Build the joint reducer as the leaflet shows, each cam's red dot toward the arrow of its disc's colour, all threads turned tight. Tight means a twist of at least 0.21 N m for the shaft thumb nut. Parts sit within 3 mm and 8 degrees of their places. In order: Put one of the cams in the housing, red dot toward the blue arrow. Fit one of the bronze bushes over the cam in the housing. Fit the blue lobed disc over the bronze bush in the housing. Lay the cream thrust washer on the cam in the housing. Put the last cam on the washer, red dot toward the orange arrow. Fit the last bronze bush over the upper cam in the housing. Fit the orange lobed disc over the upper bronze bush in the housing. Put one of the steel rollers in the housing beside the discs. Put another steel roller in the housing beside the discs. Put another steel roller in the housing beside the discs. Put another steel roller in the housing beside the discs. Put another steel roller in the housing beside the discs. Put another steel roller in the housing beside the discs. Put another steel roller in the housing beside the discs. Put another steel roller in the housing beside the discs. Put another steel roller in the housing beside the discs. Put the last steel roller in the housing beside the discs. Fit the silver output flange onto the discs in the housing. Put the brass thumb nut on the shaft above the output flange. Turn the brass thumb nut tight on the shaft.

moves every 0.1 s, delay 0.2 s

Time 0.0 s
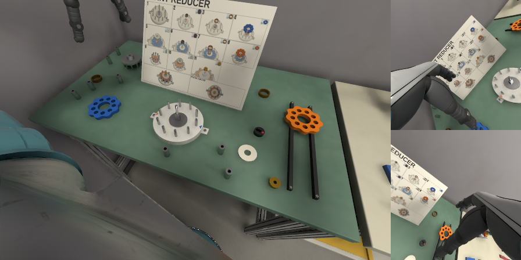C554 R542512320500600500556500583096t515488623i521606624m504606625e573488246 L455535341500600500444500417096t515512623i521394624m504394625e389533303 E533554

hold
R500498500 L500498500
R499493499e500501504 L499493499e500495500
R499487498e500499505 L499487499e499488499
R499481498e498494504 L499481499e499481498
R499477499e495490503 L500478499e499477498
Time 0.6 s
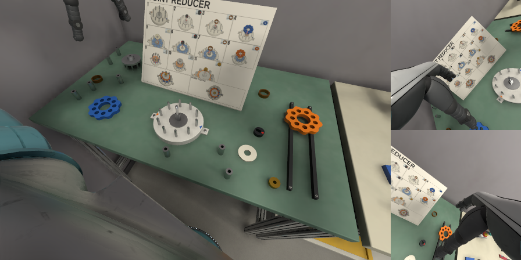C554 R543511321500600500556500583096t515488623i521606624m504606625e574491249 L456534342500600500444500417096t515512623i521394624m504394625e390534304 E533554

R500474500e493488502 L500474499501500500500e499474498
R500477500e494487501 L500477500e498476497
R500480500501500499500e495486500 L500480500e498477497
R500480500e495486499 L500480500e498477497
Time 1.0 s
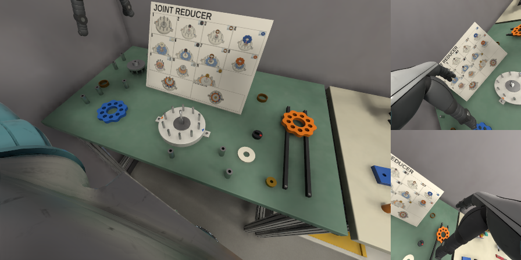C554 R545510324500600500556500583096t515488623i521606624m504606625e573495253 L458533345500600501444501417096t515512623i521394624m504394625e392533307 E533554

R500481500e495485499 L500481500e498477497
R500480500e495485499 L500480500e498477496
R500479501e494485500 L500479500e498475496
R500479501e494483499 L500478500e498474496
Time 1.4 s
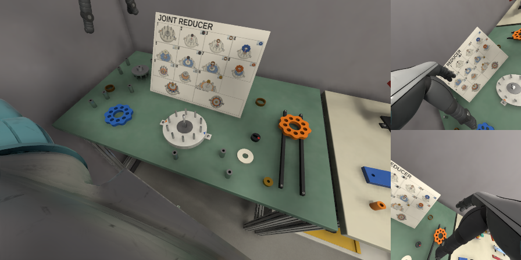C554 R547510327501600501556499583096t515488623i521606624m504606625e573496255 L459533347500600501444501417096t515512623i521394624m504394625e393531308 E533554

R500480500e495483499 L500479501e498474496
R500478500e494483499 L501478501e498473496
R500479501e494484500 L501479500e498474496
R500480501e494484500 L500479500e498474495
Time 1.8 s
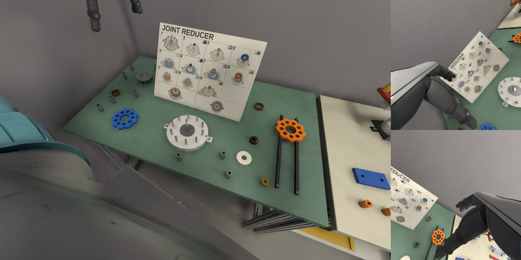C554 R549510329501600501556499583096t515488623i521606624m504606625e572498257 L461533350500600501444501417096t515512623i521394624m504394625e394529309 E533554

R501480500e494484500 L500480500e498475496
R501482500e495486500 L500482500e498478496
R500484501e495487501 L500484501499500500500e498479497
R500484501499500500500e495488502 L500483501e498478497
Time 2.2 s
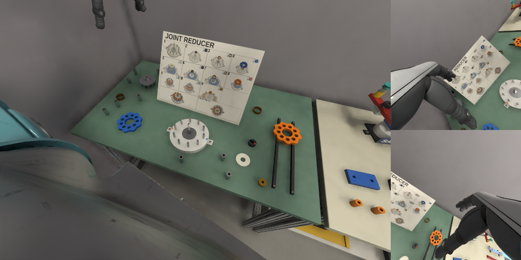C554 R550510332501600501556499583096t515488623i521606624m504606625e571501260 L463533353500600501444500417096t515512623i521394624m504394625e394528309 E533554

R500486501e498489502 L500486500e497478496
R501491501e499494502 L501491500e498485495
Re498503503
hold
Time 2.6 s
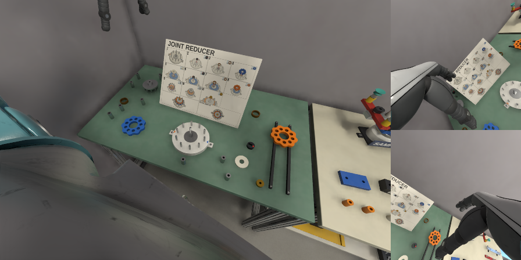C554 R552513334500600500556500583096t515488623i521606624m504606625e571504262 L464536354500600500444500417096t515512623i521394624m504394625e395526310 E533554

R500499501500500500500
hold
hold
R500500499 L500500500
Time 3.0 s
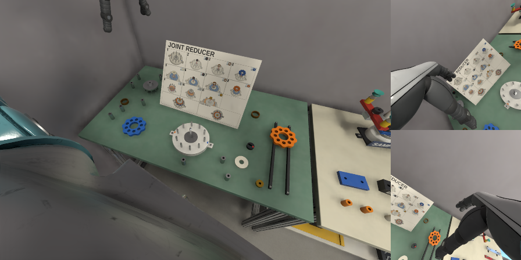C554 R552513334500600500556500583096t515488623i521606624m504606625e570505263 L464536354500600500444500417096t515512623i521394624m504394625e395526309 E533554

L499503503
L496509507500499499500
L494518511499498499500
L492528516499497498500
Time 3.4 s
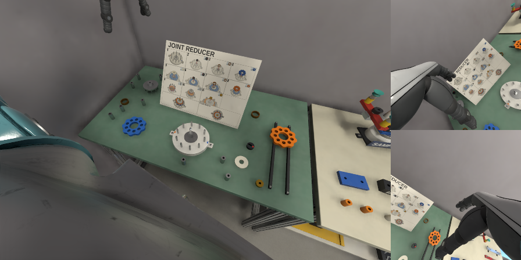C554 R552513334500600500556500583096t515488623i521606624m504606625e571505263 L463539356501600500445500416096t515512623i521394624m504394625e394528310 E533554

L492539519499497498500
L494549520499498498500e503545501
L498558519499499499500e507552501
L506564516499500499500e512556500
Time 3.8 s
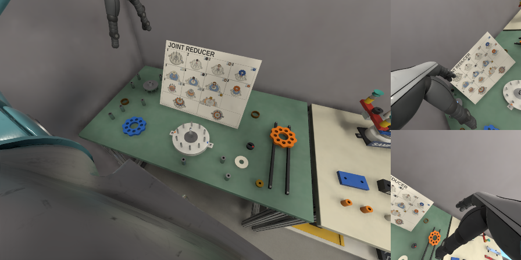C554 R552513334500600500556500583096t515488623i521606624m504606625e571505263 L461557364504600498448500415096t515512623i521394624m504394625e394542310 E533554

L513569511498501499500e517557497
L521569506499503500500e522557495
L528568501500504501500e527556493
L535565496501506501500e532553492
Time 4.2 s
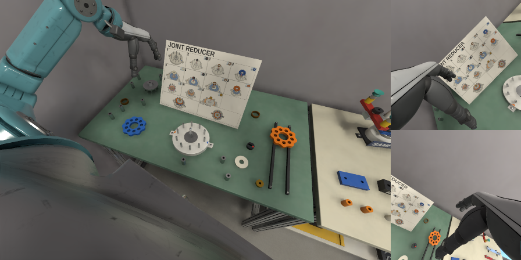C554 R552513334500600500556500583096t515488623i521606624m504606625e571505263 L466582368504600495446498416096t515512623i521394624m504394625e401566309 E533554

L539558492501507502500e534547490
L541549488502508502500e534540490
L541539487503508501500e532533490
L538531486503507501500e529527490
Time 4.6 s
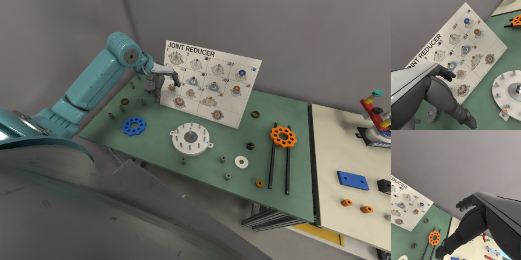C554 R552513334500600500556500583096t515488623i521606624m504606625e571505263 L482607365502600496438498421096t515512623i521394624m504394625e415586305 E533554

L532522488503506501500e525520491
L524515490502505501500e518514494
L514508494501503500500e510508496
L505503498
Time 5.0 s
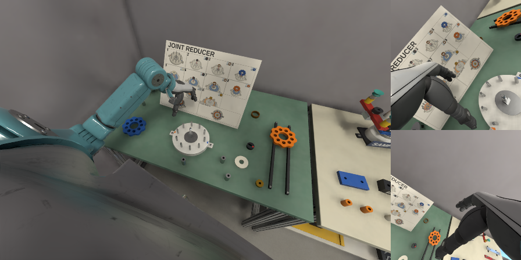C554 R552513334500600500556500583096t515488623i521606624m504606625e571505263 L495617360500600500431500428096t515512623i521394624m504394625e426595302 E533554

hold
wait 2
L500500500
B501502506
B503505518
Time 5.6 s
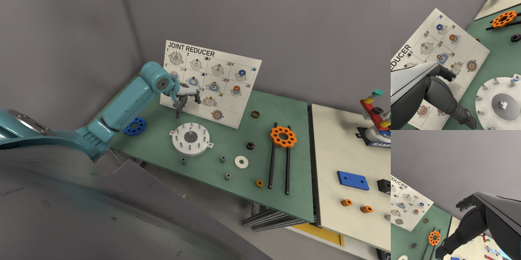C554 R552513334500600500556500583096t515488623i521606624m504606625e571505263 L497618359500600500430500428096t515512623i521394624m504394625e427596301 E533554

B505508532
B507512544
B509515555
B511517564
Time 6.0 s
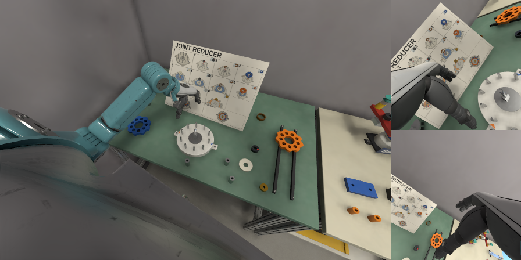C554 R552513334500600500556500583096t515488623i521606624m504606625e569505265 L497618359500600500431500428096t515512623i521394624m504394625e425596301 E533554

B511519570
B511520572
B511520573
B511519571
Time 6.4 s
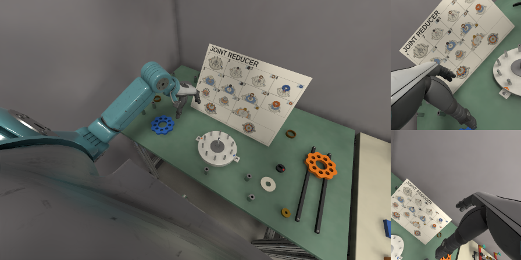C554 R552513334500600500556500583096t515488623i521606624m504606625e568505266 L497618359500600500431500428096t515512623i521394624m504394625e424596300 E533554

B511518566
B510516559
B508513550
B506510538
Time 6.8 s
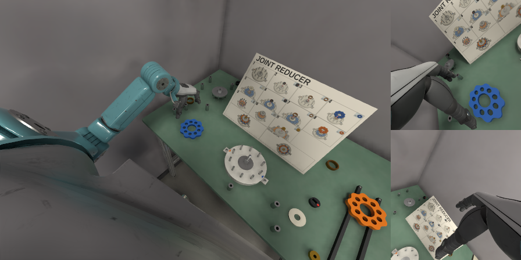C554 R552513334500600500556500583096t515488623i521606624m504606625e569505265 L497618359500600500430500428096t515512623i521394624m504394625e425596300 E533554

B504506525
B502503511
hold
hold
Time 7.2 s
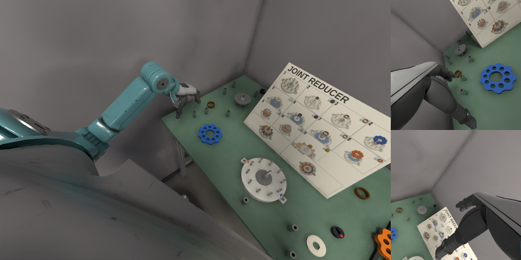C554 R552513334501600500556500583096t515488623i521606624m504606625e571505263 L497618359500600500430500428096t515512623i521394624m504394625e427596301 E533554

hold
hold
hold
E487500
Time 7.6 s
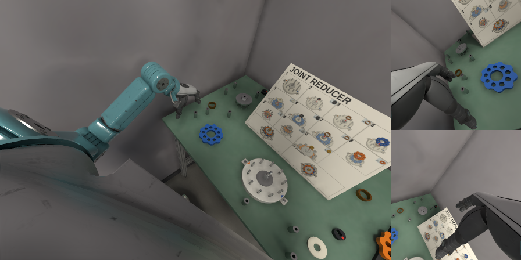C554 R552513334500600500556500583096t515488623i521606624m504606625e571505263 L497618359500600500431500428096t515512623i521394624m504394625e427596301 E533554

E461500
E427500
E396500
E375500
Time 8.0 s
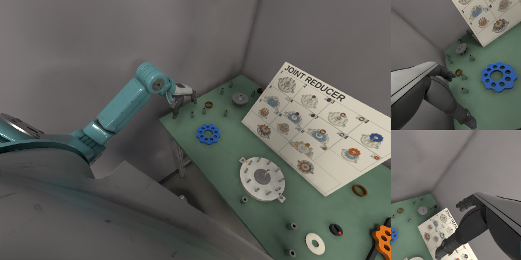C554 R537513340500600500544500590096t515488623i521606624m504606625e565505272 L479618357500600500441500419096t515512623i521394624m504394625e418596290 E526554

E369500
E379500
E403500
E438500
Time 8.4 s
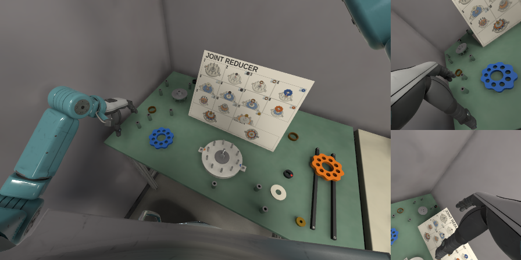C554 R474513341500600500491500600096t515488623i521606624m504606625e534505298 L416618326500600500491500400096t515512623i521394624m504394625e398596237 E494554

hold
hold
hold
hold
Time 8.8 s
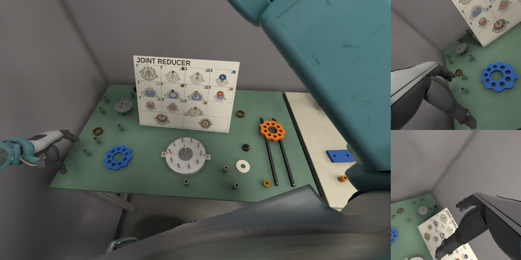C554 R452513333500600500471500596096t515488623i521606624m504606625e519505303 L397618306500600500512500401096t515512623i521394624m504394625e399596215 E482554

hold
hold
hold
hold
Ri501500500m501500500
Ri502500500
Ri502500500m502500500
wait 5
Re504495500
Re508488499
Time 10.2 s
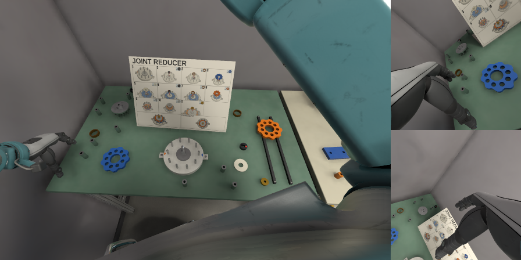C554 R451513332500600500470500595096t515488623i523606624m506606625e518505303 L397618305500600500513500401096t515512623i521394624m504394625e399596214 E482554

Re510484498
Re510484497
Re509484495
Re508484494
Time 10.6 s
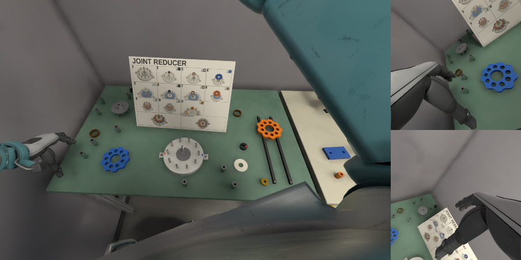C554 R451513332501600500470500595096t515488623i523606624m506606625e522500302 L397618305500600500513500401096t515512623i521394624m504394625e399596214 E482554

Re507486494
hold
hold
hold
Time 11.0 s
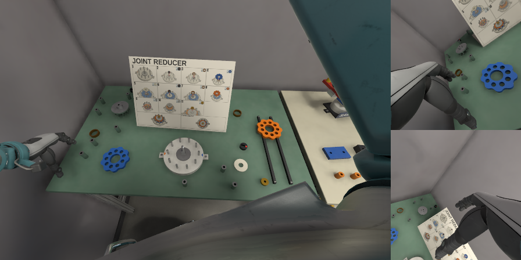C554 R451513332501600500470500595096t515488623i523606624m506606625e524494300 L397618305500600500513500401096t515512623i521394624m504394625e399596214 E482554

R509509501500499500500t500502501i500495501m500498500e517497508
R520521500t500507501i500489501m500492500e533499518
R533533501500498500500t500512501i501486501m500488500e545507527
R540542501499497500500t500513501i501488500m500488500e551516530
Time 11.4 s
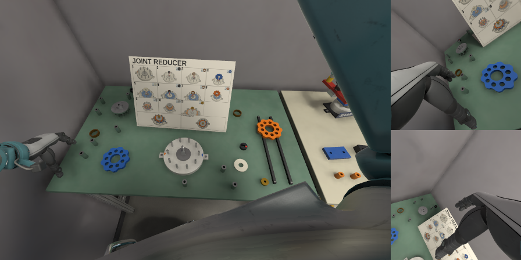C554 R453515332500600501469500595096t515489623i523602625m506605625e532494303 L397618305500600500513500401096t515512623i521394624m504394625e399596214 E482554

R544547500499496500500i500489500m500488500
R545548499499496500500t500505499i500489500m500488500
R546549499499496499500t500503498i500495500m500488500
R546550500499496499500t500508499i500496500m500495500
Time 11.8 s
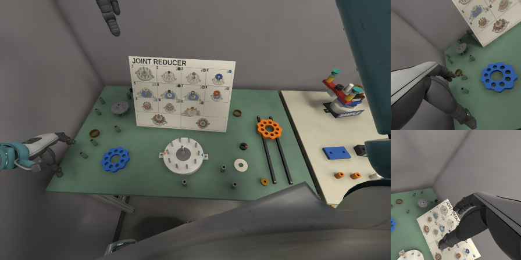C554 R470533332500600501465499594069t515503626i524586626m506589625e554502315 L397618305500600500513500401096t515512623i521394624m504394625e399596214 E482554

R545550500500496500500t500510500i500497500m500495500
R546549500500497500500t500503500
R546549499499497499500t501514499i499490499m500490498
R545548499499496499500t500503500i500499500m500499500
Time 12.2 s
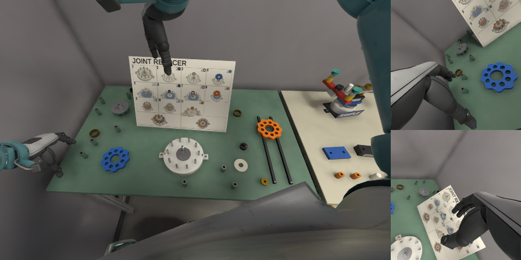C554 R492557332499600501459499591053t515512625i524579626m506580625e576515318 L397618305500600500513500401096t515512623i521394624m504394625e399596214 E482554

R545549500499496499500t500511499i500496499m500496499
R546549500500496500500t499497500i500504500m500504501
R546549500500497500500i500503500
R545549500500497500500
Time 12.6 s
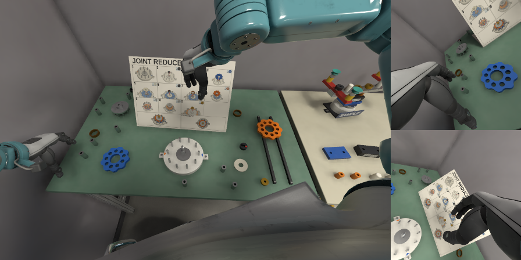C554 R512578332500600500454500589040t515520624i524575625m506575625e597529313 L397618305500600500513500401096t515512623i521394624m504394625e399596214 E482554

R544549500499496500500e541520467
R544550500499496500500
R543551499500497500500
R542553499500497500500
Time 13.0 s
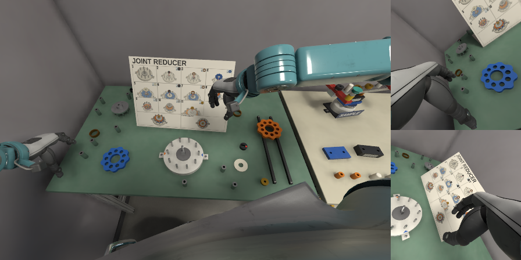C554 R528596332500600500450500587048t515515624i524578625m506579625e615539299 L397618305500600500513500401096t515512623i521394624m504394625e399596214 E482554

R540554500500497500500
R538555501500497500500
R533555500
R526553500500498500500
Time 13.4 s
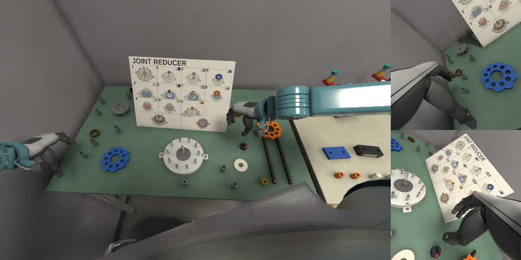C554 R546619331500600500446500584048t515515624i524578625m506579625e624544287 L397618305500600500513500401096t515512623i521394624m504394625e399596214 E482554

R516543500
R508531500e494509507
R502517500e495505506
Re498501503
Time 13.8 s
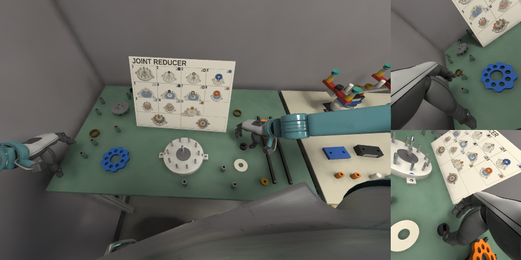C554 R555639331500600500444500583048t515515624i524578625m506579625e623548288 L397618305500600500513500401096t515512623i521394624m504394625e399596214 E482554

hold
hold
R502503500t500503500i500497500m500497500
R502507500t500505500i500495500m500495500
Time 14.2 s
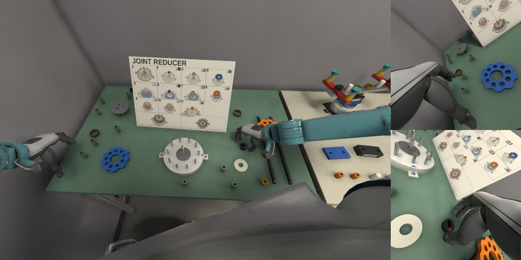C554 R555642331500600500444500583048t515515624i524578625m506579625e622549289 L397618305500600500513500401096t515512623i521394624m504394625e399596214 E482554

R501509500t500505500m500495500
R500507500t500504500i500495500m500495500
R500505500t500504500i500495500m500495500
R500503500m500495500
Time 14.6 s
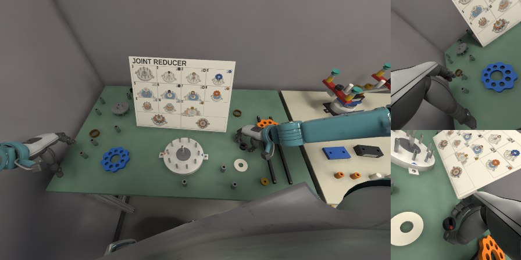C554 R556645331500600500444500583038t515520624i524573625m506573625e621550289 L397618305500600500513500401096t515512623i521394624m504394625e399596214 E482554

Rt500504500i500496500m500495500
Rt500504500i500495500m500495500
Rt500504500m500495500
Rt500499500i500501500m500495500
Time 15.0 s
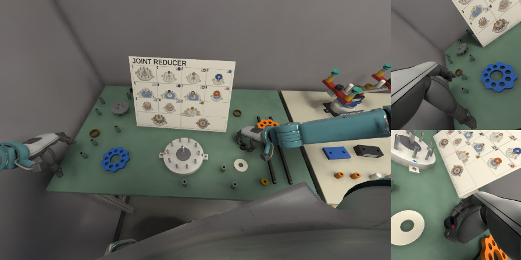C554 R556646331500600500444500583029t515524624i524568625m506567625e621551290 L397618305500600500513500401096t515512623i521394624m504394625e399596214 E482554

Rt500503499i500499499m500499499
Rt501508498i500497499m500498498
Rt501509498
R499498500t500506499m500498499
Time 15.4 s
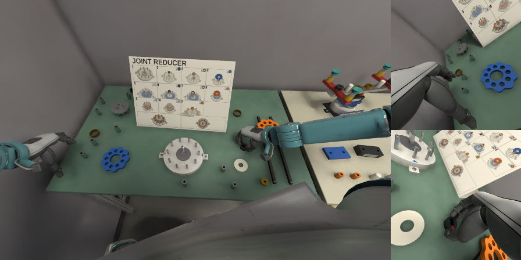C554 R556646331500600500444500583028t515524624i524567625m506565625e621551290 L397618305500600500513500401096t515512623i521394624m504394625e399596214 E482554

R496489499500499500500t500506499i499496499m500497499
R490479498
R475473496500497499500t501507499
R459470494500495500500
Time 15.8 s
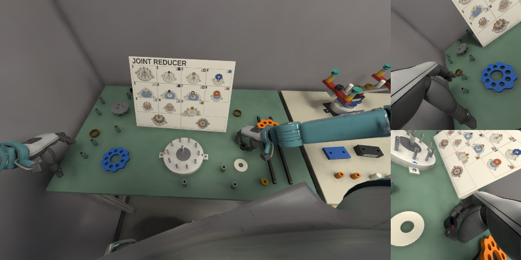C554 R554642331500600500443500582026t515525624i524567625m506565625e622549289 L397618305500600500513500401096t515512623i521394624m504394625e399596214 E482554

R447471492500494500500t501508498
R442473490500493500500t501509498i499495499m500496499e473502531
R440476490500492500500t501510498e466502535
R440478490500493500500e458502536
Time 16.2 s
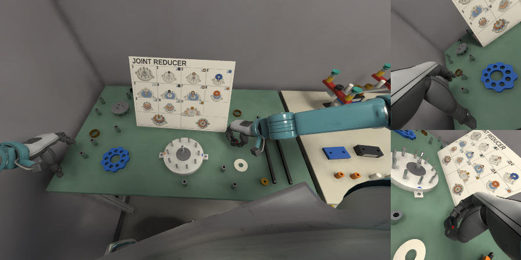C554 R537631328500600500438500578026t515525624i524567625m506565625e614549298 L397618305500600500513500401096t515512623i521394624m504394625e399596214 E482554

R438480489500493500500e453503535
R439483489500492500500e449503531
R444489491500493500500e450504525
R452496492500494501500e456504518
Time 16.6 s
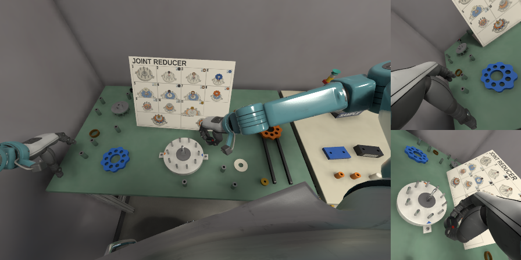C554 R511622324500600500429500571026t515526624i524567625m506565625e595550313 L397618305500600500513500401096t515512623i521394624m504394625e399596214 E482554

R468505494500496501500
R484511497
R494509499
hold
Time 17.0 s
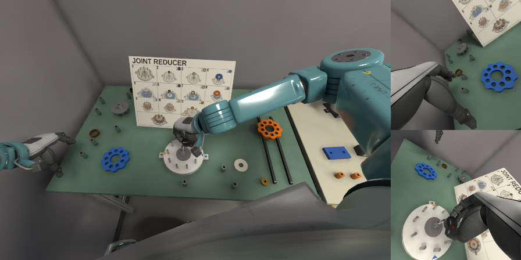C554 R494621321500600500424500565026t515526624i524567625m506566625e581553318 L397618305500600500513500401096t515512623i521394624m504394625e399596214 E482554

hold
hold
hold
R501502500500500501500
R501504500499501503500
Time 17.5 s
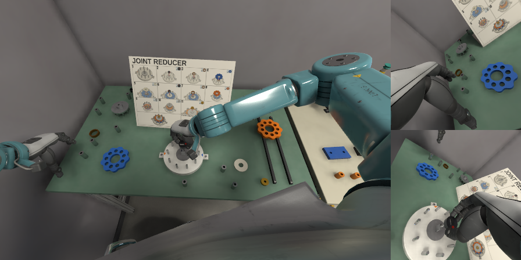C554 R493623321500600500424500565026t515526624i524567625m506566625e581554318 L397618305500600500513500401096t515512623i521394624m504394625e399596214 E482554

R501506500
R500507500
R500508500
R500508500
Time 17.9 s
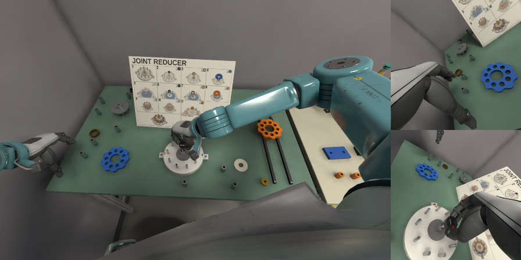C554 R493625321497600499425499566026t515526624i524567625m506566625e582556317 L397618305500600500513500401096t515512623i521394624m504394625e399596214 E482554

R500508500
R500508500
R500508500
R500507500
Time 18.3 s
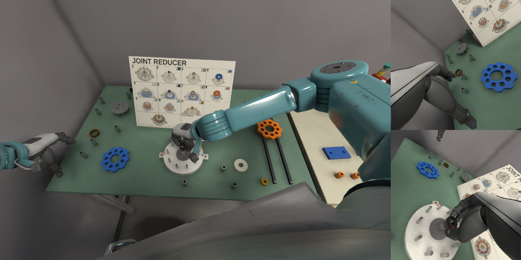C554 R493629321497600499425499566026t515526624i524567625m506566625e582558317 L397618305500600500513500401096t515512623i521394624m504394625e399596214 E482554

R500505500
R500503500
R500504500
R500506500
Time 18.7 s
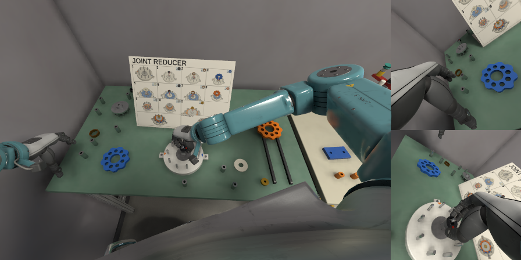C554 R493631321497600499425499566026t515526624i524567625m506566625e581559316 L397618305500600500513500401096t515512623i521394624m504394625e399596214 E482554

R501507499502500502500
R501505498505500503500
R501502498505500503500
R501501499
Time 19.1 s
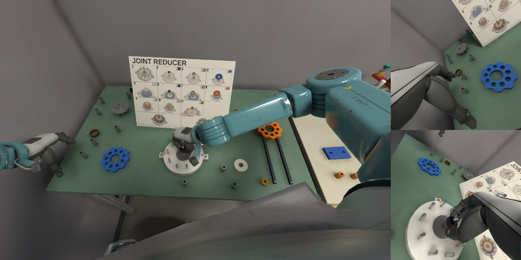C554 R493634321496600501425496566026t515526624i524567625m506566625e582562315 L397618305500600500513500401096t515512623i521394624m504394625e399596214 E482554

R500503500
R500504500t500508498
R500503500499500500500
R500502501499500499500
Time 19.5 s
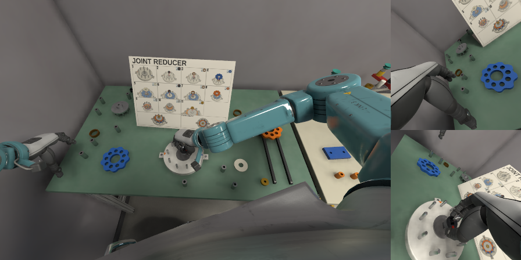C554 R493635320494600504425492566026t515526624i524567625m506566625e583564314 L397618305500600500513500401096t515512623i521394624m504394625e399596214 E482554

R499503501498500499500
R500504501498500498500
R500505501498500498500
R500506500497500498500
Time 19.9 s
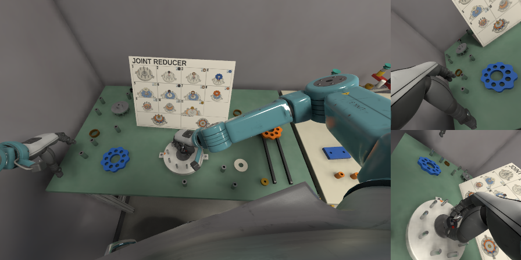C554 R493636321495600502425495566026t515526624i523567625m506566625e582564315 L397618305500600500513500401096t515512623i521394624m504394625e399596214 E482554

R500506500
R500505500
R500505500
R500505500
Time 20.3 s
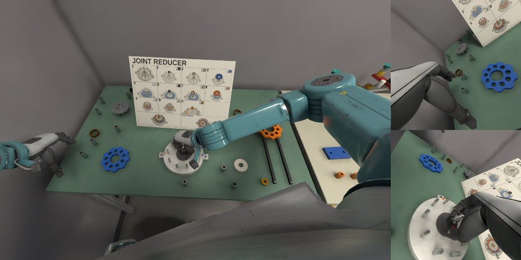C554 R493638321497600499425498566026t515526624i523567625m506566625e581564315 L397618305500600500513500401096t515512623i521394624m504394625e399596214 E482554

R500504500
R500504500
R500505500
R500506500
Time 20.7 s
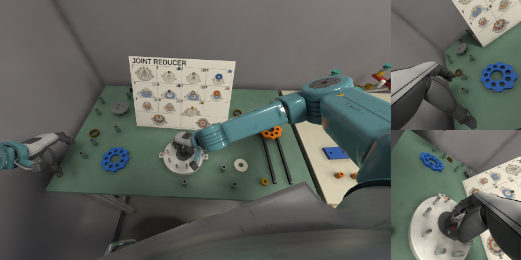C554 R493640321497600499425498566026t515526624i523567625m506565625e580565314 L397618305500600500513500401096t515512623i521394624m504394625e399596214 E482554

R501506500
R500500500500500500500
hold
hold
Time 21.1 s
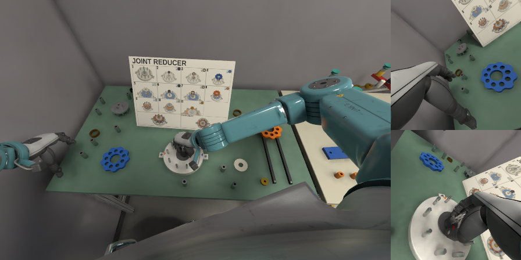C554 R492640321497600499425498566026t515525624i523566625m506565625e580565315 L397618305500600500513500401096t515512623i521394624m504394625e399596214 E482554

hold
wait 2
Lt500504499i500495498m500498499
Lt497512494i500486493m500491495
Lt501519488i500483489m500485490
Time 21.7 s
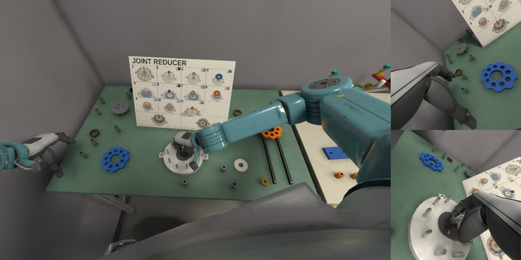C554 R492640321497600499425498566026t515525624i523566625m506565625e580565314 L397618305500600500513500401096t515514622i521392623m504393625e399596214 E482554

Lt502519486i500481485m500484488
Lt501513489m500485488
Lt500507494m500490492
Lt497502497
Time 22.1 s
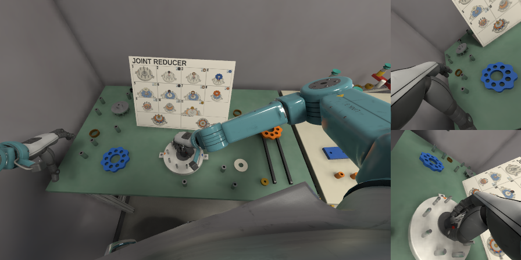C554 R492640321497600499425498566026t515525624i523566625m506565625e580565314 L397618305500600500513500401096t516534609i521373610m504376612e399596214 E482554

Li500499499
Rt501507499i500497499m500498499 L501501501t500497502i500504503m500503503
R500500500t500502500i500499500m500499500 L507503503500502500500t502492507i500510508m500509508
Rt500499500i500501500m500501500 L514507507500505500500t502489510i500512510m500512510
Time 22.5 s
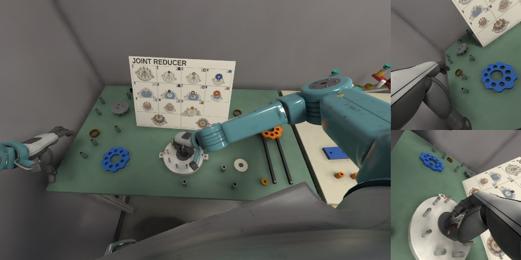C554 R492640321497600499425498566026t515525624i524567625m506565625e580565314 L397618306500600500513500401096t514535608i521373609m504372610e399596215 E482554

Rt500498500i500501500m500501500 L521511511501508500500t501490508i500512509m500512509
R500499500t500498500i500502500m500502500 L527515514501510500500t500492505i500511508m500512508
Rt500498500i500503500m500503500 L532518516501511500500t500495503i500506504m500505504
R500498501t500494500i500506500m500509500 L533521517501512500500t500496502i500505502m500504502
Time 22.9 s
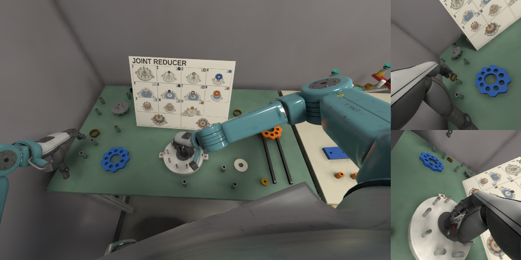C554 R492640321497600499425498566030t514523624i524568625m506567625e580565314 L405622310500600501502501400096t515524617i521385619m504385621e401598217 E482554

R500495501t500489500i500512500m500514500 L531525516502511500500t500496502m500502501
R500489500t501490500i500511500m500512500 L527528514502510500500i500502501
R500477499 L520530510501507500500t500496501i500507503m500505501
R503467499 L513529506500504500500t500503498i500500501m500501500
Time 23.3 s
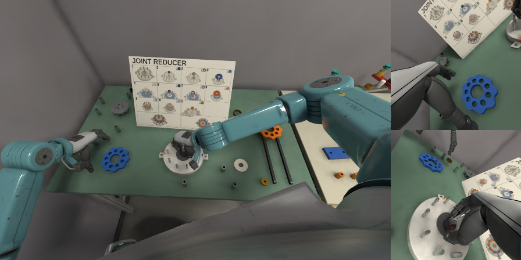C554 R493636321497600499425498566053t515513624i524580625m506581625e581564315 L419634317500600502485502401096t515518620i521390622m504389623e407601222 E482554

R511465497e515477503 L507523502500502500500t500498501i500501500m500501500
R523468494e525476498 L502516500t500499501i500497498m500498499
R540475491500499499500e541477489 L500508500i500498499m500498500
R555484490
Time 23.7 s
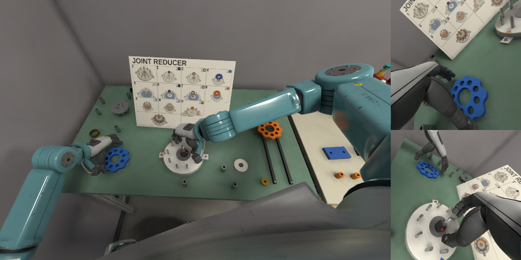C554 R497624320496600500425497566056t515511624i524582625m506582625e588556315 L422643318500600502482502402096t515517620i521393623m504391623e410602222 E482554

R563493492
R565500496499498500500
R564506503499498499500
R563510511500498499500
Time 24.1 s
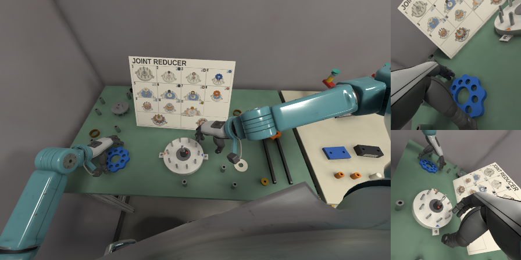C554 R526620316497600500423498564056t515511624i524582625m506582625e612548301 L422643318500600502482502402096t515516621i521390622m504389623e410603222 E482554

R559513522500498499500
R553514533500498499500
R543515544500498499500
R533515553500498499500
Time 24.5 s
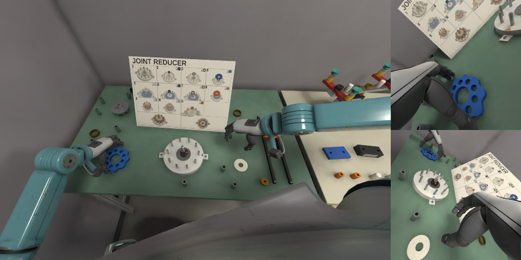C554 R550625327498600500422499562056t515511624i524582625m506582625e626543284 L422643318500600502482502402096t515516621i521390622m504389623e410603222 E482554

R523514560500498499500e483499527
R514513563e476503534
R506513565501499499500e471512535
R500516563501498499500
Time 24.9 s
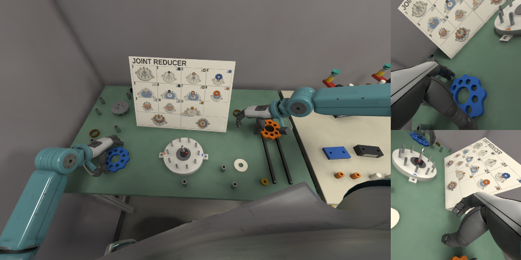C554 R558631349499600499420499560056t515511624i524582625m506582625e620543293 L422644318500600502482502402096t515516621i521390622m504389623e410603222 E482554

R496518559
R493520551500499499500
R494521534
R496519518
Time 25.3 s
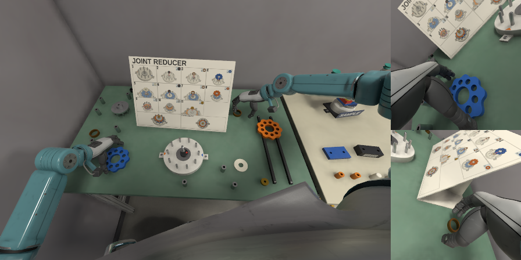C554 R557639376500600499419500559056t515511624i524582625m506582625e604553306 L422643318500600502482502402096t515516621i521390622m504389623e410603222 E482554

R498512506
R499505501
hold
hold
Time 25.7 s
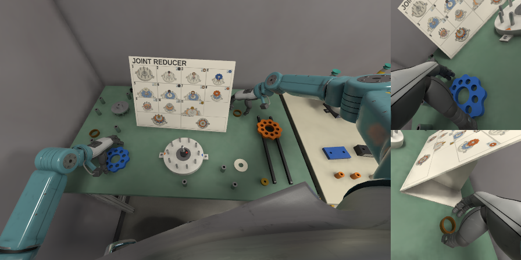C554 R557643379500600500419500559056t515511624i524582625m506582625e598559309 L422643318500600502482502402096t515516621i521390622m504389623e410603222 E482554

R501504499t500505500i500497500m500497500
R502507499t500506500i500495500m500495500
R501507499t500506500i500495500m500495500
R500506499t500504500i500495500m500495500
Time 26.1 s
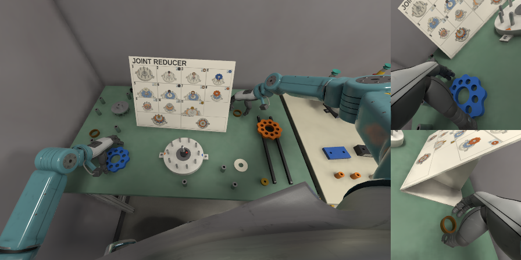C554 R557645379500600500419500559048t515516624i524578625m506579625e597560309 L422643318500600502482502402096t515516621i521390622m504389623e410603222 E482554

R500504500t500504500i500495500m500495500
R500502500i500495500m500495500
R500501500t500503500i500495500m500495500
Rt500503500i500496500m500495500
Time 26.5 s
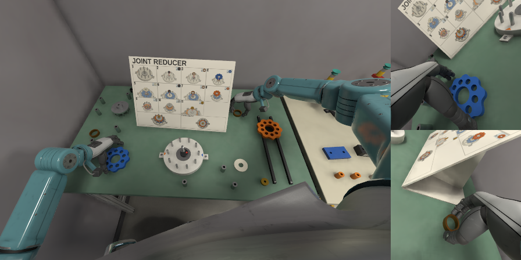C554 R557646379500600500419500559038t515520624i524573625m506573625e597561309 L422643318500600502482502402096t515516621i521390622m504389623e410603222 E482554

Rt500499500i500501500m501500500
Rt500504500i500499500m500499500
Rt500508499i499497500m500497499
Rt501511498i499495499m500496498
Rm500496498
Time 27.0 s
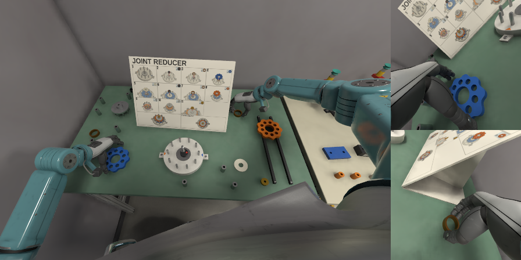C554 R557646379500600500419500559036t515521624i524571626m506571625e597561309 L422643318500600502482502402096t515516621i521390622m504389623e410603222 E482554

R500498500t501511498i500494498m500494498
R501490495i500494499
R503481487501499500500m500494499
R506477469501498500500e535470485
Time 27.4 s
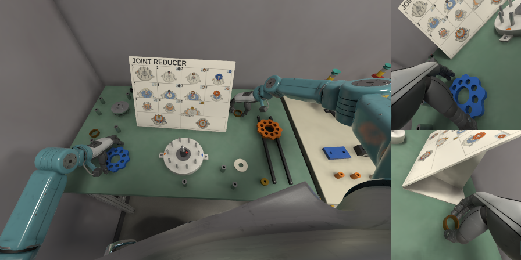C554 R558643377500600500419500559035t516521624i524571625m506571625e598560308 L422644318500600502482502402096t515516621i521390622m504389623e410603222 E482554

R506476451500497500500
R504478438499497500500 L500500500
R501479433499496501500
R494481432499496501500
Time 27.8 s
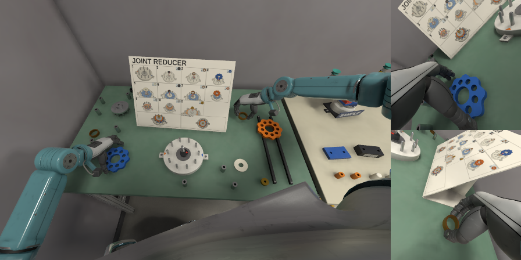C554 R559635360501600501417500556035t516521624i524571625m506571625e614547299 L422643318500600502482502402096t515516621i521390622m504389623e410603222 E482554

R487482434499495500500
R476481438499495500500
R466480443499495500500
R455480453499494500500
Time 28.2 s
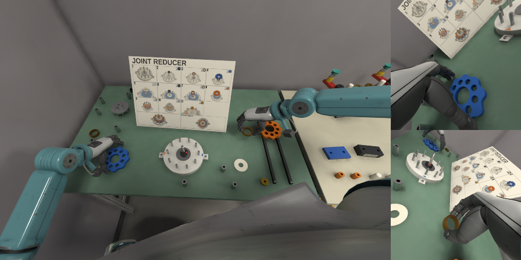C554 R552625329500600501413500549035t516521624i524571625m506571625e625542285 L422643318500600502482502402096t515516621i521390622m504389623e410603222 E482554

R445481465499494500500
R437484478499495500500e469506543
R433486489499495500500e456506552
R431491498499495501500e446508552
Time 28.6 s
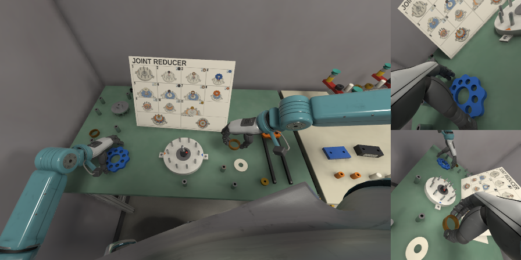C554 R528618316500600500409500542035t516521624i524571625m506571625e620544293 L422643318500600502482502402096t515516621i521390622m504389623e410603222 E482554

R432497504500496501500e440511546
R437507509500497500500e440512537
R446517511500497500500e445515526
R464529508e461520513
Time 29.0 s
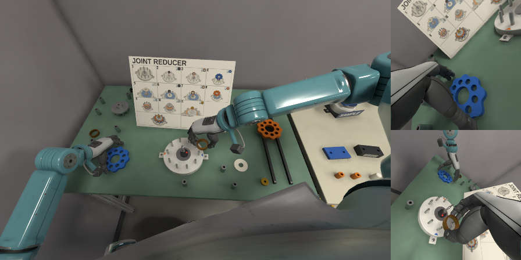C554 R500619318501600500407501537035t516521624i524571625m506571625e595548313 L422644318500600502482502402096t515516621i521390622m504389623e410603222 E482554

R481538504500499501500e478525503
R494538502e488523498
R500532501
R502519501
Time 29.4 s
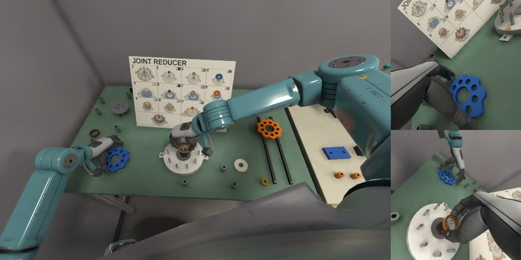C554 R492633320500600499406500535035t516521624i524571625m506571625e583556317 L422643318500600502482502402096t515516621i521390622m504389623e410603222 E482554

hold
hold
hold
hold
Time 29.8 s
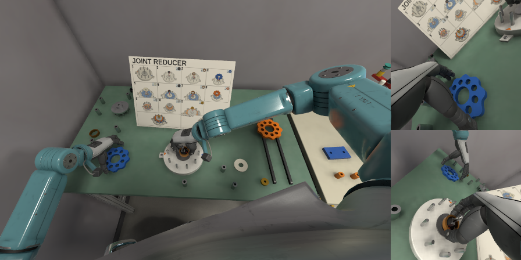C554 R493636320500600500406500535035t516521624i524571625m506571625e583559316 L422643318500600502482502402096t515516621i521390622m504389623e410603222 E482554

R500502500502500503500
R500504500503500505500
R500504500
R500503500
R500503501
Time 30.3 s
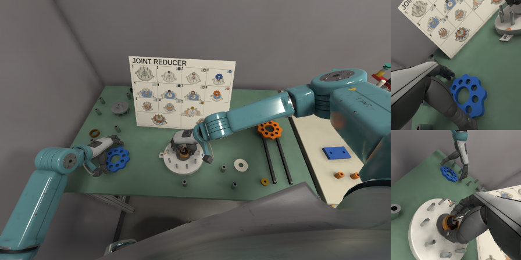C554 R492637320495600502407495535035t516521624i524571625m506571625e584562314 L422643318500600502482502402096t515516621i521390622m504389623e410603222 E482554

hold
R499502500
R499502500500500499500
R499503500499500498500
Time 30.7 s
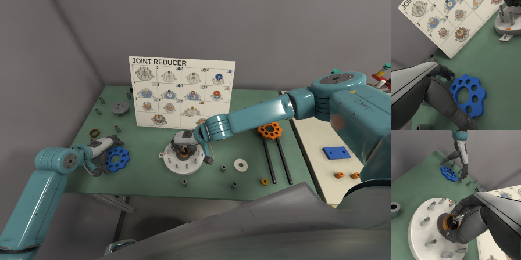C554 R492638320496600502407495535035t516521624i524571625m506571625e584562314 L422644318500600502482502402096t515516621i521390622m504389623e410603222 E482554

R500504500499500498500
R500504500499500498500
R500505500
R499505501500500499500
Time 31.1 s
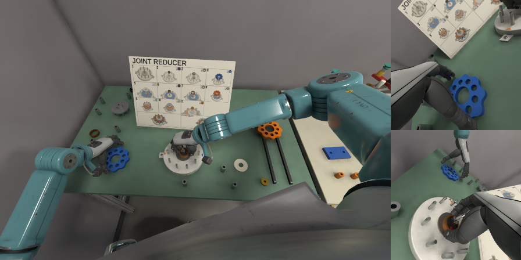C554 R492640320498600501407498536035t516521624i524571625m506571625e583562315 L422644318500600502482502402096t515516621i521390622m504389623e410603222 E482554

R500505500
R500505500
hold
hold
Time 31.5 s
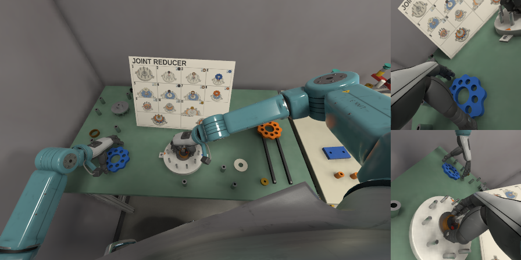C554 R492640321499600501407498535035t516521624i524570625m506570625e582563315 L422643318500600502482502402096t515516621i521390622m504389623e410603222 E482554

L500503500
L500507500
L500508500500501499500
L500506500
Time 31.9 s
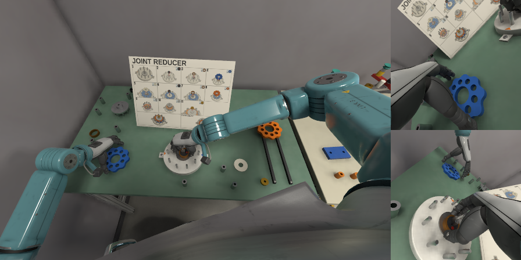C554 R492640321499600501407498535035t516520624i524570625m506570625e582563315 L422645318500600502482502402096t515516621i521390622m504389623e410603222 E482554

L500504500501500500500
L500503500
L500502500
hold
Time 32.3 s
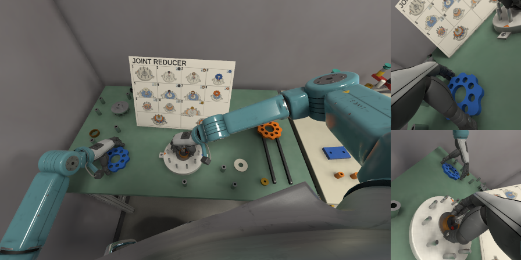C554 R492640321499600501407498535035t516520624i524570625m506570625e582563315 L422647318501600503482503402096t515516621i521390622m504389623e411603222 E482554

hold
hold
R500500500500500500500
hold
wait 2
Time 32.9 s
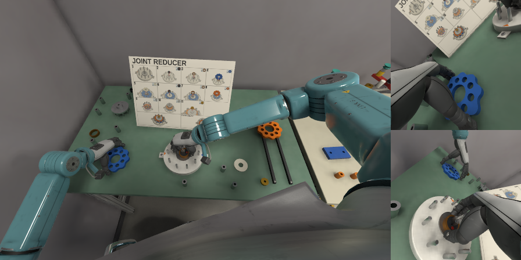C554 R492640321499600501407498536035t516520624i524570625m506570625e582563315 L422647318501600503482503402096t515516621i521390622m504389623e411603221 E482554

R500500500
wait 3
Rt501508499i499497499m500497499 Lt500498502i500505502m500504502
Rt500502500i500499500m500499500 Lt500492503i500510503m500510502
Rt500499500i500501500m500501500 Lt500488504i500512503m500513502
Rt500499500i500501500m500501500 Lt500488502i500498499m500511500
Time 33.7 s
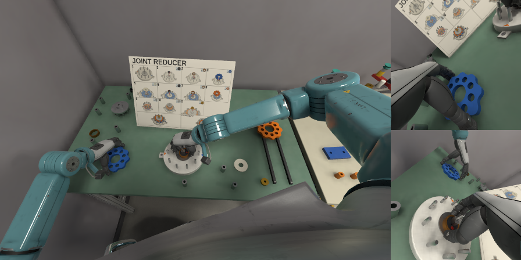C554 R492640321499600501407498535036t516520624i524571625m506571625e582563315 L422647318501600503482503402096t515513622i521396624m504396625e411603221 E482554

Rt500498500i500502500m500502500 Lt500499500i500504501m500499500
Rt500498500i500503500m500503500 Lt500495501i499509502m500499500
Rt500494500i500507500m500508500 Lt500491503i499513503m500502501
Rt500495500i500507500 Lt500489503m500504501
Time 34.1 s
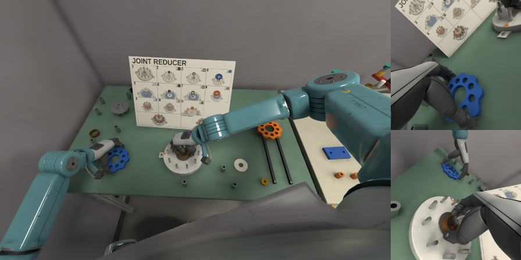C554 R492640321499600501407498535040t516518624i524573625m507573625e582563315 L422647318501600503482503402096t515512622i521397624m504397625e411603221 E482554

Rt500497500 L500501500t500485504i500514502m500508500
Lt500483504i500515501
hold
R500502500
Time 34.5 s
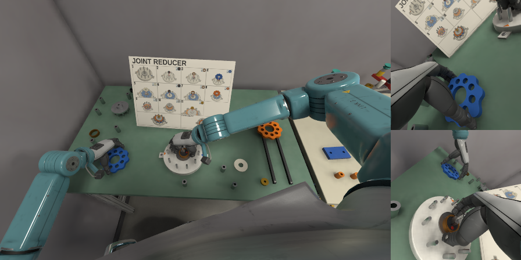C554 R492640321499600501407498536051t515514624i524580625m507580625e582563315 L422647318501600503482503402096t515514622i522400625m504400625e411603222 E482554

R501504500500500499500
hold
Li499512502m501504500
R501501500i499500500
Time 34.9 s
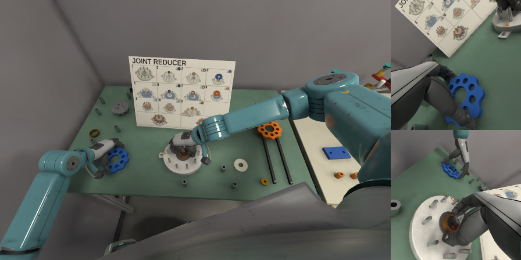C554 R492641321499600501406499535052t515514624i524580625m507580625e582563315 L422647318500600503482503402096t515514622i522400624m504400625e411603222 E482554

R501500500
R500496500 L500500500500500500500
R500490500 L500499500
R501477500 L500497500
R503467501500502500500 L501494500
R510461503500505500500 L505488501500502500500
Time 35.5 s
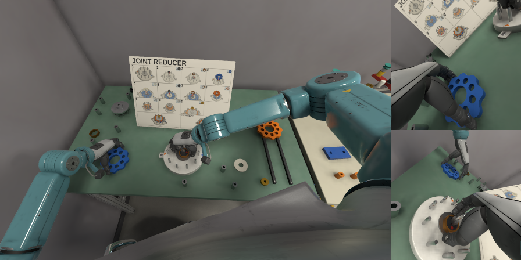C554 R492636321499600501407499536052t515513624i523580625m507580625e583560316 L422646318500600503482503402096t515513623i522399624m504400625e411603222 E482554

R520462506499509500500 L513482501500506500500
R533470510499515500500e532481491 L530475502500513500500
R545481513499521500500e537486484 L546470503500520500500
R554491516500525500500 L556470503500525500500t502483504i498513502
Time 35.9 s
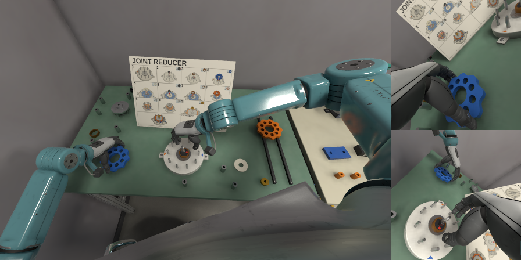C554 R499622322499600501411499545052t515514624i523580625m507580625e593552314 L426641318501600503476503403096t515513623i522399624m504400625e410602224 E482554

R558497518500527500500 L560473503500527500500
R557500517499526499500 L563476503499528500500
R552500516499524499500 L564477504499529499500
R541500512500519499500 L564480504500529499500
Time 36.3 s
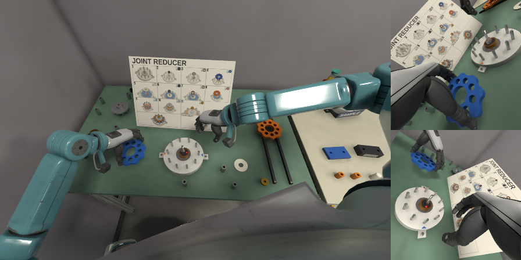C554 R521618329499600501433499574052t515514624i523580625m507580625e610549302 L450629319501600502443503418096t516513623i521399624m504400625e413600236 E482554

R528501508500513500500 L564483503500529499500t499483504m501505501
R514501504500507500500 L562489503500528499500e522485539
L556497503500525499500e523485534
L540510502500518500500e521492520
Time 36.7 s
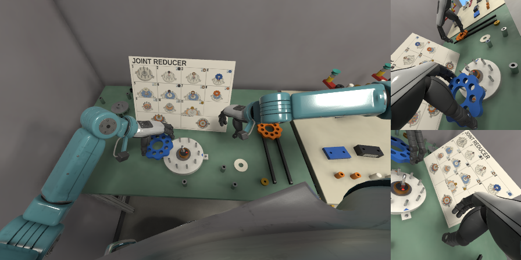C554 R537618334499600500454500589052t515514624i523580625m507580625e617548296 L481621320502600501411503454096t516513623i521399624m504400625e422595253 E482554

L525520501500510499500
L510526500500504499500
L503525500
L500515500
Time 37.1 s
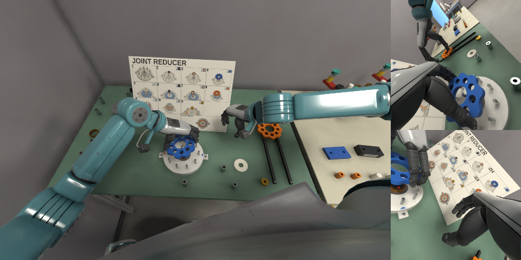C554 R537618333500600500454500589052t515514624i523580625m507580625e617548296 L493626321503600500404503471096t516513623i521399624m504400625e429594258 E482554

hold
L499500500
hold
hold
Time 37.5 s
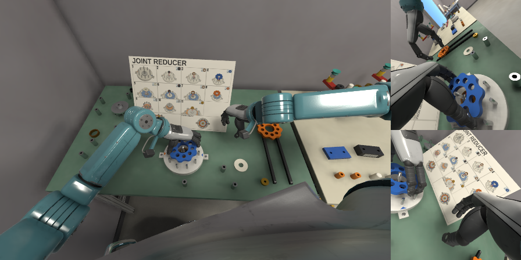C554 R537618333500600500454500589052t515514624i523580625m507580625e617548296 L493631321503600501404503471096t516513623i521399624m504400625e430595257 E482554

hold
L501500500501501501500
L503501500501503502500
L503503500501503502500
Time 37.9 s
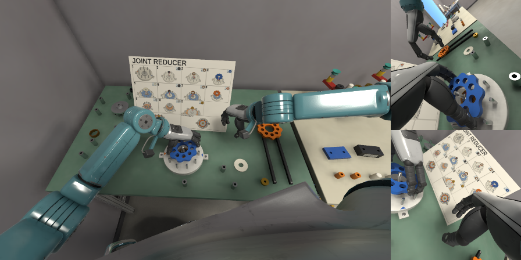C554 R537618333500600500454500589052t515514624i523580625m507580625e617548296 L493632321502600501404503472096t516513623i521399624m504400625e430595257 E482554

L501504500
L500505500
L500505500
L500505500
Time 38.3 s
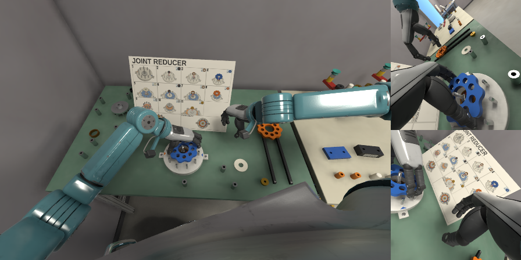C554 R537618333500600500454500589052t515514624i523580625m507580625e617548296 L493633321501600502403501474096t516513623i521399624m504400625e431594258 E482554

L500505500
L500505500
L500505500
L500504500
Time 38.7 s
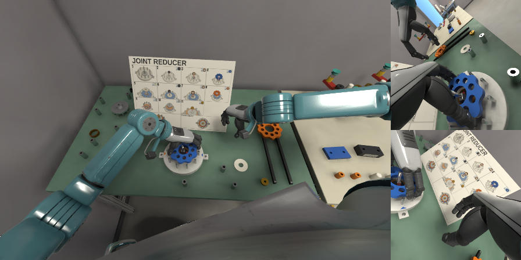C554 R537618333500600500454500589052t515514624i523580625m507580625e617548296 L493635321501600502403501474096t516513623i521399624m504400625e431595257 E482554

hold
hold
hold
L499500500500500499500
L499501500501500497500
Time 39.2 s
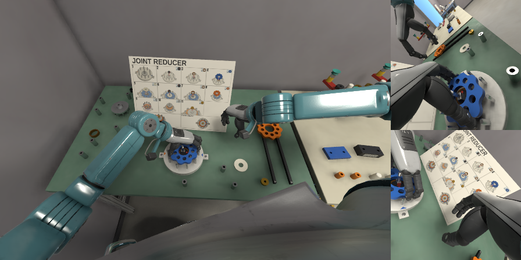C554 R537618333500600500454500589052t515514624i523580625m507580625e617548296 L493637321501600502403501474096t516513623i521399624m504400625e431595257 E482554

L499502500501500496500
L499502500501500498500
L500502500t499484504i499514502m501505500
L500502500
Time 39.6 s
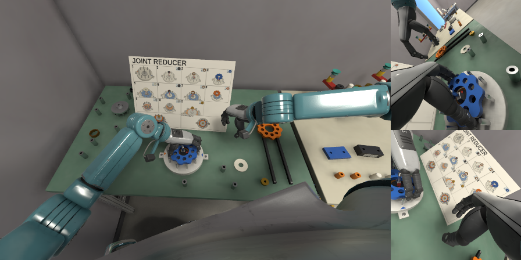C554 R537618334500600500454500589052t515514624i523580625m507580625e617548296 L493637321505600503403505475096t516513623i521399624m504400625e430596256 E482554

L501502500
L501502501
L501503501499500501500
L500504500499500502500
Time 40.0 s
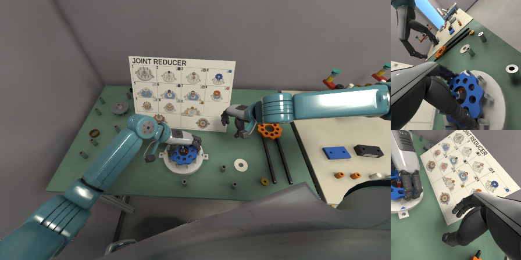C554 R537618334500600500454500589052t515514624i523580625m507580625e617548296 L494638321504600503403505474096t515514622i522400624m504400625e431596255 E482554

L500504500500500503500
L500503500500500503500
L500503500
L500504500
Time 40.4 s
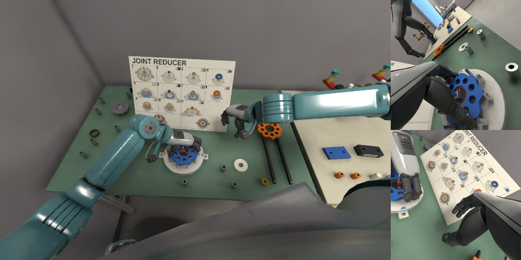C554 R537618334500600500454500589052t515514624i523580625m507580625e617548296 L494640321501600503403502475096t515514622i522400624m504400625e432596256 E482554

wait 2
Lt501484504i498512502
Lt501492502i499506501m500502500
L500501500t500501500i501500500m500499500
Li500499500
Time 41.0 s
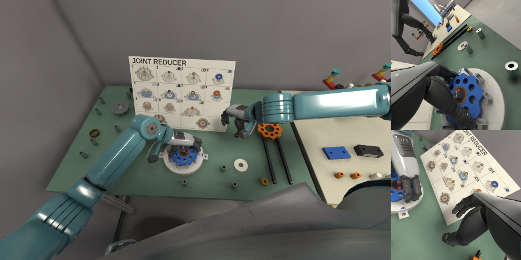C554 R537618333500600500454500589052t515514624i523580625m507580625e617548296 L494641321501600502403501475096t515514622i521400624m504400625e432596256 E482554

Lt500502499i500499500m500498500
Lt500502499i500498500m500498500
Lt500503498i500497500m500497500
Lt500507496i500490497m500490498
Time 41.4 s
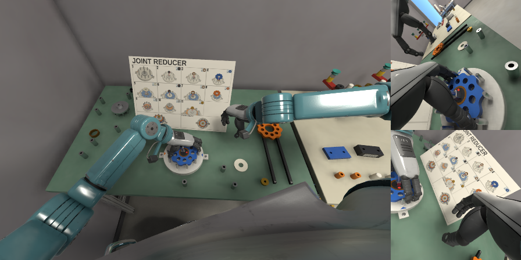C554 R537618333500600500454500589052t515514624i523580625m507580625e617548296 L494641321501600502403501475096t515516621i521397624m504398625e432596256 E482554

Lt500503498i500489496
Lt502500500i500493497m500494498
Lt502497502i500500499
Li500503501
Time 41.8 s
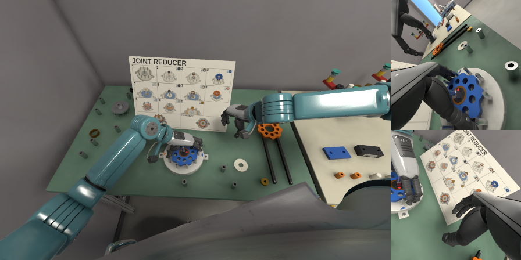C554 R537618333500600500454500589052t515514624i523580625m507580625e617548296 L494641321501600502403501475096t515522618i521387621m504389623e432596256 E482554

Lt501498501
Lt498498500
hold
L500499500
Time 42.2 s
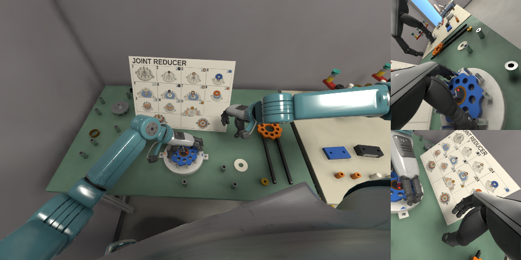C554 R537618333500600500454500589052t515514624i523580625m507580625e617548296 L494641321501600502403501475096t516517621i521389621m504389623e432596256 E482554

L500497500
L500493500
L500488500
L500484500
L500481500
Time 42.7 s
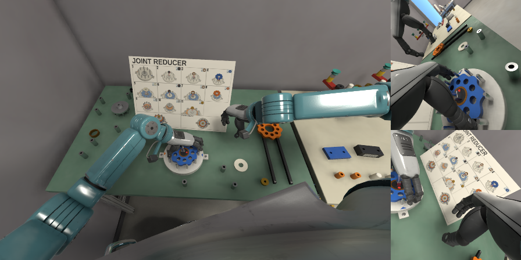C554 R537618333500600500454500589052t515514624i523580625m507580625e617548296 L494638321501600503403501475096t515517620i521389621m504389623e431595257 E482554

L500485500
hold
L500499500
hold
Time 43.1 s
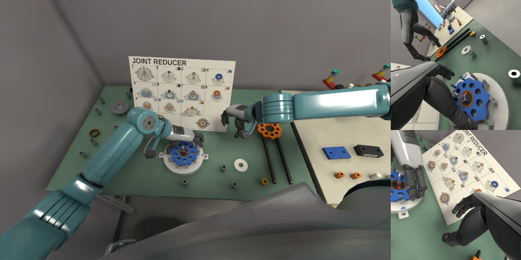C554 R537618334500600500454500589052t515514624i523580625m507580625e617548296 L494632321501600503403501475096t515517620i521389621m504388623e430594258 E482554

Li500501501m500501501
L498500500496502500500t500495503i500507503m500507502
L495500499489506499500t500490504i500512504m500512502
L494500498484508497500t500489504i500513503m500512502
L493501498483509497500t500489502i500508501m500507501
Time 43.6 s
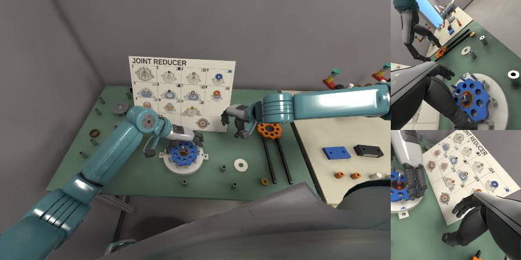C554 R537618334500600500454500589052t515514624i523580625m507580625e617548296 L493632320501600495402500478096t515513623i521396624m504395625e431592260 E482554

L493501497483510497500i500505500m500505500
L494500497485509498500i500503500m500504500e510477522
L496501498488506498500t500501500i500501500m499500500e508479518
L497503499492504499500t500495500i500504500m500501500e507486512
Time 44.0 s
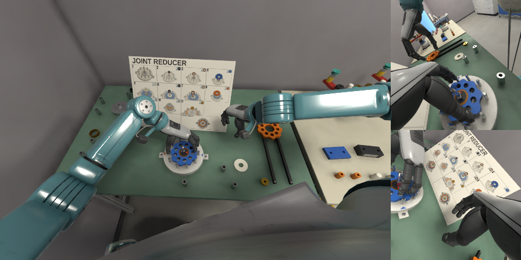C554 R537618334500600500454500589052t515514624i523580625m507580625e617548296 L490632318503596471400500492083t515502625i521405625m504404625e436584269 E482554

R500500500 L498507499t500498500i500501500m500501500
L499509500t500498500i500502500
L500510500i500498500m500501500e500497502
L500509500m500501500e499496503
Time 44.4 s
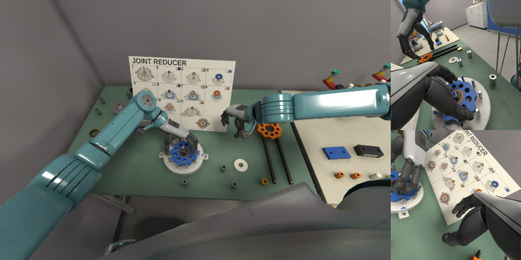C554 R537618334500600500454500589052t515514624i523580625m507580625e617548296 L489635318503593464400501495079t515500625i521407625m504405625e438581272 E482554

L499506501e500496502
L500505500500500500500e501498502
hold
hold
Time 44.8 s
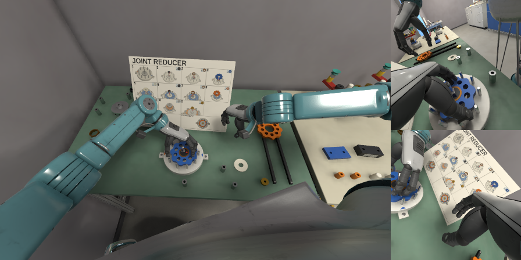C554 R537618334500600500454500589052t515514624i523580625m507580625e617548296 L489638318502593464400501495080t515500625i521406625m504406625e438579273 E482554

L500500501
hold
L500500500
hold
L501500500
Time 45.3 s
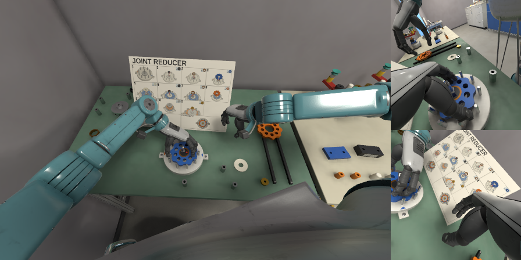C554 R537618334500600500454500589052t515514624i523580625m507580625e617548296 L489638318502593464400501495080t515500625i521406625m504406625e438579273 E482554

hold
L501500500
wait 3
Rt500497501i500505501m499494498
Rt500489501i497513501m498478487 Lm500499500
Rt500480500i495520500m499467468
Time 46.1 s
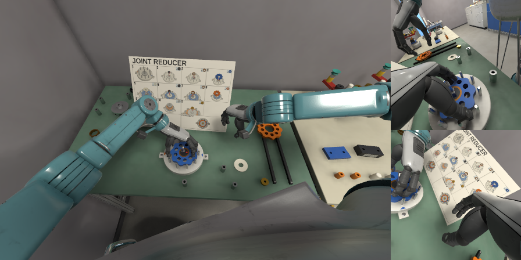C554 R537618334500600500454500589052t515513624i523580625m506580625e617548296 L489638318502593464400501495079t515500625i521406625m504406625e439579273 E482554

Rt500479498i494519498m500474459
Rt500485497i495512497m501486468
Rt500493498
Ri498502499m501498493
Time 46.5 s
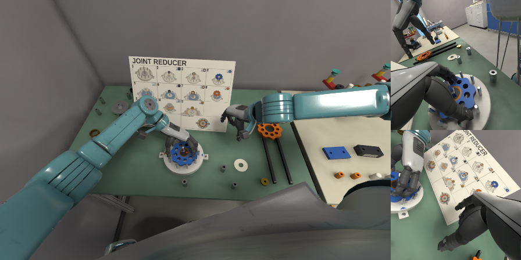C554 R537618334500600500454500589069t515491624i517604625m505545583e617548296 L489638318503593464400501495079t515500625i521406625m504406625e439579273 E482554

Rm501500495
hold
Lm499498500
R500500499500499500500t500509501i500495501
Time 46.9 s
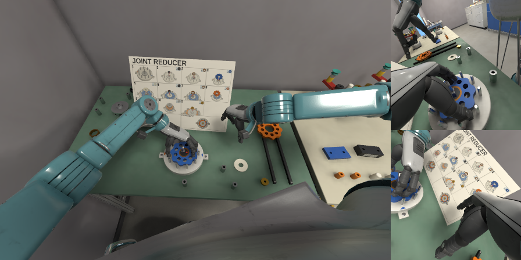C554 R537618334500600500454500589071t515488623i515604624m506543576e617548296 L489638318503593464400501495079t515500625i521406625m504406625e439579273 E482554

R502503496499495500500t500514501i500490501 L500498500e496497502
R505506492498491501500t500515499i500488500 L500496500e494495503
R508509487496487501500t500512493 L500493500e493495502
R510512483495483502500t500512486i500491491 L500488499500499500500m501501500e489497500
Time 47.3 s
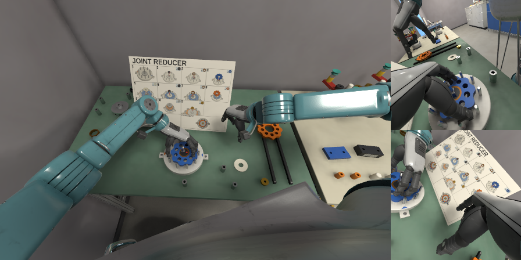C554 R538619332500600499450501586056t515499624i515595626m507544575e619547294 L489637318502593464400501496080t515500625i521406625m503405625e437578274 E482554

R511514480495479503500t500507490i500490485 L498479494502498501500
R511514479495479503500t500504493i500496492 L494473487504497502500
R509512482495482503500t500501496i500498492 L490476477506494502500
R507511486496485503500t500503497i500500501m500500499 L488482469507492502500
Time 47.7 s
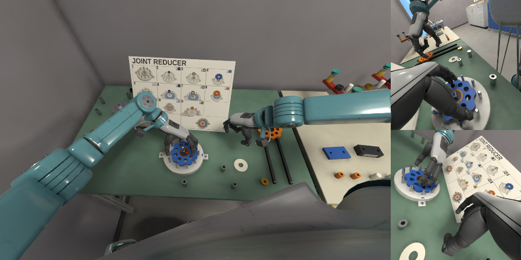C554 R542625323498600491426504567035t516513612i515581613m507544575e623545288 L488629315502595467400499493080t515500625i521406625m504405625e428579271 E482554

R506510488497487503500t500506498i500496501m500500497 L487485465509491502500e458513467
R507512487497486503500t499500500i500499498m499500500 L486486461510490503500e459511462
R509517484496485503500t500498500m500500501 L483487454512488503500e457508455
R509521484496484504500 L482488450513487503500
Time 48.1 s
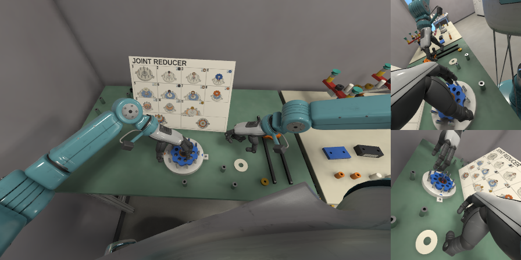C554 R545629318496599486415504553030t516517609i515580614m507544573e624545286 L483623304501598479402497481080t515500625i521406625m504405625e409583258 E482554

R508526485497485504500 L484490455512489502500
R506530488498487503500 L488492465509492501500
R504528492498492502500 L494495481505496500500
R502521497499496501500e492508509
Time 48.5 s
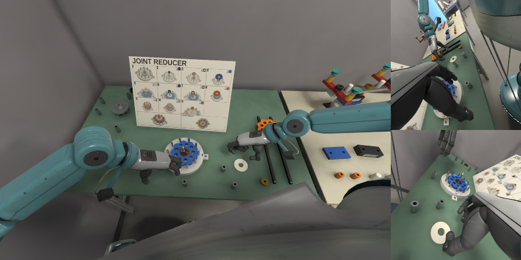C554 R549641311494598480405501531033t516514609i515580610m507544575e622548289 L475618284500600499407499462080t515500625i521406625m504405625e394585239 E482554

R501511499e495503506 L500500500
hold
hold
hold
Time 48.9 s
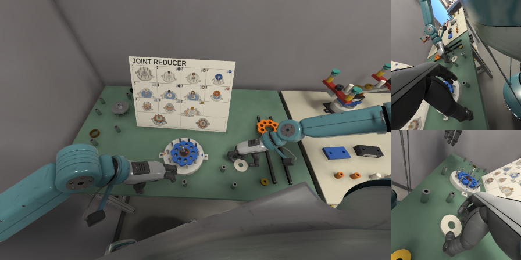C554 R549646310494597478404500527033t516514609i515580610m507544575e620550291 L475618282500600500408500461080t515500625i521406625m504405625e393585237 E482554

R500504500
R500507501
R500507500
R500505500
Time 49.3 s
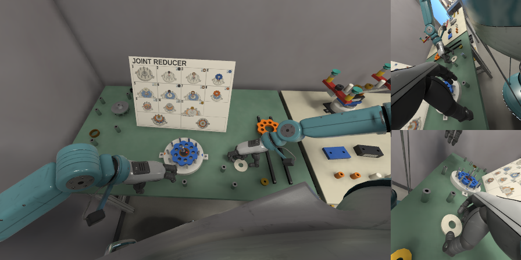C554 R549647310494597478404500528033t516514609i515580610m507544575e620551291 L475618282500600500408500462080t515500625i521406625m504405625e393585237 E482554

R500504500
R500503501
R500502501
R500502500
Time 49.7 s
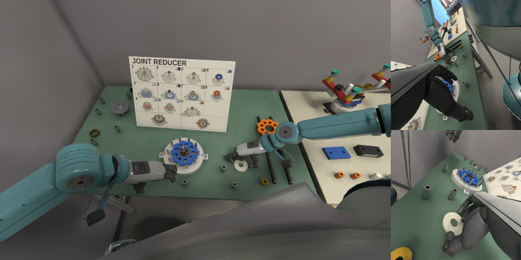C554 R549650310494597478404500527033t516514609i515580610m507544575e619552292 L475618282500600500408500462080t515500625i521406625m504405625e393585237 E482554

hold
hold
R501501500t500503498i500497498
Rt501505498i501495498
R500501499t501505498i500500499
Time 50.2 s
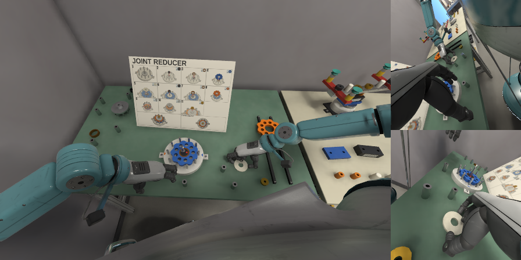C554 R549650310494597479404500528033t516514609i515580610m507544575e619553292 L475618282500600500408500462080t515500625i521406625m504405625e393585237 E482554

R500501499t500501500i500499500m500500499
Rt499503500i500497500m500500497
hold
R500500500t500504499i501495498m500500497
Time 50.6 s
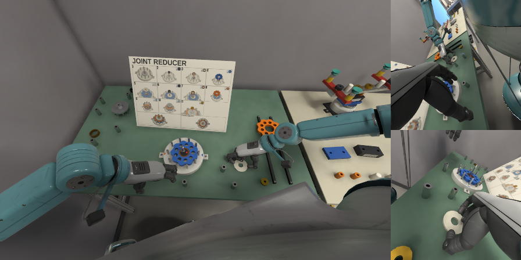C554 R549650310494597479404500528030t516516607i516579608m507544574e619553292 L475618282500600500408500462080t515500625i521406625m504405625e393585237 E482554

R500497500m500500497
R500487500m500500497
R496475501t500505499i501495499m500500497
R484465503
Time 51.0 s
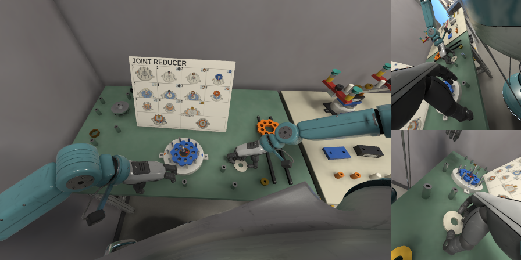C554 R549648310494597478404500527030t516516607i516578608m507544569e620551291 L475618282500600500408500462080t515500625i521406625m504405625e393585237 E482554

R470461505499501500500t500506498i501493498m500500497
R456464508499502500500
R445468510500503500500m500500497
R440472510500503500500e467495536
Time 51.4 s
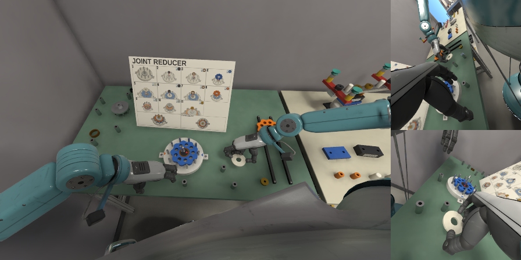C554 R538633312494597478404500529030t516517607i516579608m507544566e619546294 L475618282500600500408500462080t515500625i521406625m504405625e393585237 E482554

R438476511500503500500
R437481511500503500500m500501498
R438485511500503501500
R445494509500503501500
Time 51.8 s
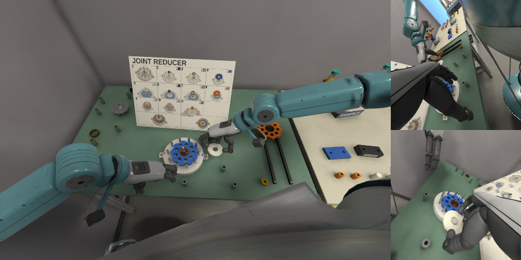C554 R515623316494598479405501532029t517517607i516579608m507544564e603545309 L475618282500600500408500462080t515500625i521406625m504405625e393585237 E482554

R455505508
R472520505500502500500
R487530503e482517503
R497533501e489517500
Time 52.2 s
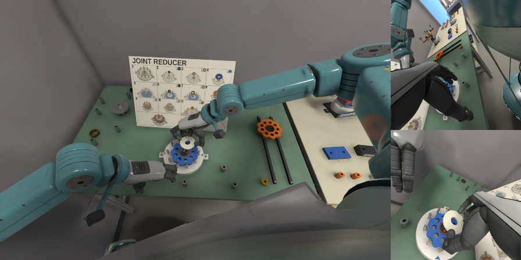C554 R493623320493597479406501535030t517517607i516579608m507545563e586550317 L475618282500600500408500462080t515500625i521406625m504405625e393585237 E482554

R500529500500500501500e494516498
R501518500e497510498
hold
hold
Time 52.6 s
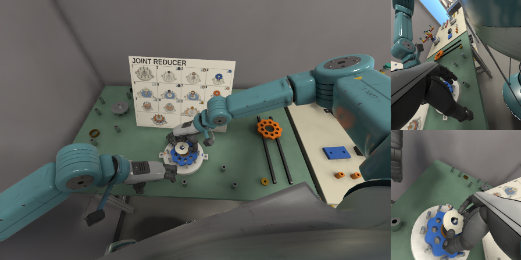C554 R491635320492597478406501535030t517517607i516579608m507545563e582556317 L475618282500600500408500462080t515500625i521406625m504405625e393584237 E482554

hold
R500500500501500500500
R501503499504500502500
R503505498507500504500
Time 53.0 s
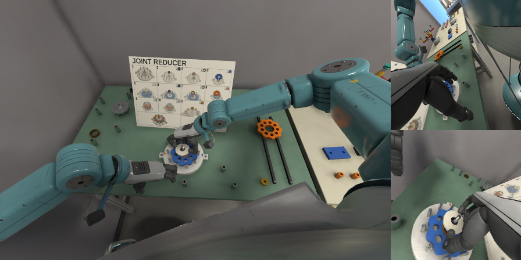C554 R491636321492597479406500535030t517517607i516579608m507545563e582556317 L475618282500600500408500462080t515500625i521406625m504405625e393585237 E482554

R503505498506500503500
R501504500
R499504500
hold
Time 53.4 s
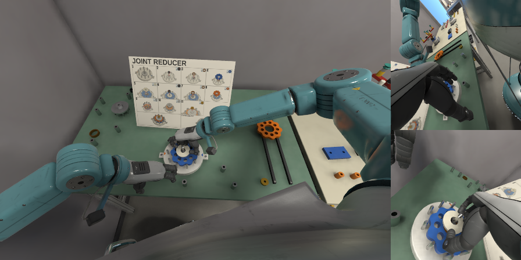C554 R492638321489598486407494535030t517518607i516579608m507545563e585561315 L475618282500600500408500462080t515500625i521406625m504405625e393585237 E482554

R500501500
R500501500
R500503500499500498500
R500504500499500497500
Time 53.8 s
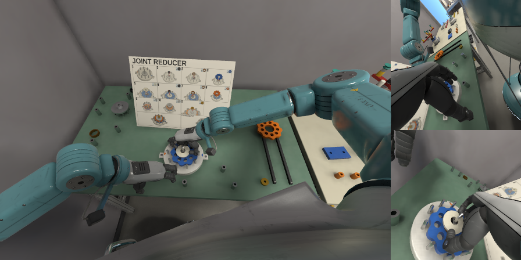C554 R492638321489598486407494535030t517518607i516579608m507545563e585561315 L475618282500600500408500462080t515500625i521406625m504405625e393585237 E482554

R500504500499500497500
R500504500499500498500
R500503500
R500503500
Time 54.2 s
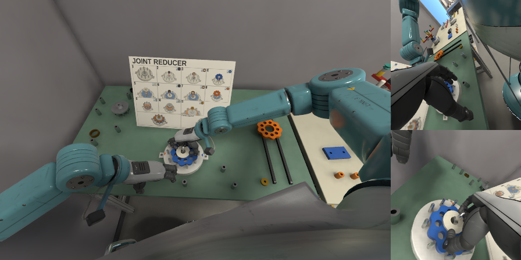C554 R492640320493598484406499535030t517518607i516579608m507545563e583561315 L475618282500600500408500462080t515500625i521406625m504405625e393585237 E482554

hold
hold
hold
Rt499503499i500496499
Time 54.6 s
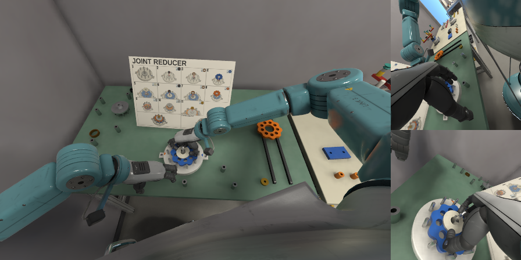C554 R492641320493598484406499535030t517518607i516579608m507545563e582561315 L475618282500600500408500462080t515500625i521406625m504405625e393585237 E482554

R500499500t500501500i500499500
R500498500500500499500t500499500i500501501
R500497501t500498500i499502503
R500497500t500497502i500503505
R500496500t499496504i500501503m500499505
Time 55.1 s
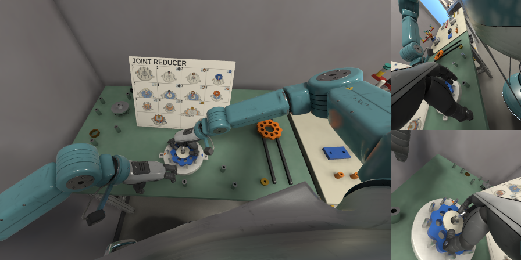C554 R492640321493599484406499535031t516517607i515580609m507545563e582560316 L475618282500600500408500462080t515500625i521406625m504405625e393585237 E482554

R500494500m500499506
R500490500t499498502m500500506
R501479500m500500506
R503469500m500500505
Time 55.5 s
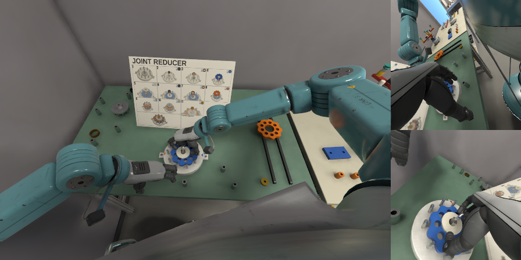C554 R492638321493599484406499535035t515513611i515581612m507544568e583559316 L475618282500600500408500462080t515500625i521406625m504405625e393585237 E482554

R512463500501499500500m500500504
R524464500502498499500
R539471499504497499500
R551480498505496499500
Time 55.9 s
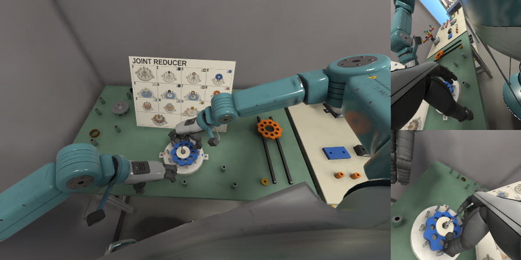C554 R499622321494599487406499534035t515513611i515581612m507544574e591550315 L475618282500600500408500462080t515500625i521406625m504405625e393585237 E482554

R559489498505495498500e549479471
R562496498505494497500
R561500498505494497500
R556501498505495498500
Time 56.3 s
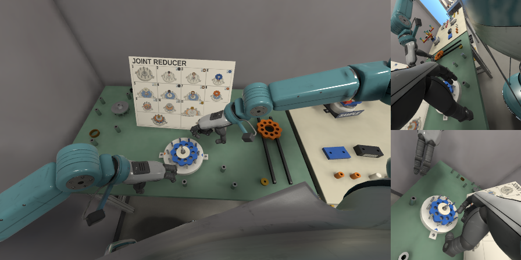C554 R524617320497600495404499527035t515513611i515581612m507544574e611542303 L475618282500600500408500462080t515500625i521406625m504405625e393585237 E482554

R544501499504496498500
R531502499502497498500
R516502500
R506501501
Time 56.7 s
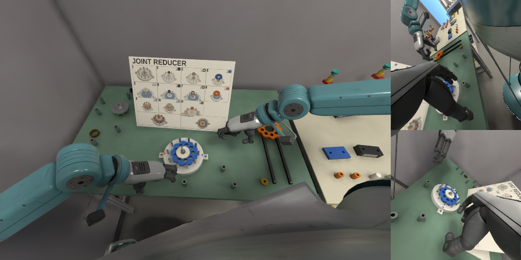C554 R541618319500600500402500521035t515513611i515581612m507544574e623540288 L475618282500600500408500462080t515500625i521406625m504405625e393585237 E482554

hold
hold
hold
Le509514493
Le519526486
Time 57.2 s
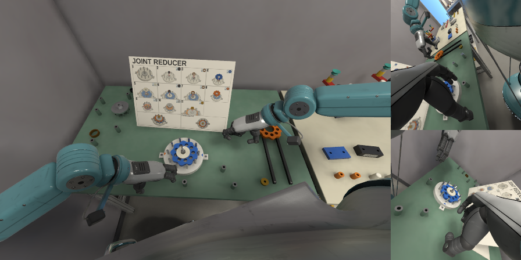C554 R542618319500600500402500521035t515513611i515581612m507544574e624540287 L475618282500600500408500462080t515500625i521406625m504405625e393585237 E482554

Le526530484
Le529529484
Le533528484
Le536526485
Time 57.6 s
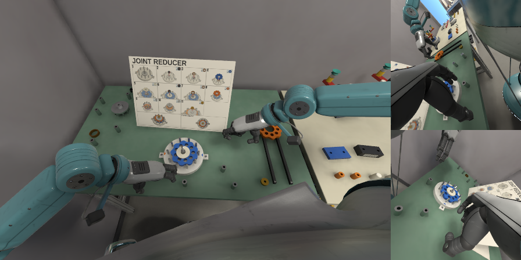C554 R542618319500600500402500521035t515513611i515581612m507544574e624540287 L475618282500600500408500462080t515500625i521406625m504405625e403596231 E482554

Le539524487
Le538520489
hold
Le509503498
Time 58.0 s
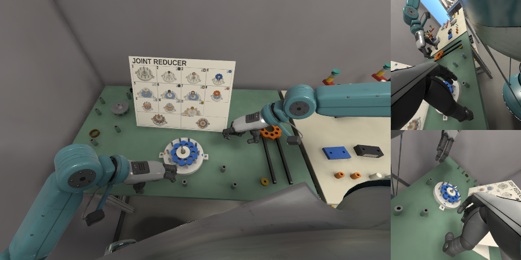C554 R542618319500600500402500521035t515513611i515581612m507544574e624540287 L475618282501600500408500462080t515500625i521406625m504405625e418606225 E482554

hold
hold
hold
B501501503
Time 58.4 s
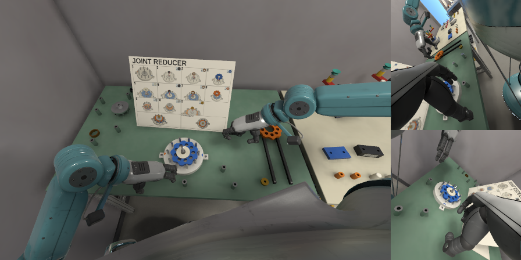C554 R542618319500600500402500521035t515513611i515581612m507544574e624540287 L475618282500600500408500462080t515500625i521406625m504405625e421607224 E482554

B504503513
B509506530
B514510546
R498500501 B518513558
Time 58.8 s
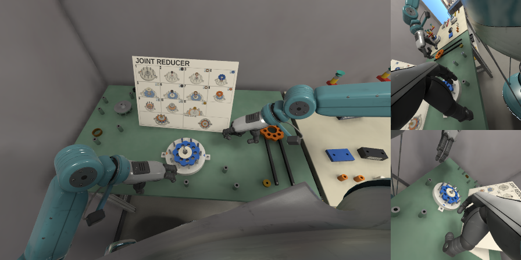C554 R542618320500600500402500521035t515513611i515581612m507544574e624540288 L475618283500600500408500462080t515500625i521406625m504405625e420607225 E482554

B519515564
B519515565
B517513560
B515511549
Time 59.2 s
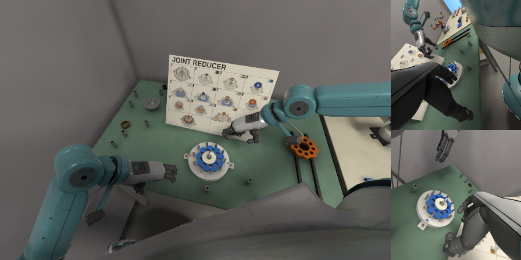C554 R542618319500600500402500521035t515513611i515581612m507544574e624540287 L475618282500600500408500462080t515500625i521406625m504405625e421607224 E482554

B511508535
B505504519
B503501510
B506501517
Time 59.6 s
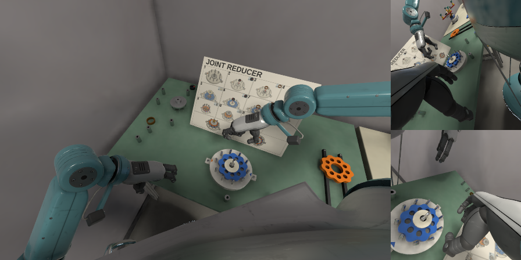C554 R542618319500600499402500521035t515513611i515581612m507544574e625540287 L475618282500600500408500462080t515500625i521406625m504405625e421607224 E482554

B512503534
B518505550
B522507560
B524508564
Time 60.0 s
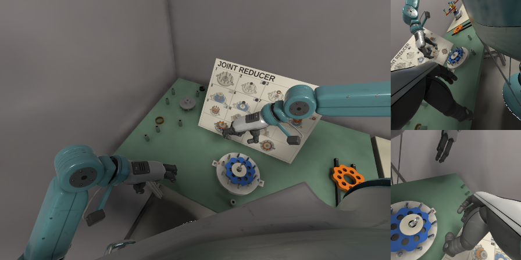C554 R542618319500600500402500521035t515513611i515581612m507544574e624540287 L475618282500600500408500462080t515500625i521406625m504405625e420607224 E482554

B523507563
B520506557
B516505545
B511503529
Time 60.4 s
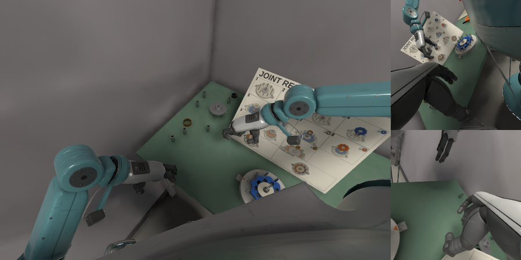C554 R542618319500600500402500521035t515513611i515581612m507544574e624540287 L475618282500600500408500462080t515500625i521406625m504405625e421607224 E482554

B505501513
B503500511
B508499523
B515499541
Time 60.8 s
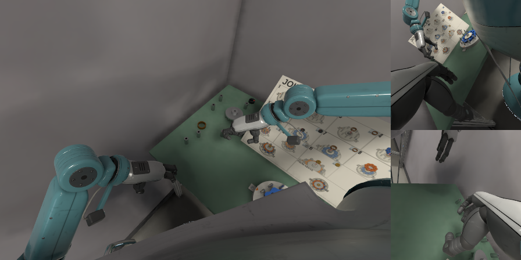C554 R542618320500600500402500521035t515513611i515581612m507544574e624540288 L475618282500600500408500462080t515500625i521406625m504405625e420607224 E482554

B520499555
B523499563
B524499565
B523499561
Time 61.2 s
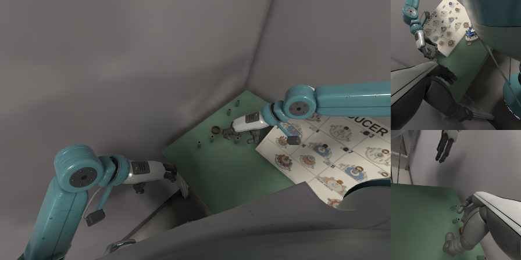C554 R542618319500600500402500521035t515513611i515581612m507544574e626540283 L475618282500600500408500462080t515500625i521406625m504405625e421607225 E482554

B520499553
B515499540
B508500524
hold
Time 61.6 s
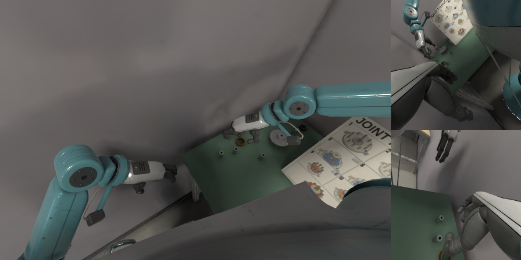C554 R542618319500600499402500521035t515513611i515581612m507544574e624540287 L475618282500600500408500462080t515500625i521406625m504405625e421607224 E482554

hold
hold
hold
hold
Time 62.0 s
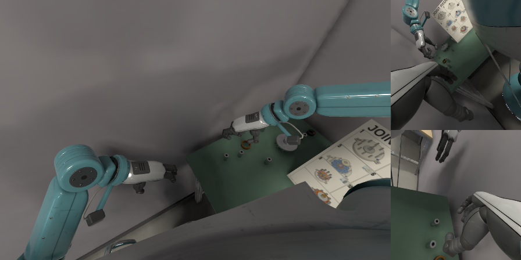C554 R542618319500600500402500521035t515513611i515581612m507544574e624540288 L475618282500600500408500462080t515500625i521406625m504405625e421607224 E482554

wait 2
Ri500500501
Rt501497505i500505506m499500508
Rt501489511i503514512m498507529
Rt499482512i504520510m499534546
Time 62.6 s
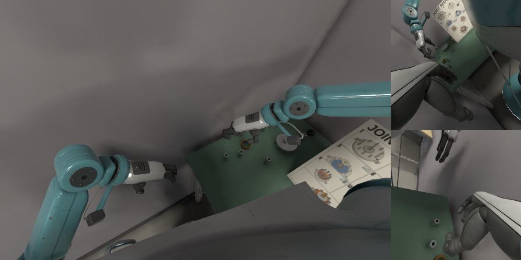C554 R542618319500600500402500521037t515512612i515583615m506544576e624540287 L475618282500600500408500462080t515500625i521406625m504405625e421607224 E482554

Rt499481507i505517505m500557540
Rt500486502i506508501m501547522
Rt500493499i505503500m502529503
Rm501514499
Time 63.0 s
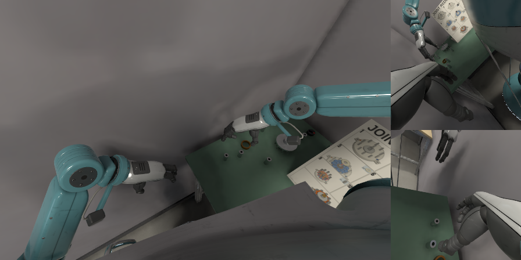C554 R542618319500600500402500521094t515491624i521605624m505593626e624540287 L475618282500600500408500462080t515500625i521406625m504405625e421607224 E482554

hold
Rm500504500
R503500501500504500500t500504501i500496501m500493500
R510500503500513500500t500510501i500490501m500487500
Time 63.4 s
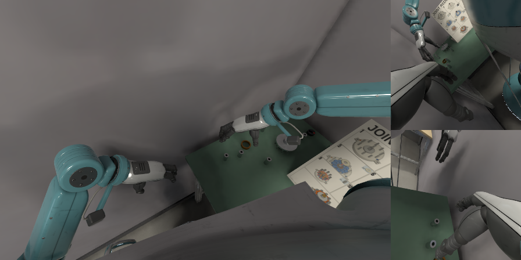C554 R542618319500600500402500521096t515488623i524606624m506606625e624540287 L475618282500600500408500462080t515500625i521406625m504405625e421607224 E482554

R518501505500523500500t500512501i500488501m500487500
R525501506500531500500t500513500i500488500m500487500
R529501507500537500500t500512500i500489500m500488500
R531501508500540500500t500512500i500489500m500488500
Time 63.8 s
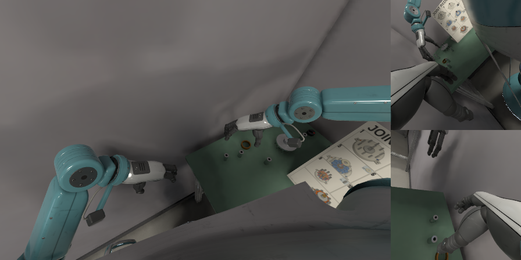C554 R547618321500600500410500544080t515499624i524594626m506593625e628540280 L475618282500600500408500462080t515500625i521406625m504405625e421607224 E482554

R532501510500541500500t500506500i500490500m500495500
R532501510501541500500t500505500i500496500m500495500
R532502509501541499500t500504500i500496500
R532501509500541499500t500504500
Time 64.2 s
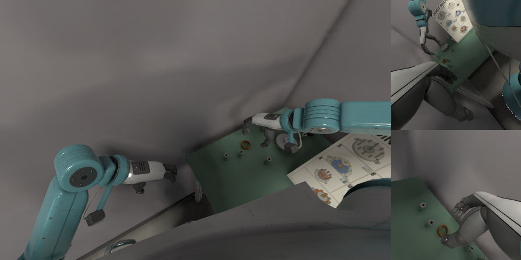C554 R560618324500600499449500586056t515511624i524581626m506581625e632540272 L475618282500600500408500462080t515500625i521406625m504405625e421607224 E482554

R532501509500541500500t500502500
R532501509500541500500
R532502509500541500500t500501500
R532502509500541499500
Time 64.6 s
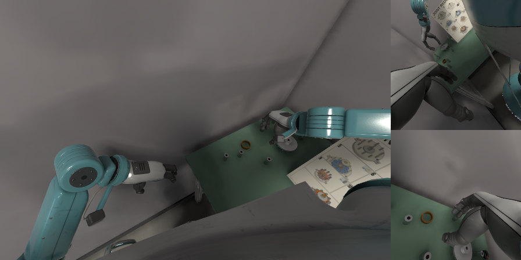C554 R576619329500600500514500599050t515514624i524578626m506579625e631540272 L475618282500600500408500462080t515500625i521406625m504405625e421607224 E482554

R532502509499541499500
R532502509499541499500
R532502509500542499500
R532502509500542499500e491500520
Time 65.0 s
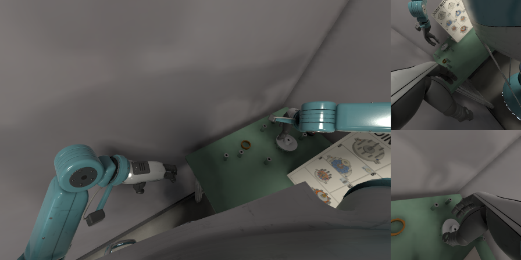C554 R588619332500600500562500578049t515515624i524578626m506578625e629541278 L475618282500600500408500462080t515500625i521406625m504405625e421607224 E482554

R531501509499541500500e491497518
R531500510499540500500
R532501509500541500500
R532502508500541499500
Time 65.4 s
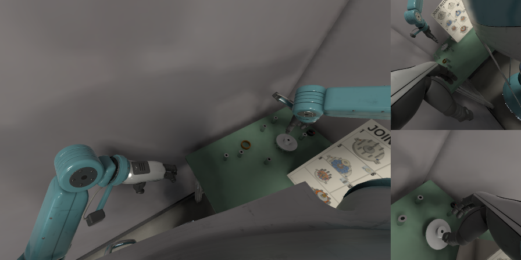C554 R602620336500600500596500529049t515515624i524578626m506578625e626540285 L475618282500600500408500462080t515500625i521406625m504405625e421607224 E482554

R531503509500540499500
R530505510500540500500
R531509511500535500500
R533516513500522500500e487504516
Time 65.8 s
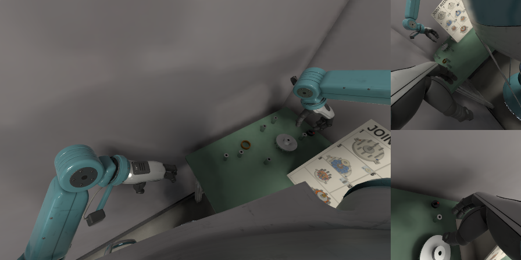C554 R617622340500600500592500462049t515515624i524578626m506578625e621541291 L475618282500600500408500462080t515500625i521406625m504405625e421607224 E482554

R534525514500510499500
R532532516
R527536514
R519534510
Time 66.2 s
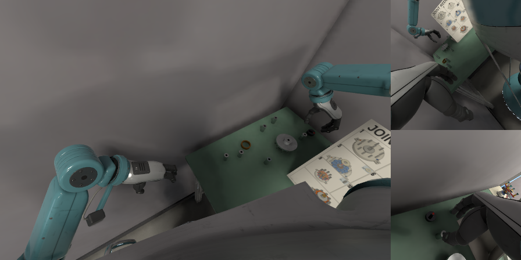C554 R629629345500600500582500443049t515515624i524578626m506578625e615546299 L475618282500600500408500462080t515500625i521406625m504405625e421607224 E482554

R511526506
R505513503
hold
hold
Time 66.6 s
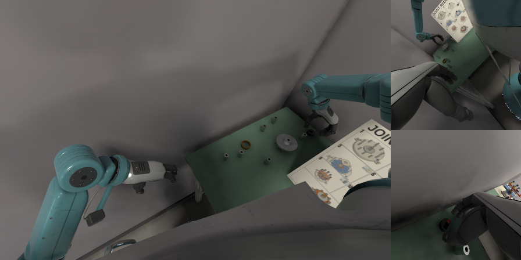C554 R636642348500600500582500443049t515515624i524578626m506578625e608553303 L475618282500600500408500462080t515500625i521406625m504405625e421607224 E482554

R500504500500500500500t500501500i500498500m500499500
R500508500t500505500i500494500m500495500
R500509500
R501507500t500504500i500494500m500495500
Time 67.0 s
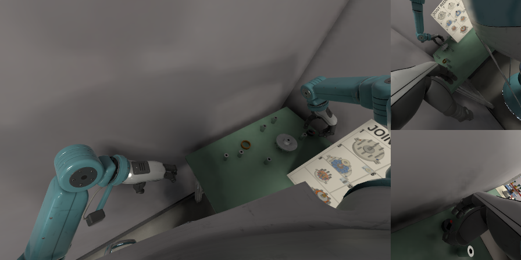C554 R636644348500600500582500443046t515516624i524576626m506577625e607554304 L475618282500600500408500462080t515500625i521406625m504405625e421607224 E482554

R500505500t500504500i500494500m500495500
Rt500504500i500494500m500495500
Rt500504500i500494500m500495500
R500501500t500504500i500494500m500495500
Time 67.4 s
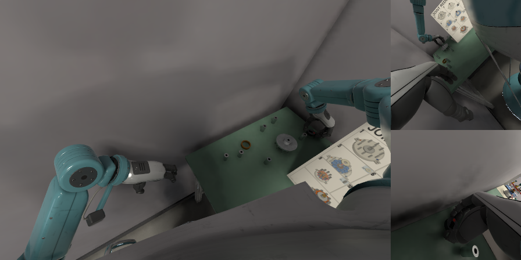C554 R636646348500600500582500443032t516522624i524567626m506569625e606556304 L475618282500600500408500462080t515500625i521406625m504405625e421607224 E482554

Rt500504500i500494500m500495500
Rt499500500i500499499m500495500
Rt500503500i499497499m500499500
Rt500507499i499495499m500499499
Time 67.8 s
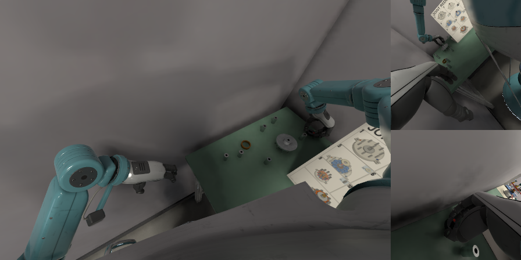C554 R637646349500600500582500443027t515523625i524564626m506565626e606556304 L475618282500600500408500462080t515500625i521406625m504405625e421607224 E482554

R500500500t501512498i499494499m500498499
R500498500m500497499
R499488500t501512497i499493498m500495498
R497476498
R490466494i499492498
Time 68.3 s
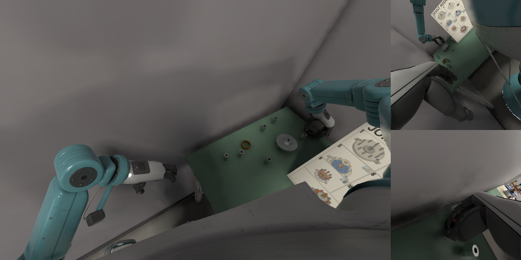C554 R636644348500600500582500443026t515524625i524564626m506566625e607555304 L475618282500600500408500462080t515500625i521406625m504405625e421607224 E482554

R481462489
R473463486t501512498
R470466485500499501500
R471474487499490501500e514485485
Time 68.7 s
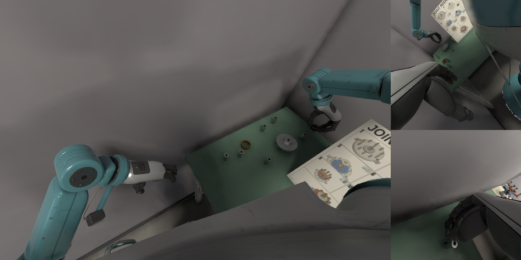C554 R627627344500600501583500444025t515524625i524563626m506565625e616545297 L475618282500600500408500462080t515500625i521406625m504405625e421607224 E482554

R473482489499479500500e512489486
R474488490499470500500e512494484
R474491491499464500500e513495482
R475494492500462501500
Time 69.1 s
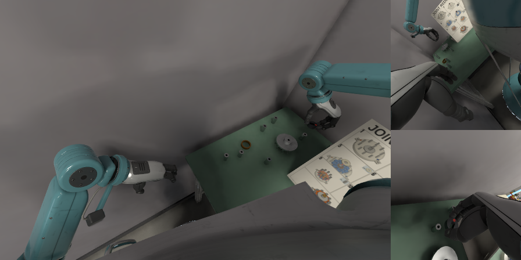C554 R616620339500600500597500474025t515524625i524563626m506565625e622540290 L475618282500600500408500462080t515500625i521406625m504405625e421607224 E482554

R474495492500461501500
R474495492500461500500t502512497
R474495492500461500500
R474495492500461501500
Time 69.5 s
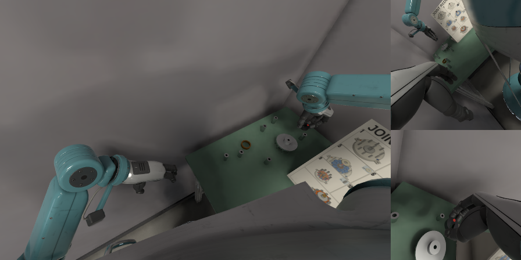C554 R605617336500600500595499532025t515524625i524563626m506565625e627540282 L475618282500600500408500462080t515500625i521406625m504405625e421607224 E482554

R475496492500461501500
R475496492500461500500
R474495492500461500500
R474495492500461501500
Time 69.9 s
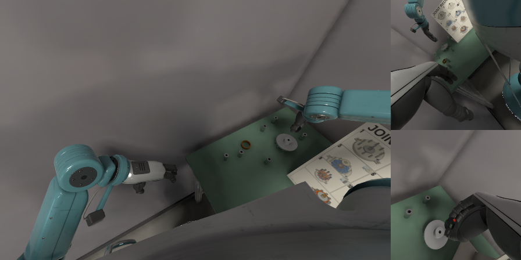C554 R595616333500600500567500574025t515524624i524563626m506565625e631539272 L475618282500600500408500462080t515500625i521406625m504405625e421607224 E482554

R475495492500461501500
R475495492500461500500e504499478
R474495492500461500500e503499482
R474495493500462501500e503498487
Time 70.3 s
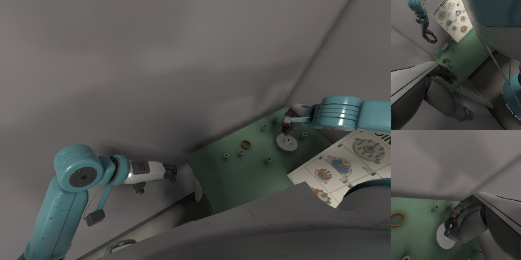C554 R583613329501600500509500600025t515524624i524563626m506565625e634538263 L475618282500600500408500462080t515500625i521406625m504405625e421607224 E482554

R475495492499462501500e502497493
R475496492499461501500
R475495493500461501500
R475495493500461501500t503512498
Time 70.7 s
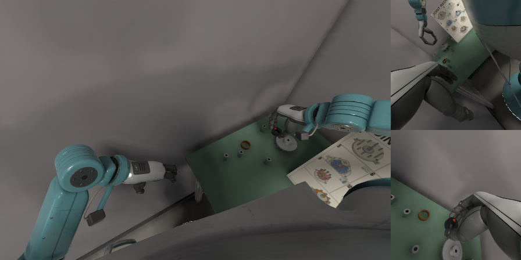C554 R572612326500600500453500588025t515524624i524563626m506565625e635538260 L475618283500600500408500462080t515500625i521406625m504405625e421607224 E482554

R474495493500461500500
R474496493500461500500
R476496493500463500500
R480496494500468500500
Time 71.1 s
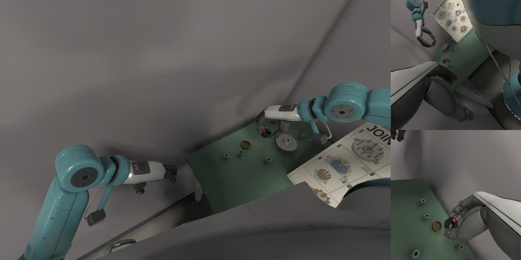C554 R561610323500600500413500549025t516524625i524564626m506565625e633537267 L475618282500600500408500462080t515500625i521406625m504405625e421607224 E482554

R484496495500475500500
R490498497500486501500
hold
R500500500499499500500
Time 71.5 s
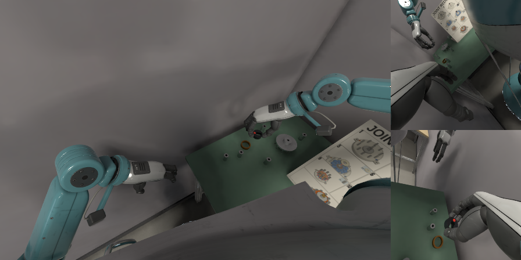C554 R555609321500600500402500522025t517524625i524564626m506565625e631538274 L475618282500600500408500462080t515500625i521406625m504405625e421607224 E482554

Rt501513497m500496499
hold
B500500499
B498500491
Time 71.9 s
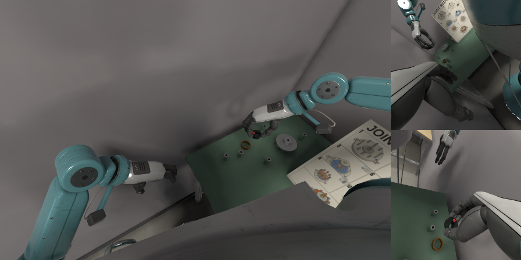C554 R555609321500600500402500521025t516524625i524564626m506565625e631538275 L475618282500600500408500462080t515500625i521406625m504405625e421607224 E482554

B494499477
B491499461
B488499448
B485499438
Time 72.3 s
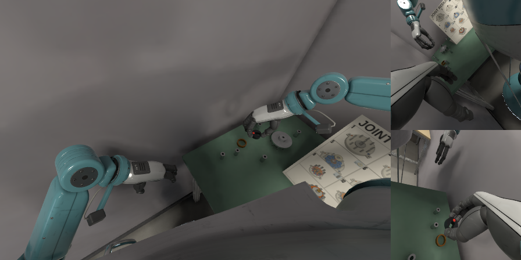C554 R555609321500600500402500521025t516524625i524564626m506565625e631538275 L475618282500600500408500462080t515500625i521406625m504405625e421607224 E482554

B484499433
B484499433
B485499437
B487499444
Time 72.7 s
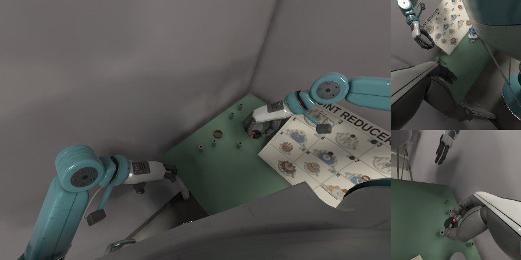C554 R555609322500600500402500521025t516524625i524564626m506565625e630538275 L475618283500600500408500462080t515500625i521406625m504405625e420607224 E482554

B490499455
B493499470
B497499486
B499499491
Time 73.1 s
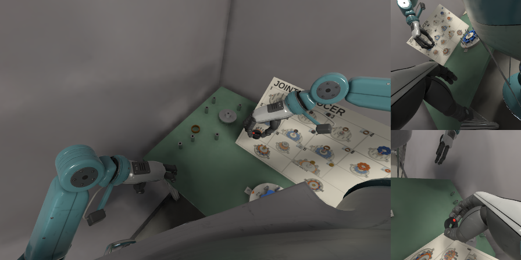C554 R555609322500600500402500521025t516524625i524564626m506565625e630538275 L475618283500600500408500462080t515500625i521406625m504405625e420607224 E482554

B497498481
B493496464
B489494450
B486493439
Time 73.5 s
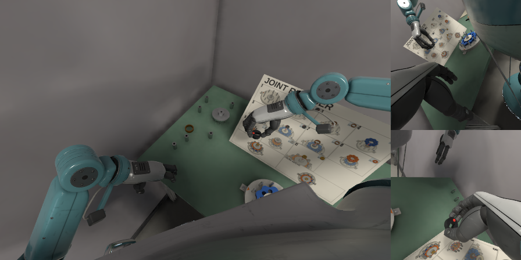C554 R555609321500600499402500521025t516524625i524564626m506565625e631538274 L475618282500600500408500462080t515500625i521406625m504405625e421607224 E482554

B485492433
Rt500512497 B486493432
B487493436
B488494443
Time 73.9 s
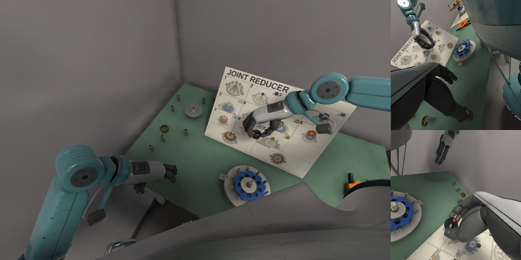C554 R555609321500600500402500521025t516524625i524564626m506565625e628538278 L475618283500600500408500462080t515500625i521406625m504405625e420607223 E482554

B491495455
B494497470
B497498486
B499498490
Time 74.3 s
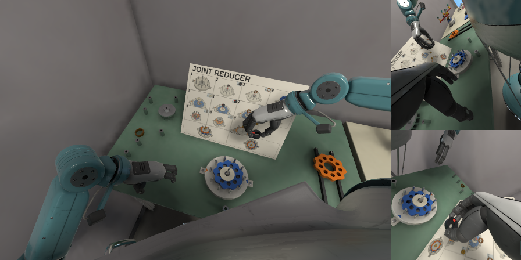C554 R555609322499600500402500521025t515524625i524564626m506565625e630538276 L475618283500600500408500462080t515500625i521406625m504405625e420607224 E482554

B498496481
B495494464
B492491449
B490489439
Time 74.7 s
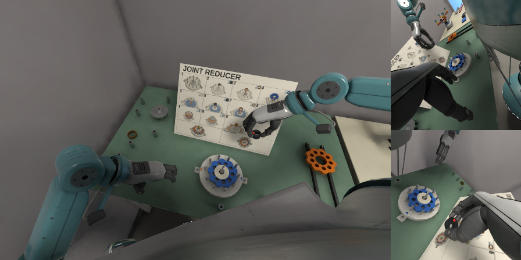C554 R555609321500600500402500521025t515524625i524564626m506565625e629538277 L475618282500600500408500462080t515500625i521406625m504405625e420607222 E482554

B490487434
B490487432
B490488435
B491490443
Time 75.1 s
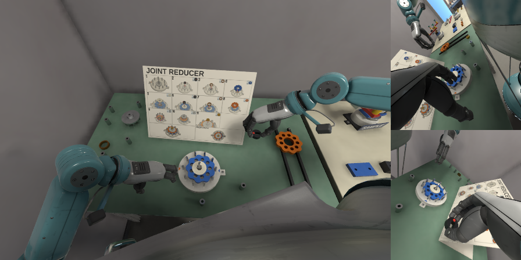C554 R555609321500600500402500521025t515524625i524564626m506565625e630538275 L475618282500600500408500462080t515500625i521406625m504405625e421607224 E482554

B493492455
Rt502512497 B496495470
B499498486
hold
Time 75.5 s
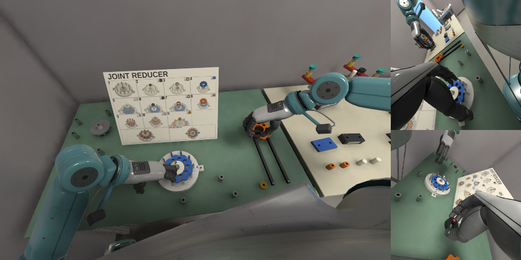C554 R555609322499600500402500521025t515524624i524564626m506565625e630538275 L475618283500600500408500462080t515500625i521406625m504405625e420607224 E482554

hold
hold
hold
hold
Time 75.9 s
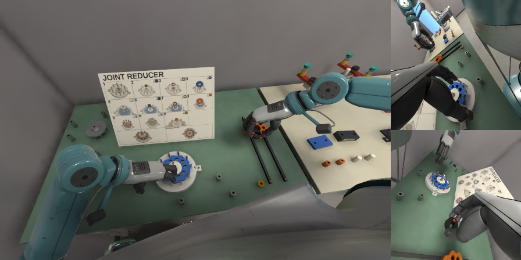C554 R555609321500600500402500521025t516524624i524564626m506565625e630538275 L475618283500600500408500462080t515500625i521406625m504405625e421607224 E482554

hold
E501500
E513500
E536500
E556500
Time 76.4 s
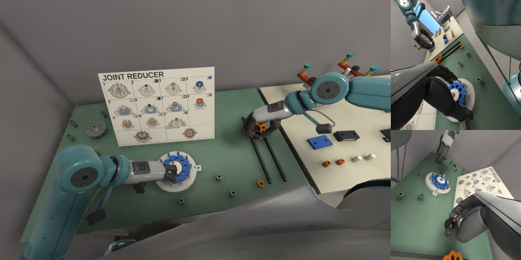C554 R556609321500600500403500523025t516524624i524564626m506565625e631538273 L476618283500600500407500463080t515500625i521406625m504405625e421607225 E483554

E558500
E541500
hold
hold
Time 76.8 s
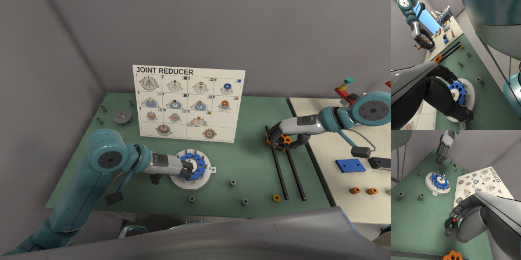C554 R575609307500600500410500543025t516524624i524564626m506565625e638538244 L488618288500600500401500484080t515500625i521406625m504405625e422607243 E495554

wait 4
Lt500501500
Lt500502500i500498500m500499500
Lt500505499i501494500m500496500
Lt500509499i502494500m501492500
Lt500510499i502494500m502490500
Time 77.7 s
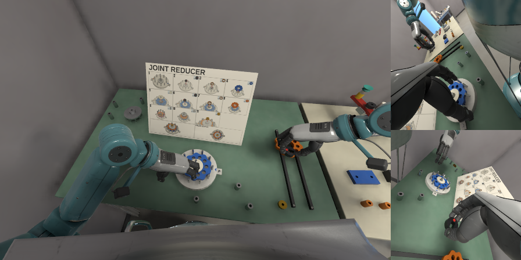C554 R577609305500600500411500546025t516524624i524564626m506565625e638538240 L490618288500600500401500487084t515502625i521403625m504404625e422607246 E497554

hold
Li501496499m501496500
hold
hold
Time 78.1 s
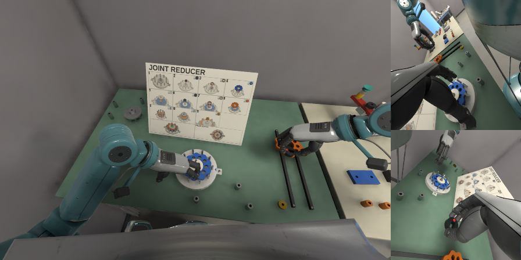C554 R577609305500600500411500546025t516524624i524564626m506565625e638538240 L490618288500600500401500487096t515512623i523397625m506395626e422607246 E497554

R487501500500498500500 L489502507500492500500t500493502i500505501m500503500
R472502500500496500500 L476504515500482500500t500488502i500511501m500509500
R456503501500494500500 L462507524500471500500t500486501i500513500m500511499
R446504501500493500500t503512497 L453509530500464500500i500511500m500511500
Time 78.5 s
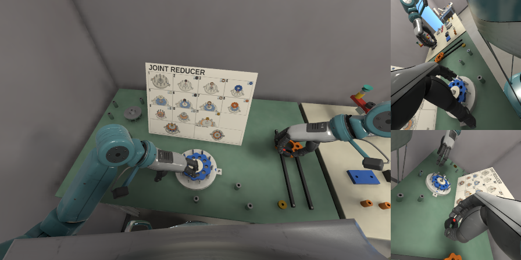C554 R570609305500600500409500542025t516524624i524564626m506565625e637539244 L483619292500600500405500470088t515504624i524404626m506400626e420607243 E497554

R439505501500491500500 L448510533500460500500i500511500m500512500e492501474
R436506501501491500500 L446510534501459500500i500505500m500512500e499502477
R435506501501491500500 L446511534501459501500t500513498i500504500m500505500e504503484
R436506500500491500500 L446511534500459501500i500503500m500505500e509504492
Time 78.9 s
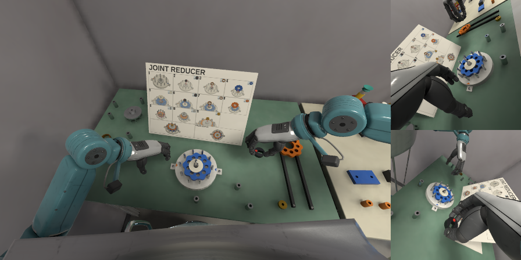C554 R544612306500600500405500531025t517524624i524564626m506565625e630545265 L461624306501600500437500422067t515496625i524415625m506415625e416607233 E497554

R437508501500491500500e456513552 L446510534500458501500t500495500m500501500
R438510501501491501500 L446510534500458501500t500498500m500502500
R442514501501492501500 L446510534501459501500t500494499m500501500
R449517501500493500500t500512498 L446511534501459501500t500493499
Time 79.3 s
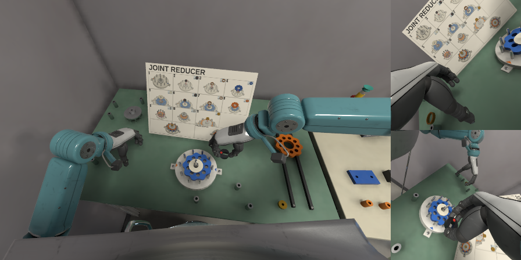C554 R520615306500600500402500519025t517524624i524564626m506565625e612551287 L442627319501600499485499401068t515500625i524417626m506417625e420608232 E497554

R465519501500495500500 L447512534500458501500t500491500e513500527
R481518501501497501500 L448514534500458501500t500499500i500501500m500501500e505495532
R494511500 L450517533500460501500t500497501i500503500m500503500e500492535
R499504500 L454520530501464501500t500499500i501500500m501500500e497489535
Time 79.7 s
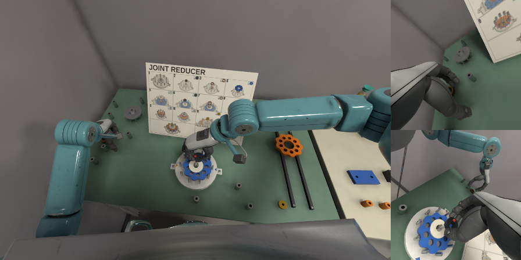C554 R504623306500600500401500511025t516524625i524564626m506565625e597558296 L416634335501600499551499414062t515494625i524418626m506418625e425608243 E497554

R501501500500500500500 L466522522501474501500t500497500i500499500m500499500e499491525
L480521513501485501500e502495515
L492514505501493501500t500497500
Lt500501500m500501500
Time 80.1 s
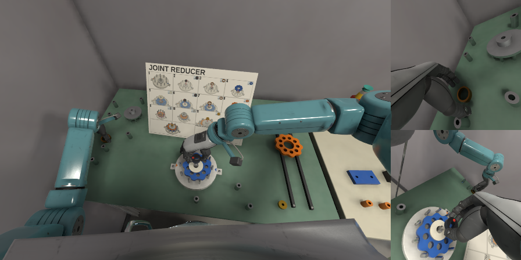C554 R504624306500600500401500511025t516524625i524564626m506565625e597559296 L404643343501600500576499435059t515492625i524418626m506418625e425605254 E497554

Lt500497500i500503500m500503500
Lt500500499i501500500m501500500
Li500501500m500500499
R498502500499501501500 Lt500499500i500499500m500498500
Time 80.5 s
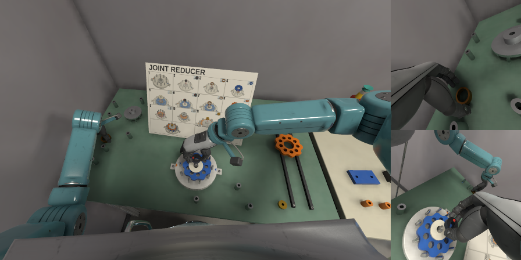C554 R504624306500600500401500511025t516524625i524564626m506565625e597559296 L404643343500600500576500436056t515490625i524419626m506419625e425605254 E497554

R497504500498502502500 Lm500499500
R497506500499502502500 Li500499500
R499507500
R500508500
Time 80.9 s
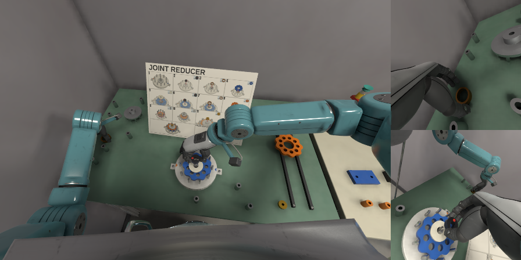C554 R503626306498600499401498514025t516524625i524564626m506565625e597561295 L404643343500600500576500435056t515489625i524418626m507418625e425605254 E497554

R500508500
R500507500
R500507500
R500507500
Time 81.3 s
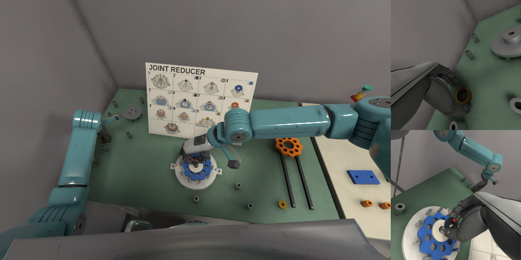C554 R503629306498600499401498514025t516524625i524564626m506565625e597562295 L404643343500600500576500435056t515489625i524418626m507418625e425605254 E497554

R500508500
R500508500
R500508500
R500508500
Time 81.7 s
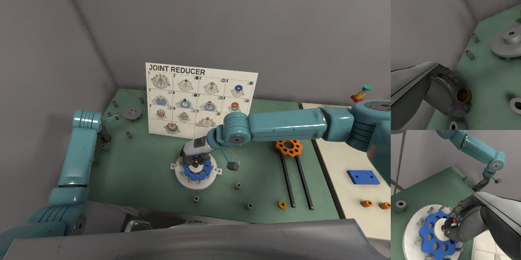C554 R503632306498600499401498514025t516524625i524564626m506565625e596564294 L404643343500600500576500435056t515489625i524418626m507418625e425605254 E497554

R500508500
R500508499502500501500
R501508498505500503500
R501506499504500503500
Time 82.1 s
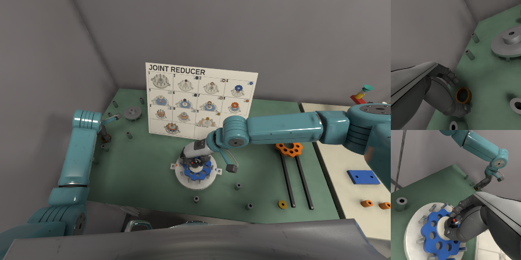C554 R503636306497600501401497513025t516524625i524564626m506565625e596566293 L404643343500600500576500435056t515489625i524418626m507418625e425605254 E497554

R501505499
hold
R500500501
hold
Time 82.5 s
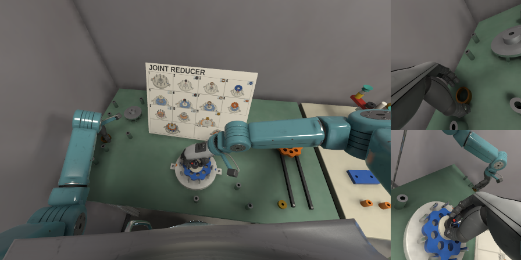C554 R503636306495600504401494513025t516524625i524563626m506565625e597568292 L404643343500600500576500435056t515489625i524418626m507418625e425605254 E497554

hold
hold
hold
Rt501511498i499493498 L500503500t500499500i500502500m500502500
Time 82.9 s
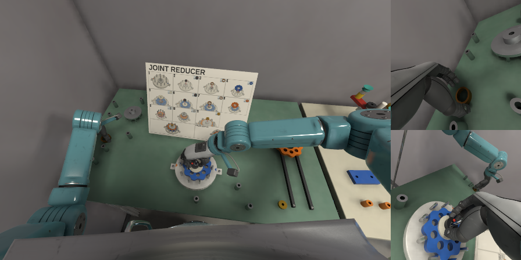C554 R503636306495600503401495513025t516524625i524564626m506565625e597568292 L404643343500600500576500435056t515489625i524418626m507418625e425605254 E497554

R500499500t500504499i499497499m500498499 L501507500t500496500i500505500m500505500
Rt500499500i500501500m500501500 L501508500
Rt500499500 L500506500t500495500i500505500m500505500
R500499500t500499500i500502500m500502500 L500504500t500496500i500505500m500505500
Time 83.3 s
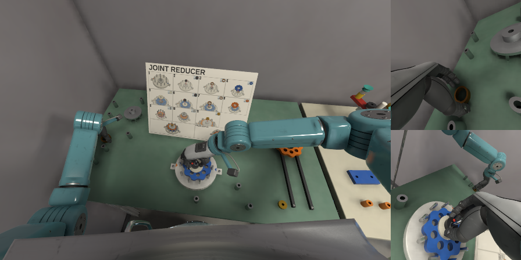C554 R503636306495600503401494513028t516522625i524565626m506566625e597568292 L404645343500600500576500435049t516486625i524422626m507422625e426605254 E497554

R500498500t500498500i500502500m500503500 L500503500t500496500i500505500m500505500
R500495500t500496500i500505500m500505500 Lt500496500i500505500m500505500
R500490500t500492500i500512500m500510500 Lt499495500i500505500m500505500
R503477500500501500500i499512499m500509500 Lt499495500i500506500m500505500
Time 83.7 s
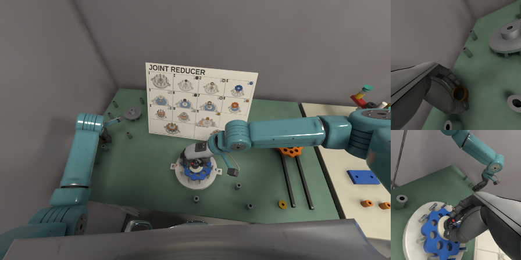C554 R503634306495600504401494513035t516520625i524569626m506570625e597567292 L404646343500600500576500435038t516481625i524428626m507428625e426605254 E497554

R509466500500502500500t500497500i499508499 Lt500499500i500501500m500501500
R523464500499505499500 Lt500495499i500502499m500501499
R539469500498508499500m500501500 Lt501490498i499503499m500503499
R555480501498511499500 Lt501487498i499505499m500505499
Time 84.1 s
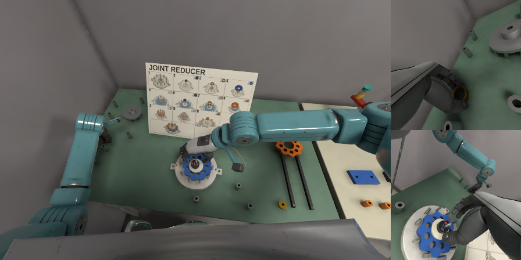C554 R510621306496600503402495519049t516515625i524579625m507578625e604561291 L404646343500600500576500435036t515481625i524430625m507429625e426605254 E497554

R566492501498513498500 L501498499t501489498m500505499
R569500501498514498500e546479454 L505489498500502500500t501489498i499507499m500506498
R565503501498514498500 L513478495500506500500
R552503501498511498500 L529472489500514500500
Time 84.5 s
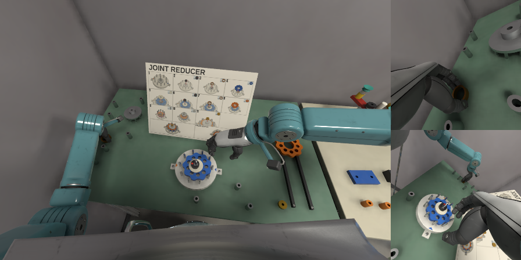C554 R537618306498600501407497537049t515515625i524579625m507578625e623552275 L405643343500600500575500434035t515479625i524430626m507429625e426605253 E497554

R537503500499508499500 L546472483500522500500
R520502500499504499500 L557475480499527500500
L562477478499529500500
L564480477499530500500e500503485
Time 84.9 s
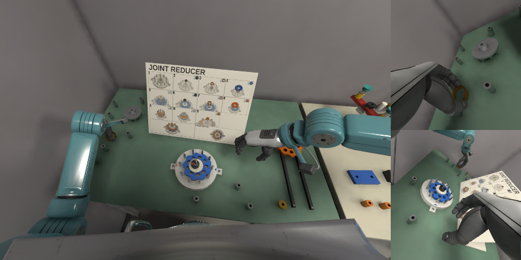C554 R550618307499600500411499546049t515515625i524579625m507578625e631547262 L425632335500600500550501413035t515479625i524431626m507429625e426608247 E497554

L565482476500531500500e500502489
L566482476500531499500e502501495
L566482476499531499500
L566482477499531499500
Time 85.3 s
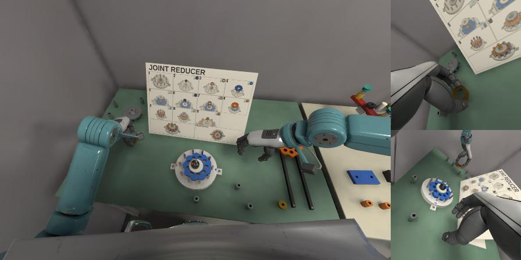C554 R551619307500600500411500546049t515515625i524579625m507578625e631547262 L449625326499600501513501401035t515480625i524431626m507429625e427609241 E497554

L566483477499531499500e501496516
L566485477499531500500e502495521
L565489477500531500500e504494524
L564497477500530499500e505494523
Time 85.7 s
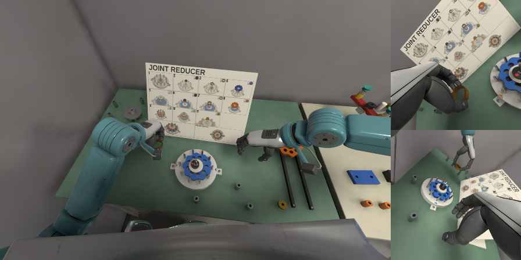C554 R550619307500600500411500546049t515515625i524579625m507578625e631548262 L476618316499600500469500405035t515480625i524431626m507429625e429608247 E497554

L559506479499527499500e501492523
L544520484499520499500e499495512
L527531490499513499500
L513535495
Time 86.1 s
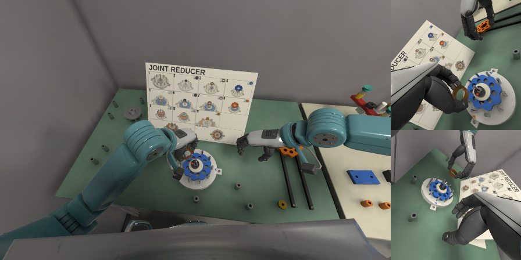C554 R550619307500600500411500546049t515515625i524579625m507578625e631547262 L501622306499600500434500425035t516480625i524431626m507429625e430605255 E497554

R500500500 L504531499500502499500
L500519501
hold
hold
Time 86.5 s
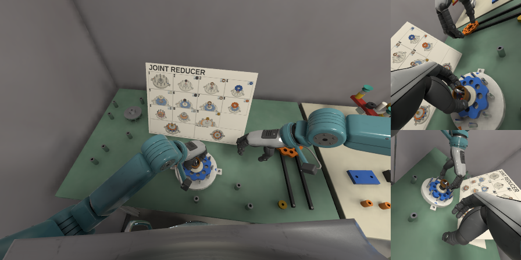C554 R550619307500600500411500546049t515515625i524579625m507578625e631548262 L503632306500600500432500427035t516480625i524431626m507429625e429607251 E497554

L500500500
hold
L500502500501500497500
L500504501502501495500
L500505500
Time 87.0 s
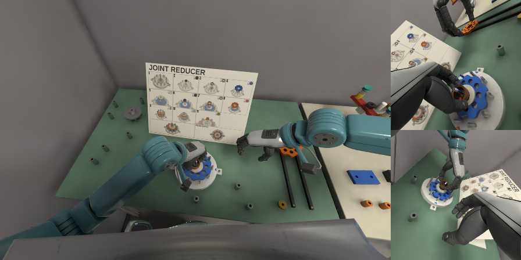C554 R550619307500600500411500546049t515515625i524579625m507578625e631548262 L503633306502600501432502427035t516480625i524431626m507429625e428607250 E497554

L500505500
L500506500
L500506500
L500505501
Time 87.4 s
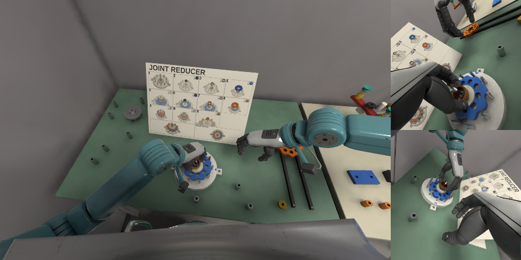C554 R550619307500600500411500546049t515515625i524579625m507578625e631548262 L503634306505600502431505428035t515480625i524431626m507430625e427607249 E497554

hold
R500500500 L501502500499500501500
L501504500498500501500
L500505500498500501500
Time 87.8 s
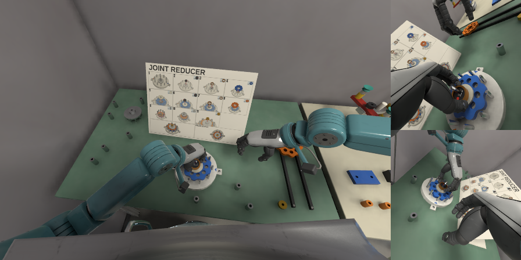C554 R551619307500600500411500546049t515515625i524579625m507578625e631548262 L504636306504600501431503428035t515480625i524431626m507430625e427607249 E497554

L500506500498500502500
L500506500
L500506500
hold
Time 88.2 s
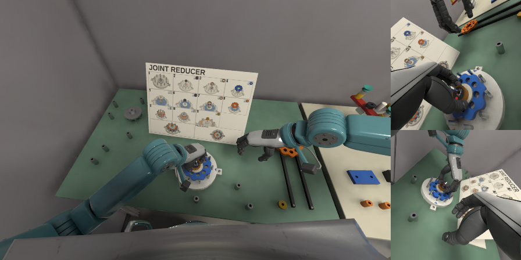C554 R551619307500600500411500546049t515515625i524579625m507578625e631548263 L504637307503600499431501428035t515480624i524432625m507430625e428607250 E497554

L500500501500500500500
hold
hold
hold
hold
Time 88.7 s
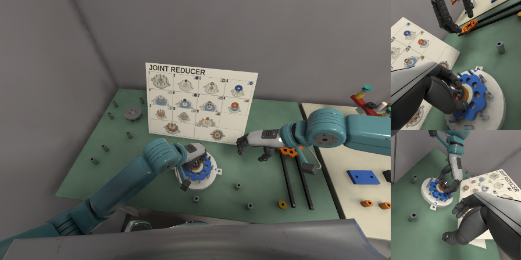C554 R550619307500600500411500546049t515515625i524579625m507578625e631548262 L504637307502600499431501428035t516480624i524431626m507430625e428607250 E497554

hold
Rt499496500i500505500m500502500
Rt499481500i500522497m500514499
Rt500464493i499537490m499532494
Rt499459486i498537486m498541487
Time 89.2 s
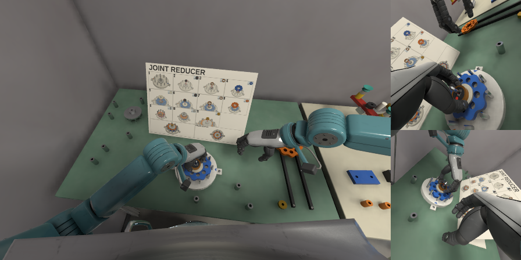C554 R551619307500600500411500546060t515509625i524586625m507582625e631548262 L504637307502600499431501428035t516480624i524431626m507430625e428607250 E497554

Rt499468483i498529485m498535485
Rt500482487i498517490
Rm499510494
Rt501497497
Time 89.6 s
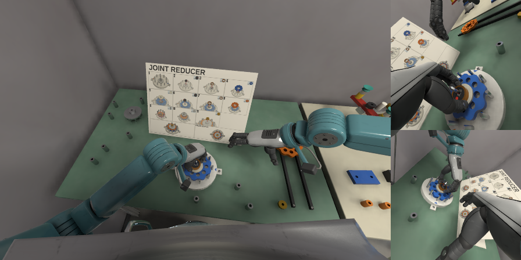C554 R551619307500600500411500546096t514466610i521627609m505626611e631548262 L504637307502600499431501428035t516480624i524431626m507430625e428607250 E497554

R501500500t501502501i500497502m500499501 Lt500489498i500504499m499504499
R509502504t500508506i500491507m500492506 L500500500t500496500i500502500m500502500
R520506510500501500500t500512509i500487510m500488509 Lt500501500i500499500m500499500
R535510517500502500500t500510508i500488509m500489509 L500499500
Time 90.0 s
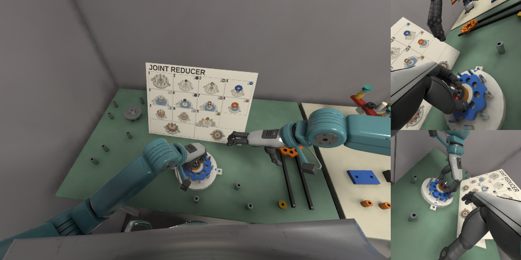C554 R552619307500600500411500546096t515467609i521626610m504627611e632547262 L504637307502600499431501428035t516480624i524431626m506430625e428607250 E497554

R546513522500502501500t500507505i500488508m500489508 Lt500502500i500498500m500498500
R553514525501503501500t500505503i500495504m500496504 Lt500502500i500498500m500498500
R556515527501503501500t500504502i500495503m500495503 L500499500t500504500i500495500m500495500
R556517526501503500500t500504502 L500496500t500509500i500488500m500490500
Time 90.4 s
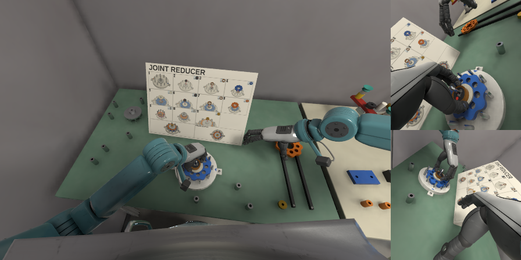C554 R570624316498600500413499549096t515478618i521613621m504614621e634546256 L504636307502600499431501428040t515483625i524429626m506428625e428607250 E497554

R555518526501502500500i500497501m500498501 L500492500t500513500i500484500m500485500
R552522525501502500500t500498498i500496501m500497501 L501486500500503500500t500516500i500482500m500483500
R547525523500502500500t500496498i501500500m500499500 L501481500500508500500t500510500
R533525516500502500500t500501500 L501482500500517501500m500493500
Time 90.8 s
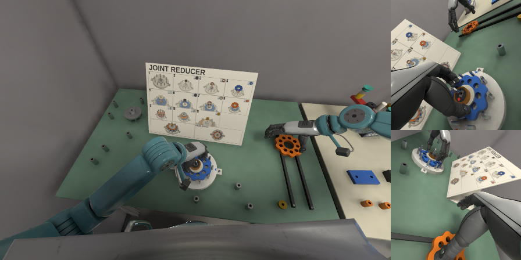C554 R596633328497600501415497553096t515481619i521608622m504610623e633549257 L504632307503600500429502430074t515498625i524409626m507410625e428606251 E497554

R518523509t500506503i500499501m500499500 L502488500500525501500
R508516503t500510504i500495502m500498501 L502495499500529501500
Rt500499500i500501500m500501500e498500504 L502501499501529501500
Rt500499500m500501500 L502508500500523501500
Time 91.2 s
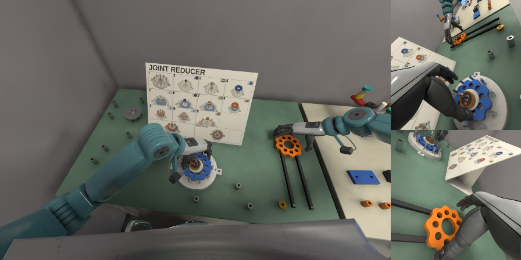C554 R603641331497600501416497554096t515486621i521606623m504609623e630555261 L505628306501600500408500460080t515501625i524406626m507406625e425602261 E497554

L501514500500514500500
Ri500501499 L500511500500506500500
L500505500
L500501500
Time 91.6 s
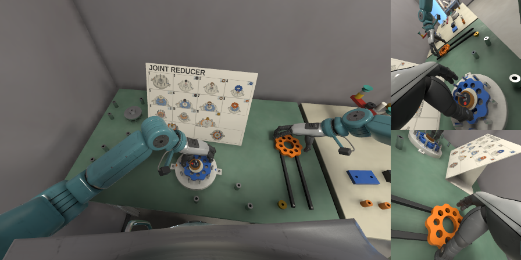C554 R603642331497600501416497554096t515484621i521610622m504610623e630554262 L505632306500600500403500477080t515501625i524406626m507406625e424599264 E497554

hold
L500500500499500500500
L498500500495503499500
L496500499489506499500
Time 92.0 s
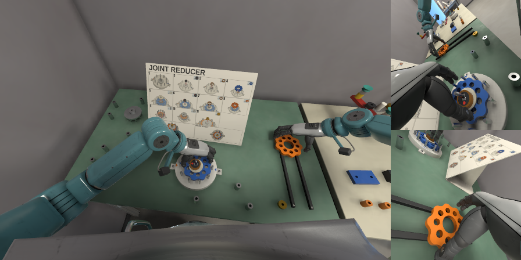C554 R603642331497600501416497554096t515484621i521610622m504610623e630554262 L505632306500600499403500478080t515501625i524406626m507406625e424599264 E497554

L495500499485508498500
L496500499483509498500
L496500499484509498500
L496500499486508498500
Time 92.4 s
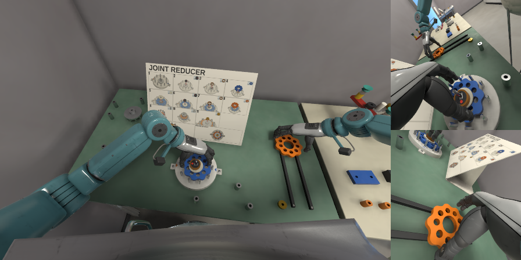C554 R603642331497600501416497554096t515484621i521610622m504610623e630554262 L503632305501598480401499488080t515501625i524406626m507406625e425597269 E497554

L497503499490506498500
L499505500494503499500
L499510499497502500500
L499514500
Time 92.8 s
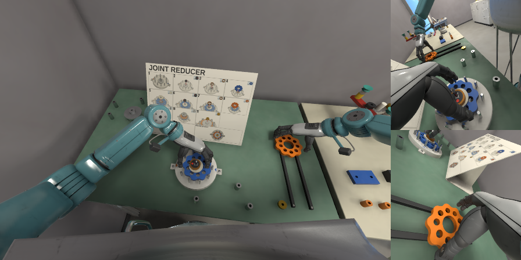C554 R603642331497600501416497554096t515484621i521610622m504610623e630554262 L502633304501594465400500497080t515501625i524406626m507406625e428595273 E497554

L500513500
L501509500
L500506500
L500505500
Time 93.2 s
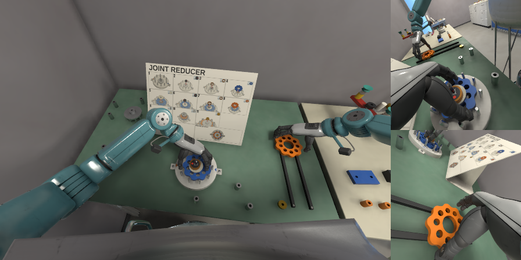C554 R603642331497600501416497554096t515484621i521610622m504610623e630554262 L502638304500593464400500498080t515501625i524406626m507406625e430595272 E497554

hold
hold
L499501499500501500500
L499501499500502500500i499500499
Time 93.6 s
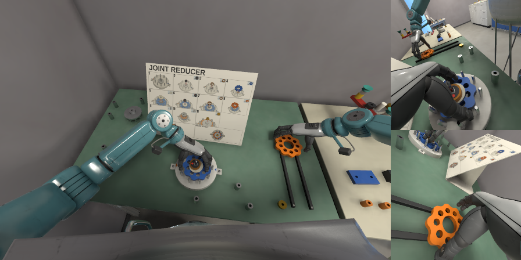C554 R603642331497600501416497554096t515484621i521610622m504610623e630554262 L502639304501593464400500498080t515501625i524406626m507406625e430596272 E497554

hold
hold
hold
hold
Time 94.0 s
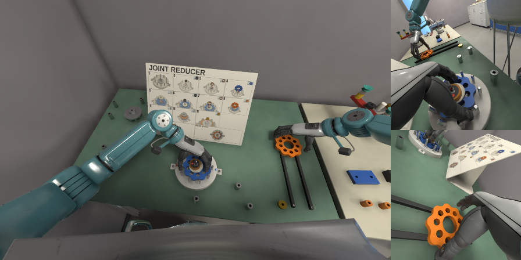C554 R603642331497600501416497554096t515484621i521610622m504610623e630554262 L502639304500593464400500500080t515501625i523406625m506405625e430596272 E497554

L499500500500501501500
hold
L499500500500501500500i500500501
Lm500501500
Li501500501
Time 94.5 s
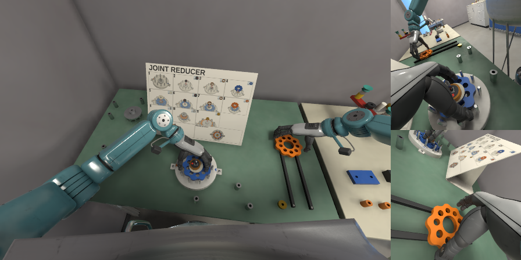C554 R603642331497600501416497554096t515484621i521610622m504610623e630554262 L501639304499593464400500501081t515501625i523406625m506405625e430595272 E497554

hold
Li501500500
hold
Li500500499
L500500499
Lm500502500
hold
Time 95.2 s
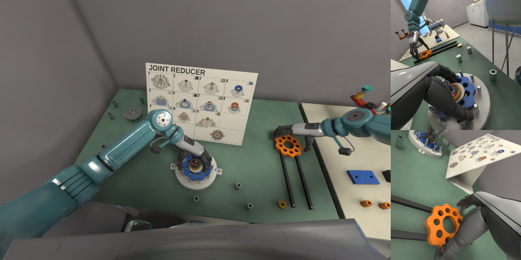C554 R603642331497600501416497554096t515484621i521610622m504610623e630554262 L501639304500593464400500501080t515501625i524406625m506405625e430595272 E497554

hold
hold
R500503500
R500506500
R500507500
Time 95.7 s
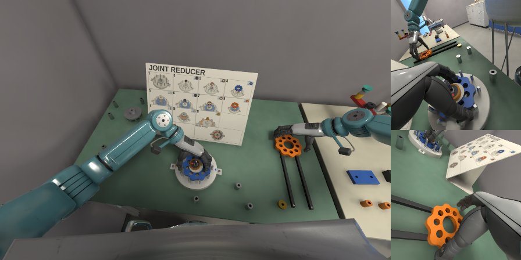C554 R603642331497600501416497554096t515484621i521610622m504610623e630554262 L501639304499593464400500501080t515501625i524406625m506406625e430595272 E497554

R500506500
R500504500
R500503500
R500502500
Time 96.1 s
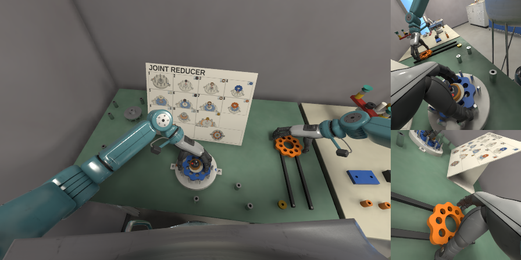C554 R603644331497600501416497554096t515484621i521610622m504610623e629556263 L501639304499593464400500501080t515501625i524406625m506406625e430595272 E497554

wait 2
Rt500502501i500498501m500498501
Rt500507503i500493503m500492502
Rt500510504i500489504m500488502
Rt500510502i500501499m500490501
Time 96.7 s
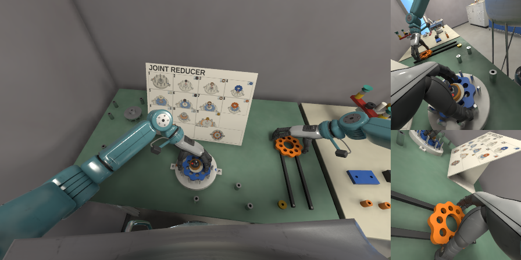C554 R603645331497600501416497554096t515485621i521609622m504609624e629556263 L501639304499593464400500501080t515501625i524406625m506406625e430595272 E497554

Rt500498499i500502499m500499500
Rt500503500i499499500m500499500
Rt500507502i499495502m500496501
Rt500511503i499493503m500495501
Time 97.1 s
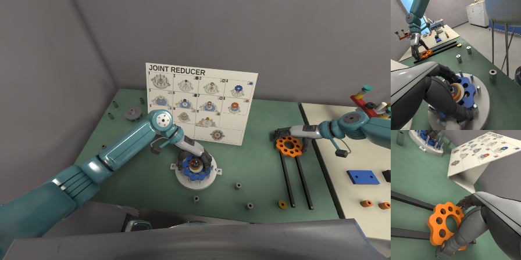C554 R603645331497600501416497554096t515488623i522608623m504603625e629556263 L501639304499593464400500501080t515501625i524406625m506406625e430595272 E497554

Ri500494502
Rt500515504i500490504m500491500 L500499500
R500501500 L500496500
Rm501493500 L500493500m500501499
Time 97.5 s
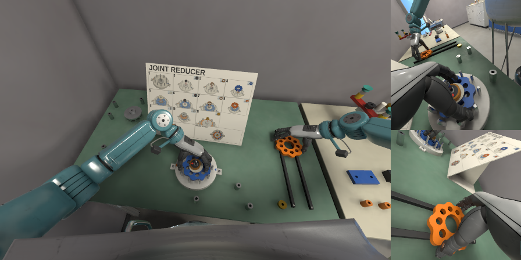C554 R603645331497600501416497554096t515489623i522606624m504601625e629556263 L501639304499593464400500501080t515501625i524406625m506406625e430595272 E497554

L499489500
L498479502
L496470504501500500500m500499501
R500501499 L487467509503499501500
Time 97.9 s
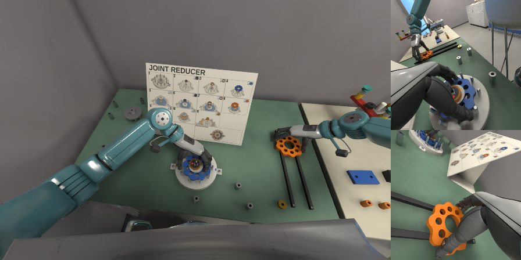C554 R603645331498600501416497554096t515488623i522606624m504600625e629556263 L501634304500593464400500501079t515501625i524406625m506407624e429594273 E497554

R500500499 L477468515505498501500
R500498500 L466474523508497501500
R499495500 L457483529511496501500
R497488498501500500500 L452492533512495501500
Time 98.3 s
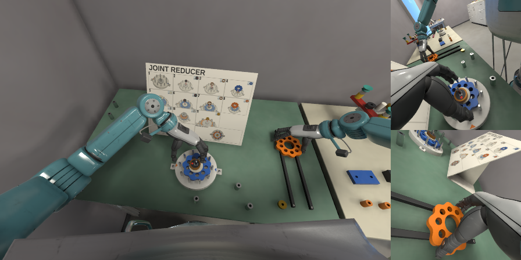C554 R603644331498600501416498554096t515489623i522606624m504600625e629556263 L494622309499595470400499499080t515501625i524406625m506406626e421590276 E497554

R492481495 L451497533513495501500
R477475487500499500500i498491502 L452500531512495501500
R461473479500498500500 L456501529511496500500
R448475475500498500500 L465501523509497500500
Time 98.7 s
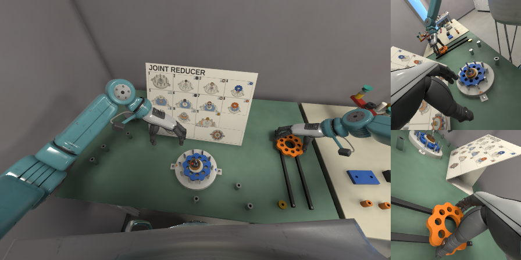C554 R600639329498600502416497554096t515489623i522605624m504600625e632551259 L474618323500599488400499492080t515501625i524406625m506406626e409586274 E497554

R442481473 L476500516507498501500
R438485474500498501500 L488500508
R436488476500498501500 L496500503
R435490479499498501500e491504522
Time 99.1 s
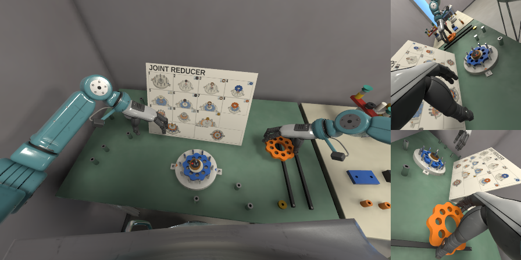C554 R578629319498600502414498551096t515489623i522605624m504600625e634547256 L461619333500600499401500488080t515501625i524406625m506406626e405584272 E497554

R434491481499498501500
R433491485500498500500
R433491487500498500500i497492503
R433492490
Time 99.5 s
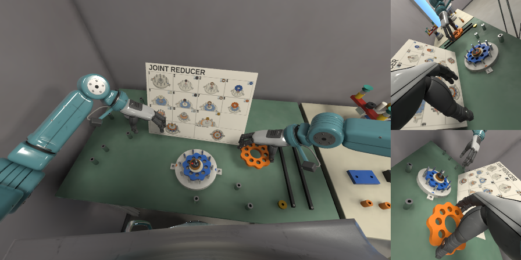C554 R550625310498600501412497548096t515489623i522605624m504600625e628551267 L461618333500600499401499488080t515501625i524406625m506406626e404583272 E497554

R433494493500499501500
R433497495500498501500
R438501498e450521535
R453509499500499500500
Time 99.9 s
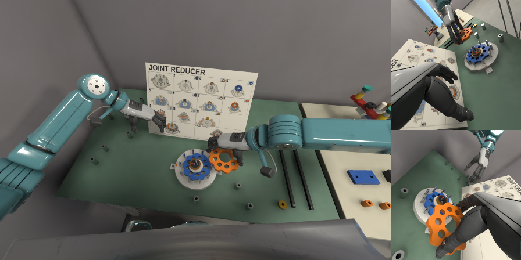C554 R518622307498600501411498546096t515489623i521606624m503600625e612562284 L461618333499600499401499488080t515501625i524406625m506406626e404583272 E497554

R470517500501499500500
R487523500
R497524500m503494500
R500516500
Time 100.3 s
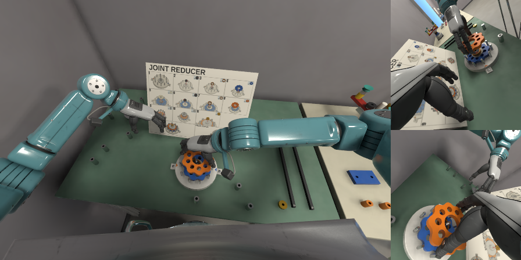C554 R504627306498600501411498545096t515489623i521606624m503600625e598569290 L461618333499600499401499488080t515501625i524406625m506406626e405583272 E497554

hold
hold
hold
R501500500500499501500
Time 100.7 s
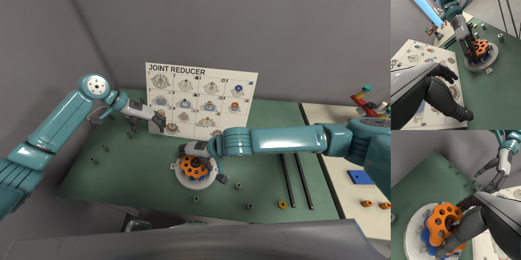C554 R503632307498600502411497545096t515489623i521606624m504600625e598571289 L461618333500600499401499488080t515501625i524406625m506406626e404583272 E497554

R501501501500496503500
R500503501500494504500
R500503501
R500502500500498501500
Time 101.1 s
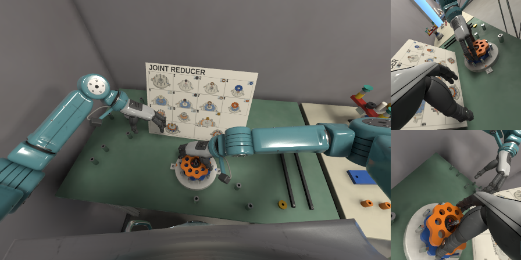C554 R503633307494600502408494539096t515489623i521606624m504600625e599571289 L461618333500600499401499488080t515501625i524406625m506406626e404584272 E497554

R500502500
hold
R499501500
R499502500500500499500
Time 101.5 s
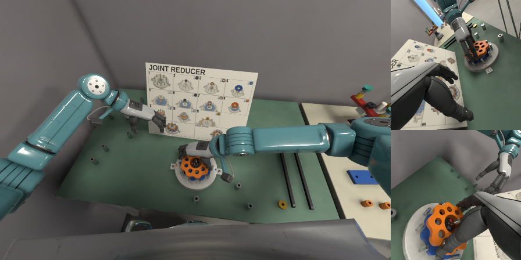C554 R503634307493600502408493538096t515489623i521606624m504600625e599571289 L461618333500600499401499488080t515501625i524406625m506406626e404584272 E497554

R499504500499500498500
R499506500499500497500t499516503i498492502
R500507500499500497500
R500507501
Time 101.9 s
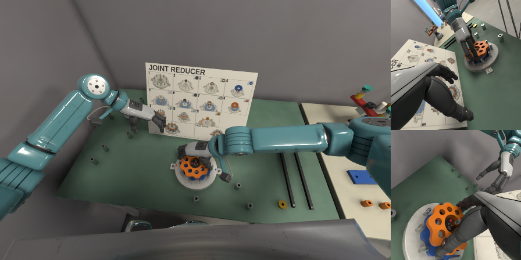C554 R503635307496600501408496538096t515489623i521606624m504600625e598571290 L461618333499600499401499488080t515501625i524406625m506406626e404583272 E497554

R500503501499500499500 L500500500
R500502500
hold
Rm501492501
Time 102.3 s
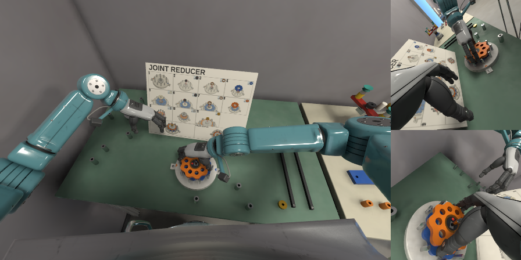C554 R503637307497600500408498538096t514490623i521606624m504600625e597571290 L461618333500600499401499488080t515501625i524406625m506406626e404584272 E497554

hold
hold
R500500500t500507502i499496501m501496500
Rt500501500i500501500m500500499
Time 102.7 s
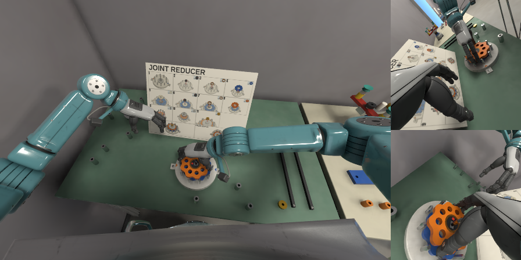C554 R503637307497600500408498538096t514490623i521606624m504600625e597571290 L461618333500600499401499488080t515501625i524406625m506406626e404584272 E497554

Rt500499500i500501499m500501500
Rt500499500i500501499m500502500
Rt500498499i500501498m500502500
Rt500499500i500505497m500503500
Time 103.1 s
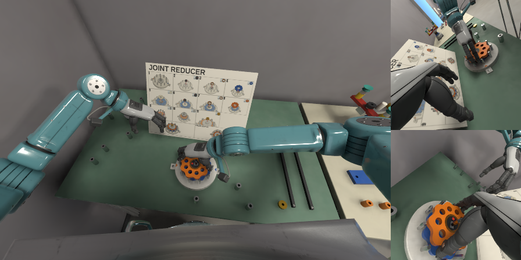C554 R503637307497600500408497538096t514486622i522607624m504602625e597571290 L461618333500600499401499488080t515501625i524406625m506406626e404584272 E497554

Rt500493497i500512493m500509498
Rt501493496i500514491
Rt501495498i500511493m500506498
Rt501500500i500500499
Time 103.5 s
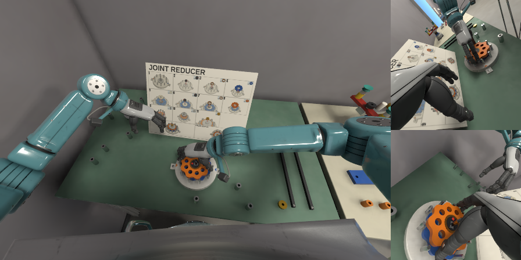C554 R503637307497600500408498538096t515480619i521617619m504610623e597571290 L461618333500600499401499488080t515501625i524406625m506406626e404584272 E497554

Ri500495503
Rt500501500i500493504
R500499500t500502500i500494503
R500497500
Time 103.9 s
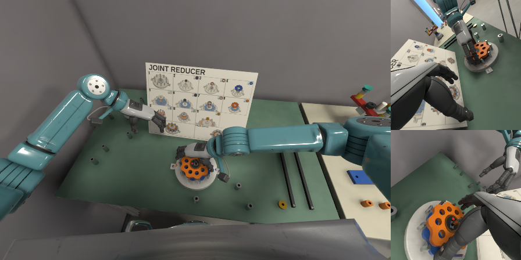C554 R503637307497600500408498538096t515481620i521614620m504612623e597571290 L461618333500600499401499488080t515501625i524406625m506406626e404584272 E497554

R500493500t500501500
R500489500
R500489500
hold
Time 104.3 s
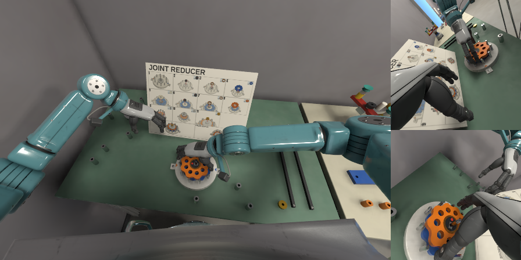C554 R503633307497600500408497538096t515483620i521611621m504612623e597570291 L461618333500600499401499488080t515501625i524406625m506406626e404584272 E497554

hold
R500500500
hold
R501500499497499501500t500505503i500495503m500494503
R503499498492498502500t500510504i500490504m500488503
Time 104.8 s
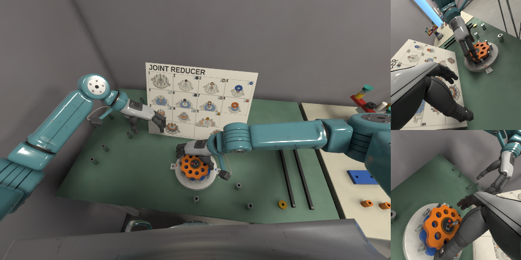C554 R503633307497600500408498538096t515483620i521611621m504612623e597569291 L461618333500600499401499488080t515501625i524406625m506406626e404584272 E497554

R506499498487497504500t500512503i500487503m500487502
R507499498484496505500t500511502i500489502m500489501
R506498499485496505500t500506501m500495500e502484506
R505498499486497504500t500501500i500497500m500496500
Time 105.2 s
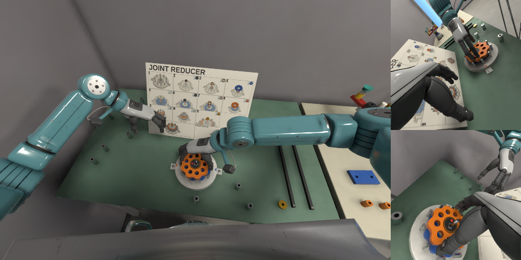C554 R505632305492598480406499534086t515496624i521596626m504597626e599565292 L461618333500600499401499488080t515501625i524406625m506406626e404584272 E497554

R504499499489497503500
R502501498493498503500t500501500i500501500m500501500
R501503499496499502500t500505501i500499500m500499500
R501506499t500503500i500499500
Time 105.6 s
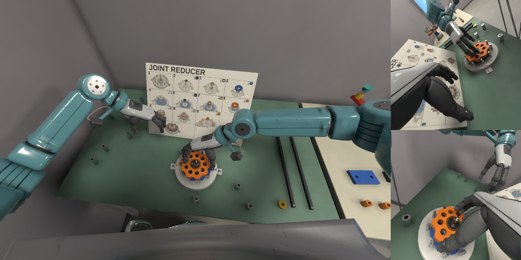C554 R506632304488594468405499531083t515497624i521595626m504595626e599563293 L461619333500600499401499488080t515501625i524406625m506406626e404584272 E497554

R500506500t500503500m500499500
R500505500t500506501i500496501m500498500
R500503500t500499500i500501500m500501500
R500502500
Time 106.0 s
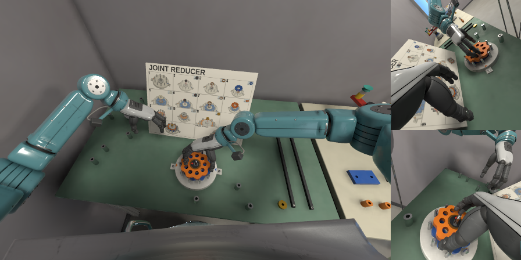C554 R506634304488593466405499530077t516501625i521593626m504594625e599565292 L461619333500600499401499488080t515501625i524406625m506406626e404584272 E497554

hold
Rm500499500
hold
hold
R500500501500503500500
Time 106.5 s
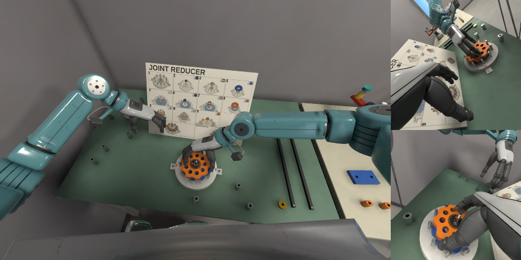C554 R506634304488593466405499530080t515500625i521594626m504595625e599565292 L461619333500600499401499488080t515501625i524406625m506406626e404584272 E497554

R500500501500505500500
hold
hold
R500500501
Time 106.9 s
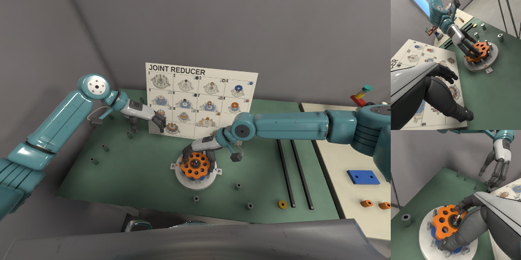C554 R506634305487593467406499535080t515500625i521594626m504595625e599565292 L461619333500600499401499488080t515501625i524406625m506406626e404584272 E497554

hold
hold
hold
hold
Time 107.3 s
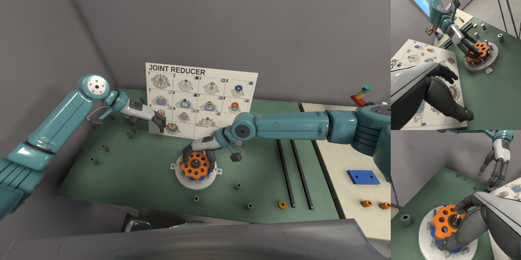C554 R506634305487593467406499535080t515500625i521594626m504594625e599565292 L461619333500600499401499488080t515501625i524406625m506406626e404584272 E497554

R499500500
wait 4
R499500500
hold
hold
hold
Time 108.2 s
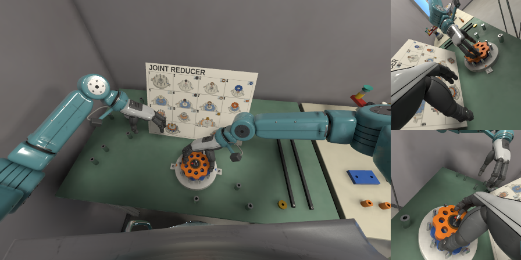C554 R506634305487593467406499535080t515500625i521594626m504594625e599565292 L461619333500600499401499488080t515501625i524406625m506406626e404584272 E497554

Rm500501500 Li499499501m500501500
Lt500503500i498496501m499513497
Lt500507500i495493500m498536483
Lt500510498i493491498m499546460
Lt500508498i494493498m501533456
Lm501514472
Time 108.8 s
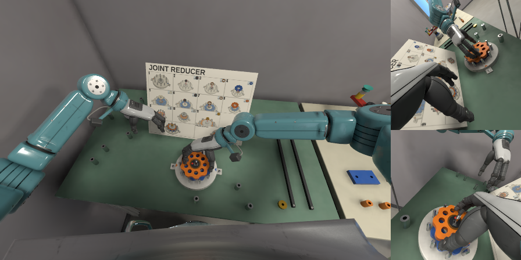C554 R506634305487593467406499535080t515500625i521594626m504594625e599565292 L461619333500600499401499488075t515506625i520400626m505433615e404584272 E497554

hold
Lm501501494
Rm499501500
L497501500500496500500t500489502i499505502
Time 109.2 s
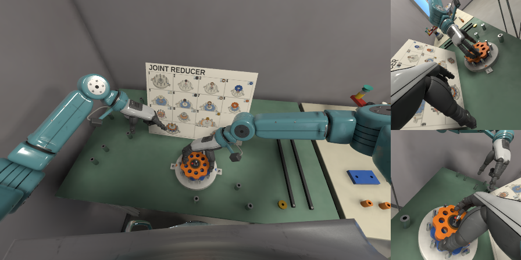C554 R506634305487593467406499535080t515500625i521594626m504594625e599565292 L461619333500600499401499488072t515512623i516394624m506456578e404584272 E497554

R500498500 L492502499500490500500t500484502i499511502m500500499
R500494500 L485503499500482500500t500485501i500511501
R500491500 L479504498501475500500t500489500i500512500
R501485500502501499500m501500500 L474505498501470500500t500490500i500511500
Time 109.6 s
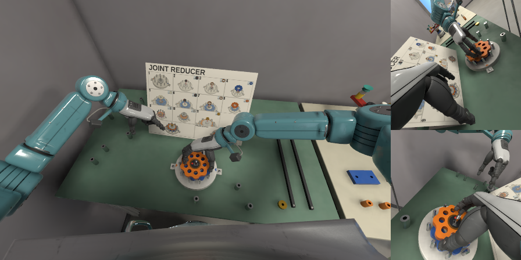C554 R506634305486593467406499535080t515500625i521594626m503595625e599564292 L458619333500600499403499478056t515500625i515403626m507456574e401585268 E497554

R502476500505502497500e505480505 L472505498500467500500t500487500i500512500
R504473498511504494500e507477504 L471505498500466500500t500487500i500512500
R506476496517506490500e507485501 L471506497500466500500t500490500i500511500
R506481497519507491500e504494499 L471506497500466500500t500501500i500502500
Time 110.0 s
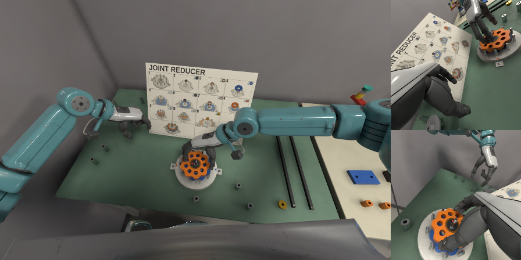C554 R507625305490596475407500537080t515499625i521594626m504595625e602557293 L446622332499600499426499433031t515484625i515419626m506456574e394586256 E497554

R504486499517507493500 L471506498500466500500t500496499i500506499m500500499e498509476
R503492500512505496500 L471506498501466500500t500498500i500505500m499500500
R501497500 L472507498500465500500t500496500
L472507498500465500500t500497500i500503500m500500499
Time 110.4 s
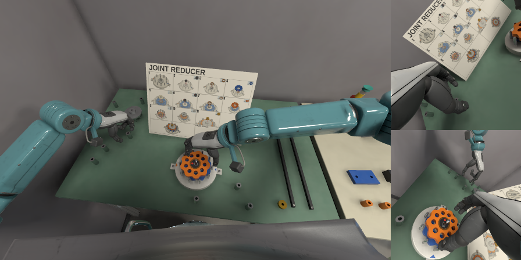C554 R509619305499600499411500546081t515499625i521594626m504595625e603557293 L433624331500600500468500405023t515479624i515427625m506456574e392589246 E497554

L471508498500466501500t500499500i500501500m500500501
L471510497500466501500
L471511497500466501500m500500501
L473513498499467500500
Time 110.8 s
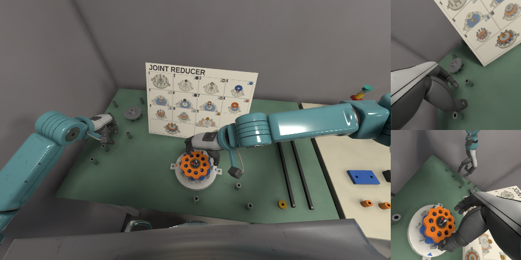C554 R509618305500600500411500546081t515499625i521594626m504595625e603557293 L421627330500600500518500402020t515477625i515429625m506457574e396594241 E497554

L475515498499469500500
L480518498499475501500
L487520499500484501500
L494516500500492501500
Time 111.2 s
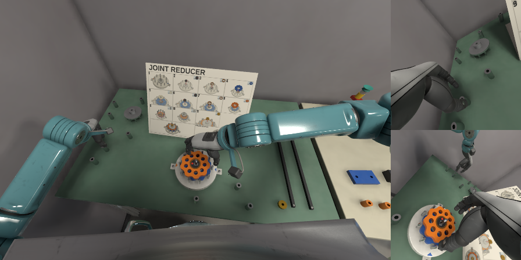C554 R509619305500600500411500546081t515499625i521594626m504595625e603557293 L410633329500600500558500419020t515478625i515428625m506457574e402599240 E497554

L498508500500497500500
hold
hold
hold
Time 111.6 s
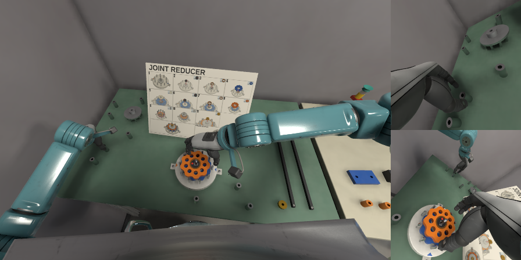C554 R509619305500600500411500546081t515499625i521594626m504595625e603557293 L408637329500600500564500423020t515478625i515428625m506457574e404600240 E497554

Rt500499500i499502500m500494499
Rt499495500i497505500m500473491
Rt500491499i496506500m501458474
Rt500490498i495505499m501461458
Ri498506498m500476462
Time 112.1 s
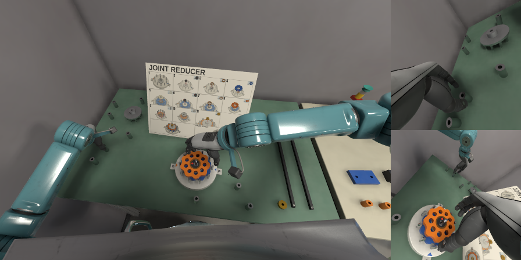C554 R509619305500600500411500546074t515494625i519600626m506567615e603557293 L408637329500600500564500423020t515478625i515428625m506457574e404600240 E497554

Ri498505498m500491480
Ri499505498m501499493
Rm501499495
hold
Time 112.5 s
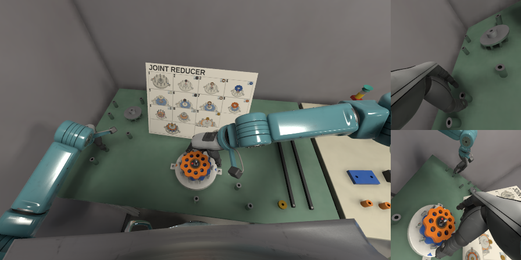C554 R509619305500600500411500546071t515488623i516603625m505544579e603557293 L408637329500600500564500423020t515478625i515428625m506457574e404600240 E497554

hold
Rt500502501i499500500 Lt500499500
R503501499500499500500t500512502i499494501 L500503499t500495500i500505500
R507502497500498500500t500517501i500489500 L501506499
R511503494500497500500i500489500 L501508500t500495500i500505500
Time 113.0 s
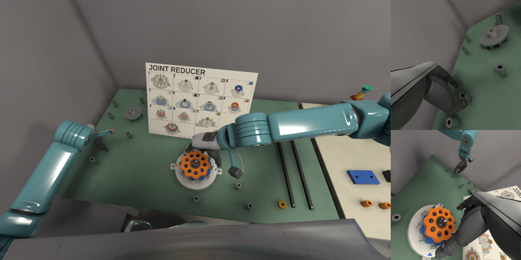C554 R509619305500600500411500546069t515489623i515601625m506543575e603557293 L408637329500600500564500423020t515477625i515429625m506457574e404600240 E497554

R514504493500497499500t500510499i500491499 L500507500t500495500i500506500
R516506491500496500500t500510500i500489500 L500505500t500495500
R519507490500495500500t500514500i500488500 Lt500495500i500506500
R522507489500494500500t500513500i500488500 Lt499495500i500506500
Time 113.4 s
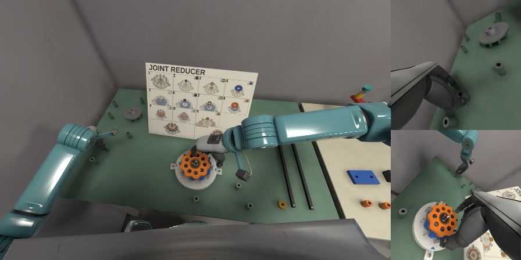C554 R515620302500600500409500541042t515508624i515586625m506543575e609556289 L408641329500600500564500423009t515470625i516436626m506457574e405601239 E497554

R523507488500493500500t500502500i500497500 L500500500t499500500i500504500
R524508488500493500500t500502500i500496500m500500499 Lt500496498i500504498m500500499
R524509488500494500500t500499500 Lt501491497i501508497m500500497
R524510488499494500500t500503500i500495500 Lt502487496i502509496
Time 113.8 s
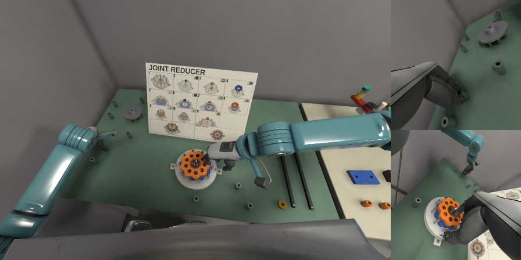C554 R525624297500600501405499532028t515517624i515576625m506543574e617554282 L408641329500600500564500423006t515469625i515440626m506457574e405601239 E497554

R524510488499494499500t500504500 L501498500m500500497
R523511489500494499500t500502500 L505490498500502500500i501510497m500500497
R521513489500494500500t501506499i501494499m500500499 L512480496500506500500i501510497m500500497
R517514491500495500500t501500500i500499500m500500501 L528476490500513500500t501490497m500500497
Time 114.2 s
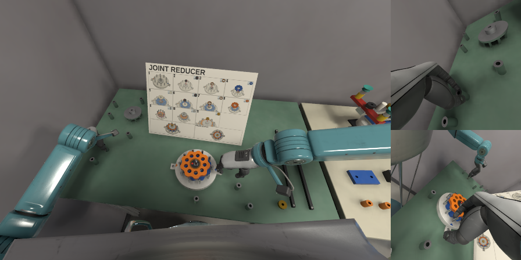C554 R534627292500600500403500525023t515520624i515572625m506543574e624551274 L409640329500600500564500423004t516467624i516440625m506456571e405601239 E497554

R514514493500496500500t500504499i500496499m500501500 L544477484499521500500
R510514495t499500500i499502500m500500501 L556481480499527500500m500500497e494497494
R506513497499499500500 L562484478500531500500
R503511498t500499501 L564487477500532500500m500500497
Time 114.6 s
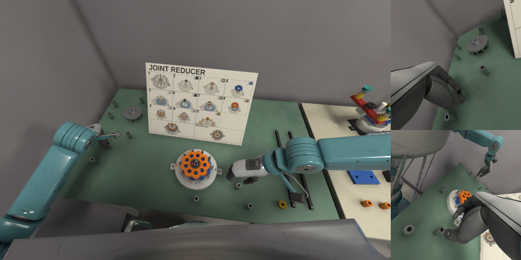C554 R541633289500600501402500518018t516523624i515568625m506544574e626551271 L423631324500600500544500410004t516467624i516440625m506456568e403600237 E497554

R501508500 L565488477499532500500
R500505501 L565489477499532499500m500499497
L566490477500532499500
L566491477500532499500
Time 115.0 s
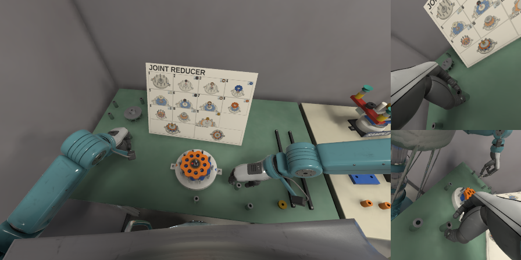C554 R542637288500600500402500518020t515522624i515571625m506543574e626553271 L450625314499600500500500400004t516467624i516440625m506456565e404601238 E497554

L565493478499531499500
L561498479499530499500
L554504481500527499500
L538511487500518499500
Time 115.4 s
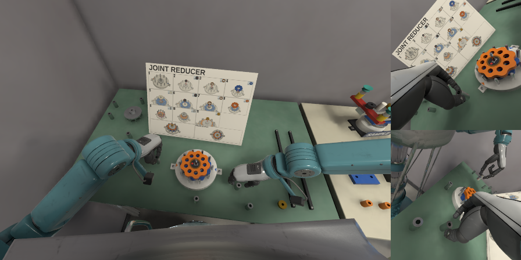C554 R542638288500600500402500518020t515522625i515571625m506543574e626553271 L477622304499600500456500410005t516467624i516440625m506455563e412603245 E497554

L521514492499510499500
L508510497
L503504499500502500500
hold
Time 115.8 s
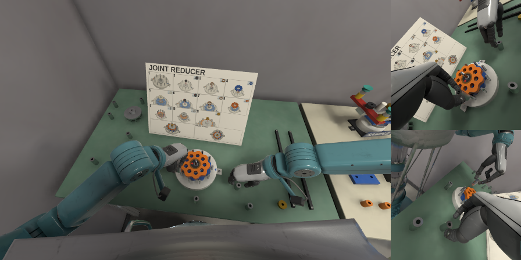C554 R542638288500600500402500518020t515522625i515571625m506543574e626553271 L490626299500600499436499423005t516467624i516440625m506455563e416604247 E497554

hold
L500500500500500499500
L499502500502500498500
L499504499504500497500
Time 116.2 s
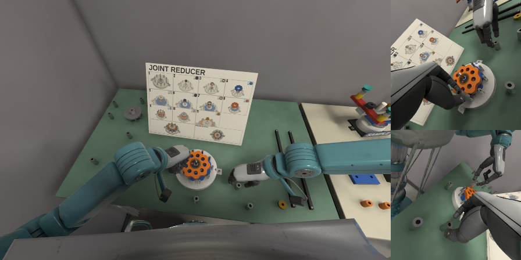C554 R542638288500600500402500518020t515522625i515571625m506543574e626553271 L491627299500600500435500424005t516467624i516440625m506455563e416604247 E497554

L499504499
L499503500
L500503500
L500503500
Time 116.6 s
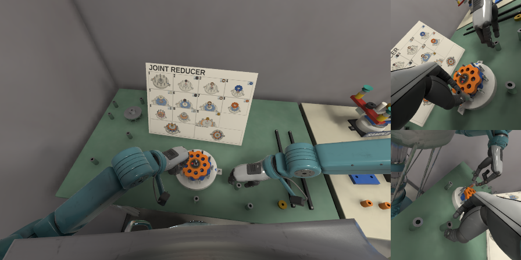C554 R542638288500600500402500518020t515522625i515571625m506543574e626553271 L491628299503600503435504424005t516467624i516440625m506455563e414604244 E497554

L500504500
L500505500
L500505500
L500505500
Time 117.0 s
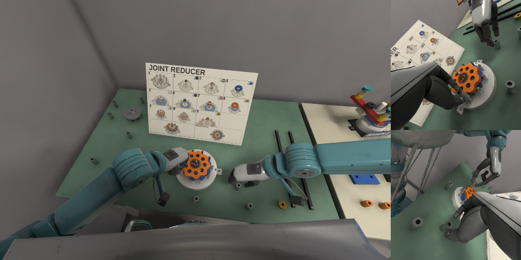C554 R542638288500600500402500518020t515522625i515571625m506543574e626553271 L490630299503600503435504424005t516467624i516440625m506455563e414605243 E497554

L500505500
L500505500
L500506500
L500505500
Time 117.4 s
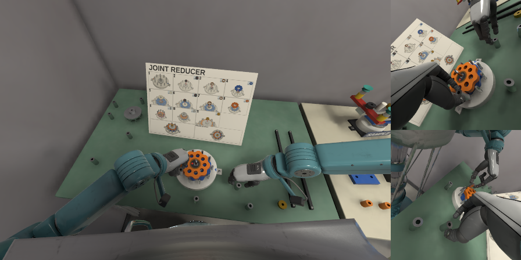C554 R542638288500600500402500518020t515522625i515571625m506543574e626553271 L490632299503600503435504424005t516467624i516440625m506455563e414605242 E497554

L499503500
hold
hold
hold
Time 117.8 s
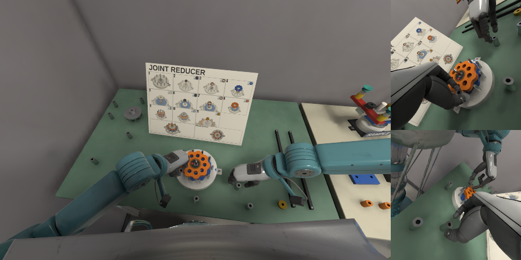C554 R542638288500600500402500518020t515522625i515571625m506543574e626553271 L490633299503600503435504424005t516467624i516440625m506455563e414605242 E497554

R501503500t500506500i500496500 Lt500495499i501505499
R501506500 L500499500t500501500i500501500
R500508500t500506500i500496500 L500498500i500499500
R500507500t500505500i500496500 L501497500t500502500i500499500
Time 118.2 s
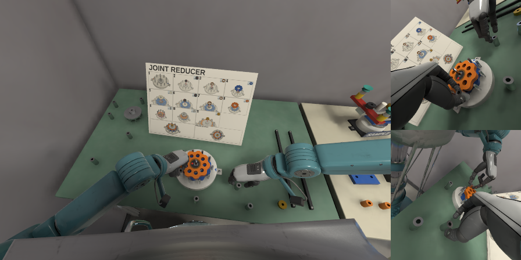C554 R542639288500600499402500518013t515527625i515568625m506543574e626553271 L490633299503600503435504424007t516468624i515439626m506455563e414605242 E497554

R500504500t500504500i500496500 L500494500t500502500i500498500
R500502500t500504500i500496500 L499490500t500502500i500497500
Rt499505500i500496500 L494484501500497500500t500508500i500491500m500500502
Rt500505500i501496500 L486481503500493500500m500501507
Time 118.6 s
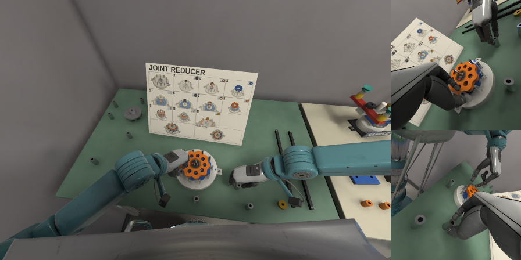C554 R542641288500600500402500518007t515532625i515563625m506543574e625554271 L490630299503600503436504424010t515471624i516436626m506455563e414605243 E497554

Rt500501500i500499500 L468483506499485500500m500501505
Rt501505498i501495498m500500499 L450489508499478500500m500500506e477492487
Rt501509497i501492497m500500497e499498503 L439496510499473500500m500500506e472489479
R500498500t501511496i501490497 L434501511499470500500
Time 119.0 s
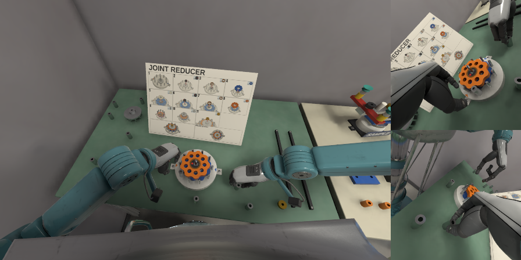C554 R542641288500600500402500518005t515533625i515563625m506543574e625554271 L477624301502600503452504412020t515477624i516429626m506456569e408602240 E497554

R497487502501501500500m500500497 L432503512498468500500m500500502
R492475506500503499500m500500497 L432505512498468501500m500500501
R478468516500509499500m500500497 L432506512499469501500
R464468527500516500500m500500497 L432507512499469501500
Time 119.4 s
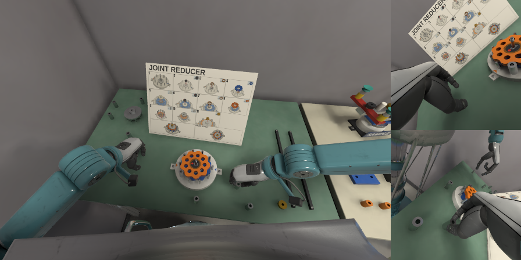C554 R539634290500600500402500521004t516535624i515562625m507543570e625552272 L445625307502600501501501400020t515478624i516428626m506456574e398598230 E497554

R458474531500519500500 L431509512499469501500
R459482531500519500500m500500497 L432511512499469501500
R469496523500514500500 L437515511499471501500e499499498
R482506513501508501500m500500497 L444518509499474501500e501501502
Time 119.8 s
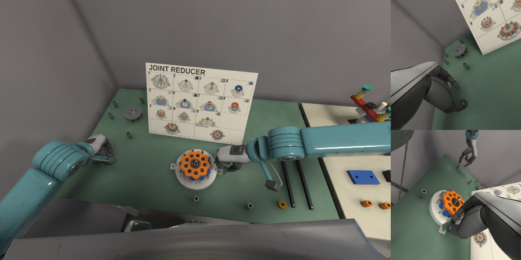C554 R525625301501600499410501543004t516535624i515562625m507544567e616557282 L420628312501600500540500408020t515478624i516428626m506456574e395595225 E497554

R493507505 L460520506500481501500
L479520503500489501500
Rt501509498i502490497m500501498 L492514501
hold
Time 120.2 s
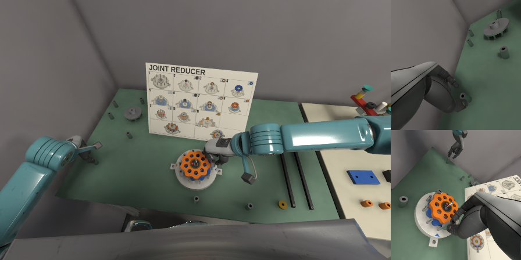C554 R520626305500600500413500550004t516535624i515562625m507544564e611560285 L403636314501600500564499423020t515478624i516428626m506456574e397596225 E497554

L500501500
hold
R500501500
R501502500500500502500
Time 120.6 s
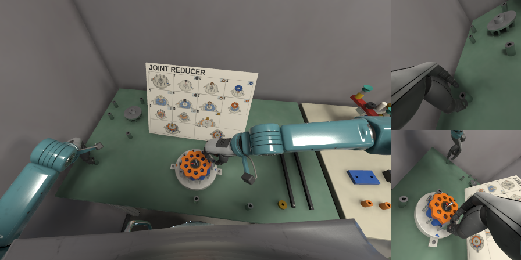C554 R520626305500600500413500550004t516534624i516562625m507545563e611560285 L402637315500600500564500423020t515478624i516428626m506456574e397597225 E497554

R502503499501500504500
R502503499
R501503499
R500503500
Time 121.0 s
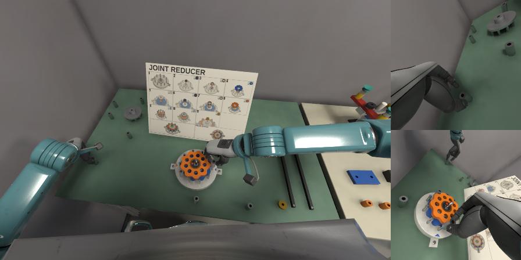C554 R520628305496600501413496550004t516534624i516562625m507545563e613561283 L402637315500600500564500423020t515478624i516428626m506456574e397597225 E497554

R500503500
R500504500
R500505500
R500506500
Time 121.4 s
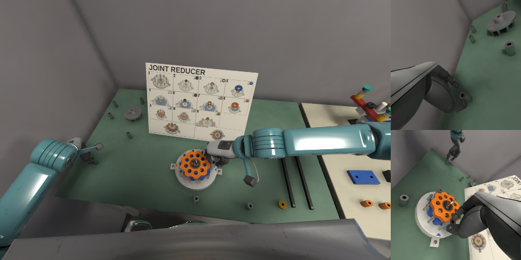C554 R520629305496600501413496550004t516534624i516562625m507545563e613562283 L402637315500600500564500423020t515478624i516428626m506456574e397597225 E497554

R500506500
R500505500e499500501
R500505500e499500501
R500505500e499502500
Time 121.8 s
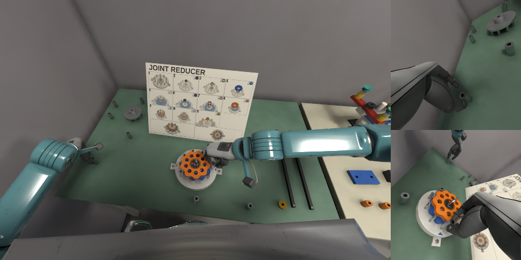C554 R520631305496600501413496550004t516534624i516562625m507545563e612563283 L402637315500600500564500423020t515478624i516428626m506456574e397597225 E497554

R500505499e499503499
R500503500e500501500
hold
hold
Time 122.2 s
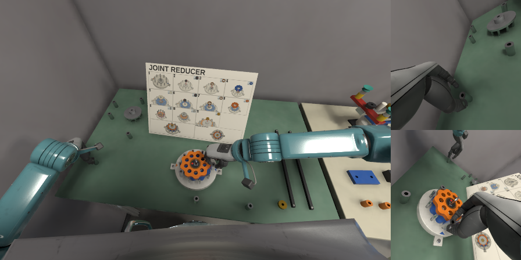C554 R520633304496600501413496550004t516534624i516562625m507545563e612564283 L402637315500600500564500423020t515478624i516428626m506456574e397597225 E497554

hold
Rt500505499i500495499 L500503500t500495500i500506500
R500499500t500501500i500499500 L501507500
R500498500t500499500i500501500 L501508499i500506500
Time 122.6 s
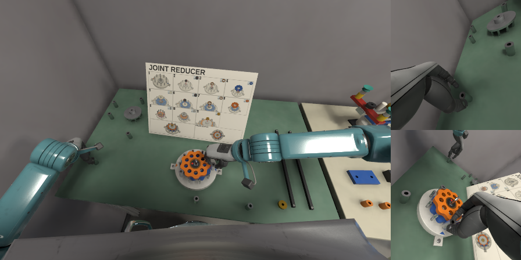C554 R520633305496600501413496550005t516534625i516563625m507545563e612564283 L402638315500600500564500423017t515475624i516431626m506456574e397597225 E497554

R500497500t500498500i500501500 L500507499t500496500i500506500
R500494500t500498500i500502500 L500505500t500496500i500506500
R501490500t500497500i500503500 Li500506500
R503480500t500490500i500508500m500499505 Lt499496500i500507500
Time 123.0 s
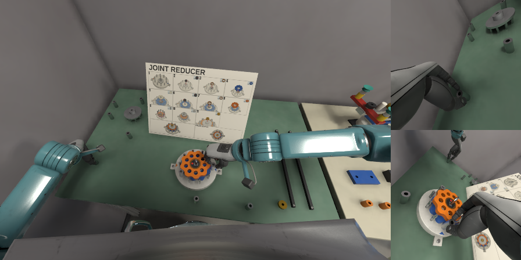C554 R520631305496600501413496550008t515532625i516565626m507545563e612563283 L402641314500600500564500423008t516470624i516438626m506456574e398597225 E497554

R508472501i500506500m500499506 Lt499500500i500503499
R522473502499498499500m500500506 Lt500496499i501506498m500500499
R534480503499497498500m499500506 Lt501491497i501509496m500500497
R535488504499498497500m499500505 Lt502488497i502510497
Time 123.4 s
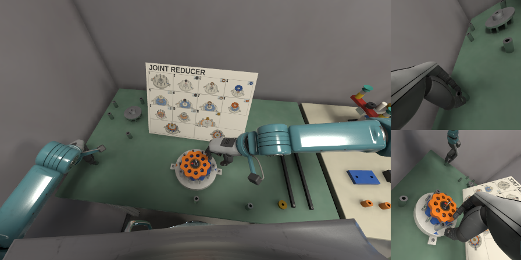C554 R525622305497600501413497549020t515523625i516571626m507544568e617556281 L402641315500600500564500423007t515471625i516441626m506456574e398597225 E497554

R528493504499498498500m500500504 L501499500m500500497
R516497502 L504491499500502500500t501489497m500500497
R506499501 L511481498500506500500i501511496m500500497
Rm500500501 L527477494500516500500m500500497
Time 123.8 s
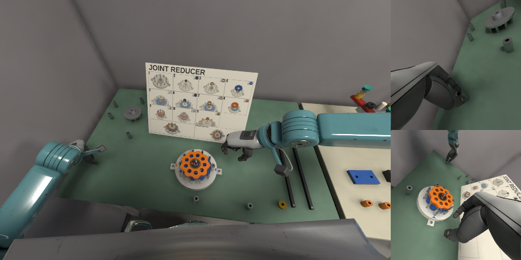C554 R537618306499600500411499546021t515522625i516571626m506544574e624549274 L404638314500600500562500422005t515469624i516441626m506456570e398597225 E497554

L544478490500526500500
L556481487500532500500m500500497e488490498
L562484487500535500500e489491503
L565488487500537499500
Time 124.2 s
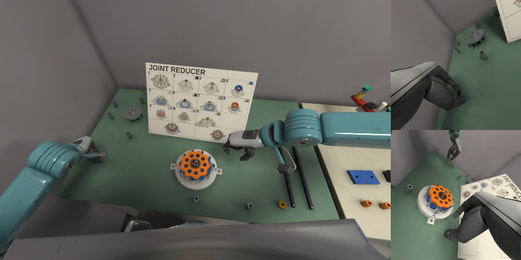C554 R537618306499600500411500546021t515522625i516571626m506543574e624548274 L423629310499600500529500404005t515469624i516442625m507456566e394594224 E497554

L565490486499538499500m500500497
L566490485499538499500
L566490486500538499500
L566491486500538499500
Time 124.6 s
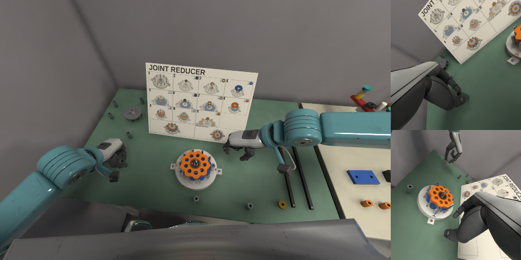C554 R537618306500600500411500546021t515522625i516571626m506543574e624548274 L450625303499600500475500403005t515469624i516442625m507456563e393593229 E497554

L566491486500538499500
L566492486499539499500
L565495487499538499500
L561500488500535499500
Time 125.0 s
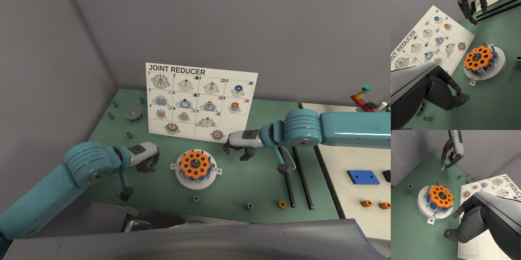C554 R537618306500600500411500546021t515522625i516571626m506543574e624548275 L474622298499600500432499426005t515469624i516442625m507456563e401597243 E497554

L554505489500531499500
L537510492500522499500
L520513496500512499500
L508510498
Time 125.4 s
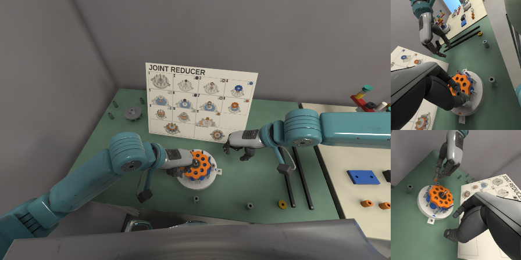C554 R537618306500600500411500546021t515522625i516571626m506543574e624548274 L496624293499600500408499462005t515469624i516442625m507456563e412600256 E497554

hold
hold
hold
L500500500
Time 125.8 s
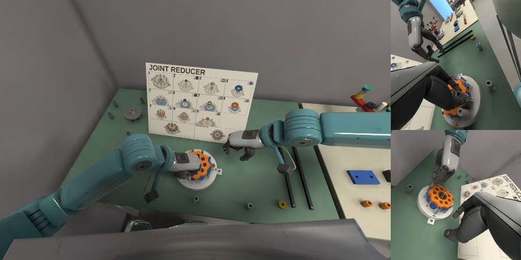C554 R537618306499600500411500546021t515522625i516571626m506543574e624548274 L498627293500600500406500466005t515469624i516442625m507456563e414600256 E497554

L501502499501500500500
L502503498502500500500
L501503498
L500503500
L500503501
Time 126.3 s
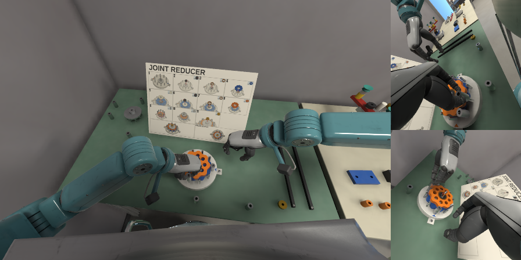C554 R537618306499600500411500546021t515522625i516571626m506543574e624548274 L498628292500600502406501465005t515469624i516442625m507456563e414601254 E497554

L500503500t502489497i502509497m500499499
L500504500
L500505500
L500505500
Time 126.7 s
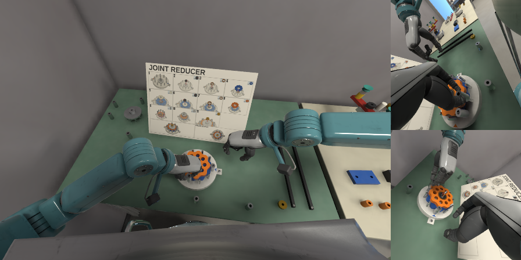C554 R537618306499600500411500546021t515522625i516571626m506543574e624548274 L498629292500600502406501465006t516469624i516442626m507455562e414601254 E497554

L500505500
L500505500
L500506500
L500506500
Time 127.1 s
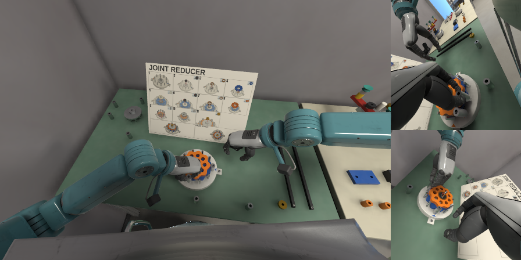C554 R537618306499600500411500546021t515522625i516571626m506543574e624548274 L498632292500600502406501465006t516469624i517442626m507455562e413601253 E497554

L500505500
hold
L500499500
hold
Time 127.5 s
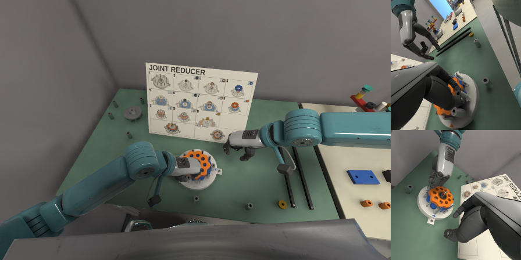C554 R537618306499600500411500546021t515522625i516571626m506543574e624548275 L498633292500600502406501465006t516469624i517442625m507455562e413601253 E497554

hold
hold
hold
hold
L500501502498500499500
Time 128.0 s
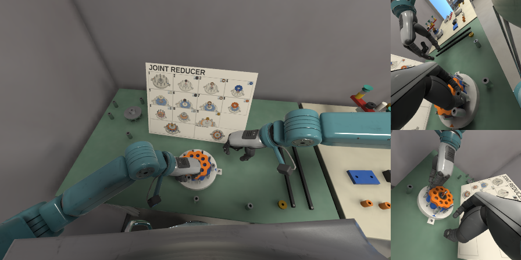C554 R537618306499600500411500546021t515522625i516571626m506543574e624548274 L498632292500600502406501465006t516469624i517442625m507455562e413601253 E497554

L500501502497500498500
L500499502
L500498501
L500499500
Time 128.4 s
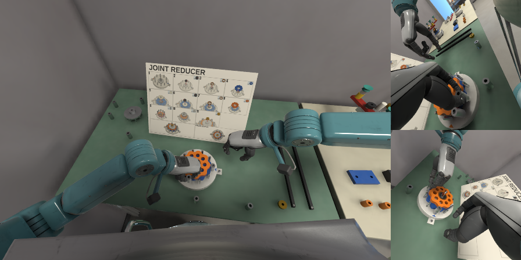C554 R537618306500600500411500546021t515522625i516571626m506543574e624548274 L498632293502600499406501465006t517469624i517442625m507455562e413601253 E497554

L499499499
hold
hold
hold
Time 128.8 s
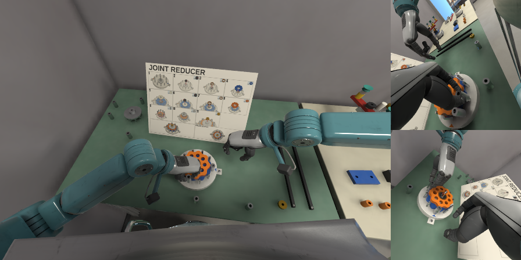C554 R537618306499600500411500546021t515522625i516571626m506543574e624548274 L498632292502600499406501465006t516469624i517442625m507455562e413601253 E497554

L500501500
L500502500
L500503499
L500504500
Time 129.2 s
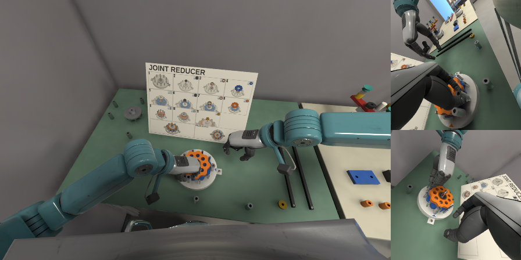C554 R537618306499600500411500546021t515522625i516571626m506543574e624548274 L498632292502600499406502465006t516469624i517442625m507455562e413601253 E497554

L500503500
hold
hold
R503503491500492500500 Lt500492498i500507498
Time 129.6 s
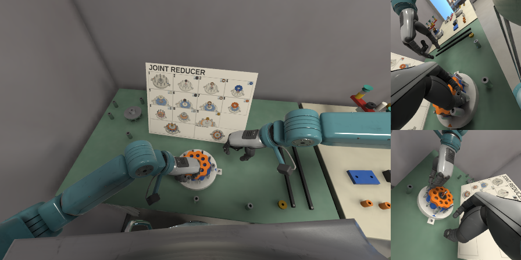C554 R537618306499600500411500546021t515522625i516571626m506543574e624548274 L498633292502600499406501465006t516469624i517442625m507455562e413601252 E497554

R507506480500483500500 L500499500t500497499i500502499
R511509468500474500500 L500498500t500501500i500499500
R514512460500467500500 L500497500t500502500
R515515455500463500500 L500494500t500502500i500499500
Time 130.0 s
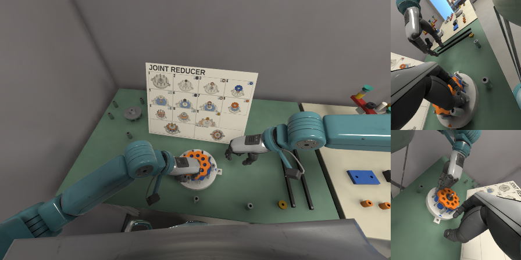C554 R539621298500600500403500525021t515522625i516571626m506543574e626547272 L498633292502600499406501465007t516470624i516441626m507455562e413601252 E497554

R515517454500462500500 L499490501t500502500i500498500
R515521455499463500500 L496485504500498500500t500505500i500492500m500501503
R513525460499466500500 L489481509499494500500t499508500i499489500m500501504
R509526472499476500500 L476484519499487501500t499505500m500501508
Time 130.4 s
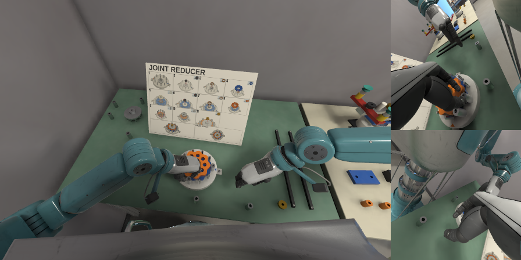C554 R546628280500600501404500472021t515522625i516571626m506543574e628547269 L497629293502600499407502464011t516473624i516438626m507455563e412600254 E497554

R505524485500487500500e493508509 L462489529500481501500m500501507
R502515493500494500500 L453496536500476501500m500500506
L448500539500474500500m500500504
L447504541500473501500
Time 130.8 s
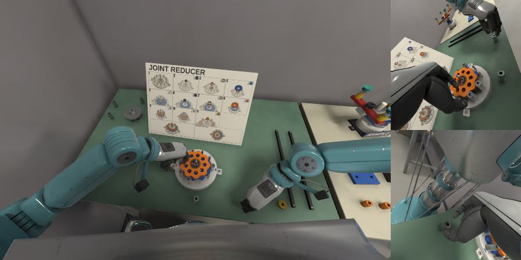C554 R548637271499600500413499450021t515522625i516571626m506543574e626551272 L483624304501600499419500442020t515478624i515429626m507457571e405597253 E497554

L447505541500473501500
L447506541500473501500
L447507541500472501500
L447508541501472501500
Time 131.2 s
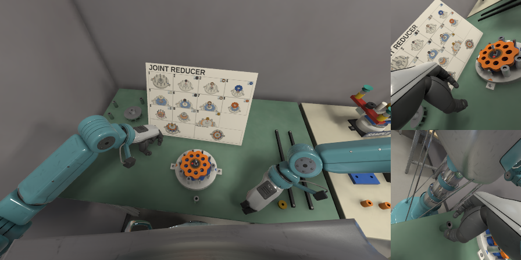C554 R548637271499600500414499450021t515522625i516571626m506543574e626551272 L458626324501600499452499412020t515478624i515429626m507457574e399594250 E497554

L448510540501473501500
L451514537501475502500
L457518533501478502500
L471520523501485501500
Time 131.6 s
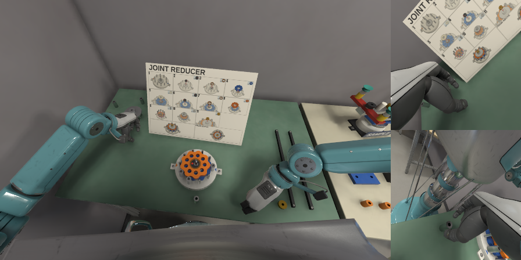C554 R548637271499600500414499450021t515522625i516571626m506543574e626551272 L439630339501600499485499401020t515478624i515429626m507457574e400593252 E497554

L485520513500492501500
L495512505
L499504501501499500500
hold
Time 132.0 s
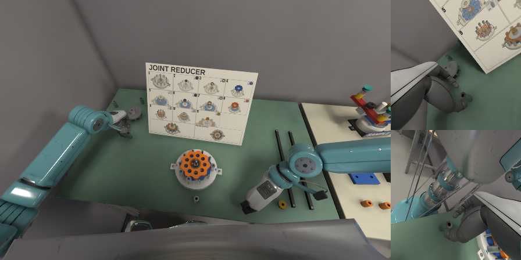C554 R548637271499600500414499450021t515522625i516571626m506543574e626551272 L430637346500600499499499400020t515478624i515429626m507457574e403594254 E497554

hold
L501504500t500497500i500503500
L501507499t500495500i500506500
L501508499
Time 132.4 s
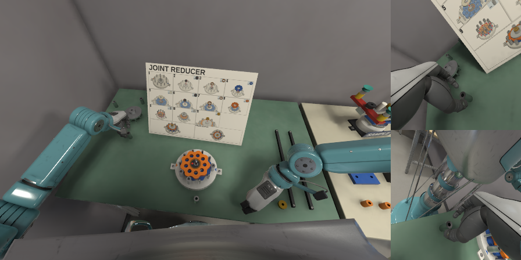C554 R548637271499600500414499450021t515522625i516571626m506543574e626551272 L430638346500600500500500400020t515477624i515429626m507457574e403595254 E497554

L500506499t500496500i500506500
L500504500t500496500i500506500
L500503500t500496500i500506500
Lt500496500i501506500
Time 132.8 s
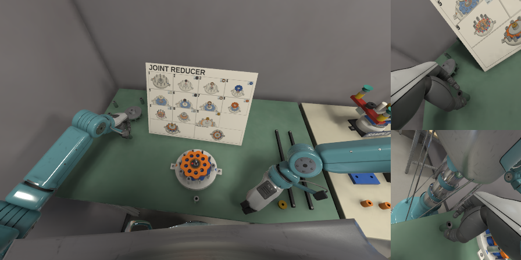C554 R548637271499600500414499450021t515522625i516571626m506543574e626551272 L430641345500600500500500400010t515472624i515436626m507457574e403595253 E497554

Lt500496500i501506500
Lt500498500i501504499
Lt500495498i501507497m500500499
Lt500490497i501510496m500500497
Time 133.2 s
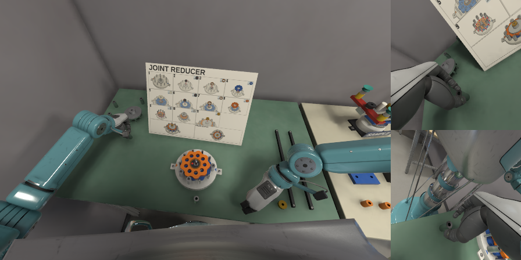C554 R548637271499600500414499450021t515522625i516571626m506543574e626551272 L430641345500600500500500400007t515470625i516441626m507457574e403595253 E497554

L501498500t501489497
L504490498500501500500t501489497i501510497m500500497
L509480494500502500500t502489497m500500497
L523475486500506500500m500500497
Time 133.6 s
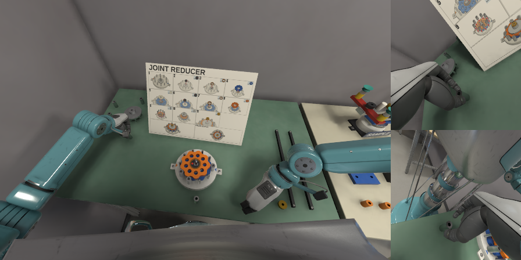C554 R548637271499600500414499450021t515522625i516571626m506543574e626551272 L431639345500600500499500400005t515469624i516442625m507456571e403595253 E497554

L538475477500510500500m500500497
L549478470500513500500
L553481467499514500500m500500497
L556485466499514500500
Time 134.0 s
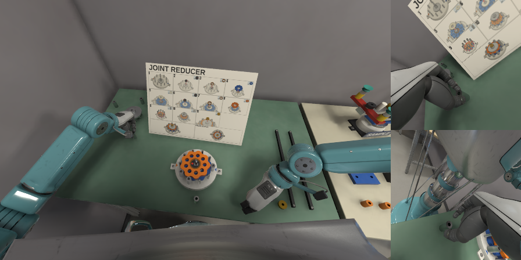C554 R548637271499600500414499450021t515522625i516571626m506543574e626551272 L448628334500600501484501401005t515469624i516441626m507456567e403596252 E497554

L557487466500514500500m500500497
L557489465499514500500
L556492466499514500500
L552496469500514500500m500499499
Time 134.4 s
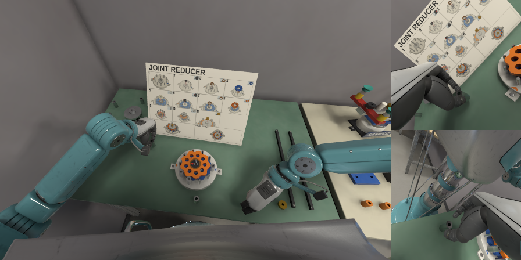C554 R548637271499600500414499450021t515522625i516571626m506543574e626551272 L472623319500600500464500407005t515469624i516441626m507456564e410600252 E497554

L545502473500512499500
L530509481499508499500
L516513490499504500500
L506510496500502500500
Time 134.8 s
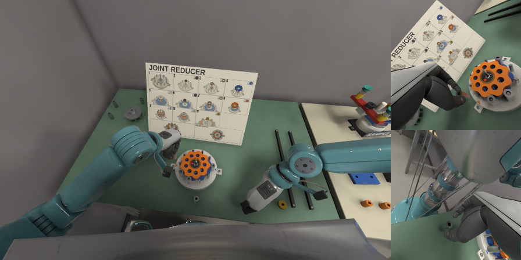C554 R548637271499600500414499450021t515522625i516571626m506543574e626551272 L487624310500600500451500413006t515469624i516441626m507455563e418603252 E497554

hold
hold
hold
L500501500
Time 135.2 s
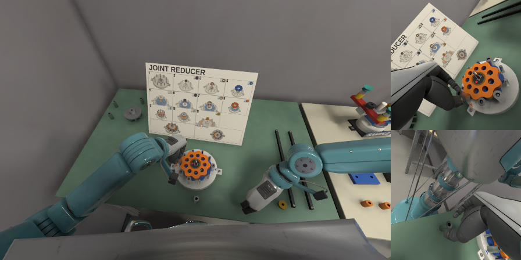C554 R548637271499600500414499450021t515522625i516571626m506543574e626551272 L489627309500600500450500414006t515469624i516441626m507455563e419604251 E497554

L500503500500500499500
L500504500
L500503500
L500503500501500500500
L500503500
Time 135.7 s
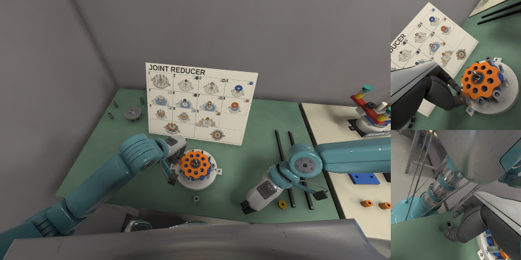C554 R548637271499600500414499450021t515522625i516571626m506543574e626551272 L489628309501600500450501414006t515469624i516441626m507455563e419604250 E497554

L500503500
L500504500
L500505500
L500506500
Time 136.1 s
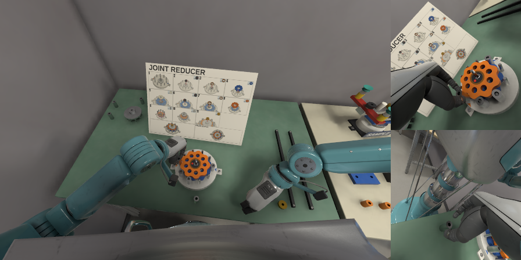C554 R548637271499600500414499450021t515522625i516571626m506543574e626551272 L489630309501600501450501414006t515469624i516441626m507455563e418604249 E497554

L500506500
L500505500
L500505500
L500505500
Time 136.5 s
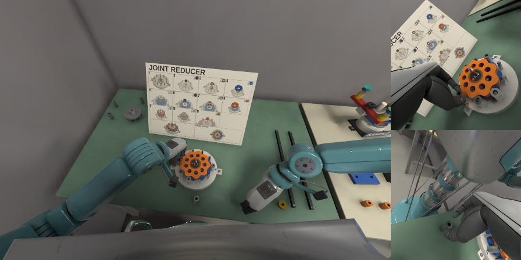C554 R548637271499600500414499450021t515522625i516571626m506543574e626551272 L489632309501600501450501414006t515469624i516441626m507455563e418605248 E497554

L500504500
L500502500
hold
hold
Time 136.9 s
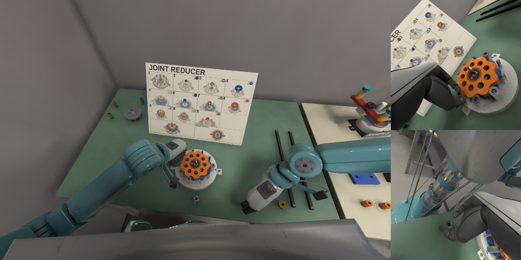C554 R548637271499600500414499450021t515522625i516571626m506543574e626551272 L489633309501600501450501414006t515469624i516441626m507455563e418605248 E497554

R501503500t500506500i500495500 L500499500t501495499i501505499
R501507500 Lt500501500i500501500
R500508500t500506500i500495500 L500498500i500499500
R500507500t500506500i500494500 L500497500t500502500i500499500
R500504500i500495500 L500494500t500502500i500498500
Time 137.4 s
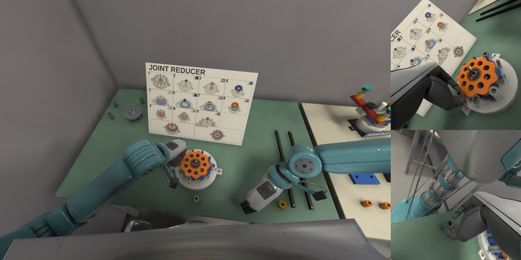C554 R548640271499600500414499450013t516528625i516567626m506543574e625552272 L489633309501600501450501414008t515471624i516440626m507455563e418605248 E497554

R500502500t500505500i500494500 L499490501t500502500i499497500
Rt499506500i500494500 L497480502t500508500i499490499m500501504
R500501500t500502499i500498499 L493472505500501500500t500507500i500490499
Rt500505498i500495498m500500499 L482474513499502500500t500504500m500502505
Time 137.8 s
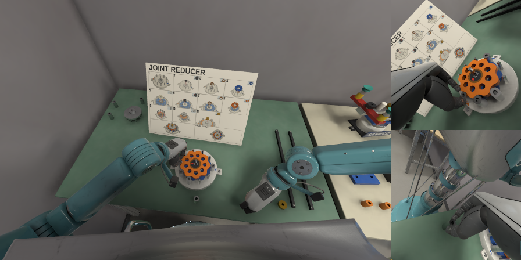C554 R548641271499600500414499450006t515532625i516562626m506543574e625552272 L488628309501600501450501413013t515474624i515436626m507456564e418604250 E497554

Rt501509497i501491497m500500497 L472480520499502501500i500497500m499500506
Rt501511497i502489497 L470487521499502501500m499500506
R500498501500501500500t501511497m500500497 L475493517499502500500m499499505
R497488503500503500500m500500497 L486497510m500500502
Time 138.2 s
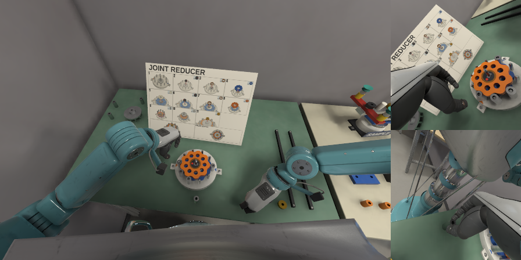C554 R548641271499600500414499450005t515533624i515560625m507544572e625552272 L479619316500600500447500415020t515478624i515429625m506457571e412599256 E497554

R491476507500507500500m500500497 Lm500500501
R476469517500517500500m500500497 Lm500500501
R463468527500528499500
R455472533500534499500m500500497e487508516
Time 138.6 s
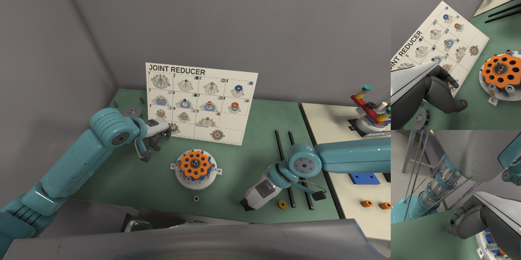C554 R546634274499600500410499457005t515533624i516560626m507544569e625550273 L475618319500600500446500416021t515478624i515428625m506457574e410598256 E497554

R453478534500535500500e483525513
R455486532500534501500m500500497e478536512 L500500500
R458493531500533501500e473536514
R468503524500525501500m500501498
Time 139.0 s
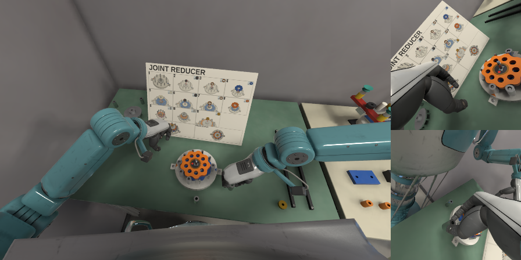C554 R527624287501600500400501503005t515533624i516560626m507544566e618558279 L475619319500600500447500415021t515478624i515428625m506457574e410598256 E497554

R481512514501515501500
R492513505
R498507501501502500500
R500501500
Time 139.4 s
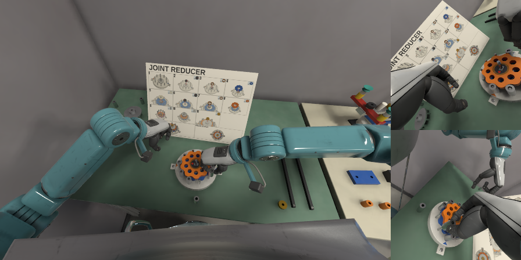C554 R516626296500600499406500533005t515533624i516560626m507545564e610567282 L475618319500600500447500415021t515478624i515428625m506457574e410598256 E497554

hold
hold
R501501500501500501500
R500503499502500502500
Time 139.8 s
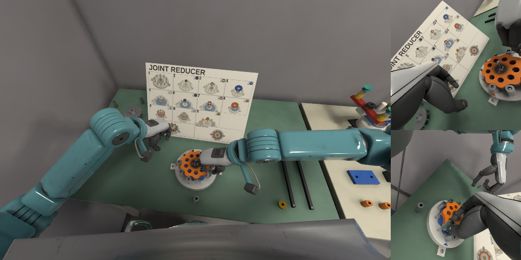C554 R516626296500600500406500534005t515533624i516560626m507545564e610567282 L475618319500600500447500415021t515478624i515428625m506457574e410598256 E497554

R500503499501500502500
R500503500
R500503500
R500503500
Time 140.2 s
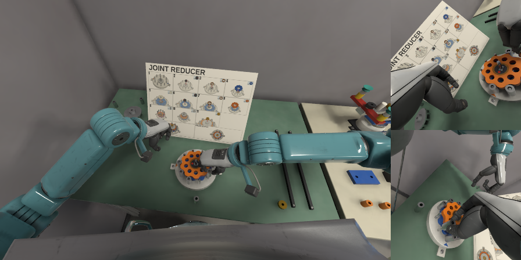C554 R516627296497600502406497534005t515533624i516560626m507545564e611568281 L475618319500600500447500415021t515478624i515428625m506457574e410598256 E497554

R500504500
R500505500
R500506500
R500505500
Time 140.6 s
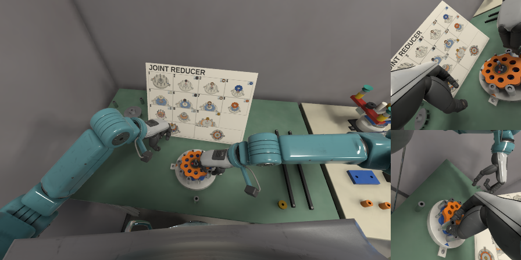C554 R516629296498600501406497534005t515533624i516560626m507545564e611569281 L475618319500600500447500415021t515478624i515428625m506457574e410598256 E497554

R500505499
R500505499
R500506500
R500506501
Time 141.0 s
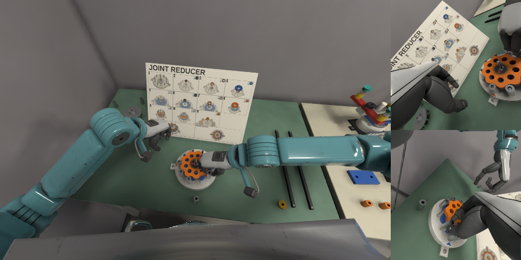C554 R516631296497600502406497534005t515533624i516560626m507545564e611570280 L475618319500600500447500415021t515478624i515428625m506457574e410598256 E497554

R500504500
hold
Rt502511497m500500499
hold
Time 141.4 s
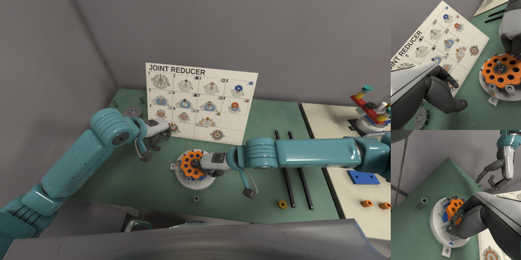C554 R516633296498600502406497534005t515533624i516560626m507545564e610571280 L475618319500600500447500415021t515478624i515428625m506457574e410598256 E497554

Rt502510497i501491497
Rt500504499i500496499
R500499500t499500500i500501500m500500501
R500498500t499499500
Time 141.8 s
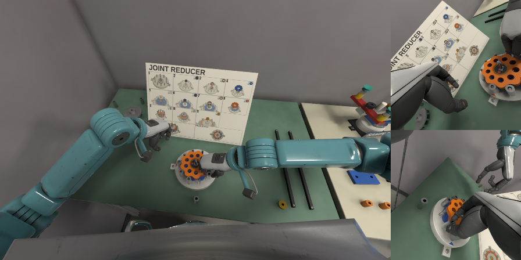C554 R516633296497600502406497534005t516533624i516561626m507545563e610571280 L475618319500600500447500415021t515478624i515428625m506457574e410598256 E497554

R500498501t499498500i500501500
R500495501t500497500i500502500
R500491500t500496500i500504500
R499482499500498500500t500491500i500509500m500500503
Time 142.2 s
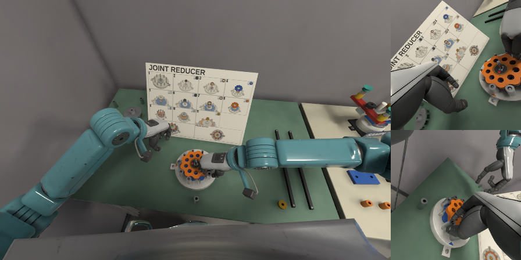C554 R516633296497600502406497534008t515531625i516562626m507545564e610571280 L475618319500600500447500415021t515478624i515428625m506457574e410598256 E497554

R498473497500496500500t500493500m500499507
R494472493500490499500m500500506
R490479489499484498500m499500506
R488487488499482498500m499499504
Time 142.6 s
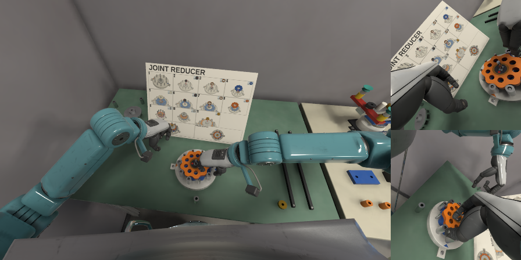C554 R515624295497600502405497530020t515523625i516571626m507544568e611566283 L475618319500600500447500415021t515478624i515428625m506457574e410598256 E497554

R489492489499484499500m500500502
R493496493499489499500m500500502e491491511
R497499497
hold
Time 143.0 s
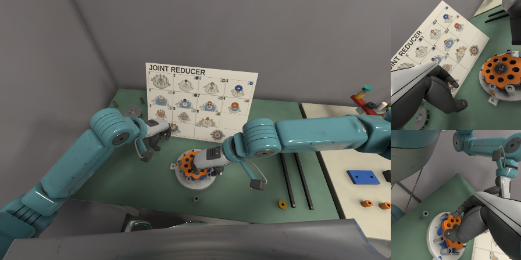C554 R510618290500600500400500505021t515522625i516572626m506544573e606561289 L475618319500600500447500415021t515478624i515428625m506457574e410598256 E497554

hold
hold
B500501495
B500502484
B500504469
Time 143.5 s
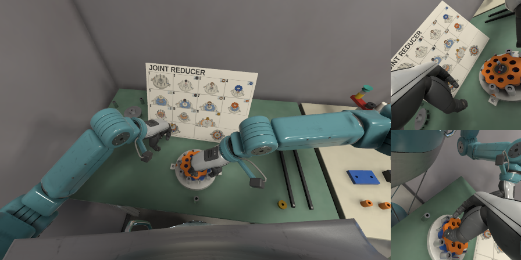C554 R510619290500600500400500505021t515522625i516572626m506544574e606561289 L475619319500600500447500415021t515478624i515428625m506457574e410598256 E497554

B500506455
B500507444
B500508435
B500509430
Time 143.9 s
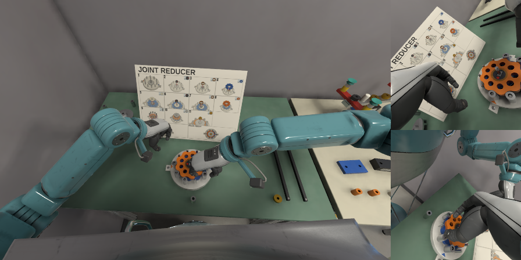C554 R510619290500600500400500505021t515522625i516572626m506544574e606561289 L475619319500600500447500415021t515478624i515428625m506457574e410598256 E497554

B500510428
B500509430
B500508434
B500508442
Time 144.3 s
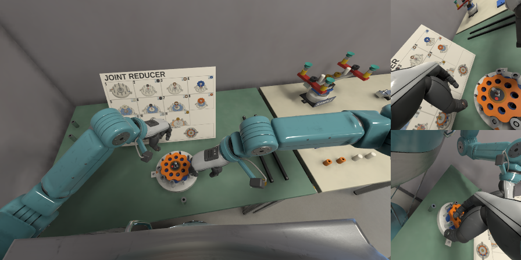C554 R510619290500600500400500505021t515522625i516572626m506544574e607561287 L475619319500600499447500415021t515478624i515428625m506457574e410598259 E497554

B500507452
B500504464
B500502479
hold
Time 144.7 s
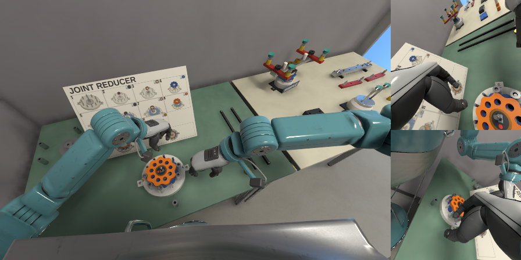C554 R510619290500600500400500505021t515522625i516572626m506544574e606561288 L475619319500600499447500415020t515478624i515428625m506457574e410598257 E497554

hold
hold
hold
hold
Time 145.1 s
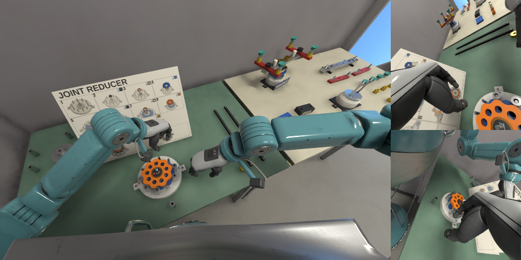C554 R510619290500600500400500505021t515522625i516572626m506544574e606561289 L475619319500600500447500415020t515478624i515428625m506457574e410598256 E497554

E503500
E522500
E552500
E586500
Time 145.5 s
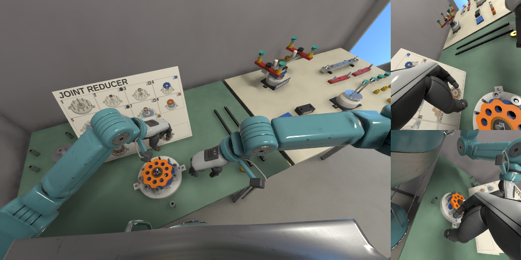C554 R510619290500600500400500505021t515522625i516572626m506544574e606561289 L476619319500600500446500416020t515478624i515428625m506457574e410598257 E497554

E613500
E628500
E629500
E613500
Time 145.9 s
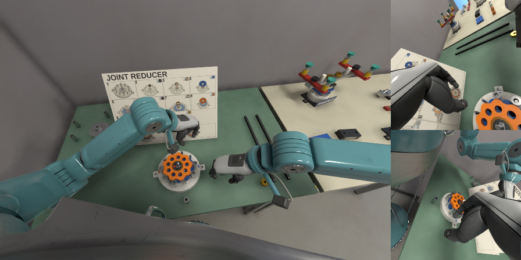C554 R536619281500600500412500548021t515522625i516572626m506544574e622561238 L517619322500600499415500448020t515478624i515428625m506457574e431598294 E523554

E584500
E548500
hold
hold
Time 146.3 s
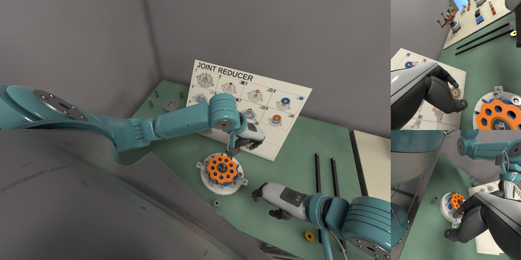C554 R554619263500600500439500579021t515522625i516572626m506544574e616561189 L554619308500600500401500486020t515478624i515428625m506457574e464598317 E547554

hold
hold
hold
hold
Le501503496
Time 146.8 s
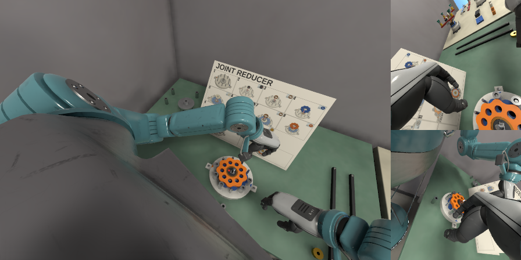C554 R555619261500600500441500581021t515522625i516572626m506544574e615561187 L556619307500600500401500489020t515478624i515428625m506457574e466598318 E548554

Le503511484
Le506517472
Le508519465
Le510517463
Le512515463
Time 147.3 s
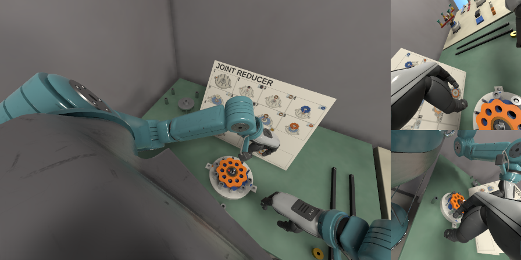C554 R555618261500600500441500581021t515522625i516572626m506544574e615561186 L556619307500600499401500489020t515478624i515428625m506457574e468604308 E548554

Le511511469
hold
hold
hold
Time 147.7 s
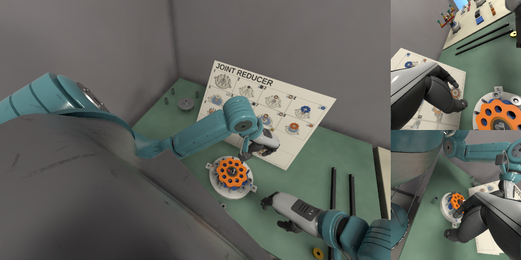C554 R555619261500600500441500581021t515522625i516572626m506544574e615561187 L556619307500600499401500489020t515478624i515428625m506457574e472608297 E548554

R488504504500498500500 L491499510500497500500e489497512
R475509508500495500500 L480499522500495500500e477495518
R459515514500491500500 L467500535500492500500
R450520518500490500500 L458500542500490500500
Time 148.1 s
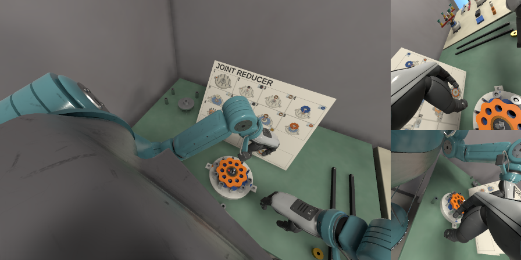C554 R552620263500600500439500579021t515522625i516572626m506544574e613564192 L553618310500600500401500486020t515478624i515428625m506457574e467607301 E548554

R449525517500490500500 L453500544500489500500
R454529515500491500500 L450500544500489500500
R470529510501493500500 L447500543500489500500
R485525505 L446500541501490501500e459489497
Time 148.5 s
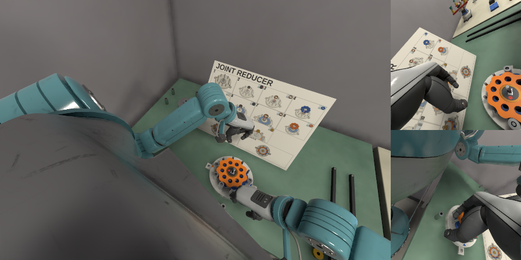C554 R530631270500600499428500569021t515522625i516572626m506544574e603575209 L533618329500600499405500470020t515478624i515428625m506457574e450604304 E548554

R496514501 L446501540501490501500e463489494
R500505500500500500500 L446502540500490501500e466489493
R500501500 L447503542500491500500e471488495
L451504545500491500500e478489499
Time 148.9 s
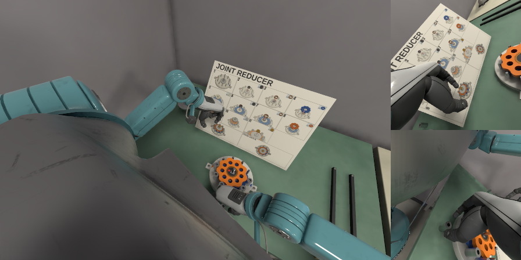C554 R526638272500600500426500567021t515522625i516572626m506544574e600579211 L510619347500600500410500456020t515478624i515428625m506457574e433599302 E548554

L460506549500492501500e489490507
L471507553501493501500
L490510558501495500500
L506513561501496500500
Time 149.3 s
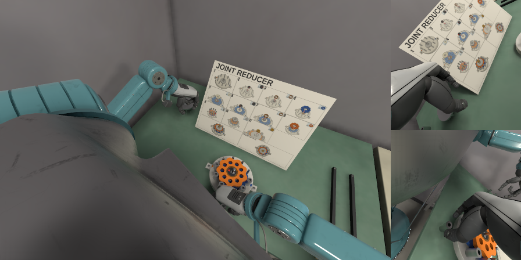C554 R526638272500600500426500567021t515522625i516572626m506544574e600579211 L493621368500600499416500446020t515478624i515428625m506457574e428595305 E548554

L519515561501497501500
L527517559501497501500
L529520556501497501500
L526522552501496500500
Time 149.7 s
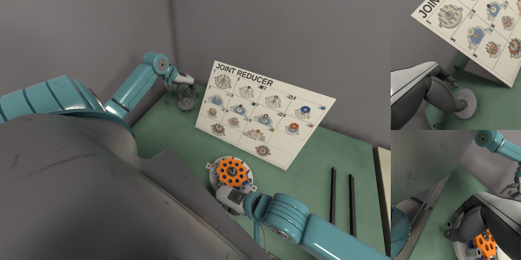C554 R526638272500600500426500567021t515522625i516572626m506544574e600579211 L497626390500600499418500443020t515478624i515428625m506457574e441591322 E548554

L519522539502497500500
L512519524502498500500
L507512511
hold
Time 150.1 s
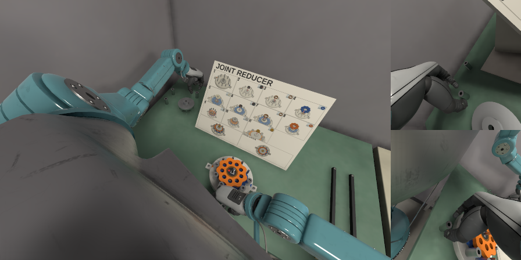C554 R526638272500600500426500567021t515522625i516572626m506544574e600579211 L506636410500600499421500439020t515478624i515428625m506457574e458585332 E548554

hold
hold
L500504500t500497500i500502500
L500507501t500495500i500504500
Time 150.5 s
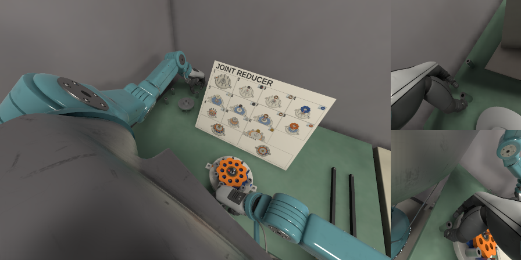C554 R526638272500600500426500567021t515522625i516572626m506544574e600579211 L507637411500600500421500438020t515478624i515428625m506457574e459585332 E548554

L500508501i500504500
L501507500t500496500i500505500
L500505500t500496500i500505500
L500503500t500496500i500505500
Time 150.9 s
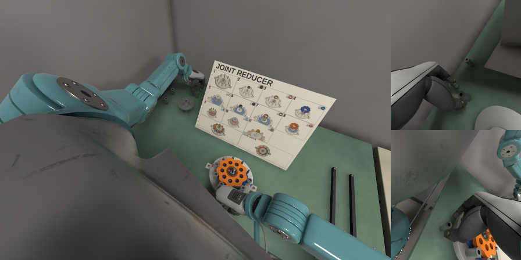C554 R526638272500600500426500567021t515522625i516572626m506544574e600579211 L507640411500600500421500438014t515473624i515432625m506457574e460585332 E548554

Lt500496500i500505500
Lt500496500i500505500
Lt500496500i500505500
Lt500499500i500502500
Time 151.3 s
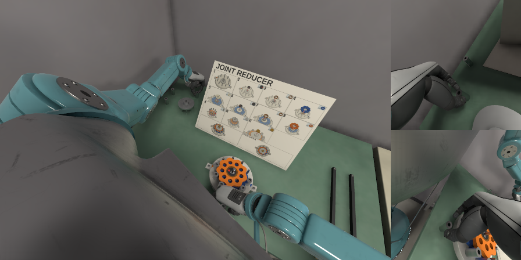C554 R526638272500600500426500567021t515522625i516572626m506544574e600579211 L507641411500600500421501438007t515469624i515438626m506457574e461585332 E548554

Lt500495498i501505498m500500499
L500498499t501491497i502508497m500500497
L498488493500497500500t501489497i502510497
L495475485500494500500i501509497m500500497
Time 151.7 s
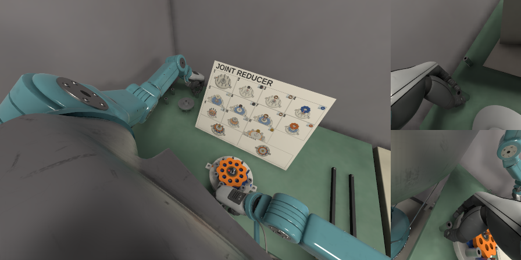C554 R526638272500600500426500567021t515522625i516572626m506544574e600579211 L507641411500600500421500438005t515468624i516440625m506456573e460585332 E548554

L491468472500491500500i501510497m500500497e469517479
L488466461499489500500m500500497e466518474
L485469450499489500500m500500497e464517469
L481473442499489500500e464516463
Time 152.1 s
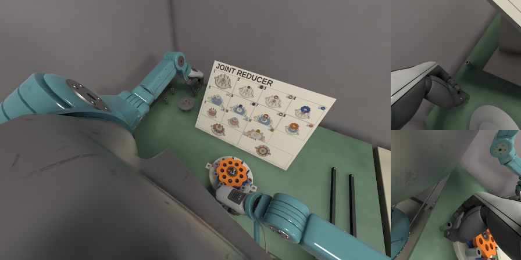C554 R526638272500600500426500567021t515522625i516572626m506544574e600579211 L504629400500600501429501429005t515468624i516440625m506456569e448591324 E548554

L482480435499492500500m500500497
L486488432499495500500
L499495432499501501500m500500497
L514500435499507501500
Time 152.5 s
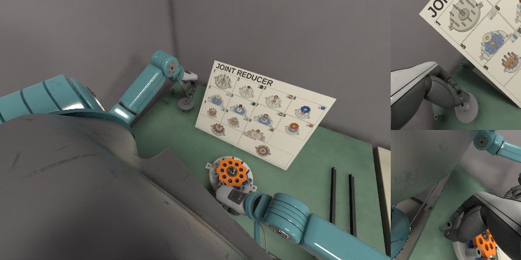C554 R526638272500600500426500567021t515522625i516572626m506544574e600579211 L497620378501600501438501422005t515468624i516440625m506456567e434598307 E548554

L531503439499512500500m500499498
L543505444499515500500
L550505449499516500500
L553504452499514500500e532513499
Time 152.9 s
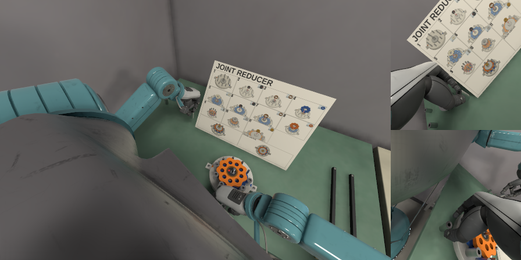C554 R526638272500600500426500567021t515522625i516572626m506544574e600579211 L507620348500600501427501431005t515468624i516440625m506455564e433602297 E548554

L554503452499512500500e539515497
L554503452499510500500
L553504453499509500500
L551505454499507499500
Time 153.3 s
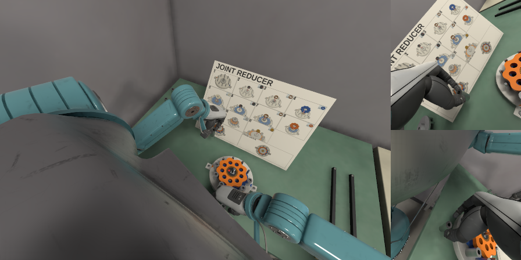C554 R526638272500600500426500567021t515522625i516572626m506544574e600579211 L527622329500600501417500444005t515468624i516440625m506455564e448607296 E548554

L542508462500505499500
L530511473500504499500
L516510485e508500498
L506505494e501499503
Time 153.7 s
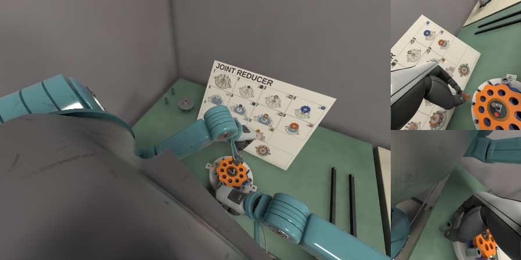C554 R526637272500600500426500567021t515522625i516572626m506544574e600579211 L546625312500600500412500452005t515468624i516440625m506455564e462610291 E548554

R500500500 L501501499500500500500
hold
hold
L499501500500500498500
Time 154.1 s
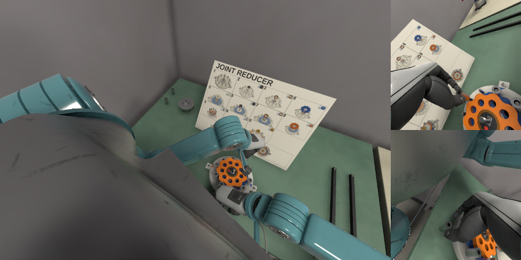C554 R526638272500600500426500567021t515522625i516572626m506544574e600579211 L549627309500600500412500453005t515468624i516440625m506455564e463610291 E548554

L498503500501500496500
L497504500502500496500
L498503500
L499503500
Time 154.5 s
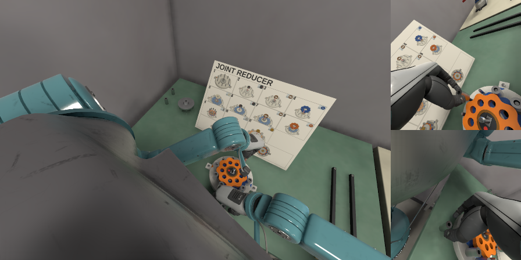C554 R526637272500600500426500567021t515522625i516572626m506544574e600579211 L549628309504600502412504453005t515468624i516440625m506455564e459610290 E548554

L500503500
L500504500
L500505500
L500505501
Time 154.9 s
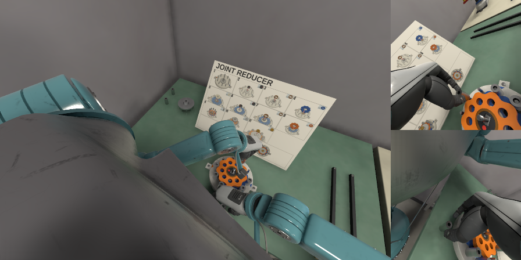C554 R526637272500600500426500567021t515522625i516572626m506544574e600579211 L548629309504600502412505453005t515468624i516440625m506455564e458610290 E548554

L500505501
L500505500
L500505500
L500505500
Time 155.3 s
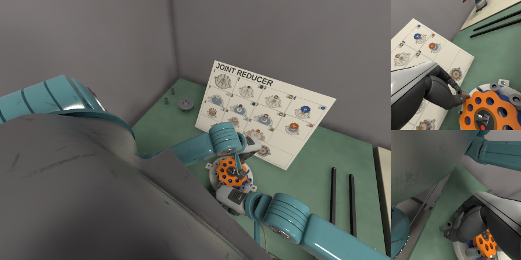C554 R526637272500600500426500567021t515522625i516572626m506544574e600579211 L548631309504600502412505453005t515468624i516440625m506455564e458610289 E548554

L500506500
hold
L500502500
hold
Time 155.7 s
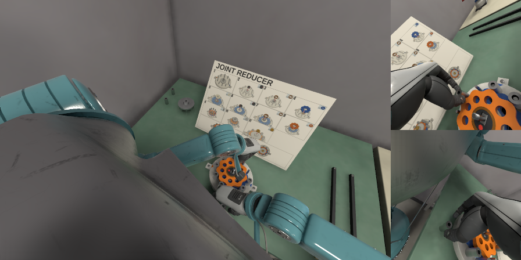C554 R526637272500600500426500567021t515522625i516572626m506544574e600579211 L548633309504600502412505453005t515468624i516440625m506455564e457610289 E548554

L500500500
Rt500502500i499498500 Li501509497m500500499
R500502500t500506500i499494500 Lt500495499i500504499
R501505499i500493500 L500499500t500501500i501500500m500500501
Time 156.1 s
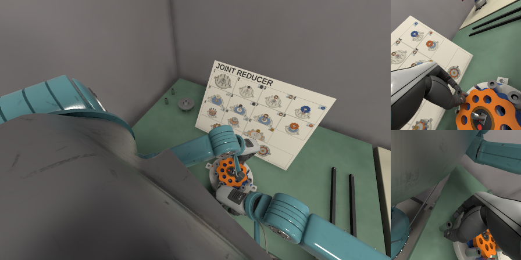C554 R526637272500600500426500567021t515522625i516572626m506544574e600579211 L548633309504600502412505453005t515468624i516440625m506455564e457610289 E548554

R501507499t500506500i500492500 L500498500i500499500m500500501
R501507499t500505500i501493500 L500498500t500502500i500499500
R500505500t500505500i501493500 L500496500t500502500i499498500
R500503500t500505500i501492500 L500492500t500503500i500497500
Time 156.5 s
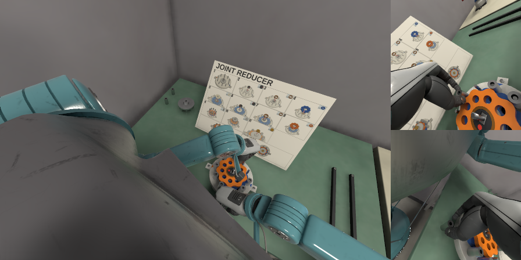C554 R526640271500600500426500567010t515529625i515564626m506544574e599580210 L548633309504600502412505453008t515470625i516439626m506455564e457610289 E548554

R500502500t500502499i500496499 L494489506500498500500t500508500i500491500m500500502
Rt501505498i501493497m500500499 L485488515500496500500m500503505
Rt501510497i502490496m500500497 L473489526499492500500m500501504
Rt501512497i502489496 L462492537499488501500m500500506
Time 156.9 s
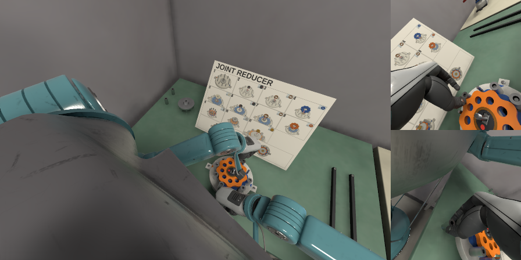C554 R526641271500600500426500567006t515531625i516560626m506544574e599580210 L545629312505600502413505450018t515476625i516431626m506456566e456610290 E548554

Rm500500497 L455494543499486501500m500499506
Rm500500497 L451496544499484501500
R500492501m500500497 L449498543499482500500
R501480502 L448499542500481500500
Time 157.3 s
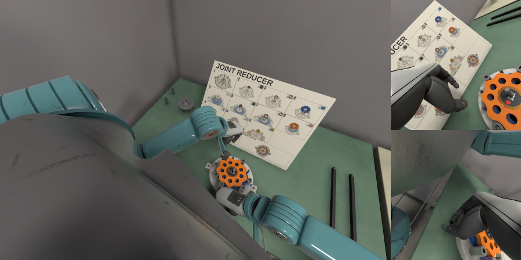C554 R526641271500600500426500567005t515532624i516559626m506544571e599580210 L530626327504600501423504437020t515478624i516429626m506456573e443607293 E548554

R506467509m500500497 L448500542500480501500
R513459519e511471515 L448500543500479501500
R516464525e510470517 L451501545500480501500
R515477524m500500497 L454502548499481501500
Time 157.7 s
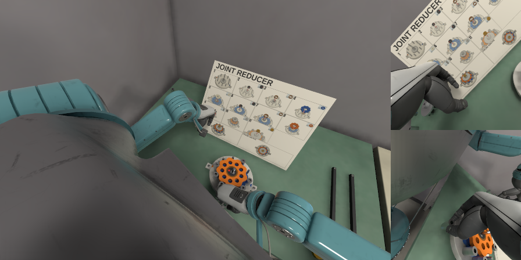C554 R529629275500600500426500567005t515532624i516559626m506544567e603573214 L506626348503600501447503415021t515478624i516429626m506456574e432603292 E548554

R511494518 L459504552499484501500
R507509510 L467505557500488501500
R503513504t502511497m500501498 L475506561501491501500
L482507564501494501500
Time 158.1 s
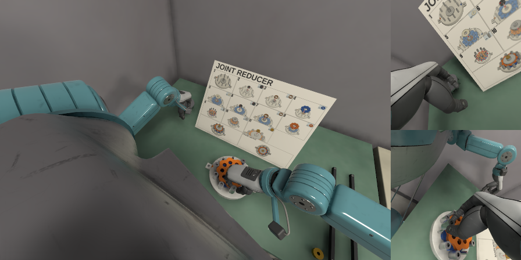C554 R534625283500600500426500567005t515532624i516559626m506544564e603568218 L488627370502600500468501405021t515478624i516429626m506456574e430600297 E548554

R500502500 L486509565500494501500
L487510565500493501500
L485512562501491501500
L481513559501488501500
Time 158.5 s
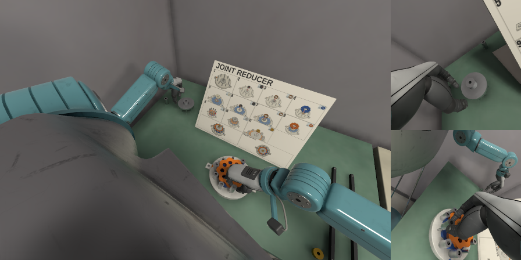C554 R534626283500600500426500567006t516532625i516559626m506545563e603569217 L481631397502600499478500403021t515478624i516429626m506456574e436595313 E548554

L482514547501487501500
L486513533501489501500
L492510517501494501500
L497505507501498501500
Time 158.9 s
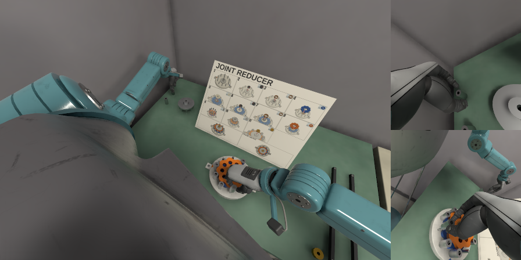C554 R534626283500600500426500567006t516532625i516559626m506545563e603569217 L474635416501600499493499400021t515478624i516429626m506456574e446589325 E548554

hold
hold
hold
hold
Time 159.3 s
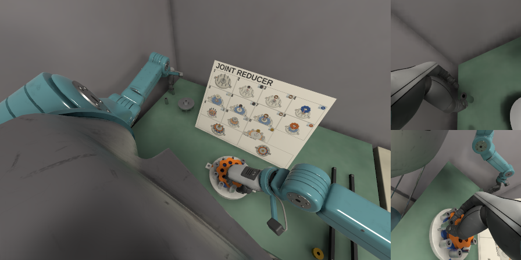C554 R534626283500600500426500567006t516532625i516559626m506545563e603569217 L473637419500600500497500400021t515478624i516429626m506456574e447589326 E548554

R500500501
R500501502
R501502502499500501500
R501503501
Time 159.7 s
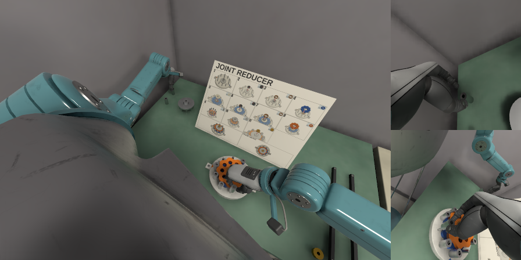C554 R534627284500600500426500567006t516532625i516559626m506545563e603569218 L473637419500600500497500400021t515478624i516429626m506456574e447589326 E548554

R500503501
R499503500
R500503500
R500504500
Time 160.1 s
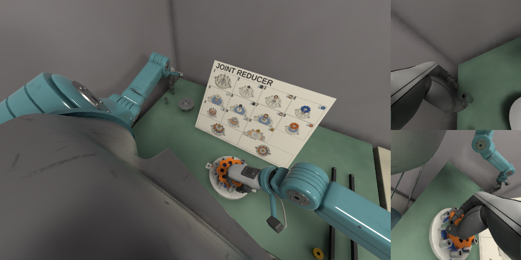C554 R534628284499600499425500567006t516532625i516559626m506545563e602569218 L473637419500600500496500400021t515478624i516429626m506456574e448589326 E548554

R500505501
R500505501
R500506500
R500506500
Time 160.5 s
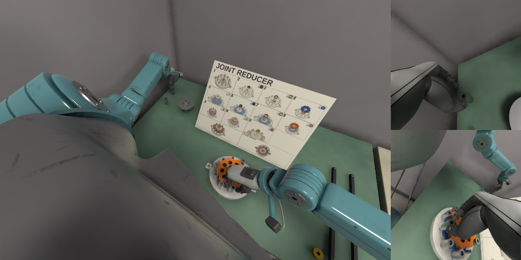C554 R534630284499600499426500567006t516532625i516559626m506545563e602570218 L473637419500600500496500400021t515478624i516429626m506456574e447589326 E548554

R500506500
R500505500
R500505500
hold
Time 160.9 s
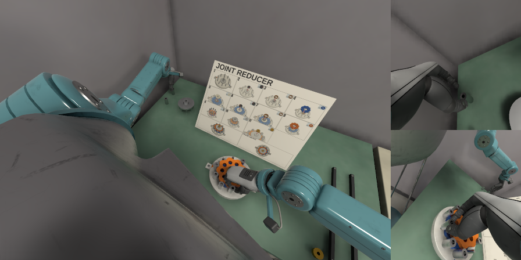C554 R534632284499600499425500567005t516532625i516559625m506545563e601571218 L473637419500600500496500400021t515478624i516429626m506456574e448589326 E548554

R500500500
hold
hold
hold
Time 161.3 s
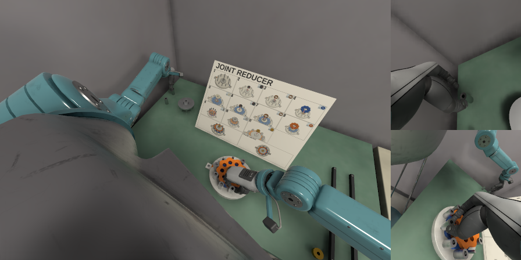C554 R534632284499600499426500567005t516532625i516558625m506545563e601571217 L473637419500600500496500400021t515478624i516429626m506456574e448589326 E548554

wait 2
R502501501498500503500
R503501502496500505500
R503499502497500504500
hold
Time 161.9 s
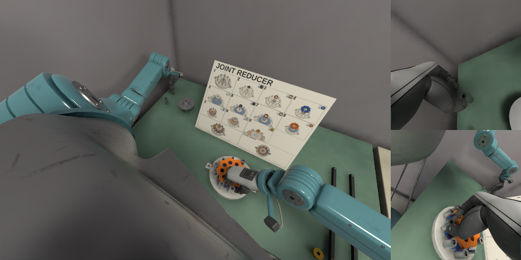C554 R535632284495600496425499567005t516532624i516558625m506545563e601571218 L473637419500600500496500400021t515478624i516429626m506456574e448589326 E548554

R500499500
R499499499
hold
hold
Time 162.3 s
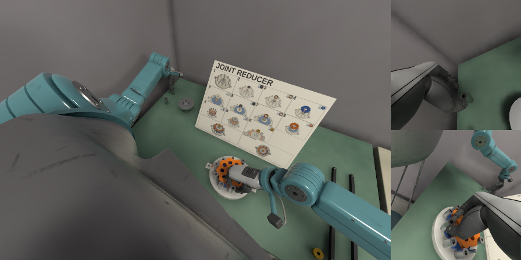C554 R535632284494600495425499567005t516532625i516558625m506545563e602571218 L473637419500600500496500400021t515478624i516429626m506456574e448589326 E548554

hold
R499501500
R499502500
R500503500
R500503500
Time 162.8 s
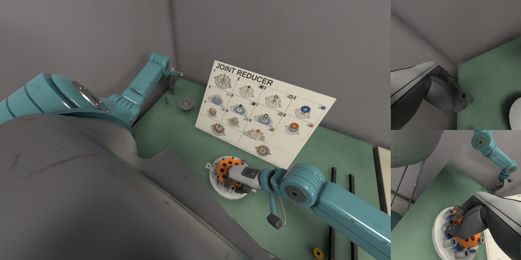C554 R534632284494600495426499567005t516532625i516558625m506545563e601571218 L473637419500600500496500400021t515478624i516429626m506456574e447589326 E548554

R500502500
R500501500
hold
hold
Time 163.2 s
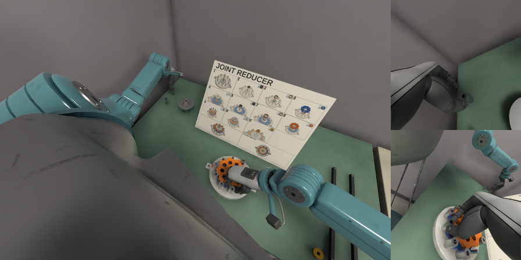C554 R534633284494600495425499567005t516532625i516558625m506545563e601572217 L473637419500600500496500400021t515478624i516429626m506456574e447589326 E548554

Rt501509497i501493498 L501503498t500497500i499503500
R500499500t500503499i500498499 L501507497t500494500i499505500
R500498500t500499500i500501500 L501508498i500506500
R500497500t500498500i500501500 L500507499t500495500i500506500
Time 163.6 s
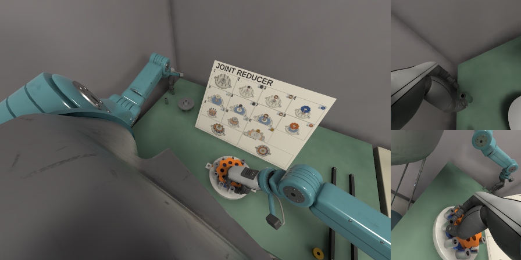C554 R534633284494600495425499567006t516532624i516560626m506545563e601572217 L473639418500600500497500400015t515474624i515432626m506456574e448589326 E548554

R500494500t500498500i500501500 Lt500496500i501506500
R501490500t500498500i500502500 L499503500t500496500i501506500
R503482497500501500500t500495500i500506500m500500502 Lt500496500i501506500
R506476492500502500500t500492500i499510500m500501504 Li500506500
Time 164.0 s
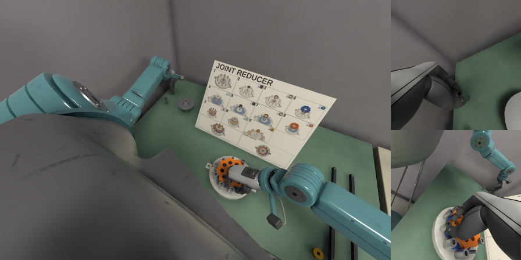C554 R535631284494600496425499567009t516529624i516561626m506545563e602571218 L473641418500600500497500400008t515470625i516439626m506456574e448590325 E548554

R516476481501505498500t500494500m500499505 Lt500497499i500503499
R526480470501508497500m500498507 Lt501493498i501506497m500500498
R533486461502510497500m500498506 Lt501488496i502509496m500500497
R534491458502510497500m500501503 L501498498i502510497m500500497
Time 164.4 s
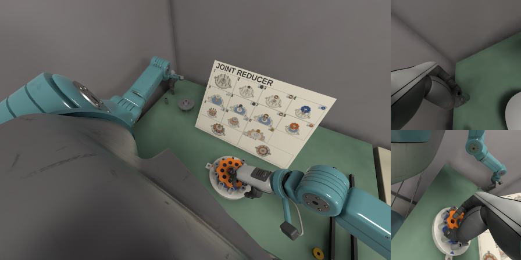C554 R543620274497600498432499573020t515523624i515571626m506544570e609566208 L473641418500600500496500400006t515469624i516441625m506456573e448590325 E548554

R528496465501508498500m500500502e513489453 L506488492m500500497
R520498476501506498500m500500502 L512479483m500500497
R511499488 L519472468500501500500i501511496m500500497
Rm500500502 L524471453500502500500m500500497
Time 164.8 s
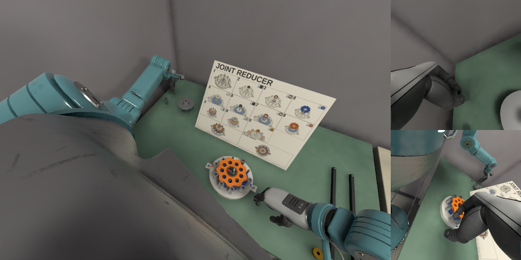C554 R554619261500600501440499580020t515522624i515571626m506544573e614562188 L477635413500600500496500400005t516468624i517440626m507456569e446591323 E548554

L522474442499505500500
L518479436499508500500m500500497
L515485432499513500500
L516490431499517500500m500500497
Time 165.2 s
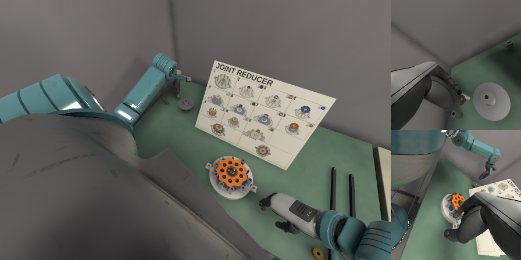C554 R554619261500600500440500580020t515522624i515571626m506544574e614562187 L484625392500600501490501401005t516468624i516441625m507456566e439598311 E548554

L523495433499522500500
L532498437499526500500
L540499441498529500500
L546500445499530500500
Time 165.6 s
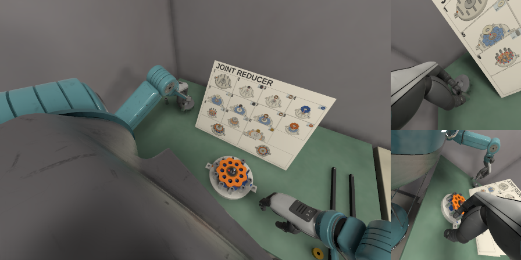C554 R554619261500600500440500580020t515522624i515571626m506544574e615562187 L496622361500600501456501410005t516468624i516441625m507456564e431600298 E548554

L551501449499531500500
L553501451499531500500
L553501451499532500500
L553502451499532499500
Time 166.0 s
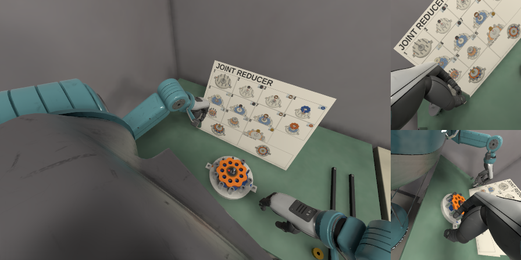C554 R554619261500600500440500580020t515522624i515571626m506544574e614562187 L517623339499600501422500438005t516468624i516441625m507456563e433601300 E548554

L550504450499531499500
L545505452499529499500
L535508462500523500500
L523509474500516500500
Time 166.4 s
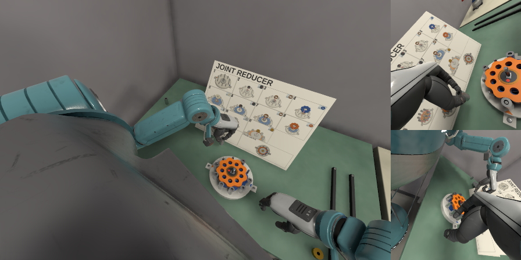C554 R554619261500600500440500580020t515522624i515571626m506544574e614562187 L534624321500600500404500472005t516468624i516441625m507456563e445603305 E548554

L511507486499508499500
L504503495499503499500
hold
hold
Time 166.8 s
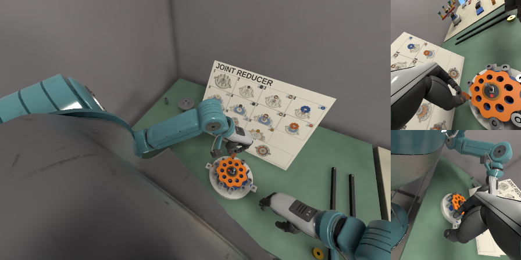C554 R554619261500600500440500580020t515522624i515571626m506544574e615562187 L540627314500600500401500486005t516468624i516441625m507456563e449604305 E548554

hold
L499501500500500498500
L499503499501500496500
L499504499
L500504500
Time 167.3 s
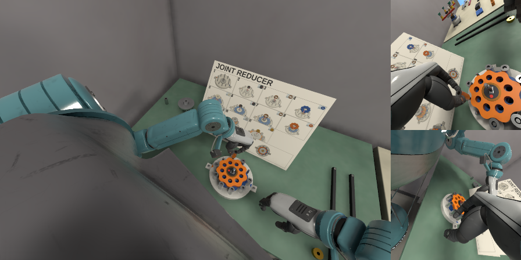C554 R554619261500600500440500580020t515522624i515571626m506544574e614562187 L540627314503600500401503486005t516468624i516441625m507456563e448604304 E548554

L500504500
L500503500
L500504500
L500505500
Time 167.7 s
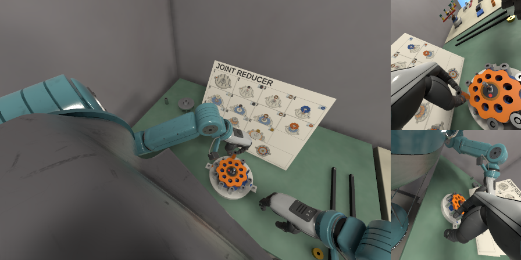C554 R554619261500600500440500580020t515522624i515571626m506544574e614562187 L540629314504600501401504486005t515468624i516441625m507456563e447604303 E548554

L500506500
L500506500
L500500500
L499498499
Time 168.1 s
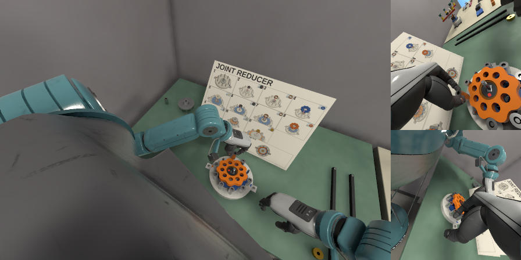C554 R554619261500600500440500580020t515522624i515571626m506544574e615562187 L540630314504600501401504486005t515468624i516441625m507456563e446604303 E548554

hold
hold
hold
hold
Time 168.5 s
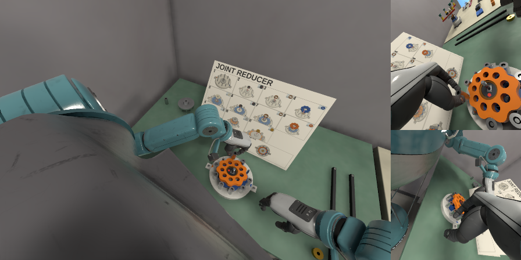C554 R554619261500600500440500580020t515522624i515571626m506544574e614562187 L540630314504600501401504486005t515468624i516441625m507456563e446604303 E548554

L499499500501500498500
L499498499501500497500
L499495499
L500493500
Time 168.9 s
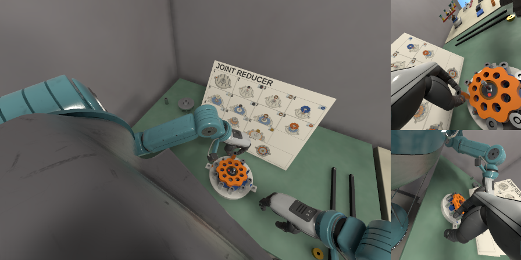C554 R554619261500600500440500580020t515522624i515571626m506544574e615562187 L540629313506600502401506486005t515468624i516441625m507456563e445604303 E548554

hold
hold
hold
L500500500501500499500
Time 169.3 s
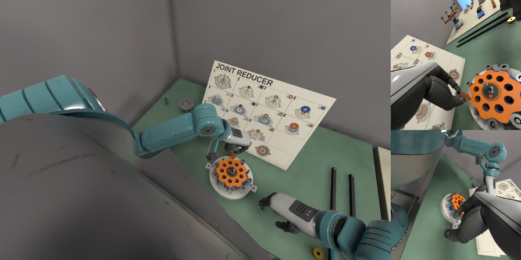C554 R554619261500600500440500580020t515522624i515571626m506544574e614562187 L540628314506600502401507486005t515468624i516441625m507456563e445604303 E548554

L500500500502500499500
L500501500502500499500
L500503500
L500503500
L500503500
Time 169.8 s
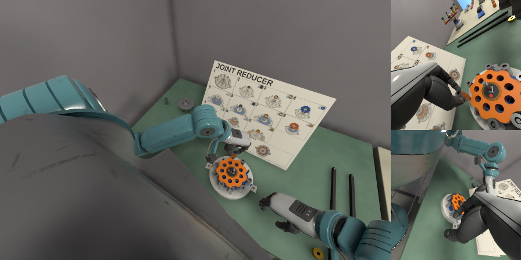C554 R554619261500600500440500580020t515522624i515571626m506544574e614562187 L540628314508600504401508486005t515468624i516441625m507456563e444604302 E548554

L500504500
L500504500
L500505500
L500505500
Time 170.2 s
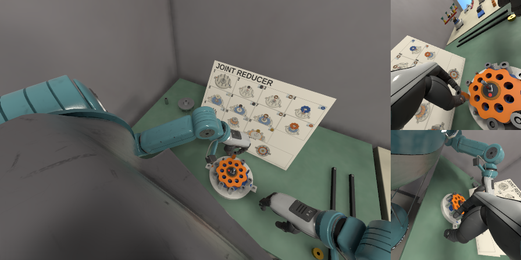C554 R554619261500600500440500580020t515522624i515571626m506544574e614562187 L540630314508600504401508486005t515468624i516441625m507456563e444604302 E548554

L500505500
L500505500
L500505500
L500505500
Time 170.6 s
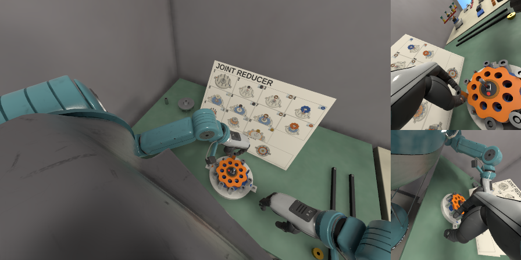C554 R554619261500600500440500580020t515522624i515571626m506544574e614562187 L540632314508600504401508486005t515468624i516441625m507456563e443604301 E548554

L500504500
hold
hold
hold
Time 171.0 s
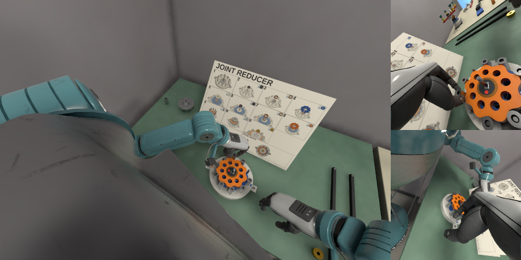C554 R554619261500600500440500580020t515522624i515571626m506544574e615562187 L540634314508600504401508486005t515468624i516441625m507456563e443604301 E548554

L500499500t501496499i501506498
Lt500501500i500501500
L500498500i500499500
L500497500t500501500i500498500
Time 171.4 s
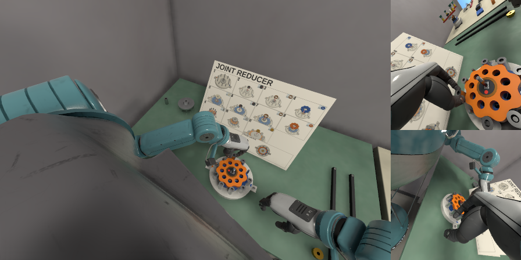C554 R554619261500600500440500580020t515522624i515571626m506544574e614562187 L540633314508600504401508486006t515469624i516440625m507456563e443604301 E548554

L500494500t500501500i500498500
L498491502500499500500t500502500i500497500
L490489510499495500500t500508500i499490500m500500502
L479490519499489500500t500507500m500501507
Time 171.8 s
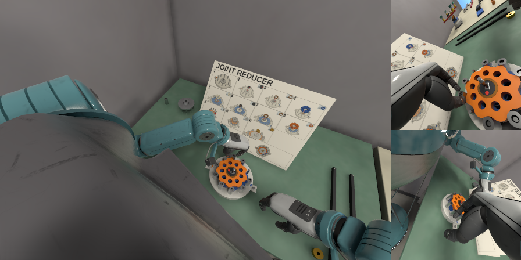C554 R554619261500600500440500580020t515522624i515571626m506544574e614562187 L540631314508600504401508486009t515470624i516438626m507456563e443604301 E548554

L466493531498481500500
L456497541498474501500m500500506
L450500545498470501500m500500502e472493481
L448501546498467500500m500500502e477496477
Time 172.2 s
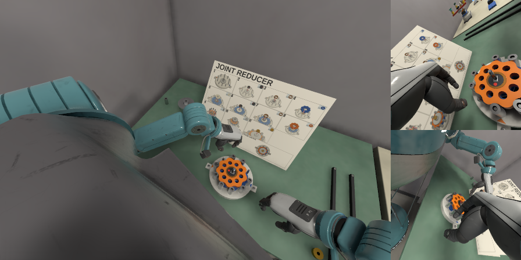C554 R554619261500600500440500580020t515522624i515571626m506544574e614562187 L529628324507600503406508466019t515477624i515429626m507457570e433601300 E548554

L447502546497465500500m500500502e485499477
L447502547498464501500
L449503549498463501500m499500502
L451504551498464501500
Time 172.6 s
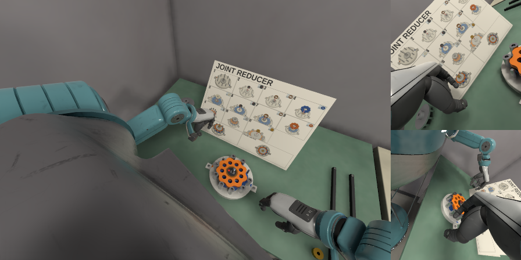C554 R554619261500600500440500580020t515522624i515571626m506544574e615562187 L508628344506600502433505426020t515477624i515428626m507457572e426600291 E548554

L456504554498468501500
L461505557499474502500
L464507560499481502500
L465509561499487502500
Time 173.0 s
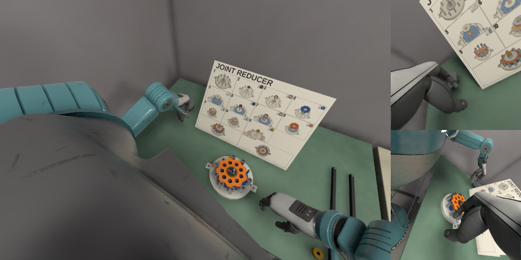C554 R554619261500600500440500580020t515522624i515571626m506544574e614562187 L488629366504600501475502403020t515477624i515428626m506457574e430602293 E548554

L465511558500491502500
L465513553500494502500
L472514540500496502500
L481513527501497501500
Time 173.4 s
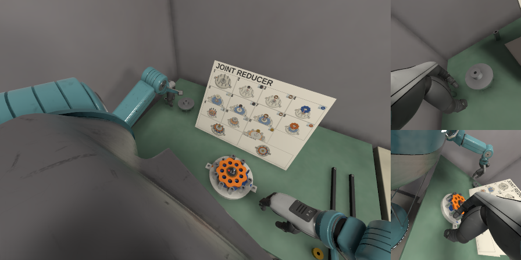C554 R554619261500600500440500580020t515522624i515571626m506544574e614562187 L473633390502600500493500400020t515477624i515428626m506457574e433598306 E548554

L491509513501498501500
hold
L500501500
hold
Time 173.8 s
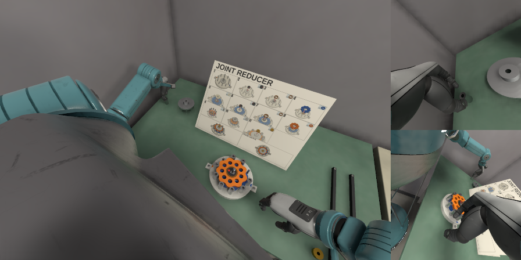C554 R554619261500600500440500580020t515522624i515571626m506544574e614562187 L466638400500600500497500400020t515477624i515428626m506457574e434596310 E548554

hold
L500500500
L500502499t500496501i500506500
L500505498
L501507498t500496500i500506499
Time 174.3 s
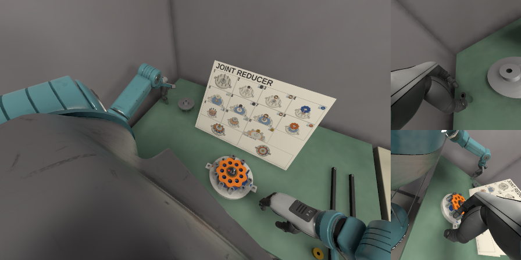C554 R554619261500600500440500580020t515522624i515571626m506544574e614562187 L466638400500600500497500400020t515477624i515428626m506457574e434596310 E548554

L501507499t500494500i500507500
L500506500
L500504500t500495500i500505500
Lt500495500i501507500
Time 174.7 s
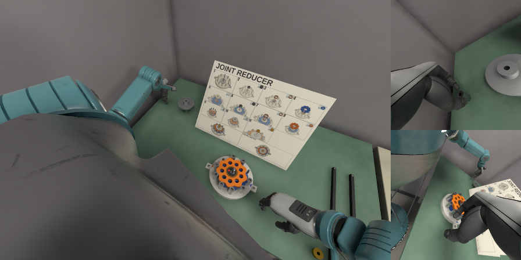C554 R554619261500600500440500580020t515522624i515571626m506544574e614562187 L466641400500600500497500400009t515471625i515437626m506457574e435597309 E548554

Lt500499500i501505500
Lt500496498i501505498
Lt501491497i501507497m500500498
Lt501487496i501509496m501500497
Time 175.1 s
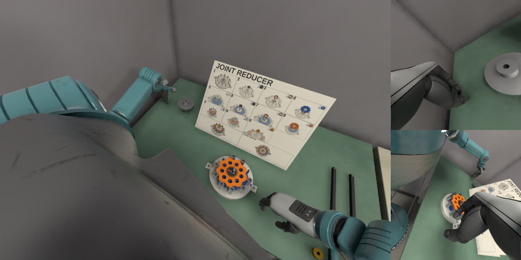C554 R554619261500600500440500580020t515522624i515571626m506544574e614562187 L466641400500600500497500400007t515470625i516441626m506457574e435597309 E548554

hold
L503494496i502510497m500500497
L507483488m500500497
L514474475500502500500m500500497
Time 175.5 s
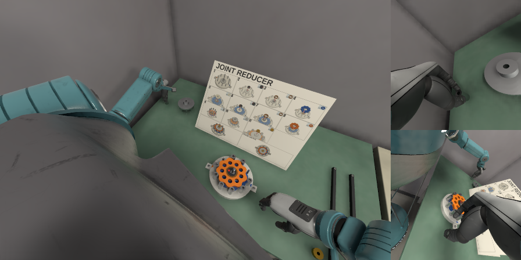C554 R554619261500600500440500580020t515522624i515571626m506544574e614562187 L466641399500600500497500400005t515468624i516440625m507457571e435597309 E548554

L522470460500504500500e488503483
L527472448500510500500t501490497m500500497
L531479441499517500500
L536487441499524500500
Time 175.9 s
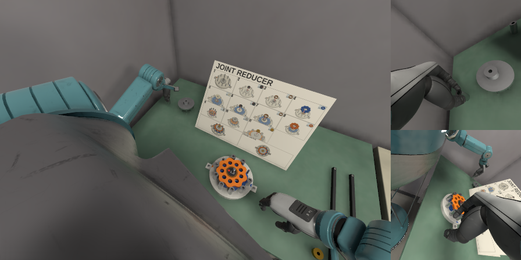C554 R554619261500600500440500580020t515522624i515571626m506544574e614562187 L473630387500600501492501400005t515468624i516440626m507457568e430598302 E548554

L543493444499530500500m500500497
L548497447499534500500
L551499449499536500500
L552499450499538500500m500499499
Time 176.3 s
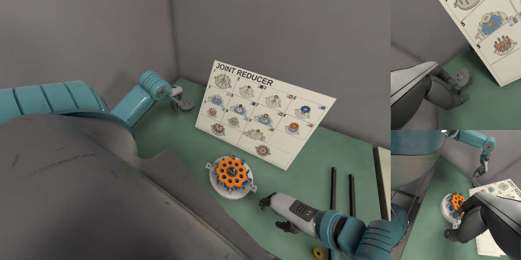C554 R554618261500600500440500580020t515522624i515571626m506544574e615562187 L489625362500600501457501410005t515468624i516440626m507456565e425598295 E548554

L553499450499539499500
L550499450499540499500
L546499449499541499500
L541500449499541500500
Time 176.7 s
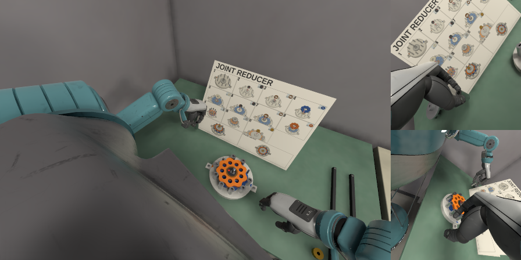C554 R554618261500600500440500580020t515522624i515571626m506544574e615562187 L513624338500600501412500452005t515468624i516440626m507456563e427596302 E548554

L535501450499541500500
L528503457499535499500
L519506468499526499500e519504507
L511506480499516499500e513504502
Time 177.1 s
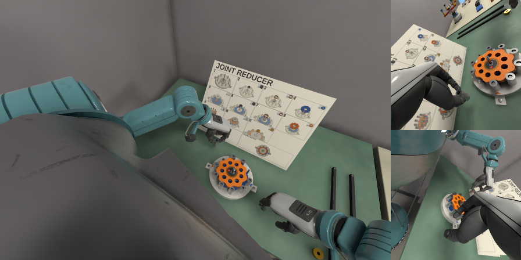C554 R554619261500600500440500580020t515522624i515571626m506544574e614562187 L527625320499600501400499501005t515468624i516440626m507456563e436596312 E548554

L505503491500508500500t502492498i501509497m500499499
L501501498500502500500t502493498i500508497
Lt501496499i500505498m500500501
Lm500501502
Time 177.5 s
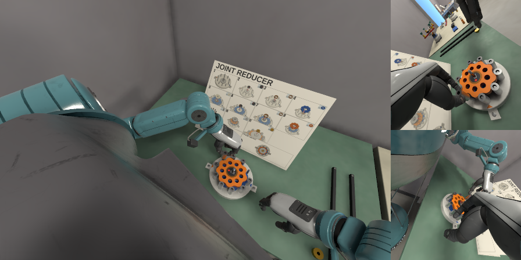C554 R554619261500600500440500580020t515522624i515571626m506544574e614562187 L531626312500600501402500521006t516468624i516440626m507455563e439597313 E548554

L500501500499500498500m500501503
L499503500499500496500t500495499
L499504500500500495500
L499503500t500494499i501506499
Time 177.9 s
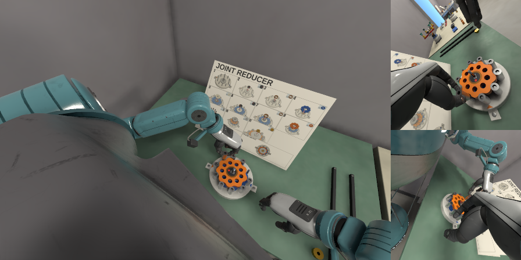C554 R554618261500600500440500580020t515522624i515571626m506544574e614562187 L531627312503600499402503521006t517469624i516440625m507456565e438597312 E548554

L500503500
L500503500
L500504500i501507498
L500504500
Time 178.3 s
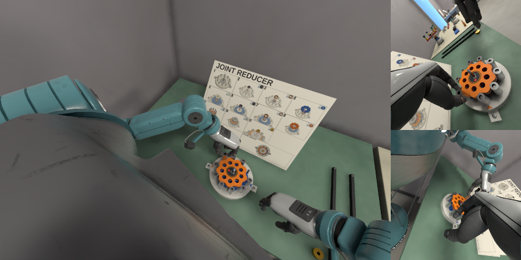C554 R554618261500600500440500580020t515522624i515571626m506544574e614562187 L531628312505600500402505521006t517469624i516440626m507456565e436597310 E548554

L500505500t499494498m500500499
L500505500t499493498
L500505500i501507498
L500505500t500493498
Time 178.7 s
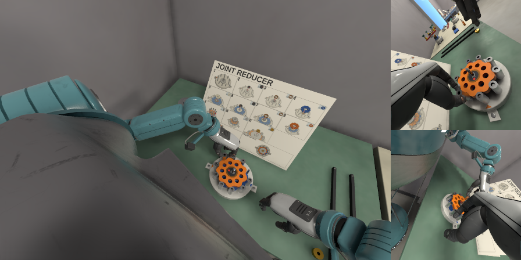C554 R554618261500600500440500580020t515522624i515571626m506544574e614562187 L531631313505600500402505521006t516469624i516440626m507456565e436597310 E548554

L500505500i501508497m500499499
L500505500
L500504500t500492498
Lm500500499
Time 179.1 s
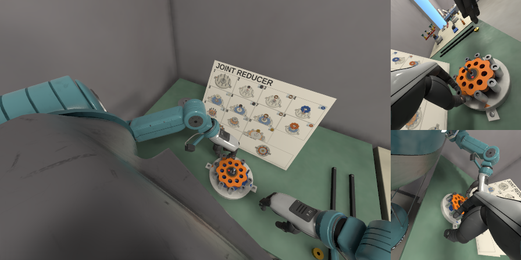C554 R554618261500600500440500580020t515522624i515571626m506544574e615562187 L531633313505600500402505521006t516469624i516441625m507455564e435597309 E548554

hold
Li501508498
Lt500491498
Lt500495499i500504499
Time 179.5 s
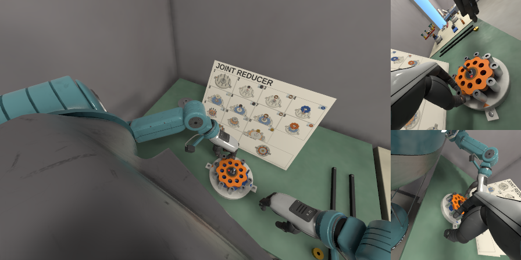C554 R554618261500600500440500580020t515522624i515571626m506544574e615562187 L531633313505600500402505521006t516469624i516441625m507455563e435597309 E548554

L500499500t500501500i500500499
Li500499500
L500498500t500502500i500499500
L500496500t500502500i500498500
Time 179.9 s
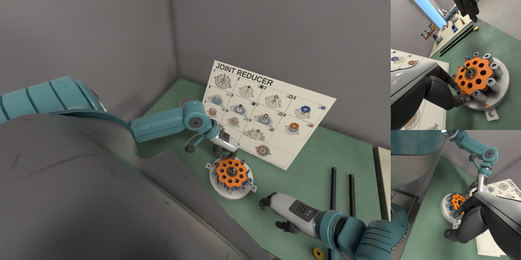C554 R554618261500600500440500580020t515522624i515571626m506544574e615562187 L531633313505600500402505521008t516470625i515439625m507455563e435597309 E548554

L500493500t500504500i500495500m500500502
L501484498500501501500t500508500i500491500
L503473494500503502500t500506500m500501507
L506470490500506503500i500495500m500501504
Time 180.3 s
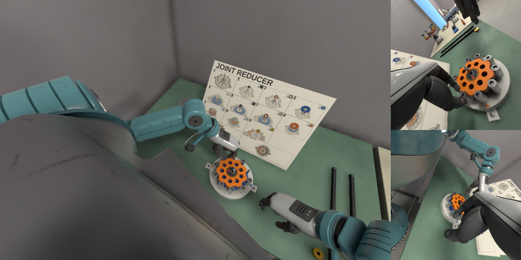C554 R554618261500600500440500580020t515522624i515571626m506544574e615562187 L531629312505600500402505521015t516474625i516434625m507455565e436597311 E548554

L509475486500509504500m499500506
L508483487500508503500m499500505
L504492493
Lm500500502
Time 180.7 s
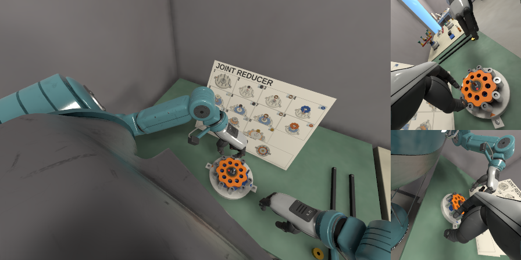C554 R554619261500600500440500580020t515522624i515571626m506544574e614562187 L533619307500600500405500531020t516478624i516429625m506456572e444596317 E548554

Lm500500501
hold
B504500495
B516500482
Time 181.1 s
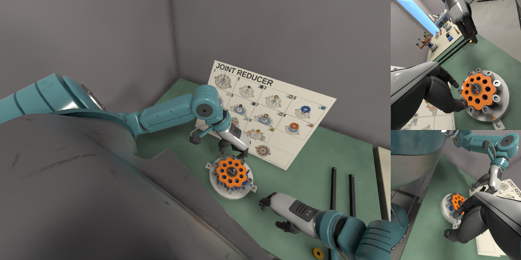C554 R554618261500600500440500580020t515522624i515571626m506544574e615562187 L534618307500600500405500532021t515478624i516429626m506456574e445596317 E548554

B528499468
B532498465
B523499475
L499499498
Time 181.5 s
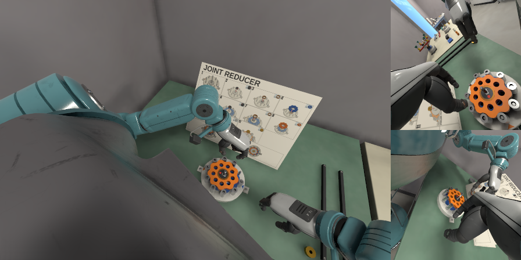C554 R554619261500600500440500580020t515522624i515571626m506544574e614561186 L533619307500600500405500532021t516478624i516429626m506456574e445596316 E548554

hold
hold
hold
hold
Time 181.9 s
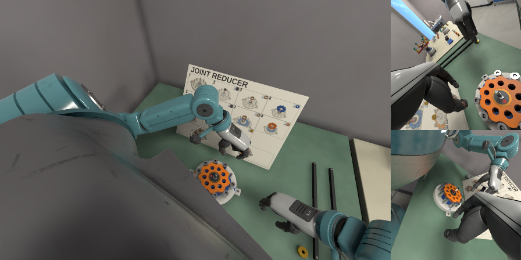C554 R554618261500600500440500580020t515522624i515571626m506544574e615562187 L534618307500600500405500532021t516478624i516429626m506456574e446596317 E548554

hold
hold
E494500
E471500
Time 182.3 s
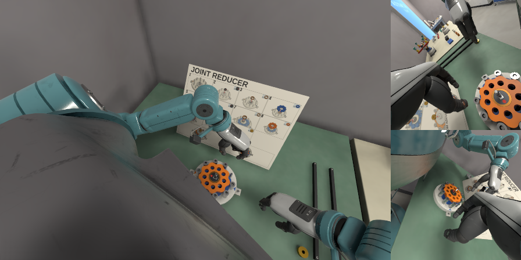C554 R554618261500600500440500580020t515522624i515571626m506544574e615562187 L534618307500600500405500532021t516478624i516429626m506456574e445596317 E548554

E439500
E407500
E388500
E386500
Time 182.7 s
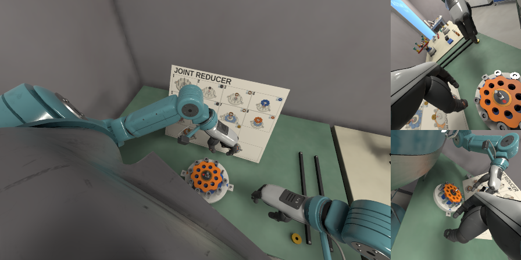C554 R543618274500600500421500561020t515522624i515571626m506544574e622562219 L511618312500600500400500505021t516478624i516429626m506456574e424596298 E533554

E404500
E437500
hold
hold
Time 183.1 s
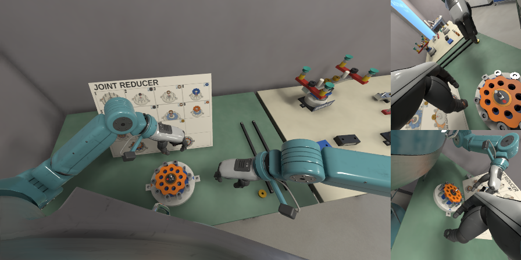C554 R523618286500600500404500526020t515522624i515571626m506544574e616562265 L479618309500600500406500466021t516478624i516429626m506456574e403596262 E510554

hold
hold
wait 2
L488492501
L475482502500499500500
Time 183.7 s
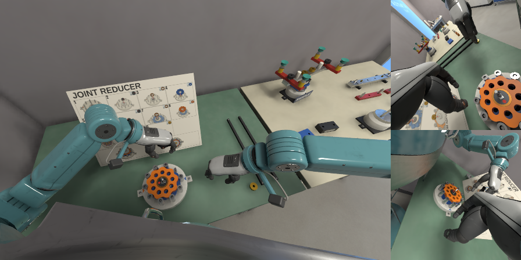C554 R522618286500600500403500524020t515522624i515571626m506544574e615562267 L477618308500600500407500464021t516478624i516429626m506456574e402596260 E509554

L460472505
L450465507500498500500e466471494
L446460511500496500500e468469493
L446459514499495500500e473470495
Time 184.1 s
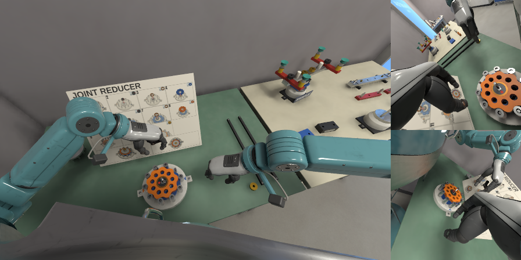C554 R522618286500600500403500524020t515522624i515571626m506544574e616562267 L465610310500600500407501463021t516478624i516429626m506456574e391587258 E509554

L446459520499493501500e479471500
L448459524500492501500
L450460530500490500500
L452461535499488500500
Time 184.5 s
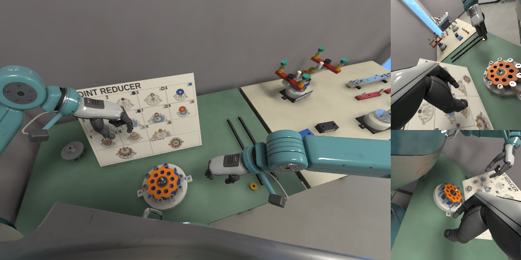C554 R522619286500600500403500524020t515522624i515571626m506544574e616562267 L439590319500600501411501454021t516478624i516429626m506456574e381575258 E509554

L453464540500487501500
L455468543500487501500
L454475545500488501500
L453484546500491501500
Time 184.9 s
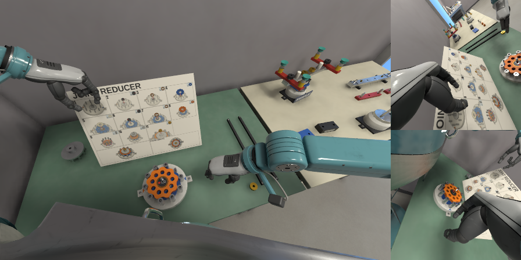C554 R522619286500600500403500524020t515522624i515571626m506544574e615562267 L419575335501600500421500439021t516478624i516429626m506456574e377562265 E509554

L457501542501494501500
L463518537
L470539531501499501500
L477555526500498501500
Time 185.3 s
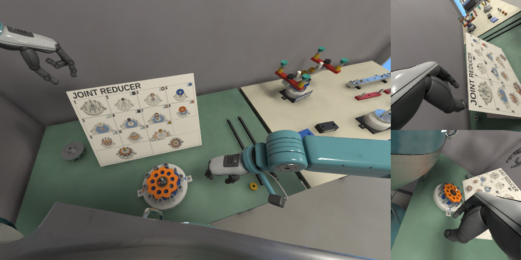C554 R522619286500600500403500524020t515522624i515571626m506544574e615562267 L401573353501600500427500432021t516478624i516429626m506456574e381557276 E509554

L485566522500496501500
L492570518501494501500
L497572515501493501500
L499572513500493501500
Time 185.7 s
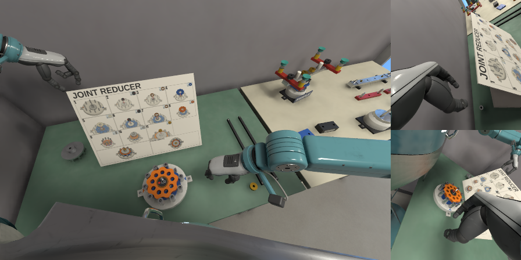C554 R522619286500600500403500524020t515522624i515571626m506544574e616562267 L394595361501600500430501429021t516478624i516429626m506456574e386565279 E509554

L501571510500493502500
L502568508501494502500
L502555505501496501500
L502539502500498501500
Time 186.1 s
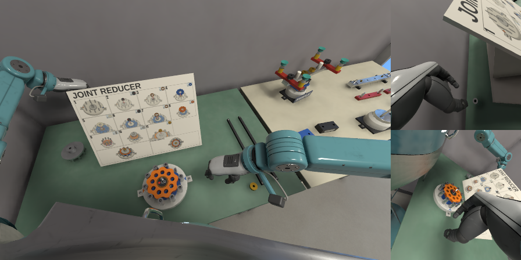C554 R522619286500600500403500524020t515522624i515571626m506544574e615562267 L393624366501600500438500422021t516478624i516429626m506456574e394574282 E509554

L502521501500499501500
L501508500
hold
hold
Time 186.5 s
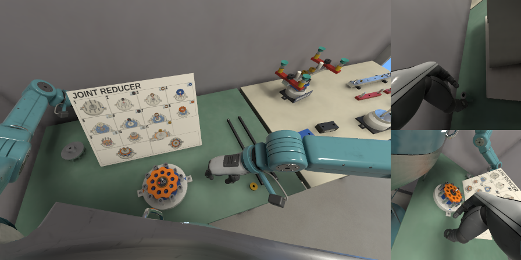C554 R522619286500600500403500524020t515522624i515571626m506544574e615562267 L394637367500600500440500420021t516478624i516429626m506456574e398577284 E509554

L501504499t500497500i500503500
L501508499t500495500i500505500
L501509499t499495500
L500507500t499495500i499505500
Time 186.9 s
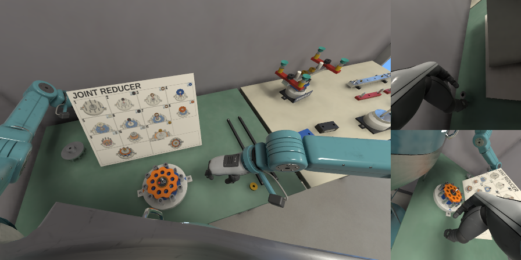C554 R522619286500600500403500524020t515522624i515571626m506544574e615562267 L394638367500600500440500420018t516477624i516430626m506456574e398577284 E509554

L500505500t500495500i500505500
Lt500495500i500506500
L500501500t500496500i500506500
Lt500495500i500506500
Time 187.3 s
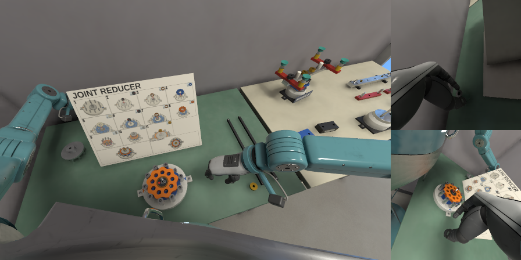C554 R522619286500600500403500524020t515522624i515571626m506544574e615562267 L394641367500600500440500420009t515470625i515436626m506456574e399578284 E509554

Lt500498499i500503499
Lt500494498i501506498m500500499
Lt501490497i502509497m500500497
L499498500t501488497i502510497
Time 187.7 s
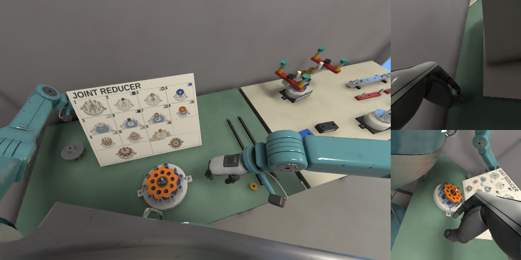C554 R522619286500600500403500524020t515522624i515571626m506544574e615562267 L394641367500600500440500420006t515469625i515440626m506456574e399578284 E509554

L497486498500501500500i502511497m500500497
L495470495500503500500m500500497
L491453491500504500500i501511496m500500497
L489441488500505499500m500500497
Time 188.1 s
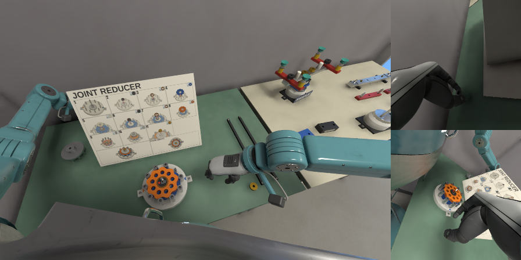C554 R522619286500600500403500524020t515522624i515571626m506544574e615562267 L393635366500600500438500421005t515468624i516440626m506456570e396577282 E509554

L489434486500506499500
L490432486500507500500m500500497
L493431486499506500500
L496431486499505499500
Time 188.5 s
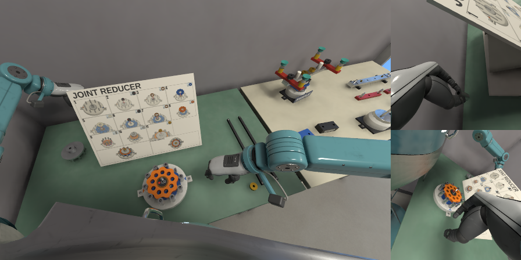C554 R522619286500600500403500524020t515522624i515571626m506544574e616562267 L388609361499600501432500427005t515468625i516441625m506456567e386568277 E509554

L503431486500505499500m500500497
L510432486500504499500
L523438486
L535448486
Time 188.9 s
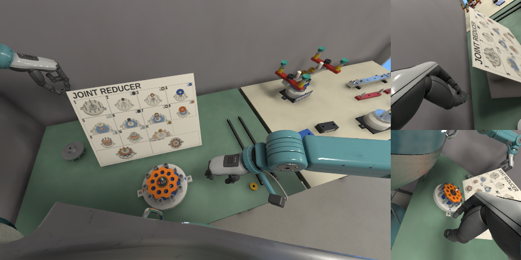C554 R522619286500600500403500524020t515522624i515571626m506544574e616562267 L389583356500600501428500431005t515468625i516441625m506456564e381558276 E509554

L547464484499501500500e497493499
L555479481500502500500e498500497
L558498475500506499500
L558513469500510499500
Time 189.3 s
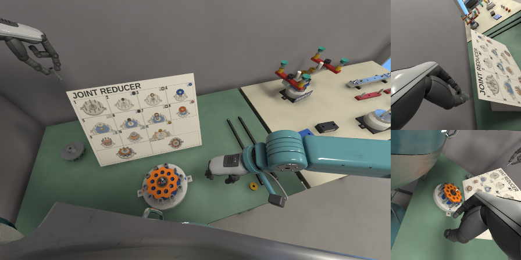C554 R522618286500600500403500524020t515522624i515571626m506544574e615561267 L408563348499600500426499433005t515468625i516441625m506456563e380555276 E509554

L555526466499512499500
L551533466499512498500
L549538467499512498500
L548541468500510499500
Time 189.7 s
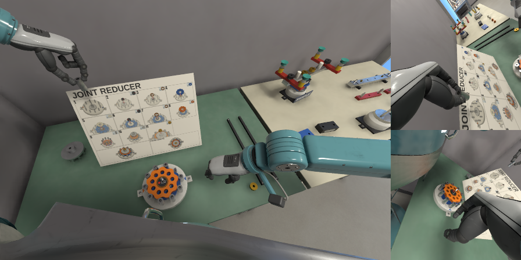C554 R522618286500600500403500524020t515522624i515571626m506544574e615561267 L431572334499600500417499445005t515468625i516441625m506456563e380562271 E509554

L548543470500508499500
L548543472500506499500
L548543473500505499500e518532495
L548544474500504499500
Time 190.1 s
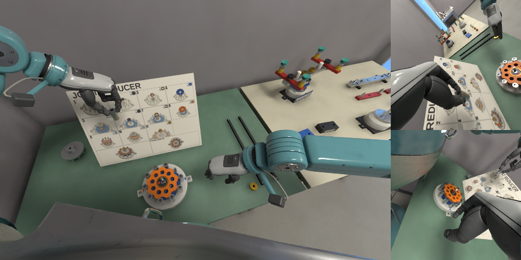C554 R522618286500600500403500524020t515522624i515571626m506544574e615561267 L449588322499600500411500454005t515468625i516441625m506456563e383572267 E509554

L548545475500503499500
L547545476500503500500
L545545478
L541544480
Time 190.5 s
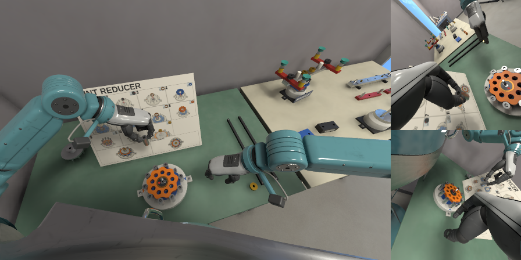C554 R522618286500600500403500524020t515522624i515571626m506544574e615562267 L471610310500600500408500460005t515468625i516441625m506456563e394587265 E509554

L530537485500501499500
L519527491
L509515496
hold
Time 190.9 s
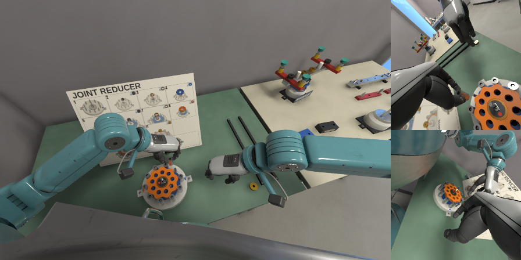C554 R522618286500600500403500524020t515522624i515571626m506544574e615561267 L484624303500600500408500461005t515468625i516441625m506456563e403597260 E509554

hold
hold
hold
hold
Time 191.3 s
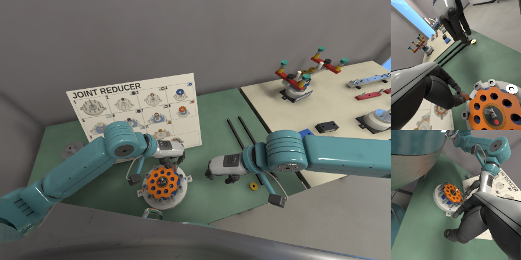C554 R522618286500600500403500524020t515522624i515571626m506544574e615562267 L486627303500600500408500461005t515468625i516441625m506456563e403597260 E509554

L499502500
L499504499501500500500
L499504499
L500503499
L500503500
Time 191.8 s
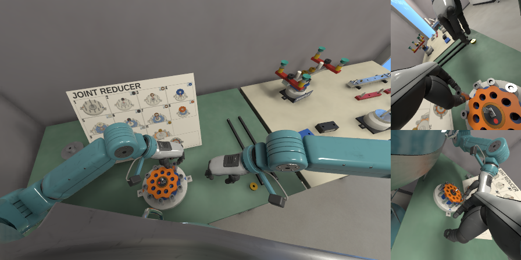C554 R522618286500600500403500524020t515522624i515571626m506544574e616562267 L485628303500600501408501461005t515468625i516441625m506456563e403597259 E509554

L500503500
L500504500
L500505500
L500505500
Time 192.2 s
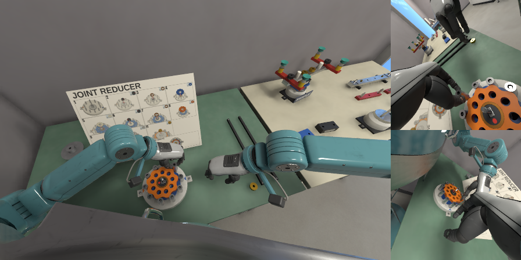C554 R522618286500600500403500524020t515522624i515571626m506544574e615562267 L485629303500600501408501461005t515468625i516441625m506456563e403597258 E509554

L500505500
L500505500
L500505500
L500505500
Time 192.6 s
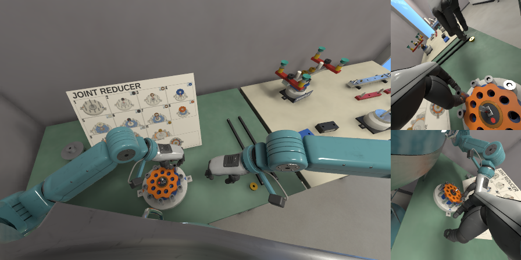C554 R522618286500600500403500524020t515522624i515571626m506544574e615562267 L485632303500600501408501461005t515468625i516441625m506456563e403597257 E509554

L500505500e502503496
hold
L500501500
hold
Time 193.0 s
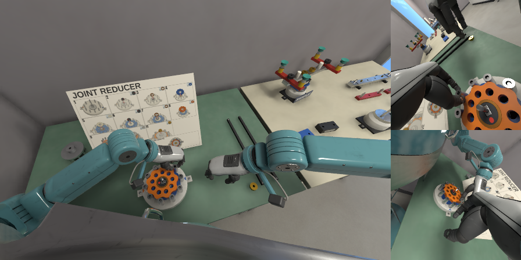C554 R522618286500600500403500524020t515522624i515571626m506544574e615561267 L485633303500600501408501461005t515468625i516441625m506456563e403598256 E509554

hold
L500499500t501494499i501505499
Lt500501500i500501500
L500498500i500499500
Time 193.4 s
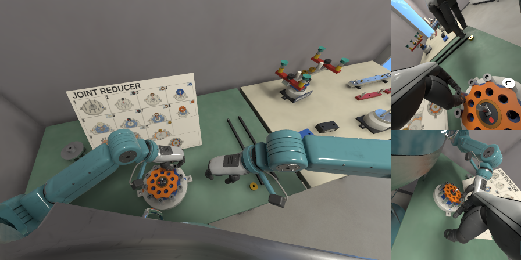C554 R522618286500600500403500524020t515522624i515571626m506544574e615561267 L485633303500600501408501461005t515468625i516440625m506456563e403598256 E509554

L500497500t500502500i500499500
L500494500t500502500i500498500
L499490500t500502500i499497500
L498482501t500507500i499491500m500500503
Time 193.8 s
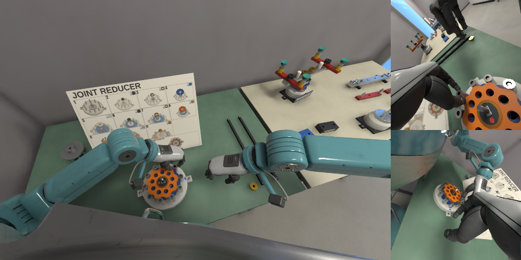C554 R522618286500600500403500524020t515522624i515571626m506544574e615561267 L485631303500600501408501461009t515471625i516438626m506456563e403598257 E509554

L496475502i499491500m500501504
L490476503m500502505
L483481503499500500500i500497500m500500506
L479488504m500500504
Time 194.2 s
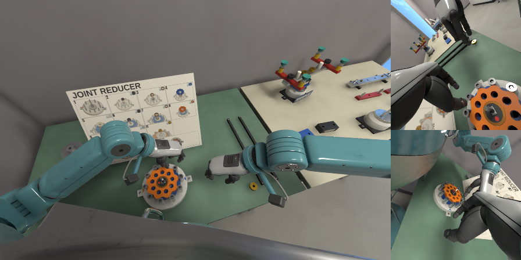C554 R522618286500600500403500524020t515522624i515571626m506544574e615561267 L483623303500600501408501461019t515477625i515430626m506457567e401596260 E509554

L480495504m500500503
L488498503m500500502
Lm500500502
L499500500m500500502
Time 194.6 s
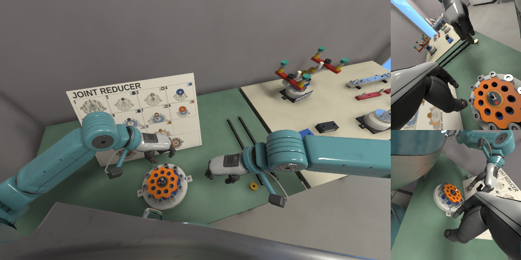C554 R522618286500600500403500524020t515522624i515571626m506544574e616561267 L476620305501600500408501461020t515477625i515428626m506457571e395591259 E509554

Lm500500502
Lm500499502
Lt500504500i501495500m500499505
Lt500514501i502485501m499497520
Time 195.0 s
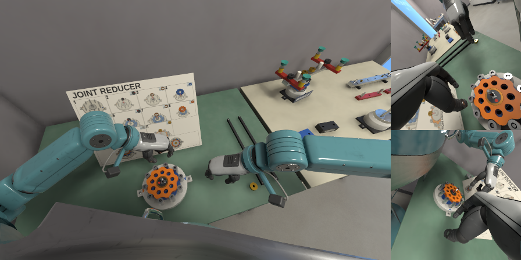C554 R522618286500600500403500524020t515522624i515571626m506544574e616561267 L475619305501600500408501461020t515477625i515428626m506457574e395590259 E509554

Lt500526500i505475500m498477542
Lt501529498i507473498m500445544
Lt501522497m501447529
Li504491498m502461509
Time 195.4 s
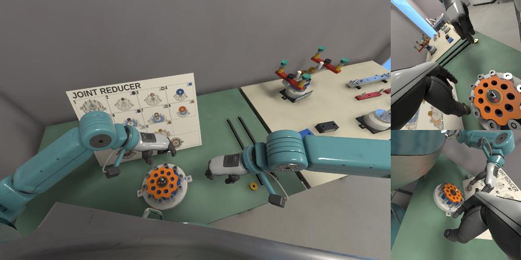C554 R522618286500600500403500524020t515522624i515571626m506544574e616561267 L475620305500600500408500461067t515501625i520403626m504435617e395590259 E509554

Lt500504499m501482500
hold
hold
hold
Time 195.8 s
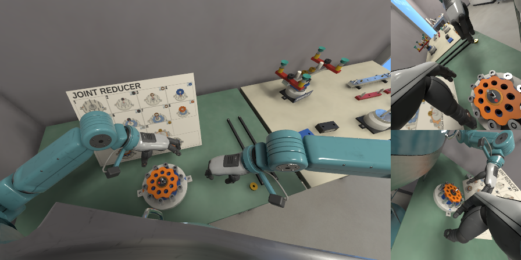C554 R522618286500600500403500524020t515522624i515571626m506544574e615561267 L475619305500600500408501461096t515512623i524395624m506394625e395590259 E509554

Rt500498500i500504500m500500502
Rt499489502i501513502m499500516
Rt499476501i503524501m498517538
Rt500471499i507527499m497545546
Rt501477497i506519497m499554532
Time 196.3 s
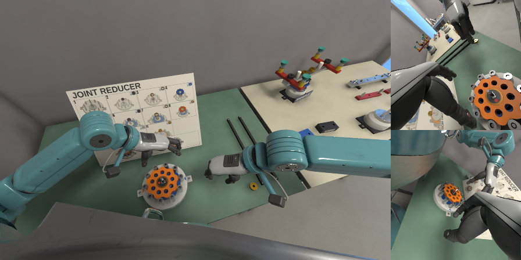C554 R522618286500600500403500524039t515511626i516585627m505545593e615561267 L475619305500600500408501461096t515512623i524395624m506394625e395590259 E509554

Ri505511497m502545512
Rm503525501
hold
hold
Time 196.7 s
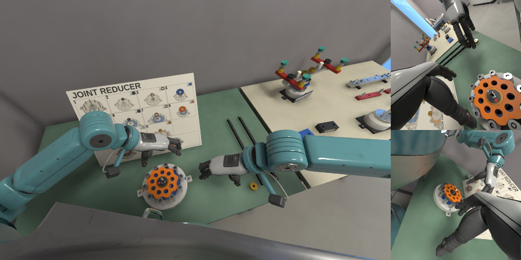C554 R522618286500600500403500524096t516489623i523601626m505600626e615561267 L475619305500600500408500461096t515512623i524395624m506394625e395590259 E509554

hold
hold
R504502500500502500500t500504501i501497500m500495500 L499490510500495500500t500490501i500509501m500506500
R508503501500504500500t500510501i501492500m500489500 L496478522500489500500t500485501i500514501m500511500
R512505501500505500500t499513501i500492499m500488500 L491465533500482500500t500485501i500514501m500513500
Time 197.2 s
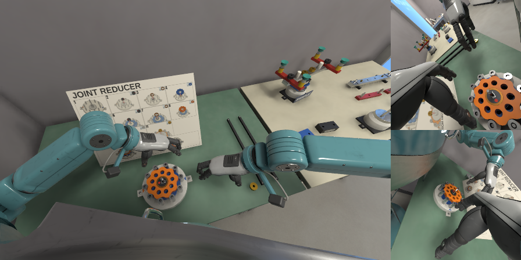C554 R522618286500600500403500524096t516488623i523602626m507606625e616562267 L475619305500600500408500460096t515512623i524395624m506394625e395590260 E509554

R514506501500506500500t499513500i500495498m500488500 L484457538500478500500t500487500i500512500m500512500
R518508501500508500500t500511500i500493499m500488500 L474453536500475500500t499487500i500512500m500512500e503488525
R521509501500510500500t500512500i500489500m500488500 L463453530500475501500t500487500i500511500m500512500e495484518
R524511501500511500500t500513500i500487500m500488500 L452458518500476501500t500495500i500510500m500512500
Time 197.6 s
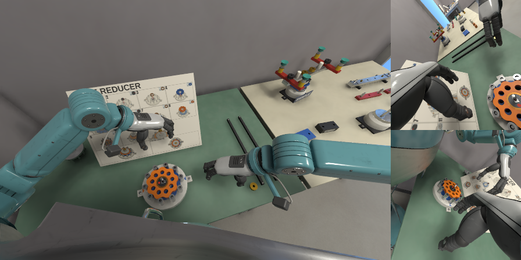C554 R527621287500600500405500532074t515503624i524592625m506591625e620562261 L470604319501600500422501437067t516493624i523413626m506409625e397587270 E509554

R525512502500512500500t500511500i500488500m500489500 L443464506500479500500t500497500i500505500m500506500
R526512502500512500500t500502500i500499500m500498500 L438472495500482500500t500498500i500503500m500505500e468479473
R526512502500512500500i500499500m500499500 L435478489500484501500t500497500m500503500e473486463
R526513502500512499500t500498500m500499500 L434486484500486501500t500499500i500502500m500501500e483497458
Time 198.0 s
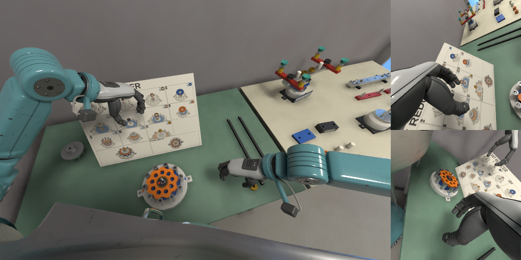C554 R539626287499600500413500549045t515517625i524577625m506577625e626562251 L446585325501600500450501413047t515484624i523424626m506422625e387578267 E509554

R526514502500512499500t500504500i500496500m500496500 L434492482499487501500t500494499i500504499m500503499e493508458
R525516501500511500500t500502500i500498500m500498500 L434500481499487501500t500499500i500501500m500501500e500513457
R523516502500511500500t500502500m500499500 L434508481499488501500i500499500e502511454
R519516501500509500500t500506499i500497500m500497499 L436521482499488501500e508515456
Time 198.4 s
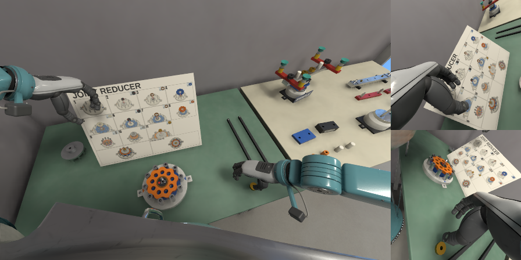C554 R549631288500600500422500562044t515517625i524576625m506575625e630562242 L421581319501600500467501406040t515481624i523427625m506424625e383581249 E509554

R515516501500507500500t500502500i500499500m500499500 L440533487499488501500e515519461
R510516501500505500500m500501500 L449546494500489502500
R507514501500503499500t500498500 L458556501500490502500
R503511500m500501500 L467562509499490501500
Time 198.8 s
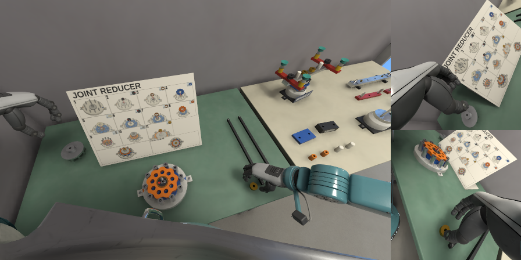C554 R556638288500600500430500571039t515520624i524574625m506574625e631563237 L395591313502600500484501401042t515482624i523425625m506424625e388588232 E509554

R501508501 L473564517499490501500
R500505500 L480564522500491502500
L486561523500493502500
L492549518500495501500
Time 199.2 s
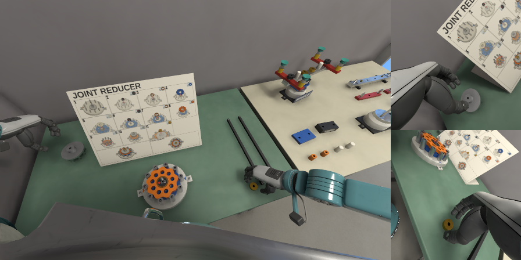C554 R557643289500600500431500573042t515519624i524575625m506575625e631564237 L382616318501600499499499400042t515482624i523425625m506424625e395594230 E509554

L496536512501497501500
L499520505
L500508501
hold
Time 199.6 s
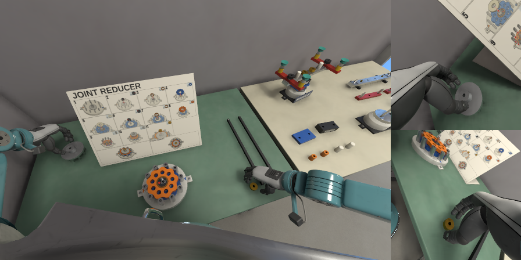C554 R557643288500600500431500573042t515519624i524575625m506575625e631564237 L378634325501600500505500400042t515482624i523425625m506424625e399597234 E509554

hold
L501504500t500497500i500503500m500502500
L500507499t500495500i500505500m500505500
L500508499
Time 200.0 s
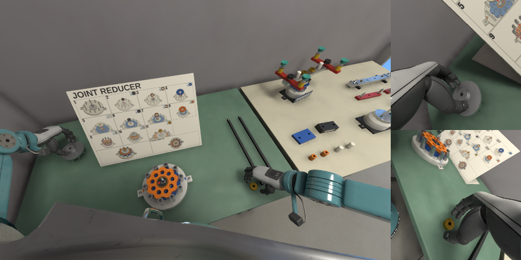C554 R557643288500600500431500573042t515519624i524575625m506575625e631564237 L378635325500600500505500400042t515482624i523425625m506425625e399597234 E509554

L500507500t500496500i500505500m500505500
L500505500t500496500i500505500m500505500
L500503500t500496500i500505500m500505500
Lt500496500i500505500m500505500
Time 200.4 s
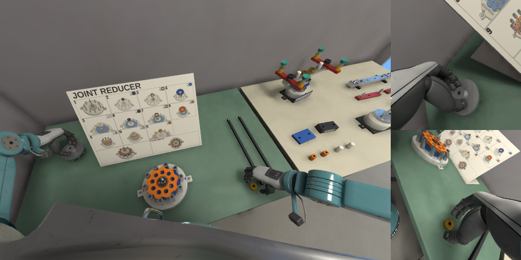C554 R557643288500600500431500573042t515519624i524575625m506575625e631564237 L378638325500600500505500400029t515476624i523432625m506431625e400598233 E509554

Lt500498500i501500500m500505500
Lt500497499i500502499m500501499
Lt500493498i499503499m500502499
Lt500492498i499504499
hold
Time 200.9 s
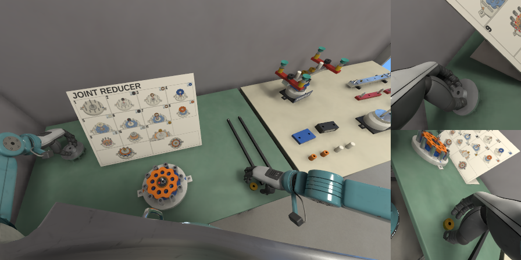C554 R557643288500600500431500573042t515519624i524575625m506575625e630564237 L378638325500600500505500400024t515473624i524435625m506434625e400598233 E509554

Lt501493499m500503499
L500498500
L501485500
L502469499500502500500
L506452495500505500500t501492498i499505499m500504499
L511442489500507500500t501491498e485488497
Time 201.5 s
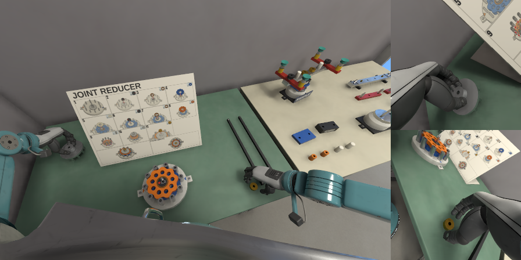C554 R557643288500600500431501573042t515519624i524575625m506575625e631564237 L379632324500600500504500400024t515473624i524435625m506434625e398597233 E509554

L521444478500510500500t501490497m500505498e489490491
L531454469499513500500i500506498
L544467466499518499500
R500500500 L556478469499524499500
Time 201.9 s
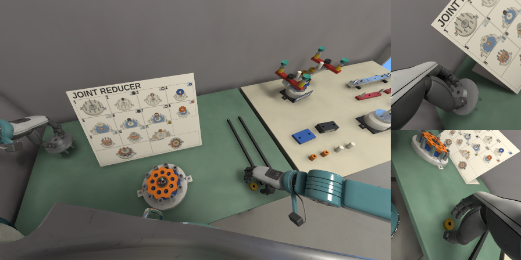C554 R557643288500600500431500573042t515519624i524575625m506575625e631564237 L387610316499600500490500400023t516473624i524435625m506435625e394592229 E509554

L564487478499530499500
L569493489500535499500
L571497498500539499500
L572499503499541499500e488494538
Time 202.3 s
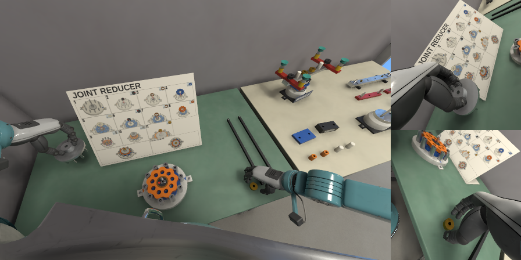C554 R557643288500600500431500573042t515519624i524575625m506575625e631564237 L413603306499600500451500413023t516473624i524435625m506435625e393591226 E509554

L571500505499542499500e490494550
L571501503500541499500e495495556
L570502497500540499500e504498557
L569502489500538499500e517505554
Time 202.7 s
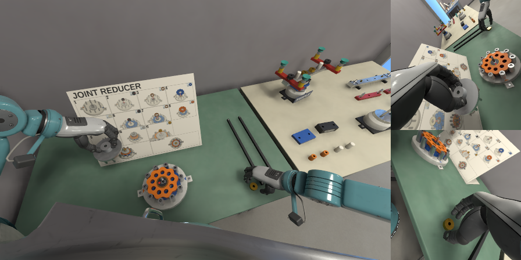C554 R557643288500600500431501573042t515519624i524575625m506575625e631565237 L443604307499600500410499456023t516473624i524435625m506435625e389588245 E509554

L563506477500533498500e524511538
L554512468500526498500e526516520
L539522468500518499500
L525532473500510499500
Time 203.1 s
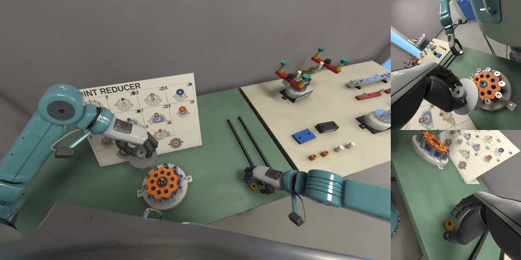C554 R557643288500600500431501573042t515519624i524575625m506575625e630564237 L470608297499600500400499505023t516473624i524435625m506435625e397592261 E509554

L513535483500505499500
L505530491
L501517497
hold
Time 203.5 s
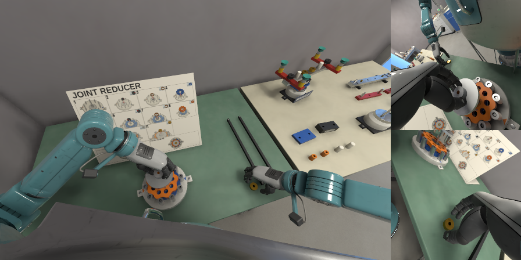C554 R557642288500600500431500573042t515519624i524575625m506575625e631564237 L475621290499600500401499512023t516473624i524435625m506435625e400596255 E509554

L500500500
hold
L500500500500501500500
L501501501499503500500
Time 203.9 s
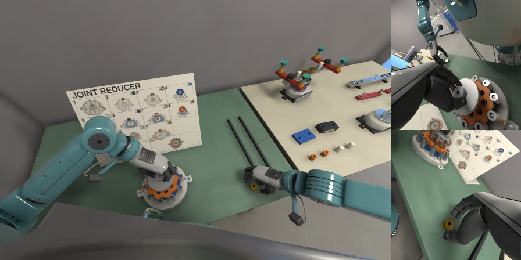C554 R557642288500600500431500573042t515519624i524575625m506575625e631564237 L475622290500600500401500512023t516473624i524435625m506435625e400596254 E509554

L501503501499506499500
L500506501
L500507500
R500500500 L500508500
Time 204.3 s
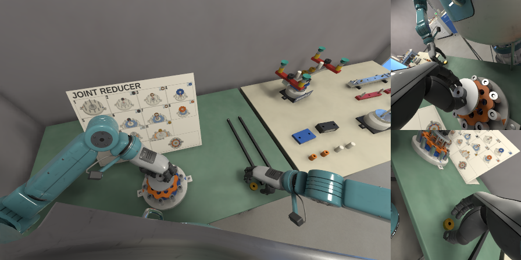C554 R557643288500600500431500573042t515519624i524575625m506575625e631564237 L475624290501600499402501517023t516473624i524435625m506435625e400596255 E509554

L500508500
L500508500
L500508500
L500508500
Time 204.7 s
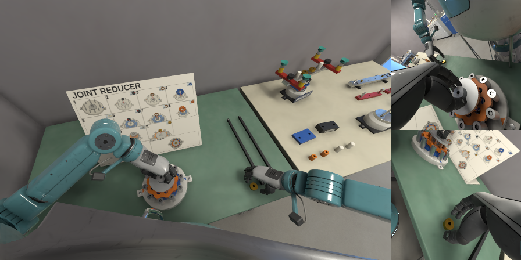C554 R557643288500600500431500573042t515519624i524575625m506575625e631564237 L475627291501600499402501517023t516473624i524435625m506435625e400597253 E509554

L500508500
L500508500
L500508500
L500508500
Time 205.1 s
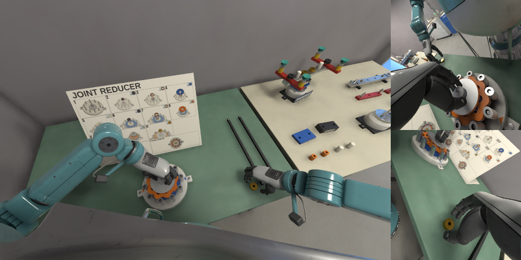C554 R557643288500600500431500573042t515519624i524575625m506575625e631564237 L475631291501600499401501517023t516473624i524435625m506435625e400597252 E509554

L500508500
L500500500
hold
hold
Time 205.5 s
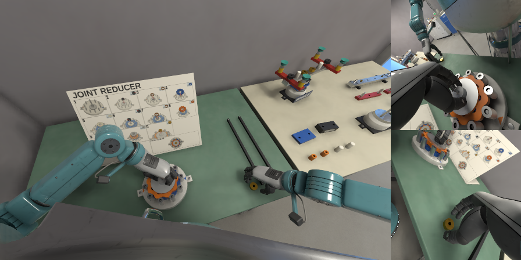C554 R557643288500600500431500573042t515519624i524575625m506575625e630564237 L475632291500600499402500517023t516473624i524436625m506435625e400597252 E509554

hold
hold
R500503500t500501500i500499500m500499500 L500499500t500491498i499504499m500503499
R500507500t500505500i500495500m500495500 Lt500496500i499502500m500501500
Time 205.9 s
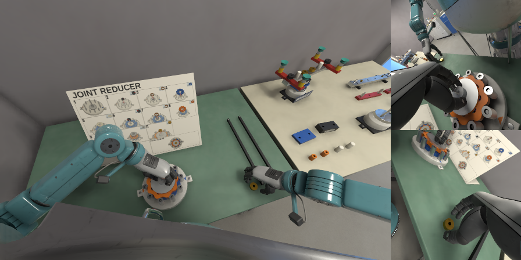C554 R557643288500600500431500573042t515519624i524575625m506575625e631564237 L475632291501600499401501517023t516473624i524436625m506435625e400597252 E509554

R500508500 Lt500501500i500499500m500499500
R499507500t500504500i500495500m500495500
R499505500t500504500i500495500m500495500 L500499501t500502500i500498500m500498500
R500503500i500495500m500495500 L500498501t500502500i500498500m500498500
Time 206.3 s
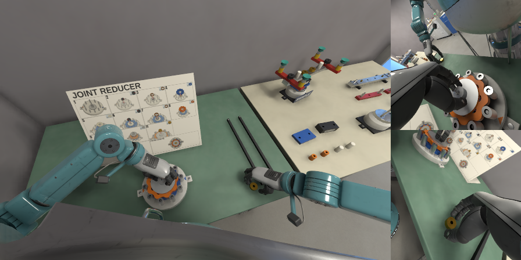C554 R557645288500600500431500573032t515523624i524570625m506570625e630566237 L475631291501600499401501517026t516475624i524434625m506434625e400597252 E509554

Rt500504500i500495500m500495500 L500495500t500504500i500496500m500496500
Rt500504500i500495500m500495500 L499491500t500505500i500492500m500493500
Rt500504500i500495500m500495500 L496483502t500505500
Rt500501500i500499500m500499500 L490478506500499500500m500496500
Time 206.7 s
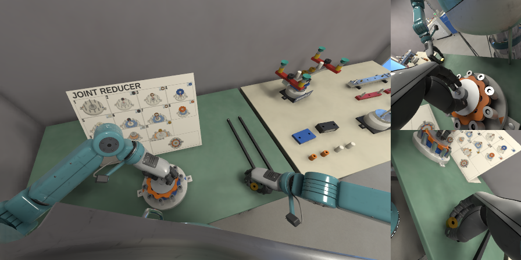C554 R557646288500600500431500573023t515527624i524564626m506564626e630566237 L475628291501600499402501517036t516479624i524428625m506428625e400597253 E509554

Rt500505499i500498499m500499499 L477479516500498500500m500498500
Rt501510497i499497498m500497498 L463483525500497500500e481482505
Rt501511497i499495498m500496498 L453488532500497500500e479480502
R499498500t501511497i499494498m500494498 L448494534500497500500e480480501
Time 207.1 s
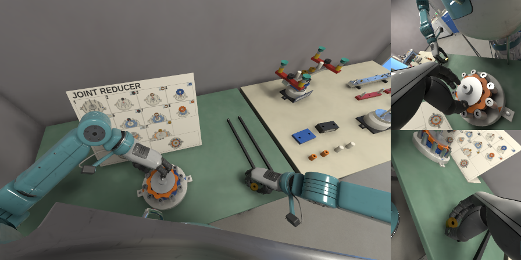C554 R557646288500600500431500573022t515527624i524563625m507564625e630566237 L466621297501600500401501515041t516481624i524425625m506425625e394591256 E509554

R495489500500497500500i499494499 L448497534500496501500e484482502
R488479500500493500500 L451498532500496501500e488485504
R471474501500483500500 L461499526
R454473501500472500500 L473499518501498500500
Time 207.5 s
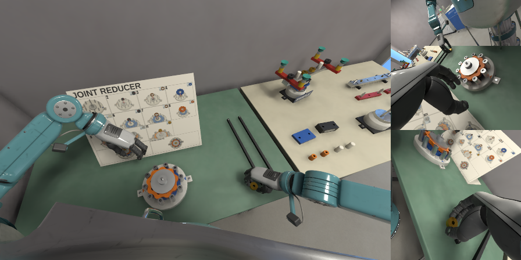C554 R555642288500600500428500569020t516528624i524563625m507564625e630565239 L445619311501600499400501509042t516481624i524425625m506425625e387584257 E509554

R443474502500465500500 L486500509
R439476501500462500500
R437479501499461500500 L500500500500500501500
R437481501499461500500 L500500500
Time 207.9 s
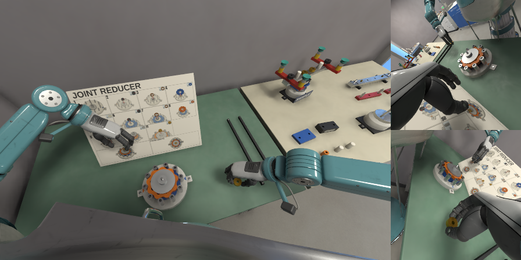C554 R529630289501600500402501522020t516528624i524563626m507563625e621563260 L437619316501600500400501508042t516481624i524425625m506425625e386582258 E509554

R436483501500461500500
R436484501500461500500
R436485501500461501500
R437486501499461501500e420500527
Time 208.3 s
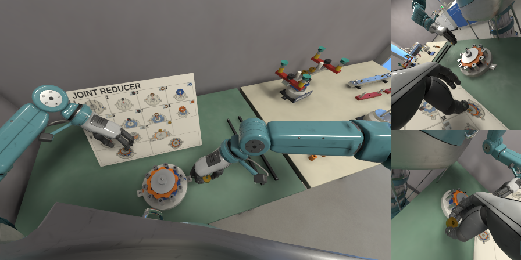C554 R506624290501600500404501472020t516528624i524563626m507563625e595559284 L437619316500600500400500508042t516481624i524425625m506425625e386582258 E509554

R441491500500464501500
R447497500500469501500e424510503
R464506499500478501500e444514495
R481512499501488500500e467514492
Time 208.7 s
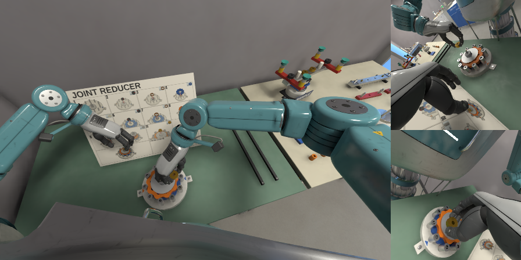C554 R479620290500600499435500424020t516528624i524563626m507563625e562561291 L437618316500600500400500508042t516481624i524425625m506425625e386582258 E509554

R493510500501495500500
hold
hold
hold
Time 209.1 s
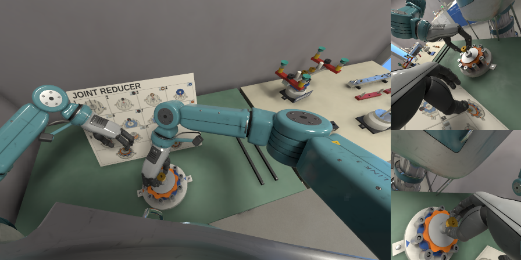C554 R476624290500600500440500420020t516528624i524563626m507563625e553565289 L437619316500600500400500508042t516481624i524425625m506425625e386582258 E509554

hold
R500502502497500502500
R499504503494500503500
R499504501495500503500
R499504500
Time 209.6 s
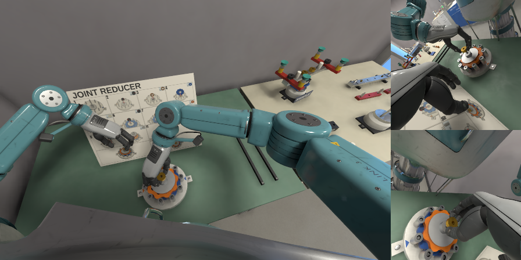C554 R475625291498600496440495420020t516528624i524563626m507563625e552567288 L437619316500600500400500508042t516481624i524425625m506425625e386582258 E509554

R500503500
R500502500
R499502499
R499503499501500499500
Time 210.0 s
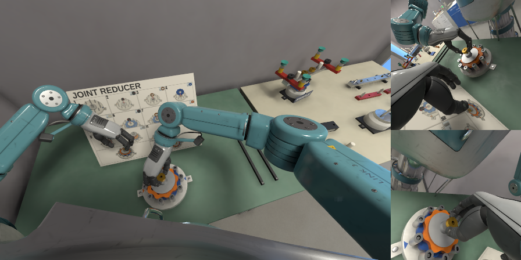C554 R475626291496600494440493420020t516528624i524563626m507563625e552568288 L437619316500600500400500508042t516481624i524425625m506425625e386582258 E509554

R499504499502500498500
R500504500502500498500
R499505500502500499500
R499505500502500499500
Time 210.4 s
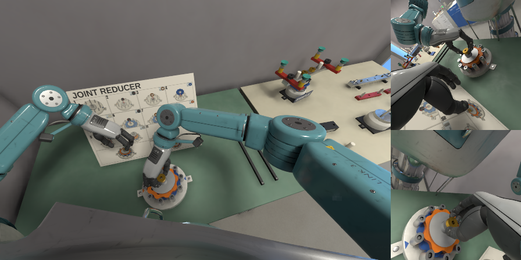C554 R475627290498600496440496420020t516528624i524563626m507563625e551568288 L437619316500600500400500508042t516481624i524425625m506425625e386582258 E509554

R500500500500500500500
hold
hold
hold
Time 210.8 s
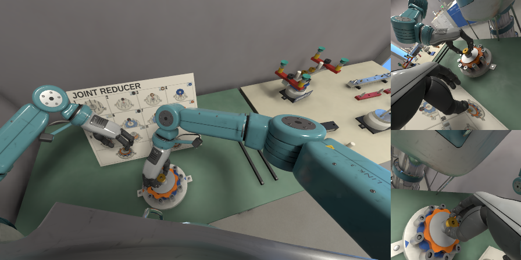C554 R475627290499600497440497420020t516528624i524563626m507563625e552568288 L437619316500600500400500508042t516481624i524425625m506425625e386582258 E509554

hold
Rt500510498
R500501500502500499500t500505499i500498499m500498499
R501502500503500499500t500499500i500501500m500501500
R499502498502500499500
R497502496t500498500i500502500m500502500
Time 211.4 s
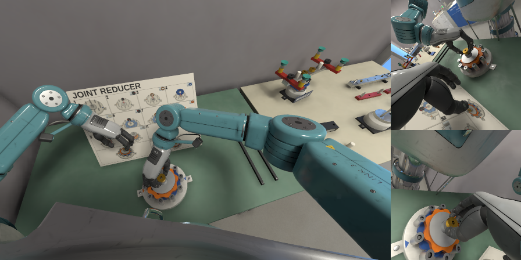C554 R475627290499600499440499420022t516527624i524564625m507564625e552567288 L437619316500600500400500508042t516481624i524425625m506425625e386582258 E509554

R497501494t500498500i500502500m500502500
R499500492t500498500i500504500m500504500
R501500488t500493500i500510500m500510500
R501500483500500500500t500493499i500510500m500510500e507510496
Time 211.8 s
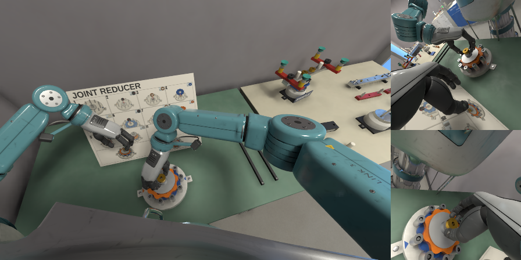C554 R474627288500600500440500420031t515521625i524566625m507566625e552568288 L437619316500600500400500508042t516481624i524425625m506425625e386582258 E509554

R497500482t501496499e503511495
R492500483
R484499488t501504500
R479499495t498508500
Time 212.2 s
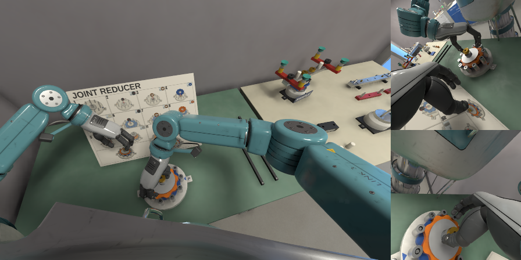C554 R474628283500600500440500420053t516508624i524576625m507576625e553571286 L437619316500600500400500508042t516481624i524425625m506425625e386582258 E509554

R481499506t494510500
R488499516t491511500
R496499520t486512500
R502499520t481509501
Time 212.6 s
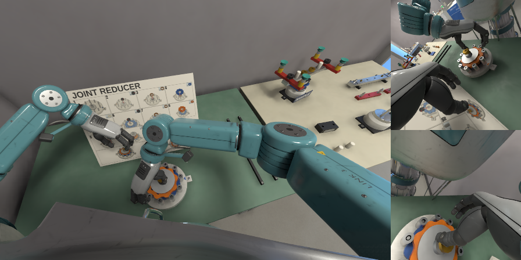C554 R468628283501600499439500421050t533511623i524576625m507576625e546571286 L437618316500600500400500508042t516481624i524425625m506425625e385582258 E509554

R508500516t477504501
R512500510t474498501
R510499499t473497500
R505499486t476502497
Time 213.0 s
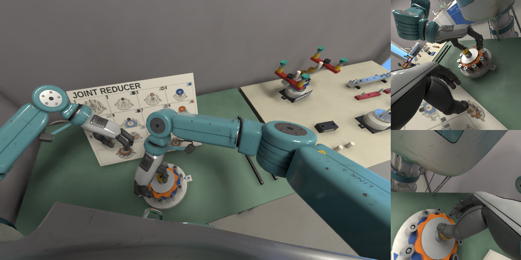C554 R473628288500600500439500421044t523518625i524576625m507576625e551570286 L437618316500600500400500508042t516481624i524425625m506425625e386582258 E509554

R498499481t484502497
R491499483t490506498
R482499487t497511499
R476498492t500517500e479496498
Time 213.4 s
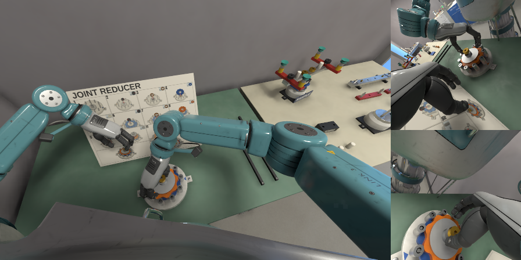C554 R474628283501600500439501420055t504506623i524576625m507576625e553572286 L437618316500600500400500508042t516481624i524425625m506425625e386582258 E509554

R479498500t504523500
R489500509t509522500
R502500518t511505501
R510500517t510497502
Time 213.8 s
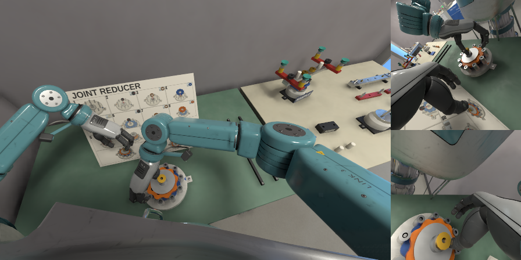C554 R467627284500600500440500420039t504522623i524576625m507576625e546570286 L438619316500600500400500508042t516481624i524425625m506425625e386582258 E509554

R515500510t508494502
R517500501t506494501
R515500491t507497500
R510500484t507499500
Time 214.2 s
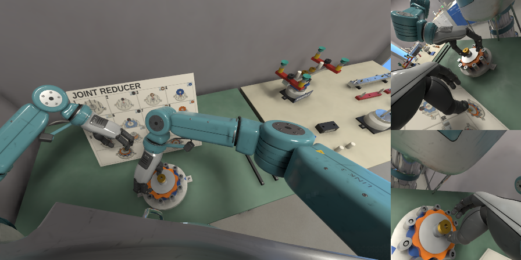C554 R473627288500600500440500420044t511517624i524576625m507576625e550570286 L437619316500600500400500508042t516481624i524425625m506425625e386582258 E509554

R500500481t506502500
R491500483t503503500
R483500489t500504500
R480500497t497505500
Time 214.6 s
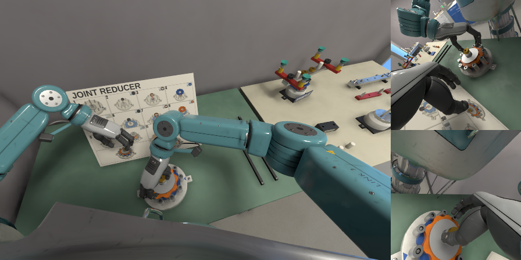C554 R474627283500600500440500420048t519514624i524576625m507576625e553572286 L437618316500600500400500508042t516481624i524425625m506425625e386582258 E509554

R483499508t494506500
R490500518t492503500
R500501523t490498500
R510502522t489492501e503494504
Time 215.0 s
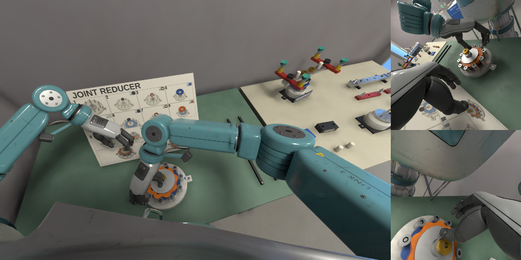C554 R467627283500600499440499420035t522526624i524576625m507576625e546571285 L437618316500600500400500508042t516481624i524425625m506425625e386582258 E509554

R518502516t492487501
R522502510t497485501
R518502507t502489501
R512502507t504495501
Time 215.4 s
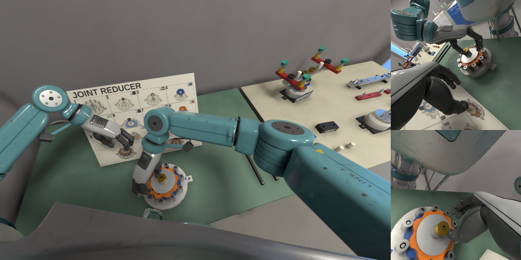C554 R471627289500600500440500420041t509520624i524576625m507576625e550570286 L437618316500600500400500508042t516481624i524425625m506425625e386582258 E509554

R506502505t504501500
Rt504504500
hold
hold
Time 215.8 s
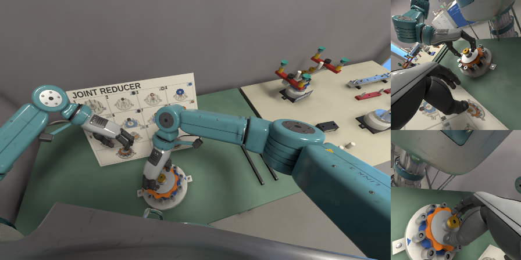C554 R476628291500600500440500420047t513514624i524576625m507576625e552570287 L437618316500600500400500508042t516481624i524425625m506425625e386582258 E509554

R497498496
R495497493
R497498493
R499499493
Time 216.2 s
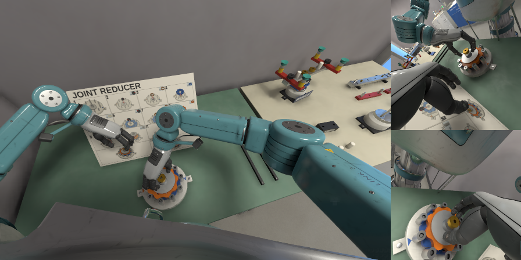C554 R475627289500600500440500420045t515517624i524576625m507576625e552570287 L437618316500600500400500508042t516481624i524425625m506425625e386582258 E509554

R501500490
R502500485
R498500483
R491500483t501504500
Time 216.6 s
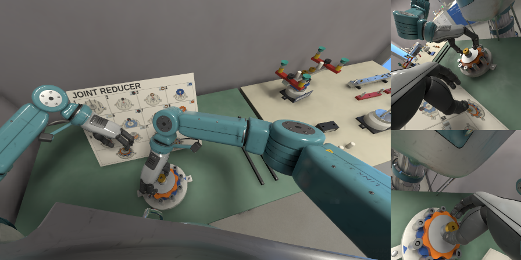C554 R475627285500600500440500420048t515514625i524576625m507576625e554571286 L437618316500600500400500508042t516481624i524425625m506425625e386582258 E509554

R483500488t500506500
R478500495t498508499
R482500508t494508499
R488500518t490507499
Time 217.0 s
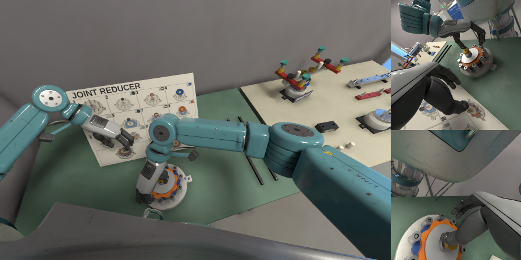C554 R471627281501600500440500420049t523513625i524576625m507576625e549572286 L437618316500600500400500508042t516481624i524425625m506425625e386582258 E509554

R500500522t489500500
R510501520t491494501e503494504
R518501513t495490501
R520502504t499489501
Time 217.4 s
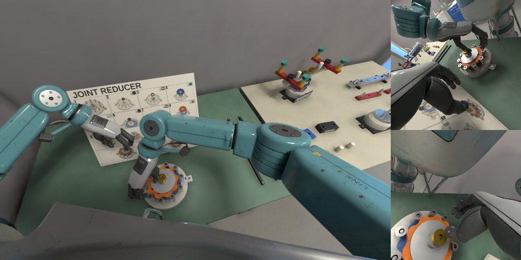C554 R468627286500600500440500420034t513528623i524576625m507576625e546570286 L437618316500600500400500508042t516481624i524425625m506425625e386582258 E509554

R516501493t504490501
R510500485t507494501
R501500482t509498501
R492501483t508503501
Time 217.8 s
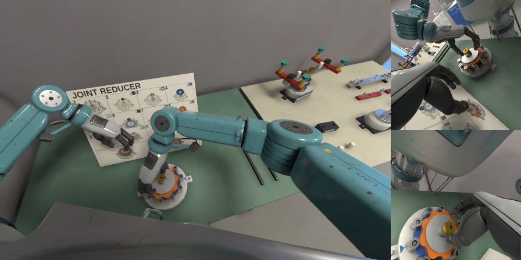C554 R474627285500600500440500420050t508511624i524576625m507576625e553571286 L437618316500600500400500508042t516481624i524425625m506425625e386582258 E509554

R484500487t506507500
R479500494t502511500
R482500506t497514500
R488500517t494512500
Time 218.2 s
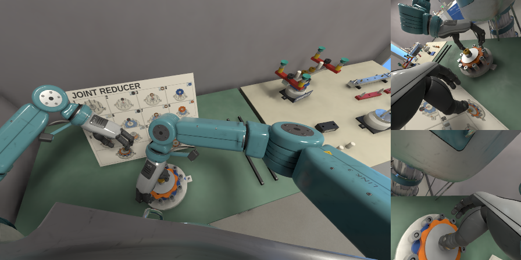C554 R470627281501600500440500420052t525509624i524576625m507576625e549571286 L437618316500600500400500508042t516481624i524425625m506425625e386582258 E509554

R496500521t488511500
R504500520t483505500
R511500516t479496502
R516499511t477487503
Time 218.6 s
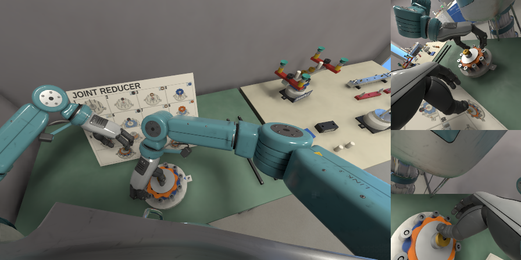C554 R469627285501600499439499421032t535529622i524576625m507576625e547571286 L437618316500600500400500508042t516481624i524425625m506425625e386582258 E509554

R515499502t477479504e516497504
R510499495t475473503
R500500491t474472501
R491501489t477479498
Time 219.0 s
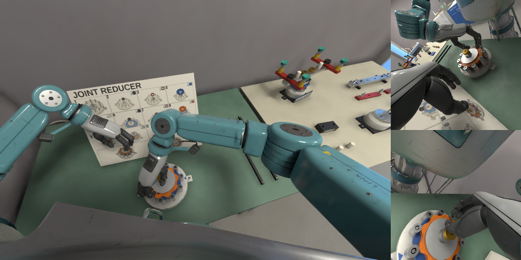C554 R474627285500600499440499420030t522532623i524576625m507576625e554571287 L437618316500600500400500508042t516481624i524425625m506425625e386582258 E509554

R482500493t481486497
R477500500
R479500511t481501497
R484500520t477508497
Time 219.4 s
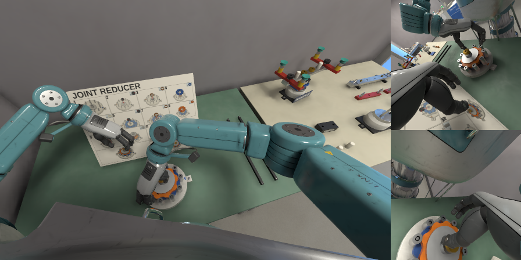C554 R472627280501600499439500421058t517504624i524576625m507576625e550572286 L437618316500600500400500508042t516481624i524425625m506425625e385582258 E509554

R492500524t474512498
R498498519t472517498
R510500510t496514499
R518500507t512507502
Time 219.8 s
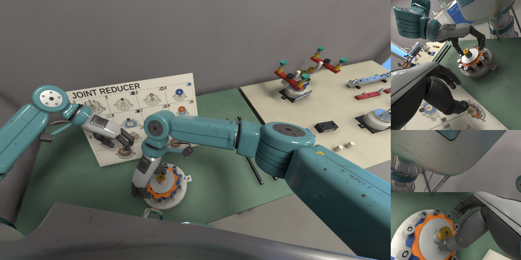C554 R469627287500600500439500421054t501508623i524576625m507576625e547570285 L437619316500600500400500508042t516481624i524425625m506425625e386582257 E509554

R517501507t516503502
R511502507
R506502504t506500501
hold
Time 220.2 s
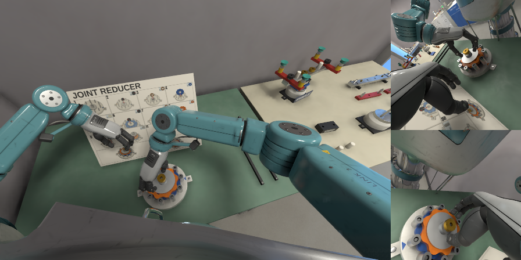C554 R475628290500600500440500420044t513517624i524576625m507576625e552571286 L437619316500600500400500508042t516481624i524425625m506425625e386582258 E509554

Rt501500500
hold
R497500501
R486499501
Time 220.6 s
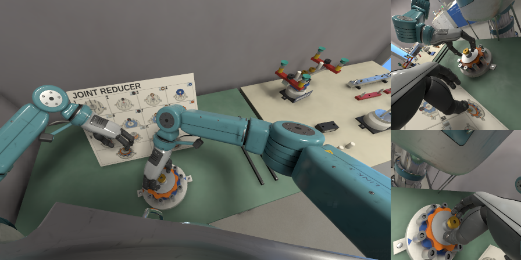C554 R476628291500600500440500420044t515517624i524576625m507576625e552571286 L437619316500600500400500508042t516481624i524425625m506425625e386582258 E509554

R474497500
R472498491e474494497
R478499483501500500500
R491500486
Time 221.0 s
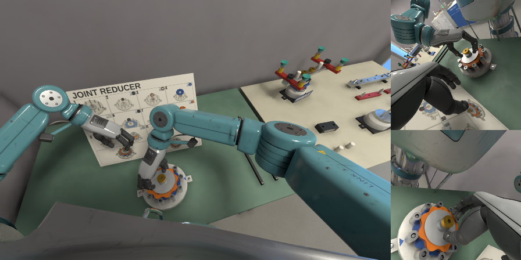C554 R469627291500600499440499420044t515517624i524576625m507576625e543569285 L437619316500600500400500508042t516481624i524425625m506425625e386582258 E509554

R501500493
R506500500
R506500502
R509500506
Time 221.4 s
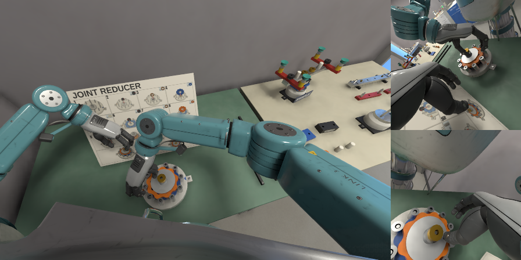C554 R466627286500600500440500420044t515517624i524576625m507576625e544569285 L437619316500600500400500508042t516481624i524425625m506425625e386582258 E509554

R514500508
R518500506
R520501500t504497501
R515501491
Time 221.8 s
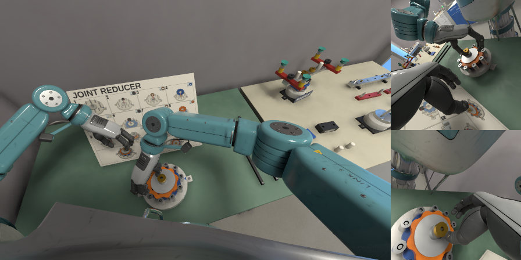C554 R471627288500600500440500420043t511518624i524576625m507576625e548570286 L437619316500600500400500508042t516481624i524425625m506425625e386582258 E509554

R508500483t506500501
R498499482t503502500
R490500484t503505500
R483500490t500506499
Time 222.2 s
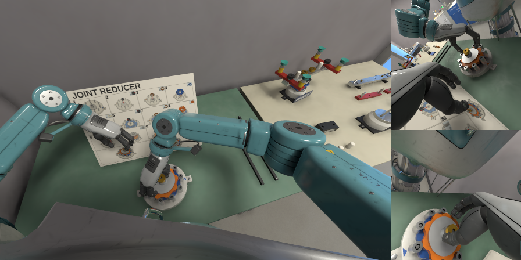C554 R475627284500600501440501420049t516512625i524576625m507576625e554571286 L437619316500600500400500508042t516481624i524425625m506425625e386582258 E509554

R479500497t497507499
R483500509t493507499
R491500519
R502500522t490498500
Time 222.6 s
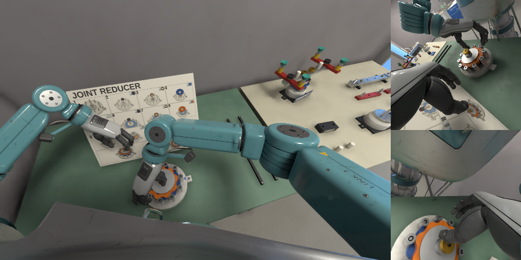C554 R468627281500600500440500420041t524520624i524576625m507576625e547571285 L437618316500600500400500508042t516481624i524425625m506425625e386582258 E509554

R511501520t492492501
R518502513t495489501e513496505
R520502504t500487502
R516501492t504489502
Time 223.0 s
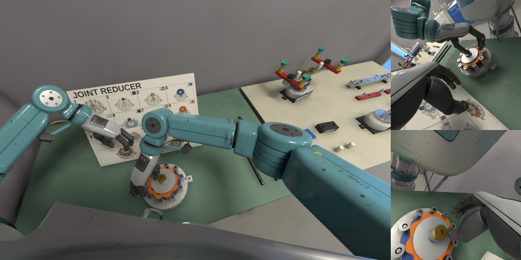C554 R471627288500600500440500420038t508524623i524576625m507576625e548570286 L437619316500600500400500508042t516481624i524425625m506425625e386582258 E509554

R509500484t507494501
R499500482t506498500
R491500484t506503500
R484500489t504507500
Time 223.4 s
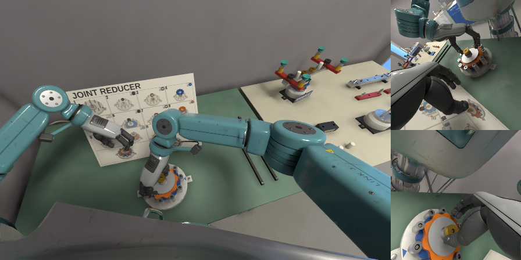C554 R475627284500600501440501420052t512509625i524576625m507576625e553571286 L437619316500600500400500508042t516481624i524425625m506425625e386582258 E509554

R480500496t500511500
R482500507t495513500
R488499517t493513500
R495499521t487512500
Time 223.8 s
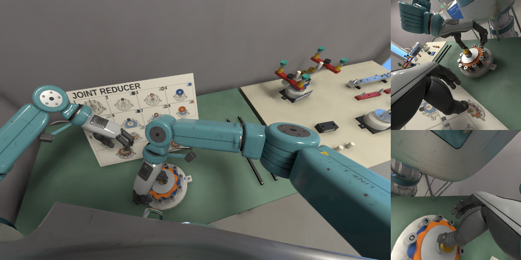C554 R469628281501600500440501420053t528509624i524576625m507576625e548571286 L437619316500600500400500508042t516481624i524425625m506425625e386582258 E509554

R502500521t482508500
R508500518t477502501
R513500516t474495501
R513501515t472489502
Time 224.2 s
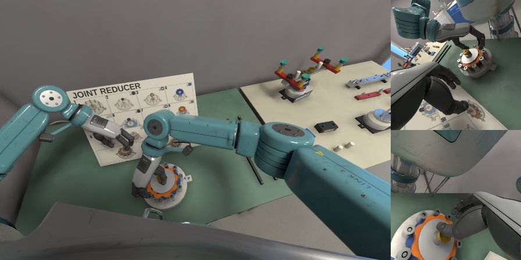C554 R470627287501600499439500421033t537529622i524576625m507576625e548571286 L437618317500600500400500508042t516481624i524425625m506425625e386582259 E509554

R508502514t473487501
R503502506t478494498
Rt500497500
Rt509499501
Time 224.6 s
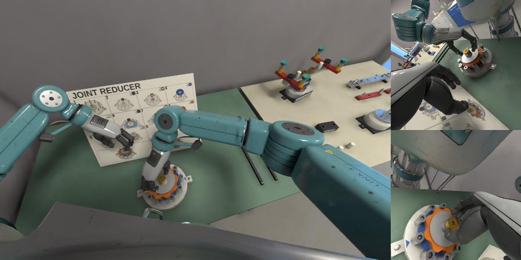C554 R475628291500600500440500420042t508519623i524576625m507576625e552571286 L437619316500600500400500508042t516481624i524425625m506425625e386582257 E509554

Rt512500502
R500500501t507503501i500497500m500497500
Rt503505500i500495500m500495500
Rt501505500i500495500
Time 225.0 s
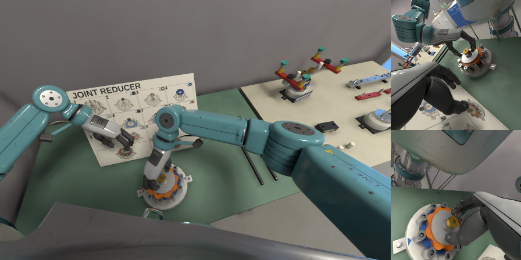C554 R476628291500600500440500420044t513517624i524576625m507576625e552571286 L437619316500600500400500508042t516481624i524425625m506425625e386582258 E509554

Rt500505500i500495500m500495500
Rt500504500i500495500m500495500
Rt500504500i500494500m500495500
Rt500504500i500494500m500495500
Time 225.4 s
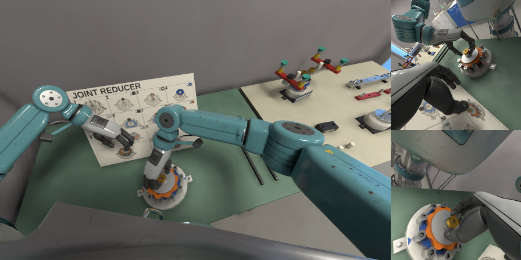C554 R476628291500600500440500420032t515523624i524570626m507570625e552571286 L437619316500600500400500508042t516481624i524425625m506425625e386582258 E509554

Rt500505500i500499500m500495500
Rt500505500m499500500
Rt500505500
Rt500502500
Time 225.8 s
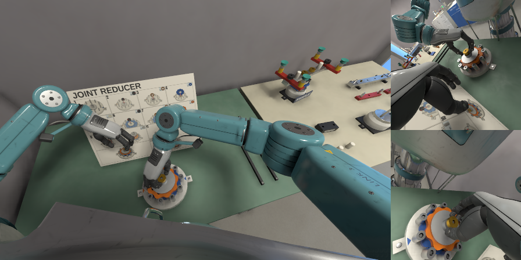C554 R476628291500600500440500420024t515528625i524567626m507566626e552571286 L437619316500600500400500508042t516481624i524425625m506425625e386582258 E509554

Rt501512496i499491498m500491497
Rt503525490i498483495m500484494
Rt504535483i497478492m499480491
hold
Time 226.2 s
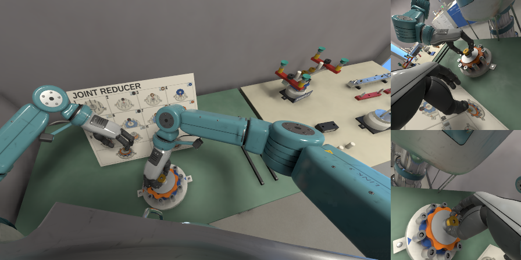C554 R476628291500600500440500420018t515532624i525566626m506564625e552571286 L437619316500600500400500508042t516481624i524425625m506425625e386582258 E509554

R501499500m499481492
hold
R500498499
R500499499500501500500
R500499499500508500500
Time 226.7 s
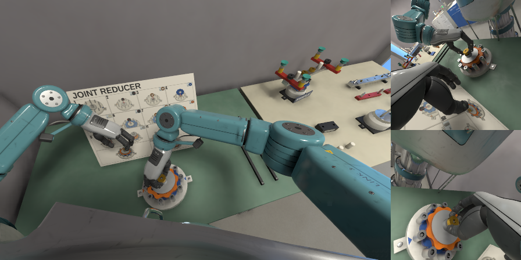C554 R476628291500600500440500420016t515533624i526564625m504564625e552571286 L437619316500600500400500508042t516481624i524425625m506425625e386582258 E509554

R500499499500517500500e517500502
R501499499500525500500
R501499500500531500500
R500499500500534500500
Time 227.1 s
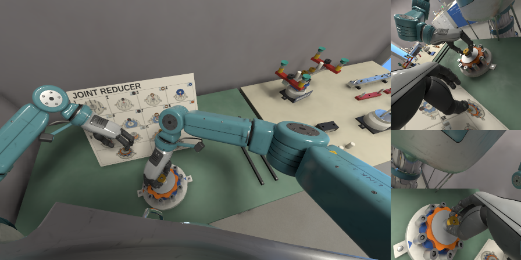C554 R476628291500600500428500431016t515533624i526564625m504563625e559571287 L437619316500600500400500508042t516481624i524425625m506425625e386582258 E509554

R500499500500534500500
R500499500500534500500
R500499500500534500500
R500499500500531500500
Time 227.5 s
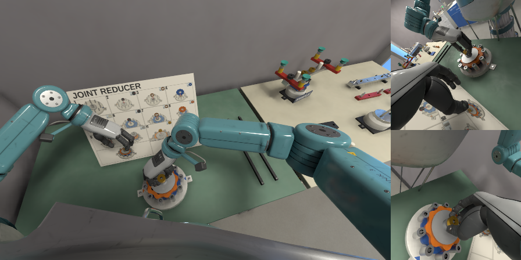C554 R476628291501600501404501473016t515533624i526564625m504563625e569573286 L437619316500600500400500508042t516481624i524425625m506425625e386582258 E509554

R500499500500528500500
R500499501500525501500
R500499501500522501500i495480493m501482491
R500499501500520500500
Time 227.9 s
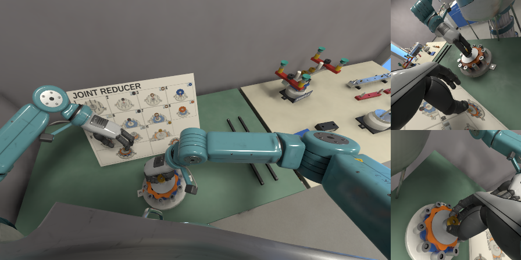C554 R476628290501600500401501516016t515533624i526564625m504563625e572578282 L437619316500600500400500508042t516481624i524425625m506425625e386582258 E509554

R500499501500520499500
R500499501500519500500
R500499500500514500500
R500499501500507500500
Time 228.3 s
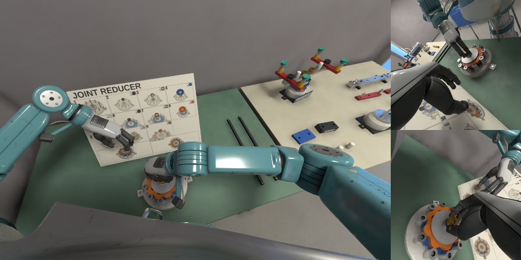C554 R476628290500600500411500545017t516532624i525564626m506563625e571584278 L437619316500600500400500508042t516481624i524425625m506425625e386582258 E509554

R500499501
hold
hold
Rt501519494i497489497m500491497
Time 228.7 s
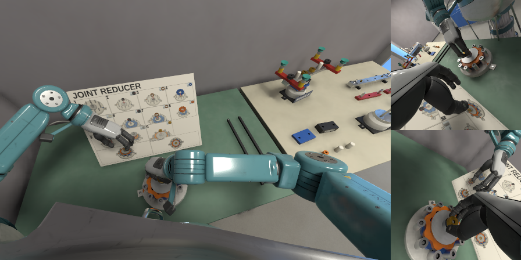C554 R476628290500600500416500553019t516531624i525565626m506564626e570586277 L437619316500600500400500508042t516481624i524425625m506425625e386582258 E509554

Rt501500500i500499500m500499500
Rt500499500i500501500m500501500
Rt500499500i500501500m500502500
Rt499499499i500502499m500502499
Rt499499499i500502499m500503499
Rt499495500i499505500m500505500
Ri498504500m500503500
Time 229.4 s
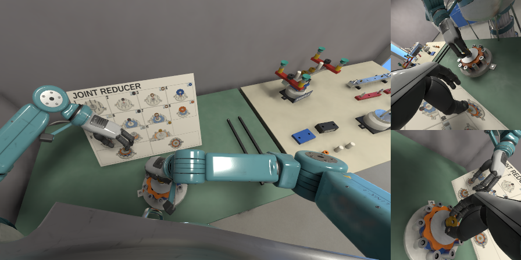C554 R476628291500600500415500553025t516528624i526568625m506567625e570585277 L437619316500600500400500508042t516481624i524425625m506425625e386582258 E509554

Ri499501500
Rt500499500i499499500
Ri500498500
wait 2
R500500499500481500500
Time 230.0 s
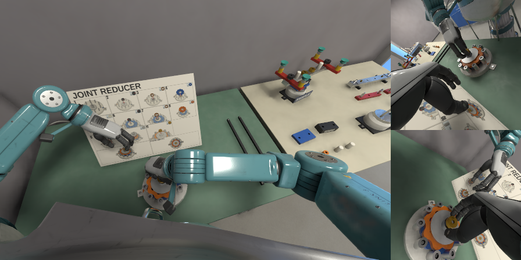C554 R476628291500600500415500553030t515524624i524569625m506569625e570585277 L437619316500600500400500508042t516481624i524425625m506425625e386582258 E509554

R500500499500462499500
R500500501500455499500
R500500501499455500500
R500499501499455501500
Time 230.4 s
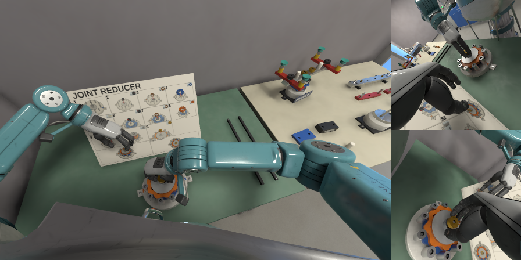C554 R476628290502600500401501513030t515524624i524569625m506569625e571577283 L437619316500600500400500508042t516481624i524425625m506425625e386582258 E509554

R499499501499454501500
R499499501500454501500e469501501
R499499501500454500500
R499500500499454500500
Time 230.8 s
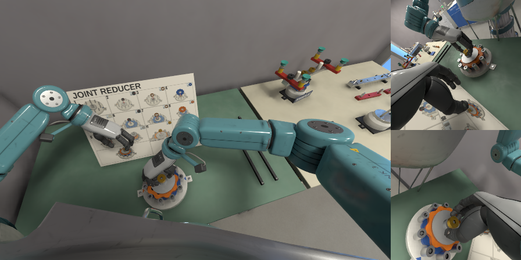C554 R476628291501600501414501449030t515524624i524569625m506569625e563571287 L437619316500600500400500508042t516481624i524425625m506425625e386582258 E509554

R499499500500454500500
R499500500500454500500
R500500500501457500500
R501499500501473500500e470495493
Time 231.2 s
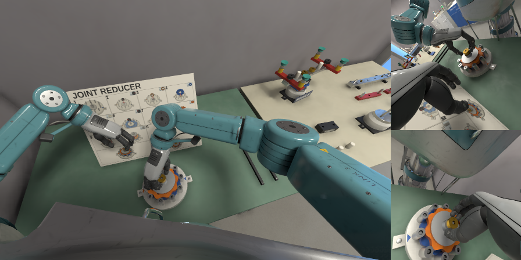C554 R476628290500600500465499406030t515524624i524569625m506569625e543568286 L437619316500600500400500508042t516481624i524425625m506425625e386582258 E509554

R501500500501489499500
hold
hold
R500500501
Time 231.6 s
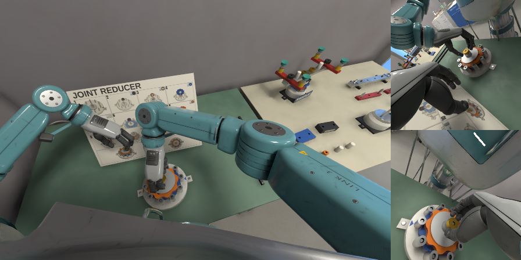C554 R476628290500600500489500401030t515524624i524569625m506569625e535567284 L437619316500600500400500508042t516481624i524425625m506425625e386582258 E509554

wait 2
R500500500
Rt500504500i500495500m500496500
hold
Ri500495500m500496500
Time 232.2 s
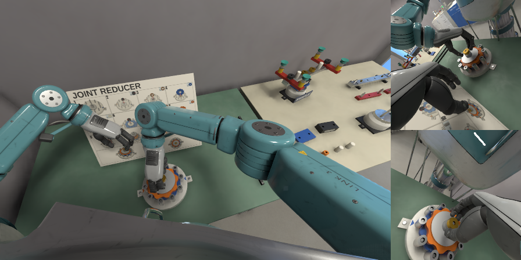C554 R476628290500600500489500401026t516526624i524567626m506567625e535567284 L437619316500600500400500508042t516481624i524425625m506425625e386582258 E509554

Rt499504500i500494500m500496500
Rt499499500m500501500
Rt500507499i499496499m500497499
Rt502521493i498491496m500490496
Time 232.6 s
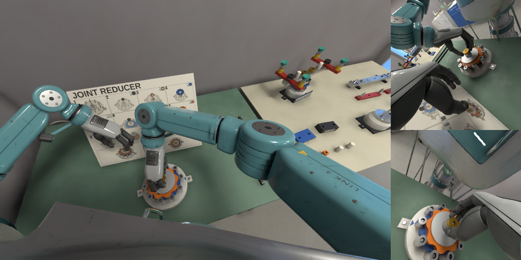C554 R476628290500600500489500401022t515527625i525563626m506565625e535567284 L437619316500600500400500508042t516481624i524425625m506425625e386582258 E509554

Rt503527490i497488495m500487495
R500500500500502500500
R499500500500505500500t502525491i498486496m499487495
R499500500500506500500i498486495
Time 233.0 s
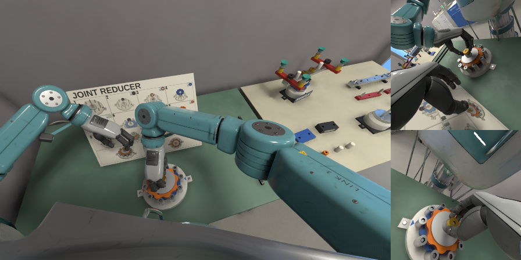C554 R476628290500600500487500401018t516531624i524562625m507565625e536567284 L437619316500600500400500508042t516481624i524425625m506425625e386582258 E509554

Rt502526490i497485495m499486494
R499500500500506500500t503530487i497484494m500484493
R499500500500513500500t504534485i497482493m500483492
R499500500500521501500t504535484m499482492
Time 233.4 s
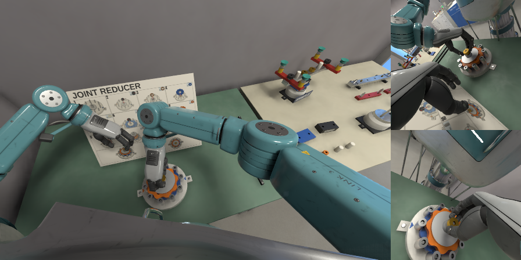C554 R476628290501600500478500403018t516530624i525561625m507564625e538568284 L437619316500600500400500508042t516481624i524425625m506425625e386582258 E509554

R500500500500528501500
R500500500500533500500
R500500501500534500500
R500500501500534500500
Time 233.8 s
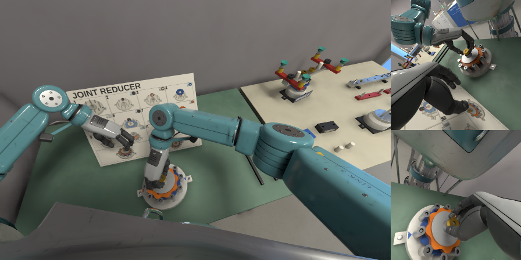C554 R476628290501600500440500420017t515531624i525561625m506564625e550572285 L437619316500600500400500508042t516481624i524425625m506425625e386582258 E509554

R500500501500534501500
R500500501500533501500e528505498
R500500501500530500500
R500500502500527500500
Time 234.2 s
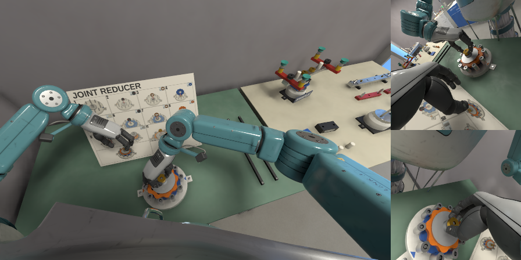C554 R476628290500600500412500452017t515531624i525561625m506564625e563576284 L437619316500600500400500508042t516481624i524425625m506425625e386582258 E509554

R500500502500523500500
R500500502501521500500
R501500502501520500500
R501500502500520500500
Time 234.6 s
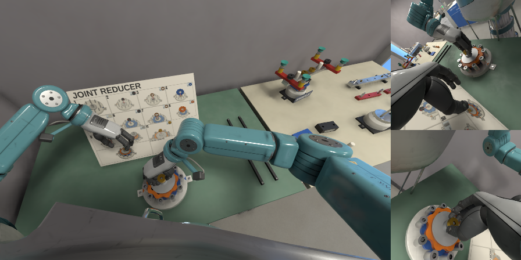C554 R476628290500600500401500489017t515531624i525561625m506564625e569578282 L437619316500600500400500508042t516481624i524425625m506425625e386582258 E509554

R501500502500520500500
R501500502501520499500t506534484m499481491
R501500502501520499500
R501500503500520499500
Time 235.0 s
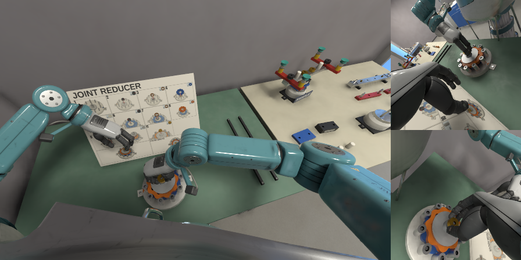C554 R476628290500600500401500514017t514531624i525561625m506565625e571582279 L437619316500600500400500508042t516481624i524425625m506425625e386582258 E509554

R502500503500520500500
R502500503501520500500
R502500503501518499500
R502500503501511499500
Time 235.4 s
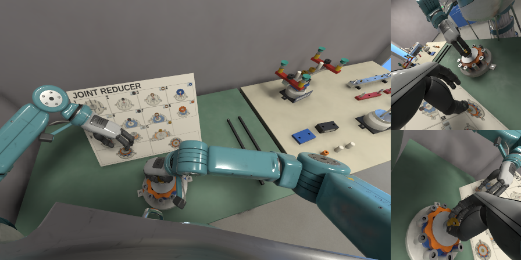C554 R476628290499600500410499544016t515531624i525560625m506565625e571588275 L437619316500600500400500508042t516481624i524425625m506425625e386582258 E509554

hold
R502500503500501499500t507534484i495483493
hold
hold
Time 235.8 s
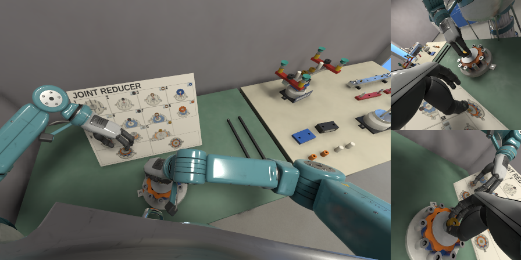C554 R475628290499600500413499549017t515531624i524561625m506565625e569589273 L437619316500600500400500508042t516481624i524425625m506425625e386582258 E509554

R501500501500500500500
hold
R501500501
hold
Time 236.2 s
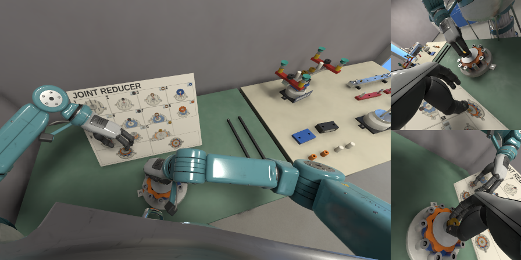C554 R475628289498600499413499549016t516532624i523561625m506565625e569590273 L437619316500600500400500508042t516481624i524425625m506425625e386582258 E509554

R500500500500500500500
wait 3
Rt504525490i499488495m500486494
Rt501507498i500496499m500496499
Rt500499500i500501500m500501500
Rt500499500i499502500m500501500
Rt500499500i499502500m500502500
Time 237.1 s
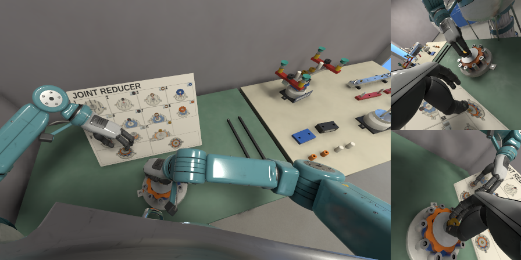C554 R475628289498600499413499549019t516530624i523561625m506566625e569590273 L437619316500600500400500508042t516481624i524425625m506425625e386582258 E509554

Rt500499500i499502500m500502500
Rt500495500i500506500m500505500
Rt500495500i501506500
Rm501501500
Rt500499500
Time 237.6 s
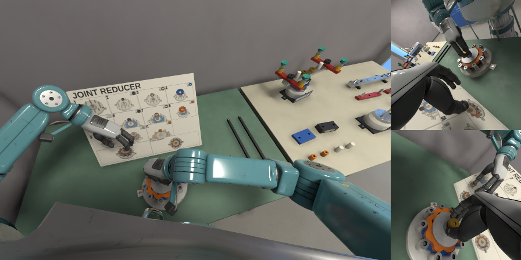C554 R475628289498600499413499549029t515525624i523568625m506571626e569590273 L437619316500600500400500508042t516481624i524425625m506425625e386582258 E509554

hold
Rm500499500
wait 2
R503500504501483497500
R505500507502466496500
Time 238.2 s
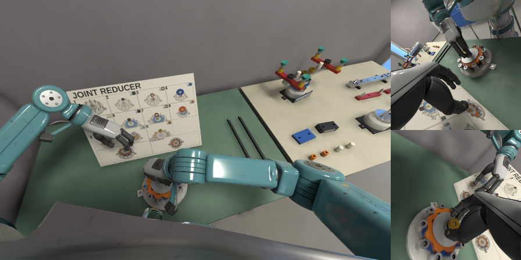C554 R475628289499600499412499547031t515524624i523570625m506569625e569590273 L437619316500600500400500508042t516481624i524425625m506425625e386582258 E509554

R505500507501459498500
R502500504499457500500
R501500502499457500500
R500499501499457500500i500498500
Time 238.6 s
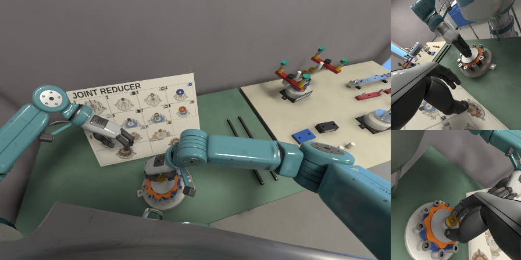C554 R477628291502600501400502497032t515524624i524571626m506569625e570578282 L437619316500600500400500508042t516481624i524425625m506425625e386582258 E509554

R500499500499457499500i500496500
R500499500499457499500
R500500501499457500500i500496499
R501500501499460500500i500496499
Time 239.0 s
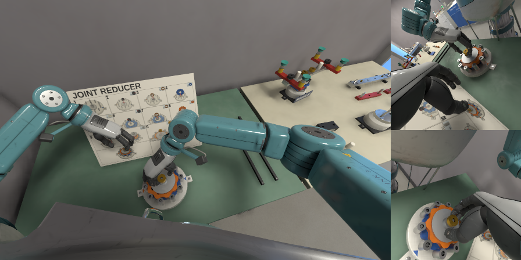C554 R477628291502600501421502438032t515524624i524571626m506570626e559573286 L437619316500600500400500508042t516481624i524425625m506425625e386582258 E509554

R501500500499475500500
R501500500500490499500i500496499m500498499
hold
hold
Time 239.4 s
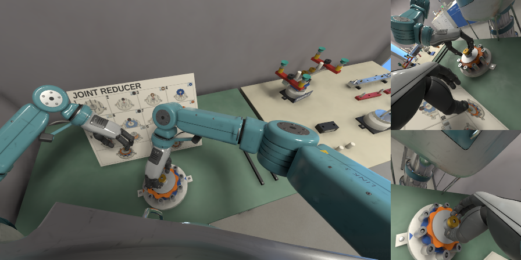C554 R476628291502600500451501413031t515524624i524568625m506571626e548570286 L437619316500600500400500508042t516481624i524425625m506425625e386582258 E509554

Rt500501500i500499500m500499499
Rt500504500i499501500
hold
Rm501500500
Rt500503500
Ri500501500
Rt499503500
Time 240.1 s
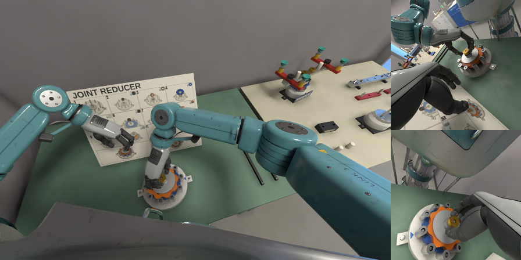C554 R477628292502600501450502413027t516529624i524570625m507572625e548570286 L437619316500600500400500508042t516481624i524425625m506425625e386582258 E509554

Rm499500500
Rt500502500
Rt500502500
hold
Rt500502501
hold
Rt500503500
Rt500505500
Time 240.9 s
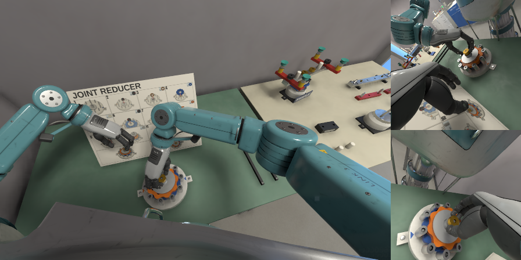C554 R477628292502600501450502413022t515534625i524571625m506572625e548570286 L437619316500600500400500508042t516481624i524425625m506425625e386582258 E509554

hold
Rt500506498i500497500m500496499
R500500500t502520492i499490498m500489497
Rt504532483i498483495m500482493
Rt504534481i498482494m499481492
Rt504534481i498482494m499480492
Rt504534483
hold
Rt504534482i497483495m500481493
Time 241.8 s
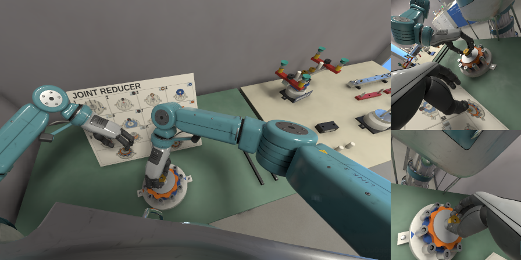C554 R477628292502600501450501413017t516537624i524568625m506571625e548570286 L437619316500600500400500508042t516481624i524425625m506425625e386582258 E509554

R499500500500502501500
R499500500500509501500
R499500500501517500500
R499500500501525500500
R499500500501531501500
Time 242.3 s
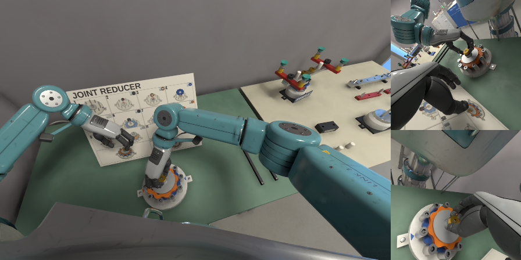C554 R477628292502600501440502420017t514537624i524567625m506571625e552571286 L437619316500600500400500508042t516481624i524425625m506425625e386582258 E509554

R498500501500535501500
R498500502500536501500
R498500503501535501500e524503498
R498500503501535501500t509535482i497485495m499479492
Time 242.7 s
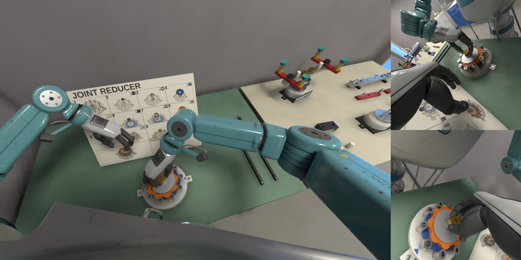C554 R477628291502600500411502455017t512537624i524566625m507572625e564575285 L437619316500600500400500508042t516481624i524425625m506425625e386582258 E509554

R497499504501533501500
R497499505501530501500t513534482m499480492
R497499506501526500500
R500500501500491500500t515535482
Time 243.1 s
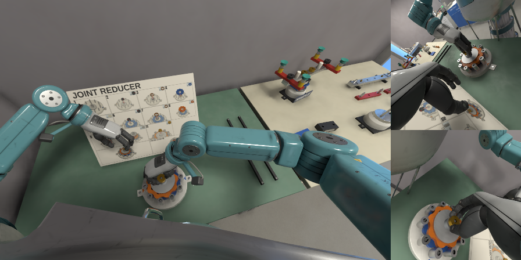C554 R477628290502600500400502498016t508538623i526565624m507571625e571577283 L437618316500600500400500508042t516481624i524425625m506425625e386582258 E509554

R500500502
Rt516535482
hold
hold
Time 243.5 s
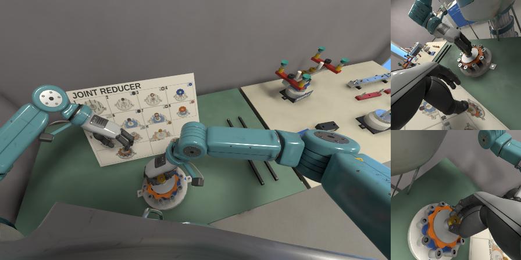C554 R477628290501600500401501490016t512537624i525566625m506570625e571575284 L437619316500600500400500508042t516481624i524425625m506425625e386582258 E509554

hold
Rt508521492i497491498m500489497
Rt501502500i500499500m500499500
Rt500499500i500501500m500501500
Rt500499500i500502500m500501500
Rt501499500i500502500m500502500
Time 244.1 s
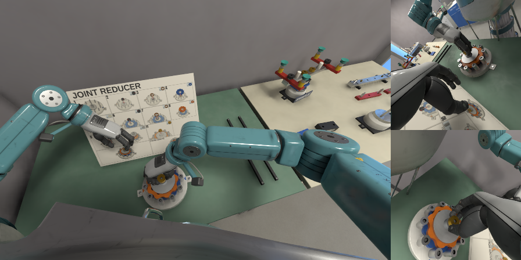C554 R477628290501600500400501490019t511535624i526567625m506572626e571575284 L437619316500600500400500508042t516481624i524425625m506425625e386582258 E509554

Rt501498500i500502500m500502500
Rt501497499i500504499m500504499
Rm500502499
Ri500502500m500499500
Rt501494501i499500501
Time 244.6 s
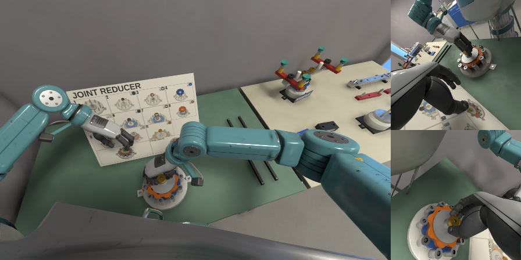C554 R477628290501600500400502491027t512532624i526571624m506575625e571575284 L437619316500600500400500508042t516481624i524425625m506425625e386582258 E509554

Rt502493501i498498501m501496500
Rt503494501i498497501m501496500
Rm501496500
hold
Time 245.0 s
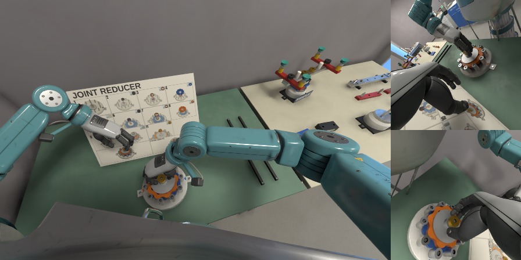C554 R477628290501600500400502491031t513526624i525571625m506572625e571575284 L437619316500600500400500508042t516481624i524425625m506425625e386582258 E509554

Rm500497500
R500501501500491500500m500497500e495500501
R498501502499473500500i500498499m500496499
R496500502499459501500
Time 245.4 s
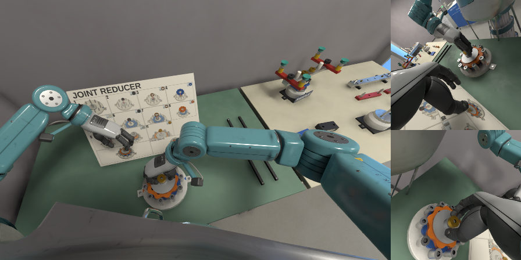C554 R477628290501600500401501486031t515525625i524570626m507571626e570575284 L437619316500600500400500508042t516481624i524425625m506425625e386582258 E509554

R497499501499454501500m500497499
R498499500500452501500
R499499500500452500500i500501500m500501500
R499499500500461500500
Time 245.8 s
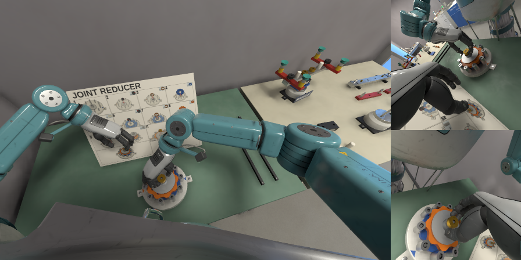C554 R476628291500600500436500423029t515525625i524568625m506568625e556572287 L437618316500600500400500508042t516481624i524425625m506425625e386582258 E509554

R499499500500480500500
R500500501500494500500
hold
R500500500
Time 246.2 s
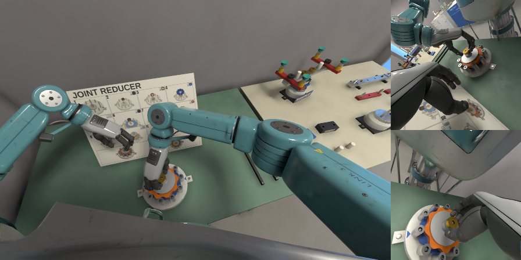C554 R476628291500600499458499409030t515524625i524569625m507569625e545569286 L437618316500600500400500508042t516481624i524425625m506425625e386582258 E509554

Rt500506500i500496501m500496501
hold
Rt500506500i500495500m500495500
Rt500502500i500493500m500499500
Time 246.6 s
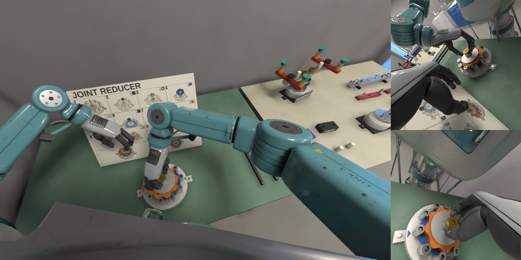C554 R476627291500600499458499409024t515528625i524567626m507567626e545569286 L437618316500600500400500508042t516481624i524425625m506425625e386582258 E509554

Rt501505499i499496499m500496499
Rt502520494i498490497m499489496
Rt503528489i497486495m499485494
hold
Rt503527489i498485495m500485493
R500500500501500500500
Ri497485495
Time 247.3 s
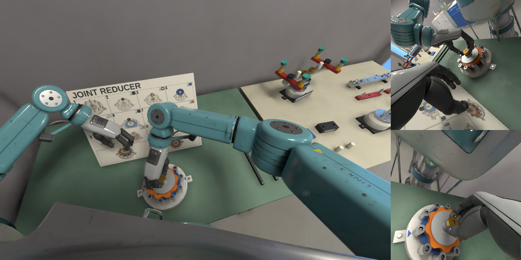C554 R476628291500600499458500409018t515531624i525563626m507565626e545569286 L437618316500600500400500508042t516481624i524425625m506425625e386582258 E509554

hold
R501500500500504500500t502529488m499484493
R501500501500511500500
R500500501500520500500
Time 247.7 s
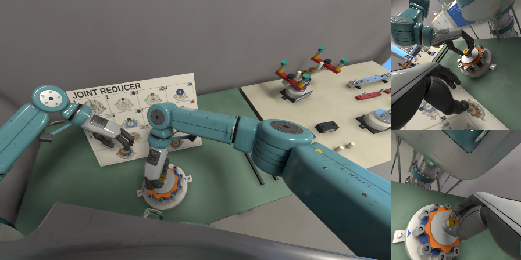C554 R476628291500600500454500411018t515531624i524563626m507565626e546569286 L437618316500600500400500508042t516481624i524425625m506425625e386582258 E509554

R500500501500528500500t505530487i497484494m498483492
R500500501500533500500t507533485i497482493m498481491e534506501
R499500501501535501500t510536483i496481493m499479491
R499500501501535501500
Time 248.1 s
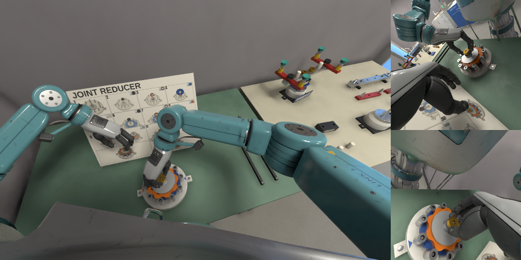C554 R476628290501600500427500431016t509533623i525562625m505565625e557572286 L437618316500600500400500508042t516481624i524425625m506425625e386582258 E509554

R499500502500535501500t515535483m499479490
R499500502500534500500t517535483
R500499501500532500500
R501499500500528500500t520534484i495481492
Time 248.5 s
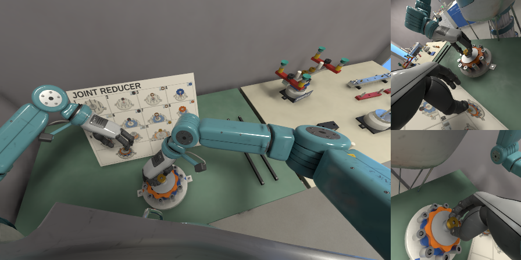C554 R476628290501600500402501479013t505535622i525562626m505562625e568574285 L437618316501600500400501508042t516481624i524425625m506425625e386582258 E509554

R501499500500524500500t521533484i495479491m500483492
R501499500501522500500
R501499500501521500500t523533483
R501499499500521500500
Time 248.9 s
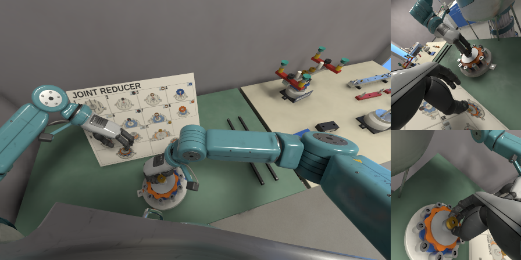C554 R476628290500600500400500509011t504536622i527561625m506562624e571577283 L437618316500600500400500508042t516481624i524425625m506425625e386582258 E509554

R500499499500522500500t525532483i492479490
R500499499501522500500
R500499499501521500500t526533483
R499499495499518500500t523532483i496475489m500489495
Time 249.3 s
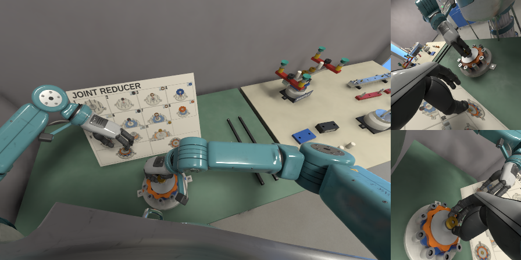C554 R476628292500600501409500541006t509538622i523565626m506552621e571583278 L437618316500600500400500508042t516481624i524425625m506425625e386582257 E509554

R500500498500498500500t510531485i498476492m500494498
hold
Rt506528486i497477492m499493497
hold
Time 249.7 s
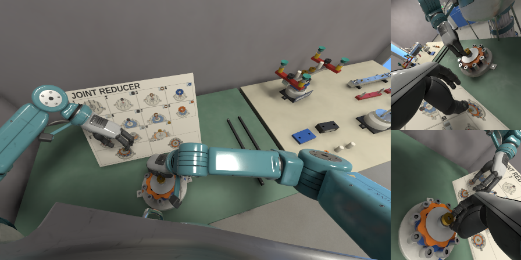C554 R477628293500600502410499544000t513543621i524562626m506551621e572584277 L437618316500600500400500508042t516481624i524425625m506425625e386582257 E509554

Rt507528485i496477491m499491496
R497500491
R500500498500500500500m501490495
Rt502509495m501495498
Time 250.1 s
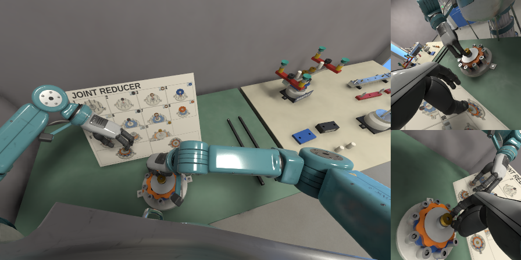C554 R476628294500600502410499544000t517560614i526559626m504546619e571584277 L437619316500600500400500508042t516481624i524425625m506425625e386582257 E509554

Ri494480492m500497499
Rt501507496
R502500496t502507496i493479491m500497499
hold
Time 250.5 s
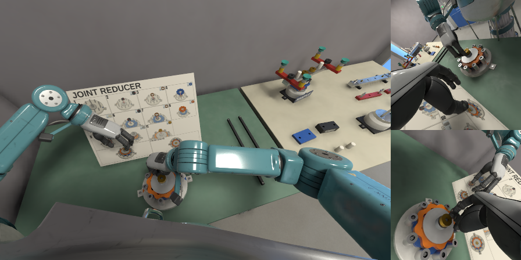C554 R477628295499600503411498545000t517563613i527557626m505542617e572584277 L437619316501600500400501508042t516481624i524425625m506425625e386582257 E509554

Rt502505497
Rt501503499i490481492m500499500
Rt501502500i490483493
Rt499490506i492489496m500506503
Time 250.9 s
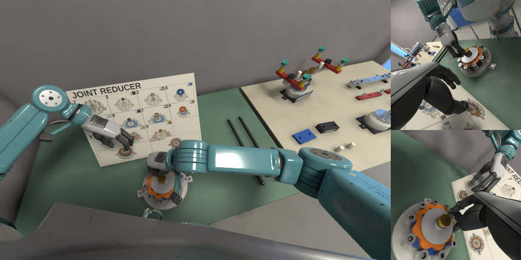C554 R476628295499600503411498545000t518568611i530556625m505540617e572584277 L438619316501600500400501508042t516481624i524425625m506425625e386582257 E509554

Rt498471511i496502498m501518506
Rt499459513i501513500m501526507
Ri500514499m500524508
Rt497464511
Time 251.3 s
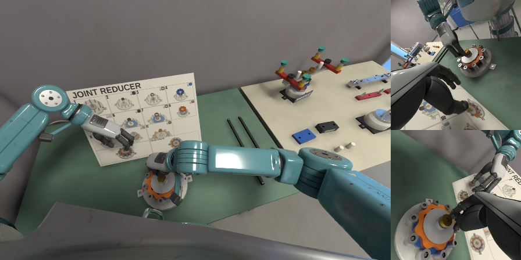C554 R477627295499600503410498545000t516552617i525565626m505554621e571584278 L437618316500600500400500508042t516481624i524425625m506425625e386582258 E509554

Rt500472506i499503500m501510502
Rt500488502
R500500500t500498500
Rt501503499i499498500
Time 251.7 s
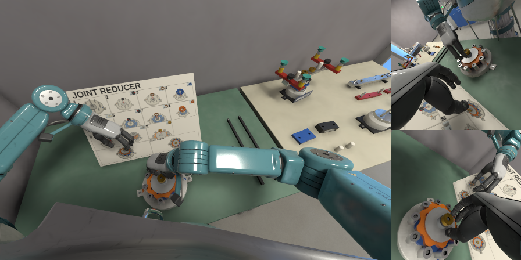C554 R477628294500600502410499544035t514520625i524571626m506569625e572584278 L437618316500600500400500508042t516481624i524425625m506425625e386582258 E509554

hold
Ri500499500
Rt500501500
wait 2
R497500489497481499500
R495500480496463499500
R496499486498457500500
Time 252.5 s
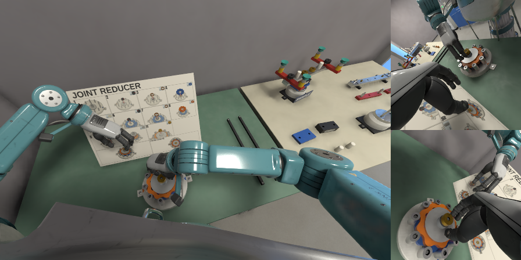C554 R476628292500600501406500535030t515524624i524569626m506570625e572582279 L437618316500600500400500508042t516481624i524425625m506425625e386582258 E509554

R498500495499457501500
R500500500499457501500
R500499501499457501500
R499499501499457501500
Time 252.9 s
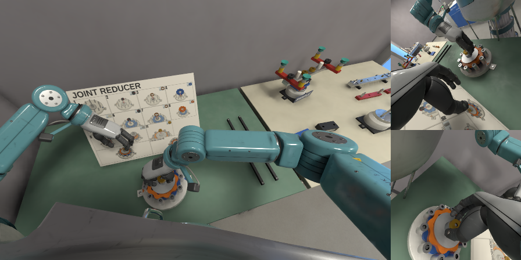C554 R475628288500600499402500480030t515524624i524569626m506570625e568573286 L437618316500600500400500508042t516481624i524425625m506425625e386582258 E509554

R499499501500457501500
R499500500500457501500
R499500500500460500500
R499499500500475500500
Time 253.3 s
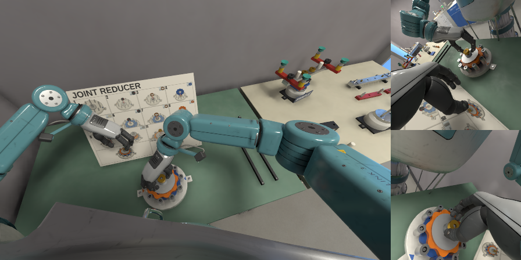C554 R475628288500600499432499426031t516523625i524569626m506570625e553570287 L437618316500600500400500508042t516481624i524425625m506425625e386582258 E509554

R499499500501490500500
R499500500501498500500t498503499
Rt497504499
Rt498503499i500497500m500497500
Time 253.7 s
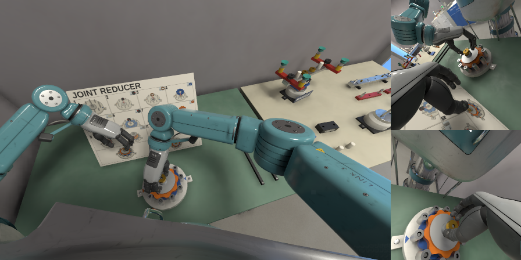C554 R475627288500600498458498409033t517522625i524569626m506570625e546569286 L437618316500600500400500508042t516481624i524425625m506425625e386582258 E509554

Rt498501500i500494500m500495500
Rm500495500
Ri500494500m500495500
Ri500494500m500495500
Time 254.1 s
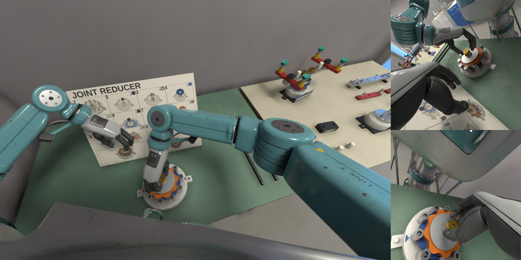C554 R475628288500600498458499409028t517522625i524564626m506565625e546569286 L437618316500600500400500508042t516481624i524425625m506425625e386582258 E509554

Ri500494500m500495500
Ri500494500m500495500
Ri500494500m500495500
Ri500494500m500495500
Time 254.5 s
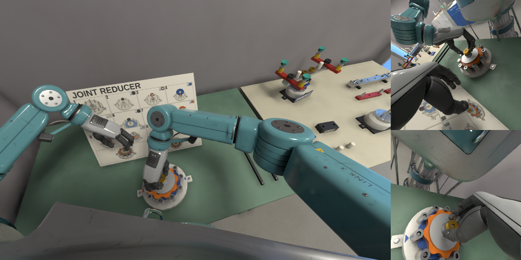C554 R475627288500600499458499409022t517521625i524557626m506559626e546569286 L437618316500600500400500508042t516481624i524425625m506425625e386582258 E509554

Rt499510498i499496498m500497498
Rt500526493i497490495m499491495
Rt502538486i496485492m499485491
Rt502541483i495482491m499483490
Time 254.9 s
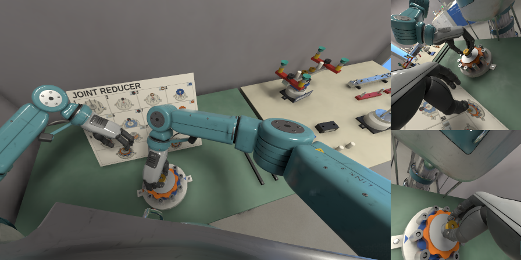C554 R475628288500600499458499409019t517523625i524555626m506558625e546569286 L437618316500600500400500508042t516481624i524425625m506425625e386582258 E509554

R499500502i495481492m498481490
R500500504501501500500i493485493
R501500506i492487494m495480489
R500500507502502500500t500538484i495482491m495480489
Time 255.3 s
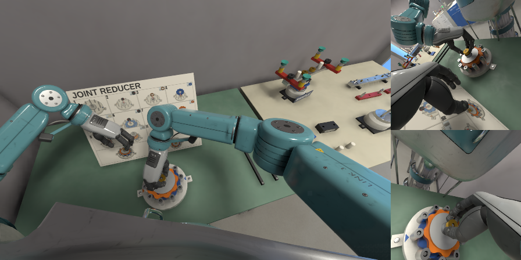C554 R476628289501600498457499410014t519528624i521554625m511559626e546569287 L437618316500600500400500508042t516481624i524425625m506425625e386582258 E509554

R496500501500500500500
hold
hold
hold
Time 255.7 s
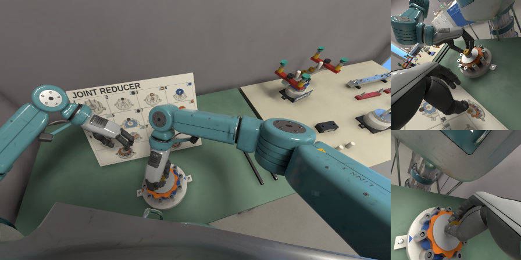C554 R477628288501600498458499409011t518530623i521551624m507561626e547569286 L437618316500600500400500508042t516481624i524425625m506425625e386582258 E509554

hold
hold
R499500501500500500500
hold
Rt500528486i498486493m499478489
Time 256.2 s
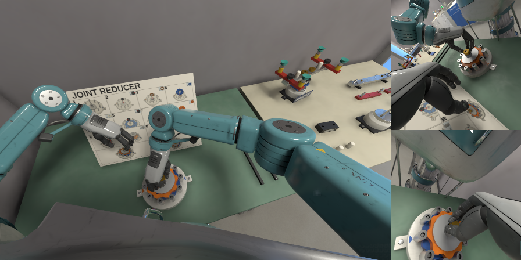C554 R477628288501600498458499409010t518530623i521550624m506560626e547569286 L437618316500600500400500508042t516481624i524425625m506425625e385582258 E509554

R498500504t498523489
Rt498524488i497485493m499479490
Rt498517493i496488495m500485493
Rt499503498i498495498m500497498
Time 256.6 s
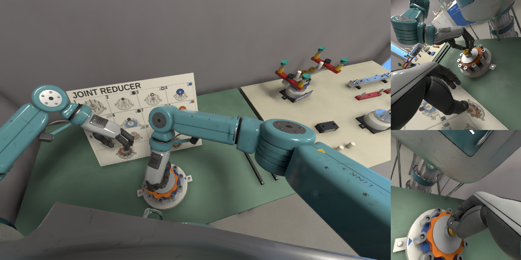C554 R477628287501600497458498409000t522542620i524549624m505556625e547569287 L437618316500600500400500508042t516481624i524425625m506425625e386582258 E509554

Rt499497500i499499499m500502500
Rt499495500i501500499m501503500
Rt499494500i499500499m500502500
Rt498493501i500501499m500502500
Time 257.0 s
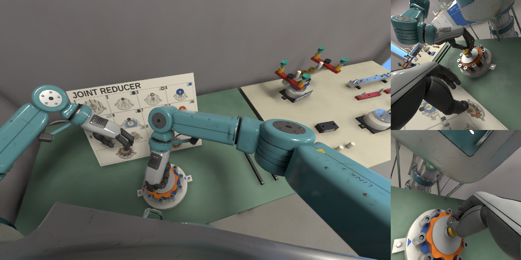C554 R477628287501600497458498409000t524543619i524553625m505558626e547569287 L437618316500600500400500508042t516481624i524425625m506425625e386582258 E509554

Rt495487503i501508500m500506499
Rt491478505i501514501m500511499
Rt489478504i501514501m501511499
Rt488481503m501505500
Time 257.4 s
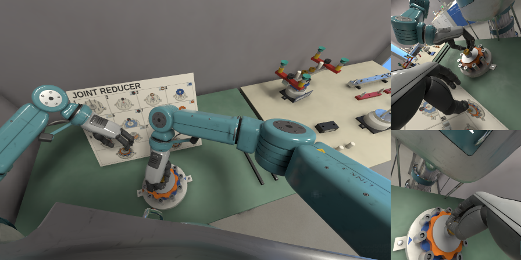C554 R477628288501600498458499409011t523535620i523558625m505563625e547569286 L437618316500600500400500508042t516481624i524425625m506425625e386582258 E509554

Rt495495501m501500500
Rt501505500
Rt503509500
hold
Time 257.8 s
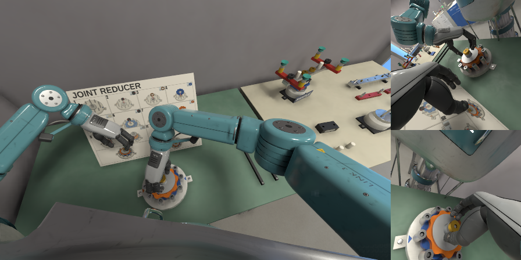C554 R477628288501600498458499409039t512516624i524569626m506570625e547569286 L437618316500600500400500508042t516481624i524425625m506425625e386582258 E509554

hold
hold
hold
R499500501
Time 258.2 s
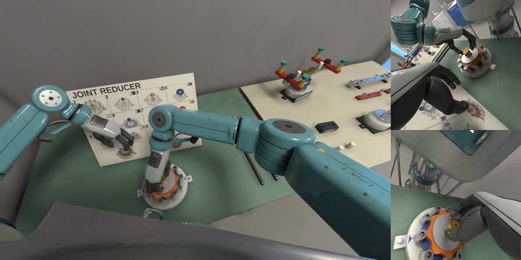C554 R477628288501600498458499409031t515524624i524569626m506570625e547569286 L437618316500600500400500508042t516481624i524425625m506425625e386582258 E509554

R496499504501500501500
R495498505
R495498506502501501500
R496499505
R498500503501500501500
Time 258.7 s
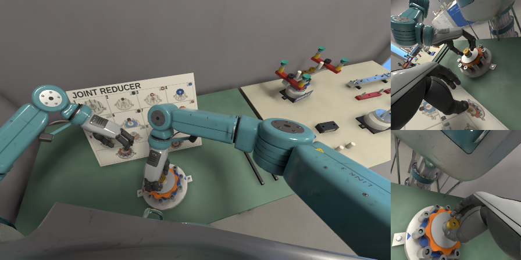C554 R475627290500600499458499409031t515524624i524569626m506570625e545568286 L437618316500600500400500508042t516481624i524425625m506425625e386582258 E509554

R499500500500500501500
hold
hold
R502501499
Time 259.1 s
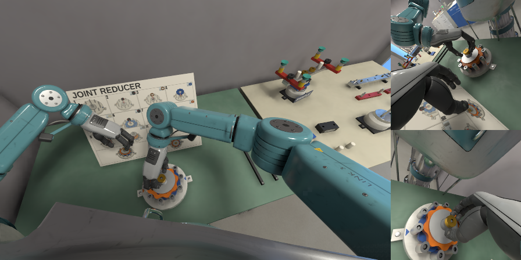C554 R474627291499600500457500410031t515524624i524569626m506570625e545568286 L437618316500600500400500508042t516481624i524425625m506425625e386582258 E509554

R505501499500500499500
hold
hold
hold
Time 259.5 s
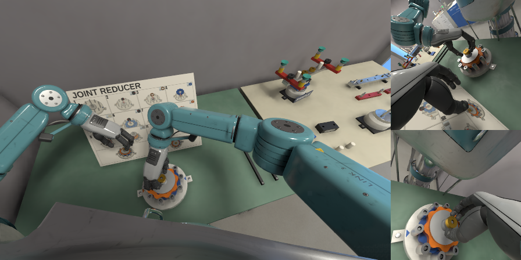C554 R476628291500600500457500410031t515524624i524569626m506570625e546568286 L437618316500600500400500508042t516481624i524425625m506425625e386582258 E509554

Rt500502500i500496499m500498500
Rt500504500i500494499m500496500
Ri500495500
Rt500504500i499501500m500496500
Rt500504500i499502500m500496500
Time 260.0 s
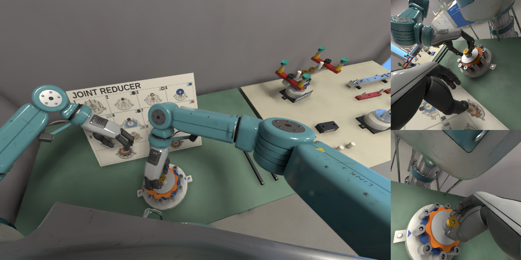C554 R476627291500600500457500410025t515527624i524566625m506567625e546568286 L437618316500600500400500508042t516481624i524425625m506425625e386582258 E509554

Rt500504500m500501500
Rt501512497i499492499m500494498
Rt503525491i498485496m499487495
Rt504535483i498480493m499481491
Rt503528488i498484494m499485493
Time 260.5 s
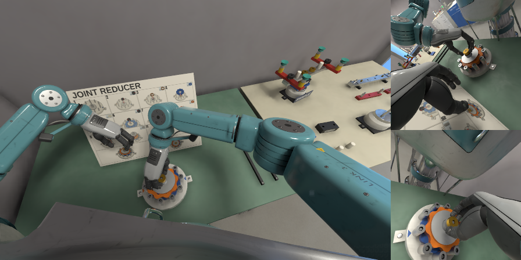C554 R476627291500600500457500410021t515530624i523566625m506566625e546568286 L437618316500600500400500508042t516481624i524425625m506425625e386582258 E509554

R500500499499500500500t504524490i498486495m500487494
Rt504522491i498487496m500489495
R501500500500501500500t504523491i498488496
R501500500500505500500t505527489i498486496m499487495
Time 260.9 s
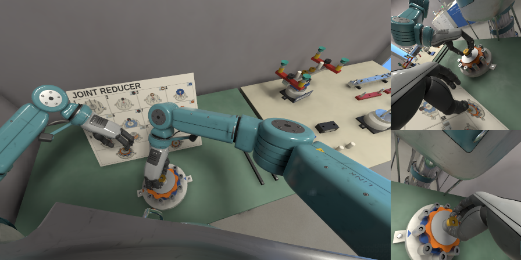C554 R476628291500600499457499410019t514531624i524564625m506564624e546569286 L437618316500600500400500508042t516481624i524425625m506425625e386582258 E509554

R501500500500511500500t505530487i498484495m499485494
R501500500500516500500t506534485i497482494m499484493
R500500500500519500500m500483492
R500500500500520500500t509534485
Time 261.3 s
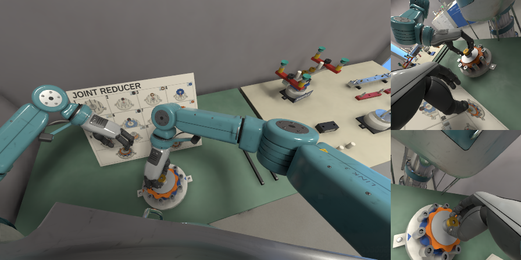C554 R476628291500600499442500419018t512531623i524563625m505565625e550570287 L437618316500600500400500508042t516481624i524425625m506425625e386582258 E509554

R499500501500520500500t509534484i498484494
R499500502500520500500e519501501
R499500502501520501500
R499500502501520501500
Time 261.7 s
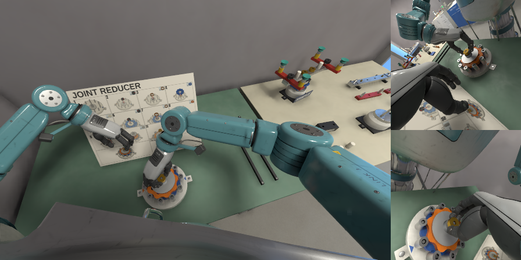C554 R476628290501600499424500435017t512532623i525561624m507566625e559572287 L437618316500600500400500508042t516481624i524425625m506425625e386582258 E509554

R498500502500521500500t511532485i496487495m498480491
R498500503500521500500
R498500503500521500500t514533484m497478490
R498500504501521500500
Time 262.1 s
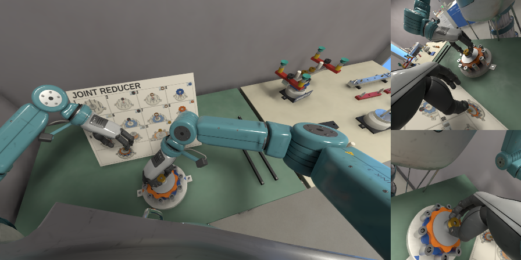C554 R476628290500600499407500462017t508532623i524559624m508567625e565573286 L437618316500600500400500508042t516481624i524425625m506425625e386582258 E509554

R498500505501522500500t517533484
R498499505501522501500
R498499505501522501500t521532484
R498499505501522500500
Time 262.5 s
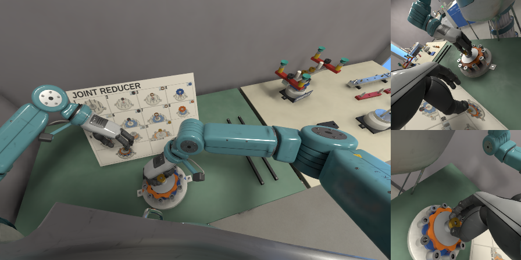C554 R476628289500600499401500487015t505533622i524559624m504567625e570574285 L437618316500600500400500508042t516481624i524425625m506425625e386582258 E509554

R498499506501522500500
R499499506501522500500t522533484
R499499506501521500500
R499499507501514500500t524533484
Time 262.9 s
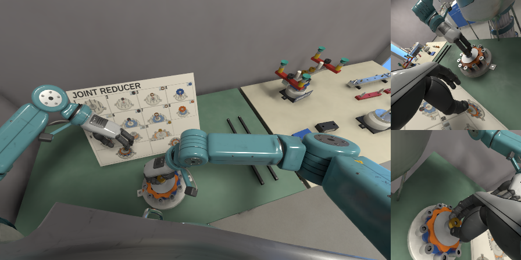C554 R476628289500600499402500519015t506533622i524558624m504567625e572578282 L437618316500600500400500508042t516481624i524425625m506425625e386582258 E509554

R501500502500498500500t514534483i497488496m501475489
Rt494518492i498489496m501480492
Ri499485494
Ri499483494m496482492
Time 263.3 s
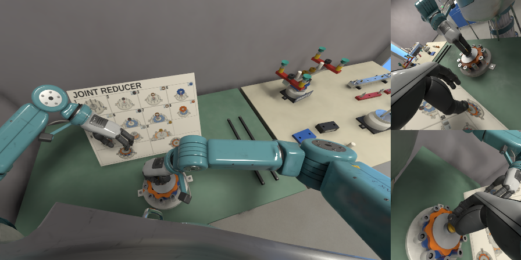C554 R475627288498600498402499520000t528553616i522558624m508561625e572579281 L438619316501600500400501508042t516481624i524425625m506425625e387582257 E509554

Rt493514492i498483493m498481491
Ri497483493m500480490
R505502501t497514492m501480490
R502501500t495506497i498489495m500486493
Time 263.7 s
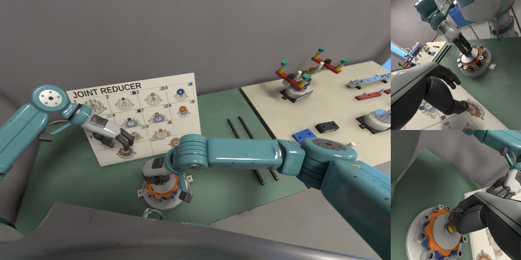C554 R475627288498600498402499520000t526553617i524558625m505562625e572579281 L438618316501600500400501508042t516481624i524425625m506425625e386582258 E509554

R499500499t492487505i498501499m500499498
R500496500t489472507i500511500m502509500
R501492500t490470507i501512501m501512501
R502490502t490472505i500510501m501511501
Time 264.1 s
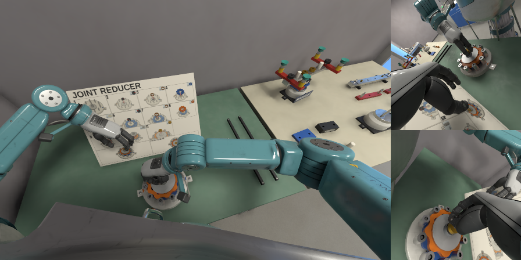C554 R474627288499600498402499520000t524546619i524561624m505562624e570579282 L437618316500600500400500508042t516481624i524425625m506425625e386582258 E509554

R501489503500499499500t492479502m501504500
R503491504501495500500t497493501
R506496506502488500500t500501500
R506500506501478499500t501505500
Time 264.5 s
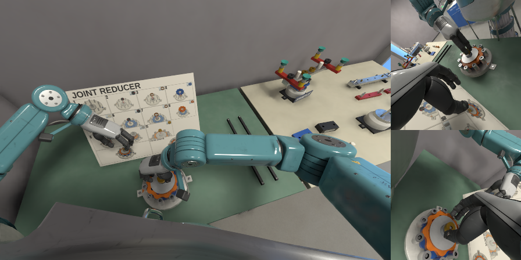C554 R474622289499600499401500517040t514517625i524571625m506572625e571577283 L437618316500600500400500508042t516481624i524425625m506425625e386582258 E509554

R503501504500470499500t501504500
R500500501500464500500t501502500
R499500500500460500500
R499500500500460500500
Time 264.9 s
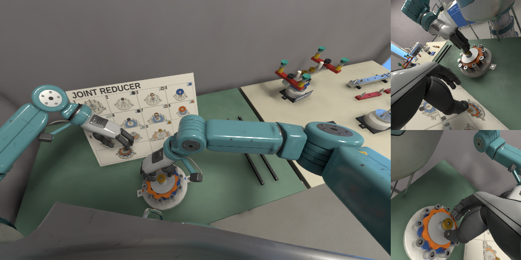C554 R476623291501600500403501477035t515522625i524571625m506572625e569570287 L437618316500600500400500508042t516481624i524425625m506425625e386582258 E509554

R499499500500463501500
R500499500500472501500
R500500500500481500500
R500504500500490499500
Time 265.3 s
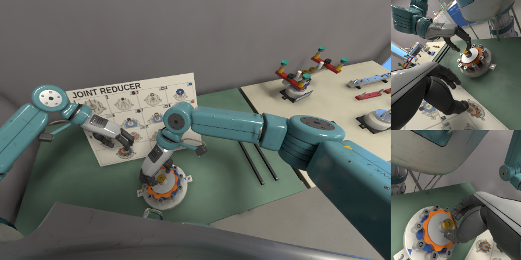C554 R476622291499600500427500432035t515522625i524571625m506572625e559568288 L437618316500600500400500508042t516481624i524425625m506425625e386582258 E509554

R500508500
R500510500500500500500
R500509500
R500508500
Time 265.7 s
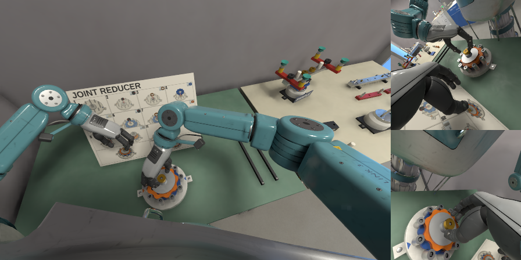C554 R476625291500600500433500426035t515522625i524571625m506572625e555569288 L437618316500600500400500508042t516481624i524425625m506425625e386582258 E509554

R500506500
hold
hold
hold
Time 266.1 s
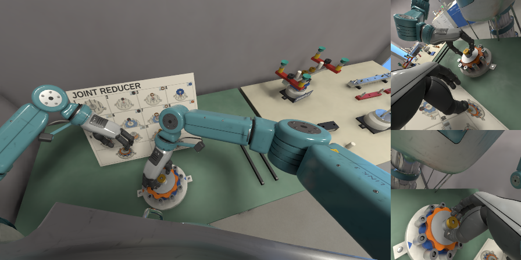C554 R476627291500600500433500426035t515522625i524571625m506572625e555570287 L437618316500600500400500508042t516481624i524425625m506425625e386582258 E509554

Rt500506500i500495500m500495500
hold
Rt500506500i500495500m500495500
Rt500505500i500495500m500495500
Rt500505500i500500499m500495500
Rt500501500i500498500m500499500
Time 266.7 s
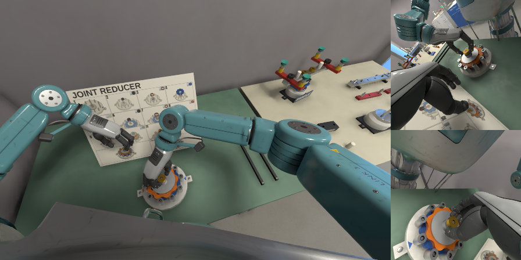C554 R476627291500600500433500426023t515529625i524566626m506566625e555570287 L437618316500600500400500508042t516481624i524425625m506425625e386582258 E509554

Rt501513496i499492498m500494497
Rt503526490i498485496m500488494
Rt503526489m500487494
Rt503526490i497484495m499486495
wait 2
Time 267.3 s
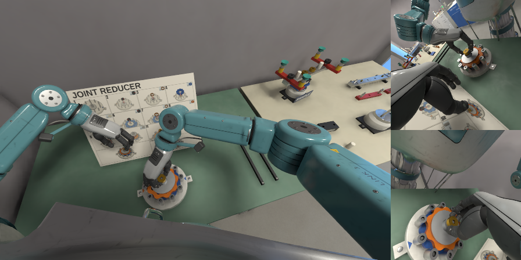C554 R476627291500600500433500426019t514531624i524565626m505564625e555570287 L437618316500600500400500508042t516481624i524425625m506425625e386582258 E509554

Rt504526490i498485495
hold
R500500500500503500500t505529487i498483494m500486493
R500500500500508500500t505526490i498485495m500487494
R500500500500512500500
R500500500500515500500t506529488i497484495m500485494
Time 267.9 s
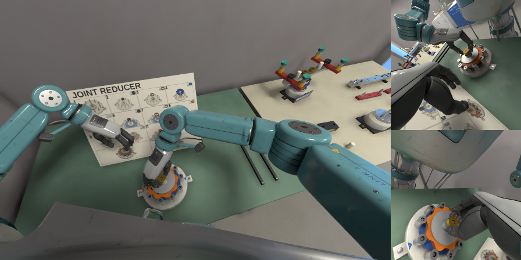C554 R476627291500600500428500431018t513531624i525564625m506564625e556571287 L437618316500600500400500508042t516481624i524425625m506425625e386582258 E509554

R500500501500516500500t507533486i496482494m500483493
R500500501500517500500t509536483i496481493m499481491e514499501
R500500501500515500500
R499500502501510500500t512536483
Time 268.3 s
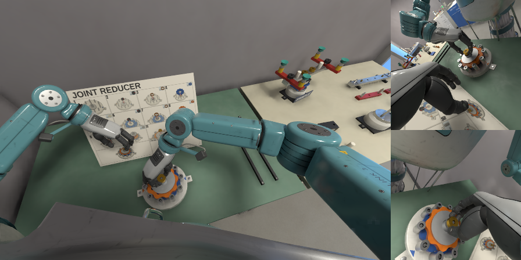C554 R476627290500600499414500449018t510531624i525562625m506565625e562572287 L437618316500600500400500508042t516481624i524425625m506425625e386582258 E509554

R499500503501507500500
R499500503500506500500
R499500504500505500500
R499500504501505500500
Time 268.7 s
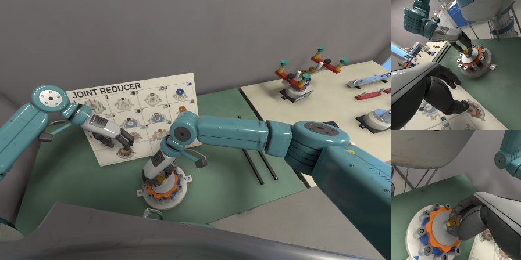C554 R476628290500600499410500457017t514532624i525561625m505566625e565572287 L437618316500600500400500508042t516481624i524425625m506425625e386582258 E509554

R499500504501505500500
R500500501500499500500
hold
hold
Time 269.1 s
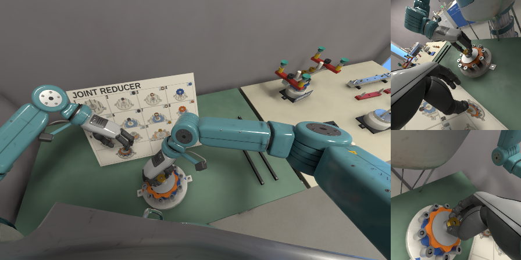C554 R476628290500600500409500458017t513532624i525561625m505566625e565572287 L437618316500600500400500508042t516481624i524425625m506425625e386582258 E509554

hold
hold
R499500502500505500500
R499500503501509500500t510536483m500479490
R499500503501510500500
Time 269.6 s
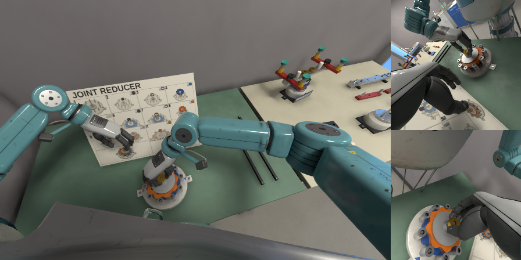C554 R476628290500600499409500460017t513532624i525561625m505566625e566572287 L437618316500600500400500508042t516481624i524425625m506425625e386582258 E509554

R499500504500509500500
R499500504500506501500
hold
R499500504501502500500
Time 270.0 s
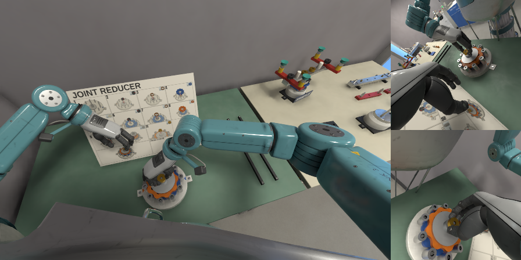C554 R476628290499600499405499470017t513532624i525560625m507566626e568572286 L437618316500600500400500508042t516481624i524425625m506425625e386582258 E509554

Rt512536482m498478489
hold
R500500501500500500500
hold
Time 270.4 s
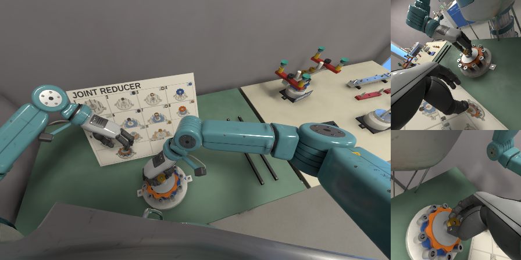C554 R476628290500600500405500470016t513532624i525561625m505565625e568572286 L437618316500600500400500508042t516481624i524425625m506425625e386582258 E509554

hold
R499500500
Rt510530487i496485494m501482492
Rt505513496i498494498m501493497
Rt500499500i500501500m500501500
hold
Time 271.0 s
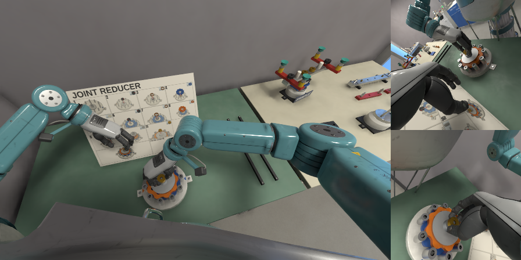C554 R476628290500600500405500470017t513532624i526561625m504565625e568572286 L437618316500600500400500508042t516481624i524425625m506425625e386582258 E509554

Rt501499500i500502500m500501500
Rt501499500i500502500m500502500
Rt501496500i500505500m500504500
Rt501492500i500509500m501508500
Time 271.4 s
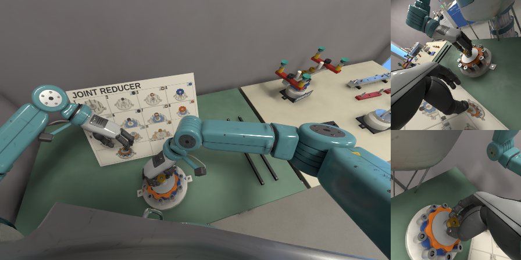C554 R476628290500600500405500470022t513529624i526564625m504568625e568572286 L437618316500600500400500508042t516481624i524425625m506425625e386582258 E509554

Rt501493500i498507500m502505500
Rt501496500m502502500
Rm502498500
hold
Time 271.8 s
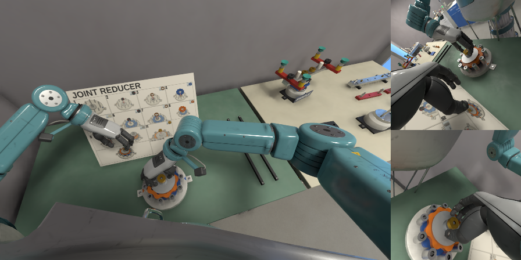C554 R476628290500600500405500470036t514522624i524572625m505574625e568572286 L437618316500600500400500508042t516481624i524425625m506425625e386582258 E509554

hold
R500499501500501500500t501495500i500505500m500505500
R500498503t501492500i500508500m500508500
Rt500493500
R499497501i500503500
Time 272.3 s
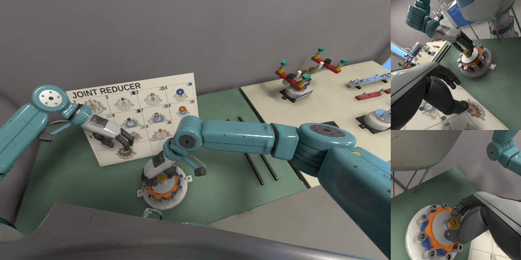C554 R476627290500600500404500471043t515518624i524576625m506576625e568572286 L437618316500600500400500508042t516481624i524425625m506425625e386582258 E509554

R500493500
R501489500500501500500
R506483501500503500500
R513478503500508499500
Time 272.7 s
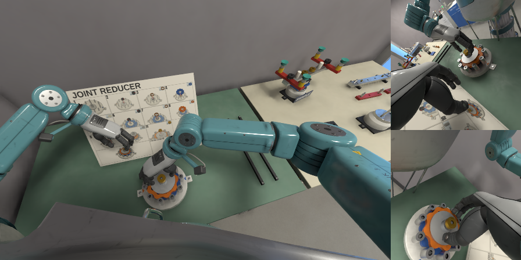C554 R476625291500600500404500471050t515514624i524579625m507580625e568571287 L437618316500600500400500508042t516481624i524425625m506425625e386582258 E509554

R531481507500518499500
R549487511500528500500
R561495514500534501500
R565501515500537500500
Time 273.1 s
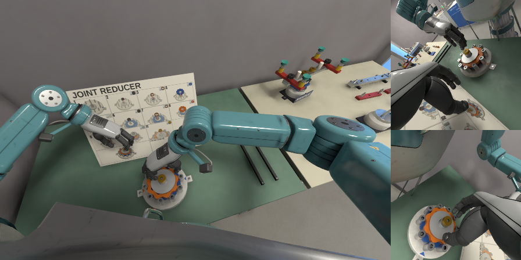C554 R486617293501600500401501490050t515514624i524579625m507580625e583568285 L437618316501600500400501508042t516481624i524425625m506425625e386582258 E509554

R565503514499538500500
R561504513499536500500
R549504511500528499500
R534503508500520499500
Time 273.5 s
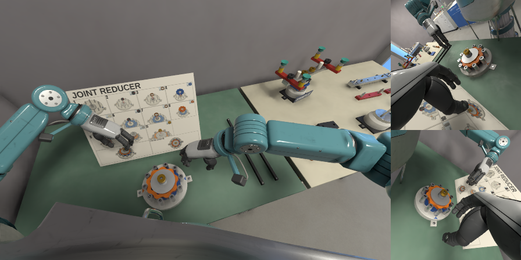C554 R516617299499600500412499548051t515514624i524579625m507580625e608570270 L437618316501600500400501508042t516481624i524425625m506425625e386582258 E509554

R517502504500511499500
R505501502
hold
R500500500
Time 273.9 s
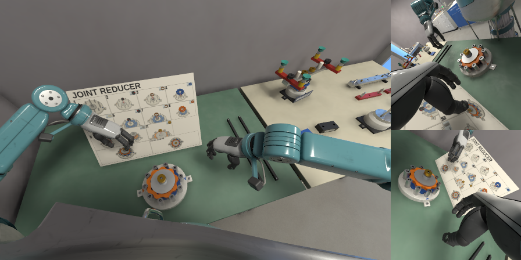C554 R525618301500600500423500564051t515514624i524579625m507580625e613570264 L437618316500600500400500508042t516481624i524425625m506425625e386582258 E509554

hold
hold
hold
hold
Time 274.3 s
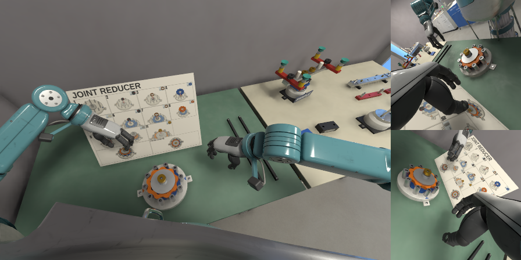C554 R525618301500600500423500564051t515514624i524579625m507580625e613570264 L437618316500600500400500508042t516481624i524425625m506425625e386582258 E509554

hold
hold
hold
hold
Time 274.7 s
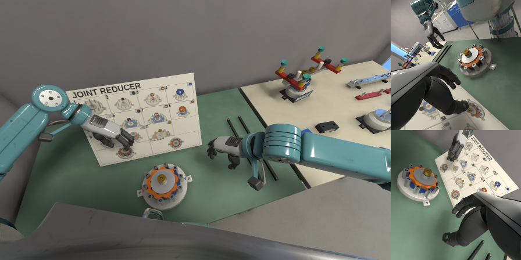C554 R525618301500600500423500564051t515514624i524579625m507580625e613570264 L437618316500600500400500508042t516481624i524425625m506425625e386582258 E509554

done
